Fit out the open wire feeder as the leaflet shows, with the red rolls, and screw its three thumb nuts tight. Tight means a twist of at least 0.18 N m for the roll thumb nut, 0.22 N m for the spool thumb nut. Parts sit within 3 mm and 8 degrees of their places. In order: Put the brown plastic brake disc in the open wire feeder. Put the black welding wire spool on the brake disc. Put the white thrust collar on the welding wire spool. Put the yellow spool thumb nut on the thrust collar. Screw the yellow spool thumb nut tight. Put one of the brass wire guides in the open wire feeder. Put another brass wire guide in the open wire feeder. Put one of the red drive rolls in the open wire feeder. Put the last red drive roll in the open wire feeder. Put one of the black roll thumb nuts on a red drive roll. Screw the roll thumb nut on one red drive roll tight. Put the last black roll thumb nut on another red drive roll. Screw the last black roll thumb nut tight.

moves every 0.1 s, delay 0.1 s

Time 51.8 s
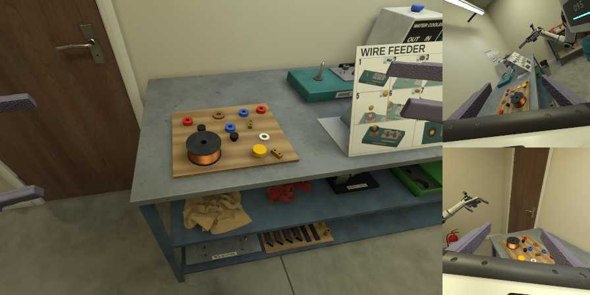C544 R567538322408507539540503592128e615589248 L437548302591507540534542416128e386589216 E486544

hold
R500497500 L500497500
R500490500e500490500 L500490500e500491500
R500482500e500482500 L500482500e500482500
R500478500e500478500 L500478500e500478500
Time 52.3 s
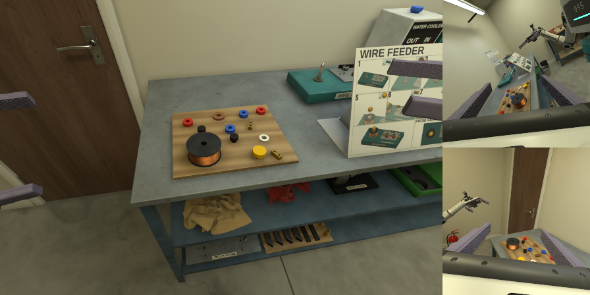C544 R567537322408507539540503592128e616589248 L437547302591507540534542416128e386588216 E486544

R500479500e500479500 L500479500e500479500
R500483500e499482499 L500483500e501481499
R500491500e498490498 L500491500e501489498
hold
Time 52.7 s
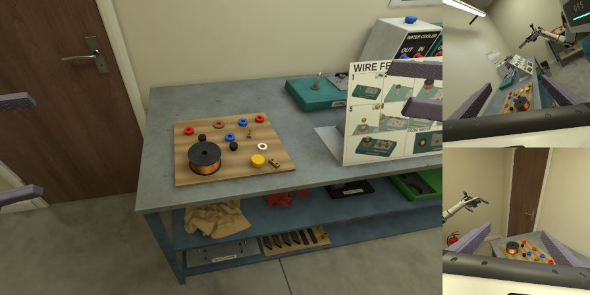C544 R567538323408507539540503592128e615589248 L437548302591507540534542416128e386589216 E486544

hold
R500500500
hold
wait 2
R498500501500499500500
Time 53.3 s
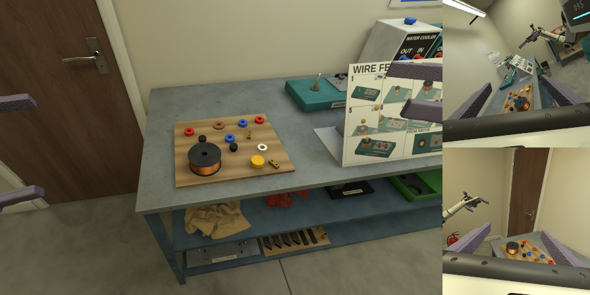C544 R567538322408507539540503592128e615589248 L437548302591507540534542416128e386589216 E486544

R495499502500498501500
R492498503499498502500e497501508
R490498504499497502500e496502512
R487497505499496502500e496501514
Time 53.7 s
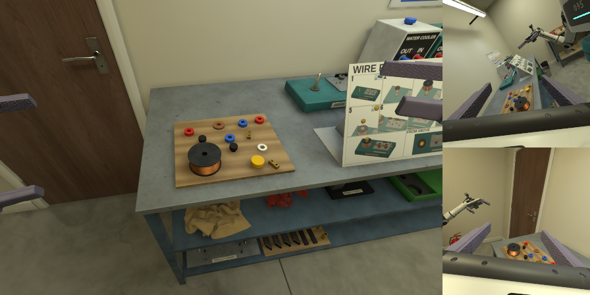C544 R563537324407505536536505593128e614590251 L437548302591507540534542416128e386589216 E486544

R484496506499495502500e496500516
R482496507499494502500e495499518
R479495507499493502500e494499520
R475494507498492502500e493498523
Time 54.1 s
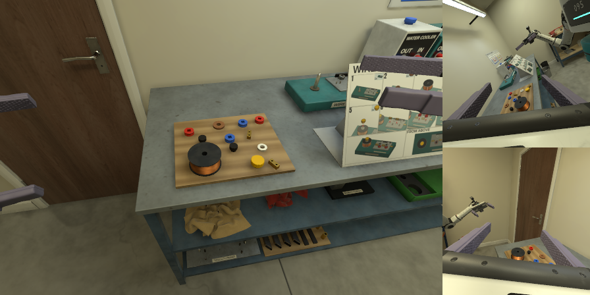C544 R555535327404503527527508596128e612589259 L437548302591507540534542416128e386589216 E486544

R472493506498492502500e492497524
R470492506498491501500e492495526
R468492505498491500500e491492527
R465492504498490499500e491490528
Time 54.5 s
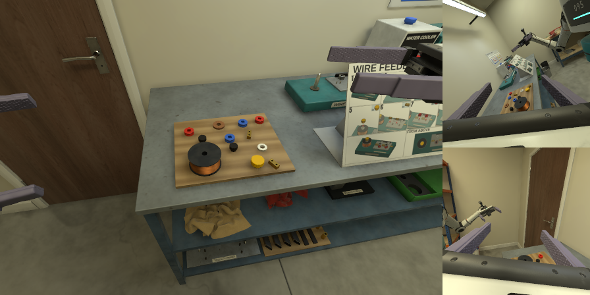C544 R542532329401502513513511598128e609587271 L437548302591507540534542416128e386589216 E486544

R463492502498490498500e490488529
R462492501498491496500e490486529
R461493500499491495500e490483529
R461494499499491494500e491480528
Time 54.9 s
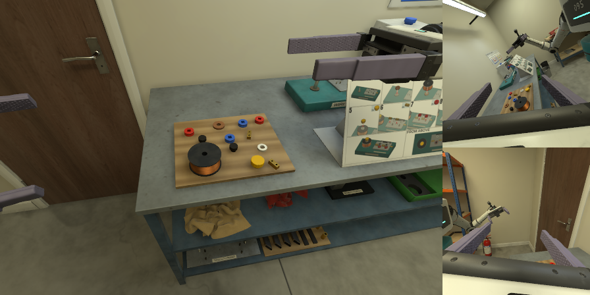C544 R525529330400508497498513599128e605580284 L437548302591507540534542416128e386589216 E486544

R462495498498492493500e491477527
R463497497499493492500e491475526
R464500497499494490500e492473524
R466502498500495489500e493470522
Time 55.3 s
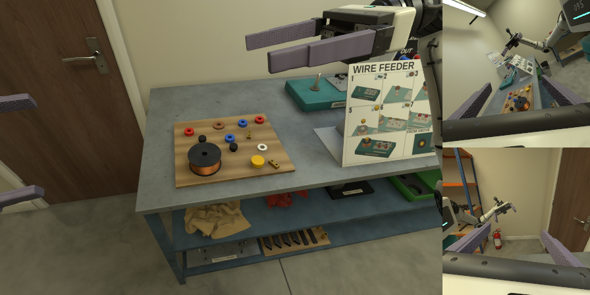C544 R509528328403521485488516598128e600569295 L437548302591507540534542416128e386589216 E486544

R469504498500496488500e493468520
R472506499500498487500e494466518
R476507502501499487500e495465515
R480509504502501487500e496464512
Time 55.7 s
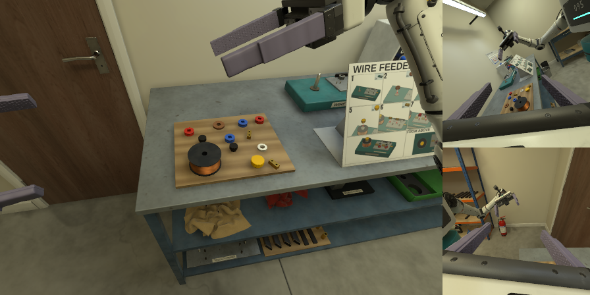C544 R496530328410539480487519597128e597554304 L437548302591507540534542416128e386589216 E486544

R485510506502502486500e497465509
R490511509502504486500e499464506
R493511512503505487500e499465504
R498510515503506487500e499467502 Le500501501
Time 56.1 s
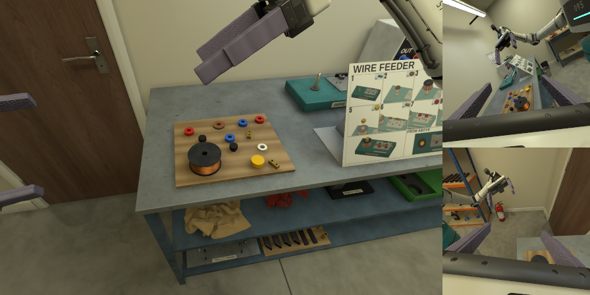C544 R491535332420558486495517598128e596539307 L437548302591507540534542416128e386589216 E486544

R502509516503507487500e499469500
R505507517503508488500e500469498
R508506518503508490500e502472496
R512505520503508490500e501473495
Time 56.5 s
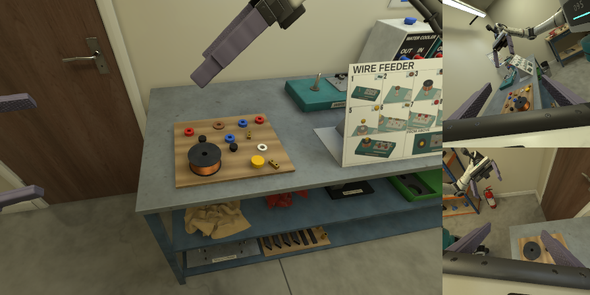C544 R493538339430572497509513599128e596526306 L437548302591507540534542416128e386589216 E486544

R514503520503508491500e502475494
R514502518504508492500e503478493
R515501517504508493500e503480493
R515499516503508494500e502482493
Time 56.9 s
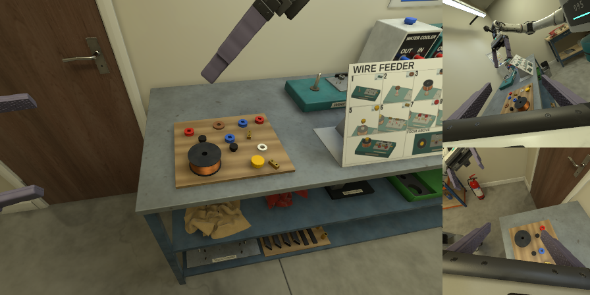C544 R499540348440580508522506597128e597516303 L437548302591507540534542416128e386589216 E486544

R514498515502507495500e501484494
R513498512502506495500e501487495
R511498510502505496500e501491496
R509499508502504497500e501492496
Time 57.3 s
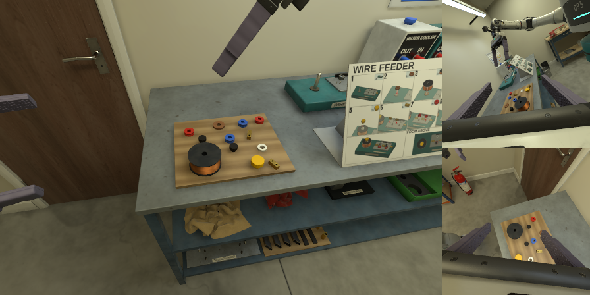C544 R505539353447583516531502595128e597510301 L437548302591507540534542416128e386589216 E486544

R507499506e501495497
R504499503501501499500e501496498
hold
hold
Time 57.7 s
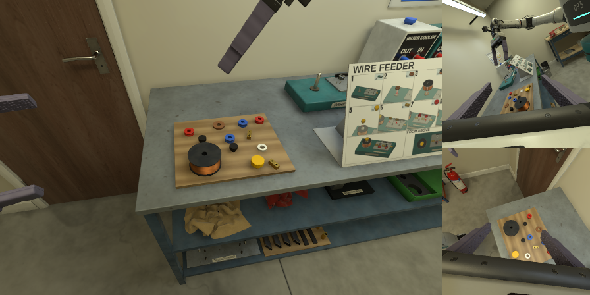C544 R507539355449584518533500594128e598509300 L437548302591507540534542416128e386589216 E486544

R500500500
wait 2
B500500497
B500500492
B500500485
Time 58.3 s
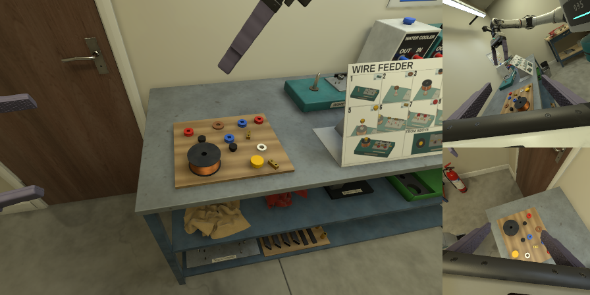C544 R507538355449584518533500594128e598509300 L437548302591507540534542416128e386589216 E486544

B500500479
L501500500 B500500473
R501500500 B500500467
B500500460
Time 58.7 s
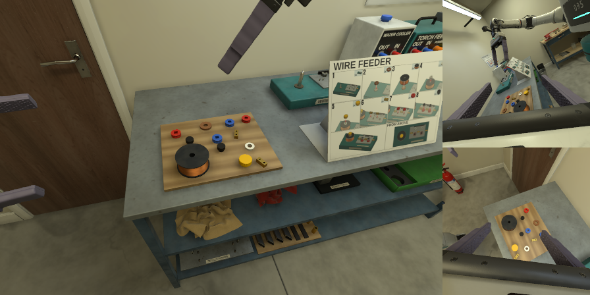C544 R507539355449584518533500594128e598509300 L437548302591507540534542416128e387589216 E486544

B500500455
R501500500500501500500 B500500450
B500500445
B500500440
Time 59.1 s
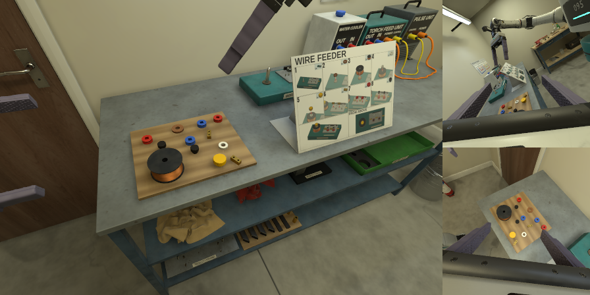C544 R507539355449584519534500594128e598509300 L437548302591507540534542416128e387589216 E486544

L501500501 B500500435
B500500431
B500500428
B500500425
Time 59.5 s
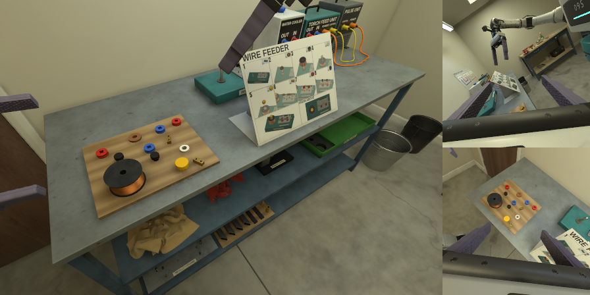C544 R507539355449584519534500594128e598509300 L437548302591507540533542416128e386589216 E486544

B500500422
R501500500 L500500500500500500500 B500500420
B500500418
B500500417
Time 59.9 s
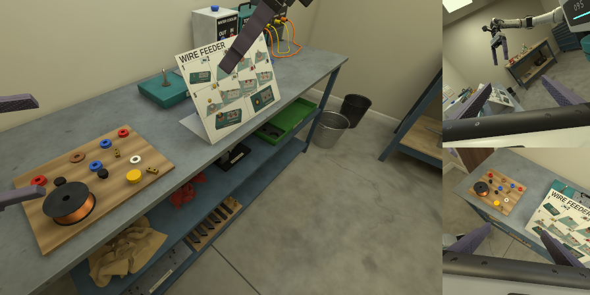C544 R508539355449584519534500594128e598509300 L437548302592507540533542416128e386589217 E486544

B500500416
B500500415
B500500415
B500500416
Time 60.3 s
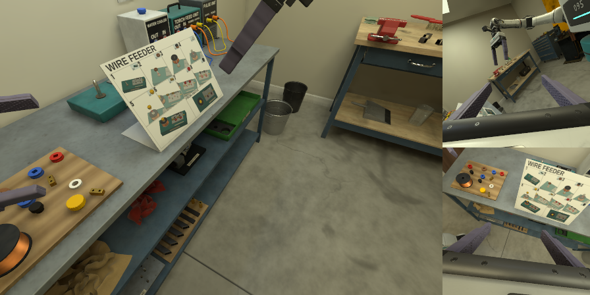C544 R507539355449584519534500594128e598509300 L437548302592507540533542416128e386589217 E486544

B500500418
B500500419
B500500421
B500500423
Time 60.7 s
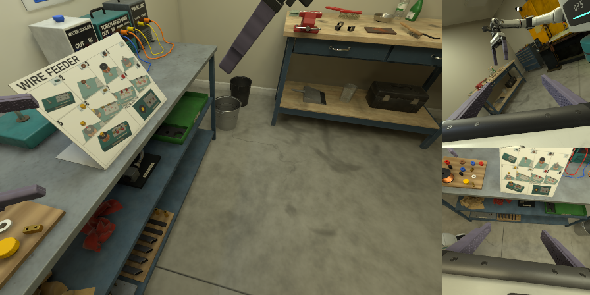C544 R507539355449584519534500594128e598509300 L437548302592507540533542416128e386589217 E486544

B500500426
B500500430
B500500434
R499500500 B500500438
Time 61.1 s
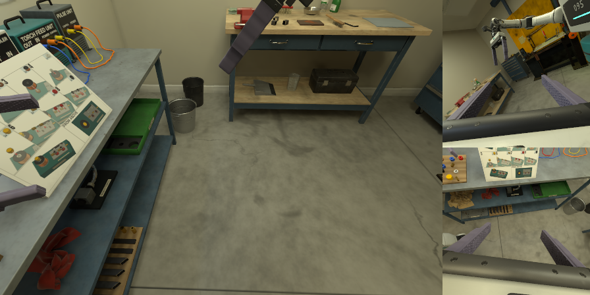C544 R507539355449584519534500594128e598509300 L437548302592507540533542416128e386589217 E486544

B500500442
L499500499 B500500447
B500500453
B500500458
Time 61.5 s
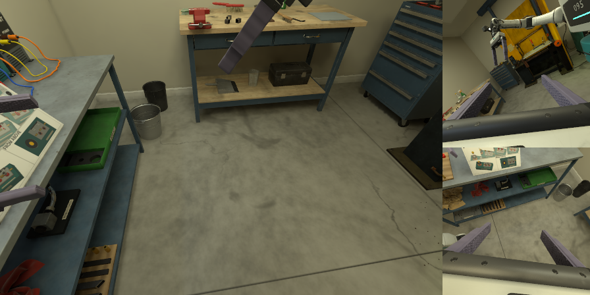C544 R507539355449584519534500594128e598509300 L437548302592507540533542416128e386589216 E486544

R499500500 B500500463
B500500469
B500500476
B500500483
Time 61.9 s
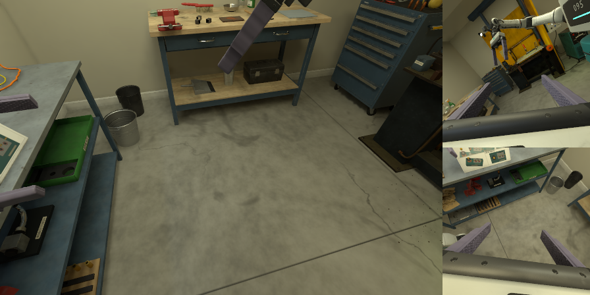C544 R507539355449584519534500594128e598509300 L437548302592507540533542416128e386589216 E486544

R499500500 L499500499 B500500489
B500500494
B506500498
B517500500
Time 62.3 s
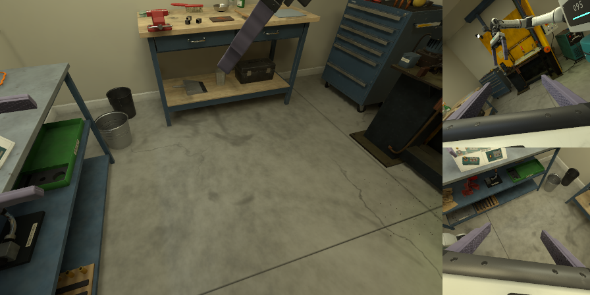C544 R507538355449584519534499594128e598509301 L437548302591507540533542416128e386589217 E486544

B531500500
R499502503499499500500 B543500500
B553500500
B559500500
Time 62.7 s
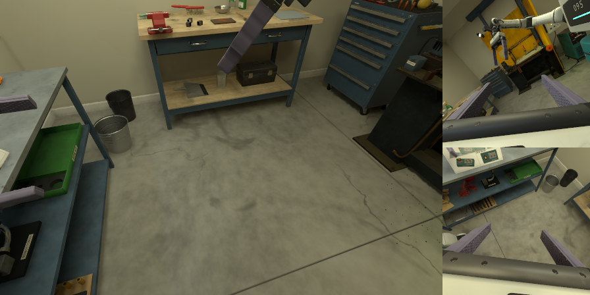C544 R507538355449584518533500594128e598509301 L437548302591507540534542416128e386589216 E486544

B561500499
B559500499
B554500499
B545500500
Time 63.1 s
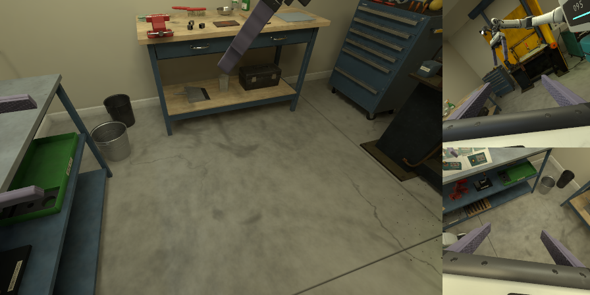C545 R507539355449584518533500594128e598509300 L437548302591507540533542416128e386589216 E486544

B534500500
B521500500
B508500500
B501500503
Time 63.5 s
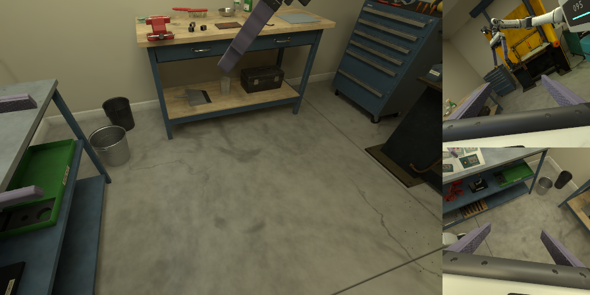C545 R507539355449584518533500594128e598509300 L437548302592507540533542416128e387589216 E486544

B501500508
B503500513
L499501502 B505500518
B506500524
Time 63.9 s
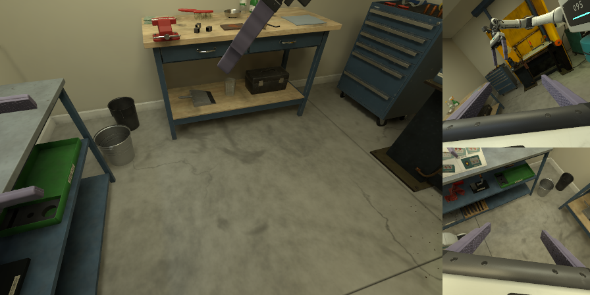C544 R507539355449584518533500594128e598509300 L437548302591507540534542416128e386589216 E486544

B508500529
R499500500 L499500500 B509500534
B510500538
B511501543
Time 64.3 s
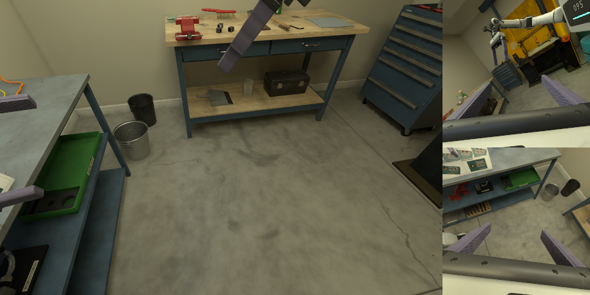C544 R507539355449584518533500594128e597509300 L436548302591507540534542416128e386589216 E486544

L500500499 B512501547
R499500500 B512501552
B513500556
B515501560
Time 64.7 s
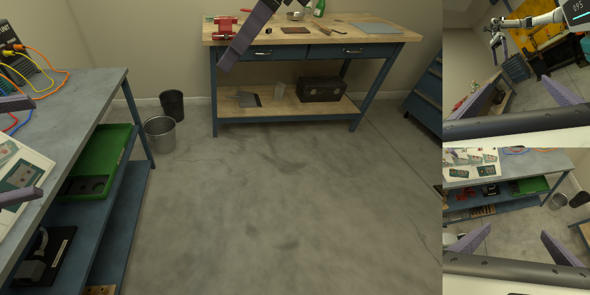C544 R507538355449584518533500594128e597509300 L436548302591507540534542416128e386589216 E486544

R499500500 B516501564
B516501567
B517501570
B518501573
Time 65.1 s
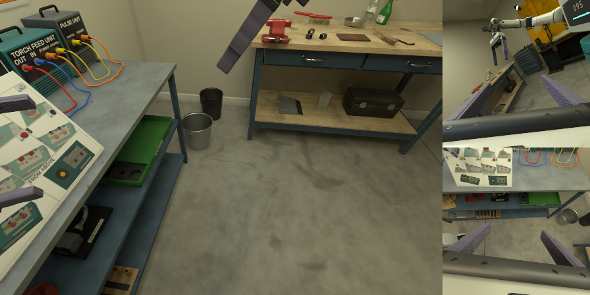C544 R506538355449584518533500594128e597509301 L436548302591507540534542416128e386589216 E486544

L499500500 B519501576
L499500500500499500500 B519501578
B520502580
L500500499500500500500 B520502582
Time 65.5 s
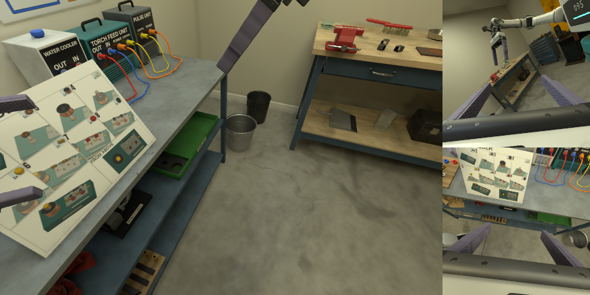C544 R506538355449584518533500594128e597509301 L436548302591507541534542416128e386589215 E486544

B520502584
B520501585
B521501585
B521502585
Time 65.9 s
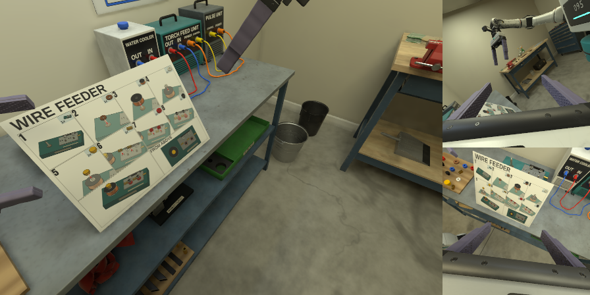C544 R506538355449584518533500594128e597509301 L436548302591507541534542416128e386589215 E486544

B521502586
B521502586
B521501586
B521501585
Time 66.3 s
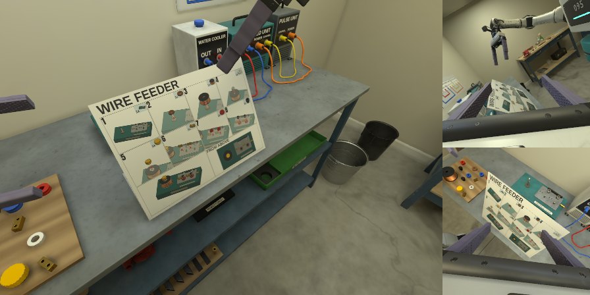C544 R506538355449584518533500594128e597509300 L436548302591507541534542416128e386589215 E486544

B521502583
B520502582
B519501580
B519501578
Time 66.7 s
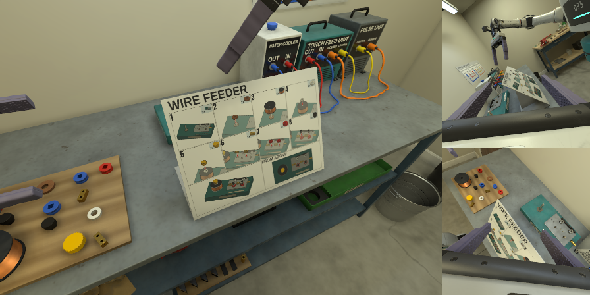C544 R506539355449584518533500594128e597509300 L436548302591507541534542416128e387589215 E486544

B519501576
B518501573
B517501570
B516501567
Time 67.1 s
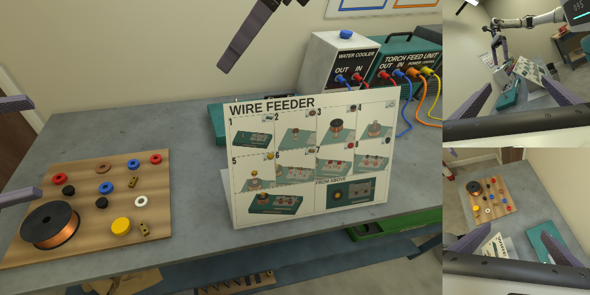C544 R506539355449584518533500594128e597509300 L436548302591507541534542416128e386589215 E486544

B516501564
B515501560
B514501556
L501500500 B512501552
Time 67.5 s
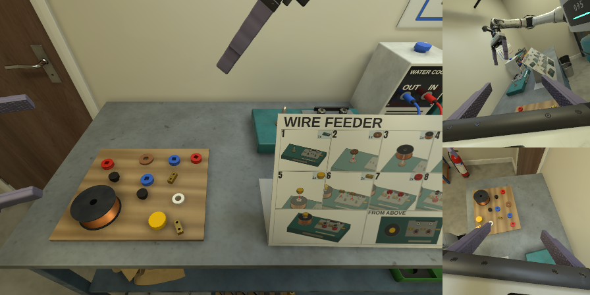C544 R506539355449584518533500594128e597509300 L436548301591507541534542416128e386589215 E486544

B511501547
R501500500 B511500543
B510500538
B508500534
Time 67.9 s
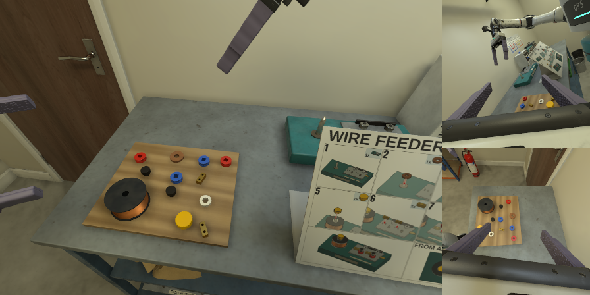C544 R506539355449584518533500594128e597509300 L436548302591507541534542416128e386589215 E486544

B507500529
B506500524
R501500500 L501500501 B505500518
L501500501500501500500 B503500513
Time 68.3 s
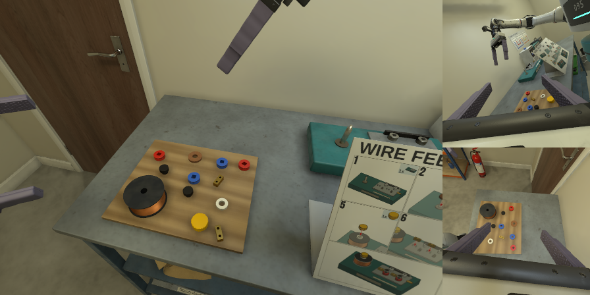C544 R507539355449584518533500594128e597509300 L436548302591507541534542416128e387589215 E486544

R501499500 B502500508
hold
hold
hold
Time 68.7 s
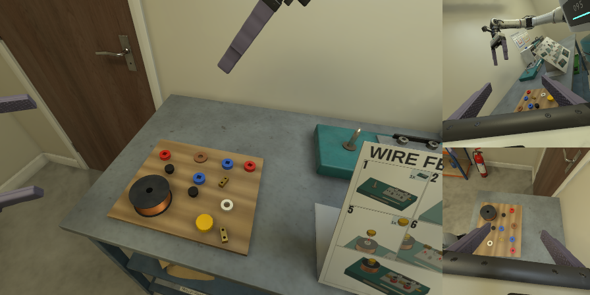C544 R507538355449584518533500594128e597509300 L436548302591507540534542416128e386589216 E486544

E490500
E468501
E443501
E432502
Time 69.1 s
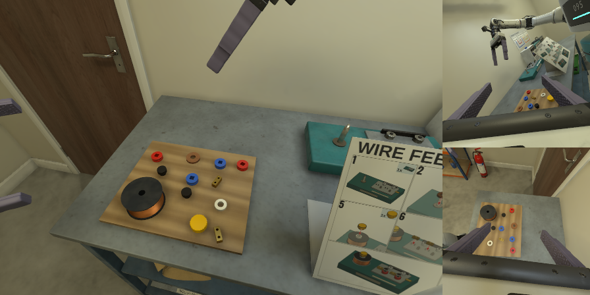C545 R493538355447584512523500597128e589509310 L429548295587507549542542420128e388589204 E480544

E443501
hold
hold
hold
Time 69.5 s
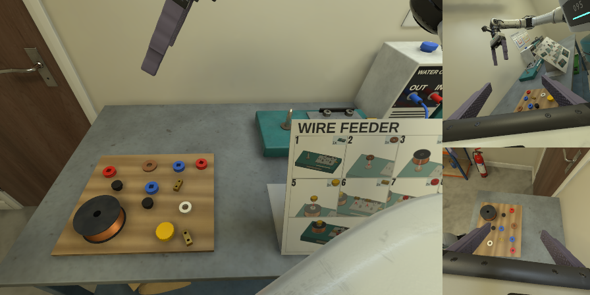C545 R469538351446584502504500600128e572509326 L418548280575507565557542430128e395589183 E468545

hold
hold
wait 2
R496511500500503500460
R491523501500507500460
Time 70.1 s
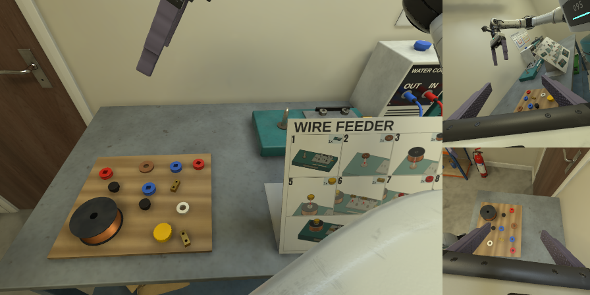C545 R467540351446584503505500600128e571509327 L417548279575507566557542430128e395589182 E468545

R486536502500511499460
R483544501500513499500
R481548501500514500500
R481549501500515500460
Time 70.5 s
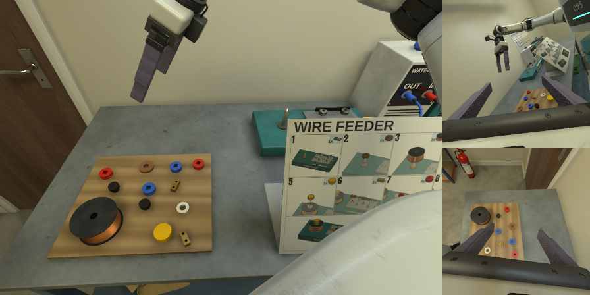C545 R461558352448585512523500597090e568513329 L417548279575507566557542430128e395589182 E468545

R482549501500515499478e482504504
R481549501500515499500
R481549501500516500500
R482549501500515500500
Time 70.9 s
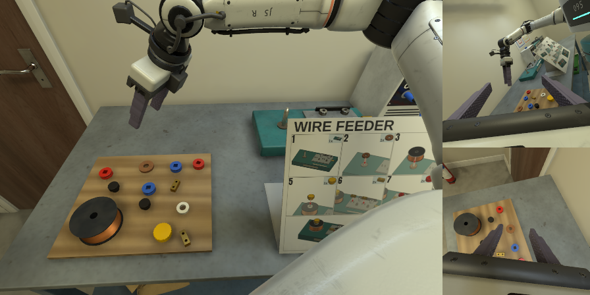C545 R452579352453585524545500589068e559515331 L417548279575507566557542430128e395589182 E468545

R482549501500515500500
R482548502500515500500
R484544501500513500500e467514500
R488539501500510500500
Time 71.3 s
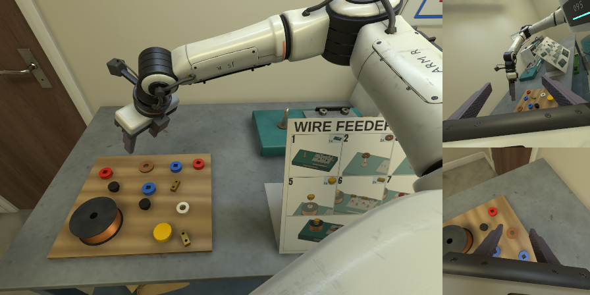C545 R445600352460586532563500578068e544522332 L417548279575507566557542430128e395589182 E468545

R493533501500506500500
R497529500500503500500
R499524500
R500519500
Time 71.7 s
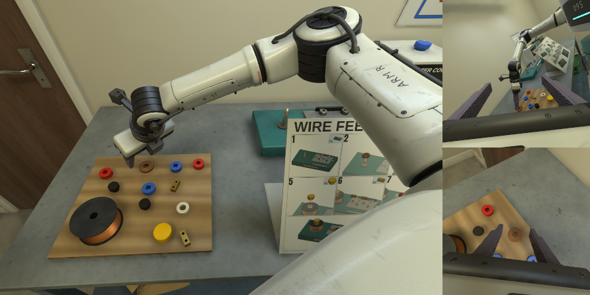C545 R443613353462586535568500574068e538529332 L417548279575507566557542430128e395589182 E468545

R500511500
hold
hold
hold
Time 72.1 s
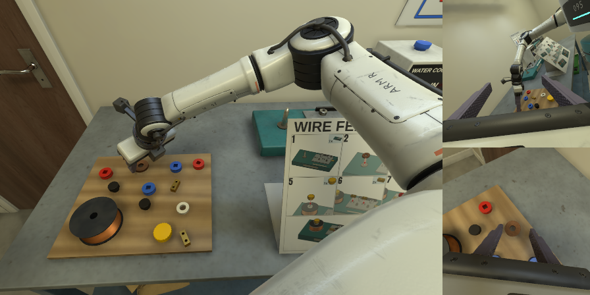C545 R443616353462586535567500574068e538530332 L417548279575507566557542430128e395589182 E468545

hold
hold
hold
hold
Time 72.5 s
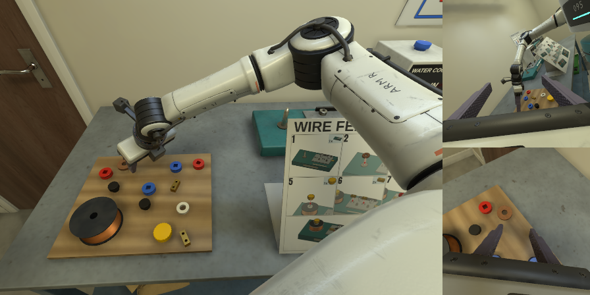C545 R443616353462586535567500574068e538530332 L417548279575507566557542430128e395589182 E468545

R501490499
R503478498500500500540
R507468493500500500540e512480500
R513464488500500500540e515475499
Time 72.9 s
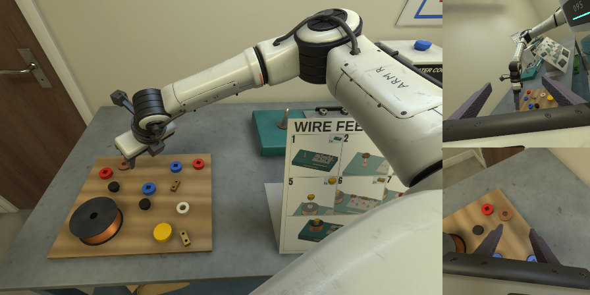C545 R444608351462586535567500574074e541526332 L417548279575507566557542430128e395589182 E468545

R516463485500500500540
R517466485500500499533
R513473488
R509482492
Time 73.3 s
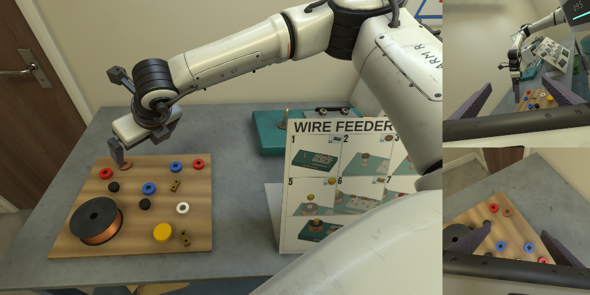C545 R451593345462585535567499574128e549517331 L417548279575507566557542430128e395589182 E468545

R504492496499501500500
R501498499
hold
hold
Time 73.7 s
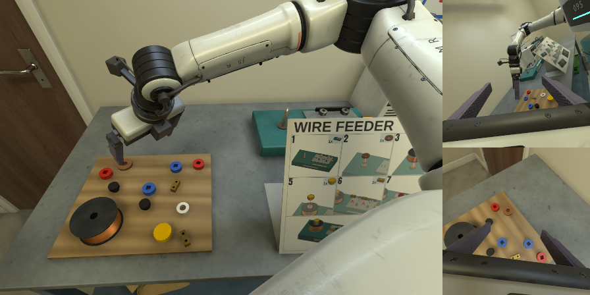C545 R452591344462586535568500573128e550516331 L417548279575507566557542430128e395589182 E468545

R494504503500505500460
R487507506500511500460
R482510507500515500460
R481510509500517500460
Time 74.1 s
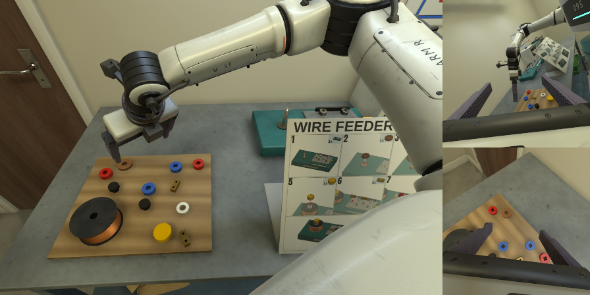C545 R447594346467586540578500563098e541517330 L417548279575507566557542430128e395589182 E468545

R481511509500517500470
R481510509501517500500
R481511508501517500500
R480511508500517500500e461507485
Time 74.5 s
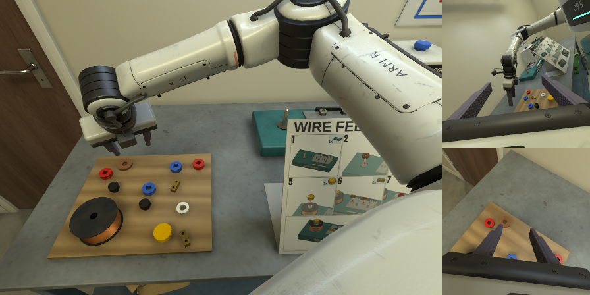C545 R439599350479586547591500541068e525521326 L417548279575507566557542430128e395589182 E468545

R480511509500518500500e462511483
R481510509501518500500e462515481
R482513508501517500500
R482516507501515501500
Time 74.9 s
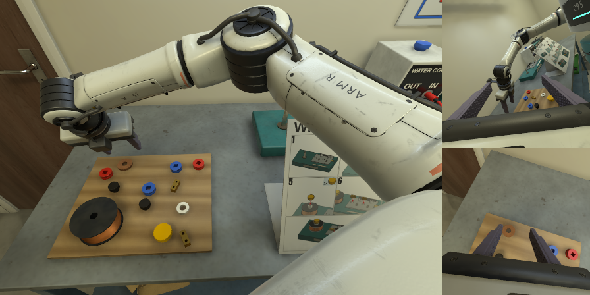C545 R430604354493586550599499515068e508527318 L417548279575507566557542430128e395589182 E468545

R488521505501510501500
R494524503501505500500
R498523502500502500500
R499520500
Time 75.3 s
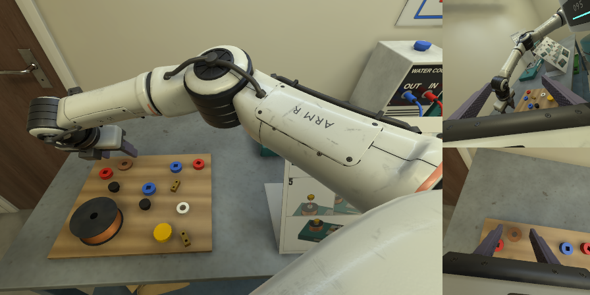C545 R427613355498586551600499504068e500536312 L417548279575507566557542430128e395589182 E468545

R500511500
hold
R500500500
hold
R500501500
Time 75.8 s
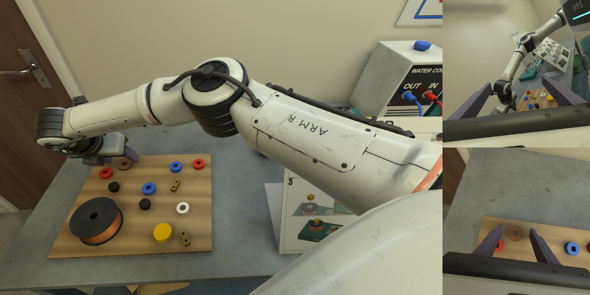C545 R427616355498586551600500504068e500537312 L417548279575507566557542430128e395589182 E468545

R500505501
R500510501
R500510500
R500507500
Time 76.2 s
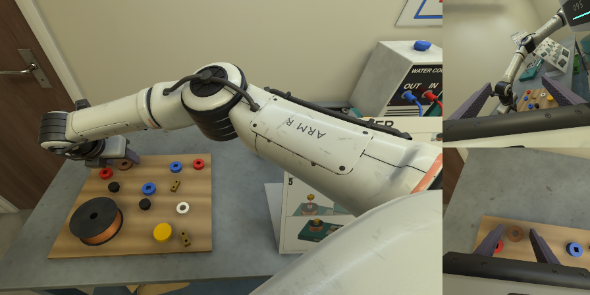C545 R427619356498586551600500504068e500539311 L417548279575507566557542430128e395589182 E468545

hold
hold
R500501500500500500460
R500501500500500500460
R500501500500500500460
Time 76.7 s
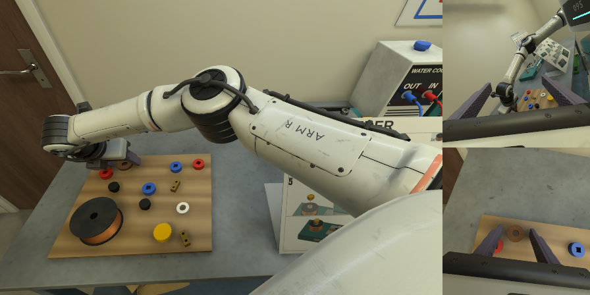C545 R427620356498586551600500504068e499540311 L417548279575507566557542430128e395589182 E468545

hold
R500501500500500500460
R500501500500500500490
R500501500500500500490
R500501500500500500490
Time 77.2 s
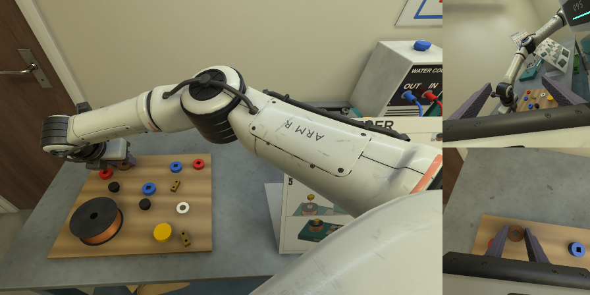C545 R427620356498586552600500504042e499540311 L417548279575507566557542430128e395589182 E468545

hold
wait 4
R502489501
R506477502500501500500
R521474506500503500500
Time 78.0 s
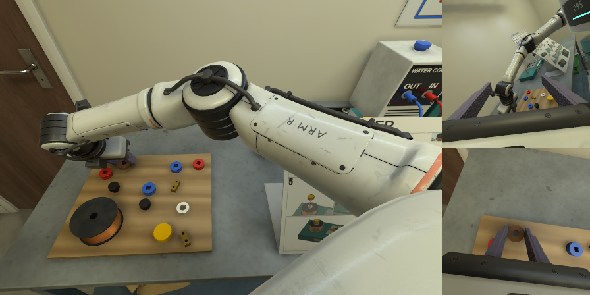C545 R428615356498586552600500504042e501536313 L417548279575507566557542430128e396589182 E468545

R537479510500504500500
R548483514500506500500
R553486516499507499500
R554488516499507499500
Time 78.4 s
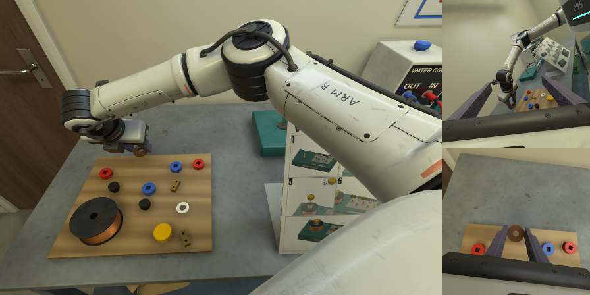C545 R447607361501585552600501496042e517527324 L417548279575507566557542430128e395589182 E468545

R555488516499507499500
R555488516500507499500e544483513
R555488515500507499500e545485510
R554488515500507499500e544488507
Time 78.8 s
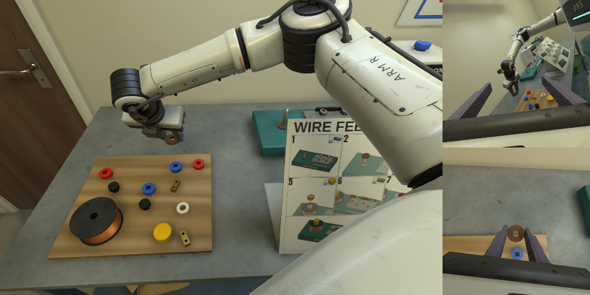C545 R470602368506586551599501487042e537521330 L417548279575507566557542430128e395589182 E468545

R554488516500507499500e545491505
R554488516500507500500e545491502
R554488515500507500500 L500500500
R554488515499506499500
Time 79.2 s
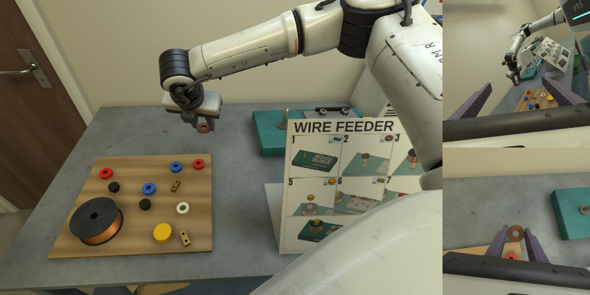C545 R493597374511586551597501477042e557517331 L417548279575507566557542430128e395589182 E468545

R553488515499506499500
R553488515500507499500
R553488515500507499500e539499490
R554488515500507499500e539500488
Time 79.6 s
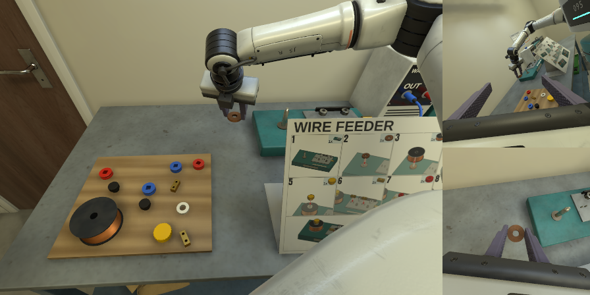C545 R517592381516586549595500468042e576517328 L417548279575507566557542430128e395589182 E468545

R553488515500507500500e538502486
R553489515500506500500e536505485
R552490515500506499500e532506485
R550492514500506499500
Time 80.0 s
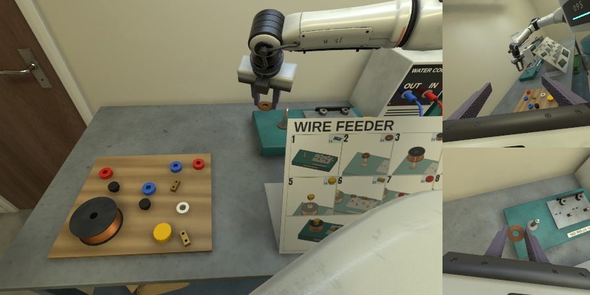C545 R540587387521586547591500459042e592518321 L417548279575507566557542430128e395589182 E468545

R545496512501506499500
R529505508501504500500
R513512504500502500500
R504510502
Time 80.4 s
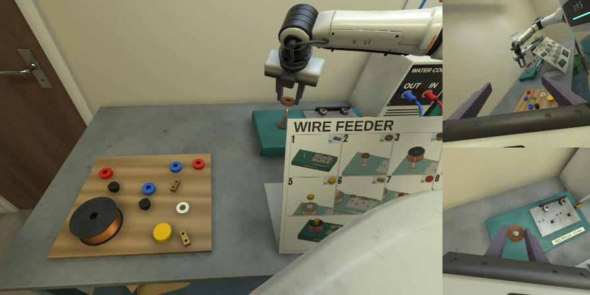C545 R553588391523586546589500454042e599522318 L417548279575507566557542430128e395589182 E468545

hold
hold
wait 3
R499500500
hold
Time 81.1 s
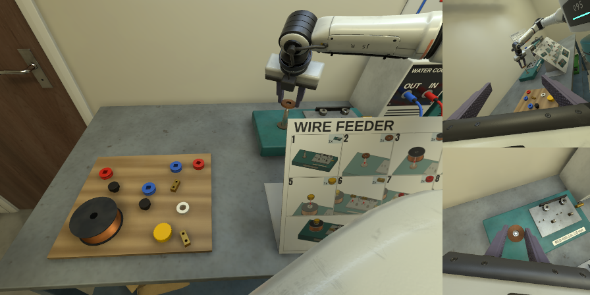C545 R553589391524586546589500454042e599522318 L417548279575507566557542430128e395589182 E468545

hold
hold
R501505500
R501511501
R501513501
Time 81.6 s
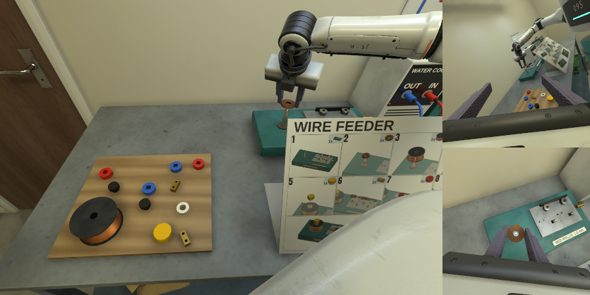C545 R554591391524586545589500454042e599523318 L417548279575507566557542430128e395589182 E468545

R501512500
R500510500
R500511500
R500517500
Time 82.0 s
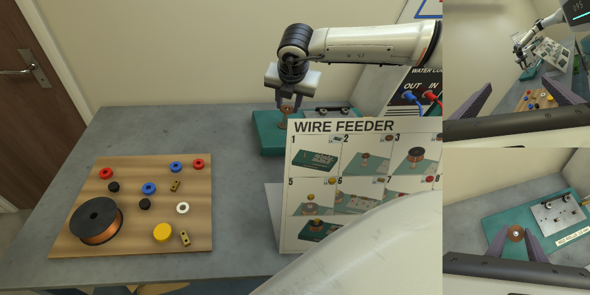C545 R554596391524586546589500454042e598524319 L417548279575507566557542430128e395589182 E468545

R500523500
R500525500e498511503
R500523500e498512503
R500517500
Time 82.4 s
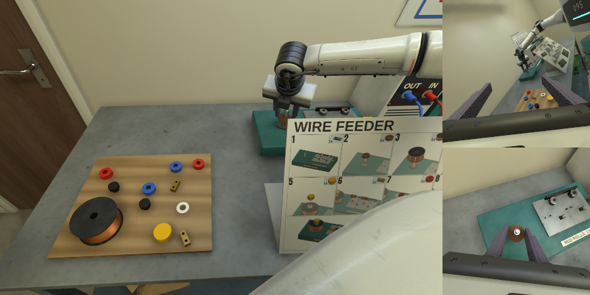C545 R554605391524586545589500454042e597528320 L417548279575507566557542430128e395589182 E468545

R499511500
R500505500
hold
hold
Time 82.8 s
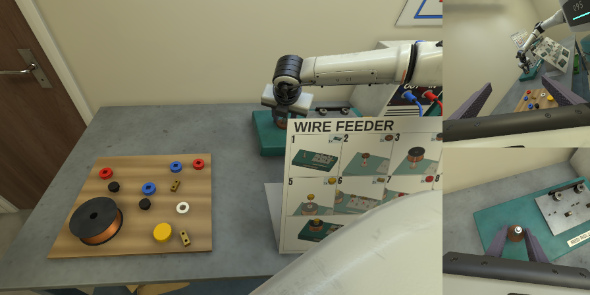C545 R554609391524586546589500454042e597529320 L417548279575507566557542430128e395589182 E468545

hold
hold
R501501500
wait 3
R500501500500500500510
R500501500500500500509
hold
hold
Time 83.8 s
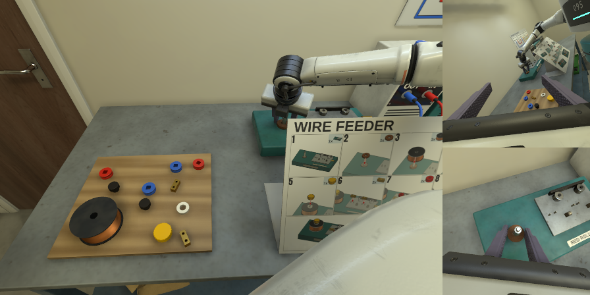C545 R554610391524586546589500454052e597529320 L417548279575507566557542430128e395589182 E468545

hold
hold
R500493500
R500482500
R500471500
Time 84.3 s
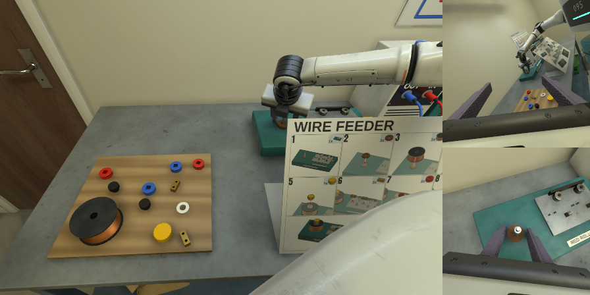C545 R554608391524586546589500454051e598529319 L417548279575507566557542430128e395589182 E468545

R500464500
R500462500
R499462500
R491466497500497499540
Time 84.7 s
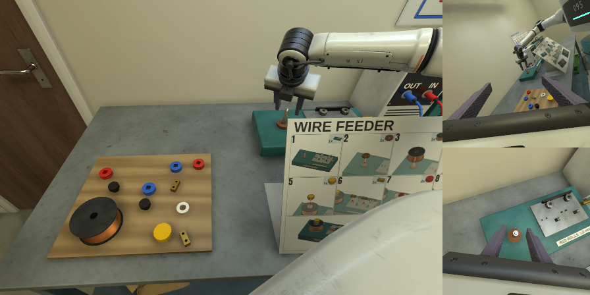C545 R554592391523586546589500454051e600526318 L417548279575507566557542430128e395589182 E468545

R477473493500491499540e496489501
R465482489501486500540e493490503
R458492486501483500540e492493504
R455499484501482500540e489495506
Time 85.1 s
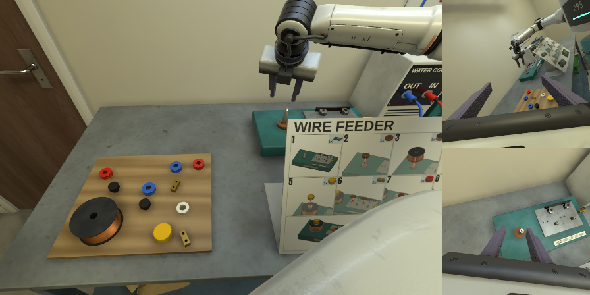C545 R543582388517585550595500468070e597522319 L417548279575507566557542430128e395589182 E468545

R454502483501482500540e490496506
R454504482501481500525e489495506
R456506481500481500500
R457506479500481500500
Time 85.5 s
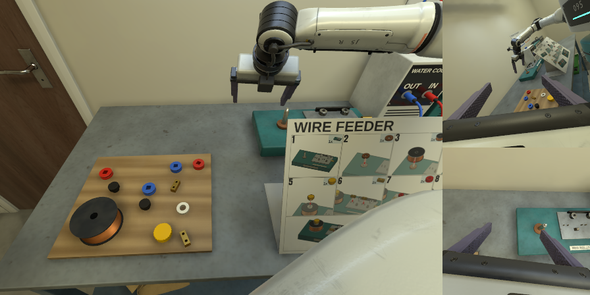C545 R523583380503584554600500496124e592520322 L417548279575507566557542430128e395589182 E468545

R457506478501481501500
R458506478501481501500
R458506478501481501500
R458506477500482501500e482497507
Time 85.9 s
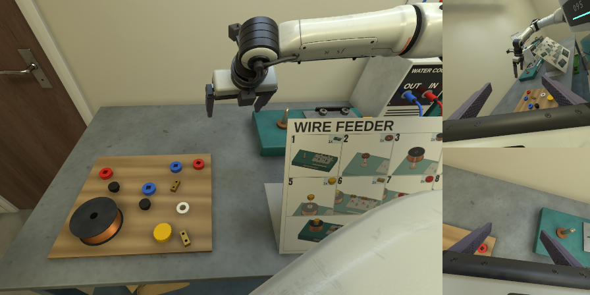C545 R504586371487584553597500524124e586520325 L417548279575507566557542430128e395589182 E468545

R458506476500482501500e481496507
R459506475501481501500e482497506
R460507474501481501500
R461506474501481501500
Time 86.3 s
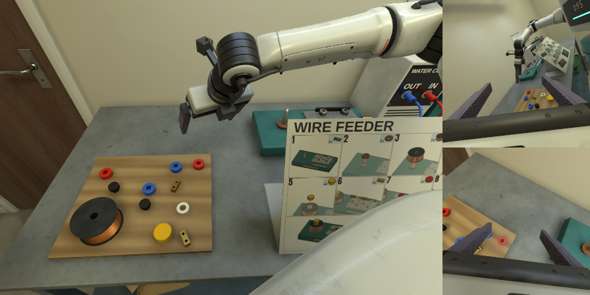C545 R486588360472583548587500550124e578519328 L417548279575507566557542430128e395589182 E468545

R461506473500481501500
R461506472500481501500e479499505
R462506472501482501500
R463506471501482501500
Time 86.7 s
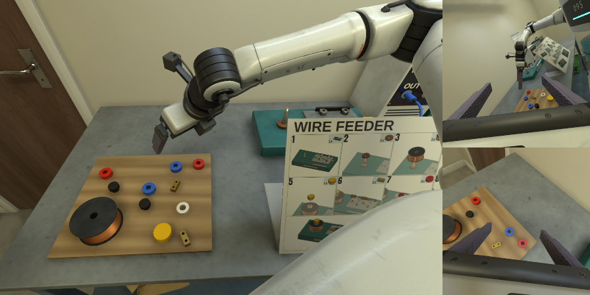C545 R469591348459582539569500572124e568519330 L417548279575507566557542430128e395589182 E468545

R463506470500481501500
R464507469500481501500e475502503
R464507468500481501500e474500502
R465509466500481501500e474504502
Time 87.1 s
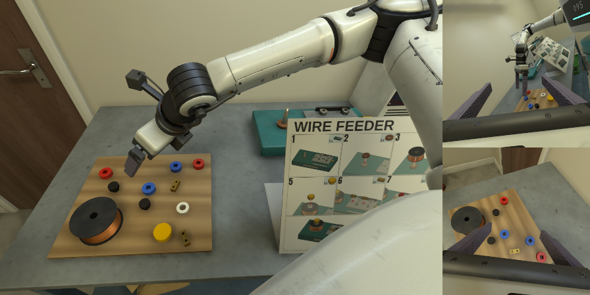C545 R453594335449582527546500589124e557520332 L417548279575507566557542430128e395589182 E468545

R466509466500481502500e474507501
R467509466500482502500e474507500
R467510466500482502500e473507499
R468510466500482501500
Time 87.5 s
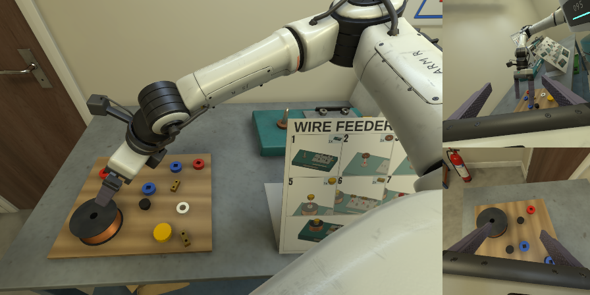C545 R438598320442581512520500598124e544522332 L417548279575507566557542430128e395589182 E468545

R470511467500483501500
R476512475500486501500
R487516486500492501500
R496514495
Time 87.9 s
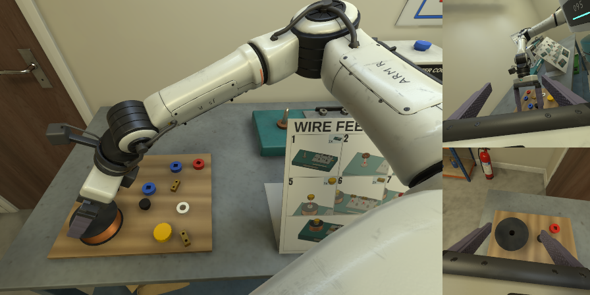C545 R426603308440580498497500600124e534527330 L417548279575507566557542430128e395589182 E468545

R500507499
hold
hold
R500507500
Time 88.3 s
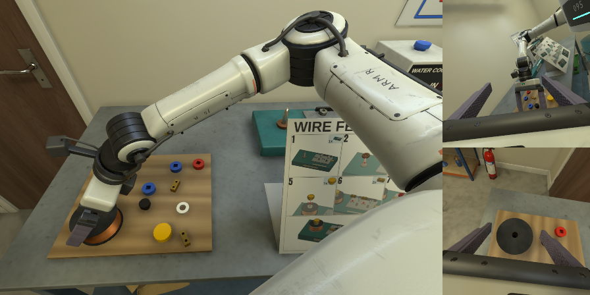C545 R426606307440580498496500600124e534528331 L417548279575507566557542430128e395589182 E468545

R500514500
R500516500e498506500
R500515499
R500512499
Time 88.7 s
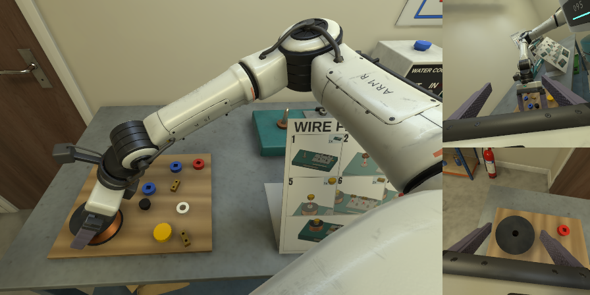C545 R426612307440580498496500600124e533531330 L417548279575507566557542430128e395589182 E468545

R501509500
hold
R500501500
hold
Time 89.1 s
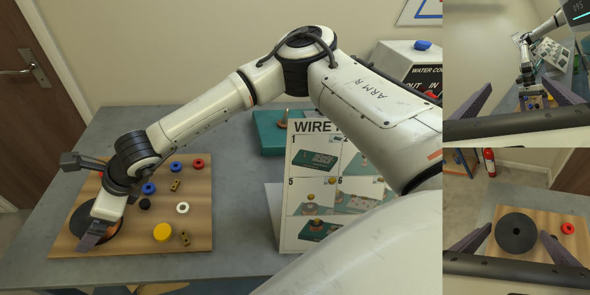C545 R426615307440580498496500600124e533533330 L417548279575507566557542430128e395589182 E468545

R500500500500500500460
R500500500500500500460
R500500500500500500460
R500500500500500500460
R500500500500500500460
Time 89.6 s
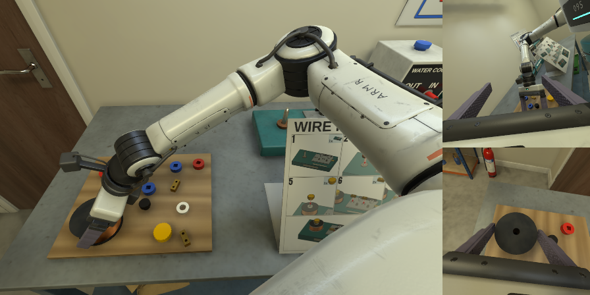C545 R426615307440580498496500600099e533533330 L417548279575507566557542430128e395589182 E468545

R500500500500500500490
R500500500500500500490
R500500500500500500490
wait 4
R501488501
R502477505500502500500
R506467516500507501500
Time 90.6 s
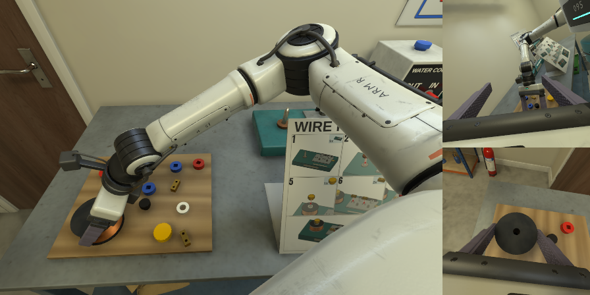C545 R427611307441581498497500600099e534531330 L417548279575507566557542430128e396589182 E468545

R515466527500513501500e521481503
R521474536500516502500e527487504
R523483537500517502500e525492503
R525489537500518501500e523495502
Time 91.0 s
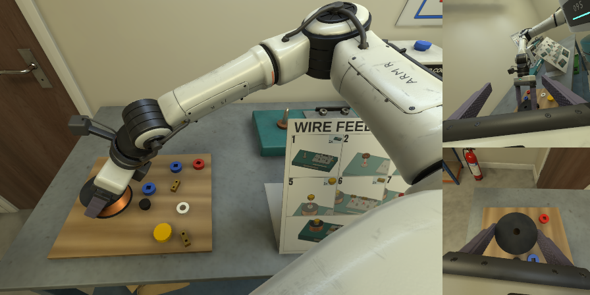C545 R435602321441580512520500598099e544526332 L417548279575507566557542430128e395589182 E468545

R524489536500518500500e520495501
R525489536501518500500e521497501
R526489535501518501500e520496500
R528490534500518501500e518496499
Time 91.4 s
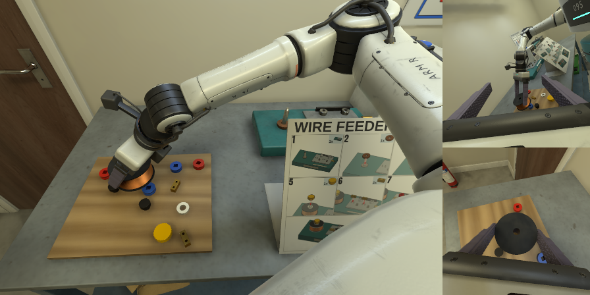C545 R446599337447580527546500589099e553524332 L417548279575507566557542430128e396589182 E468545

R528490533500518500500e518496499
R529489530501518500500e518497499
R530489529501518501500e515496498
R531490528500518501500e517497498
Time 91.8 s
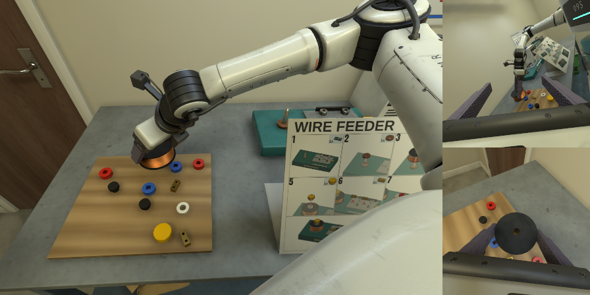C545 R459596351456580541568500573099e560523332 L417548279575507566557542430128e395589182 E468545

R532490528500518500500e516498498
R532489526501518500500e513495497
R532489525501518500500e512495497
R534490524501518500500e513497497
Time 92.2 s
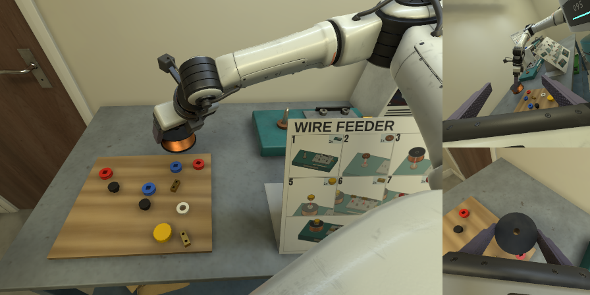C545 R473593363469580551586500551099e567521331 L417548279575507566557542430128e395589182 E468545

R535489523501518500500e513497497
R536490521501518500500e513498497
R536490519501518500500e512498497
R537490518501519500500e513496496
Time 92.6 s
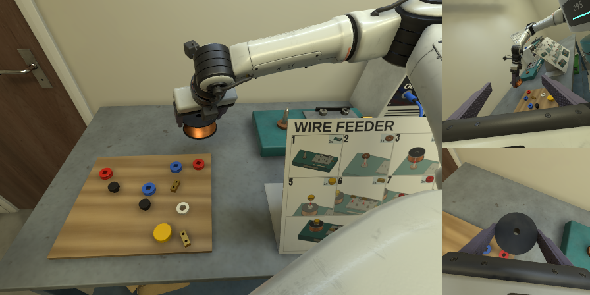C545 R488590372485580558597500526099e572521330 L417548279575507566557542430128e395589182 E468545

R538490518500519500500e512497496
R538490517500518500500e513498496
R538489516501518500500e513498496
R539489514501518500500e511499496
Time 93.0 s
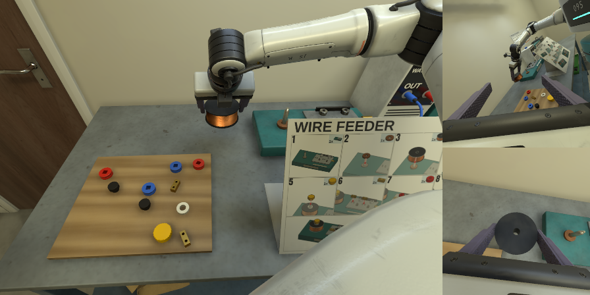C545 R505587380501580560600500498099e577520328 L417548279575507566557542430128e395589182 E468545

R539489513501518500500e511499496
R540490513501518500500e511499496
R542490511501518500500e510500496
R543490509501518499500e512500495
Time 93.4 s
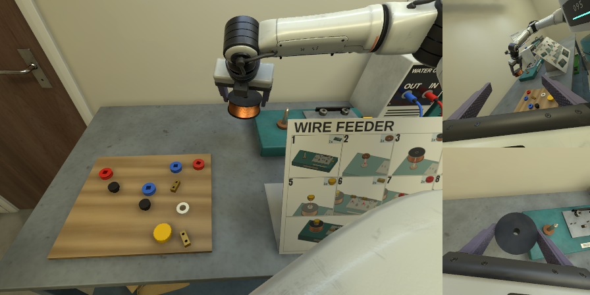C545 R523584386517580557596500471099e583520326 L417548279575507566557542430128e395589182 E468545

R543490508501518499500e512500495
R544491507500518500500e511500495
R544492505500518500500e513501494
R543493504501517500500e513503494
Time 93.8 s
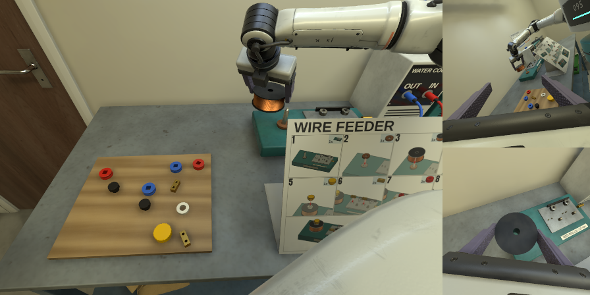C545 R542581390532581550584500446099e588521324 L417548279575507566557542430128e395589182 E468545

R539495503501516499500e510502495
R527503502501511499500e505503498
R512509500501505499500e502504500
R503507499e501502500
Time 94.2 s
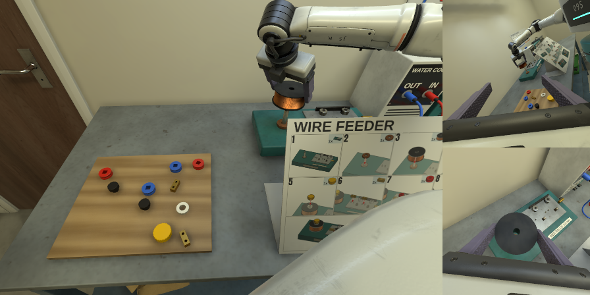C545 R554584391541580544574500432099e591523322 L417548279575507566557542430128e395589182 E468545

R499500499500500500500
hold
hold
hold
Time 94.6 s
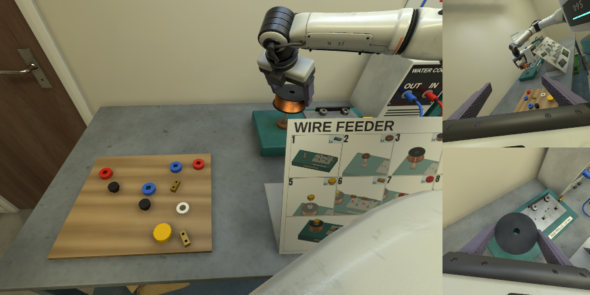C545 R554584391540580544574500432099e591523322 L417548279575507566557542430128e395589182 E468545

hold
R499495498501500499500
hold
hold
R499496499
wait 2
R499502499
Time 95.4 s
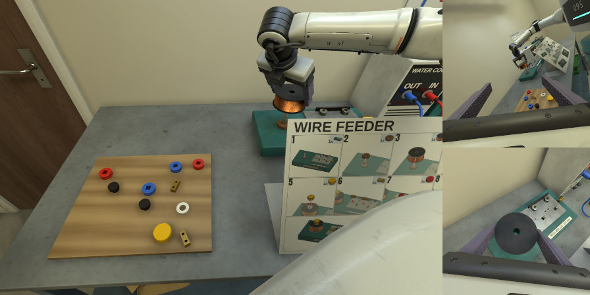C545 R554584391541580544574500432099e591523322 L417548279575507566557542430128e395589182 E468545

R499508498
R500510498
R500508499
R500505499
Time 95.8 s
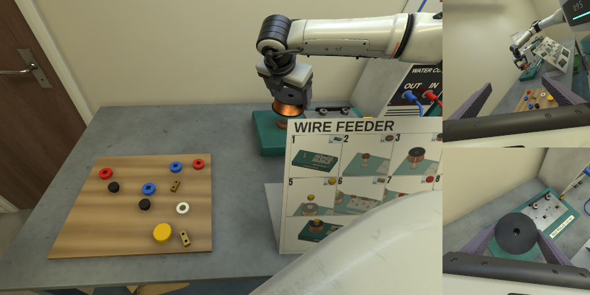C545 R554588391541580544574500432099e591524323 L417548279575507566557542430128e395589182 E468545

R499505499
R499511498
R500517499
R499519499
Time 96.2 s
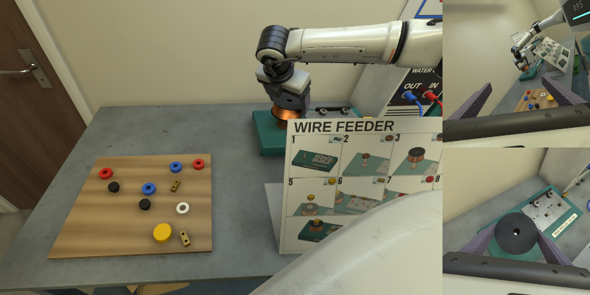C545 R554594391541580544574500432099e590526323 L417548279575507566557542430128e395589182 E468545

R499517499
R499512498
R500506499
R500501499
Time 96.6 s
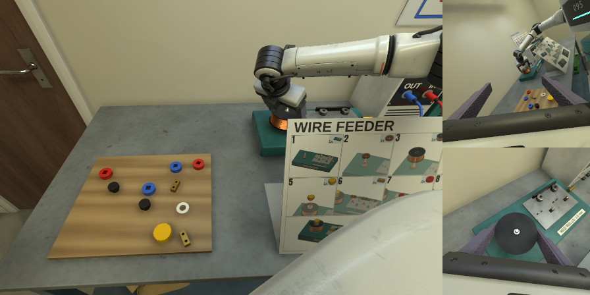C545 R554602391541580544574500432099e589529324 L417548279575507566557542430128e395589182 E468545

hold
hold
R500500499500500500510
R500500499500500500508
hold
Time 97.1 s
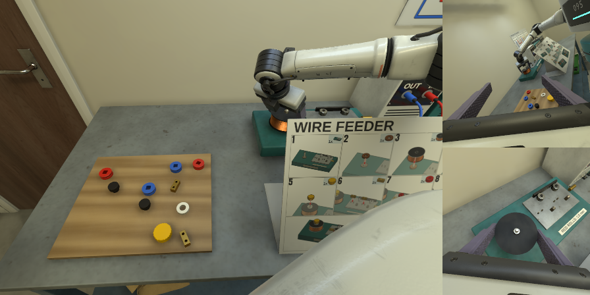C545 R554602391541580544574500432099e590529324 L417548279575507566557542430128e395589182 E468545

hold
hold
hold
R500495499
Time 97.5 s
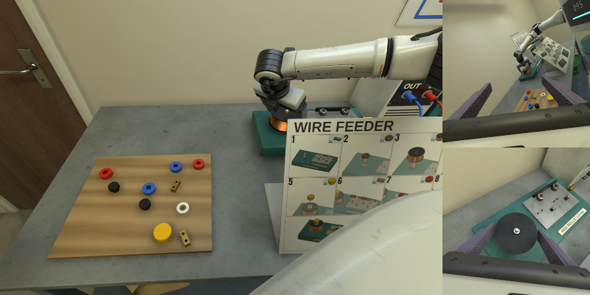C545 R554602391541580544574500432107e590529324 L417548279575507566557542430128e395589182 E468545

R500483500e502492498
R499472500e503489497
R499467499e502488497
R490470496499496501460
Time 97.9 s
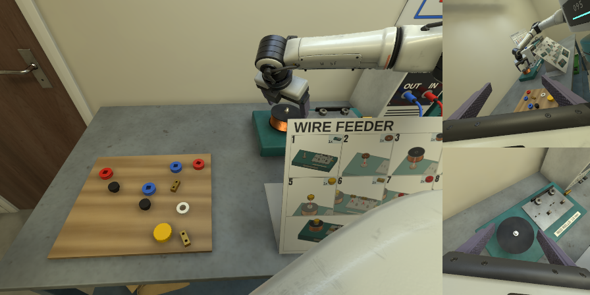C545 R554592391541580544574500432107e590525323 L417548279575507566557542430128e395589182 E468545

R476479491498490501460
R465490485498486501460
R459499482498484501500
R458505479497482502500
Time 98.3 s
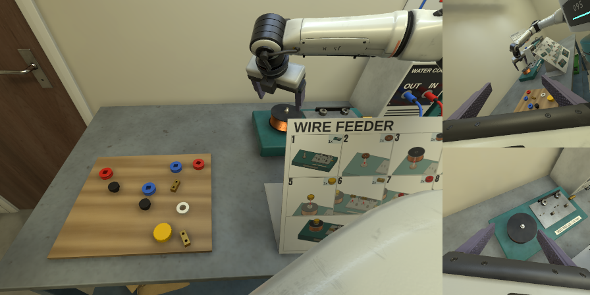C545 R540586385531582549585500448088e589522324 L417548279575507566557542430128e395589182 E468545

R458509477497482502468
R459511474497482501500e491497504
R459511472497482501500e490496504
R460510470496482501500
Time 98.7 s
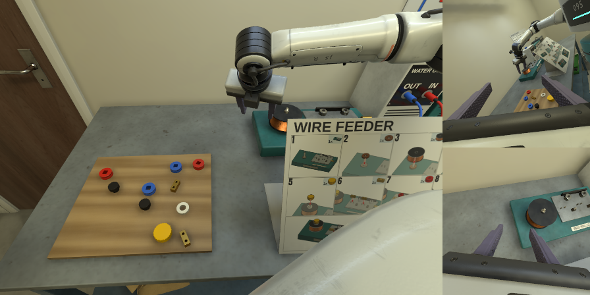C545 R522591374515584552596499473061e585522326 L417548279575507566557542430128e395589182 E468545

R462510469496483501500
R462510467497483501500
R462511465497482501500
R464511463496482500500e483499506
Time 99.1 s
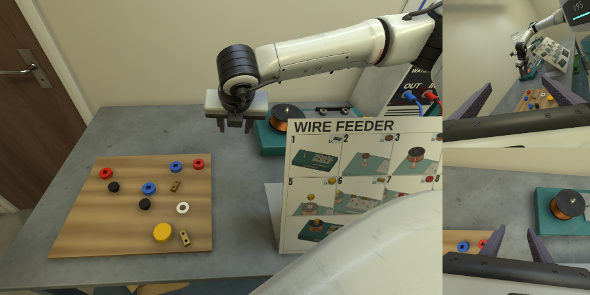C545 R506595360501586550600499499056e579522328 L417548279575507566557542430128e395589182 E468545

R465511461496482500500e479495505
R465510459496482500500
R466510457496482500500
R468510456497483500500
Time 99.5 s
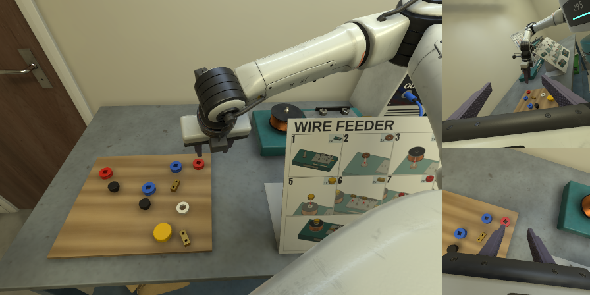C545 R490599342489589544597499526056e569521331 L417548279575507566557542430128e395589182 E468545

R469510455497483499500
R471511456497484499500e469502504
R475512460497485499500e471500502
R481516470498489500500
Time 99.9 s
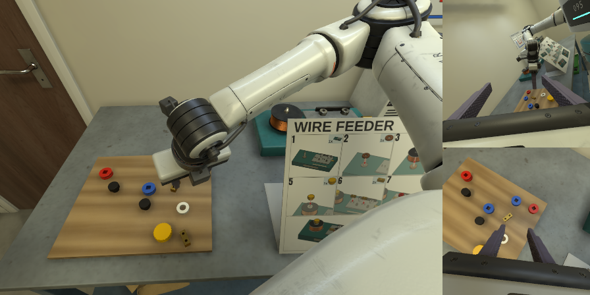C545 R478604323480591537588499548056e555522332 L417548279575507566557542430128e395589182 E468545

R489522483498494500500
R496524492499497500500
R499522498
R500515500
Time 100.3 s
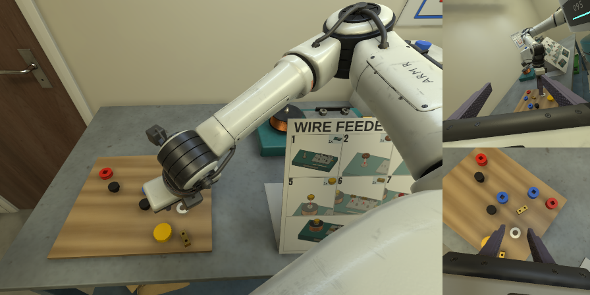C545 R475614318479591535584499554056e549528333 L417548279575507566557542430128e395589182 E468545

R500507501
hold
R500500500
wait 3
R501500501
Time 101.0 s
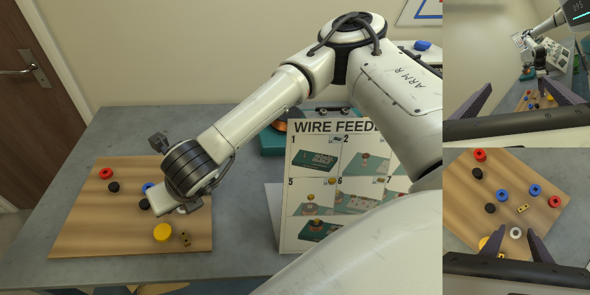C545 R475616318478591535584500554056e549529333 L417548279575507566557542430128e395589182 E468545

hold
hold
hold
R499506500
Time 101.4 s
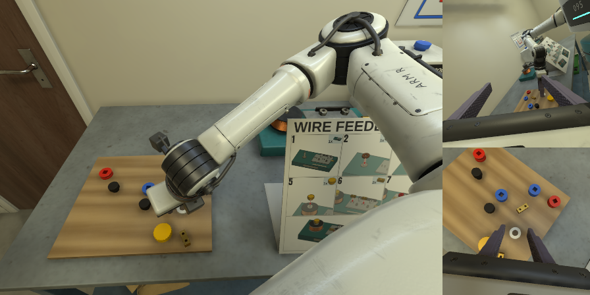C545 R475616319478591535584500554056e550529333 L417548279575507566557542430128e395589182 E468545

R499510500
R500510499
R500507500
R500504500
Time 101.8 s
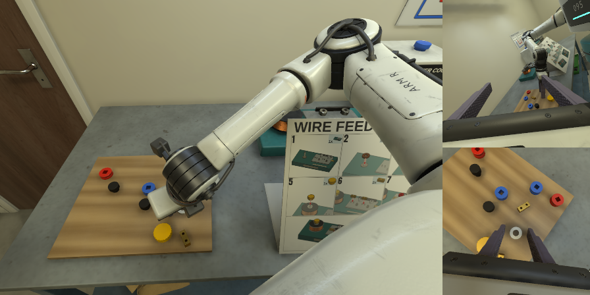C545 R475620318478591535584500554056e549532333 L417548279575507566557542430128e395589182 E468545

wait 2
R500500500500500500460
R500500500500500500460
R500500500500500500460
hold
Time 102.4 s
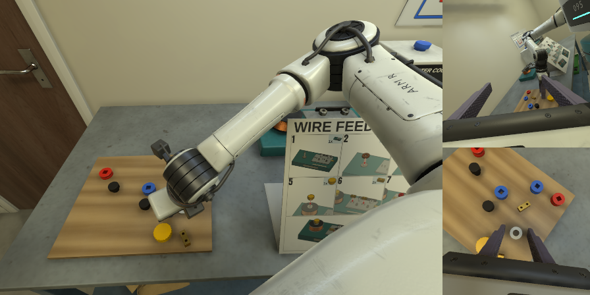C545 R475620318478591535584500554054e549532333 L417548279575507566557542430128e395589182 E468545

R500500500500500500460
R500500500500500500490
R500500500500500500490
R500500500500500500490
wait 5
R501489501e504491500
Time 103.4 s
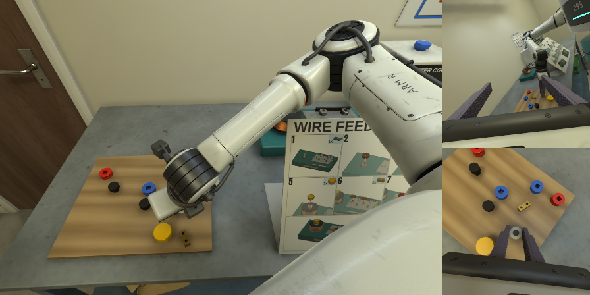C545 R475620318478591534584500554031e549532333 L417548279575507566557542430128e395589182 E468545

R503478505e509483499
R512475515500502500500e523483499
R521478526500503500500e536486498
R528482535500503500500e547490496
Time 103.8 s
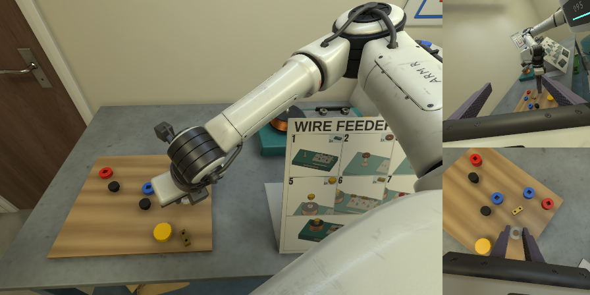C545 R480610325479591535586500552031e558525333 L417548279575507566557542430128e395589182 E468545

R531485538500503500500e549495493
R532487538500503500500e547498490
R533487538500503499500e543499488
R533487537500504499500e541498486
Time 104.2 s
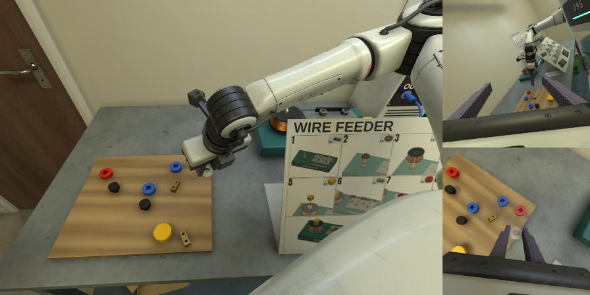C545 R494605341480591535588500548031e579524328 L417548279575507566557542430128e396589182 E468545

R534486537500504500500
R535486536501504500500
R535486535501504500500
R536486535500504499500
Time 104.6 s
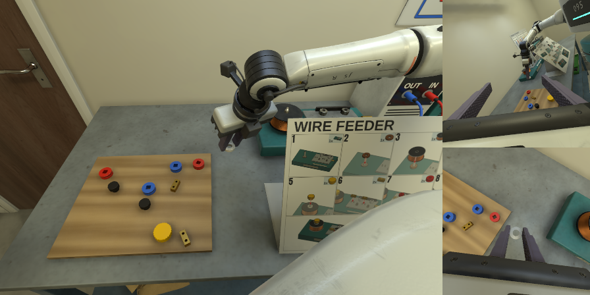C545 R509598357482591537590501543031e595525321 L417548279575507566557542430128e395589182 E468545

R537486534500503499500
R537486533500503500500e520501485
R537486533501504500500e518501486
R538486532501504499500
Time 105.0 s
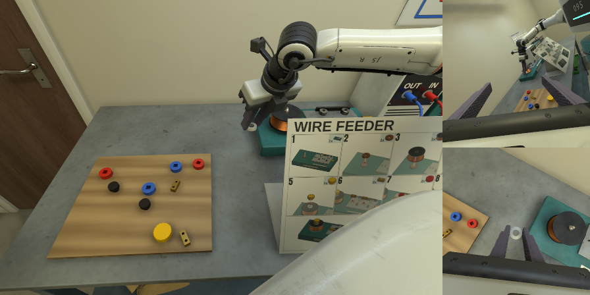C545 R525592372484591537592501539031e604527314 L417548279575507566557542430128e395589182 E468545

R539487531500504499500
R540487530500504500500
R541489529501504500500
R539492526501504500500
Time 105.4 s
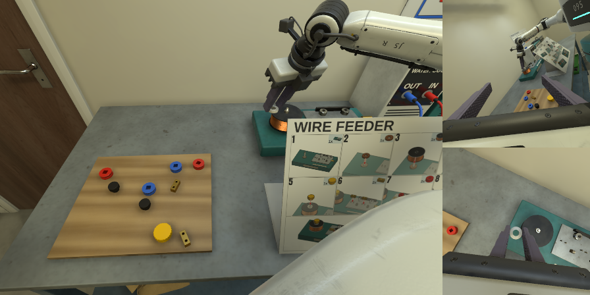C545 R543586385486591538594501533031e609530310 L417548279575507566557542430128e395589182 E468545

R534497522500503499500
R521505514500502499500
R509512506
R503510502
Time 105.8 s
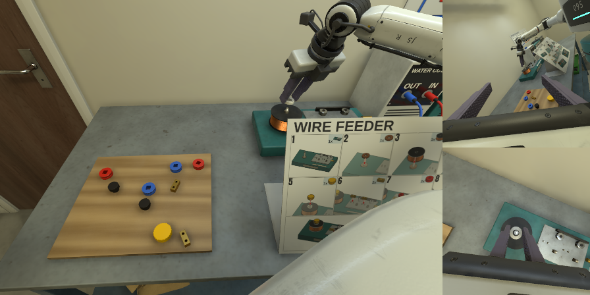C545 R553588391488592538595500530031e611531309 L417548279575507566557542430128e395589182 E468545

hold
hold
R499505499
R499511500
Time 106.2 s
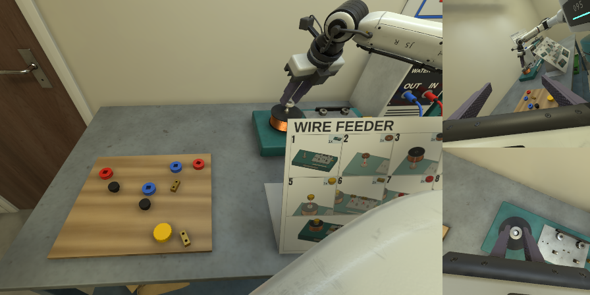C545 R553590391488591539595500530031e611531309 L417548279575507566557542430128e395589182 E468545

R500513500
R500511500
R500508500
R500506500
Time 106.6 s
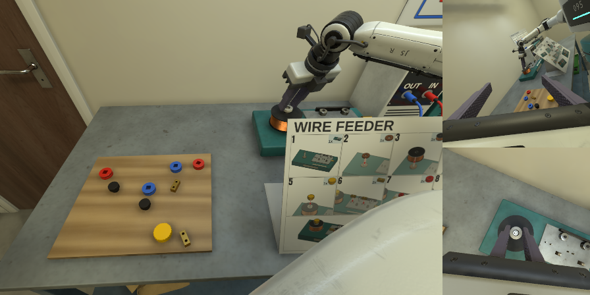C545 R553594391488591539595500531031e611532309 L417548279575507566557542430128e395589182 E468545

R500506500
R500505500
hold
hold
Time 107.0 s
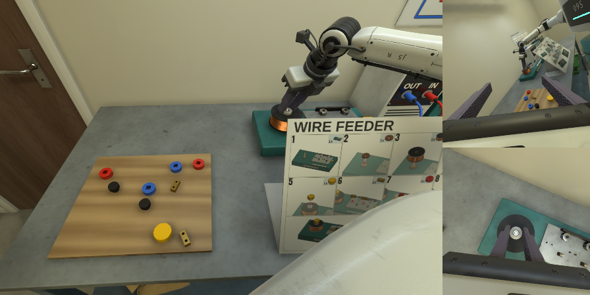C545 R553596391488591539595500530031e611532309 L417548279575507566557542430128e395589182 E468545

R500501500500500500510
R500501500500500500508
hold
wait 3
R500498500
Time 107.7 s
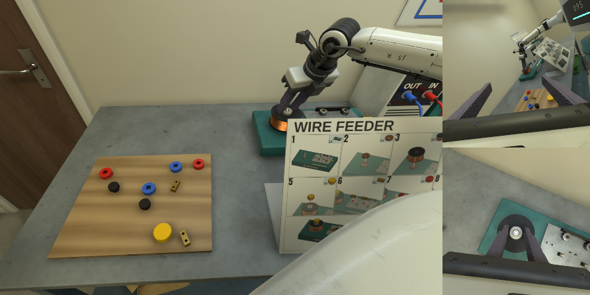C545 R553597391488591539595500530039e611532309 L417548279575507566557542430128e395589182 E468545

R500488499
R498477498500499500525
R488474493499494500500
R478479486497488499500
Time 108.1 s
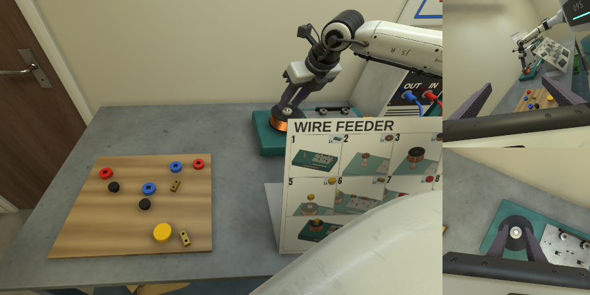C545 R552590390487591538595500532039e611531309 L417548279575507566557542430128e395589182 E468545

R471488481496484498500e492491507
R468497478496483498500e491491508
R467503476497482498500e491494508
R467506475497482498500e490493508
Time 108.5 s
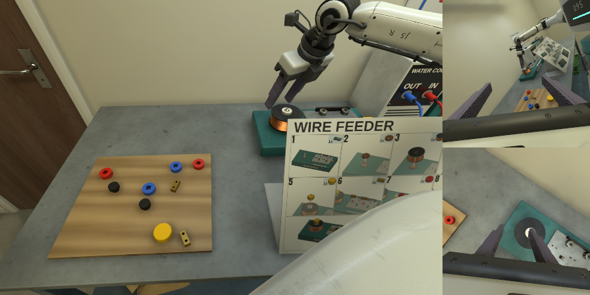C545 R539586382482594530585500553064e607528312 L417548279575507566557542430128e395589182 E468545

R467507475497482498500e489494509
R468507474497482497500
R469508472497482497500
R469508472497482497500
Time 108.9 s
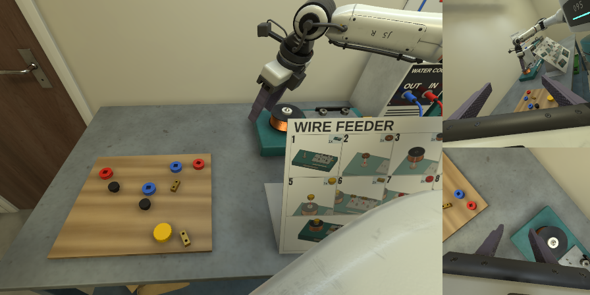C545 R525589371479596520567499574064e602526316 L417548279575507566557542430128e395589182 E468545

R470508471497482497500
R470508471497482497500
R470507470498482497500
R470507470498482496500e477491512
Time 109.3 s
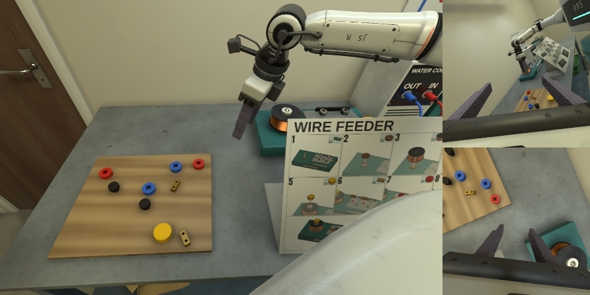C545 R512593358479597511544499590064e593524322 L417548279575507566557542430128e395589182 E468545

R471508468498482496500e474491512
R471507468499482496500e474492511
R472508467499482496500
R472508467499482496500
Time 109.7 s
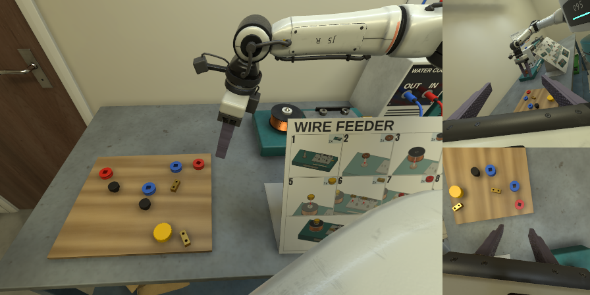C545 R499596344484599504518499598064e581520327 L417548279575507566557542430128e395589182 E468545

R472507466499482497500
R472507465500482497500
R473508464500482496500
R474508464500482496500e461496505
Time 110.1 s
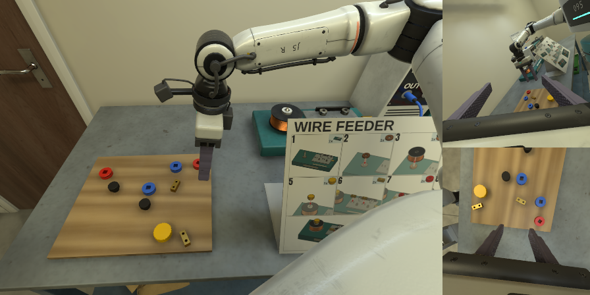C545 R487599329490599500490499600064e565519331 L417548279575507566557542430128e395589182 E468545

R474507463501482497500e459495502
R474507462501482497500e457496500
R474507461501482497500
R475508463501483497500
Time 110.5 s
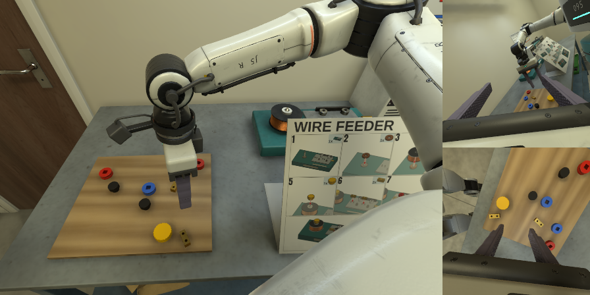C545 R475603313496600499464499593064e546518331 L417548279575507566557542430128e395589182 E468545

R481514470501486497500
R486519479500490498500
R492520489500495499500
R498519496500498500500
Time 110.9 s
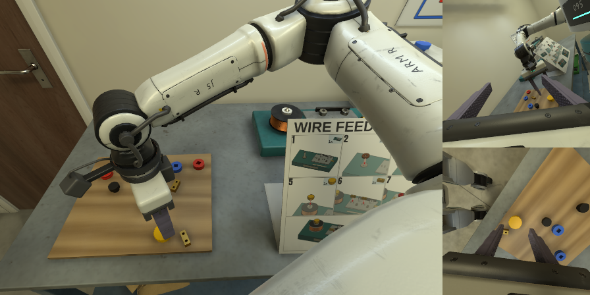C545 R467609301500600500447500585064e533521329 L417548279575507566557542430128e395589182 E468545

R500512499
hold
hold
R499508500
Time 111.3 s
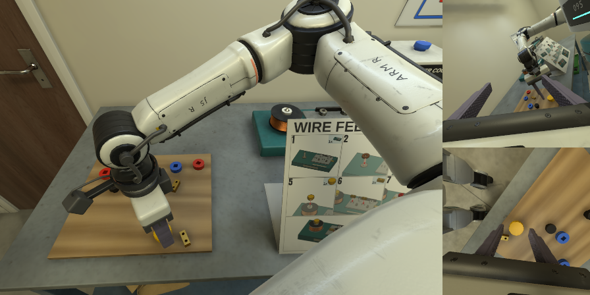C545 R467613300500600500446500584064e533523329 L417548279575507566557542430128e395589182 E468545

R499516499
R499517499
R499512500
hold
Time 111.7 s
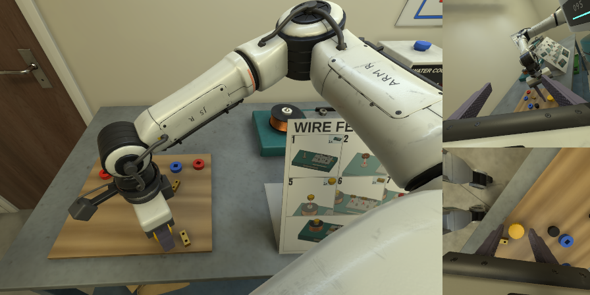C545 R467619300500600500446500584064e531526329 L417548279575507566557542430128e395589182 E468545

hold
R500500500
R500500500500500500460
R500500500500500500460
R500500500500500500460
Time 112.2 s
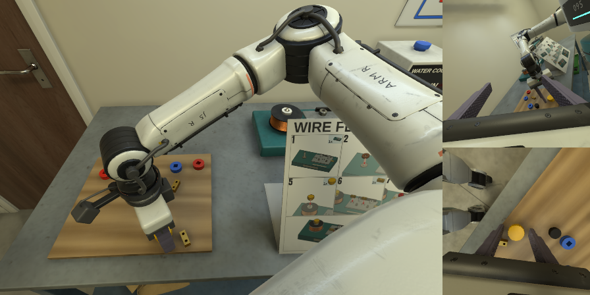C545 R467620300500600500446500584064e531526329 L417548279575507566557542430128e395589182 E468545

R500500500500500500460
R500500500500500500461
hold
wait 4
R501489501
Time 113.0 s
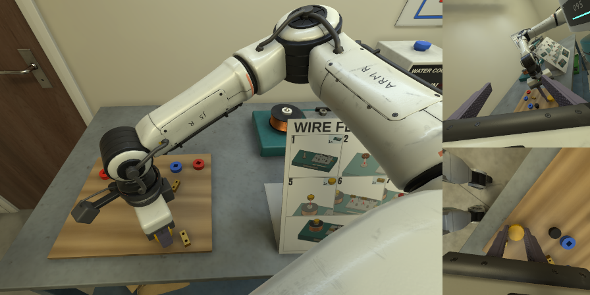C545 R467620300500600500446500584038e531526329 L417548279575507566557542430128e395589182 E468545

R503478503500501500500
R512476512500506500500e518484502
R522479523500512500500e533485505
R530484531499516500500e540489505
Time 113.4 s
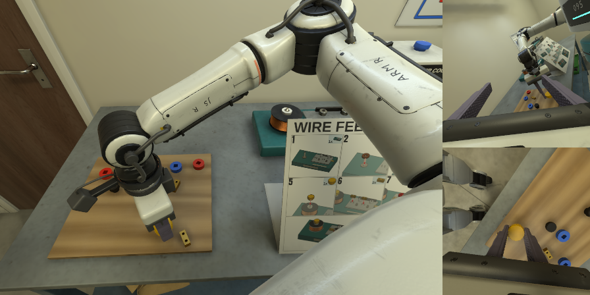C545 R470612304500600500452500587038e540520331 L417548279575507566557542430128e396589183 E468545

R533487534500517499500e543493504
R534489534500517499500e543497502
R533489535500517499500e540496499
R533489535500518499500
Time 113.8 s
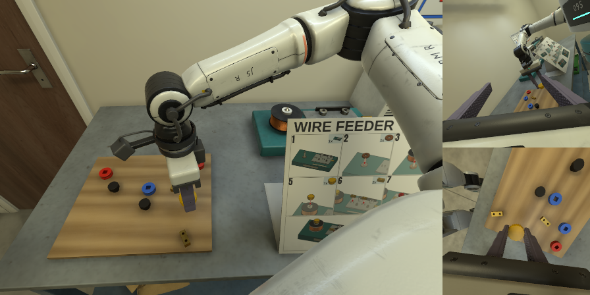C545 R485606318500600500475500597038e559518331 L417548279575507566557542430128e395589182 E468545

R533489535500518500500
R534489535501517500500
R534489535501517499500
R533489535500518499500
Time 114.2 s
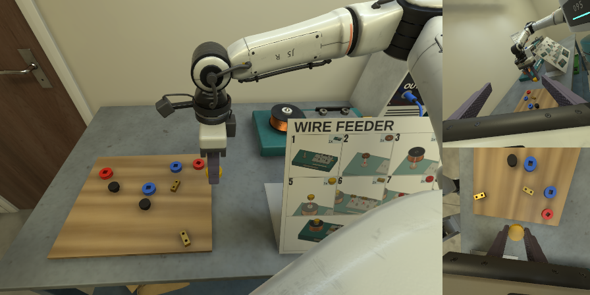C545 R499601334499600500502500600038e575519329 L417548279575507566557542430128e395589182 E468545

R533489535500518499500
R534489535500517499500e523499491
R533489535500517499500
R532488535501517500500
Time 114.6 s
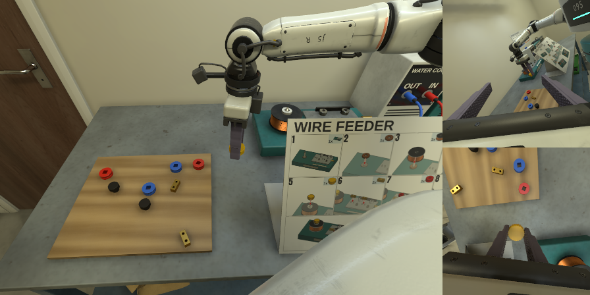C545 R514596349500600499528501596038e586519325 L417548279575507566557542430128e395589182 E468545

R533489535501517500500
R534489535501518499500
R534489535500518499500
R533489535500517499500
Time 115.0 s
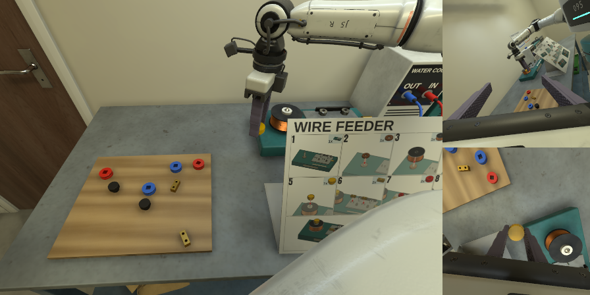C545 R529591364500600500553500585038e591521322 L417548279575507566557542430128e395589182 E468545

R533490535501517500500e503498498
R533491535501517499500e500497499
R533491534501517499500e496497502
R530494532501516499500
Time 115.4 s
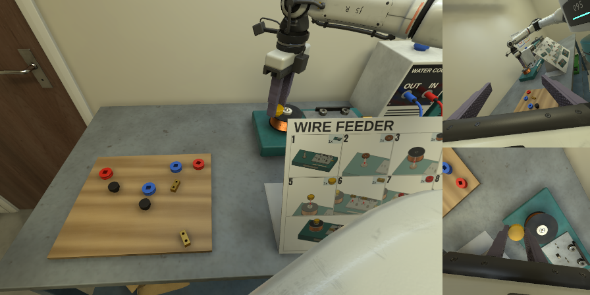C545 R543587379500600499573501568038e591520322 L417548279575507566557542430128e395589182 E468545

R527497529501514500500
R517506519500509500500
R507513508501504499500
R502510503501501499500
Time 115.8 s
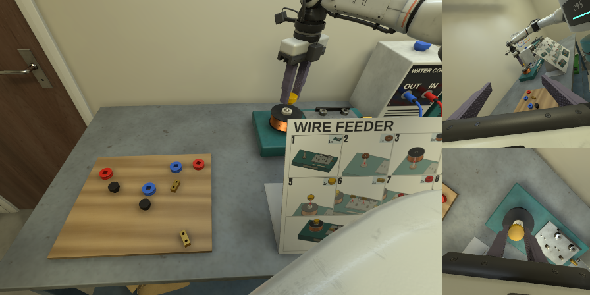C545 R553588389499600499584501554038e589521324 L417548279575507566557542430128e395589182 E468545

hold
hold
hold
hold
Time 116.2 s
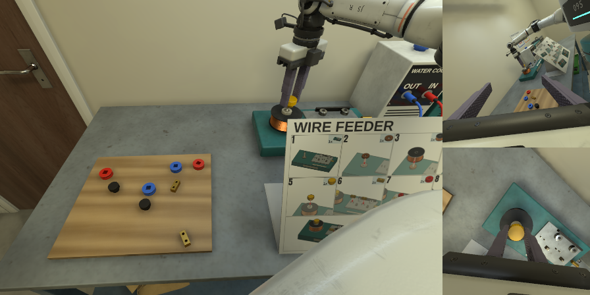C545 R553589390500600500584500554038e589522324 L417548279575507566557542430128e395589182 E468545

R500504500
R500508500
R500508500
R500506500
R500505500
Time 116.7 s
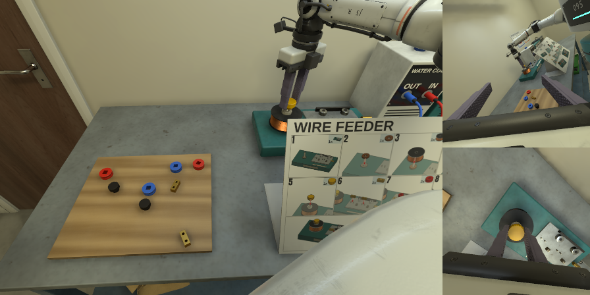C545 R553592390500600500584500554038e589523324 L417548279575507566557542430128e395589182 E468545

R500504500
hold
hold
R500502500500523500500
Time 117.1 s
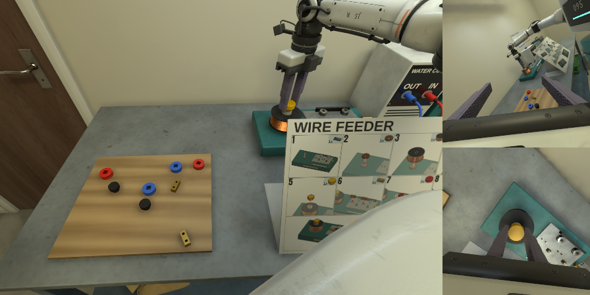C545 R553593390500600500584500554038e589523324 L417548279575507566557542430128e396589182 E468545

R500502500500546500500
R500502500500554500500e500497499
R500502500500555500500
R500502500500555500500
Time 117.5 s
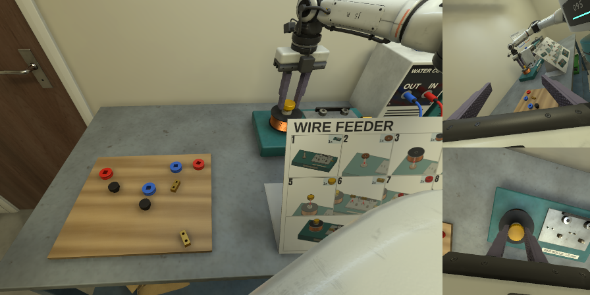C545 R553593390500600500600500494038e589522324 L417548279575507566557542430128e395589182 E468545

R500502500500555500500
R500502500500555500500
R500502500500555500500e499496500
R500501500500555500500
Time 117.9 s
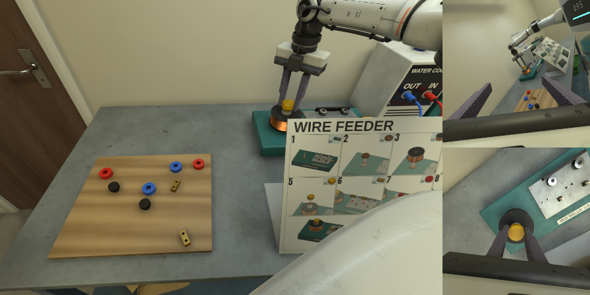C545 R553593390500600500563500423038e589521324 L417548279575507566557542430128e395589183 E468545

R500501500500555500500
R500501500500555500500
R500501500500555500500
R500501500500554500500
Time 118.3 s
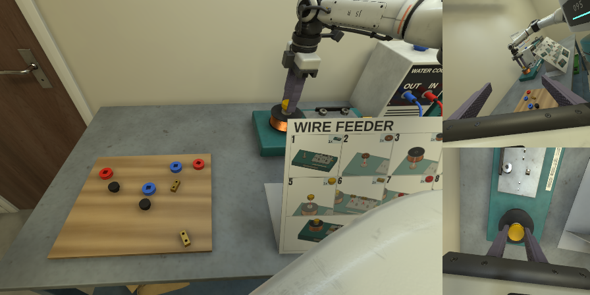C545 R553593390500600500486500401038e589521324 L417548279575507566557542430128e395589182 E468545

R500501500500551500510
R500501500500533500500
R500501500500513500500
hold
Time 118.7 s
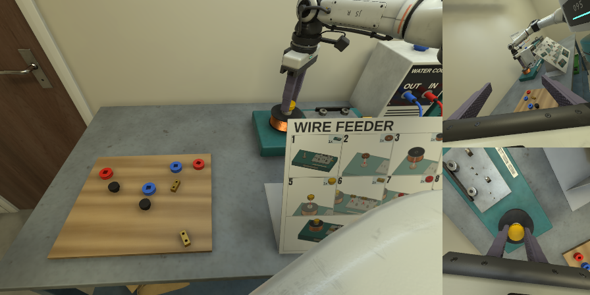C545 R553593390500600500433501426047e589521324 L417548279575507566557542430128e395589182 E468545

R500500500500496500500
R500500500500477500500
R500500501500457500500
R500500501500448500500
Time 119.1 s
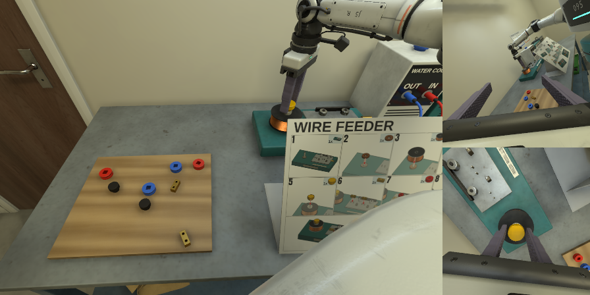C545 R553593390500600500451500413048e589521324 L417548279575507566557542430128e395589182 E468545

R500500500500446500500
R500500499500445500500
R500500500500445500500
R500500500500446500500
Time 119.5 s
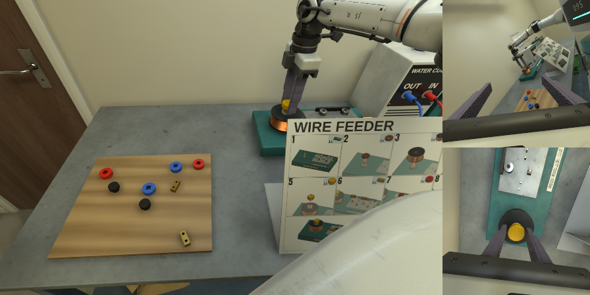C545 R553593390500600500530500405048e589523324 L417548279575507566557542430128e395589182 E468545

R500500500500446500500
R500500500500446500500e499500501
R500500500500446500500
R499500501500445500500
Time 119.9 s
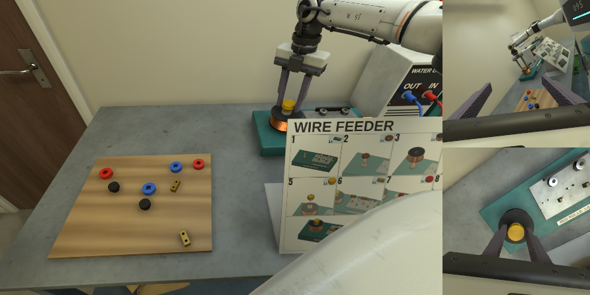C545 R553593390500600500590500456048e589523324 L417548279575507566557542430128e395589182 E468545

R500500500500445500500
R500500500500446500500
R500500500500446500500e501500499
R500500500500446501500
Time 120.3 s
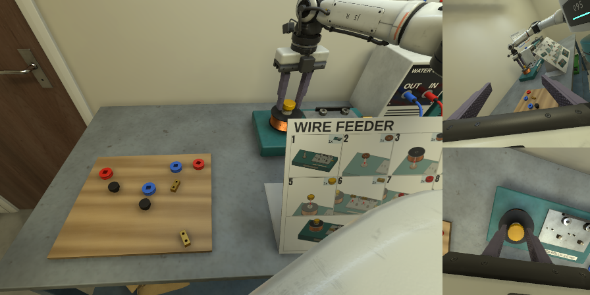C545 R553593390500600500593500536048e589524324 L417548279575507566557542430128e395589182 E468545

R500500500500446501500
R501500500500446500500
R500500500500445500500e499499500
R500500500500445500500
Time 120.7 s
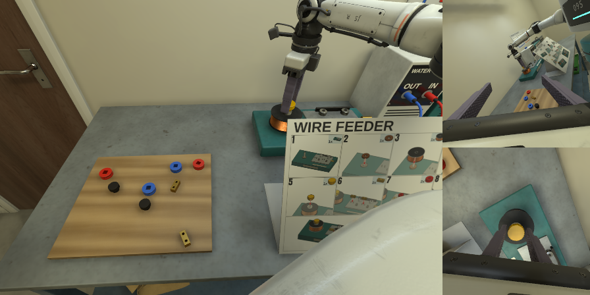C545 R553593390500600500537500593048e590525324 L417548279575507566557542430128e395589182 E468545

R500500500500446500500
R500500500500446500500
R500500500500446500500
R500500500500446500500
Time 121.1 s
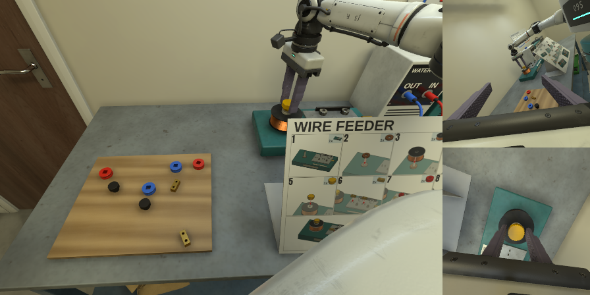C545 R553593390500600500458500591048e590525324 L417548279575507566557542430128e395589182 E468545

R500500500500446500500e500497499
R500500500500445500500
R500500500500448500460
R500501500500465500460
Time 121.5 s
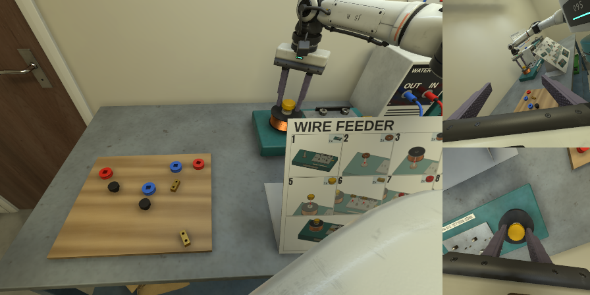C545 R553593390500600500405500531048e590525324 L417548279575507566557542430128e395589182 E468545

R500500500500483500460
R500500500500493500460
R500500500500498500490
R500500500500500500490
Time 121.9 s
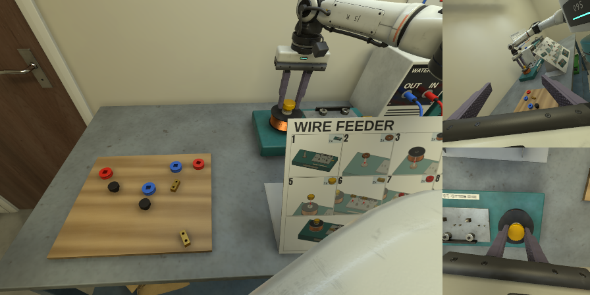C545 R553593390500600500400500506039e590526324 L417548279575507566557542430128e395589182 E468545

R500500500500500500490
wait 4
R500500500500523500500
R500500500500546500500
R500500500500555500500
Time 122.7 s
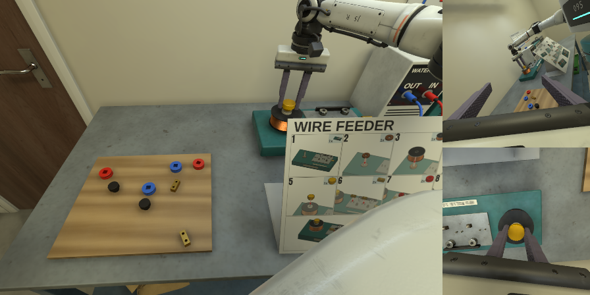C545 R553593390500600500408500539038e590526324 L417548279575507566557542430128e395589182 E468545

R500500500500555500500
R500500500500555500500e499497501
R500500500500555500500
R500500500500555500500
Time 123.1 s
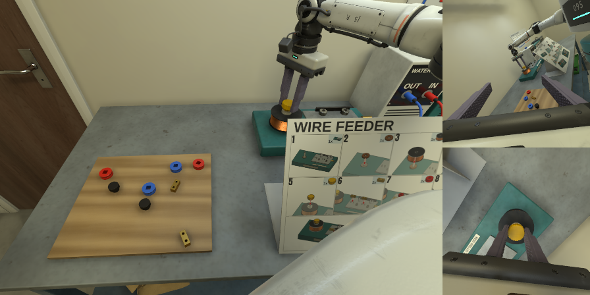C545 R553594390500600500466500594038e590525324 L417548279575507566557542430128e395589182 E468545

R500500500500555500500
R500500500500555500500e499496500
R500500500499555500500
R500500500500555500500
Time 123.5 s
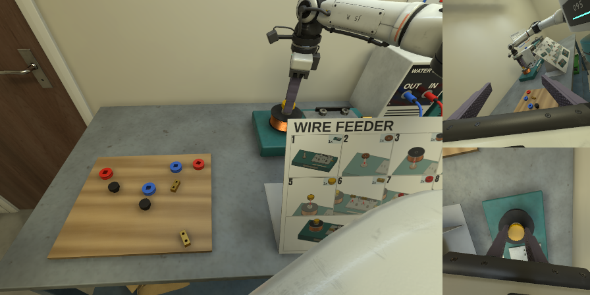C545 R553593390500600500546500589039e590524324 L417548279575507566557542430128e395589182 E468545

R500499500500555500500
R500499500500555500500
R500499500500555500500
R500499501500556500500e498496500
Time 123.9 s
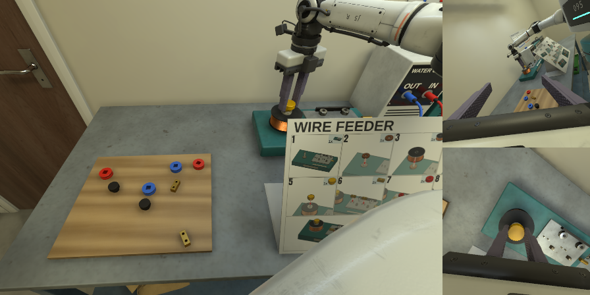C545 R553593390500600500597500526038e590524324 L417548279575507566557542430128e395589182 E468545

R500499501500556500500
R500499501500555500500
R500499501500555500500
R500499501500555500500
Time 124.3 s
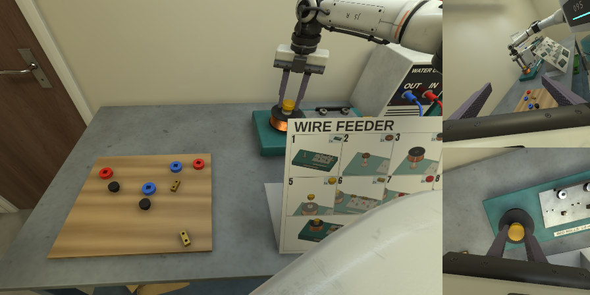C545 R553593390500600500584500446038e589523324 L417548279575507566557542430128e395589182 E468545

R500499501500555500500e499495499
R500499500500555500500
R500499500500555500500
R501499500500555500500
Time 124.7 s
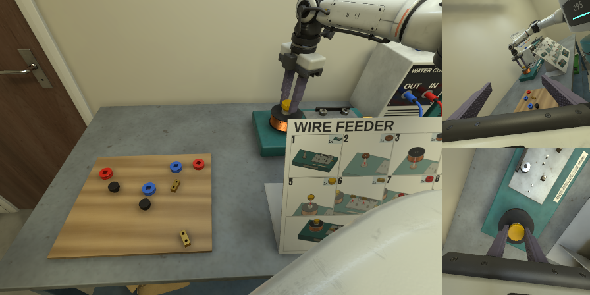C545 R553594390500600500517500401038e589522324 L417548279575507566557542430128e395589182 E468545

R501499500500555500500
R501499500500555500500
R500499500500552500510e499497500
R500499500500533500500
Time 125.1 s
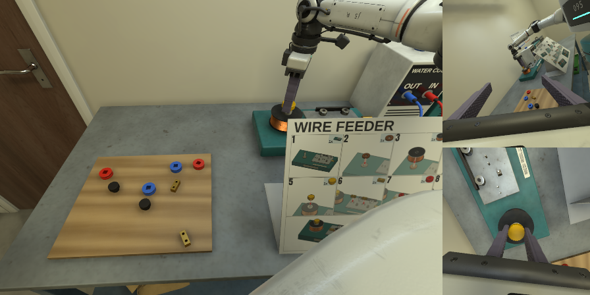C545 R553594390500600500440500420038e589522324 L417548279575507566557542430128e395589182 E468545

R500499500500513500500
hold
R500500500500497500500
R500500500500477500500
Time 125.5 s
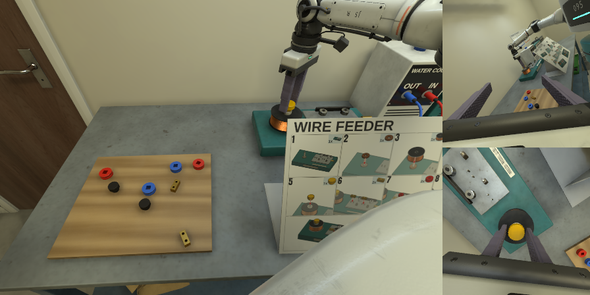C545 R553593390500600500433500426048e589521324 L417548279575507566557542430128e395589182 E468545

R501501500500456500500
R501501500500447500500
R500500500500446500500e500498499
R500500500500446500500
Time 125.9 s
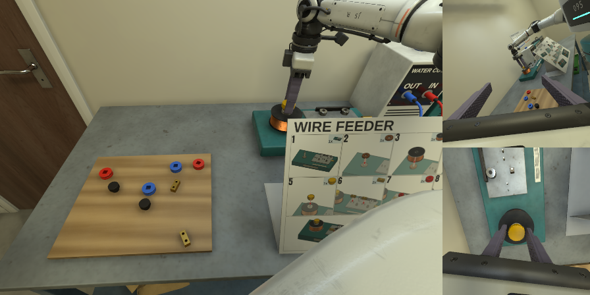C545 R553593390500600500498500400049e589522324 L417548279575507566557542430128e395589182 E468545

R499499500500445500500
R500500500500445500500
R500500500501446500500
R500500500501446500500
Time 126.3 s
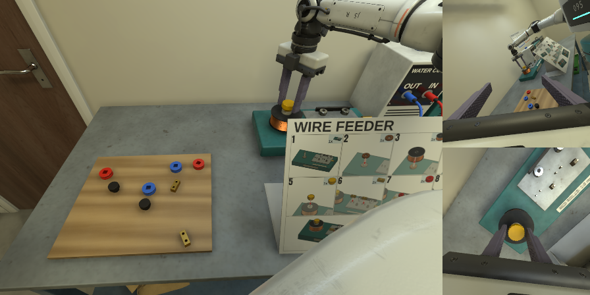C545 R553593390500600500572500431049e589523324 L417548279575507566557542430128e395589182 E468545

R500500500500445500500
R500500500500445500500
R500500500500446500500e500499500
R500500500500446500500
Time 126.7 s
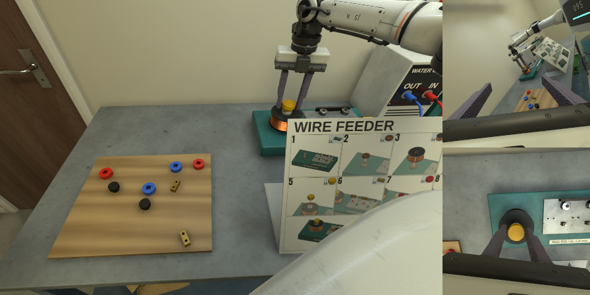C545 R553593390500600500600500506049e589524324 L417548279575507566557542430128e395589182 E468545

R499500500500445500500
R500501500500445500500
R500500500500446500500
R500500500500446500500
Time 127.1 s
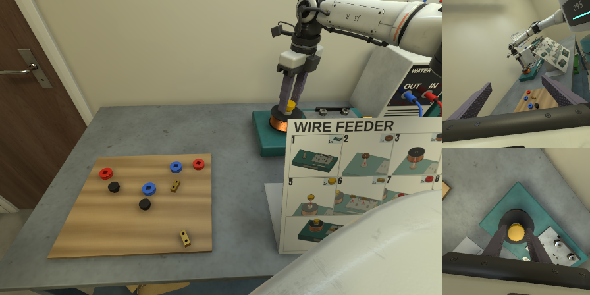C545 R553593390500600500564500577049e590525324 L417548279575507566557542430128e395589182 E468545

R500500500500445500500e500500500
R501500500500445500500
R500499500500446500500
R500500500500446500500
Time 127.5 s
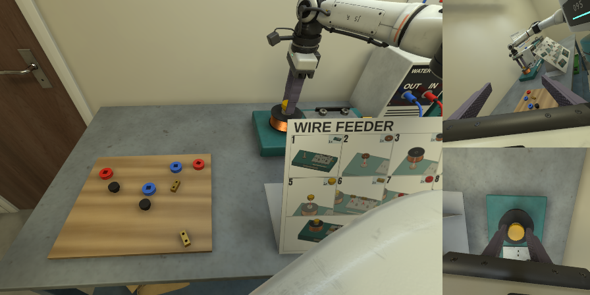C545 R553593390500600500487500599049e590526324 L417548279575507566557542430128e395589182 E468545

R500500500500445500500e499499501
R500500500500445500500
R500500500500446500500
R500500500500446500500
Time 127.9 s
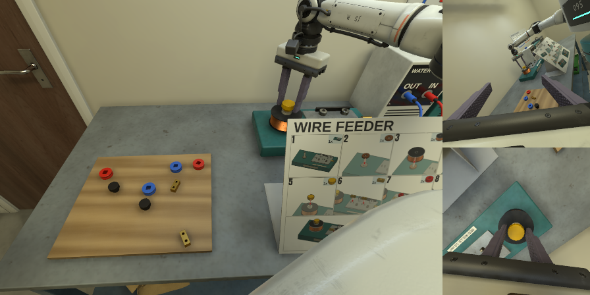C545 R553593390500600500418500558049e590526324 L417548279575507566557542430128e395589182 E468545

R500500500500448500460
R500500500500464500460
R500500500500482499460
R500500500
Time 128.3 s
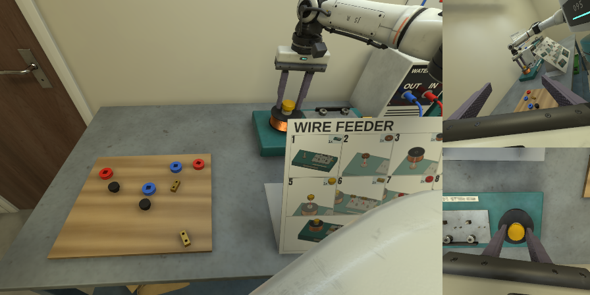C545 R553593390500600500400500507039e590526324 L417548279575507566557542430128e395589182 E468545

R500500500500499500490
R500500500500500500490
R500500500500500500490
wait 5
R500500500500523500500e499495500
R500500500500546500500
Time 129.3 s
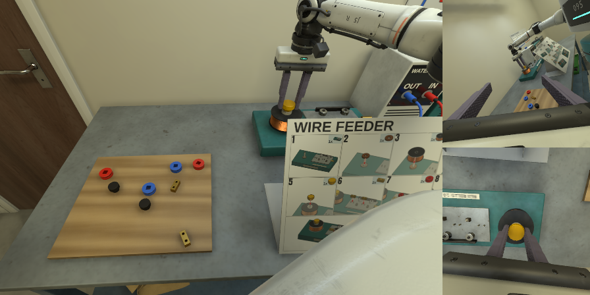C545 R553593390500600500400500510038e590526324 L417548279575507566557542430128e395589182 E468545

R500500500500554500500
R500500500500554500500
R500500500500555500500
R500500500500555500500
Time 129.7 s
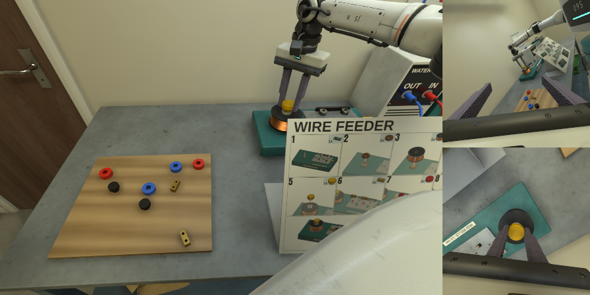C545 R553593390500600500438500579038e590525324 L417548279575507566557542430128e395589182 E468545

R500500500500555500500
R500500500499555500500e498496500
R500500500500555500500
R500500500500555500500
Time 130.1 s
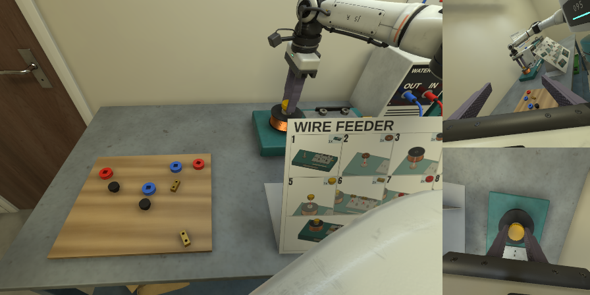C545 R553593390500600500516500599038e590524324 L417548279575507566557542430128e395589182 E468545

R500500500499556500500
R500500500500556500500
R500500500500555500500e499496500
R500500500500555501500
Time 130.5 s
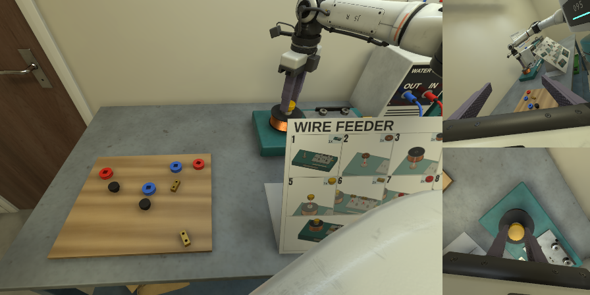C545 R553593390500600500584500554038e589524324 L417548279575507566557542430128e395589182 E468545

R500499501500555501500
R500499501500555500500
R500499501500555500500
R500499501500555500500
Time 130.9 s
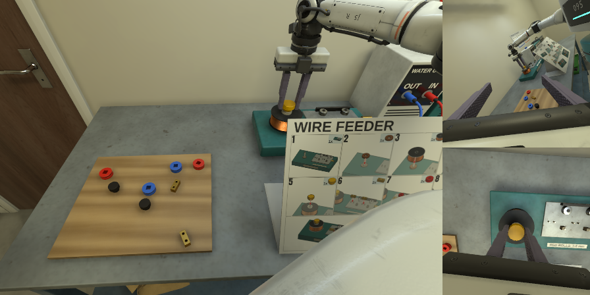C545 R553593390500600500597500475038e589524324 L417548279575507566557542430128e395589182 E468545

R500499500500555500500e500497499
R500499500500555500500
R500499500500555500500
R500499500500555500500
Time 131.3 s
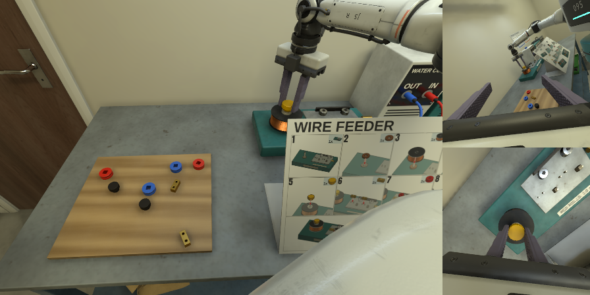C545 R553593390500600500547500412038e589523324 L417548279575507566557542430128e395589182 E468545

R500499500500555500500e499497500
R500499500500555500500
R501499500500555500500
R501499500500552500510e500496499
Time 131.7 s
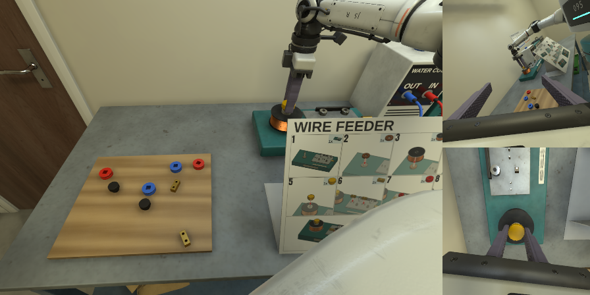C545 R553593390500600500467500406038e589522324 L417548279575507566557542430128e395589182 E468545

R501499500500534500500
R500499500500513500500
hold
R500499500500497500500
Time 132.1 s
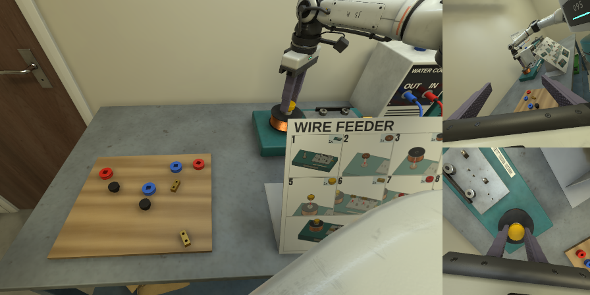C545 R553593390500600500432500427047e589521324 L417548279575507566557542430128e395589182 E468545

R500500500500477500500
R500501500500456500500
R501501500500447500500
R500500500500446500500
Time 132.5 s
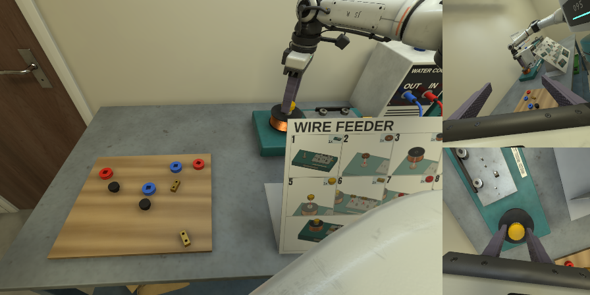C545 R553593390500600500469500405048e589522324 L417548279575507566557542430128e395589182 E468545

R500500500500446500500
R500500500500445500500e500498499
R500500500501445500500
R499499500501445500500
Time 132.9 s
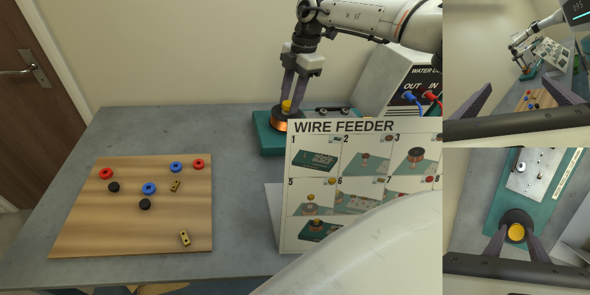C545 R553593390500600500549500413048e589522324 L417548279575507566557542430128e395589182 E468545

R501500500500446500500
R500500500500446500500
R500500500500446500500
R500500500500445500500
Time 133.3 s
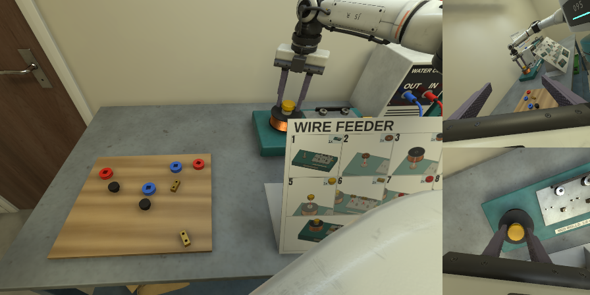C545 R553593390500600500597500476048e589524324 L417548279575507566557542430128e395589182 E468545

R500500500500445500500e500500500
R500500500500446500500
R500500500500446500500
R500501500500445500500
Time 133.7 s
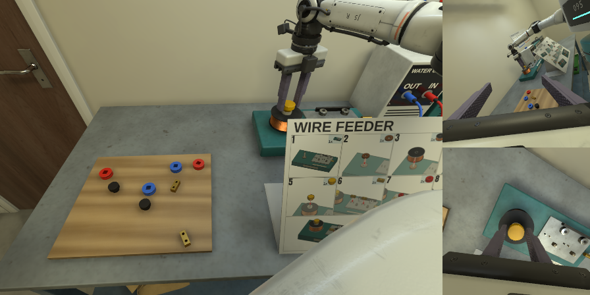C545 R553593390500600500584500555048e589525324 L417548279575507566557542430128e395589182 E468545

R500500500500445500500
R500500500500446500500e500500500
R500500500500446500500
R500499500500445500500
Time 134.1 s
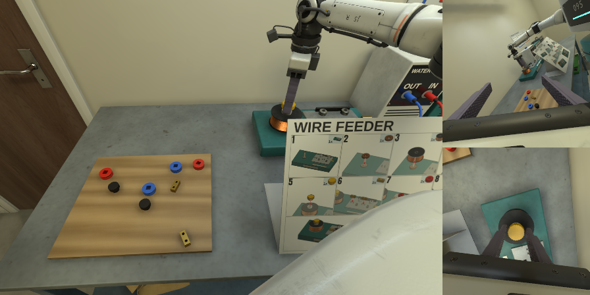C545 R553594390500600500517500599048e590525324 L417548279575507566557542430128e395589182 E468545

R501500500500445500500
R500500500500446500500e499500501
R500500500500446500500
R499500500500445500500
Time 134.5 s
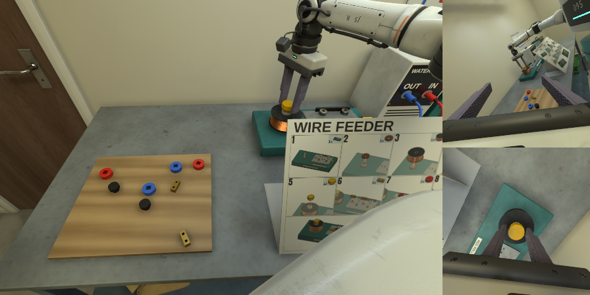C545 R553593390500600500439500579048e590525324 L417548279575507566557542430128e395589182 E468545

R500500500500445500500
R500500500500449500460e499499501
R500500500500465500460
R500500500500482500460
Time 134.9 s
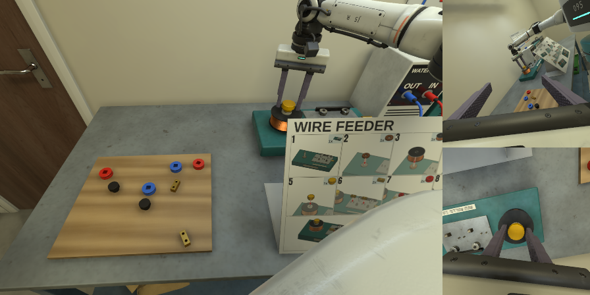C545 R553593390500600500401500515048e590526324 L417548279575507566557542430128e395589182 E468545

R500500500500493500500
hold
R500500500500500500490
R500500500500500500490
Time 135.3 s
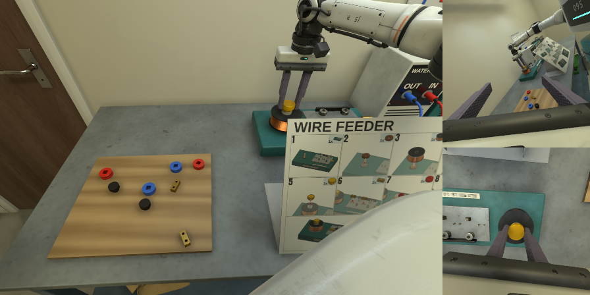C545 R553593390500600500400500505038e590526324 L417548279575507566557542430128e395589182 E468545

R500500500500500500490
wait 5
R500500500500523500500
R500500500500546500500
R500500500500555500500
R500500500499555500500e499496499
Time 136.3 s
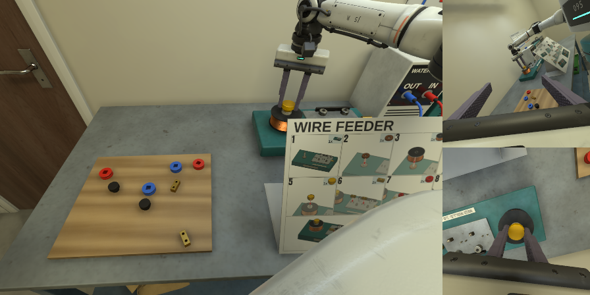C545 R553593390500600500417500556038e590526324 L417548279575507566557542430128e395589182 E468545

R500500500499555500500
R500500500499555500500
R500500500499555500500
R500500500499555500500
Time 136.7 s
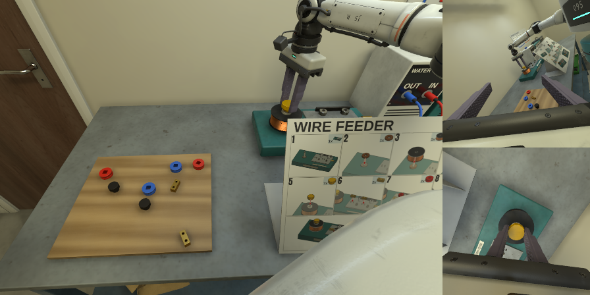C545 R553593390500600500485500599038e590525324 L417548279575507566557542430128e395589182 E468545

R500500500499555500500
R500500500499555500500
R500500500499555500500e498496500
R500500500500556501500
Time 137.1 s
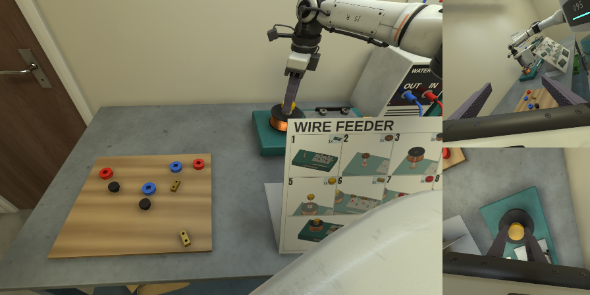C545 R553593390500600500562499578038e590524324 L417548279575507566557542430128e395589182 E468545

R500500500500556501500
R500500501500555501500
R500500501500555501500
R500500501500555501500e499496500
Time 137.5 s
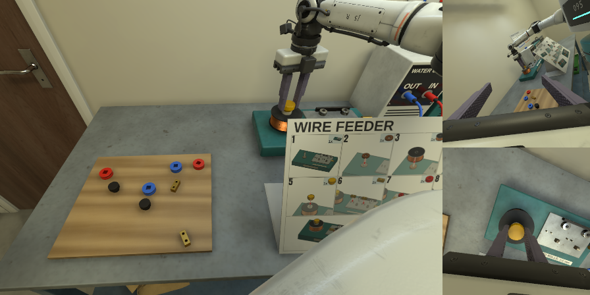C545 R553593390501600500600499506038e590524324 L417548279575507566557542430128e395589182 E468545

R500500501500555501500
R500500501500555501500
R500500501500555501500
R500499501500555501500
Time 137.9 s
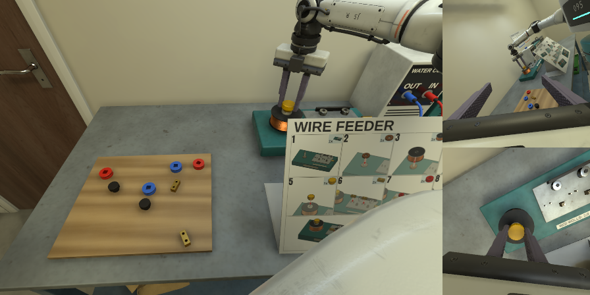C545 R553593390501600500572499431038e589523324 L417548279575507566557542430128e395589182 E468545

R500499501500555500500
R501499501500555500500e500495498
R501499500501555500500
R501499500500556500500
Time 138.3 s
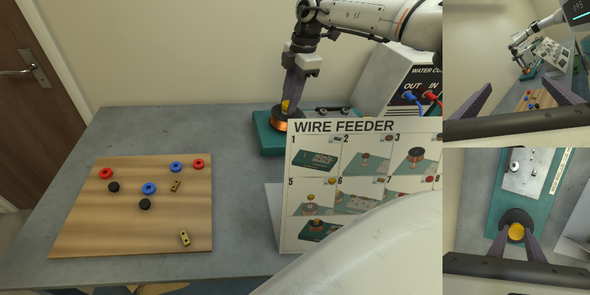C545 R553593390500600500498500400038e589522324 L417548279575507566557542430128e395589182 E468545

R501499500500556500500
R501499500500551500510
R501499500500533500500
R501499500500513500500
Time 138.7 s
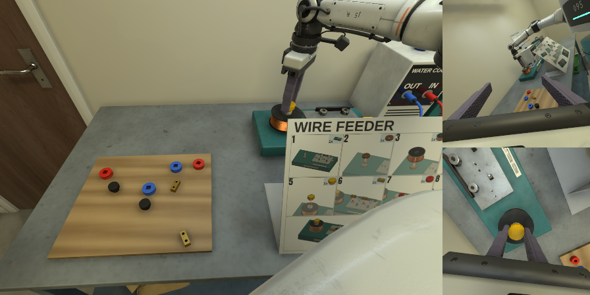C545 R553593390500600500434500425038e589522324 L417548279575507566557542430128e395589182 E468545

R501499500500503500500
R500499500500497500500
R500500500500477500500
R500501500500456500500
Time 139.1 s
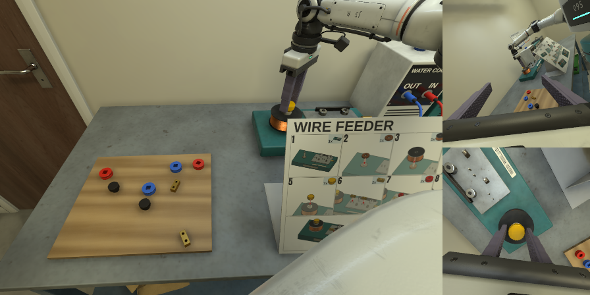C545 R553593390500600500443500418048e589522324 L417548279575507566557542430128e395589182 E468545

R500500500500447500500e501499498
R500500500501446500500
R499500500501445500500
R500500500500445500500
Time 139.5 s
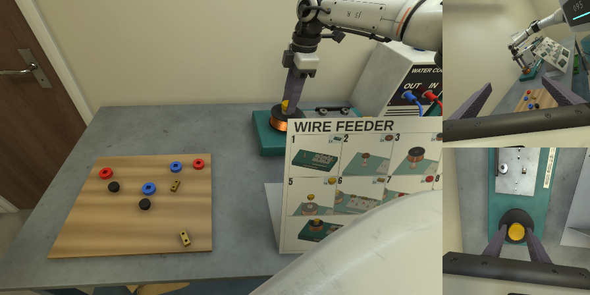C545 R553593390500600500520500402048e589522324 L417548279575507566557542430128e395589182 E468545

R500500500500446500500
R500500500500446500500
R500500500500445500500e500498499
R500500500500445500500
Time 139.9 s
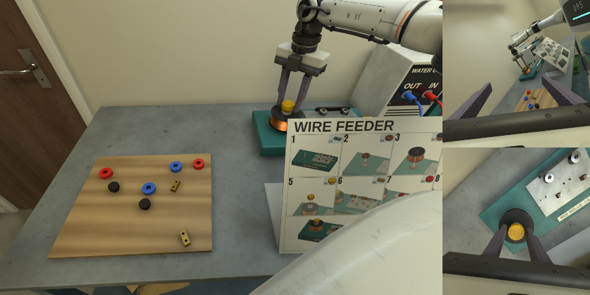C545 R553593390500600500586500448048e589523324 L417548279575507566557542430128e395589182 E468545

R499500500500446500500
R500501500500446500500
R500500500500446501500
R501500500500446500500
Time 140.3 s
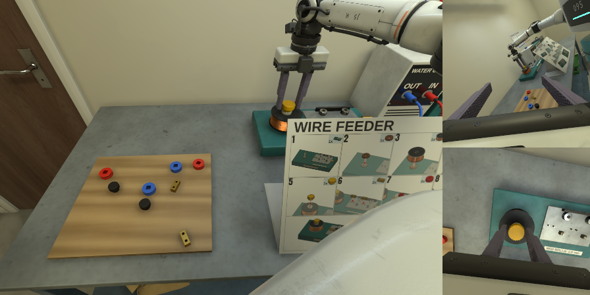C545 R553593390500600500596500527048e589524324 L417548279575507566557542430128e395589182 E468545

R501500500501445500500
R500500500500445500500e501500499
R500500500500446500500
R499500500500446500500
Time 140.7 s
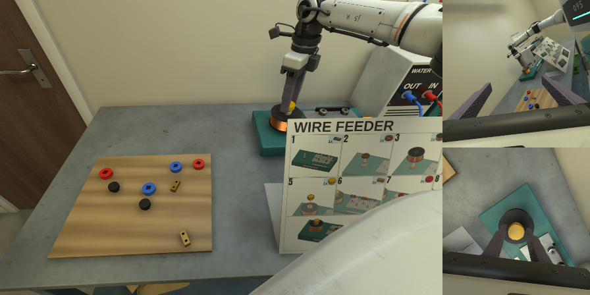C545 R553593390500600500546500589048e590525324 L417548279575507566557542430128e395589182 E468545

R500500500500446500500
R500500500500446500500
R500500500500445500500e499499501
R500500500500445500500
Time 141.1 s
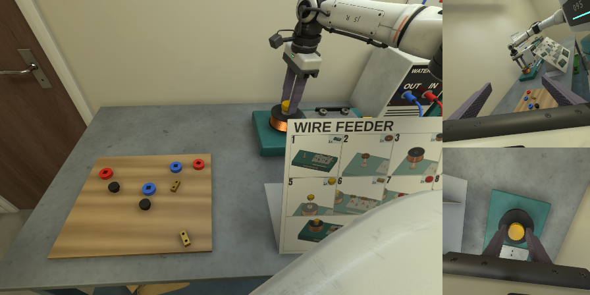C545 R553594390500600500466500594048e590525324 L417548279575507566557542430128e395589182 E468545

R500499500500446500500
R500500500500446500500
R500500500500446500500
R500500500500449500460e499500501
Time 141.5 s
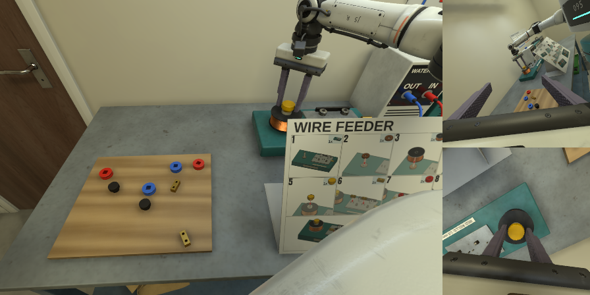C545 R553593390500600500408500540048e590526324 L417548279575507566557542430128e395589182 E468545

R500500500500464500460
R500500500500482500460
R500500500500493500500
hold
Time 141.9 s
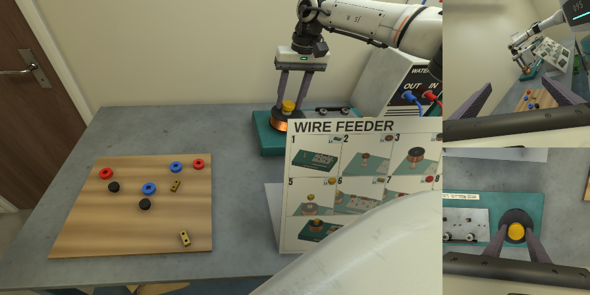C545 R553593390500600500400500505048e590526324 L417548279575507566557542430128e395589182 E468545

hold
hold
R500501500500500500490
R500501500500500500490
R500501500500500500490
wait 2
R500501500500523500500
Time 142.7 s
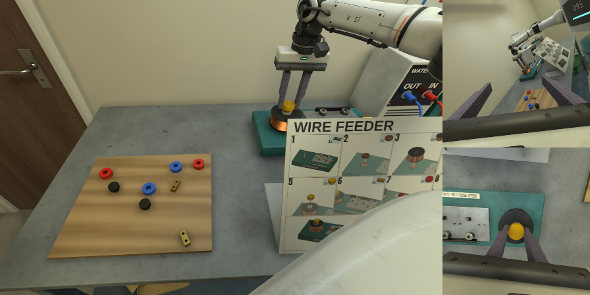C545 R553593390500600500400500505038e590526324 L417548279575507566557542430128e395589182 E468545

R500501500500547500500
R500501500499555500500e499495499
R500501500499555500500
R500500500499555500500
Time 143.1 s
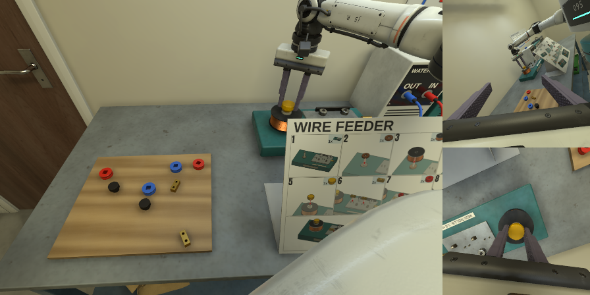C545 R553593390500600500424500564038e590525324 L417548279575507566557542430128e395589183 E468545

R500500500499555500500
R500500500499555500500
R500500500499555500500
R500500500499555500500
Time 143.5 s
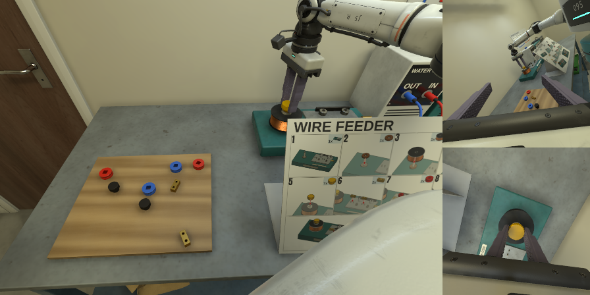C545 R553593390500600501496499600038e590525324 L417548279575507566557542430128e395589182 E468545

R500500500499555500500
R500500500499555500500e498496500
R500500500499555501500
R500500500500555501500
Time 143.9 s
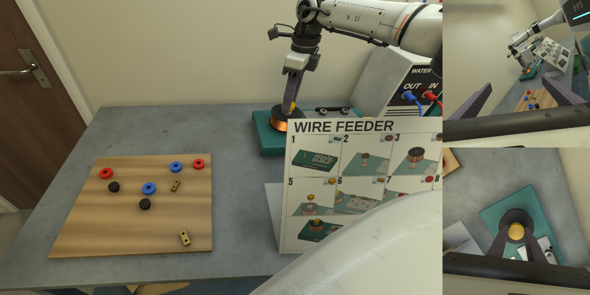C545 R553593390501600500571499571038e590524324 L417548279575507566557542430128e395589182 E468545

R500500501500555501500
R500500501500556501500
R500500501500556501500e499497500
R500500501500555501500
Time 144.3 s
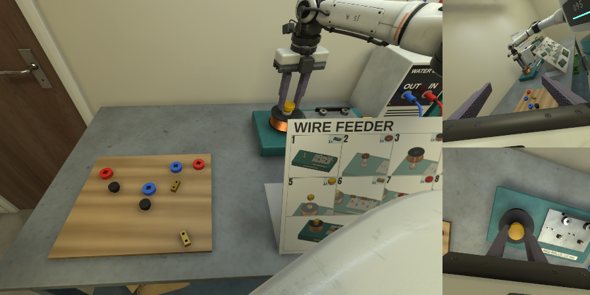C545 R553593390501600500600499495038e589524324 L417548279575507566557542430128e395589182 E468545

R500500501500555501500
R500500501500555501500
R500500501500555501500
R500500501500555500500e500496498
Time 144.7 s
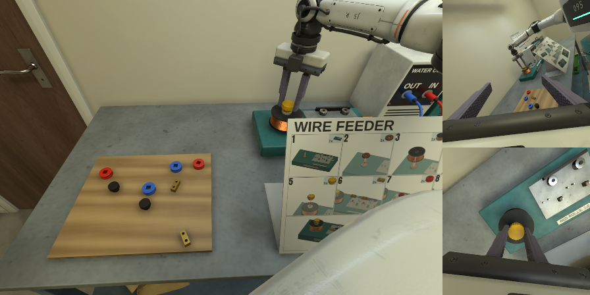C545 R553593390500600500564499423038e589523324 L417548279575507566557542430128e395589182 E468545

R501500501500555500500
R501500500501555500500
R501500500501555500500
R501500500500555500500
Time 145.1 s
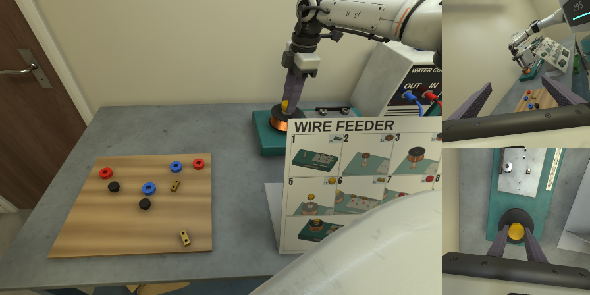C545 R553593390500600500487500401038e589522324 L417548279575507566557542430128e395589182 E468545

R501500500500552500510
R501500500500533500500
R501500500500513500500
hold
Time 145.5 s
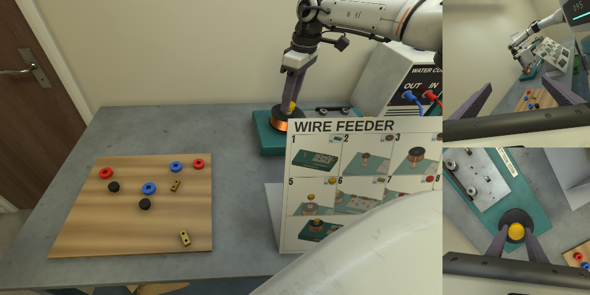C545 R553593390500600500433500426048e589522324 L417548279575507566557542430128e395589182 E468545

R499499500500497500500
R499499500500477500500e499497500
R499500500500457500500
R500500500501448500500
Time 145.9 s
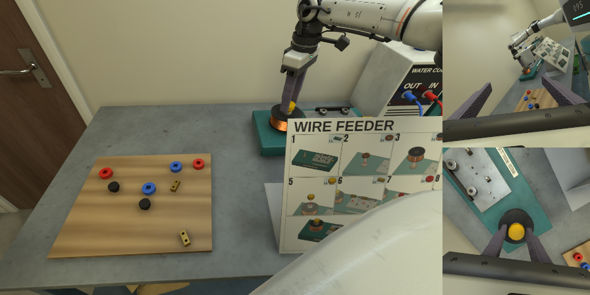C545 R553593390500600500451500413048e589522324 L417548279575507566557542430128e395589182 E468545

R501501500501446500500
R500500500500446500500
R500500500500446500500
R500500500500446500500e499498500
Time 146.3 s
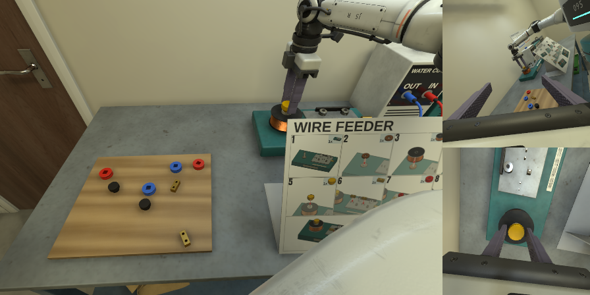C545 R553593390500600500529500404048e589523324 L417548279575507566557542430128e395589182 E468545

R500500500500446500500
R499499501501446500500
R500501500501446500500
R500501500500446500500
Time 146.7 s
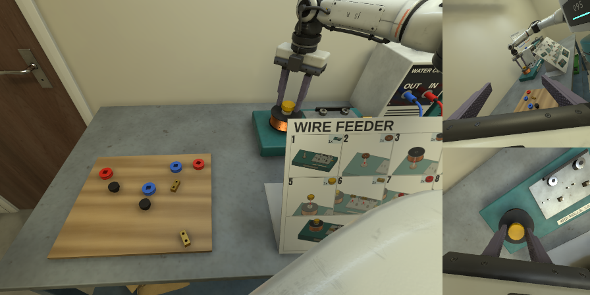C545 R553593390500600500589500455048e590523324 L417548279575507566557542430128e395589182 E468545

R500500500500446500500
R500500500500446500500
R500500500500446500500e500500500
R500500500500447500500
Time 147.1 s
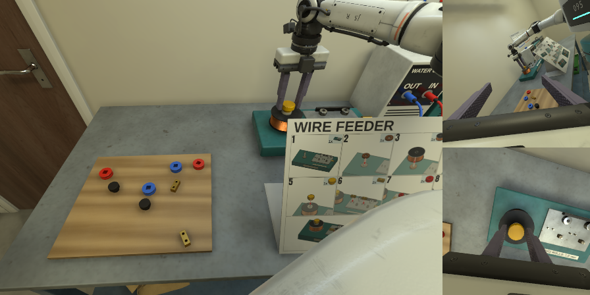C545 R553593390500600500594500534048e589524324 L417548279575507566557542430128e395589182 E468545

R500499500500447500500
R501500500500446500500
R500500500500446500500
R500501500500446500500e500498499
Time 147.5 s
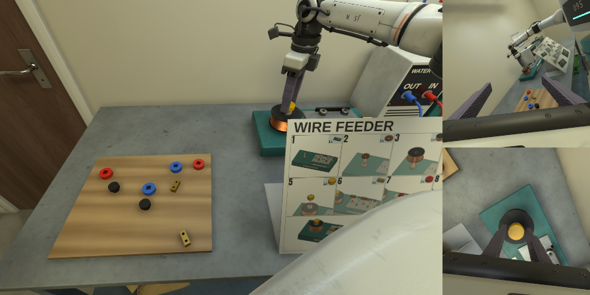C545 R553593390500600500540500592048e590525324 L417548279575507566557542430128e395589182 E468545

R500500500500446500500
R500499500500446500500
R500500500500446500500
R500501500500446500500
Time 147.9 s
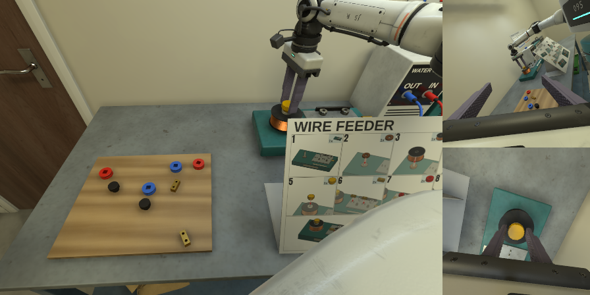C545 R553593390500600500461500592048e590525324 L417548279575507566557542430128e395589182 E468545

R500500500500446500500
R500500500500446500500
R500500500500446500500e499499501
R500500500500446500500
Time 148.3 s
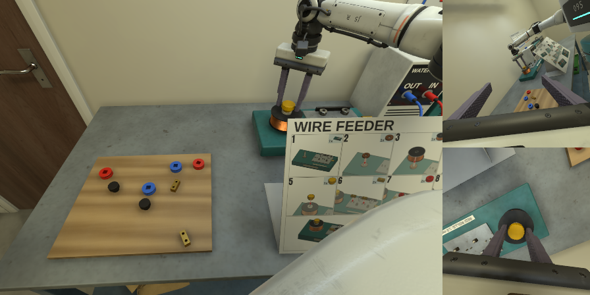C545 R553593390500600500406500535048e590526324 L417548279575507566557542430128e395589182 E468545

R500500500500450500460
R501500500500465500460
R500500500500482500460
R500500500500493499461
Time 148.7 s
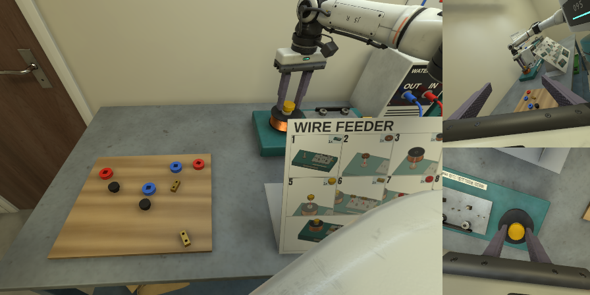C545 R553593390499600500404499473038e590527324 L417548279575507566557542430128e395589182 E468545

hold
hold
hold
hold
R500500500500517500500
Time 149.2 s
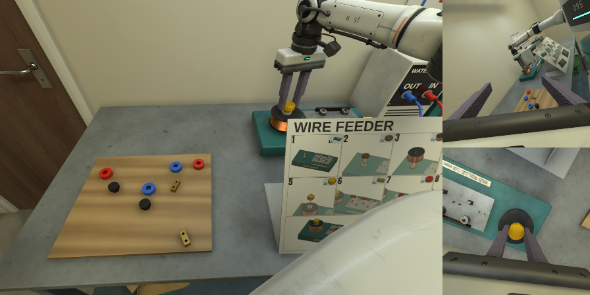C545 R553593390500600500405500470038e590527324 L417548279575507566557542430128e395589182 E468545

R500500500500533499500
R500500500500539499500
R500500500500539500500e499497501
R500500500500539499500
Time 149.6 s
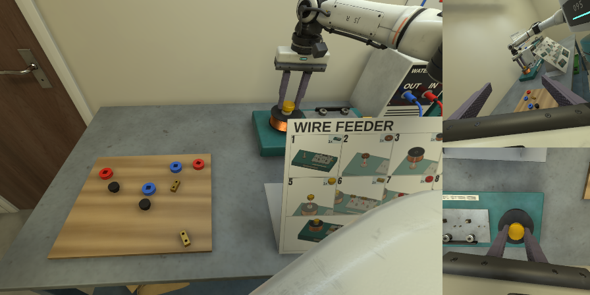C545 R553594390500600500403500523038e590526324 L417548279575507566557542430128e395589182 E468545

R500500500500539499500
R500500500500537500500
R500500500500533500500
R500500500499526500500
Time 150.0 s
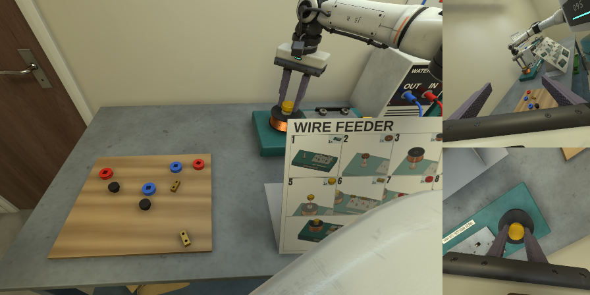C545 R553594390500600500429499570038e590526324 L417548279575507566557542430128e395589182 E468545

R500499500499520500500
R500499500500514500500
R500499500500510499500
hold
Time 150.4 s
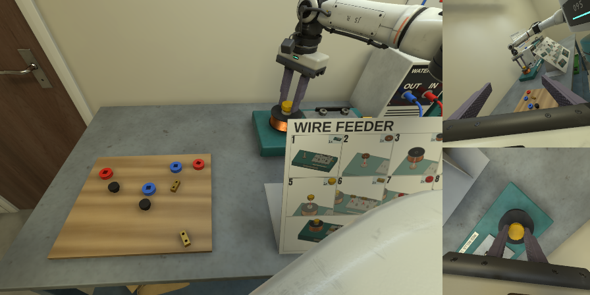C545 R553594390500600500445500583038e590526324 L417548279575507566557542430128e395589182 E468545

hold
hold
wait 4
R500499500500510500500e499496500
R500499500500518500500
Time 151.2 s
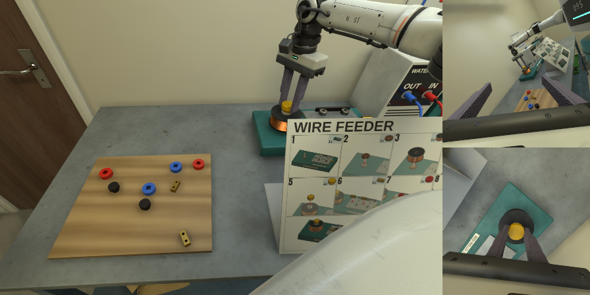C545 R553594390500600500447500585038e590525324 L417548279575507566557542430128e395589182 E468545

R500499500500517500500
R500499501500511500500
R500499501500507500500
hold
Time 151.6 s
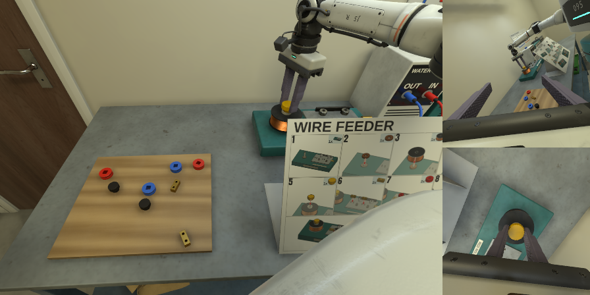C545 R553593390500600500462500593038e589525324 L417548279575507566557542430128e395589182 E468545

hold
R500499500500503500511
hold
hold
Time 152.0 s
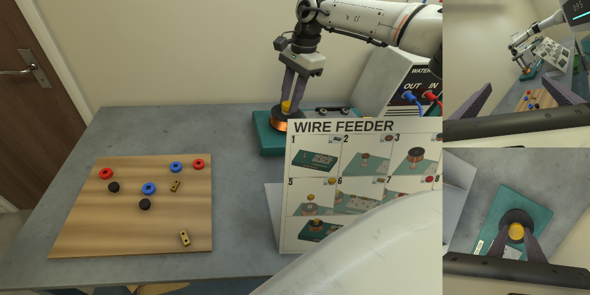C545 R553593390500600500464500593049e590525324 L417548279575507566557542430128e395589182 E468545

hold
R500498500
R499488499
R495478496500502500489
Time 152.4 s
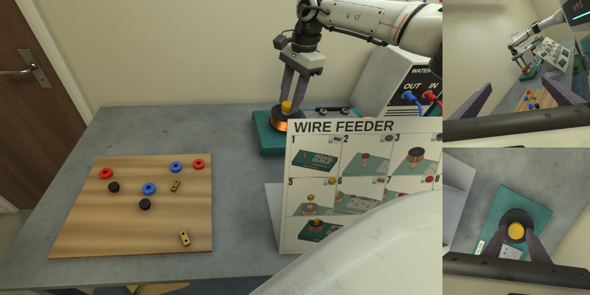C545 R553591390500600500466500594049e589524324 L417548279575507566557542430128e395589182 E468545

R484478487500507500500
R472484477500513500500
R465493469500517500500
R463500465499518500500e501495498
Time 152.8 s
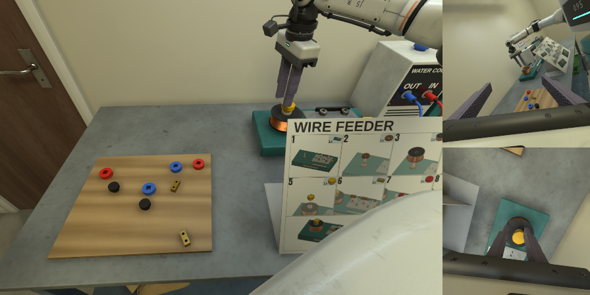C545 R542584381500600501482499598038e590522323 L417548279575507566557542430128e395589182 E468545

R463507463499518501500e499496500
R463511462499519501500
R463513460499519501500
R463513460499519500500
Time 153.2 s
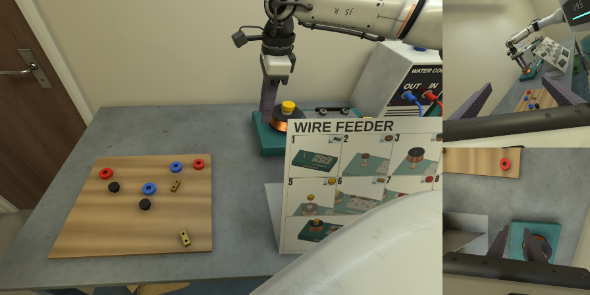C545 R526588364500600501510499599038e589521323 L417548279575507566557542430128e395589182 E468545

R464513459499518500500
R465512458500518501500e486495505
R467512457500518501500
R467512457499518501500
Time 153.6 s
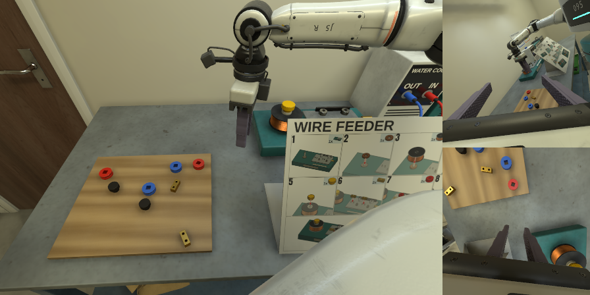C545 R511593346500600501536499593038e583519326 L417548279575507566557542430128e395589182 E468545

R468512457499518500500
R469512457499518500500
R470512455499518501500e470495507
R470511454500517501500e467493506
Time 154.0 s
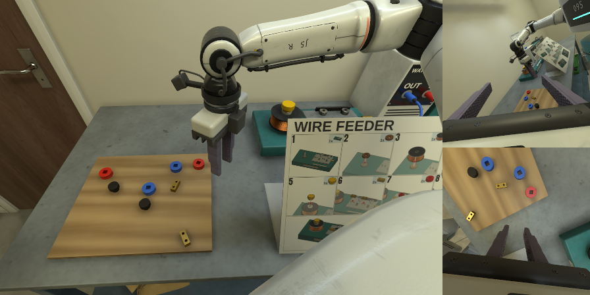C545 R497599327501600500560500580038e571518329 L417548279575507566557542430128e395589182 E468545

R471511454500517501500e462493504
R472512454499517500500
R474511456499516500500
R476512459500515501500
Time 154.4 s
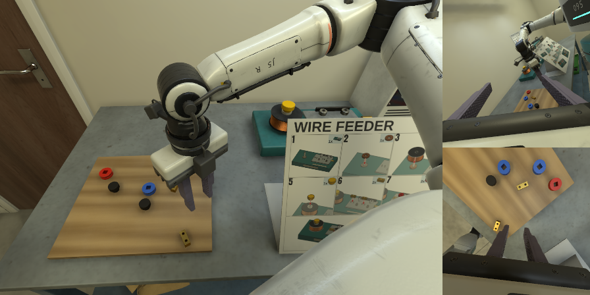C545 R485604307501600500578499563038e553515331 L417548279575507566557542430128e395589182 E468545

R482517470500511501500
R489522483499506501500
R496523494499503501500
R499520498
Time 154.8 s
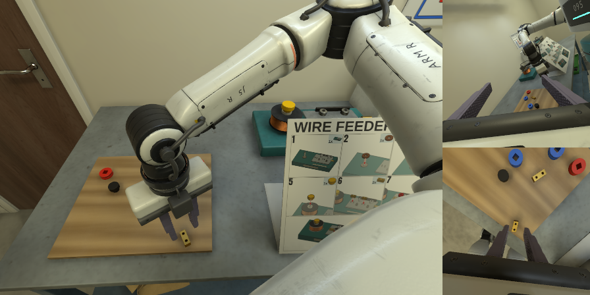C545 R480612298500600500584500554038e542519331 L417548279575507566557542430128e395589182 E468545

R500512500500500500500
hold
hold
hold
R500505500500503500500
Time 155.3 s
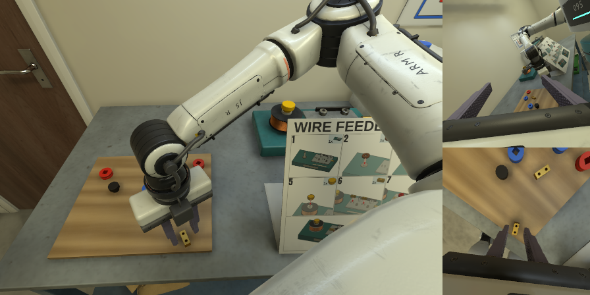C545 R480616298500600500584500554038e542521331 L417548279575507566557542430128e395589182 E468545

R499511499500506500500
R499513499500505500500
R500511499
R500506500
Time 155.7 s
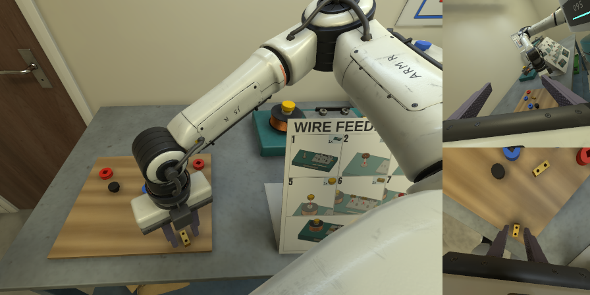C545 R480620298500600500588500548038e540524331 L417548279575507566557542430128e395589182 E468545

hold
hold
R500500500500500500462
hold
hold
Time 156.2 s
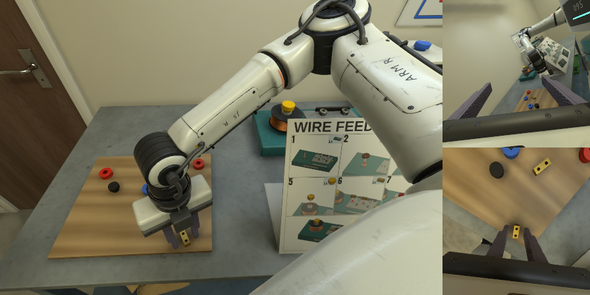C545 R479621298500600500588500548037e540524331 L417548279575507566557542430128e395589182 E468545

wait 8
R500501500
hold
hold
R502490503e504491499
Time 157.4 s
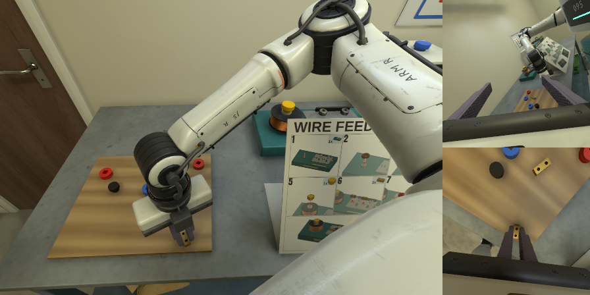C545 R479621298500600500588500548014e540524331 L417548279575507566557542430128e395589182 E468545

R505479508500498500500
R512476522500495500500
R520480535500493500500
R525483544500491500500
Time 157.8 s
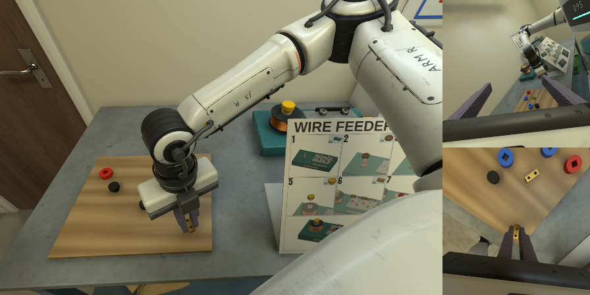C545 R485612307500600500584500554014e551519332 L417548279575507566557542430128e396589182 E468545

R526485546500490500500
R526486546500491499500
R526485547501490499500e534496494
R527485546501490500500
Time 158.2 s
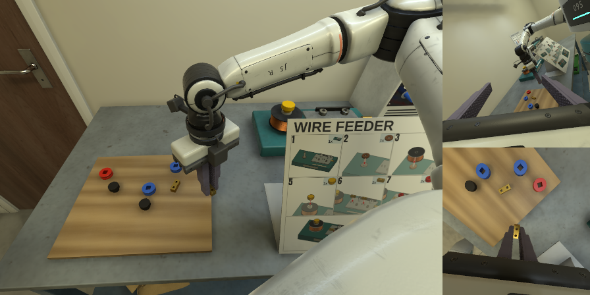C545 R496605327500600500576500566014e569518330 L417548279575507566557542430128e395589182 E468545

R529484544500490500500
R531484543500489499500
R532484542501489499500
R532484541501489500500
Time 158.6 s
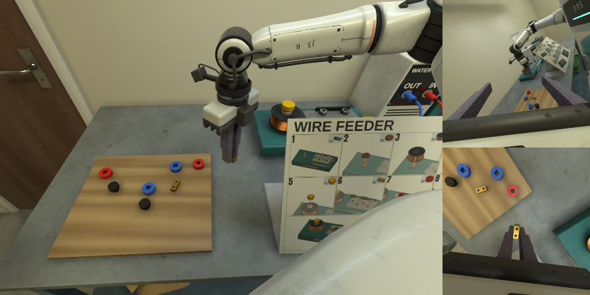C545 R509598346500600500564500577014e581520327 L417548279575507566557542430128e395589182 E468545

R533483541501489500500
R534483540501488499500e514497493
R535483539501488499500
R537482537500488500500
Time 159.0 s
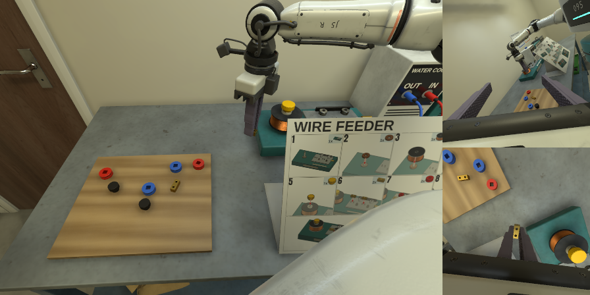C545 R524591364500600500550500587014e588520324 L417548279575507566557542430128e395589182 E468545

R539482535500488500500
R541485534501488499500
R542488532501487499500
R545493529501486499500
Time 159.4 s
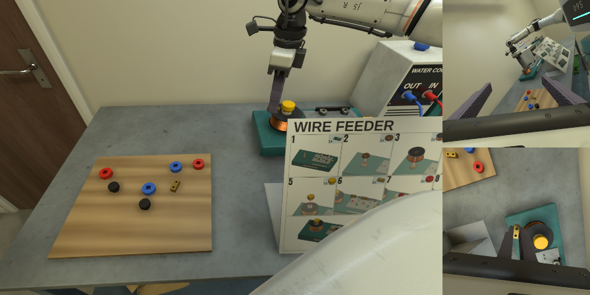C545 R542584378499600500533501594014e592521322 L417548279575507566557542430128e395589182 E468545

R548498527501486499500
R550501524500486500500e505501498
R550503522500486500500
R549510519501486499500
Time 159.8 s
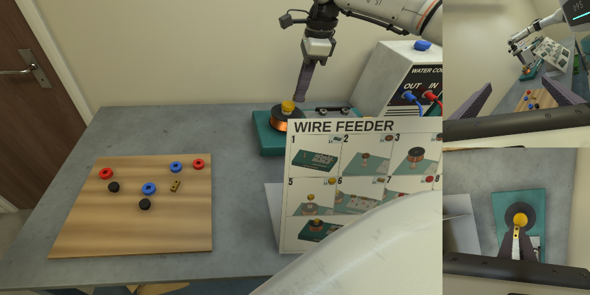C545 R564584389499600499513501599014e594522321 L417548279575507566557542430128e395589182 E468545

R546520515501487499500
R537528511501490499500
R527532507501492499500
R515528503
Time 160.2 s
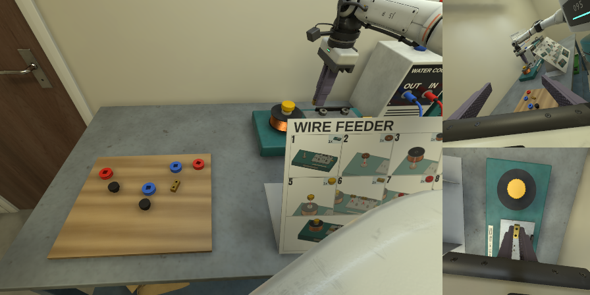C545 R580595394500600500497500600014e596527320 L417548279575507566557542430128e395589182 E468545

R506521501
R501511501500499500500
R500503500
hold
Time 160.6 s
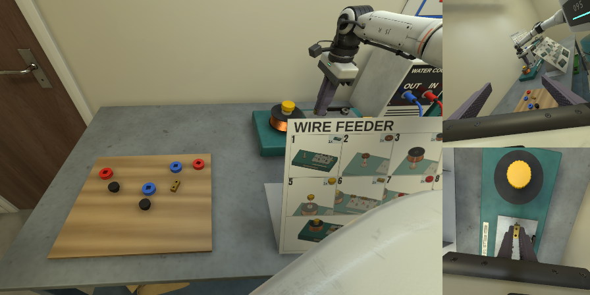C545 R582601394500600500495500600014e596529321 L417548279575507566557542430128e395589182 E468545

hold
R500506500
R500512500
R500513500
R499510500
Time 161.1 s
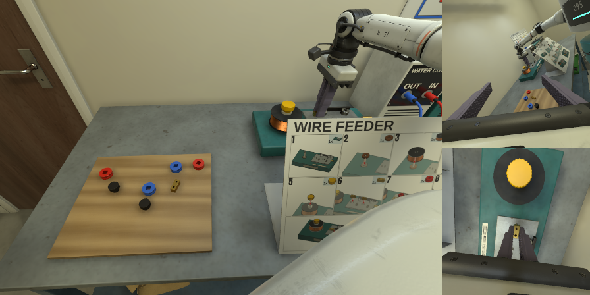C545 R582605394500600500495500600014e596530321 L417548279575507566557542430128e395589182 E468545

R499508500
R500507500
R500507500
R500506500
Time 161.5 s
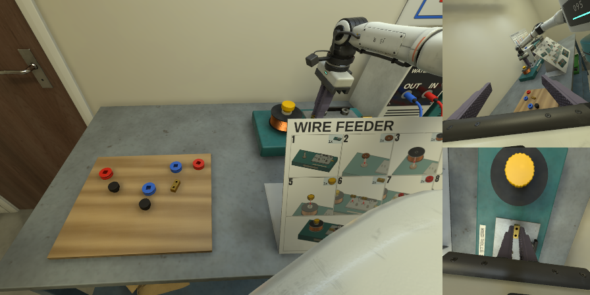C545 R582608394500600500495500600014e596531321 L417548279575507566557542430128e395589182 E468545

R500504500
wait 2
R500501500500500500510
R500501500500500500509
hold
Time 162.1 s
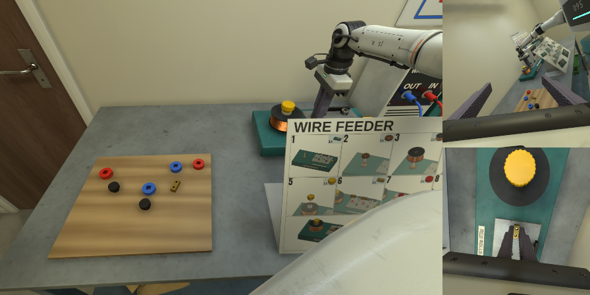C545 R582609394500600500495500600014e596532321 L417548279575507566557542430128e395589182 E468545

hold
hold
hold
R500498500
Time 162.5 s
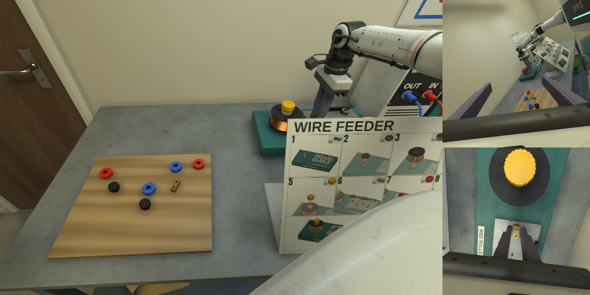C545 R582610394500600500495500600023e596532321 L417548279575507566557542430128e395589182 E468545

R500489500
R499477500500501501516
R493467498500504501500
R485463496500507502500
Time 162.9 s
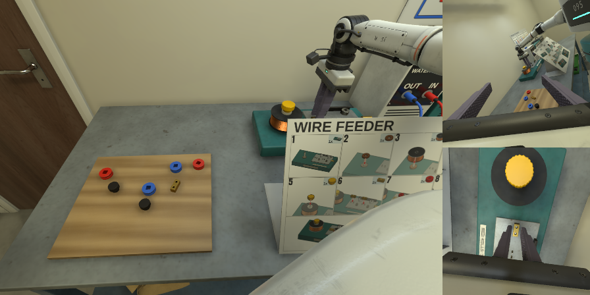C545 R581603394499600500497500600024e597529320 L417548279575507566557542430128e395589182 E468545

R476461494500510503500e501485497
R470463492500514504500
R465471490500516504500
R463483488500517505500
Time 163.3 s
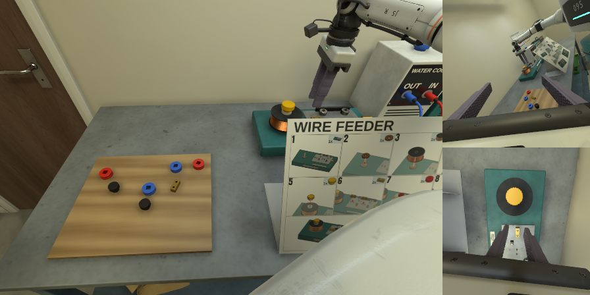C545 R570586391495600502514499599039e598524319 L417548279575507566557542430128e395589182 E468545

R463492487501517505500
R463497487501517505500
R462499487501517505500
R462500487502517505500
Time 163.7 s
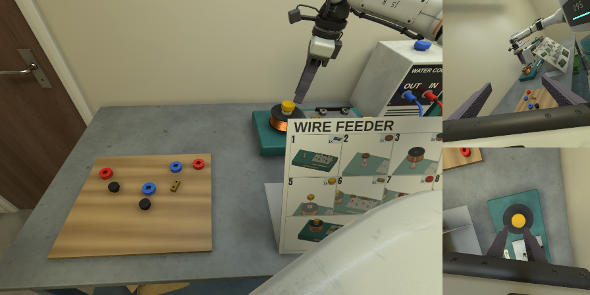C545 R554583386489599505539499592039e599524318 L417548279575507566557542430128e395589182 E468545

R463501486502517505500
R463502485502517505500e502498498
R463505485503518505500e500495499
R463507484503518504500e498498501
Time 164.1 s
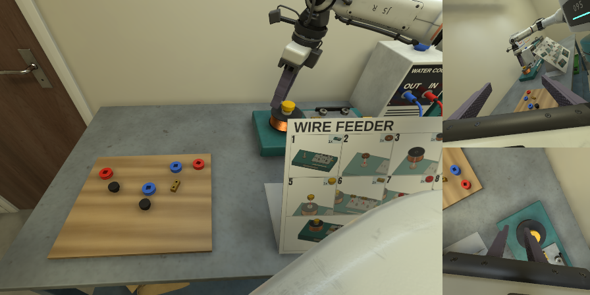C545 R537584379485598513561499579039e600523317 L417548279575507566557542430128e395589182 E468545

R464509483503517504500e494499504
R464510483503517504500
R464511482504517504500
R464511481504517503500
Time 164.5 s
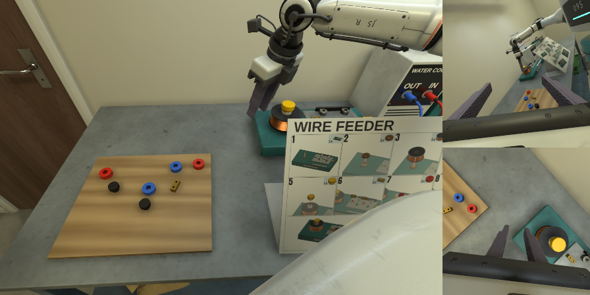C545 R521588372484596522580499560039e596522319 L417548279575507566557542430128e395589182 E468545

R465510480504518503500
R466510479504518503500
R466511479504517502500e469489513
R466510479505517502500
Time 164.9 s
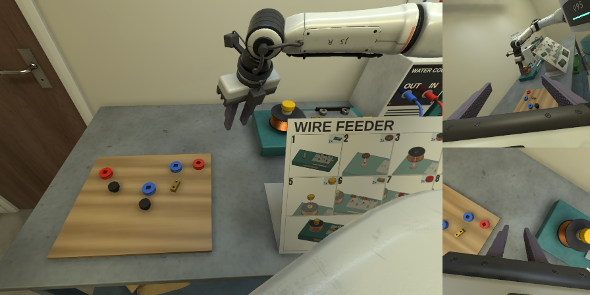C545 R506593363488594532593499537039e585519325 L417548279575507566557542430128e395589182 E468545

R466510478505518502500
R466511477504518502500
R467511476504517501500
R467510475505517500500
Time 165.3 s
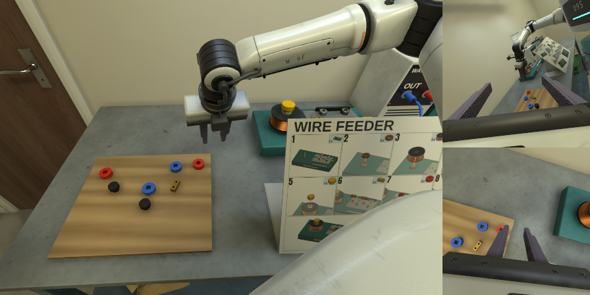C545 R491597354496591541599499512039e564516330 L417548279575507566557542430128e395589182 E468545

R467510474505518500500e437498501
R468510474505518500500
R469511474505517500500
R471513475504515501500
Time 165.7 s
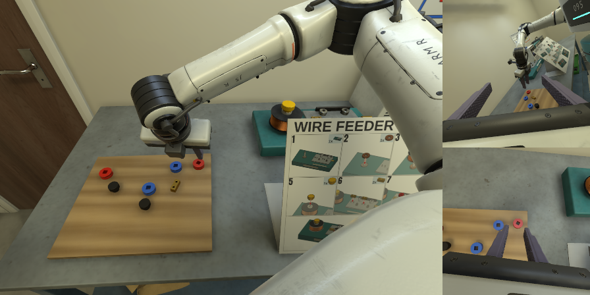C545 R477602342508588548599499486039e537518329 L417548279575507566557542430128e395589182 E468545

R479518482503511500500
R488522490502506500500
R495523497
R499520499
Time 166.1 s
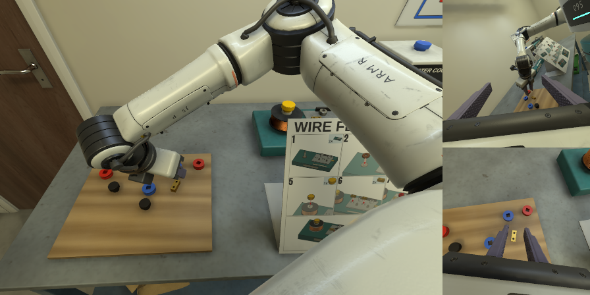C545 R469610335515585550596500472039e524524326 L417548279575507566557542430128e395589182 E468545

R500511500500500501500
hold
hold
R500507500
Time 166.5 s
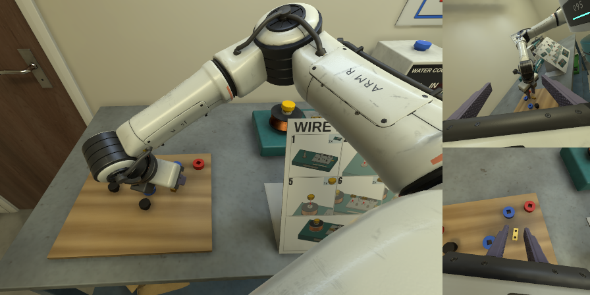C545 R469614335514586550596500471039e524526327 L417548279575507566557542430128e395589182 E468545

R500514500
R500514500
R500509500
hold
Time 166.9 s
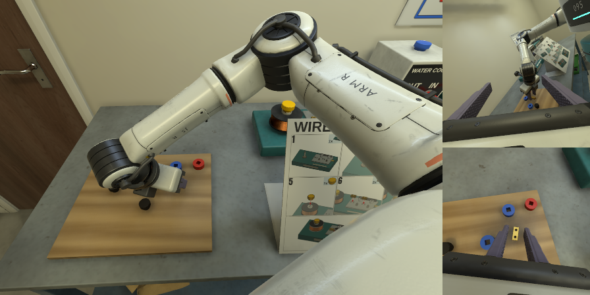C545 R469619336514586550596500472039e523529326 L417548279575507566557542430128e395589182 E468545

R500501500
R500500500500500500461
hold
hold
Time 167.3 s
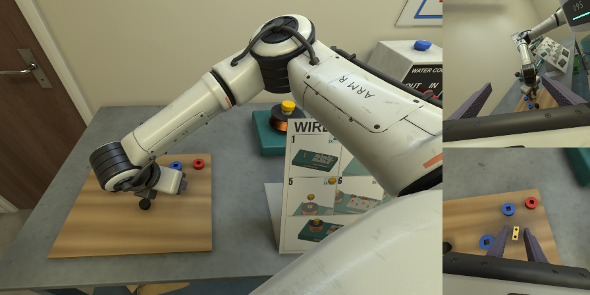C545 R469619335514586550596500472035e523529327 L417548279575507566557542430128e395589182 E468545

hold
hold
hold
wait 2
R501488501
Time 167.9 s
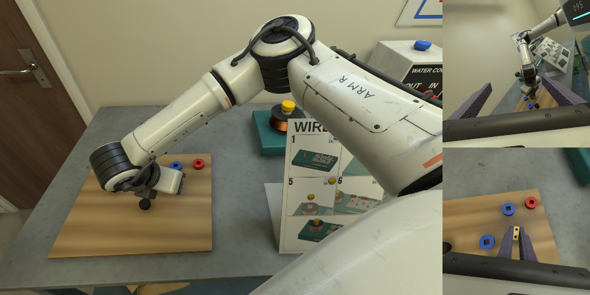C545 R469619335514586550596500472013e523529327 L417548279575507566557542430128e395589182 E468545

R503477505500501500500
R514475515500505500500e516482504
R525478526500508499500
R532480533499509499500
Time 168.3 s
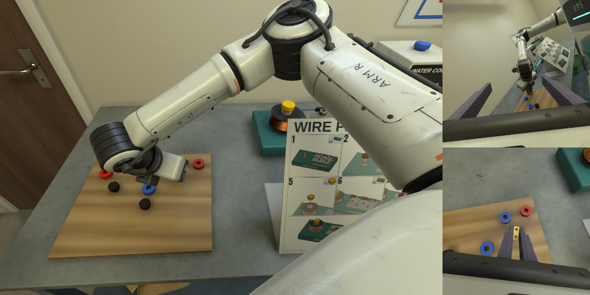C545 R475610342518586549594500466013e530523328 L417548279575507566557542430128e395589182 E468545

R535482535500510500500
R537483536501511500500
R537483535501511500500
R537482534500511500500
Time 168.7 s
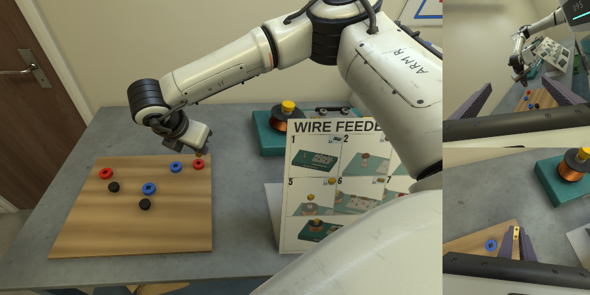C545 R491602357525586545587501451013e545519331 L417548279575507566557542430128e395589182 E468545

R538482533500511499500e529491500
R540482531500511499500e527492499
R541482530500511500500e528494498
R542482528500511500500
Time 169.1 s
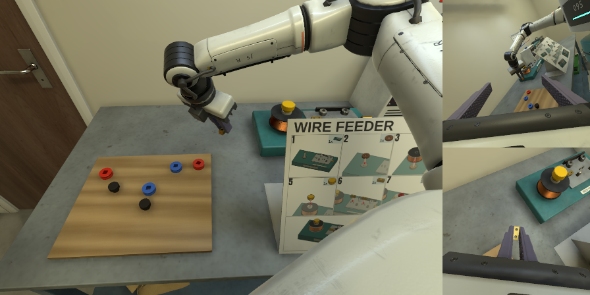C545 R508594371532586540578500437013e558516331 L417548279575507566557542430128e395589182 E468545

R542481526501511500500
R543481525501512499500
R543483525500512499500
R545485524500512499500
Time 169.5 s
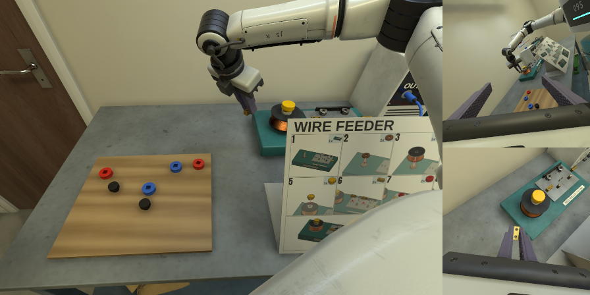C545 R527586382539586533566500425013e568515329 L417548279575507566557542430128e395589182 E468545

R547487522501512500500
R549491519501513500500e519499495
R550495516500513499500
R550497514500513499500
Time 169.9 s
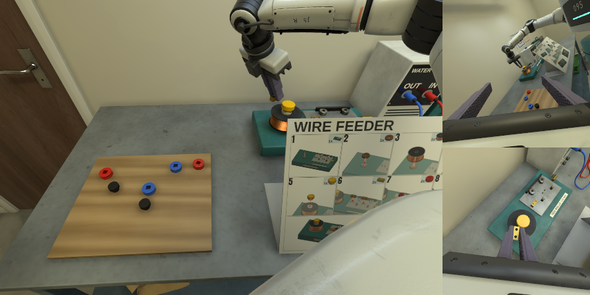C545 R548582391544586525550500413013e577516327 L417548279575507566557542430128e395589182 E468545

R552500513501513500500
R553503511501513500500
R552506508500513499500
R551510505500513499500
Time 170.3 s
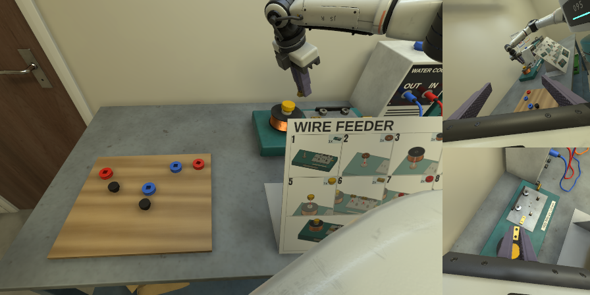C545 R571584395548586516532500405013e584519325 L417548279575507566557542430128e395589182 E468545

R550514503501513499500
R550517501501512500500
R549519499500512500500
R544519498500510500500
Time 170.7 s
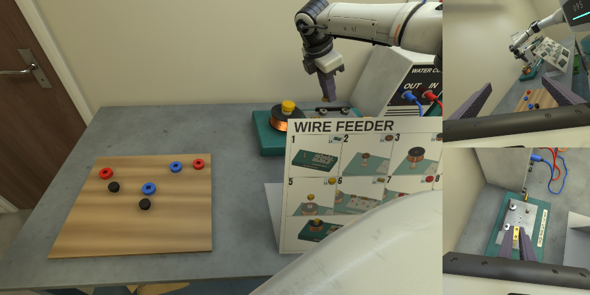C545 R593591396551586507513500401013e590524323 L417548279575507566557542430128e395589182 E468545

R535519498500508499500
R522518499500505499500
R509517500501502500500
R502510500501501500500
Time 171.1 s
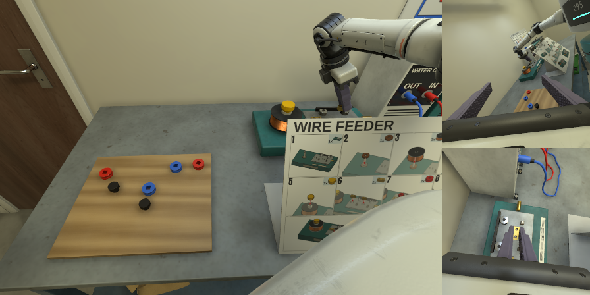C545 R603599395551586503505500400013e592528323 L417548279575507566557542430128e395589182 E468545

R500503500
hold
hold
hold
R500505500
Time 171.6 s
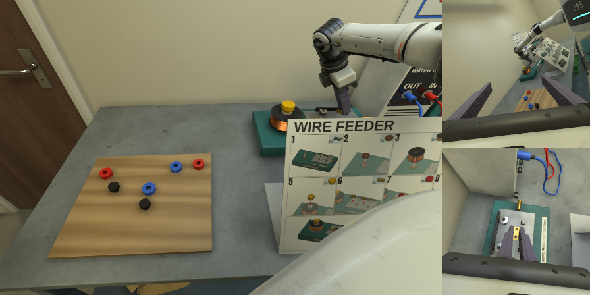C545 R603600395552586503504500400013e592528323 L417548279575507566557542430128e395589182 E468545

R500511500
R500513500
R500511500
R500508500
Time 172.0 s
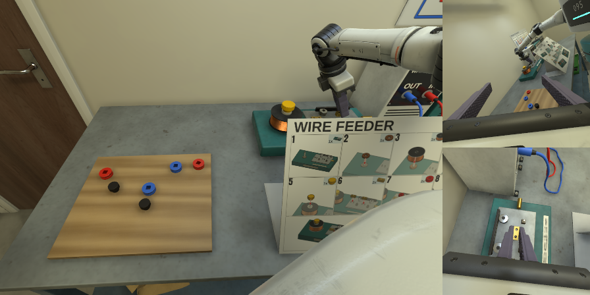C545 R603604395552586502504500400013e591530324 L417548279575507566557542430128e395589182 E468545

R499507500
R499507500
R500507500
hold
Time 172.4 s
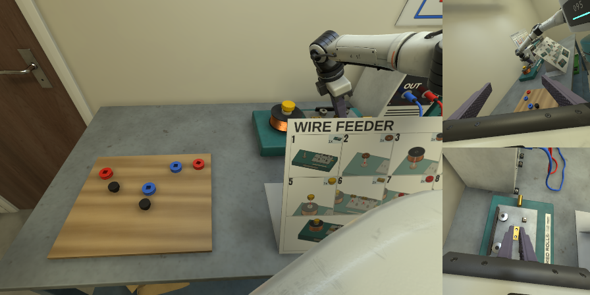C545 R603607395552586502504500400013e591531324 L417548279575507566557542430128e395589182 E468545

R500501500
hold
hold
R500501500500500500510
R500501500500500500509
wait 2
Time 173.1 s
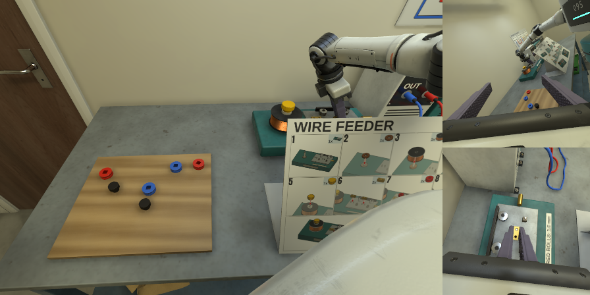C545 R603608395552586503504500400015e591531324 L417548279575507566557542430128e395589182 E468545

hold
hold
R500494500
R500483500
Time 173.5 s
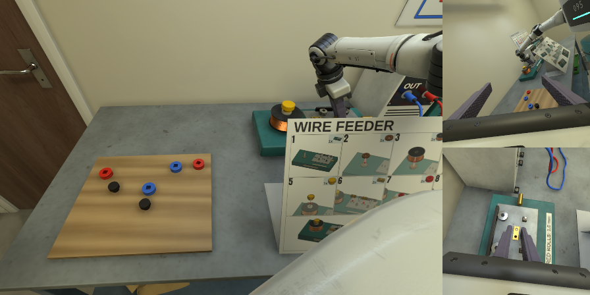C545 R603607395552586503504500400022e591531324 L417548279575507566557542430128e395589182 E468545

R494474499500498500537
R483470498500494500500
R472471496499491500500
R462473494499488500500
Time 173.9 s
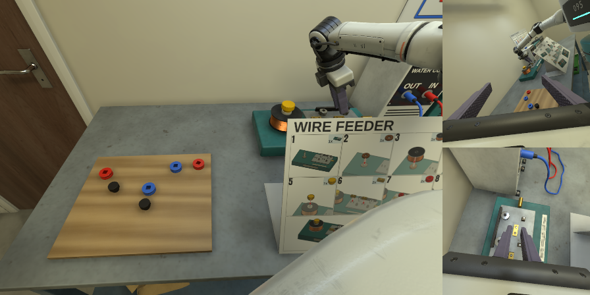C545 R596595394551586507512500401041e593526322 L417548279575507566557542430128e395589182 E468545

R456475493500486500500
R454476492500485500500
R453480492499485500500
R451484491499485500500
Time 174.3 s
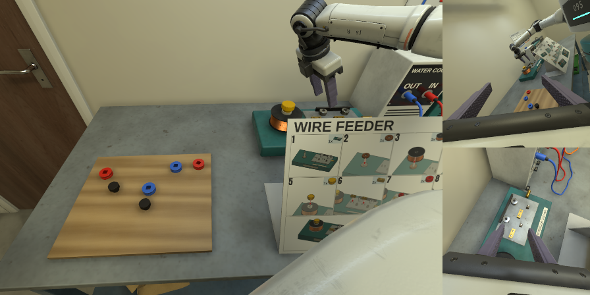C545 R577585391548586518534500406059e593522322 L417548279575507566557542430128e395589183 E468545

R450490489500485500500e489489504
R449494487500484500500
R449498486499484500500
R449502485499484500500
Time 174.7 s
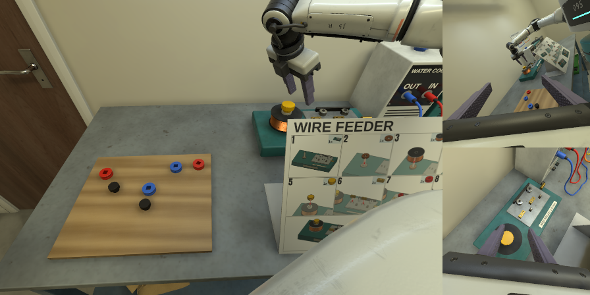C545 R554582386543585529556500417059e587519324 L417548279575507566557542430128e395589182 E468545

R450505485499484501500
R450508484500484501500
R451511483500484501500e481496506
R452514482499484500500e479495506
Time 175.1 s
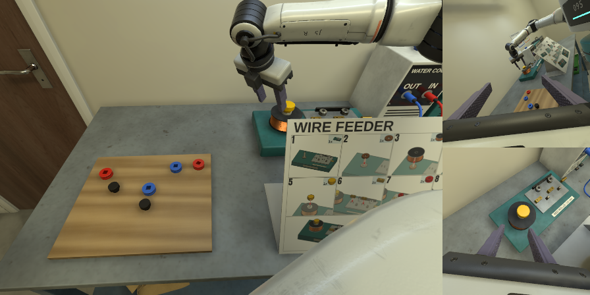C545 R533585379535585539574500433059e579517327 L417548279575507566557542430128e395589182 E468545

R453516481499484500500
R454518480500485501500
R454519479500485501500
R454519479500485500500
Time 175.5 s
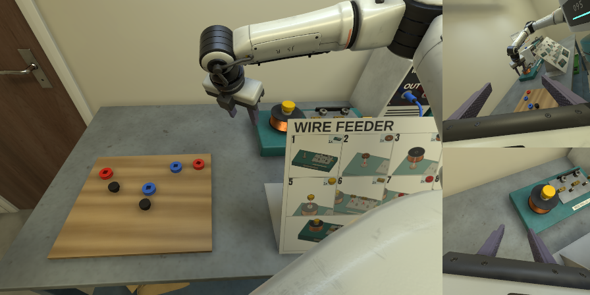C545 R512593370525585546588500452059e568518330 L417548279575507566557542430128e395589182 E468545

R455518478500485500500
R455518477499485501500e470503503
R457518477499486501500e470503502
R461518479500487501500e471506501
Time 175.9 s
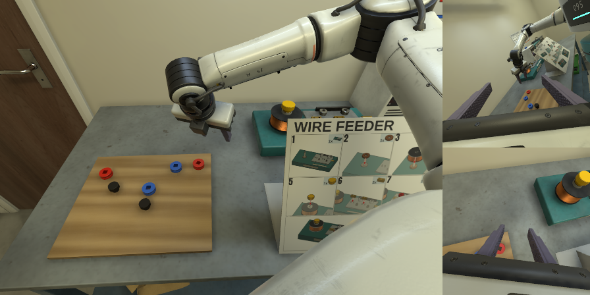C545 R493600360515586549596499472059e554520332 L417548279575507566557542430128e395589182 E468545

R470520484500490501500
R482524490500494500500
R492524496500497500500
R498522498
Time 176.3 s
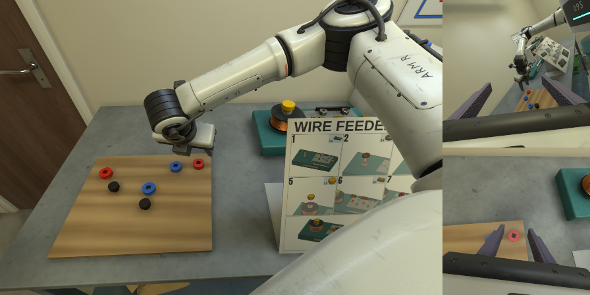C545 R484610355510585551598499482059e546525332 L417548279575507566557542430128e395589182 E468545

R500514500
R500506500
hold
hold
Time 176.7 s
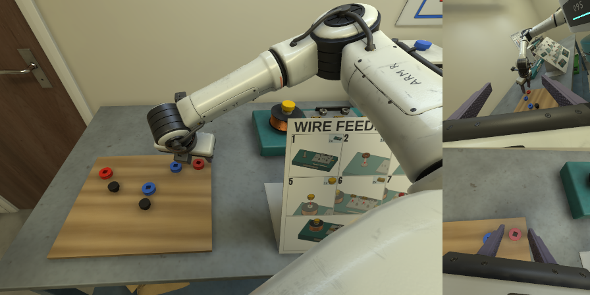C545 R484614355509586551598500483059e546527332 L417548279575507566557542430128e395589182 E468545

hold
R500506500
R499512500
R499513500
R500509500
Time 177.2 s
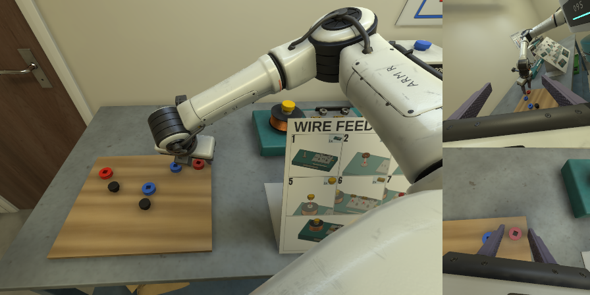C545 R483617355509586551598500483059e545529333 L417548279575507566557542430128e395589182 E468545

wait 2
R500500500
R500500500500500500460
R500500500500500500460
R500500500500500500460
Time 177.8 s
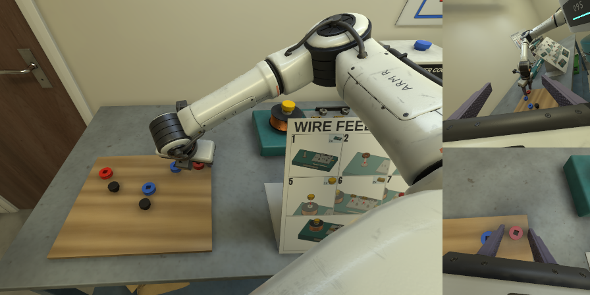C545 R483619355509586551598500483059e544530333 L417548279575507566557542430128e395589182 E468545

hold
R500500500500500500460
R500500500500500500490
R500500500500500500490
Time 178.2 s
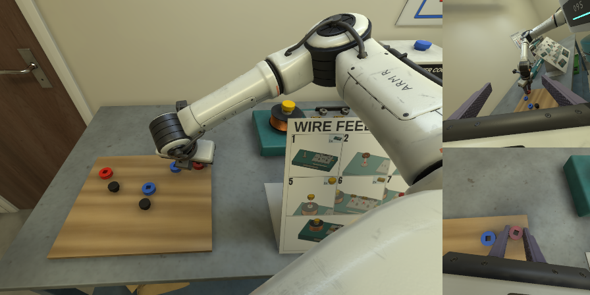C545 R483619355509586551598500483034e544530333 L417548279575507566557542430128e395589182 E468545

R500500500500500500490
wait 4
R503489501
R507478504500502500500
R519473510500506500500e519484500
R530473516500509500500e526483499
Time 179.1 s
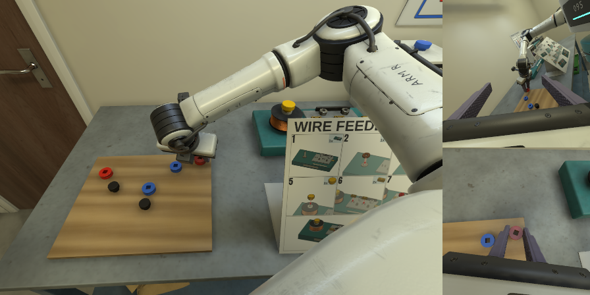C545 R487612357511586551598500479034e549526333 L417548279575507566557542430128e395589182 E468545

R539474520500511500500e532486498
R542476521500512500500e534489497
R543476522500513500500
R544476521500513499500
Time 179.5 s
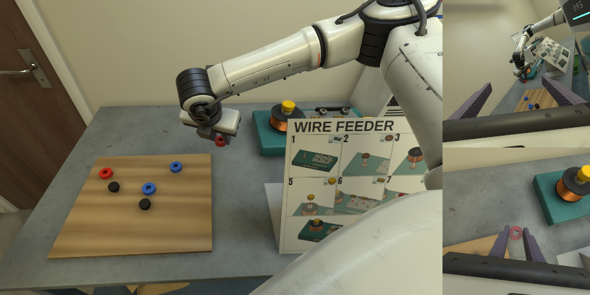C545 R505601366519586548593501462034e564521331 L417548279575507566557542430128e395589182 E468545

R544475519500513499500
R544475519500513499500
R545476518500513500500
R545477517500513500500e526494490
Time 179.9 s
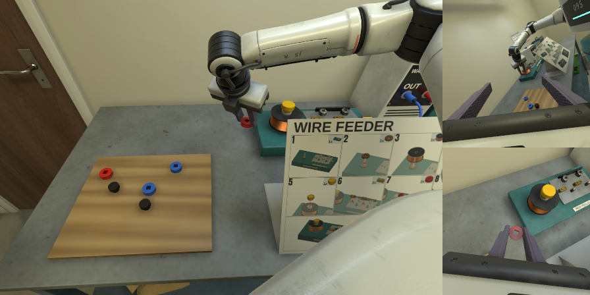C545 R525590374528586543583500445034e578519328 L417548279575507566557542430128e396589182 E468545

R547479517501514499500
R548482516500514499500
R550488516500515499500
R551493515501515499500
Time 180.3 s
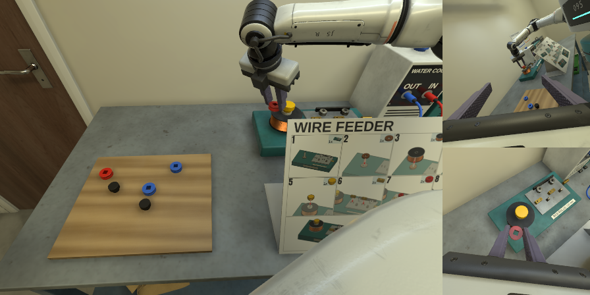C545 R546583381537586535570500428034e588519324 L417548279575507566557542430128e396589182 E468545

R552497514501515499500
R552499513500514500500
R551503511500514500500e516505491
R551508510501514499500e513504492
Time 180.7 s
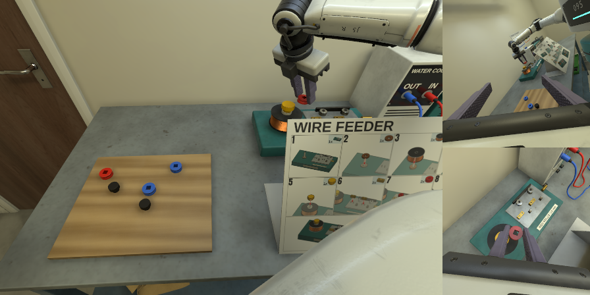C545 R568583387543586526552500415034e596522320 L417548279575507566557542430128e395589182 E468545

R548516508501514499500
R545523506500513500500
R540526505500511500500
R532525504500508499500
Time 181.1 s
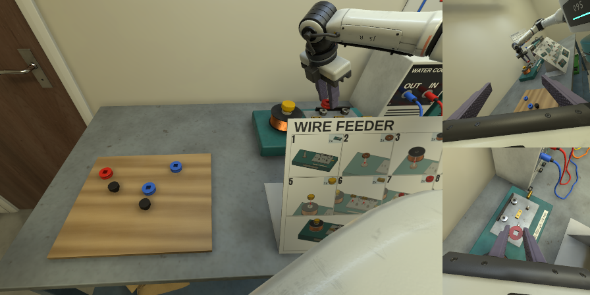C545 R588591390548586517535500406034e600525317 L417548279575507566557542430128e395589182 E468545

R518522503501505499500
R507518501
R502510500
hold
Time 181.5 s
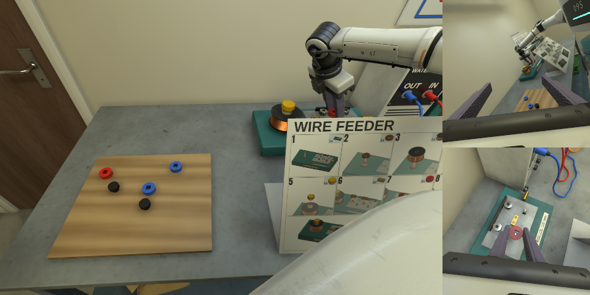C545 R593599390549585516530500405034e600528318 L417548279575507566557542430128e395589182 E468545

hold
hold
hold
R500506499
R500511499
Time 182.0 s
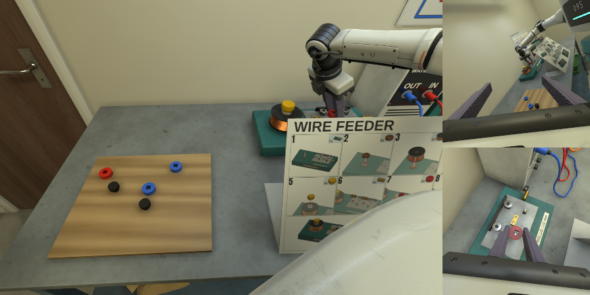C545 R593600390549586516531500405034e600528318 L417548279575507566557542430128e395589182 E468545

R500512500
R500510501
R500508500
R500507500
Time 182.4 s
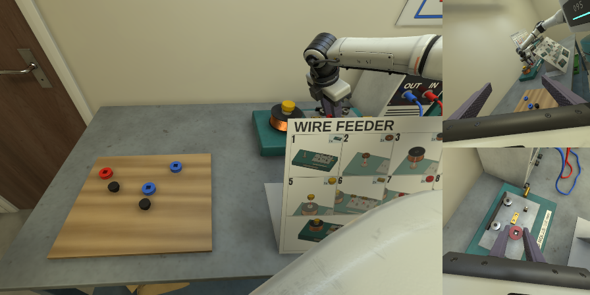C545 R593605390549586516530500405034e600529318 L417548279575507566557542430128e395589182 E468545

R500507500
R500507500
hold
R500501500
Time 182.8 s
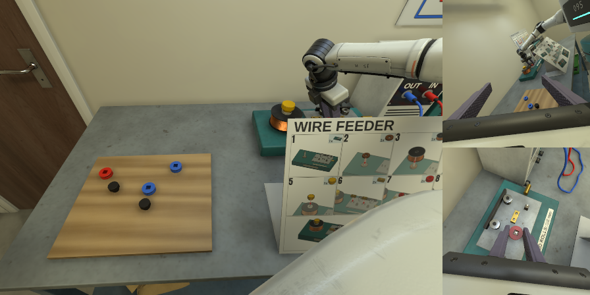C545 R593607390549586516531500405034e599530318 L417548279575507566557542430128e395589182 E468545

hold
hold
R500501500500501500510
R500501500500501500508
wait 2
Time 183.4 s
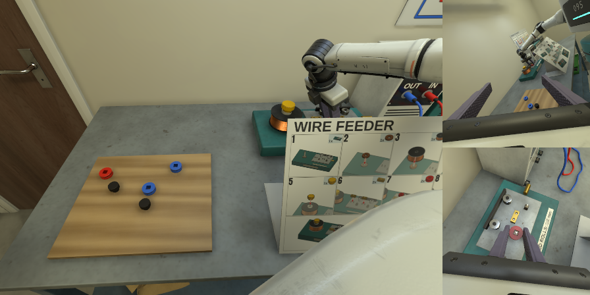C545 R593607390549586516530500405034e599530319 L417548279575507566557542430128e395589182 E468545

hold
hold
hold
hold
R499493500
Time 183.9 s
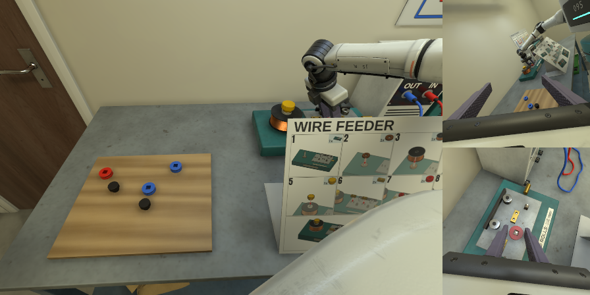C545 R593608390549586516530500405042e599530319 L417548279575507566557542430128e395589182 E468545

R499482500500499500500
R493472498500496500517
R483467496500492501500
R473467494499488501500
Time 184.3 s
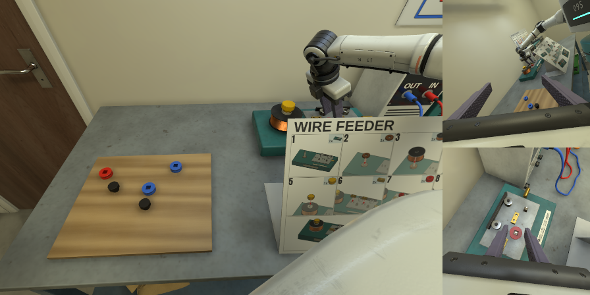C545 R591599390548586518534500406042e601528317 L417548279575507566557542430128e395589182 E468545

R465468492499485500500
R461472491499483500500
R460476490499482501500
R459483490499482501500
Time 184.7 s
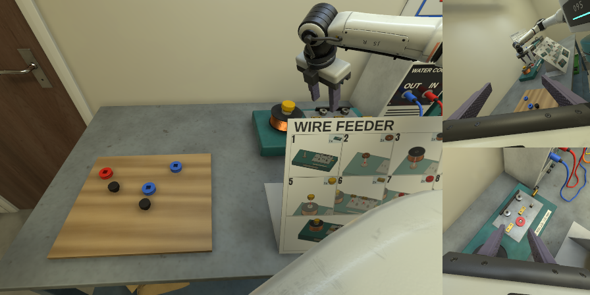C545 R576586386542586528555500417059e602525316 L417548279575507566557542430128e395589182 E468545

R459490491499482500500e496493502
R459496491499482500500e494491503
R459499490499482501500
R459500490499481501500
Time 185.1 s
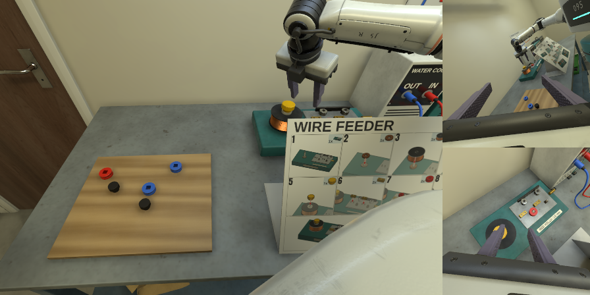C545 R558582382533587538576500435059e599522317 L417548279575507566557542430128e395589182 E468545

R460501490499481501500
R459502491499482501500
R459504490499482501500
R458505490499482501500
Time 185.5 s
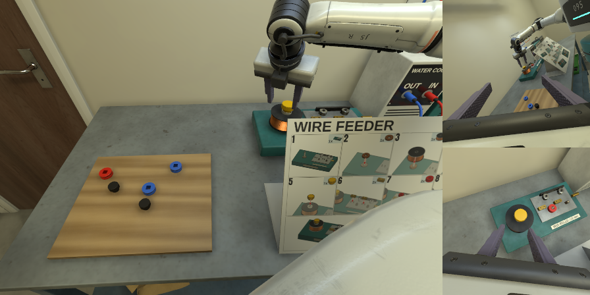C545 R540582378521587544591499458059e595521320 L417548279575507566557542430128e395589182 E468545

R459507490499482501500e486494507
R459507490499481501500
R459507490499481501500
R459507490499482500500
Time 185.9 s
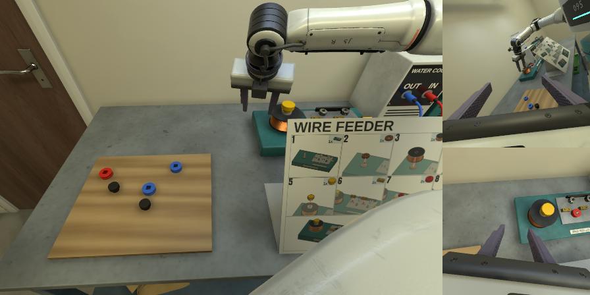C545 R522585373507588547599500485059e589520323 L417548279575507566557542430128e395589182 E468545

R459507490499482500500
R459507490499481501500
R459507490499481501500e482496506
R459507490499482500500e479497507
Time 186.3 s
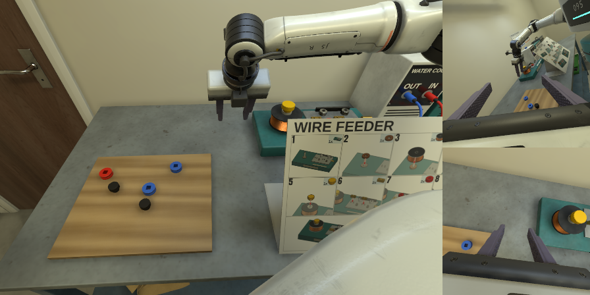C545 R504589369494589546599499513059e580519327 L417548279575507566557542430128e395589182 E468545

R458507489499482500500e479500507
R458508489499481501500e479501506
R459507490500481501500
R460507489500482500500
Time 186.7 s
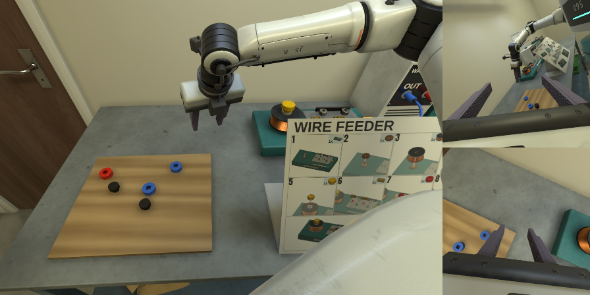C545 R485592364482589541592500540059e570519330 L417548279575507566557542430128e395589182 E468545

R459507489499482500500
R459507489499481500500
R460507489499481500500
R460507489499482500500
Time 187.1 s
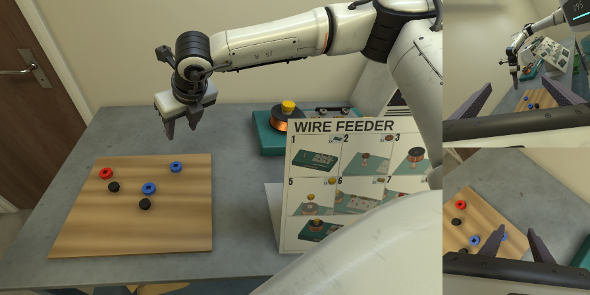C545 R468595360473590534577499564059e559521332 L417548279575507566557542430128e395589182 E468545

R459507489500482500500e472504501
R459508489500482500500
R459507489500482500500
R460507489500481500500
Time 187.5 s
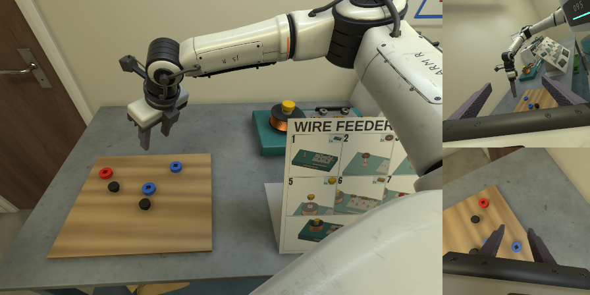C545 R450598355466591524557499582059e545524332 L417548279575507566557542430128e395589182 E468545

R459507489500481500500
R459507489499482500500
R460507488500482500500
R461507489500482500500
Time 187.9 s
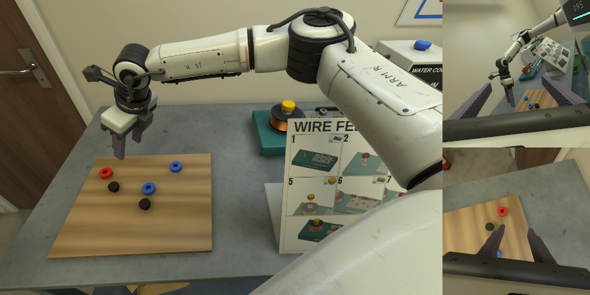C545 R432601350461591513532500595059e530530329 L417548279575507566557542430128e395589182 E468545

R461508490500482500500
R467513491500484500500
R478520494501490500500
R488523498501495501500
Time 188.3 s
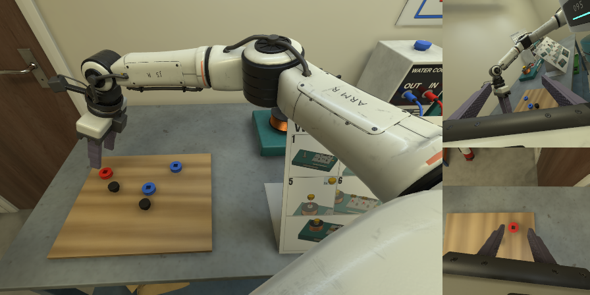C545 R417606345460592502507501600059e515537323 L417548279575507566557542430128e395589182 E468545

R496522500
R500516500
hold
R500501500
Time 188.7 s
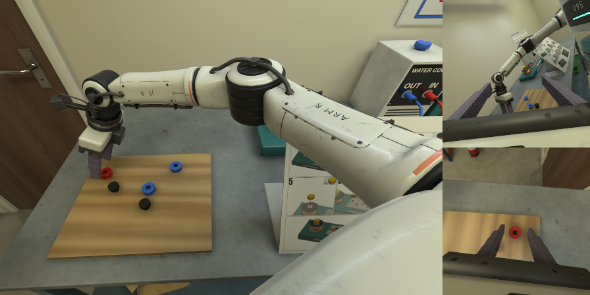C545 R415614345459591502505500600059e514541322 L417548279575507566557542430128e395589182 E468545

hold
hold
R500506500
R500512499
R500513499
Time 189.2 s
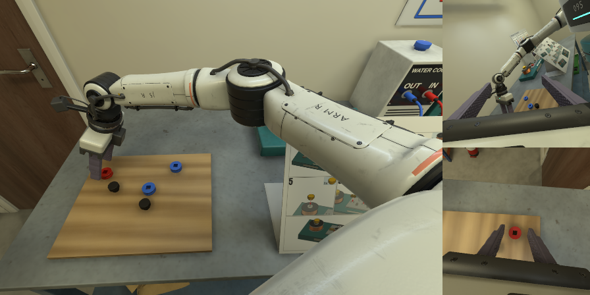C545 R415616345459591502505500600059e513543322 L417548279575507566557542430128e395589182 E468545

R500509500
hold
hold
R500500500
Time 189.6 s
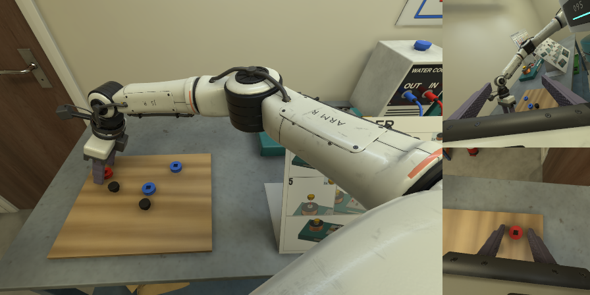C545 R415619345459591502505500600059e513544321 L417548279575507566557542430128e395589182 E468545

R500500500500500500460
R500500500500500500460
R500500500500500500460
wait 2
R500500500500500500460
hold
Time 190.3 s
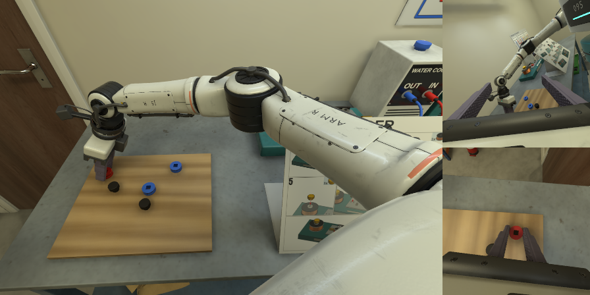C545 R415619345459591502505500600034e513544321 L417548279575507566557542430128e395589182 E468545

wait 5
R501488500500501500500
R504477501500502500500
R516472504500507500500
R529474508500513500500
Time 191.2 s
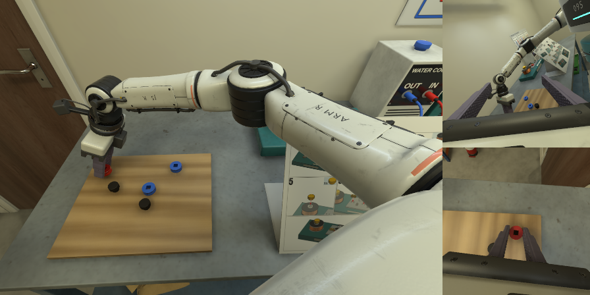C545 R417613345459591503507500600034e518539324 L417548279575507566557542430128e395589182 E468545

R538480510499516500500e538474517
R540486510499517499500e536478513
R541490510499518499500e535482510
R542492510500519499500
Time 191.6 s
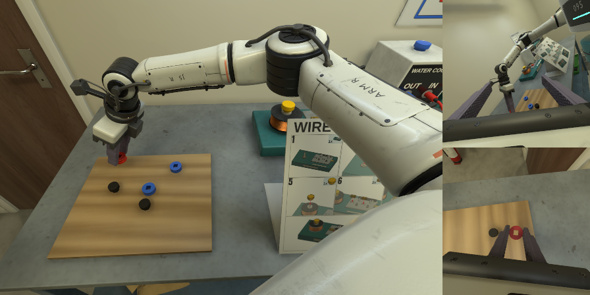C545 R432606349461591513531500595034e534530331 L417548279575507566557542430128e396589182 E468545

R542492511500519500500
R541490511499518500500
R541491510499518499500
R542491510500518499500
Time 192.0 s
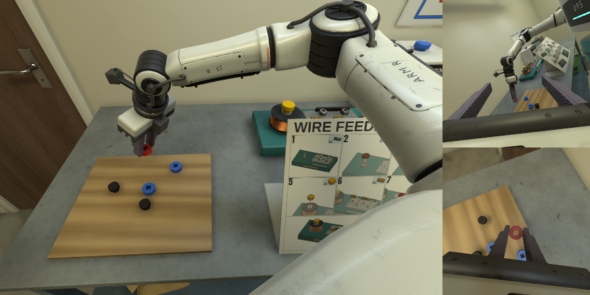C545 R451601354466591523557500582034e549524332 L417548279575507566557542430128e395589182 E468545

R542491510500518499500
R541491511500518500500
R541492511500519500500e527490496
R541491510500519499500
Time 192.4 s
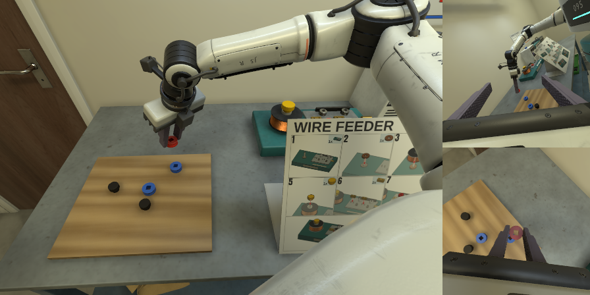C545 R469598358473591532577500564034e562520331 L417548279575507566557542430128e395589182 E468545

R541490510499518499500
R542491510499518499500
R542492510500518499500
R541491510500518499500
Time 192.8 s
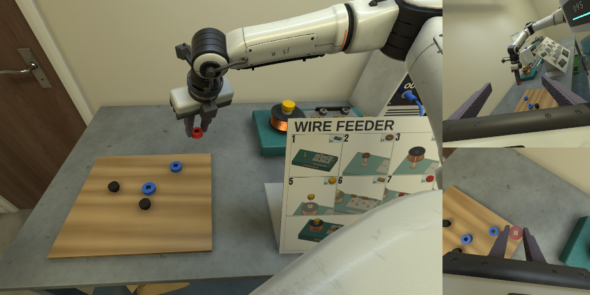C545 R487593363484591537592500540034e573518329 L417548279575507566557542430128e395589182 E468545

R541491510500518500500
R542491510500519500500e522498492
R542491510500519499500e522496491
R541491510500518499500
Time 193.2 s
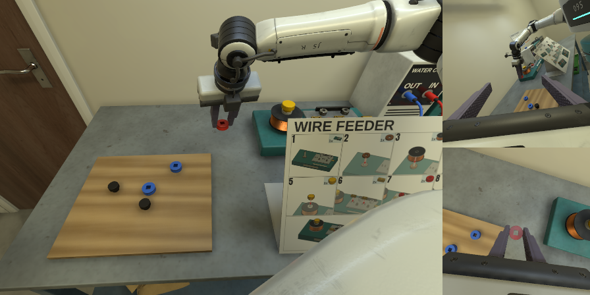C545 R505590367494591541599501513034e584518325 L417548279575507566557542430128e395589182 E468545

R541492509500518499500
R542491509500518500500
R542491510500518500500
R542491510500519499500
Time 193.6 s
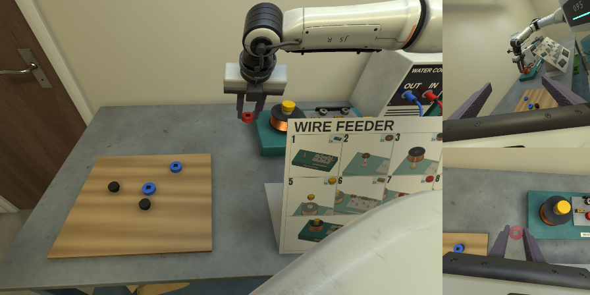C545 R524586371505591540599501486034e593520321 L417548279575507566557542430128e395589182 E468545

R541493509500519499500
R541494509500518499500e514501491
R542495510500518500500
R541497509500518500500
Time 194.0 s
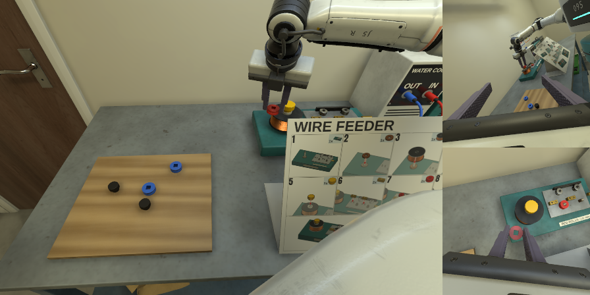C545 R542583375516591537591500459034e599521317 L417548279575507566557542430128e395589182 E468545

R541499509500518499500
R541500509500519499500
R542501509500519499500
R542502509500518499500
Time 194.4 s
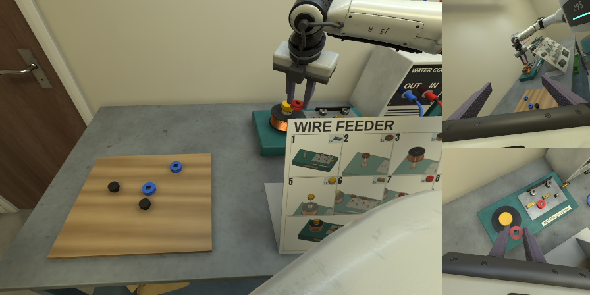C545 R560583379526592531576500435034e604524314 L417548279575507566557542430128e395589182 E468545

R541504509500518500500
R541506509501518500500
R541508509501518499500e504502497
R541509509500518499500e502500498
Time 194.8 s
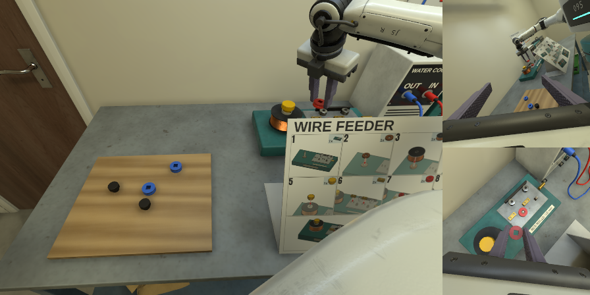C545 R578585383533592522556500417034e606527312 L417548279575507566557542430128e395589182 E468545

R541510510500518500500
R541512509500518500500
R541513509501518499500
R540512509501518499500
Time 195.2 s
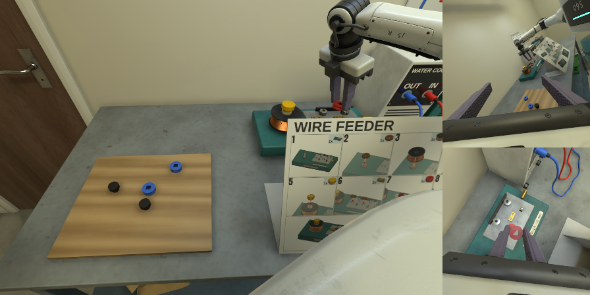C545 R596590387538592512530500405034e606528313 L417548279575507566557542430128e395589182 E468545

R538512508500517499500
R534513508500515499500
R522516505501510500500
R509516503501504500500
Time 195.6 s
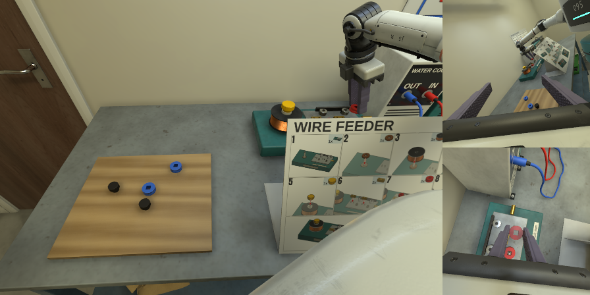C545 R612596391540591502506499400034e602529316 L417548279575507566557542430128e395589182 E468545

R502510501
R500503500
hold
hold
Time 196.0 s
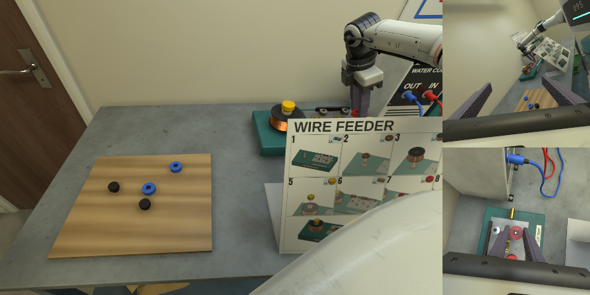C545 R613600391541591502505500400034e602529317 L417548279575507566557542430128e395589182 E468545

R500506500
R500511500
R500512499
R499509500
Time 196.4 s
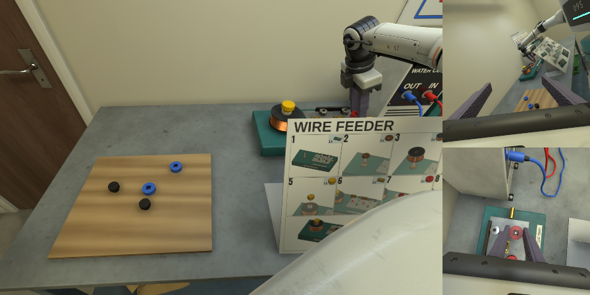C545 R613603391541591502505500400034e602530317 L417548279575507566557542430128e395589182 E468545

R500508500
R500507500
R500507500
R499507500
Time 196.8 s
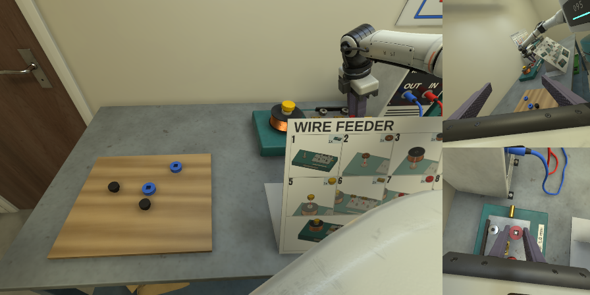C545 R613606391540591502505500400034e601531317 L417548279575507566557542430128e395589182 E468545

R499505500
hold
R500501500
hold
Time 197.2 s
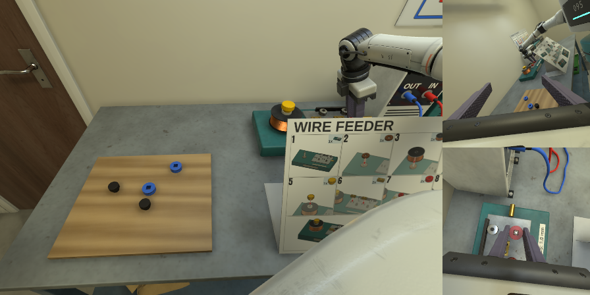C545 R613608391541591502505500400034e601532317 L417548279575507566557542430128e395589182 E468545

R500501500500500500510
R500501500500500500509
hold
hold
R500498500
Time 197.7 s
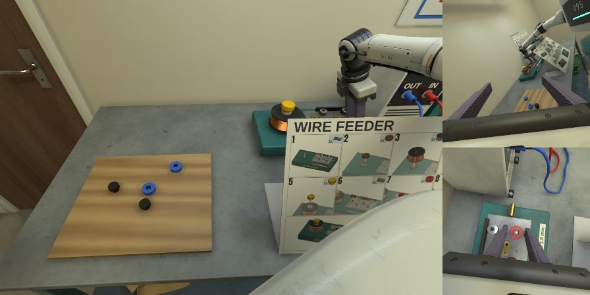C545 R613608391541591502505500400043e601532317 L417548279575507566557542430128e395589182 E468545

R500488500
R498478500500499500508e502492498
R488473498500496501500e504488496
R475472496499492502500e506491493
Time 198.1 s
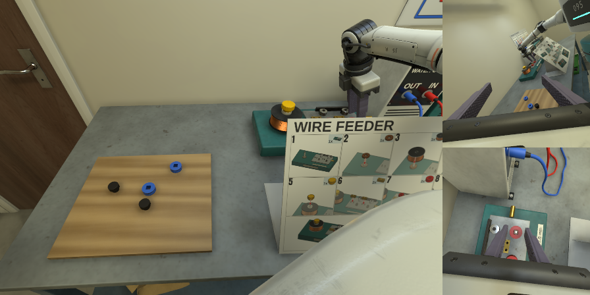C545 R611600391540592503508500400043e602529316 L417548279575507566557542430128e395589182 E468545

R463475494499487502500
R455479493499484502500
R451481492498483503500
R450481492498483504500
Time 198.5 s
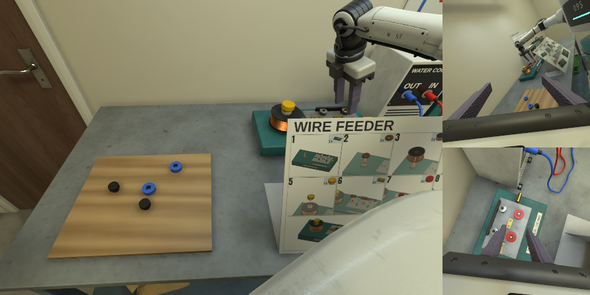C545 R593590388535593510530500404051e604527314 L417548279575507566557542430128e395589182 E468545

R449482492498482504500
R450484491498482504500
R450488490498483503500e492489504
R451492488498483503500
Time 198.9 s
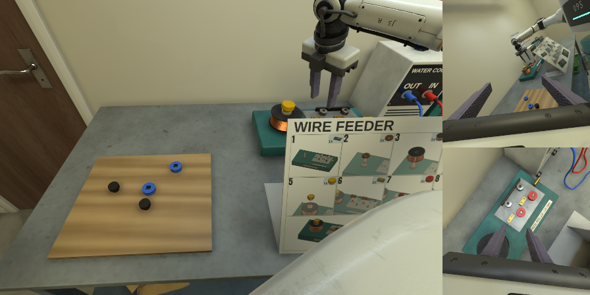C545 R571583384527595517554500416051e602523316 L417548279575507566557542430128e395589182 E468545

R451495486497483503500
R451498485497483504500
R451500485497482504500
R452502484497482503500
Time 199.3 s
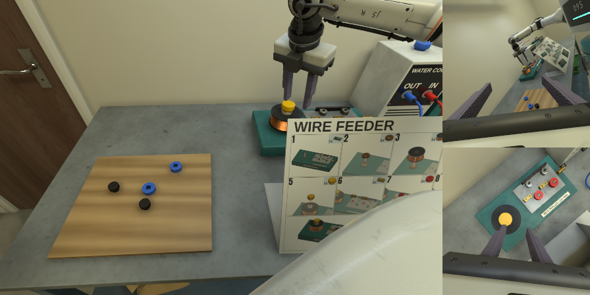C545 R549582377518597519574500433051e597521319 L417548279575507566557542430128e395589182 E468545

R452504483497483503500
R453507482497483503500e482493509
R453509479497482502500
R454511477497482502500
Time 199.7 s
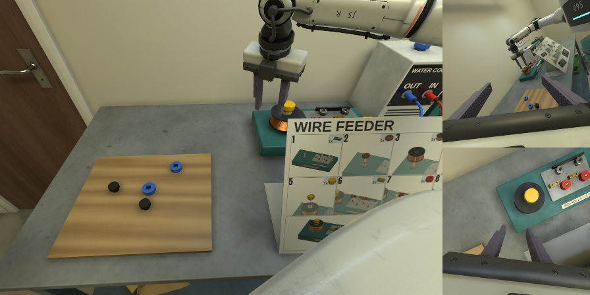C545 R528585369510598519589499455051e589518323 L417548279575507566557542430128e395589182 E468545

R454512476496482501500
R453512475496483501500
R454512475496483501500
R454512475496483502500e471499509
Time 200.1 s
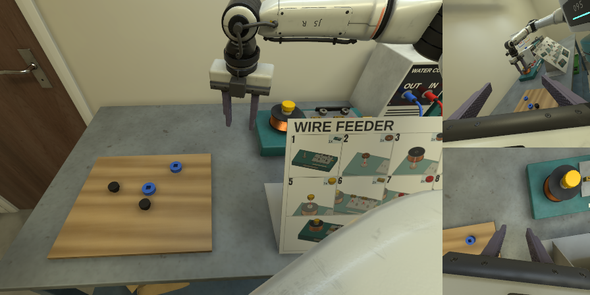C545 R508590359505599515598498480051e577518328 L417548279575507566557542430128e395589182 E468545

R455512474496482502500e469499508
R455511473497482501500e467500507
R455511471497483501500e464502506
R456511470496483500500e463502504
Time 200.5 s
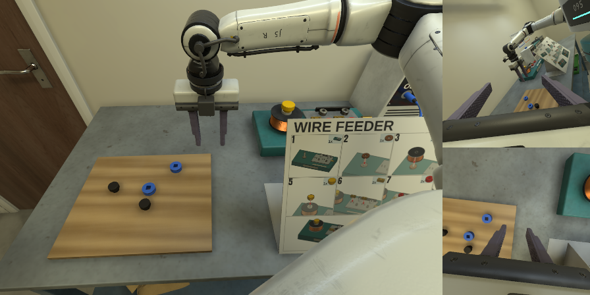C545 R488595347500599510600499507051e562518331 L417548279575507566557542430128e395589182 E468545

R457511469496483500500
R458511468497484500500
R458511468497484500500
R459511468497483500500
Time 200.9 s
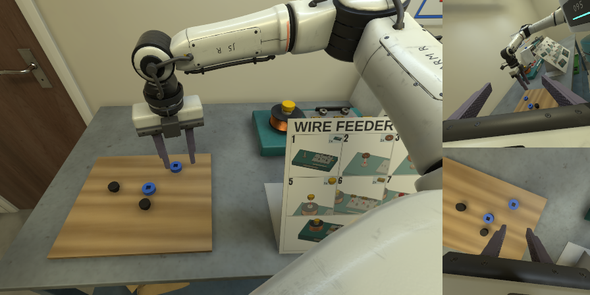C545 R470600333500600505595499531051e544520331 L417548279575507566557542430128e395589182 E468545

R460512469496484500500
R462512471497485500500
R472516478498489500500
R483521486499493500500
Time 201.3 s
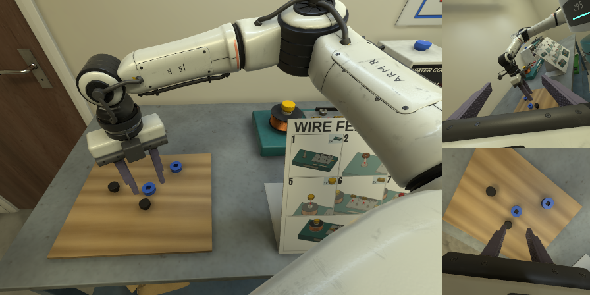C545 R454606321500600500586499551051e528525328 L417548279575507566557542430128e395589183 E468545

R492522494
R498519499500499501500
R500511501
hold
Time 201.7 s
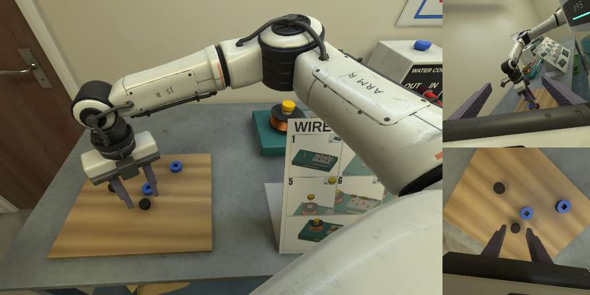C545 R452613319500600500584500554051e525529328 L417548279575507566557542430128e395589182 E468545

R500500500500500500500
hold
R500501500
R499508499
R498514498
R499515498
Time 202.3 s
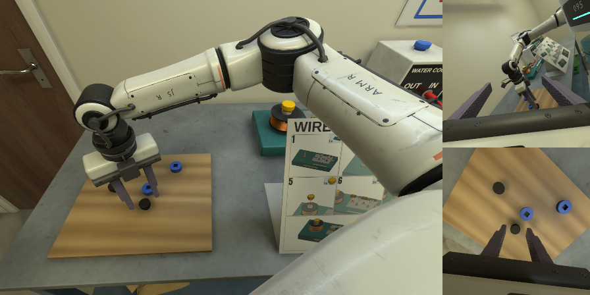C545 R452616319500600500584500554051e524531327 L417548279575507566557542430128e395589182 E468545

R500511499
R500506500
R500502500
hold
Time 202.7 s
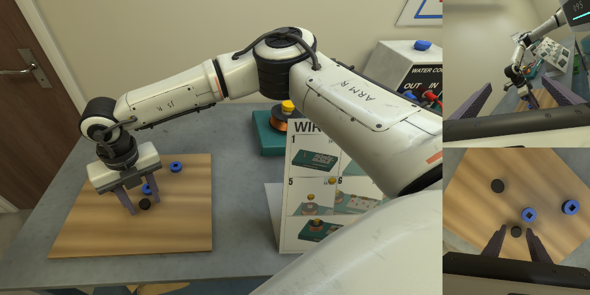C545 R452620319500600500584500554051e524533327 L417548279575507566557542430128e395589182 E468545

R500500500500500500460
R500500500500500500460
R500500500500500500460
hold
R500500500500500500460
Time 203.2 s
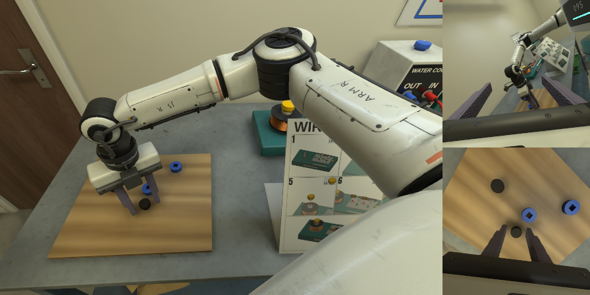C545 R452620319500600500584500554027e524533327 L417548279575507566557542430128e395589182 E468545

R500500500500500500473
hold
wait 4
R501487501
R504476503500498500500
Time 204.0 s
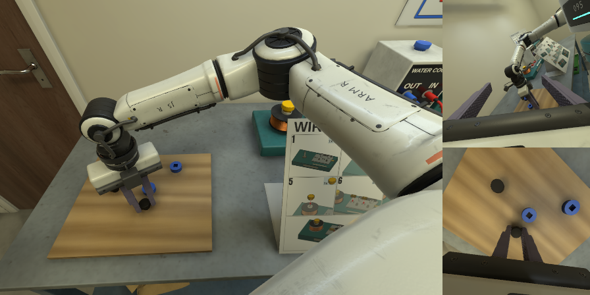C545 R452618319500600500584500554026e524532327 L417548279575507566557542430128e395589182 E468545

R516474514500492500500
R528479525500487500500e531486509
R536482531499484500500e539489510
R540485533499482499500e540492508
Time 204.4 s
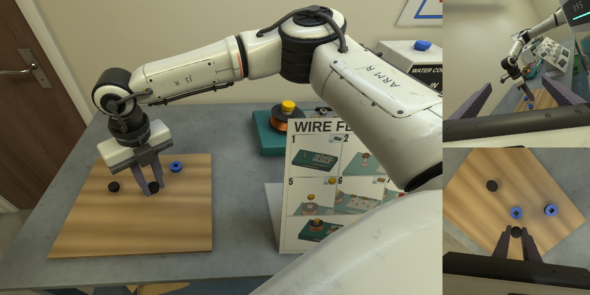C545 R462608328499600500574500568026e537526331 L417548279575507566557542430128e395589182 E468545

R540486533500481499500
R540486533500481499500
R540485532500481500500
R541486531500481500500
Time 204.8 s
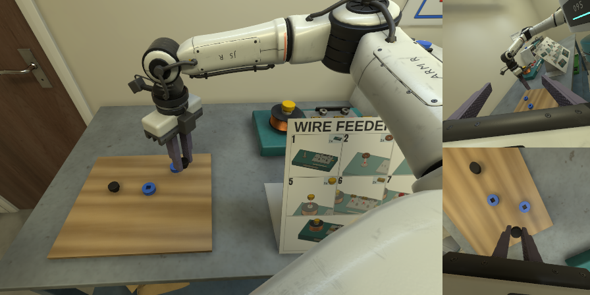C545 R480602342499600500551501586026e554524333 L417548279575507566557542430128e395589182 E468545

R542487529501481499500
R541486528500481499500
R541486527500481500500
R542486526500482500500
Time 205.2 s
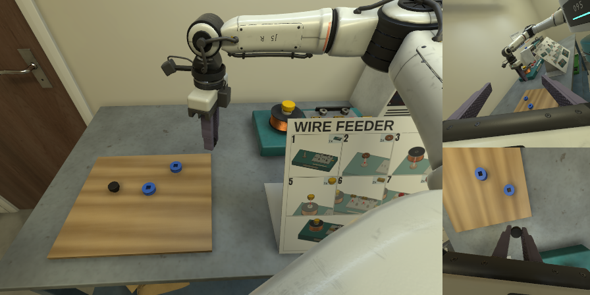C545 R498596355499600500525500597026e570524331 L417548279575507566557542430128e395589182 E468545

R543486526500482499500e528496492
R543486526500481499500
R543487524500481499500
R543487523501481500500
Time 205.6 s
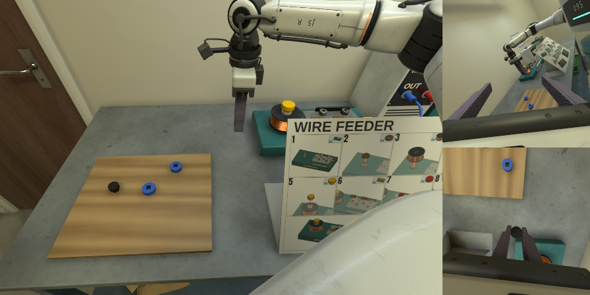C545 R517590366500600499497501600026e582523327 L417548279575507566557542430128e395589182 E468545

R543486522501481500500
R544486521500481499500
R544489520500481499500
R544492519500481499500
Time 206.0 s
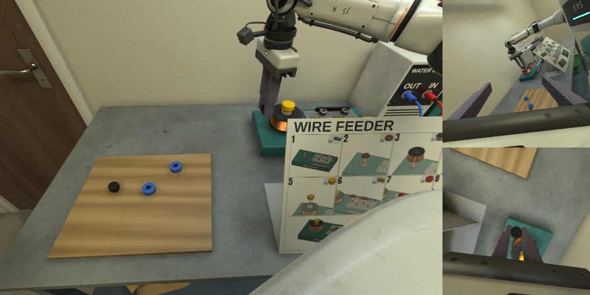C545 R536584375499600500469500595026e591524323 L417548279575507566557542430128e395589182 E468545

R545495517500481499500
R546498516500481500500e515501491
R546499515501482500500e514502492
R546500514501482500500e512502493
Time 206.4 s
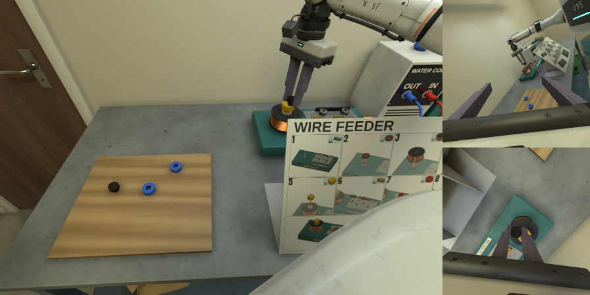C545 R556583382499600500444500583026e597526320 L417548279575507566557542430128e395589182 E468545

R547504513500481499500
R547508512500481499500
R547516511501481499500
R546522510501481499500
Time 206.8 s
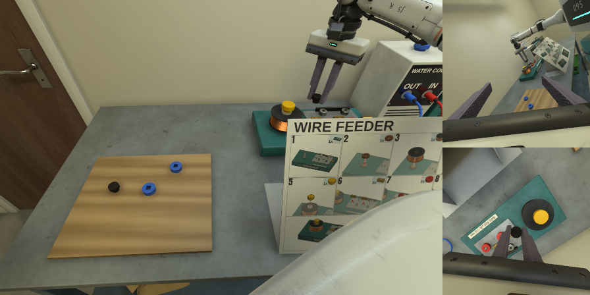C545 R577586387500600500423500564026e602528317 L417548279575507566557542430128e395589182 E468545

R541526508500483500500
R535526507500486500500
R522524504501492499500
R509519502501497499500
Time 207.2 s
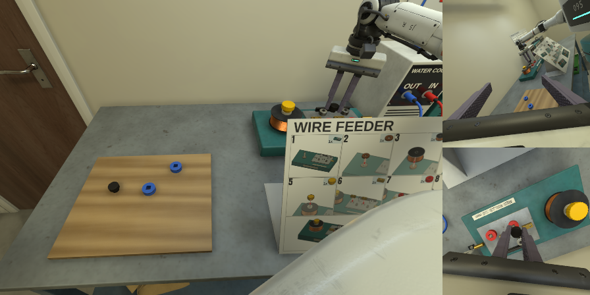C545 R591597390500600499412500547026e603531316 L417548279575507566557542430128e395589182 E468545

R502511500
hold
R500500500
hold
R500501500
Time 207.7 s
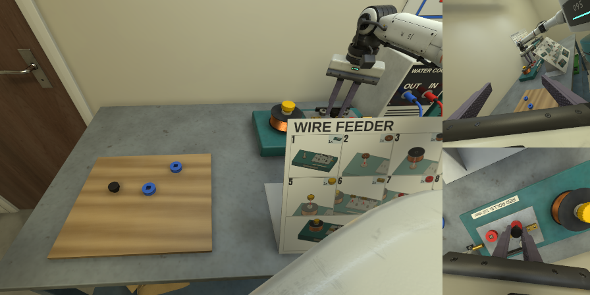C545 R592600390500600500411500547026e603532316 L417548279575507566557542430128e395589182 E468545

R500505500
R499510500
R499510500
R500507500
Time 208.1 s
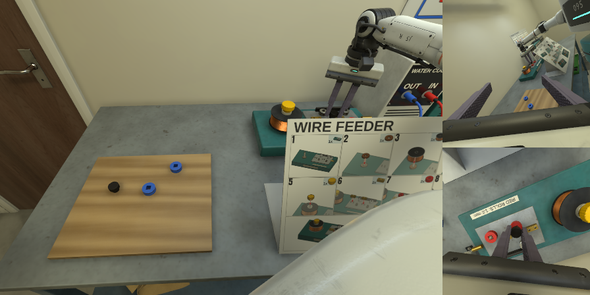C545 R592603390500600500411500547026e603533316 L417548279575507566557542430128e395589182 E468545

hold
hold
hold
R500501501501522500500
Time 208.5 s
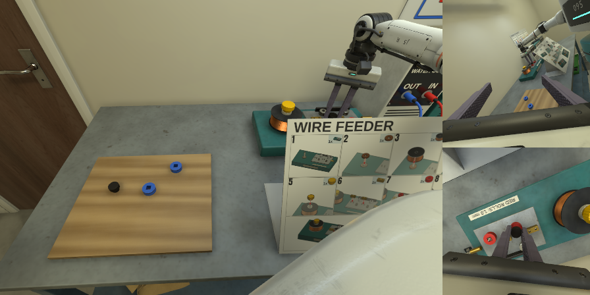C545 R592604390500600500411500547026e603533316 L417548279575507566557542430128e395589182 E468545

R500501501501545500500
R500501501500554500500
R500501501500555500500e499497499
R500501501501555500500
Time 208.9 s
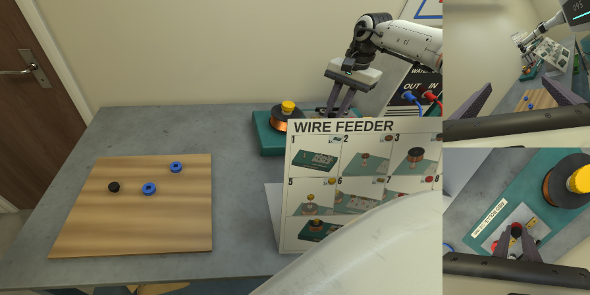C545 R592604390500600500456501590026e603533316 L417548279575507566557542430128e395589182 E468545

R500501500500554500500
R500501500500554500500
R500501500500554500500
R500501500500554500500
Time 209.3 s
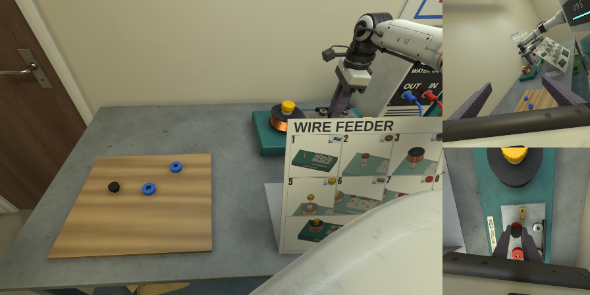C545 R592604390500600500536500593026e603533316 L417548279575507566557542430128e395589182 E468545

R500501500500554500500
R500501500500554500500e499497501
R500501500500554500500
R500501500500554500500
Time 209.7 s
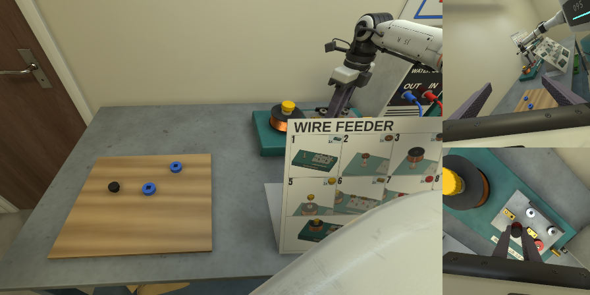C545 R592604390500600500592500538026e603532316 L417548279575507566557542430128e395589183 E468545

R500501500500554500500
R500501500500554500500
R500501500500554500500
R500501500499554500500
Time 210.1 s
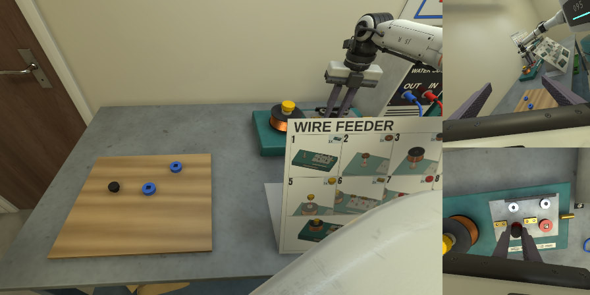C545 R592604390500600500591500459026e604533316 L417548279575507566557542430128e395589182 E468545

R500501500499554500500
R499501500500555500500e500497499
R499501500500555500500
R499501500499554500500
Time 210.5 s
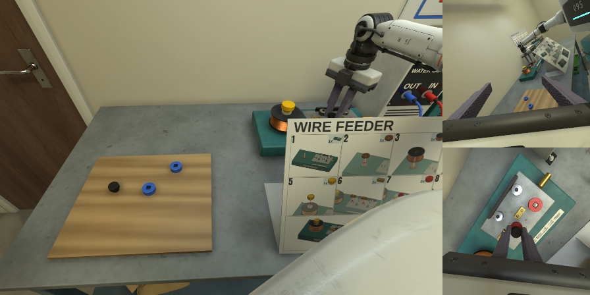C545 R592604390500600500532500405026e603532316 L417548279575507566557542430128e395589182 E468545

R499501500500554500500
R499501500500554500500
R499501500499554500500
R499501500500554500500
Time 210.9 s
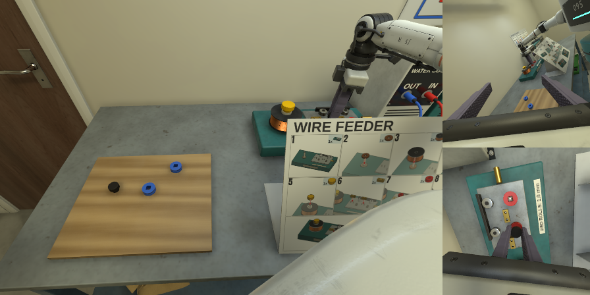C545 R592604390500600500453500411026e603532316 L417548279575507566557542430128e395589182 E468545

R499501500500550500510
R499501501500532501500
R499501501500513500500
hold
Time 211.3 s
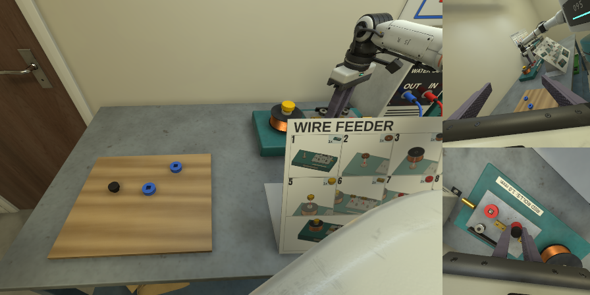C545 R592604390500600500412500453036e603533316 L417548279575507566557542430128e395589182 E468545

R501500500500497500500e499495500
R501499499500478501500
R500499500500457501500
R500500500500447500500
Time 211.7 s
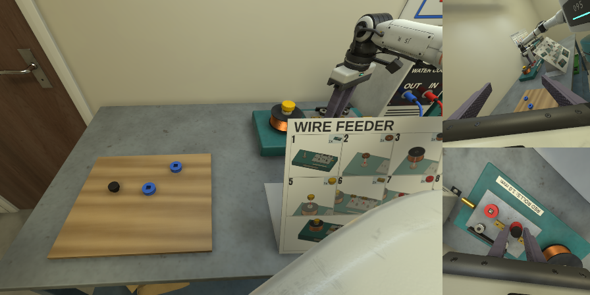C545 R592604390500600500424500435036e603531316 L417548279575507566557542430128e395589182 E468545

R500500500500446499500
R500500500500446500500
R500500500500446500500
R500500500500446500500
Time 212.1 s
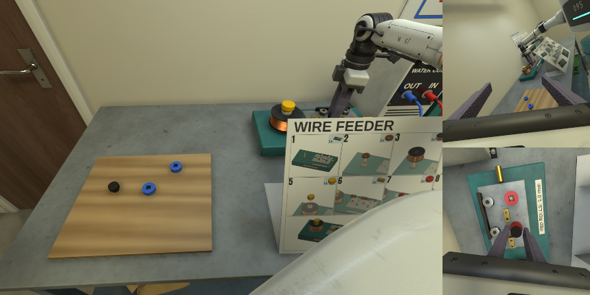C545 R592604390500600500495500400036e603532316 L417548279575507566557542430128e395589182 E468545

R500500500500446500500
R500500500501446500500
R500500500501446500500
R500500500500446500500e499497500
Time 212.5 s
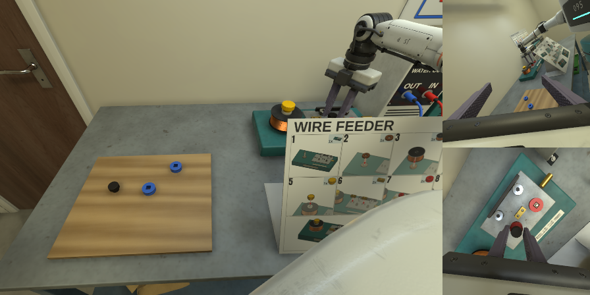C545 R592604390500600500569500428036e604533315 L417548279575507566557542430128e395589182 E468545

R500500501500447500500
R500500501500447500500
R500501499500446500500
R500500500500446500500
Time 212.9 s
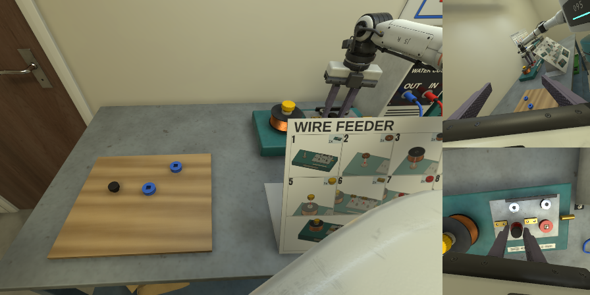C545 R592604390500600500600500500036e603532316 L417548279575507566557542430128e395589182 E468545

R500500500500446500500
R500500500500446500500
R500500500500446500500
R500500500500446500500e499496500
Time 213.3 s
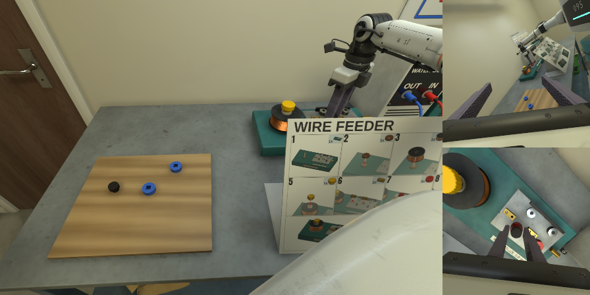C545 R592604390500600500568500573036e603533316 L417548279575507566557542430128e395589182 E468545

R500500500500446500500
R500499500500446500500
R501500500500446500500
R500500500500446500500
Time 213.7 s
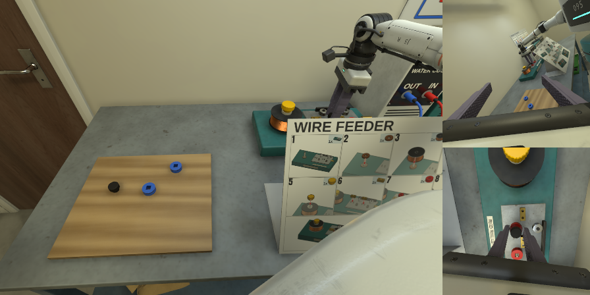C545 R592604390500600500494500600036e604532316 L417548279575507566557542430128e395589182 E468545

R500500500500447500500
R500501500500446500500
R500500500500446500500
R500500500500446500500
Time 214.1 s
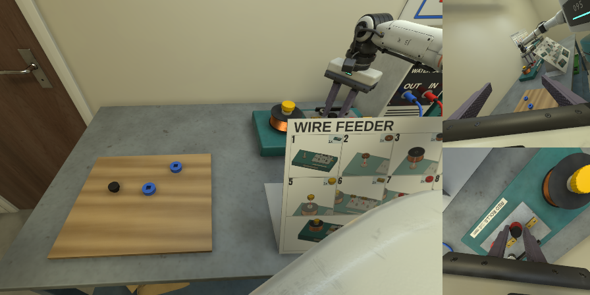C545 R592604390500600500423500564036e604533315 L417548279575507566557542430128e395589182 E468545

R500500500500449500465
R500500500500465500500
R500500500500482499500
hold
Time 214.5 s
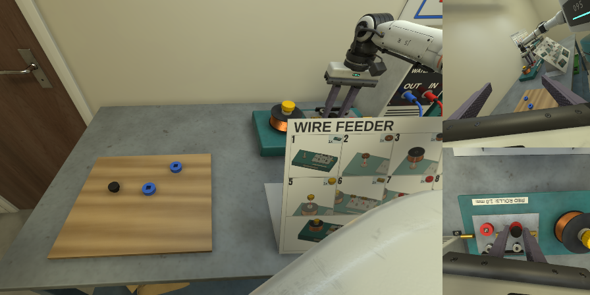C545 R592604390500600500400500507026e604533316 L417548279575507566557542430128e395589182 E468545

hold
R500500500500500500500
hold
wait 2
R500500500500523500500
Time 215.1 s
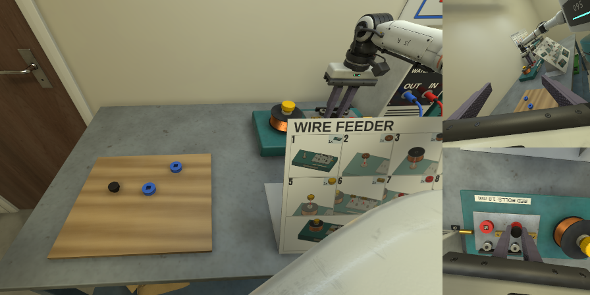C545 R592604390500600500400500504025e604534316 L417548279575507566557542430128e395589182 E468545

R500500500500546500500e499496500
R500500500500554500500
R500500500500554500500
R500500500500554500500
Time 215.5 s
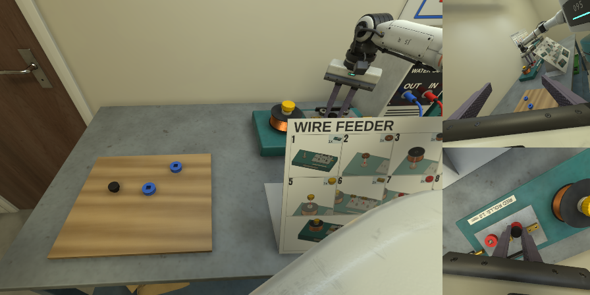C545 R592604390500600500429500571025e604533315 L417548279575507566557542430128e395589182 E468545

R500500500499554500500
R500500500499554500500
R499500500500555500500
R499500500500555500500
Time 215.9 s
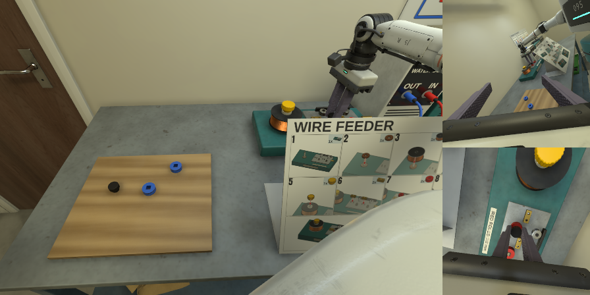C545 R592604390500600500503500600025e604533315 L417548279575507566557542430128e395589182 E468545

R500500500499554500500
R500500500500554500500e498496502
R500500500500555500500
R499500500500555500500
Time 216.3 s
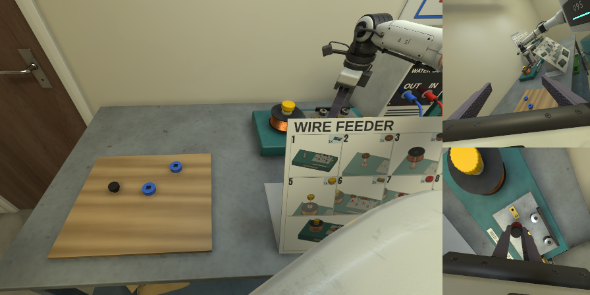C545 R592604390500600500575500566025e603532316 L417548279575507566557542430128e395589182 E468545

R499500500500554500500
R500500500500554500500
R500500500500555500500
R500500500500555501500
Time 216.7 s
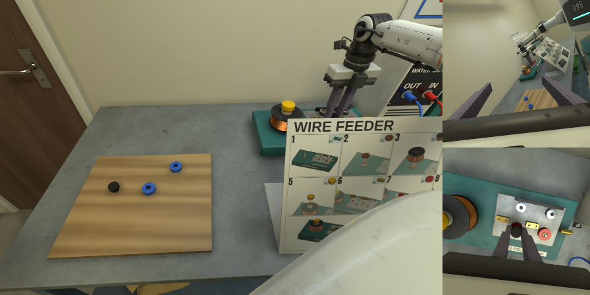C545 R592604390500600500599500490025e603532316 L417548279575507566557542430128e395589182 E468545

R500500501500554500500
R500500501500554500500
R500499501500555500500e499496499
R500499500500555500500
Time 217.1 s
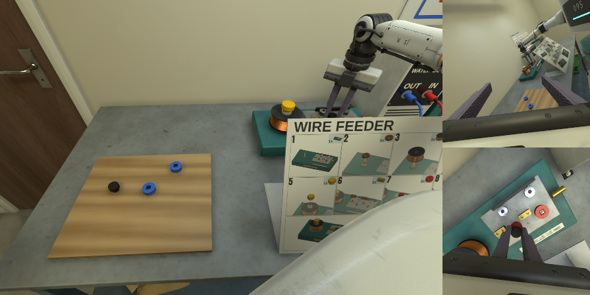C545 R592605390500600500560500420025e603532316 L417548279575507566557542430128e395589182 E468545

R500499500500555500500
R500499500500554500500
R500499500500554500500
R500499500500555500500
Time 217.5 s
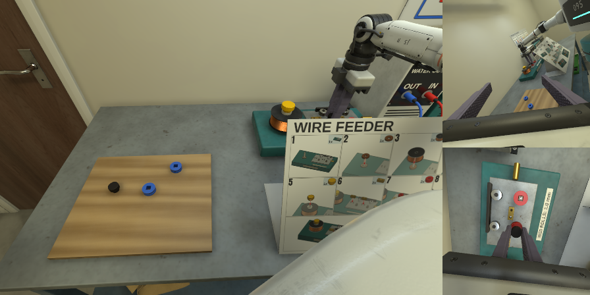C545 R592605390500600500483500401025e603532316 L417548279575507566557542430128e395589182 E468545

R500499500500555500500
R500499500500554500500
R500499500500551500510e499496500
R500499500500533500500
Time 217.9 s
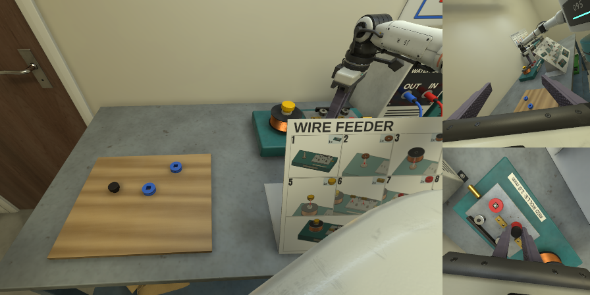C545 R592605390500600500417500444025e603532316 L417548279575507566557542430128e395589182 E468545

R500499500500513500500
hold
R500499500500496500500
R500499500500477500500
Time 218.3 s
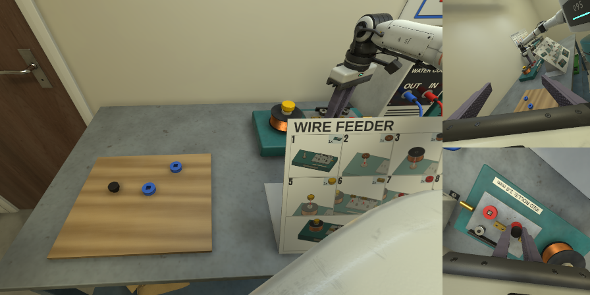C545 R592604390500600500412500452025e603532316 L417548279575507566557542430128e395589182 E468545

R500499500500457500500
R500500500500448500500
R500501500500446500500
R500501500500446500500
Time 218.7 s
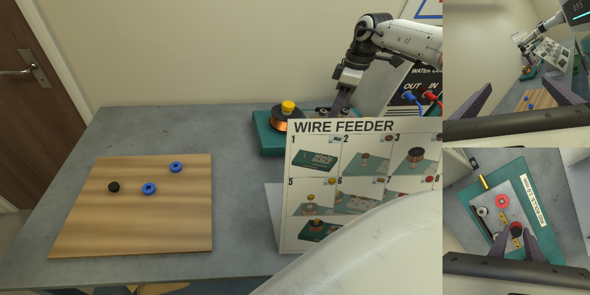C545 R592604390500600500466500406035e603532316 L417548279575507566557542430128e395589182 E468545

R500500500500446500500
R500500500500446500500
R500500500501446500500
R500500500501446500500e501497499
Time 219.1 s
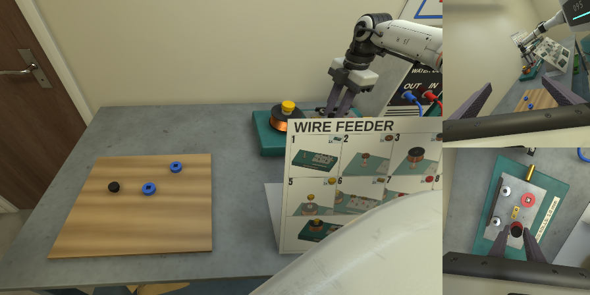C545 R592604390500600500545500411035e603533316 L417548279575507566557542430128e395589182 E468545

R500500500500446500500
R500499500500446500500
R500500499500446500500
R500500500500446500500
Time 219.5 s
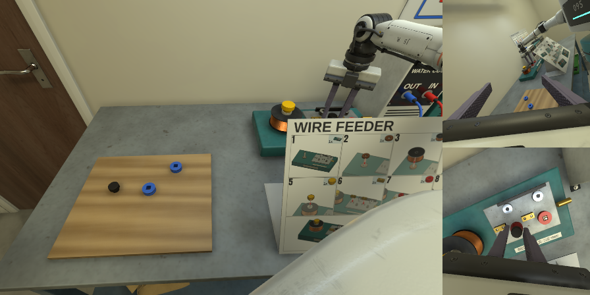C545 R592604390500600500596500471035e603532316 L417548279575507566557542430128e395589182 E468545

R500500500500447500500
R500500500500447500500
R501500500500446500500
R500500500500446500500
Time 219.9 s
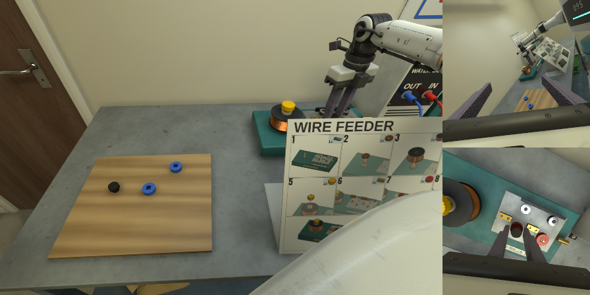C545 R592604390500600500587500549035e603533316 L417548279575507566557542430128e395589182 E468545

R500500500500446500500
R500500500500446500500e499496500
R500500500500446501500
R499500500500446501500
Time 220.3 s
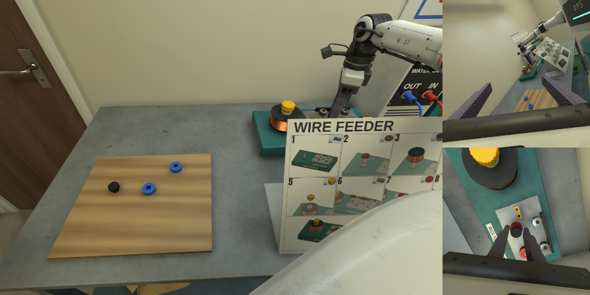C545 R592604390500600500524500597035e603532316 L417548279575507566557542430128e395589182 E468545

R501501500500446500500
R501500500500446500500
R500500500500446500500
R500500500500446500500
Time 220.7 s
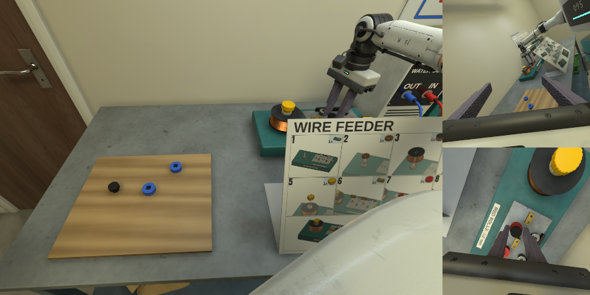C545 R592604390500600500446500584035e603533316 L417548279575507566557542430128e395589182 E468545

R500500500500446500500
R500500500500446500500
R500500500500449500465
R500500500500465500500
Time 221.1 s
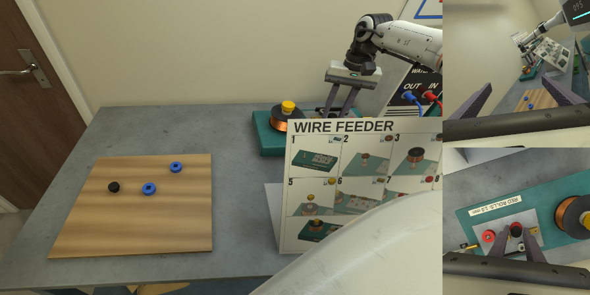C545 R592604390500600500402500520035e603534316 L417548279575507566557542430128e395589182 E468545

R500500500500482500500
hold
hold
hold
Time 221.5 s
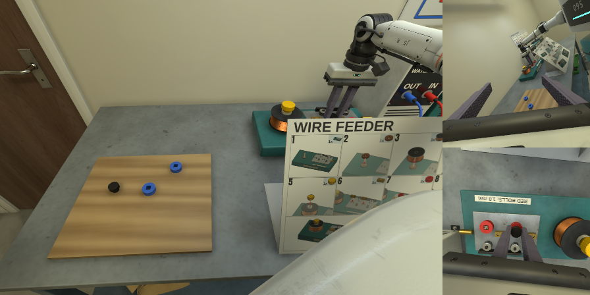C545 R592604390500600500400500504026e603534316 L417548279575507566557542430128e395589182 E468545

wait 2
R500500500500522500500e500497499
R500500500500545499500
R500500500500554499500
R500500500500554500500
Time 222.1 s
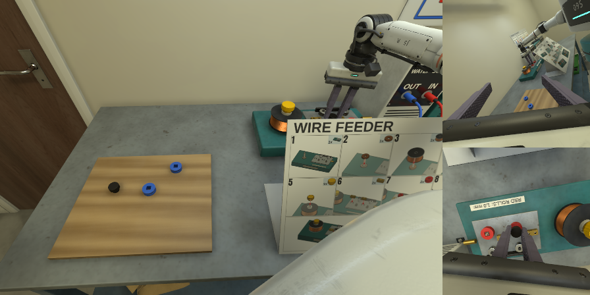C545 R592605390500600500411500545026e603533316 L417548279575507566557542430128e396589182 E468545

R500500500500555500500
R500500500500555499500
R500500500500554500500e499497500
R500500500500554500500
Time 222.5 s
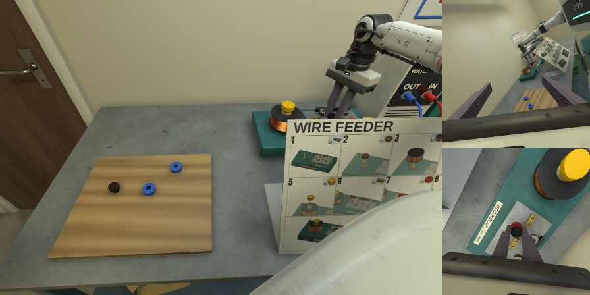C545 R592605390500600500473500596026e604533315 L417548279575507566557542430128e395589182 E468545

R500500500499555500500
R499500500500555500500
R499500500500554500500
R500499500500554500500
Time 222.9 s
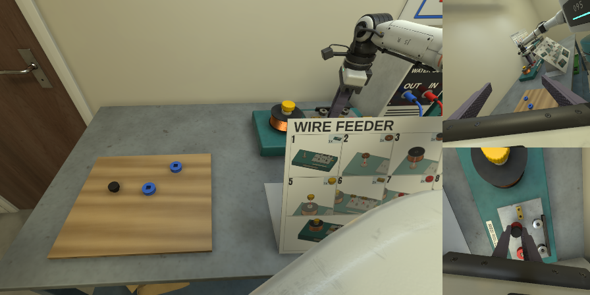C545 R592604390500600500552500586026e604533315 L417548279575507566557542430128e395589182 E468545

R500499500500555500500
R500499500500555500500
R500499500500554500500e498496502
R500499500500554500500
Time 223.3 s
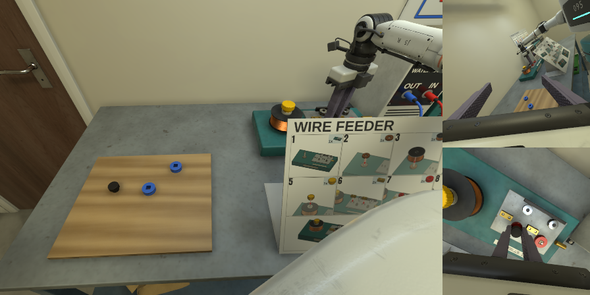C545 R592604390500600500598500521026e603532315 L417548279575507566557542430128e395589182 E468545

R500499500500555500500
R500499500500555500500
R500499500500554500500
R500499500500554500500
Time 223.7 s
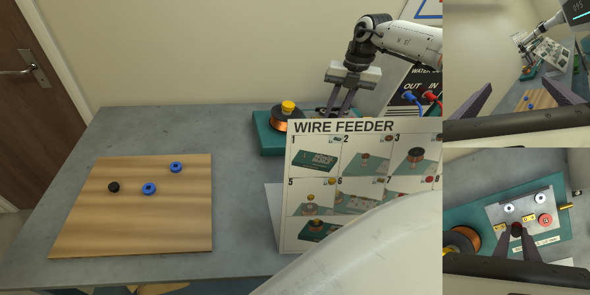C545 R592605390500600500582500443026e603533316 L417548279575507566557542430128e395589182 E468545

R500499500500555500500
R500499500500555500500
R500499500500554500500e499497500
R500499500500554500500
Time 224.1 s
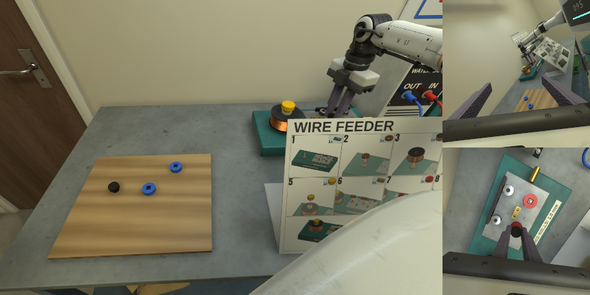C545 R592605390500600500514500401026e603532316 L417548279575507566557542430128e395589182 E468545

R500499500500555500500
R500499500500555500500
R500499500500554500500
R500499500500551500510
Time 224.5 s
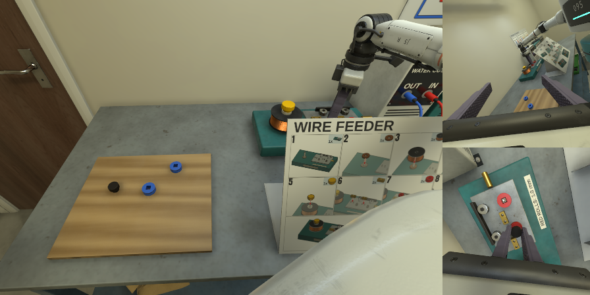C545 R592605390500600500437500422026e603532316 L417548279575507566557542430128e395589182 E468545

R500499500500533500500
R500499500500513500500
hold
R500499500500497500500
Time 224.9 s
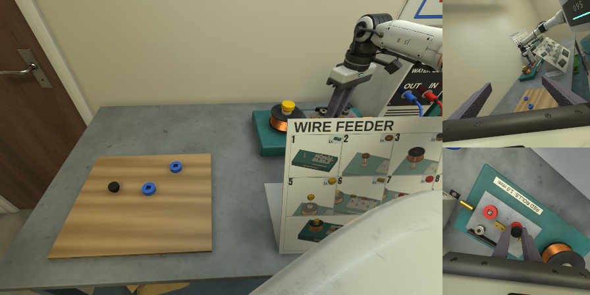C545 R592604390500600500411500454036e603532316 L417548279575507566557542430128e395589182 E468545

R500500500500477500500
R500500500500457500500e499496500
R500501500500448500500
R499500500500446500500
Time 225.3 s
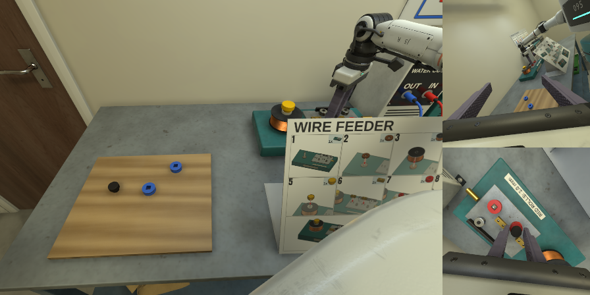C545 R592604390500600500439500421036e603532316 L417548279575507566557542430128e395589182 E468545

R500500500500446500500
R500500500500446500500
R500500500500446500500
R500500500500446500500
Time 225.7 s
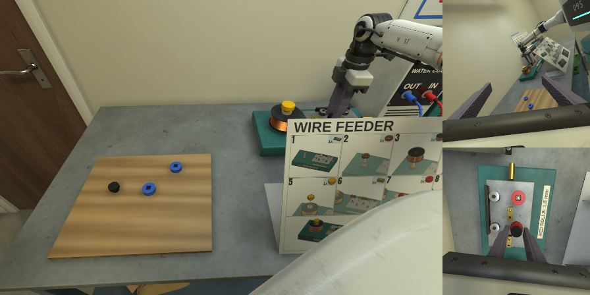C545 R592604390500600500516500401036e603532316 L417548279575507566557542430128e395589182 E468545

R501500500500446500500
R500500500501446500500
R500500500501446500500
R500500500500446500500e499497500
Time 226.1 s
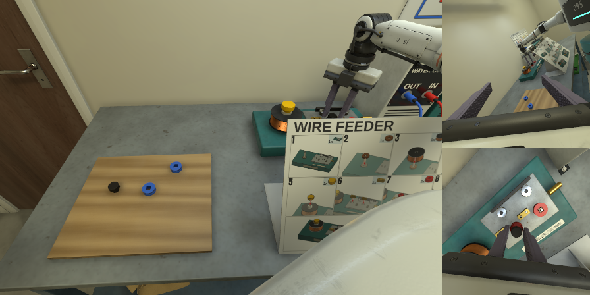C545 R592604390500600500583500444036e604533316 L417548279575507566557542430128e395589182 E468545

R500500500500446500500
R500499500500446500500
R500500499500446500500
R500500500500446500500
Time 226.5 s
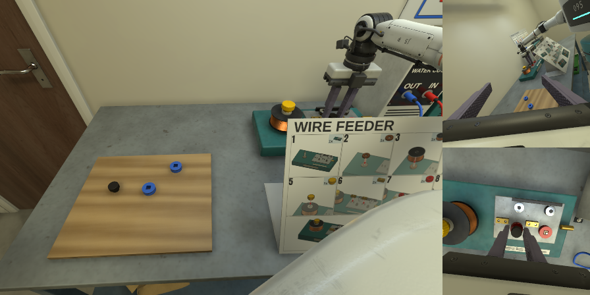C545 R592604390500600500598500521036e604532316 L417548279575507566557542430128e395589182 E468545

R500501500500446500500
R500500500500447500500
R501500500500447500500
R500500500500446500500
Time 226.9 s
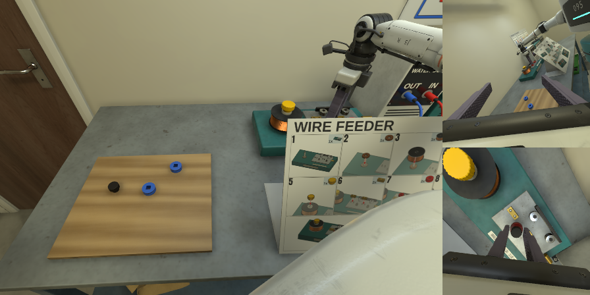C545 R592604390500600500552500585036e604533315 L417548279575507566557542430128e395589182 E468545

R500500500500446500500e499497500
R500500500500446500500
R500499500500446500500
R500500500500446500500
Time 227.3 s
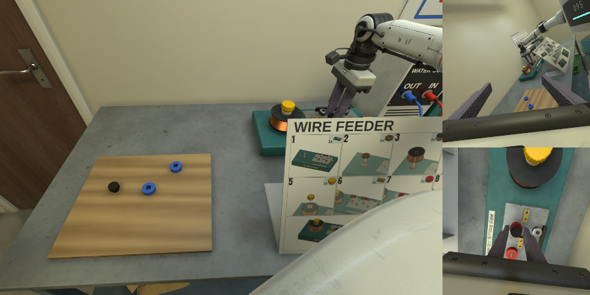C545 R592604390500600500474500596036e604533315 L417548279575507566557542430128e395589182 E468545

R500501500500446500500
R500501500500446499500
R500500500500446500500
R500500500500449500465
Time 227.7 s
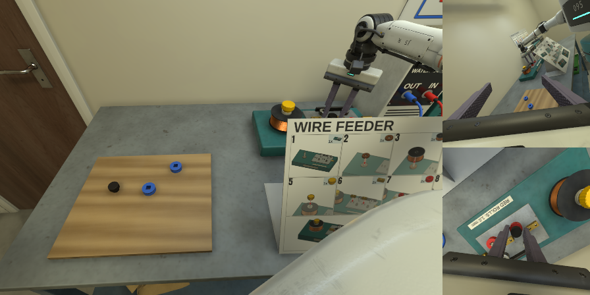C545 R592604390500600500412500547036e604533315 L417548279575507566557542430128e395589182 E468545

R500500500500465500500
R500500500500482500500
hold
hold
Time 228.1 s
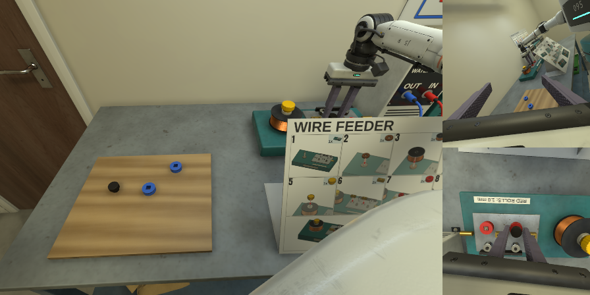C545 R592604390500600500400500504026e604534316 L417548279575507566557542430128e395589182 E468545

R500500500500500499500
hold
hold
R500500500500500500500
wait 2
R500500500500523500500
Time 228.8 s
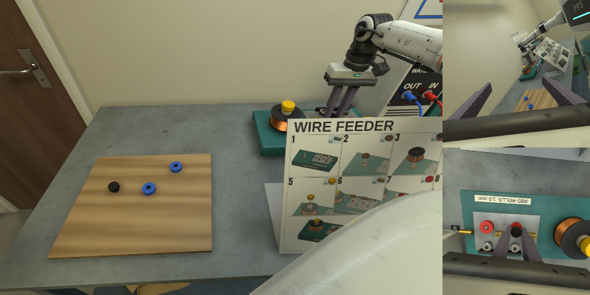C545 R592604390500600500400500504025e604533316 L417548279575507566557542430128e395589182 E468545

R500500500500545500500e499496500
R500500500500553500500
R500500500500554500500
R500500500500555500500
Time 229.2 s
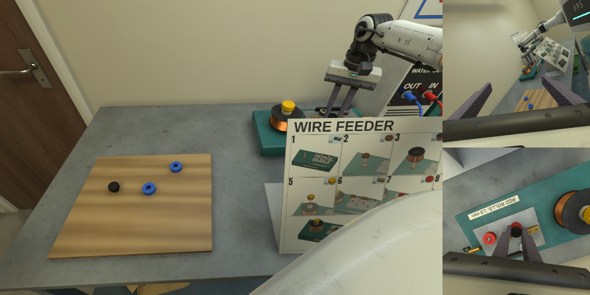C545 R592604390500600500422500562025e604533316 L417548279575507566557542430128e395589182 E468545

R500499500500555500500
R500499500499555500500
R500499500499554500500
R500499500500554500500
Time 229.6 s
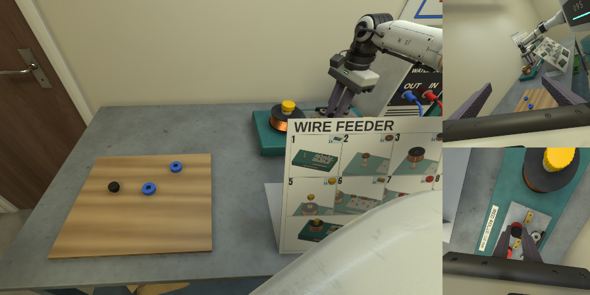C545 R592604390500600500493500600025e604533315 L417548279575507566557542430128e395589182 E468545

R500499500500555500500e499497501
R500499500500555500500
R500499500500554500500
R500499500500554500500
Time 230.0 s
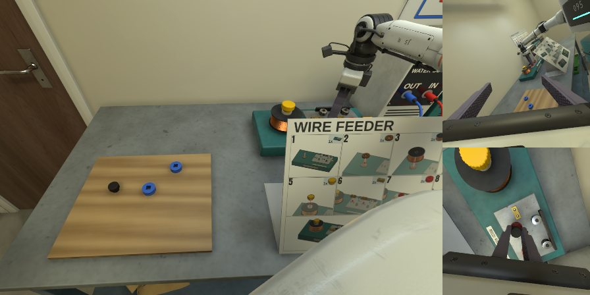C545 R592604390500600500568500573025e604533315 L417548279575507566557542430128e395589182 E468545

R500499500500555500500
R500499500500555500500
R500499500500554500500
R500499500500554500500e499497500
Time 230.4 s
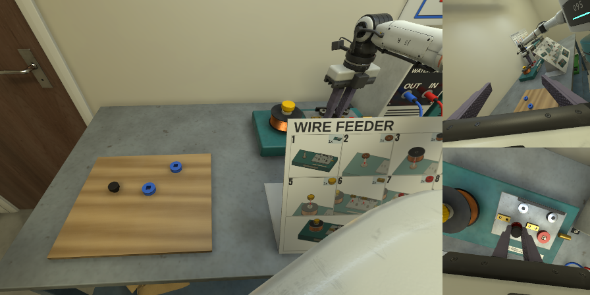C545 R592604390500600500600500500025e604533315 L417548279575507566557542430128e395589182 E468545

R500499500500555500500
R500499500500555501500
R500499500500554501500
R500499500500554500500
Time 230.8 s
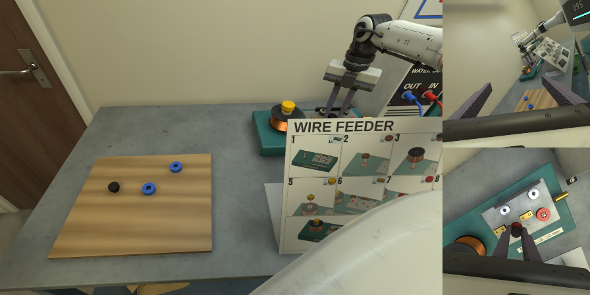C545 R592605390500600500568500427025e603532316 L417548279575507566557542430128e395589182 E468545

R500499500500555500500
R500499500500555500500
R500499500500554500500e499496500
R500499500500554500500
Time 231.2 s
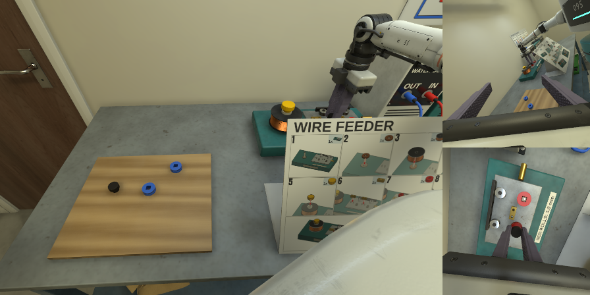C545 R592605390500600500493500400025e603532316 L417548279575507566557542430128e395589182 E468545

R500499500500555500500
R500499500500555500500
R500499500500551500510
R500499500500532500500
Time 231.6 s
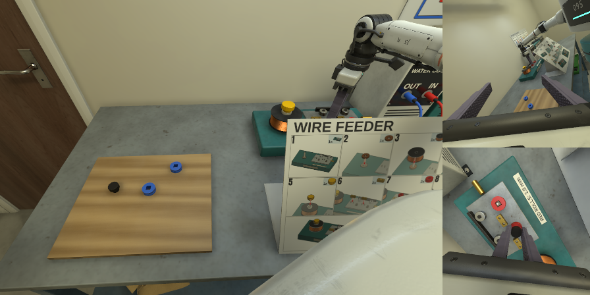C545 R592605390500600500423500436025e603532316 L417548279575507566557542430128e395589182 E468545

R500499500500513500500
hold
R500499500500497500500
R500500500500477500500
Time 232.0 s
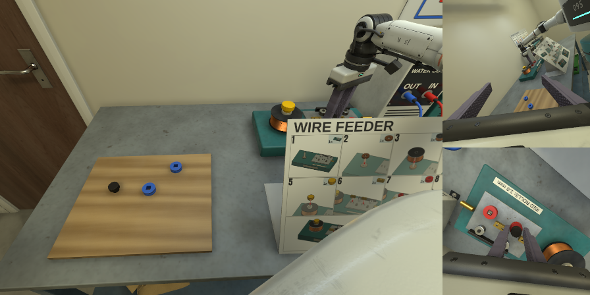C545 R592604390500600500412500453035e603532316 L417548279575507566557542430128e395589182 E468545

R500500500500457500500
R500500500500448500500
R500500500500446500500
R500501500500446500500e499497499
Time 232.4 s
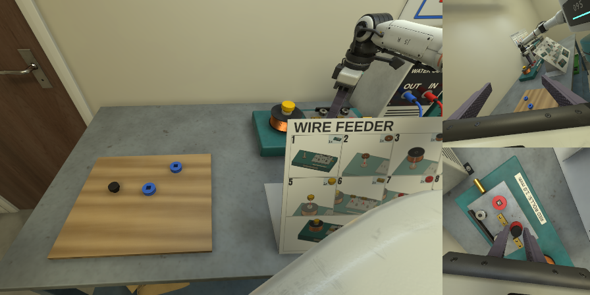C545 R592604390500600500456500410035e603533316 L417548279575507566557542430128e395589182 E468545

R500500500500446500500
R500499500500446500500
R500500500500446500500
R500501500500446500500
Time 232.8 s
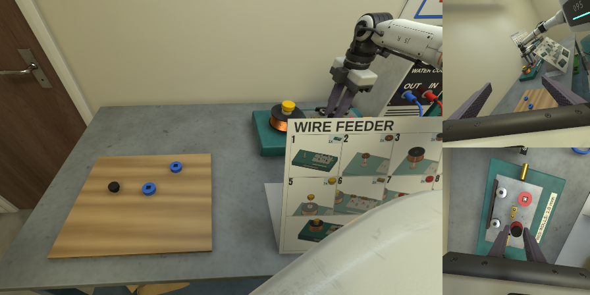C545 R592604390500600500535500406035e603532316 L417548279575507566557542430128e395589182 E468545

R500500500501446500500
R500500500501446500500
R500500500500446500500
R500500500500446500500
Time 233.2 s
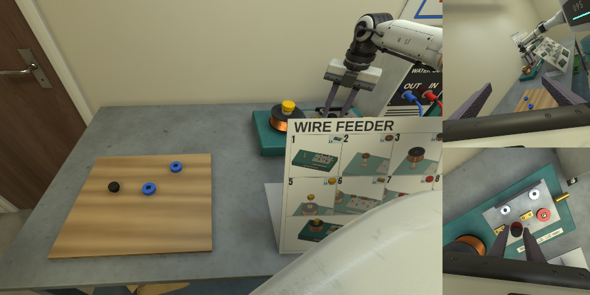C545 R592604390500600500592500461035e603533316 L417548279575507566557542430128e395589182 E468545

R500500500500446500500e499496500
R500500500500446500500
R500499500500446500500
R500501500500447500500
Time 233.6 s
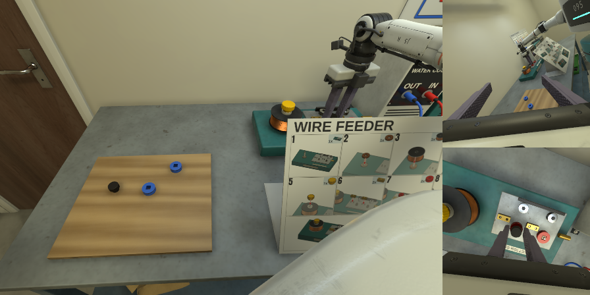C545 R592604390500600500591500541035e603532316 L417548279575507566557542430128e395589182 E468545

R500501500500447500500
R500500500500446500500
R500499500500446500500
R500500500500446500500
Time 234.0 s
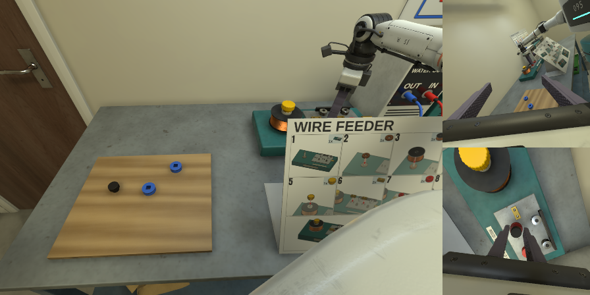C545 R592604390500600500534500594035e603533316 L417548279575507566557542430128e395589182 E468545

R500500500500446500500
R500500500500446500500
R500500499500446500500
R500500500500446500500e499497500
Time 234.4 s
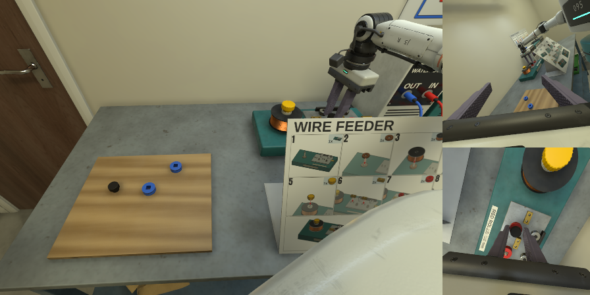C545 R592604390500600500455500589035e604533315 L417548279575507566557542430128e395589182 E468545

R501500500500446500500
R500500500500446500500
R500501500500449499465
R500500500500465500500
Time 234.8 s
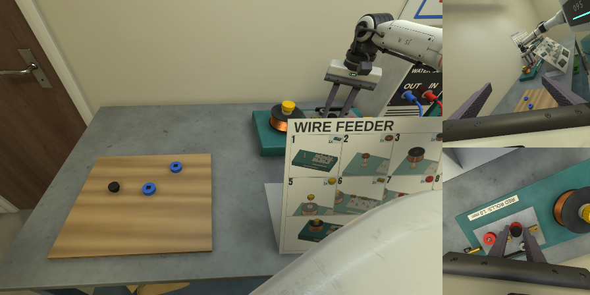C545 R592604390500600500404500529035e604533315 L417548279575507566557542430128e395589182 E468545

R500499500500482500500
hold
hold
hold
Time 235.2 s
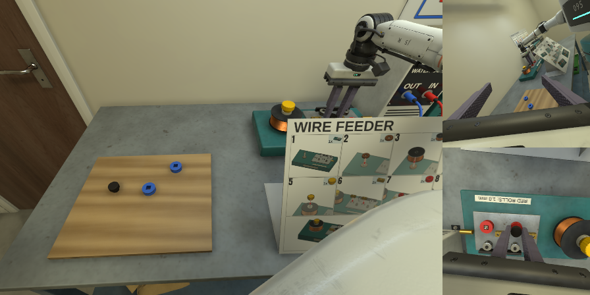C545 R592604390500600500400500504026e604533315 L417548279575507566557542430128e395589182 E468545

hold
hold
R500500500500522500500
R500500500499544500500
R500500500499553500500
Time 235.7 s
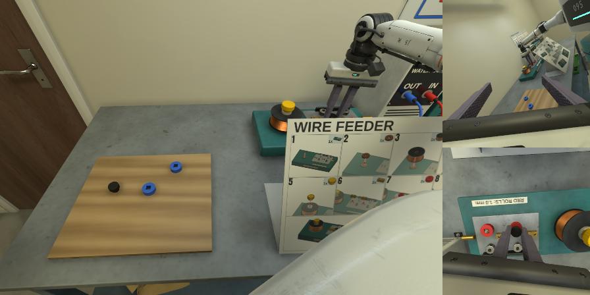C545 R592604390500600500407500536025e603533316 L417548279575507566557542430128e395589182 E468545

R500500500500553500500
R500500500500553500500e500498499
R500500500500553500500
R500500500500554500500
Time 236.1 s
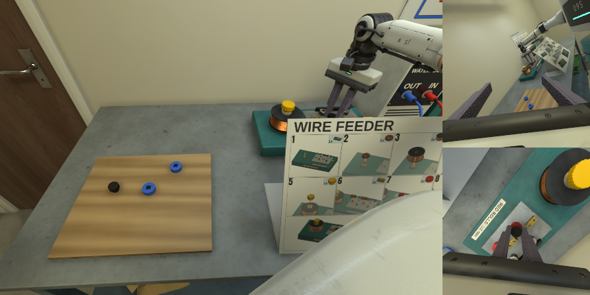C545 R592604390500600500461500592025e604533316 L417548279575507566557542430128e395589182 E468545

R500500500500554500500
R500500500500553500500
R500500500500553500500e499497501
R500500500500554500500
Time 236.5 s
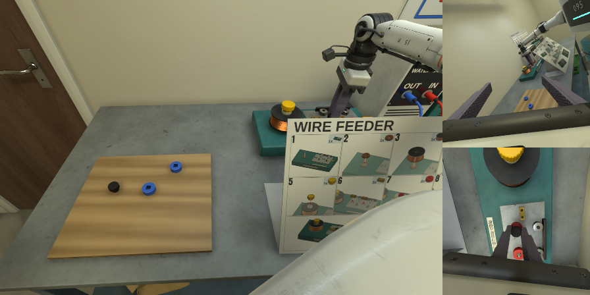C545 R592604390500600500539500592025e604533316 L417548279575507566557542430128e395589182 E468545

R500500500500554500500
R500500500500553500500
R500500500500552500500
R500500500500545500500
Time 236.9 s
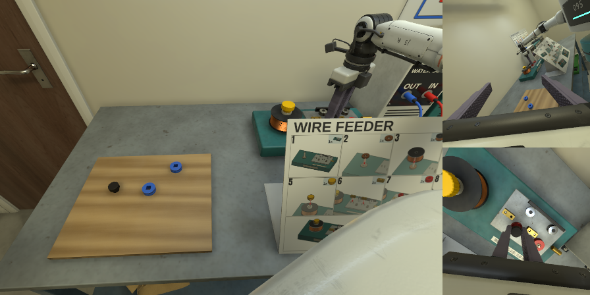C545 R592604390500600500593500537025e604533315 L417548279575507566557542430128e395589182 E468545

R500500500500536500500
R500500500500527500500
R500500500500520500500
R500500500500514500500
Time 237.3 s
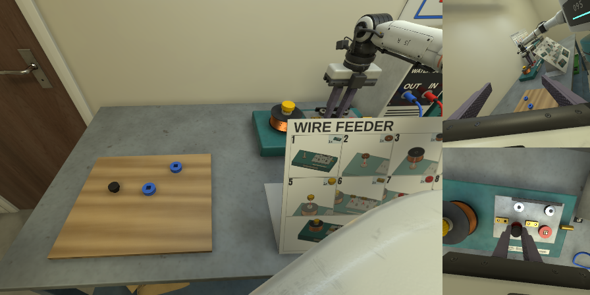C545 R592604390500600500600500495025e604533315 L417548279575507566557542430128e395589182 E468545

R500500500500509500500
R500500500500505500500
hold
hold
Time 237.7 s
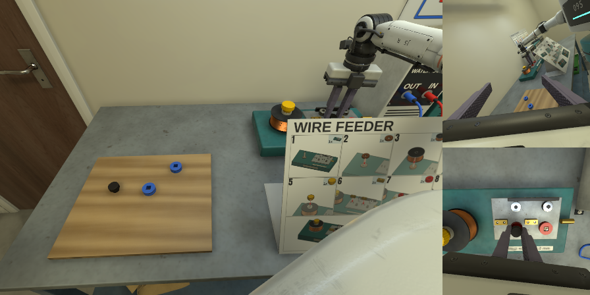C545 R592604390500600500599500488025e604533315 L417548279575507566557542430128e395589182 E468545

R500500500500502500511
hold
hold
hold
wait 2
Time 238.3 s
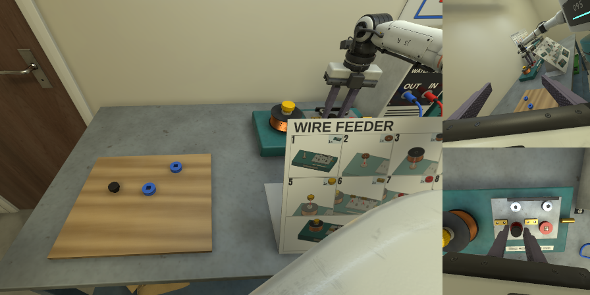C545 R592604390500600500599500487036e604533315 L417548279575507566557542430128e395589182 E468545

R500500500500488500500
R500500500500466500500e499497500
R500500500500452500500
R499499501500448500500
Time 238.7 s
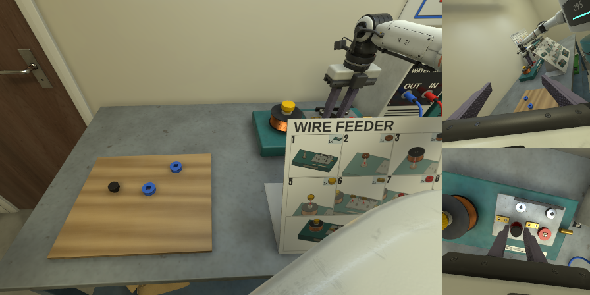C545 R592604390500600500596500529036e604532316 L417548279575507566557542430128e395589182 E468545

R500500500500447500500
R500500500500446500500
R500494500500458500500
R499483499500480500500
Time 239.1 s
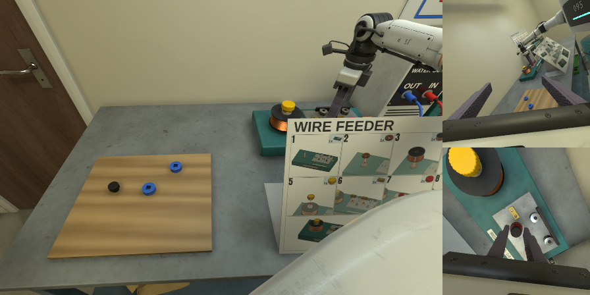C545 R592603390500600500551500586036e604533315 L417548279575507566557542430128e395589182 E468545

R491474497500494500515
R480470493499496500500
R468471489499494500500
R459473486500493500500e499490500
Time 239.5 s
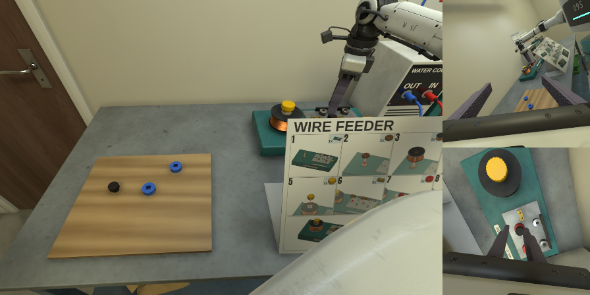C545 R584591387500600500542500591042e604530315 L417548279575507566557542430128e395589182 E468545

R455477483500492500500
R452482482500491500500
R450489482499491500500
R449495482499491501500
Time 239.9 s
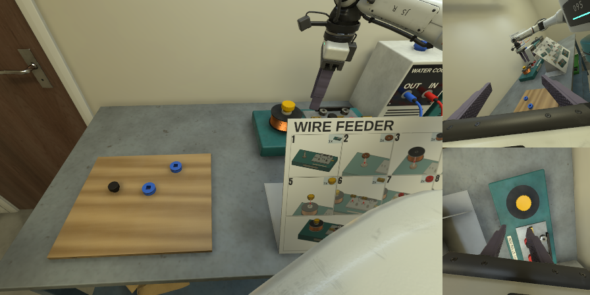C545 R563583380501600501530499595051e602527316 L417548279575507566557542430128e395589182 E468545

R449499482499490501500
R449502482499490500500
R448504482499491501500e481494512
R449506482500491501500e479493512
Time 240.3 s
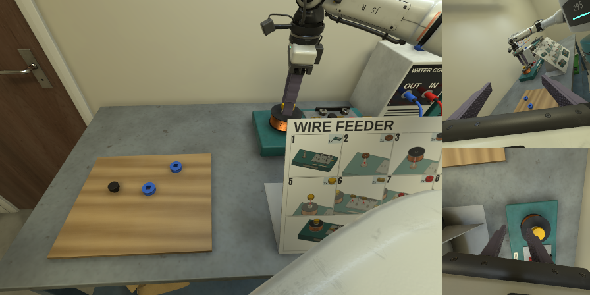C545 R541584372501600500516500599051e595525321 L417548279575507566557542430128e395589182 E468545

R450508482500490501500e477494512
R450509482500490500500
R449509482500491501500
R449509482500491501500
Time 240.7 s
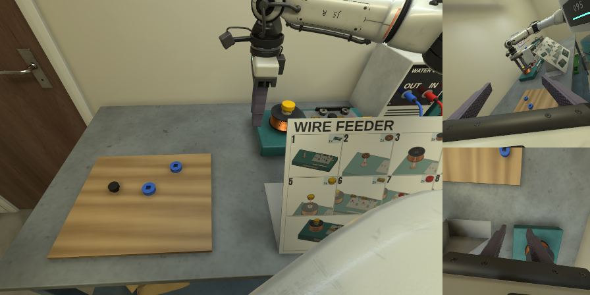C545 R518587364501600500502500600051e584523326 L417548279575507566557542430128e395589182 E468545

R450510482500491501500
R450510482500491500500
R449510482500490500500
R449509482500490501500e458499507
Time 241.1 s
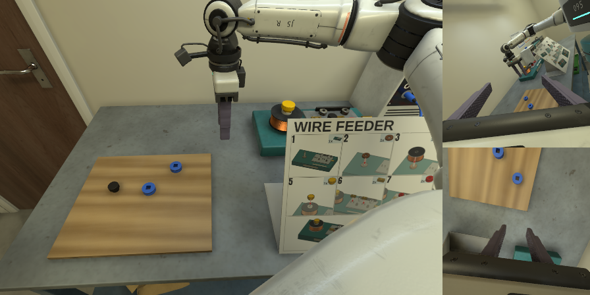C545 R496592356501600500488500599051e567523331 L417548279575507566557542430128e395589182 E468545

R450509482500491501500e459499504
R451510483500491501500e457502502
R450510483500490501500e456503499
R449509482500490501500
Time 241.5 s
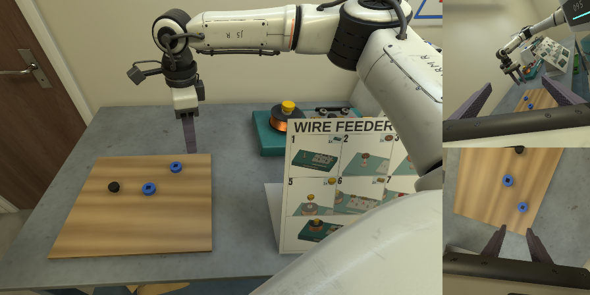C545 R474596348500600500473500596051e547523332 L417548279575507566557542430128e395589182 E468545

R449509482500491501500
R449509482500491501500
R450509482500491500500
R450510482501491500500
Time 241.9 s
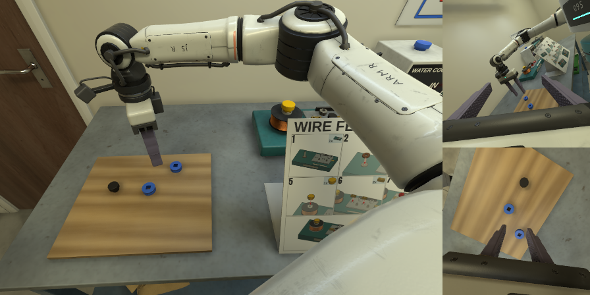C545 R452600340501600499460501592051e526527327 L417548279575507566557542430128e395589182 E468545

R450510483501490501500
R451510483501490501500
R459512486500492501500
R471518491501495501500
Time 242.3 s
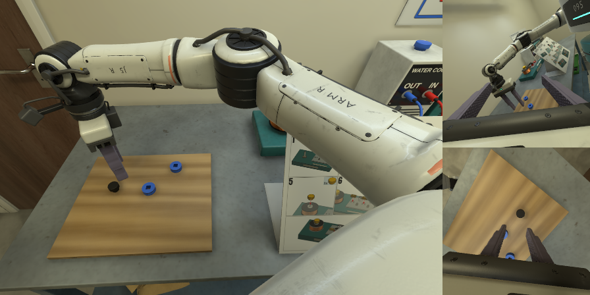C545 R432605333501600499448501585051e504532315 L417548279575507566557542430128e395589183 E468545

R484521496501497501500
R493521500
R498516501
hold
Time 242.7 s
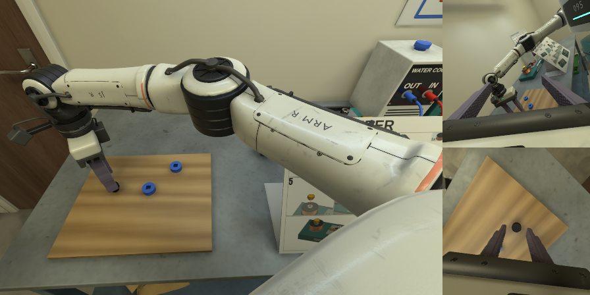C545 R428613331500600500446500584051e499537311 L417548279575507566557542430128e395589182 E468545

hold
hold
hold
R500508500
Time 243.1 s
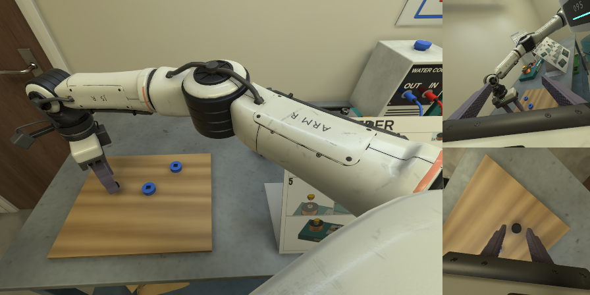C545 R428613332500600500446500584051e499537311 L417548279575507566557542430128e395589182 E468545

R500516500
R500516500
R499511500
R499506500
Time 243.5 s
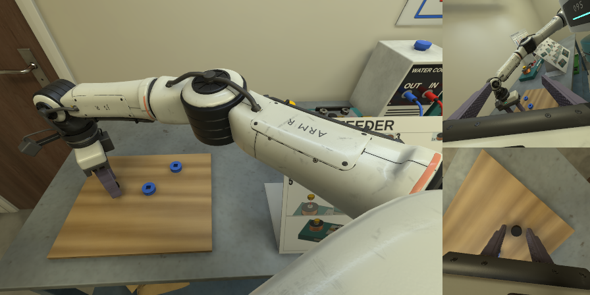C545 R427619332500600500446500584051e499541310 L417548279575507566557542430128e395589182 E468545

R500502500
hold
R500500500500500500460
R500500500500500500460
R500500500500500500460
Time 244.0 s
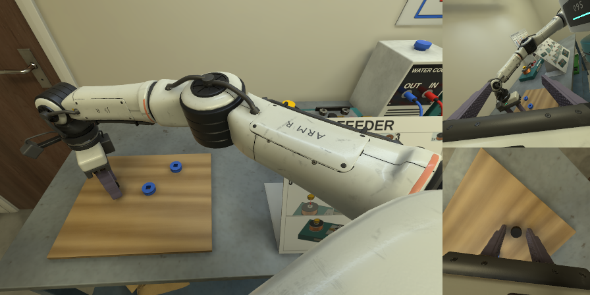C545 R427620332500600500446500584051e499541310 L417548279575507566557542430128e395589182 E468545

R500500500500500500460
R500500500500501500474
hold
R500500500500500500500
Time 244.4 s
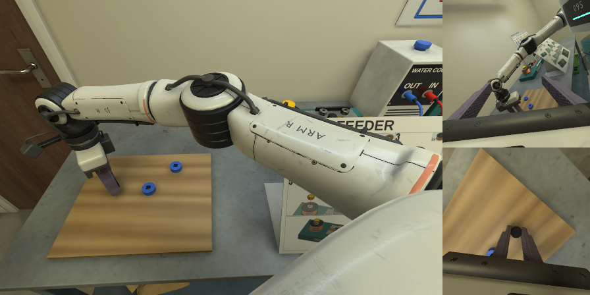C545 R427620332500600500446500584025e499541310 L417548279575507566557542430128e395589182 E468545

hold
hold
R503488500
R508478502500499500500
R522476508500498500500
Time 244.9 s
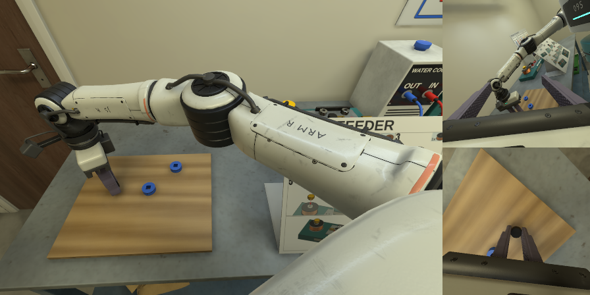C545 R428616332500600500446500584025e501538313 L417548279575507566557542430128e395589182 E468545

R537481512499497500500
R547484515499496500500
R550486516499496499500
R551487516499496499500
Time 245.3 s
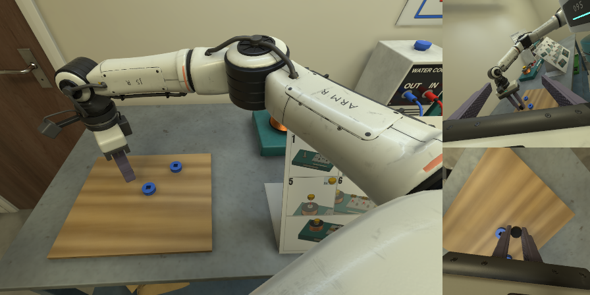C545 R444608337499600501442499581025e521531326 L417548279575507566557542430128e395589182 E468545

R551488516499496499500
R551488516499496499500e547489513
R551487516499496499500e546490509
R551487516500496499500e549490505
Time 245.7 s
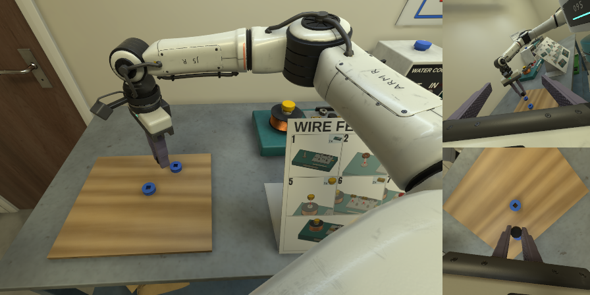C545 R466603344499600500437500578025e543528332 L417548279575507566557542430128e396589182 E468545

R551489516500496499500
R550488517500496499500
R550488517499496499500
R550487516499496499500
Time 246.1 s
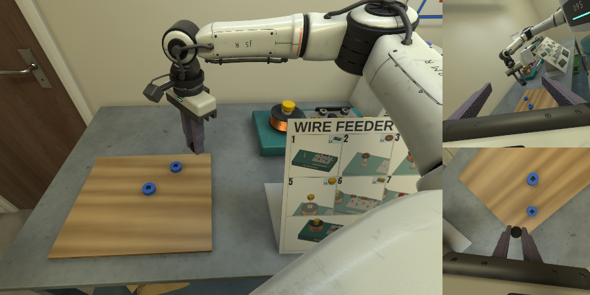C545 R488598351500600500432499574025e564525332 L417548279575507566557542430128e395589182 E468545

R550488516500496500500
R550488516500496500500
R550488516500496499500
R550488516500496499500
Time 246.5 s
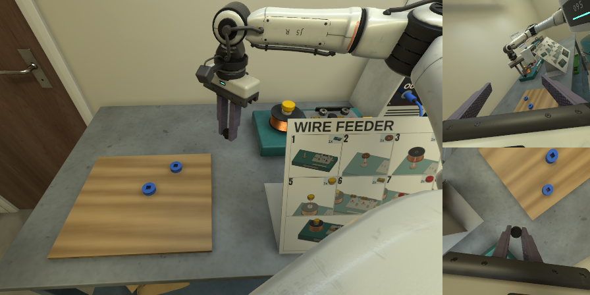C545 R510592358499600500428499569025e582526328 L417548279575507566557542430128e395589182 E468545

R550487516500496499500e531499486
R550487516500496499500e529499485
R550488516500496499500e526500485
R550490517500496499500
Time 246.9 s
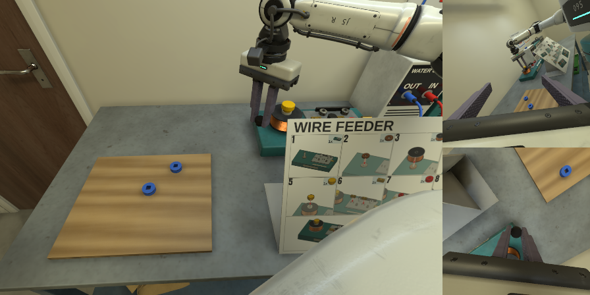C545 R532587365500600500424500565025e595526321 L417548279575507566557542430128e395589182 E468545

R550490517500496499500
R551492517500496499500
R551496516500496500500
R551501516500496500500
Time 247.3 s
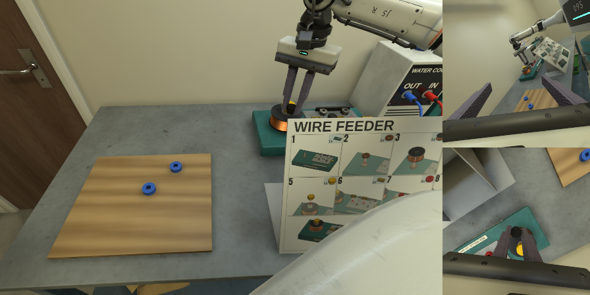C545 R554583372500600500420500560025e603528315 L417548279575507566557542430128e395589182 E468545

R551504517500496499500
R550508517501496499500
R550511516501496499500
R550513516501496499500
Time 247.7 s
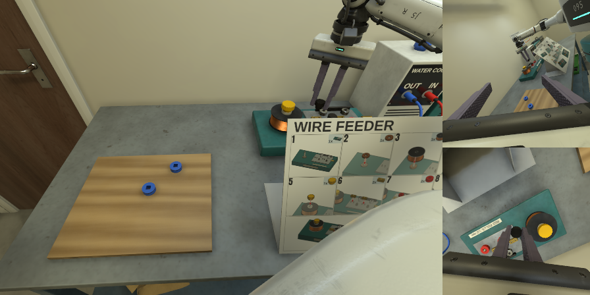C545 R576585379499600500416500555025e608530312 L417548279575507566557542430128e395589182 E468545

R549515516500496499500
R549515517500496499500
R548515517501496499500
R544514515501496499500e491498507
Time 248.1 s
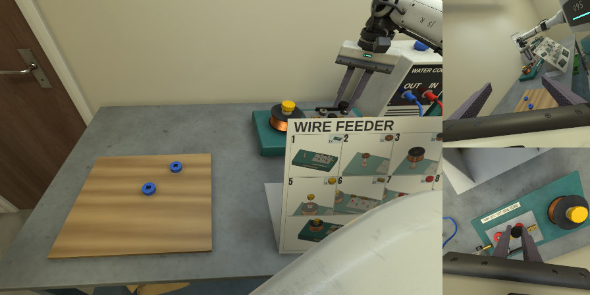C545 R598592386499600499413500549025e606532313 L417548279575507566557542430128e395589182 E468545

R538514513501497499500
R523515509
R510517505501499499500
R502511502
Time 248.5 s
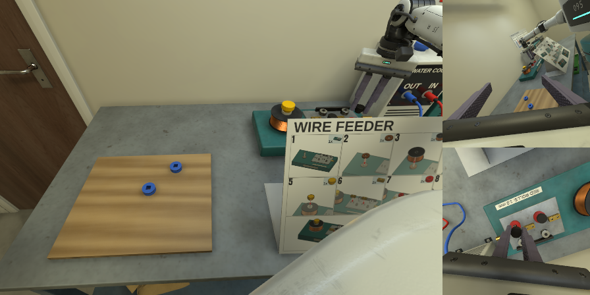C545 R612598390500600500411500546025e603532316 L417548279575507566557542430128e395589182 E468545

hold
hold
hold
hold
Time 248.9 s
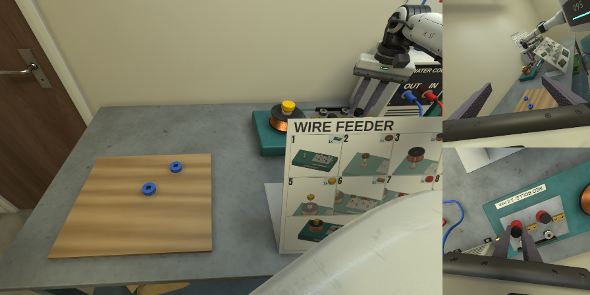C545 R612600391500600500411500546025e603533316 L417548279575507566557542430128e395589182 E468545

hold
hold
R499500501
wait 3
R500505499
R500510499
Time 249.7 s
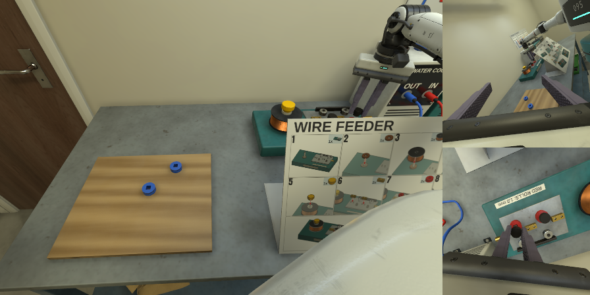C545 R612600391500600500411500546025e603533316 L417548279575507566557542430128e395589182 E468545

R500510500
R500507500
R500504500
hold
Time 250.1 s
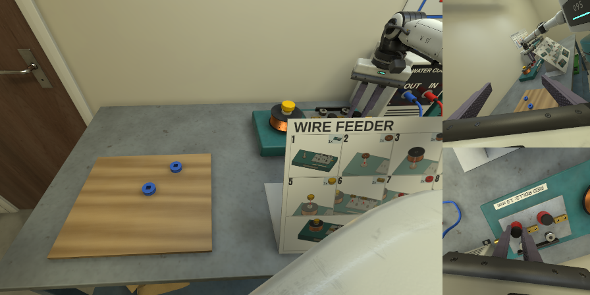C545 R612604391500600500411500546025e603534316 L417548279575507566557542430128e395589183 E468545

hold
R500501501500522500500
R500501501500544500500
R500501501500552500500
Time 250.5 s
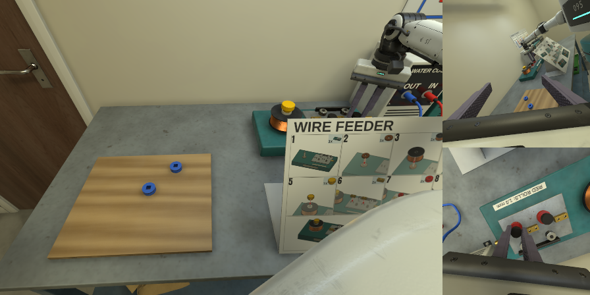C545 R612604391500600500424500564025e603534316 L417548279575507566557542430128e395589183 E468545

R500501501500553500500
R500501501500553500500
R500501501500553500500
R500501501500553500500
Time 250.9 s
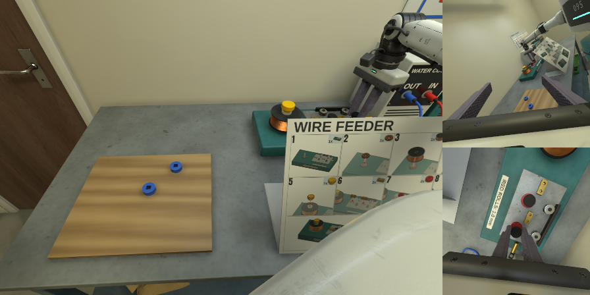C545 R612604391500600500492500600025e603534317 L417548279575507566557542430128e395589183 E468545

R500501501500553500500e500497500 Le500500499
R500501501500553500500
R500501501500553500500
R500501500500553500500
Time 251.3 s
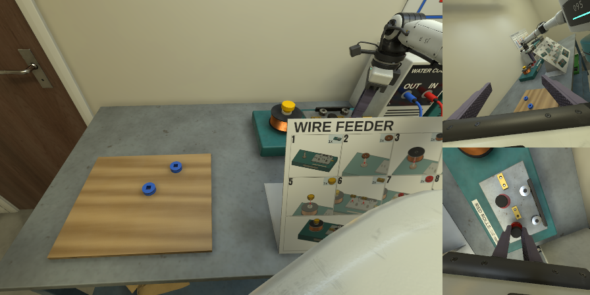C545 R612604391500600500566500575025e602533317 L417548279575507566557542430128e395589182 E468545

R500501500500553500500
R499501500500553500500
R499501500500553500500
R499501500500553500500
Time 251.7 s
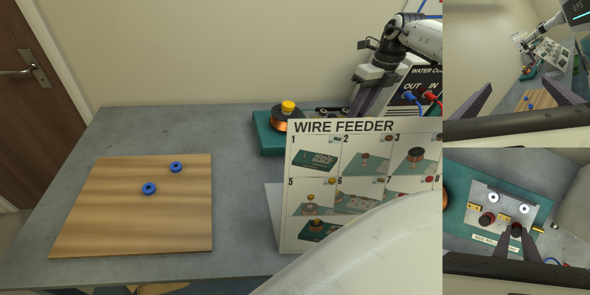C545 R612604391500600500600500505025e603534316 L417548279575507566557542430128e395589182 E468545

R499501500500553500500
R499501500500553500500
R499501500500552500500e499497500
R499501500500552500500
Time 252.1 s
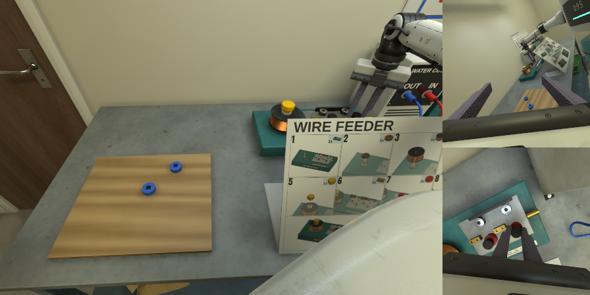C545 R612604391500600500573500432025e603533316 L417548279575507566557542430128e395589182 E468545

R499501500500553500500
R499501500500553500500
R499501500500553500500
R499501501500553500500
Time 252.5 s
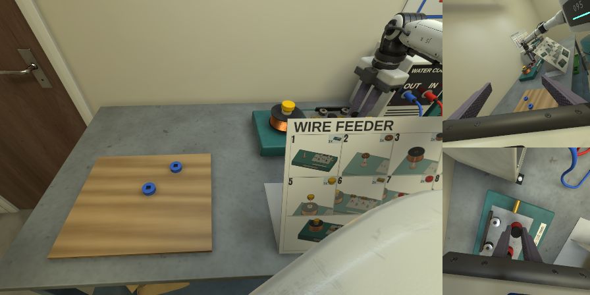C545 R612604391500600500503500400025e603533316 L417548279575507566557542430128e395589182 E468545

R499501501500553500500
R499500501500553500500
R499500501500552500500
R499500501500552500500
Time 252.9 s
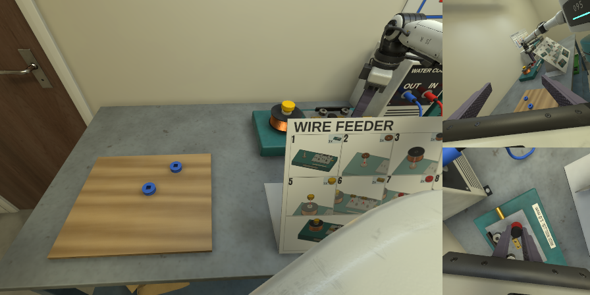C545 R612604391500600500430500428025e603533316 L417548279575507566557542430128e395589182 E468545

R499500501500550501510e498498501
R499500501500532501500
R499500501500512500500
R500501500499503500500
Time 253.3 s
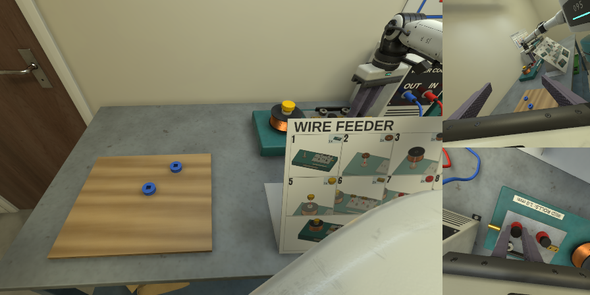C545 R612604391500600500402500478035e603533316 L417548279575507566557542430128e395589182 E468545

R500500499500497500500
R500500500500477500500
R500500500500457500500
R500500500500448500500
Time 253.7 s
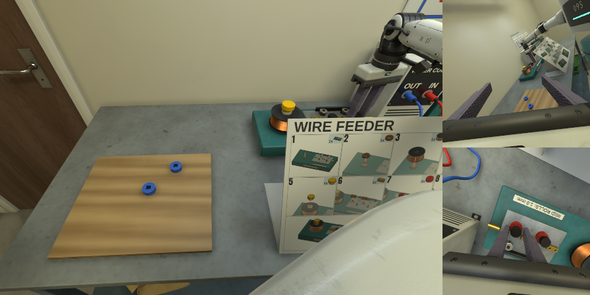C545 R612604391500600500410500457035e603533316 L417548279575507566557542430128e395589182 E468545

R501500500500446500500
R501500500500446500500
R500500500500446500500
R499500500500446500500
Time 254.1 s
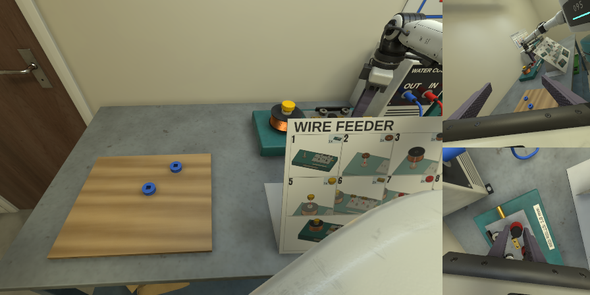C545 R612604391500600500469500405035e603534316 L417548279575507566557542430128e395589182 E468545

R500500500500446500500e499498500
R500500500500446500500
R500500501501447500500
R500500500500447500500
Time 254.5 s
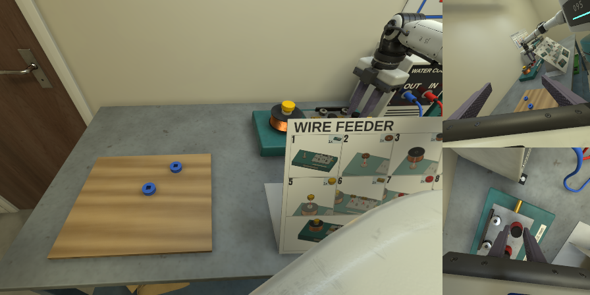C545 R611604391500600500547500412035e603533316 L417548279575507566557542430128e395589182 E468545

R500500500500446500500
R500500500500446500500
R501500500500446500500
R500500500500446500500
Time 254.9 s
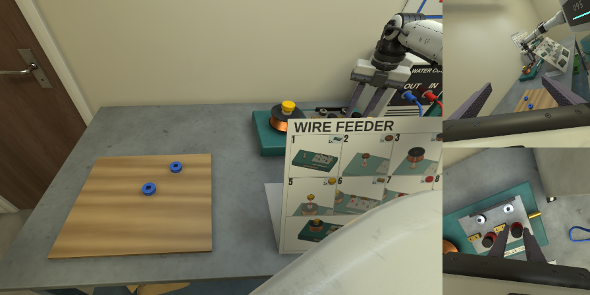C545 R612604391500600500596500473035e603534316 L417548279575507566557542430128e395589182 E468545

R500500500500446500500
R500500500500446500500e500498499
R500500500500446500500
R500500500500446500500
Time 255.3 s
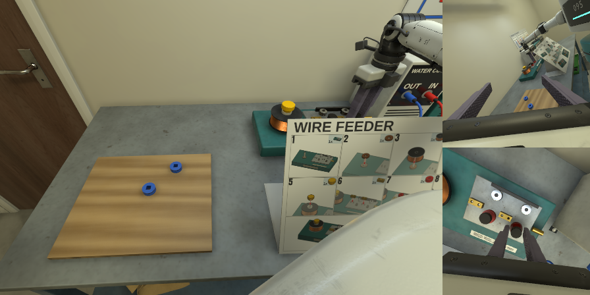C545 R612605391500600500585500552035e603534316 L417549279575507566557542430128e396589182 E468545

R500501500500447500500
R500500500500447500500
R500500500500446500500
R500500500500446500500
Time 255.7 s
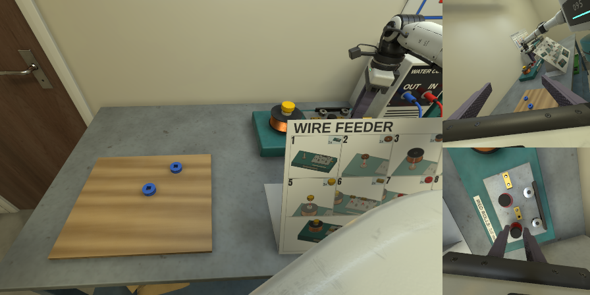C545 R612605391500600500521500598035e603535316 L417549279575507566557542430128e396589182 E468545

R500500500500446500500
R500500500499446500500
R501500500499446500500
R500500500500446500500e500497500 Le499500500
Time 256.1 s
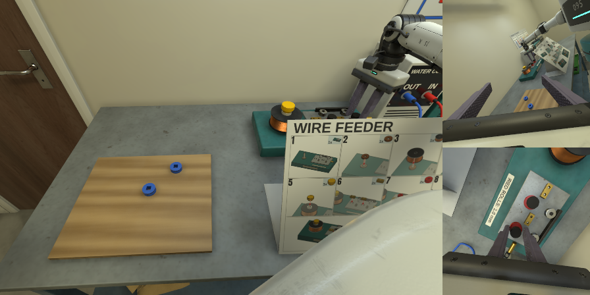C545 R612605391500600500444500583035e602535317 L417549279575507566557542430128e396589182 E468545

R500500499500450500465
R500499500500465500500
R500500500500482500500
R500500500500493500500
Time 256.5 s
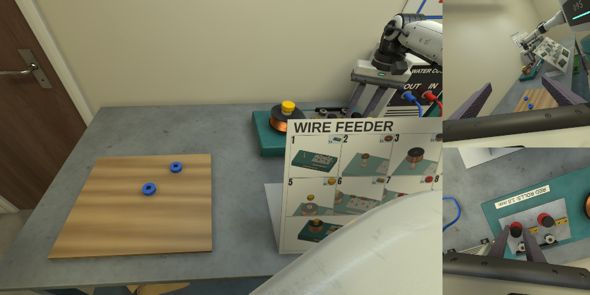C545 R612605391500600500406500534035e603534316 L417548279575507566557542430128e395589182 E468545

hold
hold
hold
hold
R499500500500523500500
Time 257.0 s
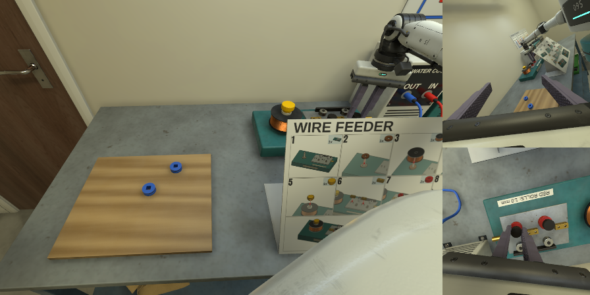C545 R612605391500600500405500531026e603534316 L417548279575507566557542430128e395589182 E468545

R499500500500546500500
R499500500500554500500
R499500500500554500500
R499500500500554500500
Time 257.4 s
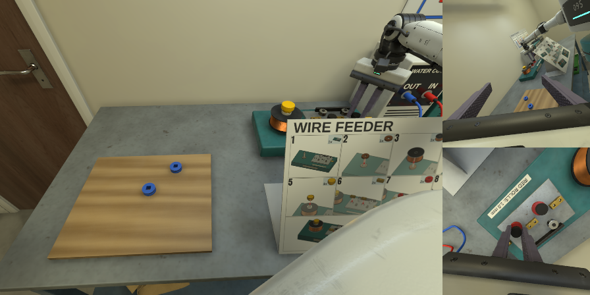C545 R612605391500600500451500587026e603534316 L417548279575507566557542430128e395589182 E468545

R499500500500554500500
R499500500500555500500
R499500501500555500500
R499500501500554500500e499496501 Le499500500
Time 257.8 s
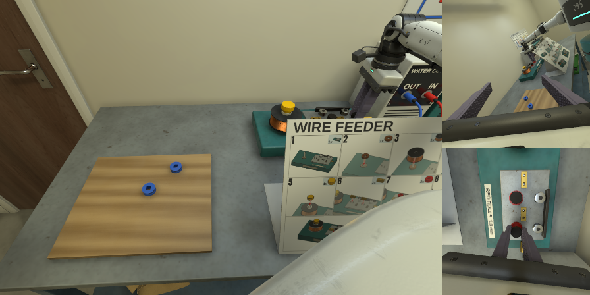C545 R612605391500600500531500595026e603535316 L417548279575507566557542430128e395589182 E468545

R499500501500554500500
R499500501500555500500
R499500501500555500500
R499500501500554500500
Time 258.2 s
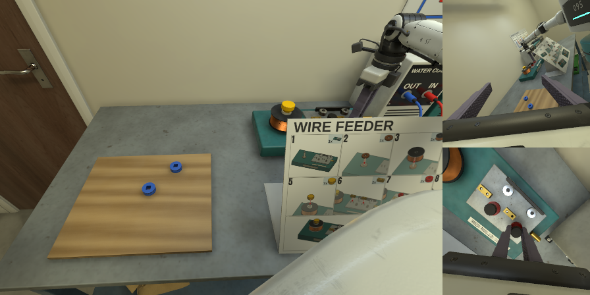C545 R612604391500600500591500542026e603533316 L417548279575507566557542430128e395588182 E468545

R499500501500554500500
R499500501500554500500
R499500501500555500500
R499500501500555500500
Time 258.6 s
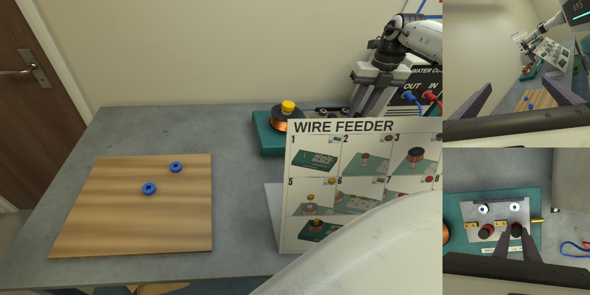C545 R612604391500600500593500463026e603534316 L417548279575507566557542430128e395588182 E468545

R499500501500554500500
R500500501500554500500
R500500501500555500500e499497501 Le500500499
R500500501500555500500
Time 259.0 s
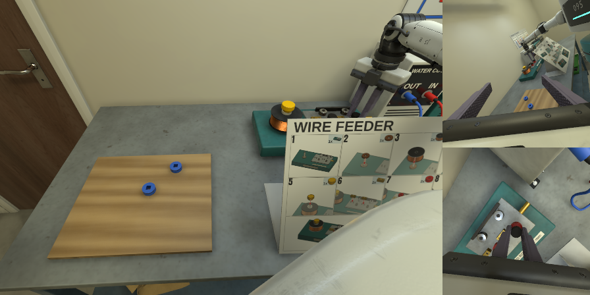C545 R612604391500600500536500407026e603533316 L417548279575507566557542430128e395588182 E468545

R499500501500554500500
R500500501500554500500
R500500501500554500500
R500500501500555500500
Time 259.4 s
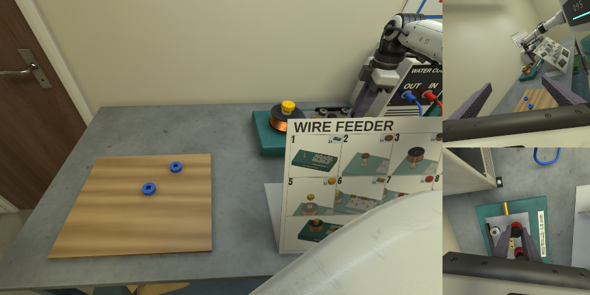C545 R612605391500600500457500410026e603533316 L417548279575507566557542430128e395588182 E468545

R500500500500555500500
R500500500500554500500
R500499500500551500510
R499499500500533500500
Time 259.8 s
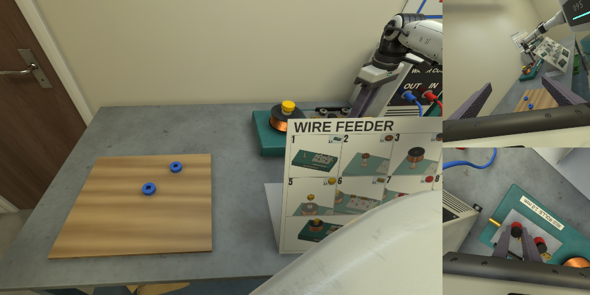C545 R612605391500600500405500468026e603534316 L417548279575507566557542430128e395588182 E468545

R499499500500513500500
hold
R499499500500497500500
R499499500500477500500
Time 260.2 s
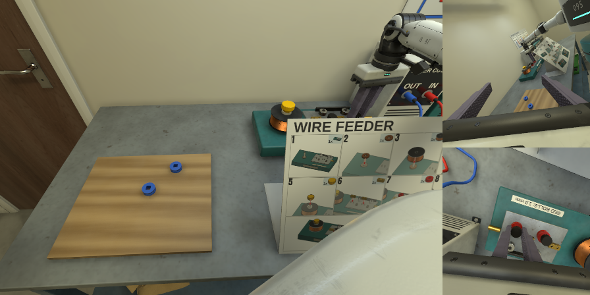C545 R612605391500600500402500478026e603534316 L417548279575507566557542430128e395588182 E468545

R499499500500457500500e498496501
R500499500500448500500
R500499500500446500500
R501501499500446500500
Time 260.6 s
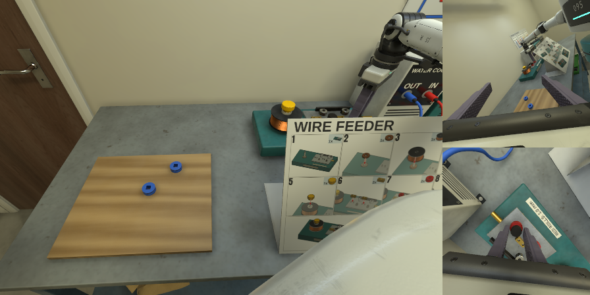C545 R612604391500600500441500419036e603533316 L417548279575507566557542430128e395588182 E468545

R501501500500446500500
R500500500500446500500
R500500500500446500500
R500500500500446500500
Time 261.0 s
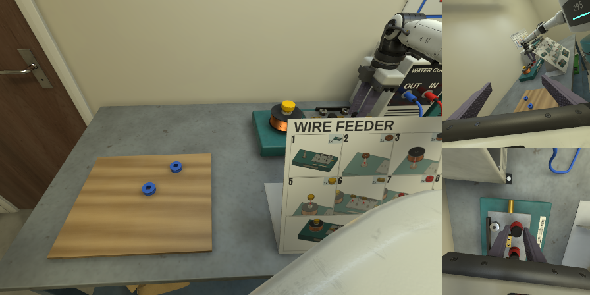C545 R612604391500600500518500402036e603533316 L417548279575507566557542430128e395588182 E468545

R500500500500446500500
R500500500501446500500
R500500501501446500500
R501500500500446500500
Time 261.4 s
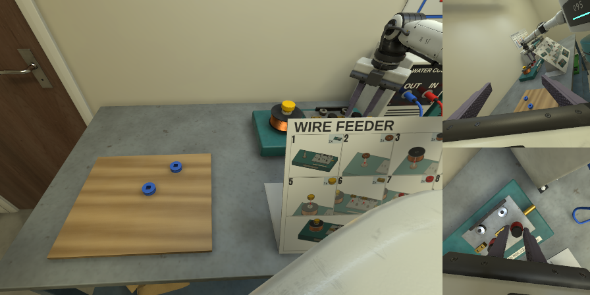C545 R612604391500600500584500446036e603534316 L417548279575507566557542430128e395588182 E468545

R500500500500446500500
R500500500500446500500e499498500
R501500500500446500500
R500500500500446500500
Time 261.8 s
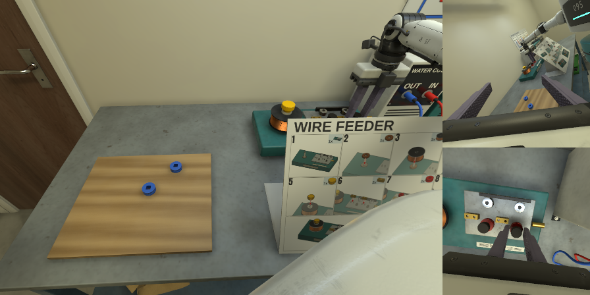C545 R612604391500600500597500524036e603533316 L417548279575507566557542430128e395588182 E468545

R500500500500446500500
R500500500500446500500
R500500500500446500500
R500500500500446500500
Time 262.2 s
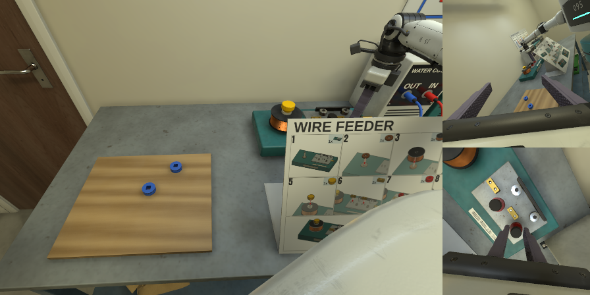C545 R612604391500600500549500587036e603534316 L417548279575507566557542430128e395588182 E468545

R500500500500446500500
R500500500500446500500
R500500500500446500500e499497500
R500500500500446500500
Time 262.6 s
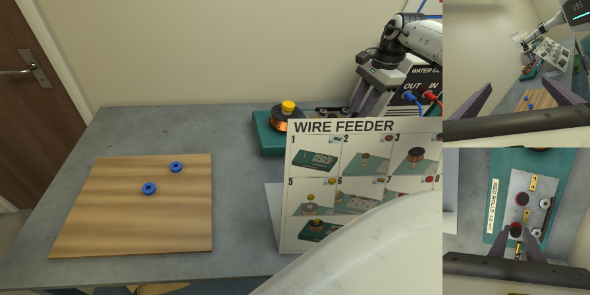C545 R612605391500600500471500596036e603534316 L417548279575507566557542430128e395588182 E468545

R500500500500446500500
R500501500500447500500
R500500500500450500465
R500500500500465500500
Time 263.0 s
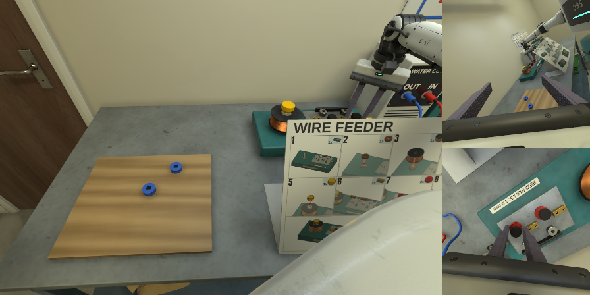C545 R612605391500600500412500547036e603534316 L417549279575507566557542430128e395589182 E468545

R500500500500482500500
R500500500500493500500
hold
hold
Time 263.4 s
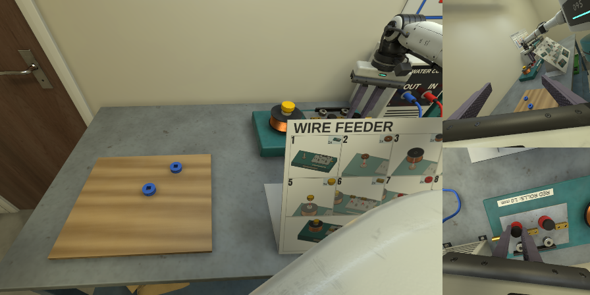C545 R612605391500600500405500531025e603534316 L417549279575507566557542430128e395589182 E468545

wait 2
R499500500500523500500
R499500500500546500500
R499500500500554500500
R499500500500554500500
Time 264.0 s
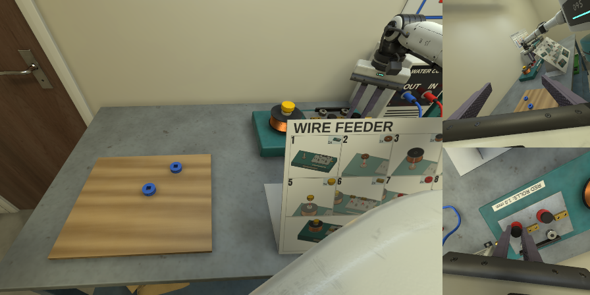C545 R612605391500600500427500569025e603535316 L417549279575507566557542430128e395589182 E468545

R499500500500554500500
R499500500499554500500e498497502 Le499500500
R499500500500554500500
R499500501500555500500
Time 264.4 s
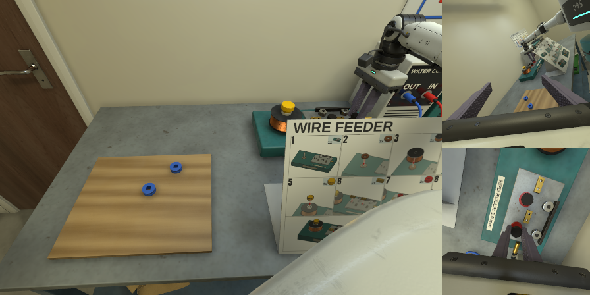C545 R612605391500600500500500600025e603534316 L417548279575507566557542430128e395588182 E468545

R499500501500555500500
R499500501500554500500
R499500501500554501500
R499500501500554501500
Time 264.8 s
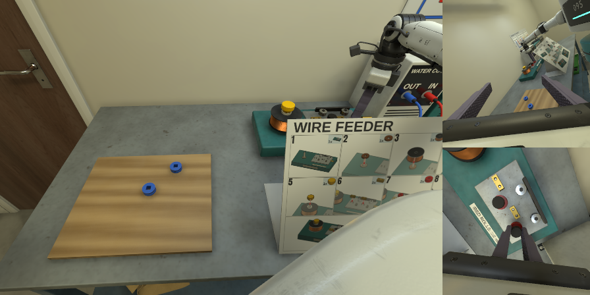C545 R612605391500600500573500568025e603534316 L417548279575507566557542430128e395588182 E468545

R499500501500555500500
R499500501500555500500
R499500501500554500500e498497500
R499500501500554500500 Le501503503
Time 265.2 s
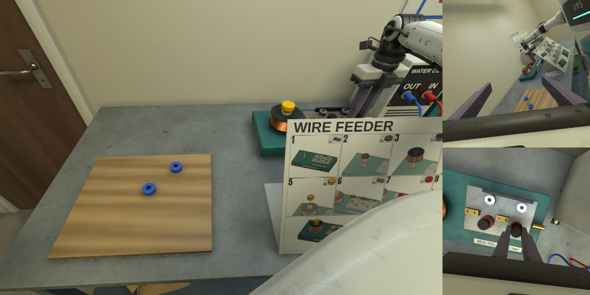C545 R612605391500600500600500493025e603534316 L417548279575507566557542430128e395588182 E468545

R499499501500555500500
R499499501500555500500
R500499501500554500500
R500499501500554500500
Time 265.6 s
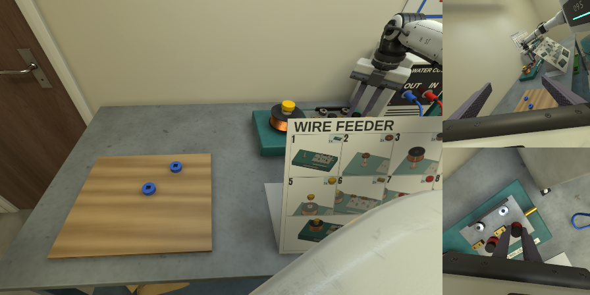C545 R612604391500600500563500422025e603534316 L417548279575507566557542430128e395589182 E468545

R500499501500555500500e500496500 Le500500501
R500499501500555500500
R500499501500554500500
R500499501500554500500
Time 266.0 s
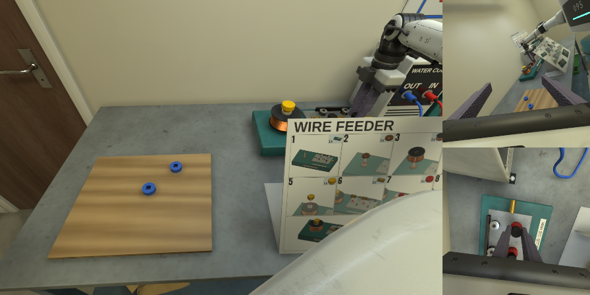C545 R612604391500600500486500401025e602533317 L417548279575507566557542430128e395589183 E468545

R500499501500555500500
R500499500500555500500
R500499500500554500500
R500499500500551500510
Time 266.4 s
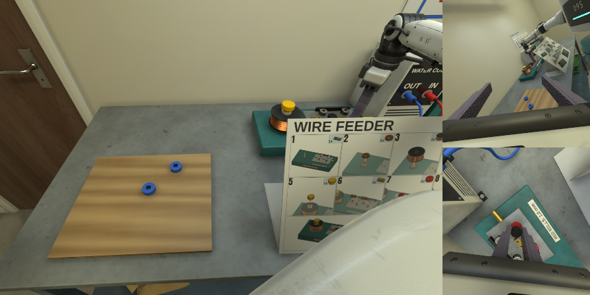C545 R612604391500600500418500443025e603533316 L417548279575507566557542430128e395589183 E468545

R500499500500533500500
R499499500500513500500
hold
R500500500500496500500
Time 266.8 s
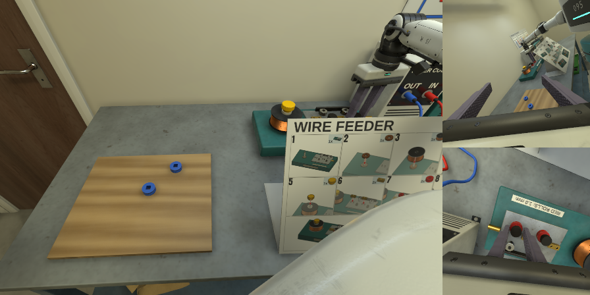C545 R611604391500600500402500480035e603533316 L417548279575507566557542430128e395589183 E468545

R501501500500477500500
R501501500500457500500
R500500500500448499500
R500499500500447500500e499498500
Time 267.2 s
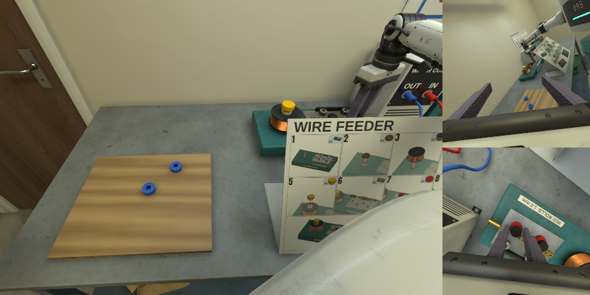C545 R612604391500600500420500440035e603534316 L417548279575507566557542430128e395589183 E468545

R500500500500446500500
R500500500500446500500
R500500500500446500500
R500500500500446500500
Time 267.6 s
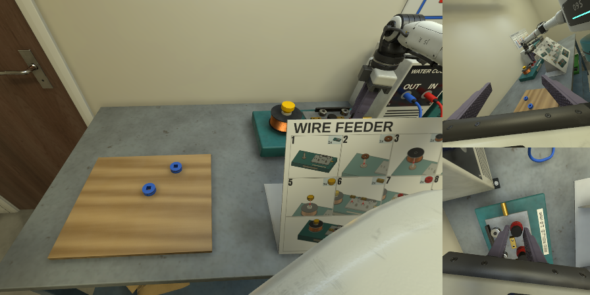C545 R612605391500600500488500401035e602534317 L417549279575507566557542430128e396589182 E468545

R500500500501446500500
R500500500501446500500
R501500500500446500500
R500500500500446500500
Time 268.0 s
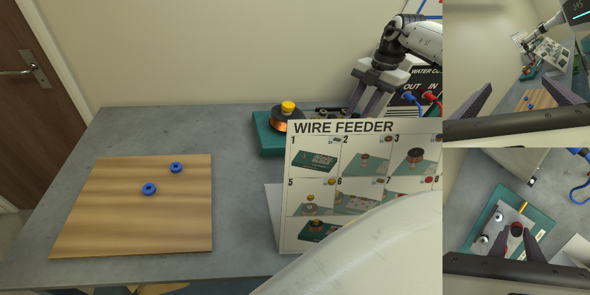C545 R612605391500600500564500423035e603534316 L417549279575507566557542430128e396589182 E468545

R500500500500446500500e499497500 Le499500500
R500500500500446500500
R500499501500446500500
R500500500500446500500
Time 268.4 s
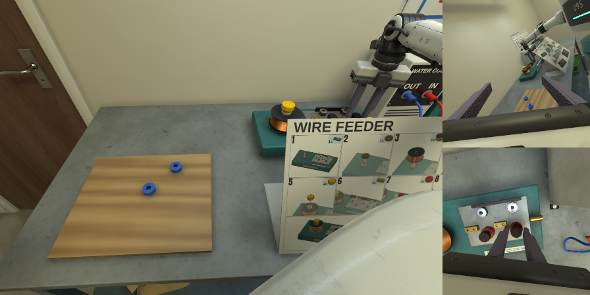C545 R612604391500600500600500494035e602533317 L417548279575507566557542430128e396589182 E468545

R500500500500446500500
R500500500500447500500
R500501500500447500500
R500500500500446500500
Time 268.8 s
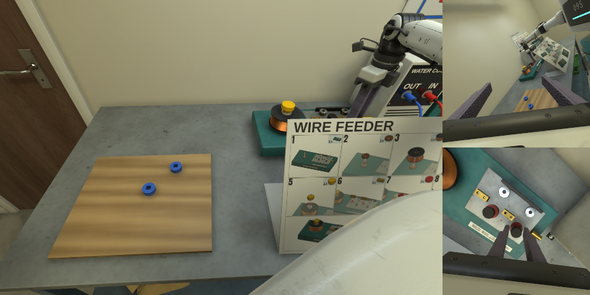C545 R612604391500600500574500568035e603534316 L417548279575507566557542430128e396589182 E468545

R500500500500446500500
R500500500500446500500
R500500500500446500500
R500500499500446500500
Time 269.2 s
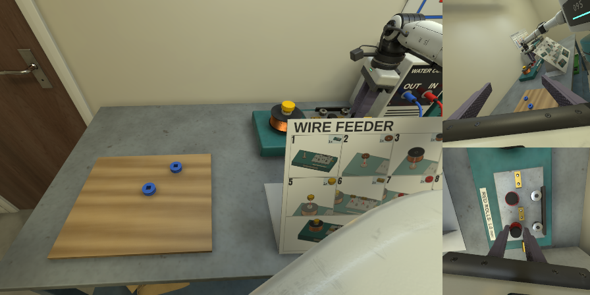C545 R612604391500600500501500600035e603534316 L417548279575507566557542430128e396589182 E468545

R500500499500446500500e499497500
R501500500500446500500
R500499501500446500500
R500500500500449500465
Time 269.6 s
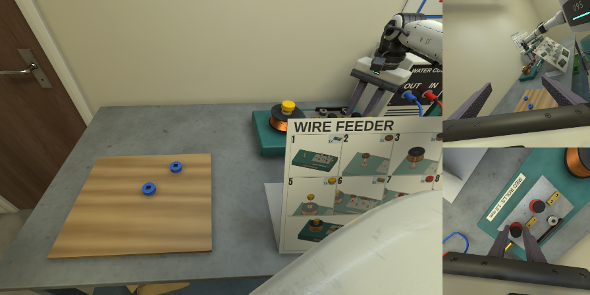C545 R612604391500600500428500569035e603534316 L417548279575507566557542430128e395589182 E468545

R500500500500465500500
R500500500500482500500
hold
hold
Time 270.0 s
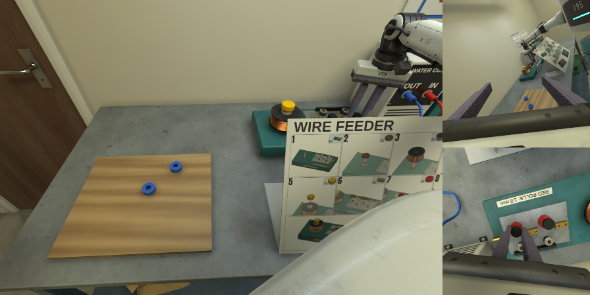C545 R612604391500600500405500531026e603534316 L417548279575507566557542430128e395589182 E468545

R499500500500500500500
hold
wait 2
R499500500500523500500
R499500500500545500500
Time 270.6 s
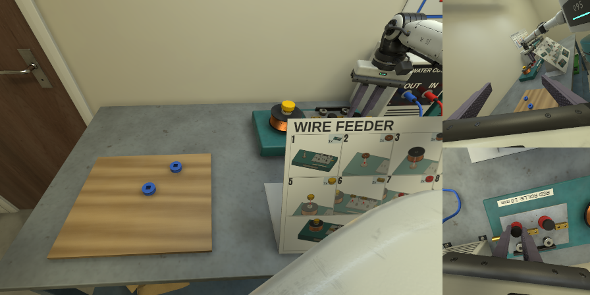C545 R612604391500600500410500543026e603534316 L417548279575507566557542430128e395589182 E468545

R499500500500554500500
R499500500500555500500
R499500500500555500500
R499500501500555500500
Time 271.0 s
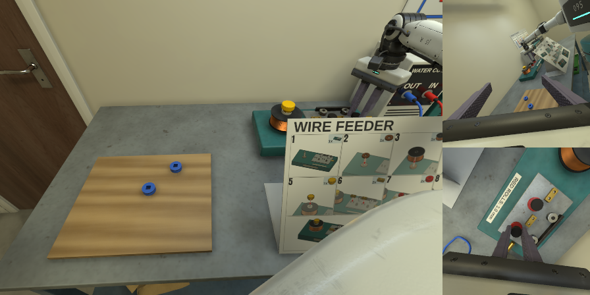C545 R612604391500600500469500595026e603534316 L417548279575507566557542430128e395589182 E468545

R499500501500556500500e497497502
R499500501500555500500
R499500501500555500500
R499500501500555500500
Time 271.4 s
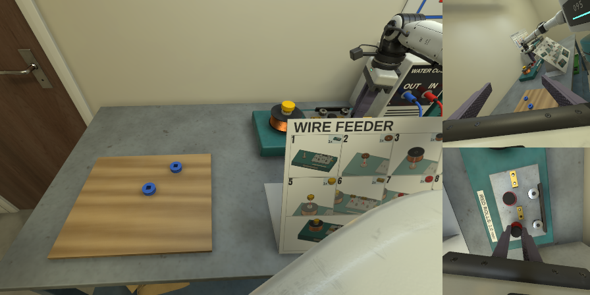C545 R612604391500600500549500587026e603534316 L417548279575507566557542430128e395589183 E468545

R499500501500555500500
R499500501500555501500
R499500501500555501500
R499500501500555500500
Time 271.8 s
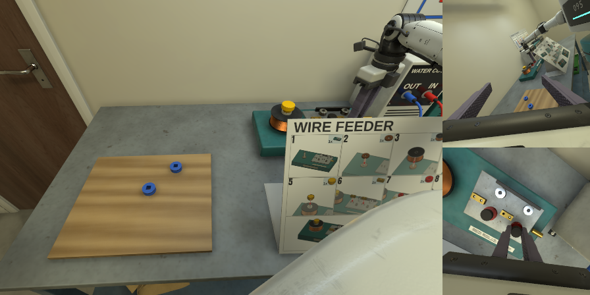C545 R612605391500600500597500524026e603534316 L417548279575507566557542430128e395589183 E468545

R499500501500555500500
R499500501500555500500e500497500 Le500501500
R499500501500555500500
R499500501500554500500
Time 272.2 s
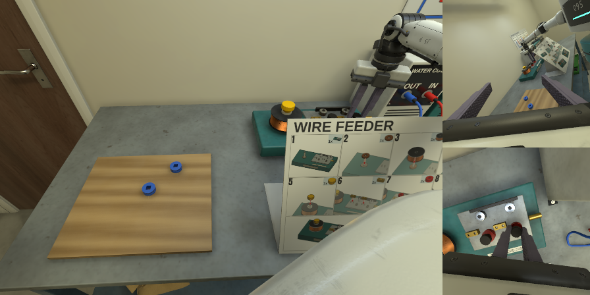C545 R612604391500600500583500445026e602533317 L417548279575507566557542430128e395589183 E468545

R499500501500554500500
R500500501500555500500
R500500501500555500500
R500500501500554500500
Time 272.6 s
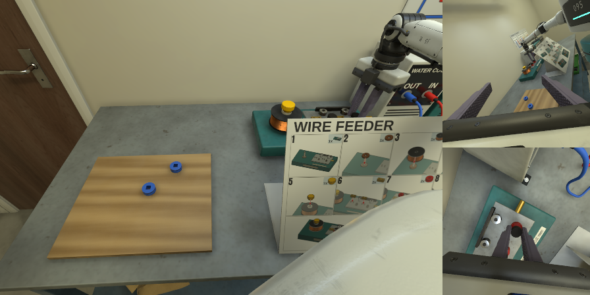C545 R612604391500600500517500401026e602533317 L417548279575507566557542430128e395589183 E468545

R499500501500554500500
R499500501500555500500
R499500501500555500500e499497500
R500499501500554500500
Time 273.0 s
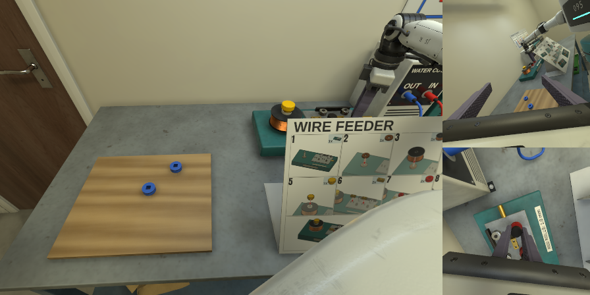C545 R612605391500600500439500421026e603533316 L417548279575507566557542430128e395589183 E468545

R500499501500554500500
R499499500500551500510
R499499500500533500500
R499499500500513500500
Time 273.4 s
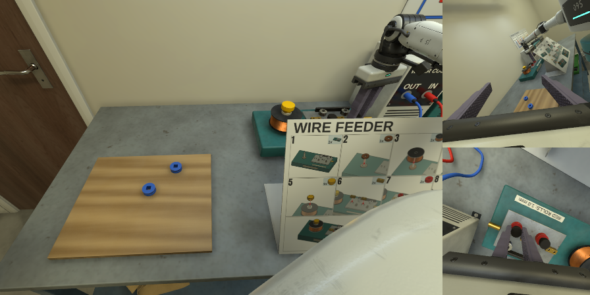C545 R612605391500600500403500477027e603533316 L417548279575507566557542430128e396589182 E468545

hold
R501500500500496500500
R501501500500477500500
R501501500500457500500
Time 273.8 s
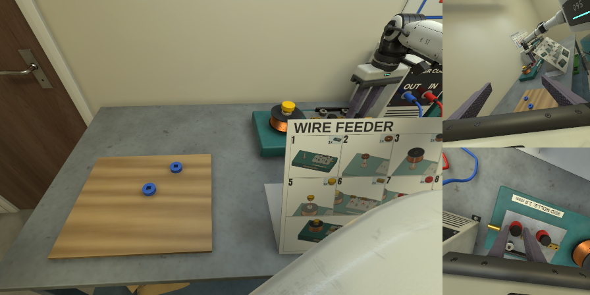C545 R612605391500600500406500466036e603534316 L417548279575507566557542430128e396589182 E468545

R500500500500448500500
R500500500500447500500
R500500500500446499500
R500500500500446499500
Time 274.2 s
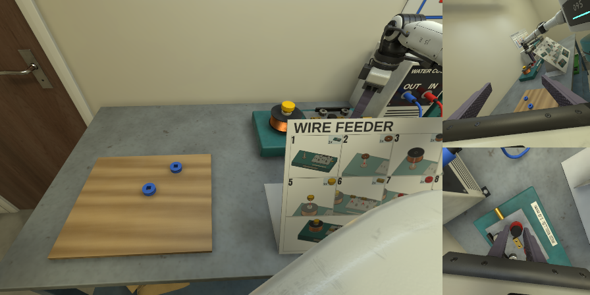C545 R612605391500600500459500409036e603534316 L417548279575507566557542430128e396589182 E468545

R500500500500446500500
R501500500500446500500e499497499
R500500500500446500500
R499500500500446500500
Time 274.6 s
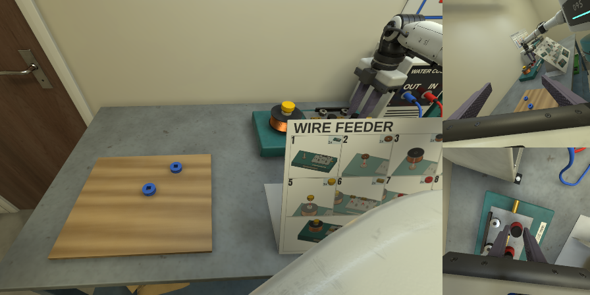C545 R612605391500600500538500407036e602534316 L417549279575507566557542430128e396589182 E468545

R500500500500446500500
R501500500500446500500
R501500500500446500500
R500500500500446500500
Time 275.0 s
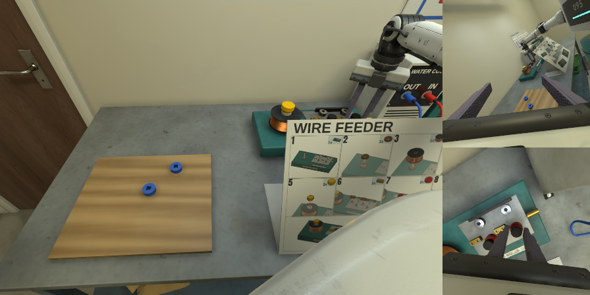C545 R612605391500600500593500464036e603534316 L417549279575507566557542430128e396589182 E468545

R500500500500446500500
R500500500500446501500
R500500500500446501500
R500500500500446500500
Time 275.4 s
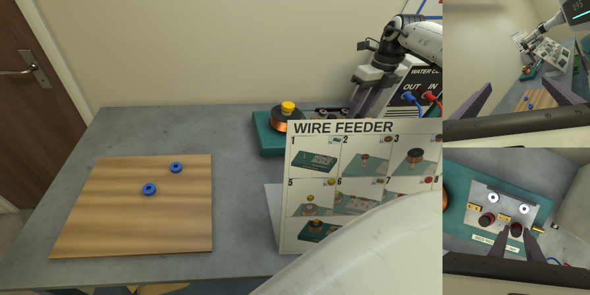C545 R612605391500600500590500543036e603535316 L417549279575507566557542430128e396589182 E468545

R500500500500447500500
R500500500500447500500
R500500500500446500500e500497500 Le499500500
R500500500500446500500
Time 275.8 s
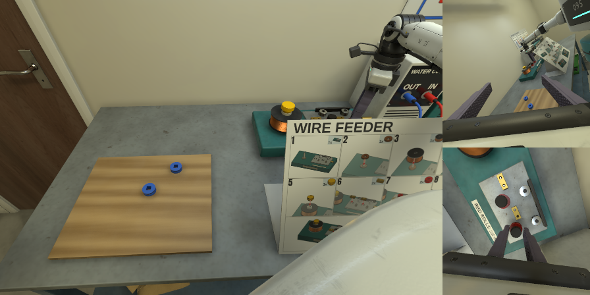C545 R612605391500600500531500595036e603534316 L417549279575507566557542430128e396589182 E468545

R499499500500446500500
R500500500500446500500
R500501500500446500500
R500500500500446500500
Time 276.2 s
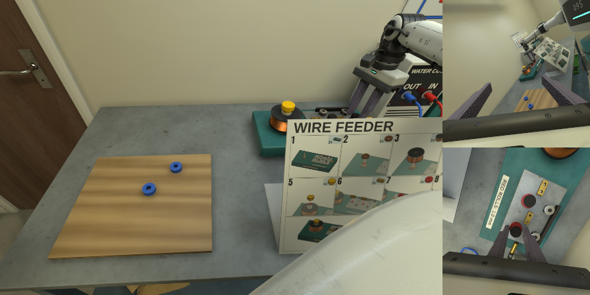C545 R612605391500600500452500588036e603534316 L417548279575507566557542430128e396589182 E468545

R500500500500446500500
R500500500500449500465
R500500500500465500500
R500500500500482500500
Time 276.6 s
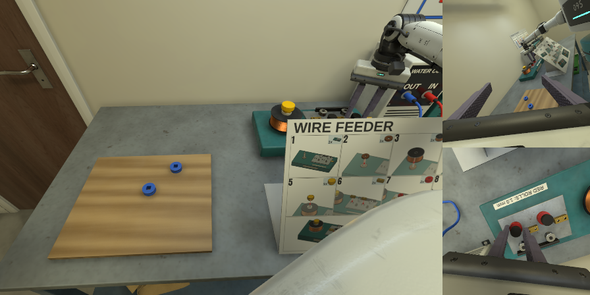C545 R612605391500600500407500536036e603535316 L417548279575507566557542430128e396589182 E468545

hold
R499500500500498500500
hold
hold
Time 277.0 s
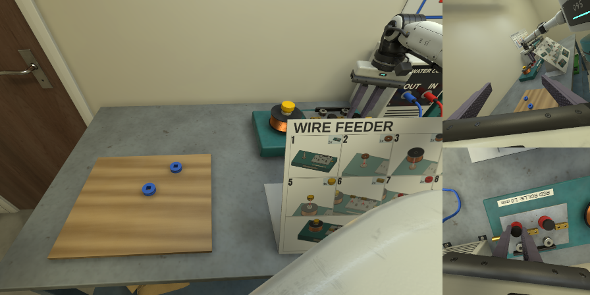C545 R612605391500600500405500531025e603535316 L417548279575507566557542430128e395589182 E468545

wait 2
R499500500500520500500
R499500500500541500500
R499500500500548500500
R499500500500549500500e498497501
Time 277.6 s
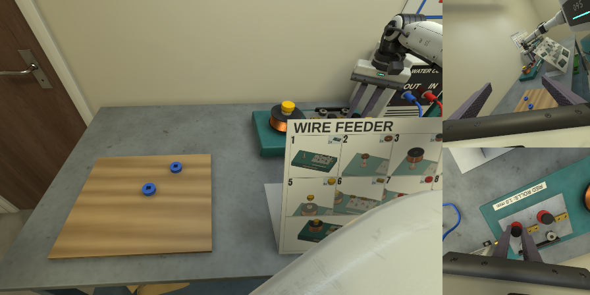C545 R612605391500600500423500564025e603535316 L417548279575507566557542430128e395589182 E468545

R499500500500549500500
R499500500500549500500
R499500500499548500500
R499500500499548500500
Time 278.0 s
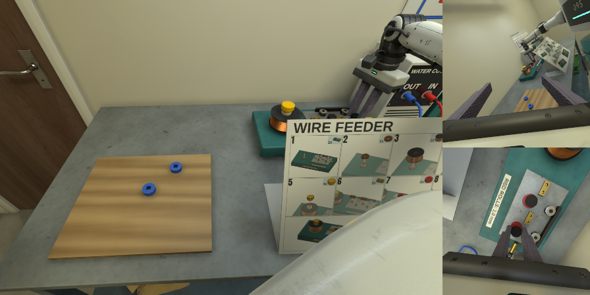C545 R612605391500600500485500599025e603534316 L417548279575507566557542430128e395589182 E468545

R499500501500548500500
R499500501500549500500
R499500501500549500500
R499500501500548500500
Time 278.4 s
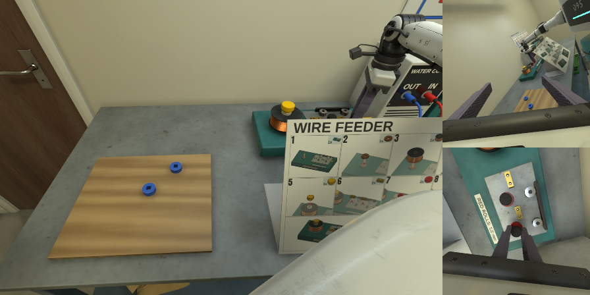C545 R612605391500600500555500584025e603534316 L417548279575507566557542430128e396589182 E468545

R499500501500548500500
R499500501500547501500e499497501 Le499500500
R499500501500542501500
R499500501500535500500
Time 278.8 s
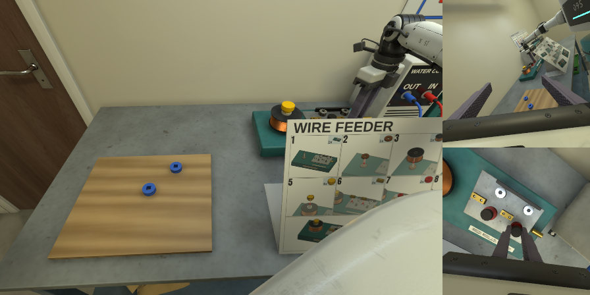C545 R612605391500600500596500528025e603534316 L417548279575507566557542430128e395589182 E468545

R499500501500526500500
R499500501500519500500
R499500501500513500500
R499500501500508501500
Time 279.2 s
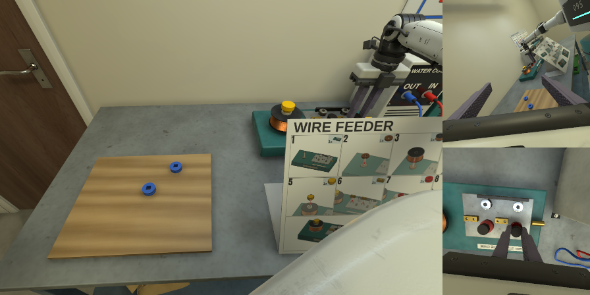C545 R612605391501600500600499492025e603534316 L417548279575507566557542430128e395589182 E468545

R499500501500504501500
hold
hold
R499500501501513500500
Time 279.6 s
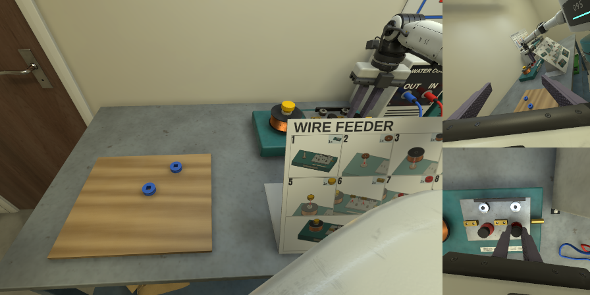C545 R612605391500600499599500487025e602534317 L417548279575507566557542430128e395589182 E468545

R499500501501526500500
R499500501500531501500
R500500501500530501500
R500500501500522500500
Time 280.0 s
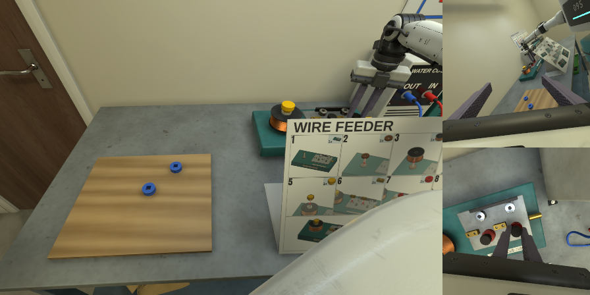C545 R612605391500600500588500453025e602534316 L417548279575507566557542430128e395589182 E468545

R499500501500513500500
hold
hold
R499500500501510500500
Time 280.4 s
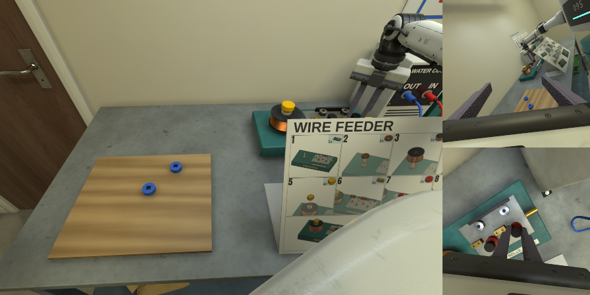C545 R612605391500600500580500440025e602534317 L417548279575507566557542430128e395589182 E468545

R499500500500518500500
R499500500500516500500
R499500501500511500500
hold
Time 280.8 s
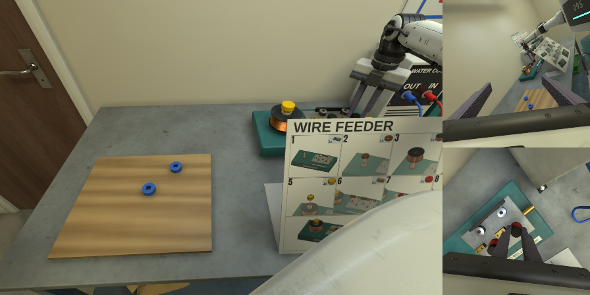C545 R612605391500600500568500426026e603534316 L417548279575507566557542430128e395589182 E468545

hold
R499500500500501500511
hold
hold
hold
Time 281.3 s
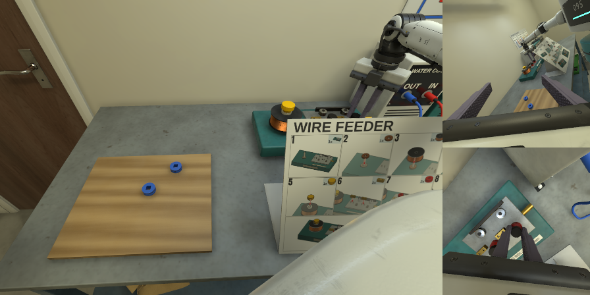C545 R612605391500600500565500424026e603534316 L417548279575507566557542430128e395589182 E468545

hold
hold
R501498500
R501488500
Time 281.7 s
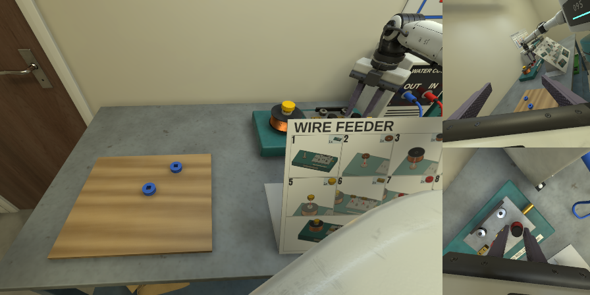C545 R612605391500600500565500424037e603534316 L417548279575507566557542430128e395589182 E468545

R500477500
R499469499
R498465496500500500540
R495464489500500500540
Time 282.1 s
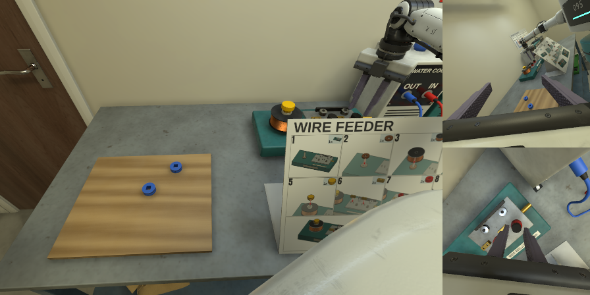C545 R611594391500600500565500424037e603530316 L417548279575507566557542430128e395589182 E468545

R493464480500500500540
R490467473500500500540
R487471469499500500540
R489478474499500500531
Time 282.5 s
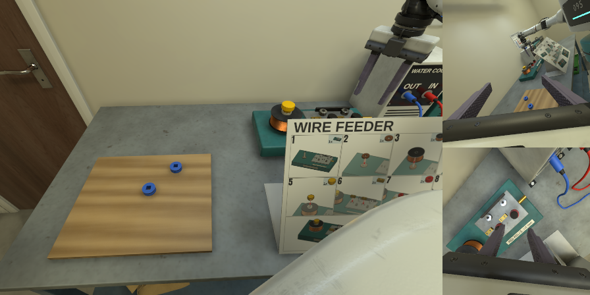C545 R608579382500600501565501424076e612531307 L417548279575507566557542430128e395589182 E468545

R492486482
R496494490
hold
hold
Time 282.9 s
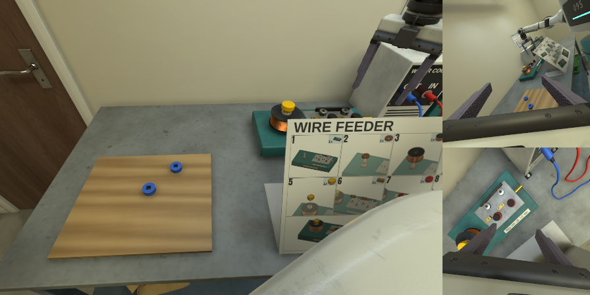C545 R605573375501600501565500424100e615532304 L417548279575507566557542430128e395589182 E468545

hold
hold
R500500500
hold
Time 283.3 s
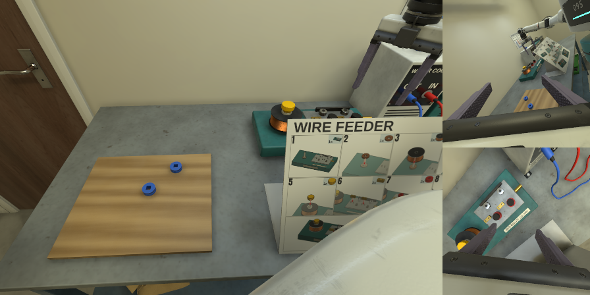C545 R605573375500600500565500424100e614531304 L417548279575507566557542430128e395589182 E468545

hold
hold
hold
hold
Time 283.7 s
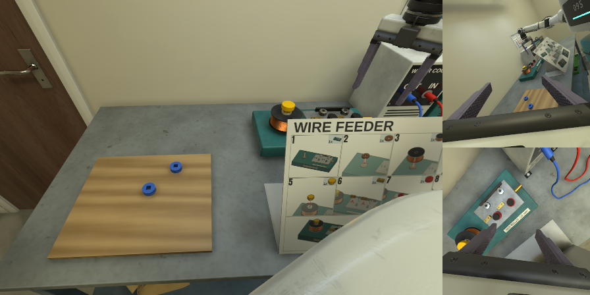C545 R605573375500600500565500424100e614531304 L417548279575507566557542430128e395589182 E468545

hold
hold
hold
hold
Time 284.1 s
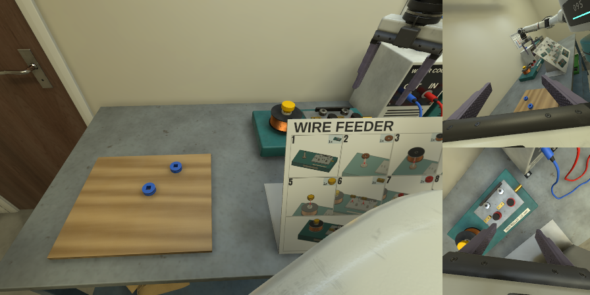C545 R605573375500600500565500424100e614531304 L417548279575507566557542430128e395589182 E468545

done
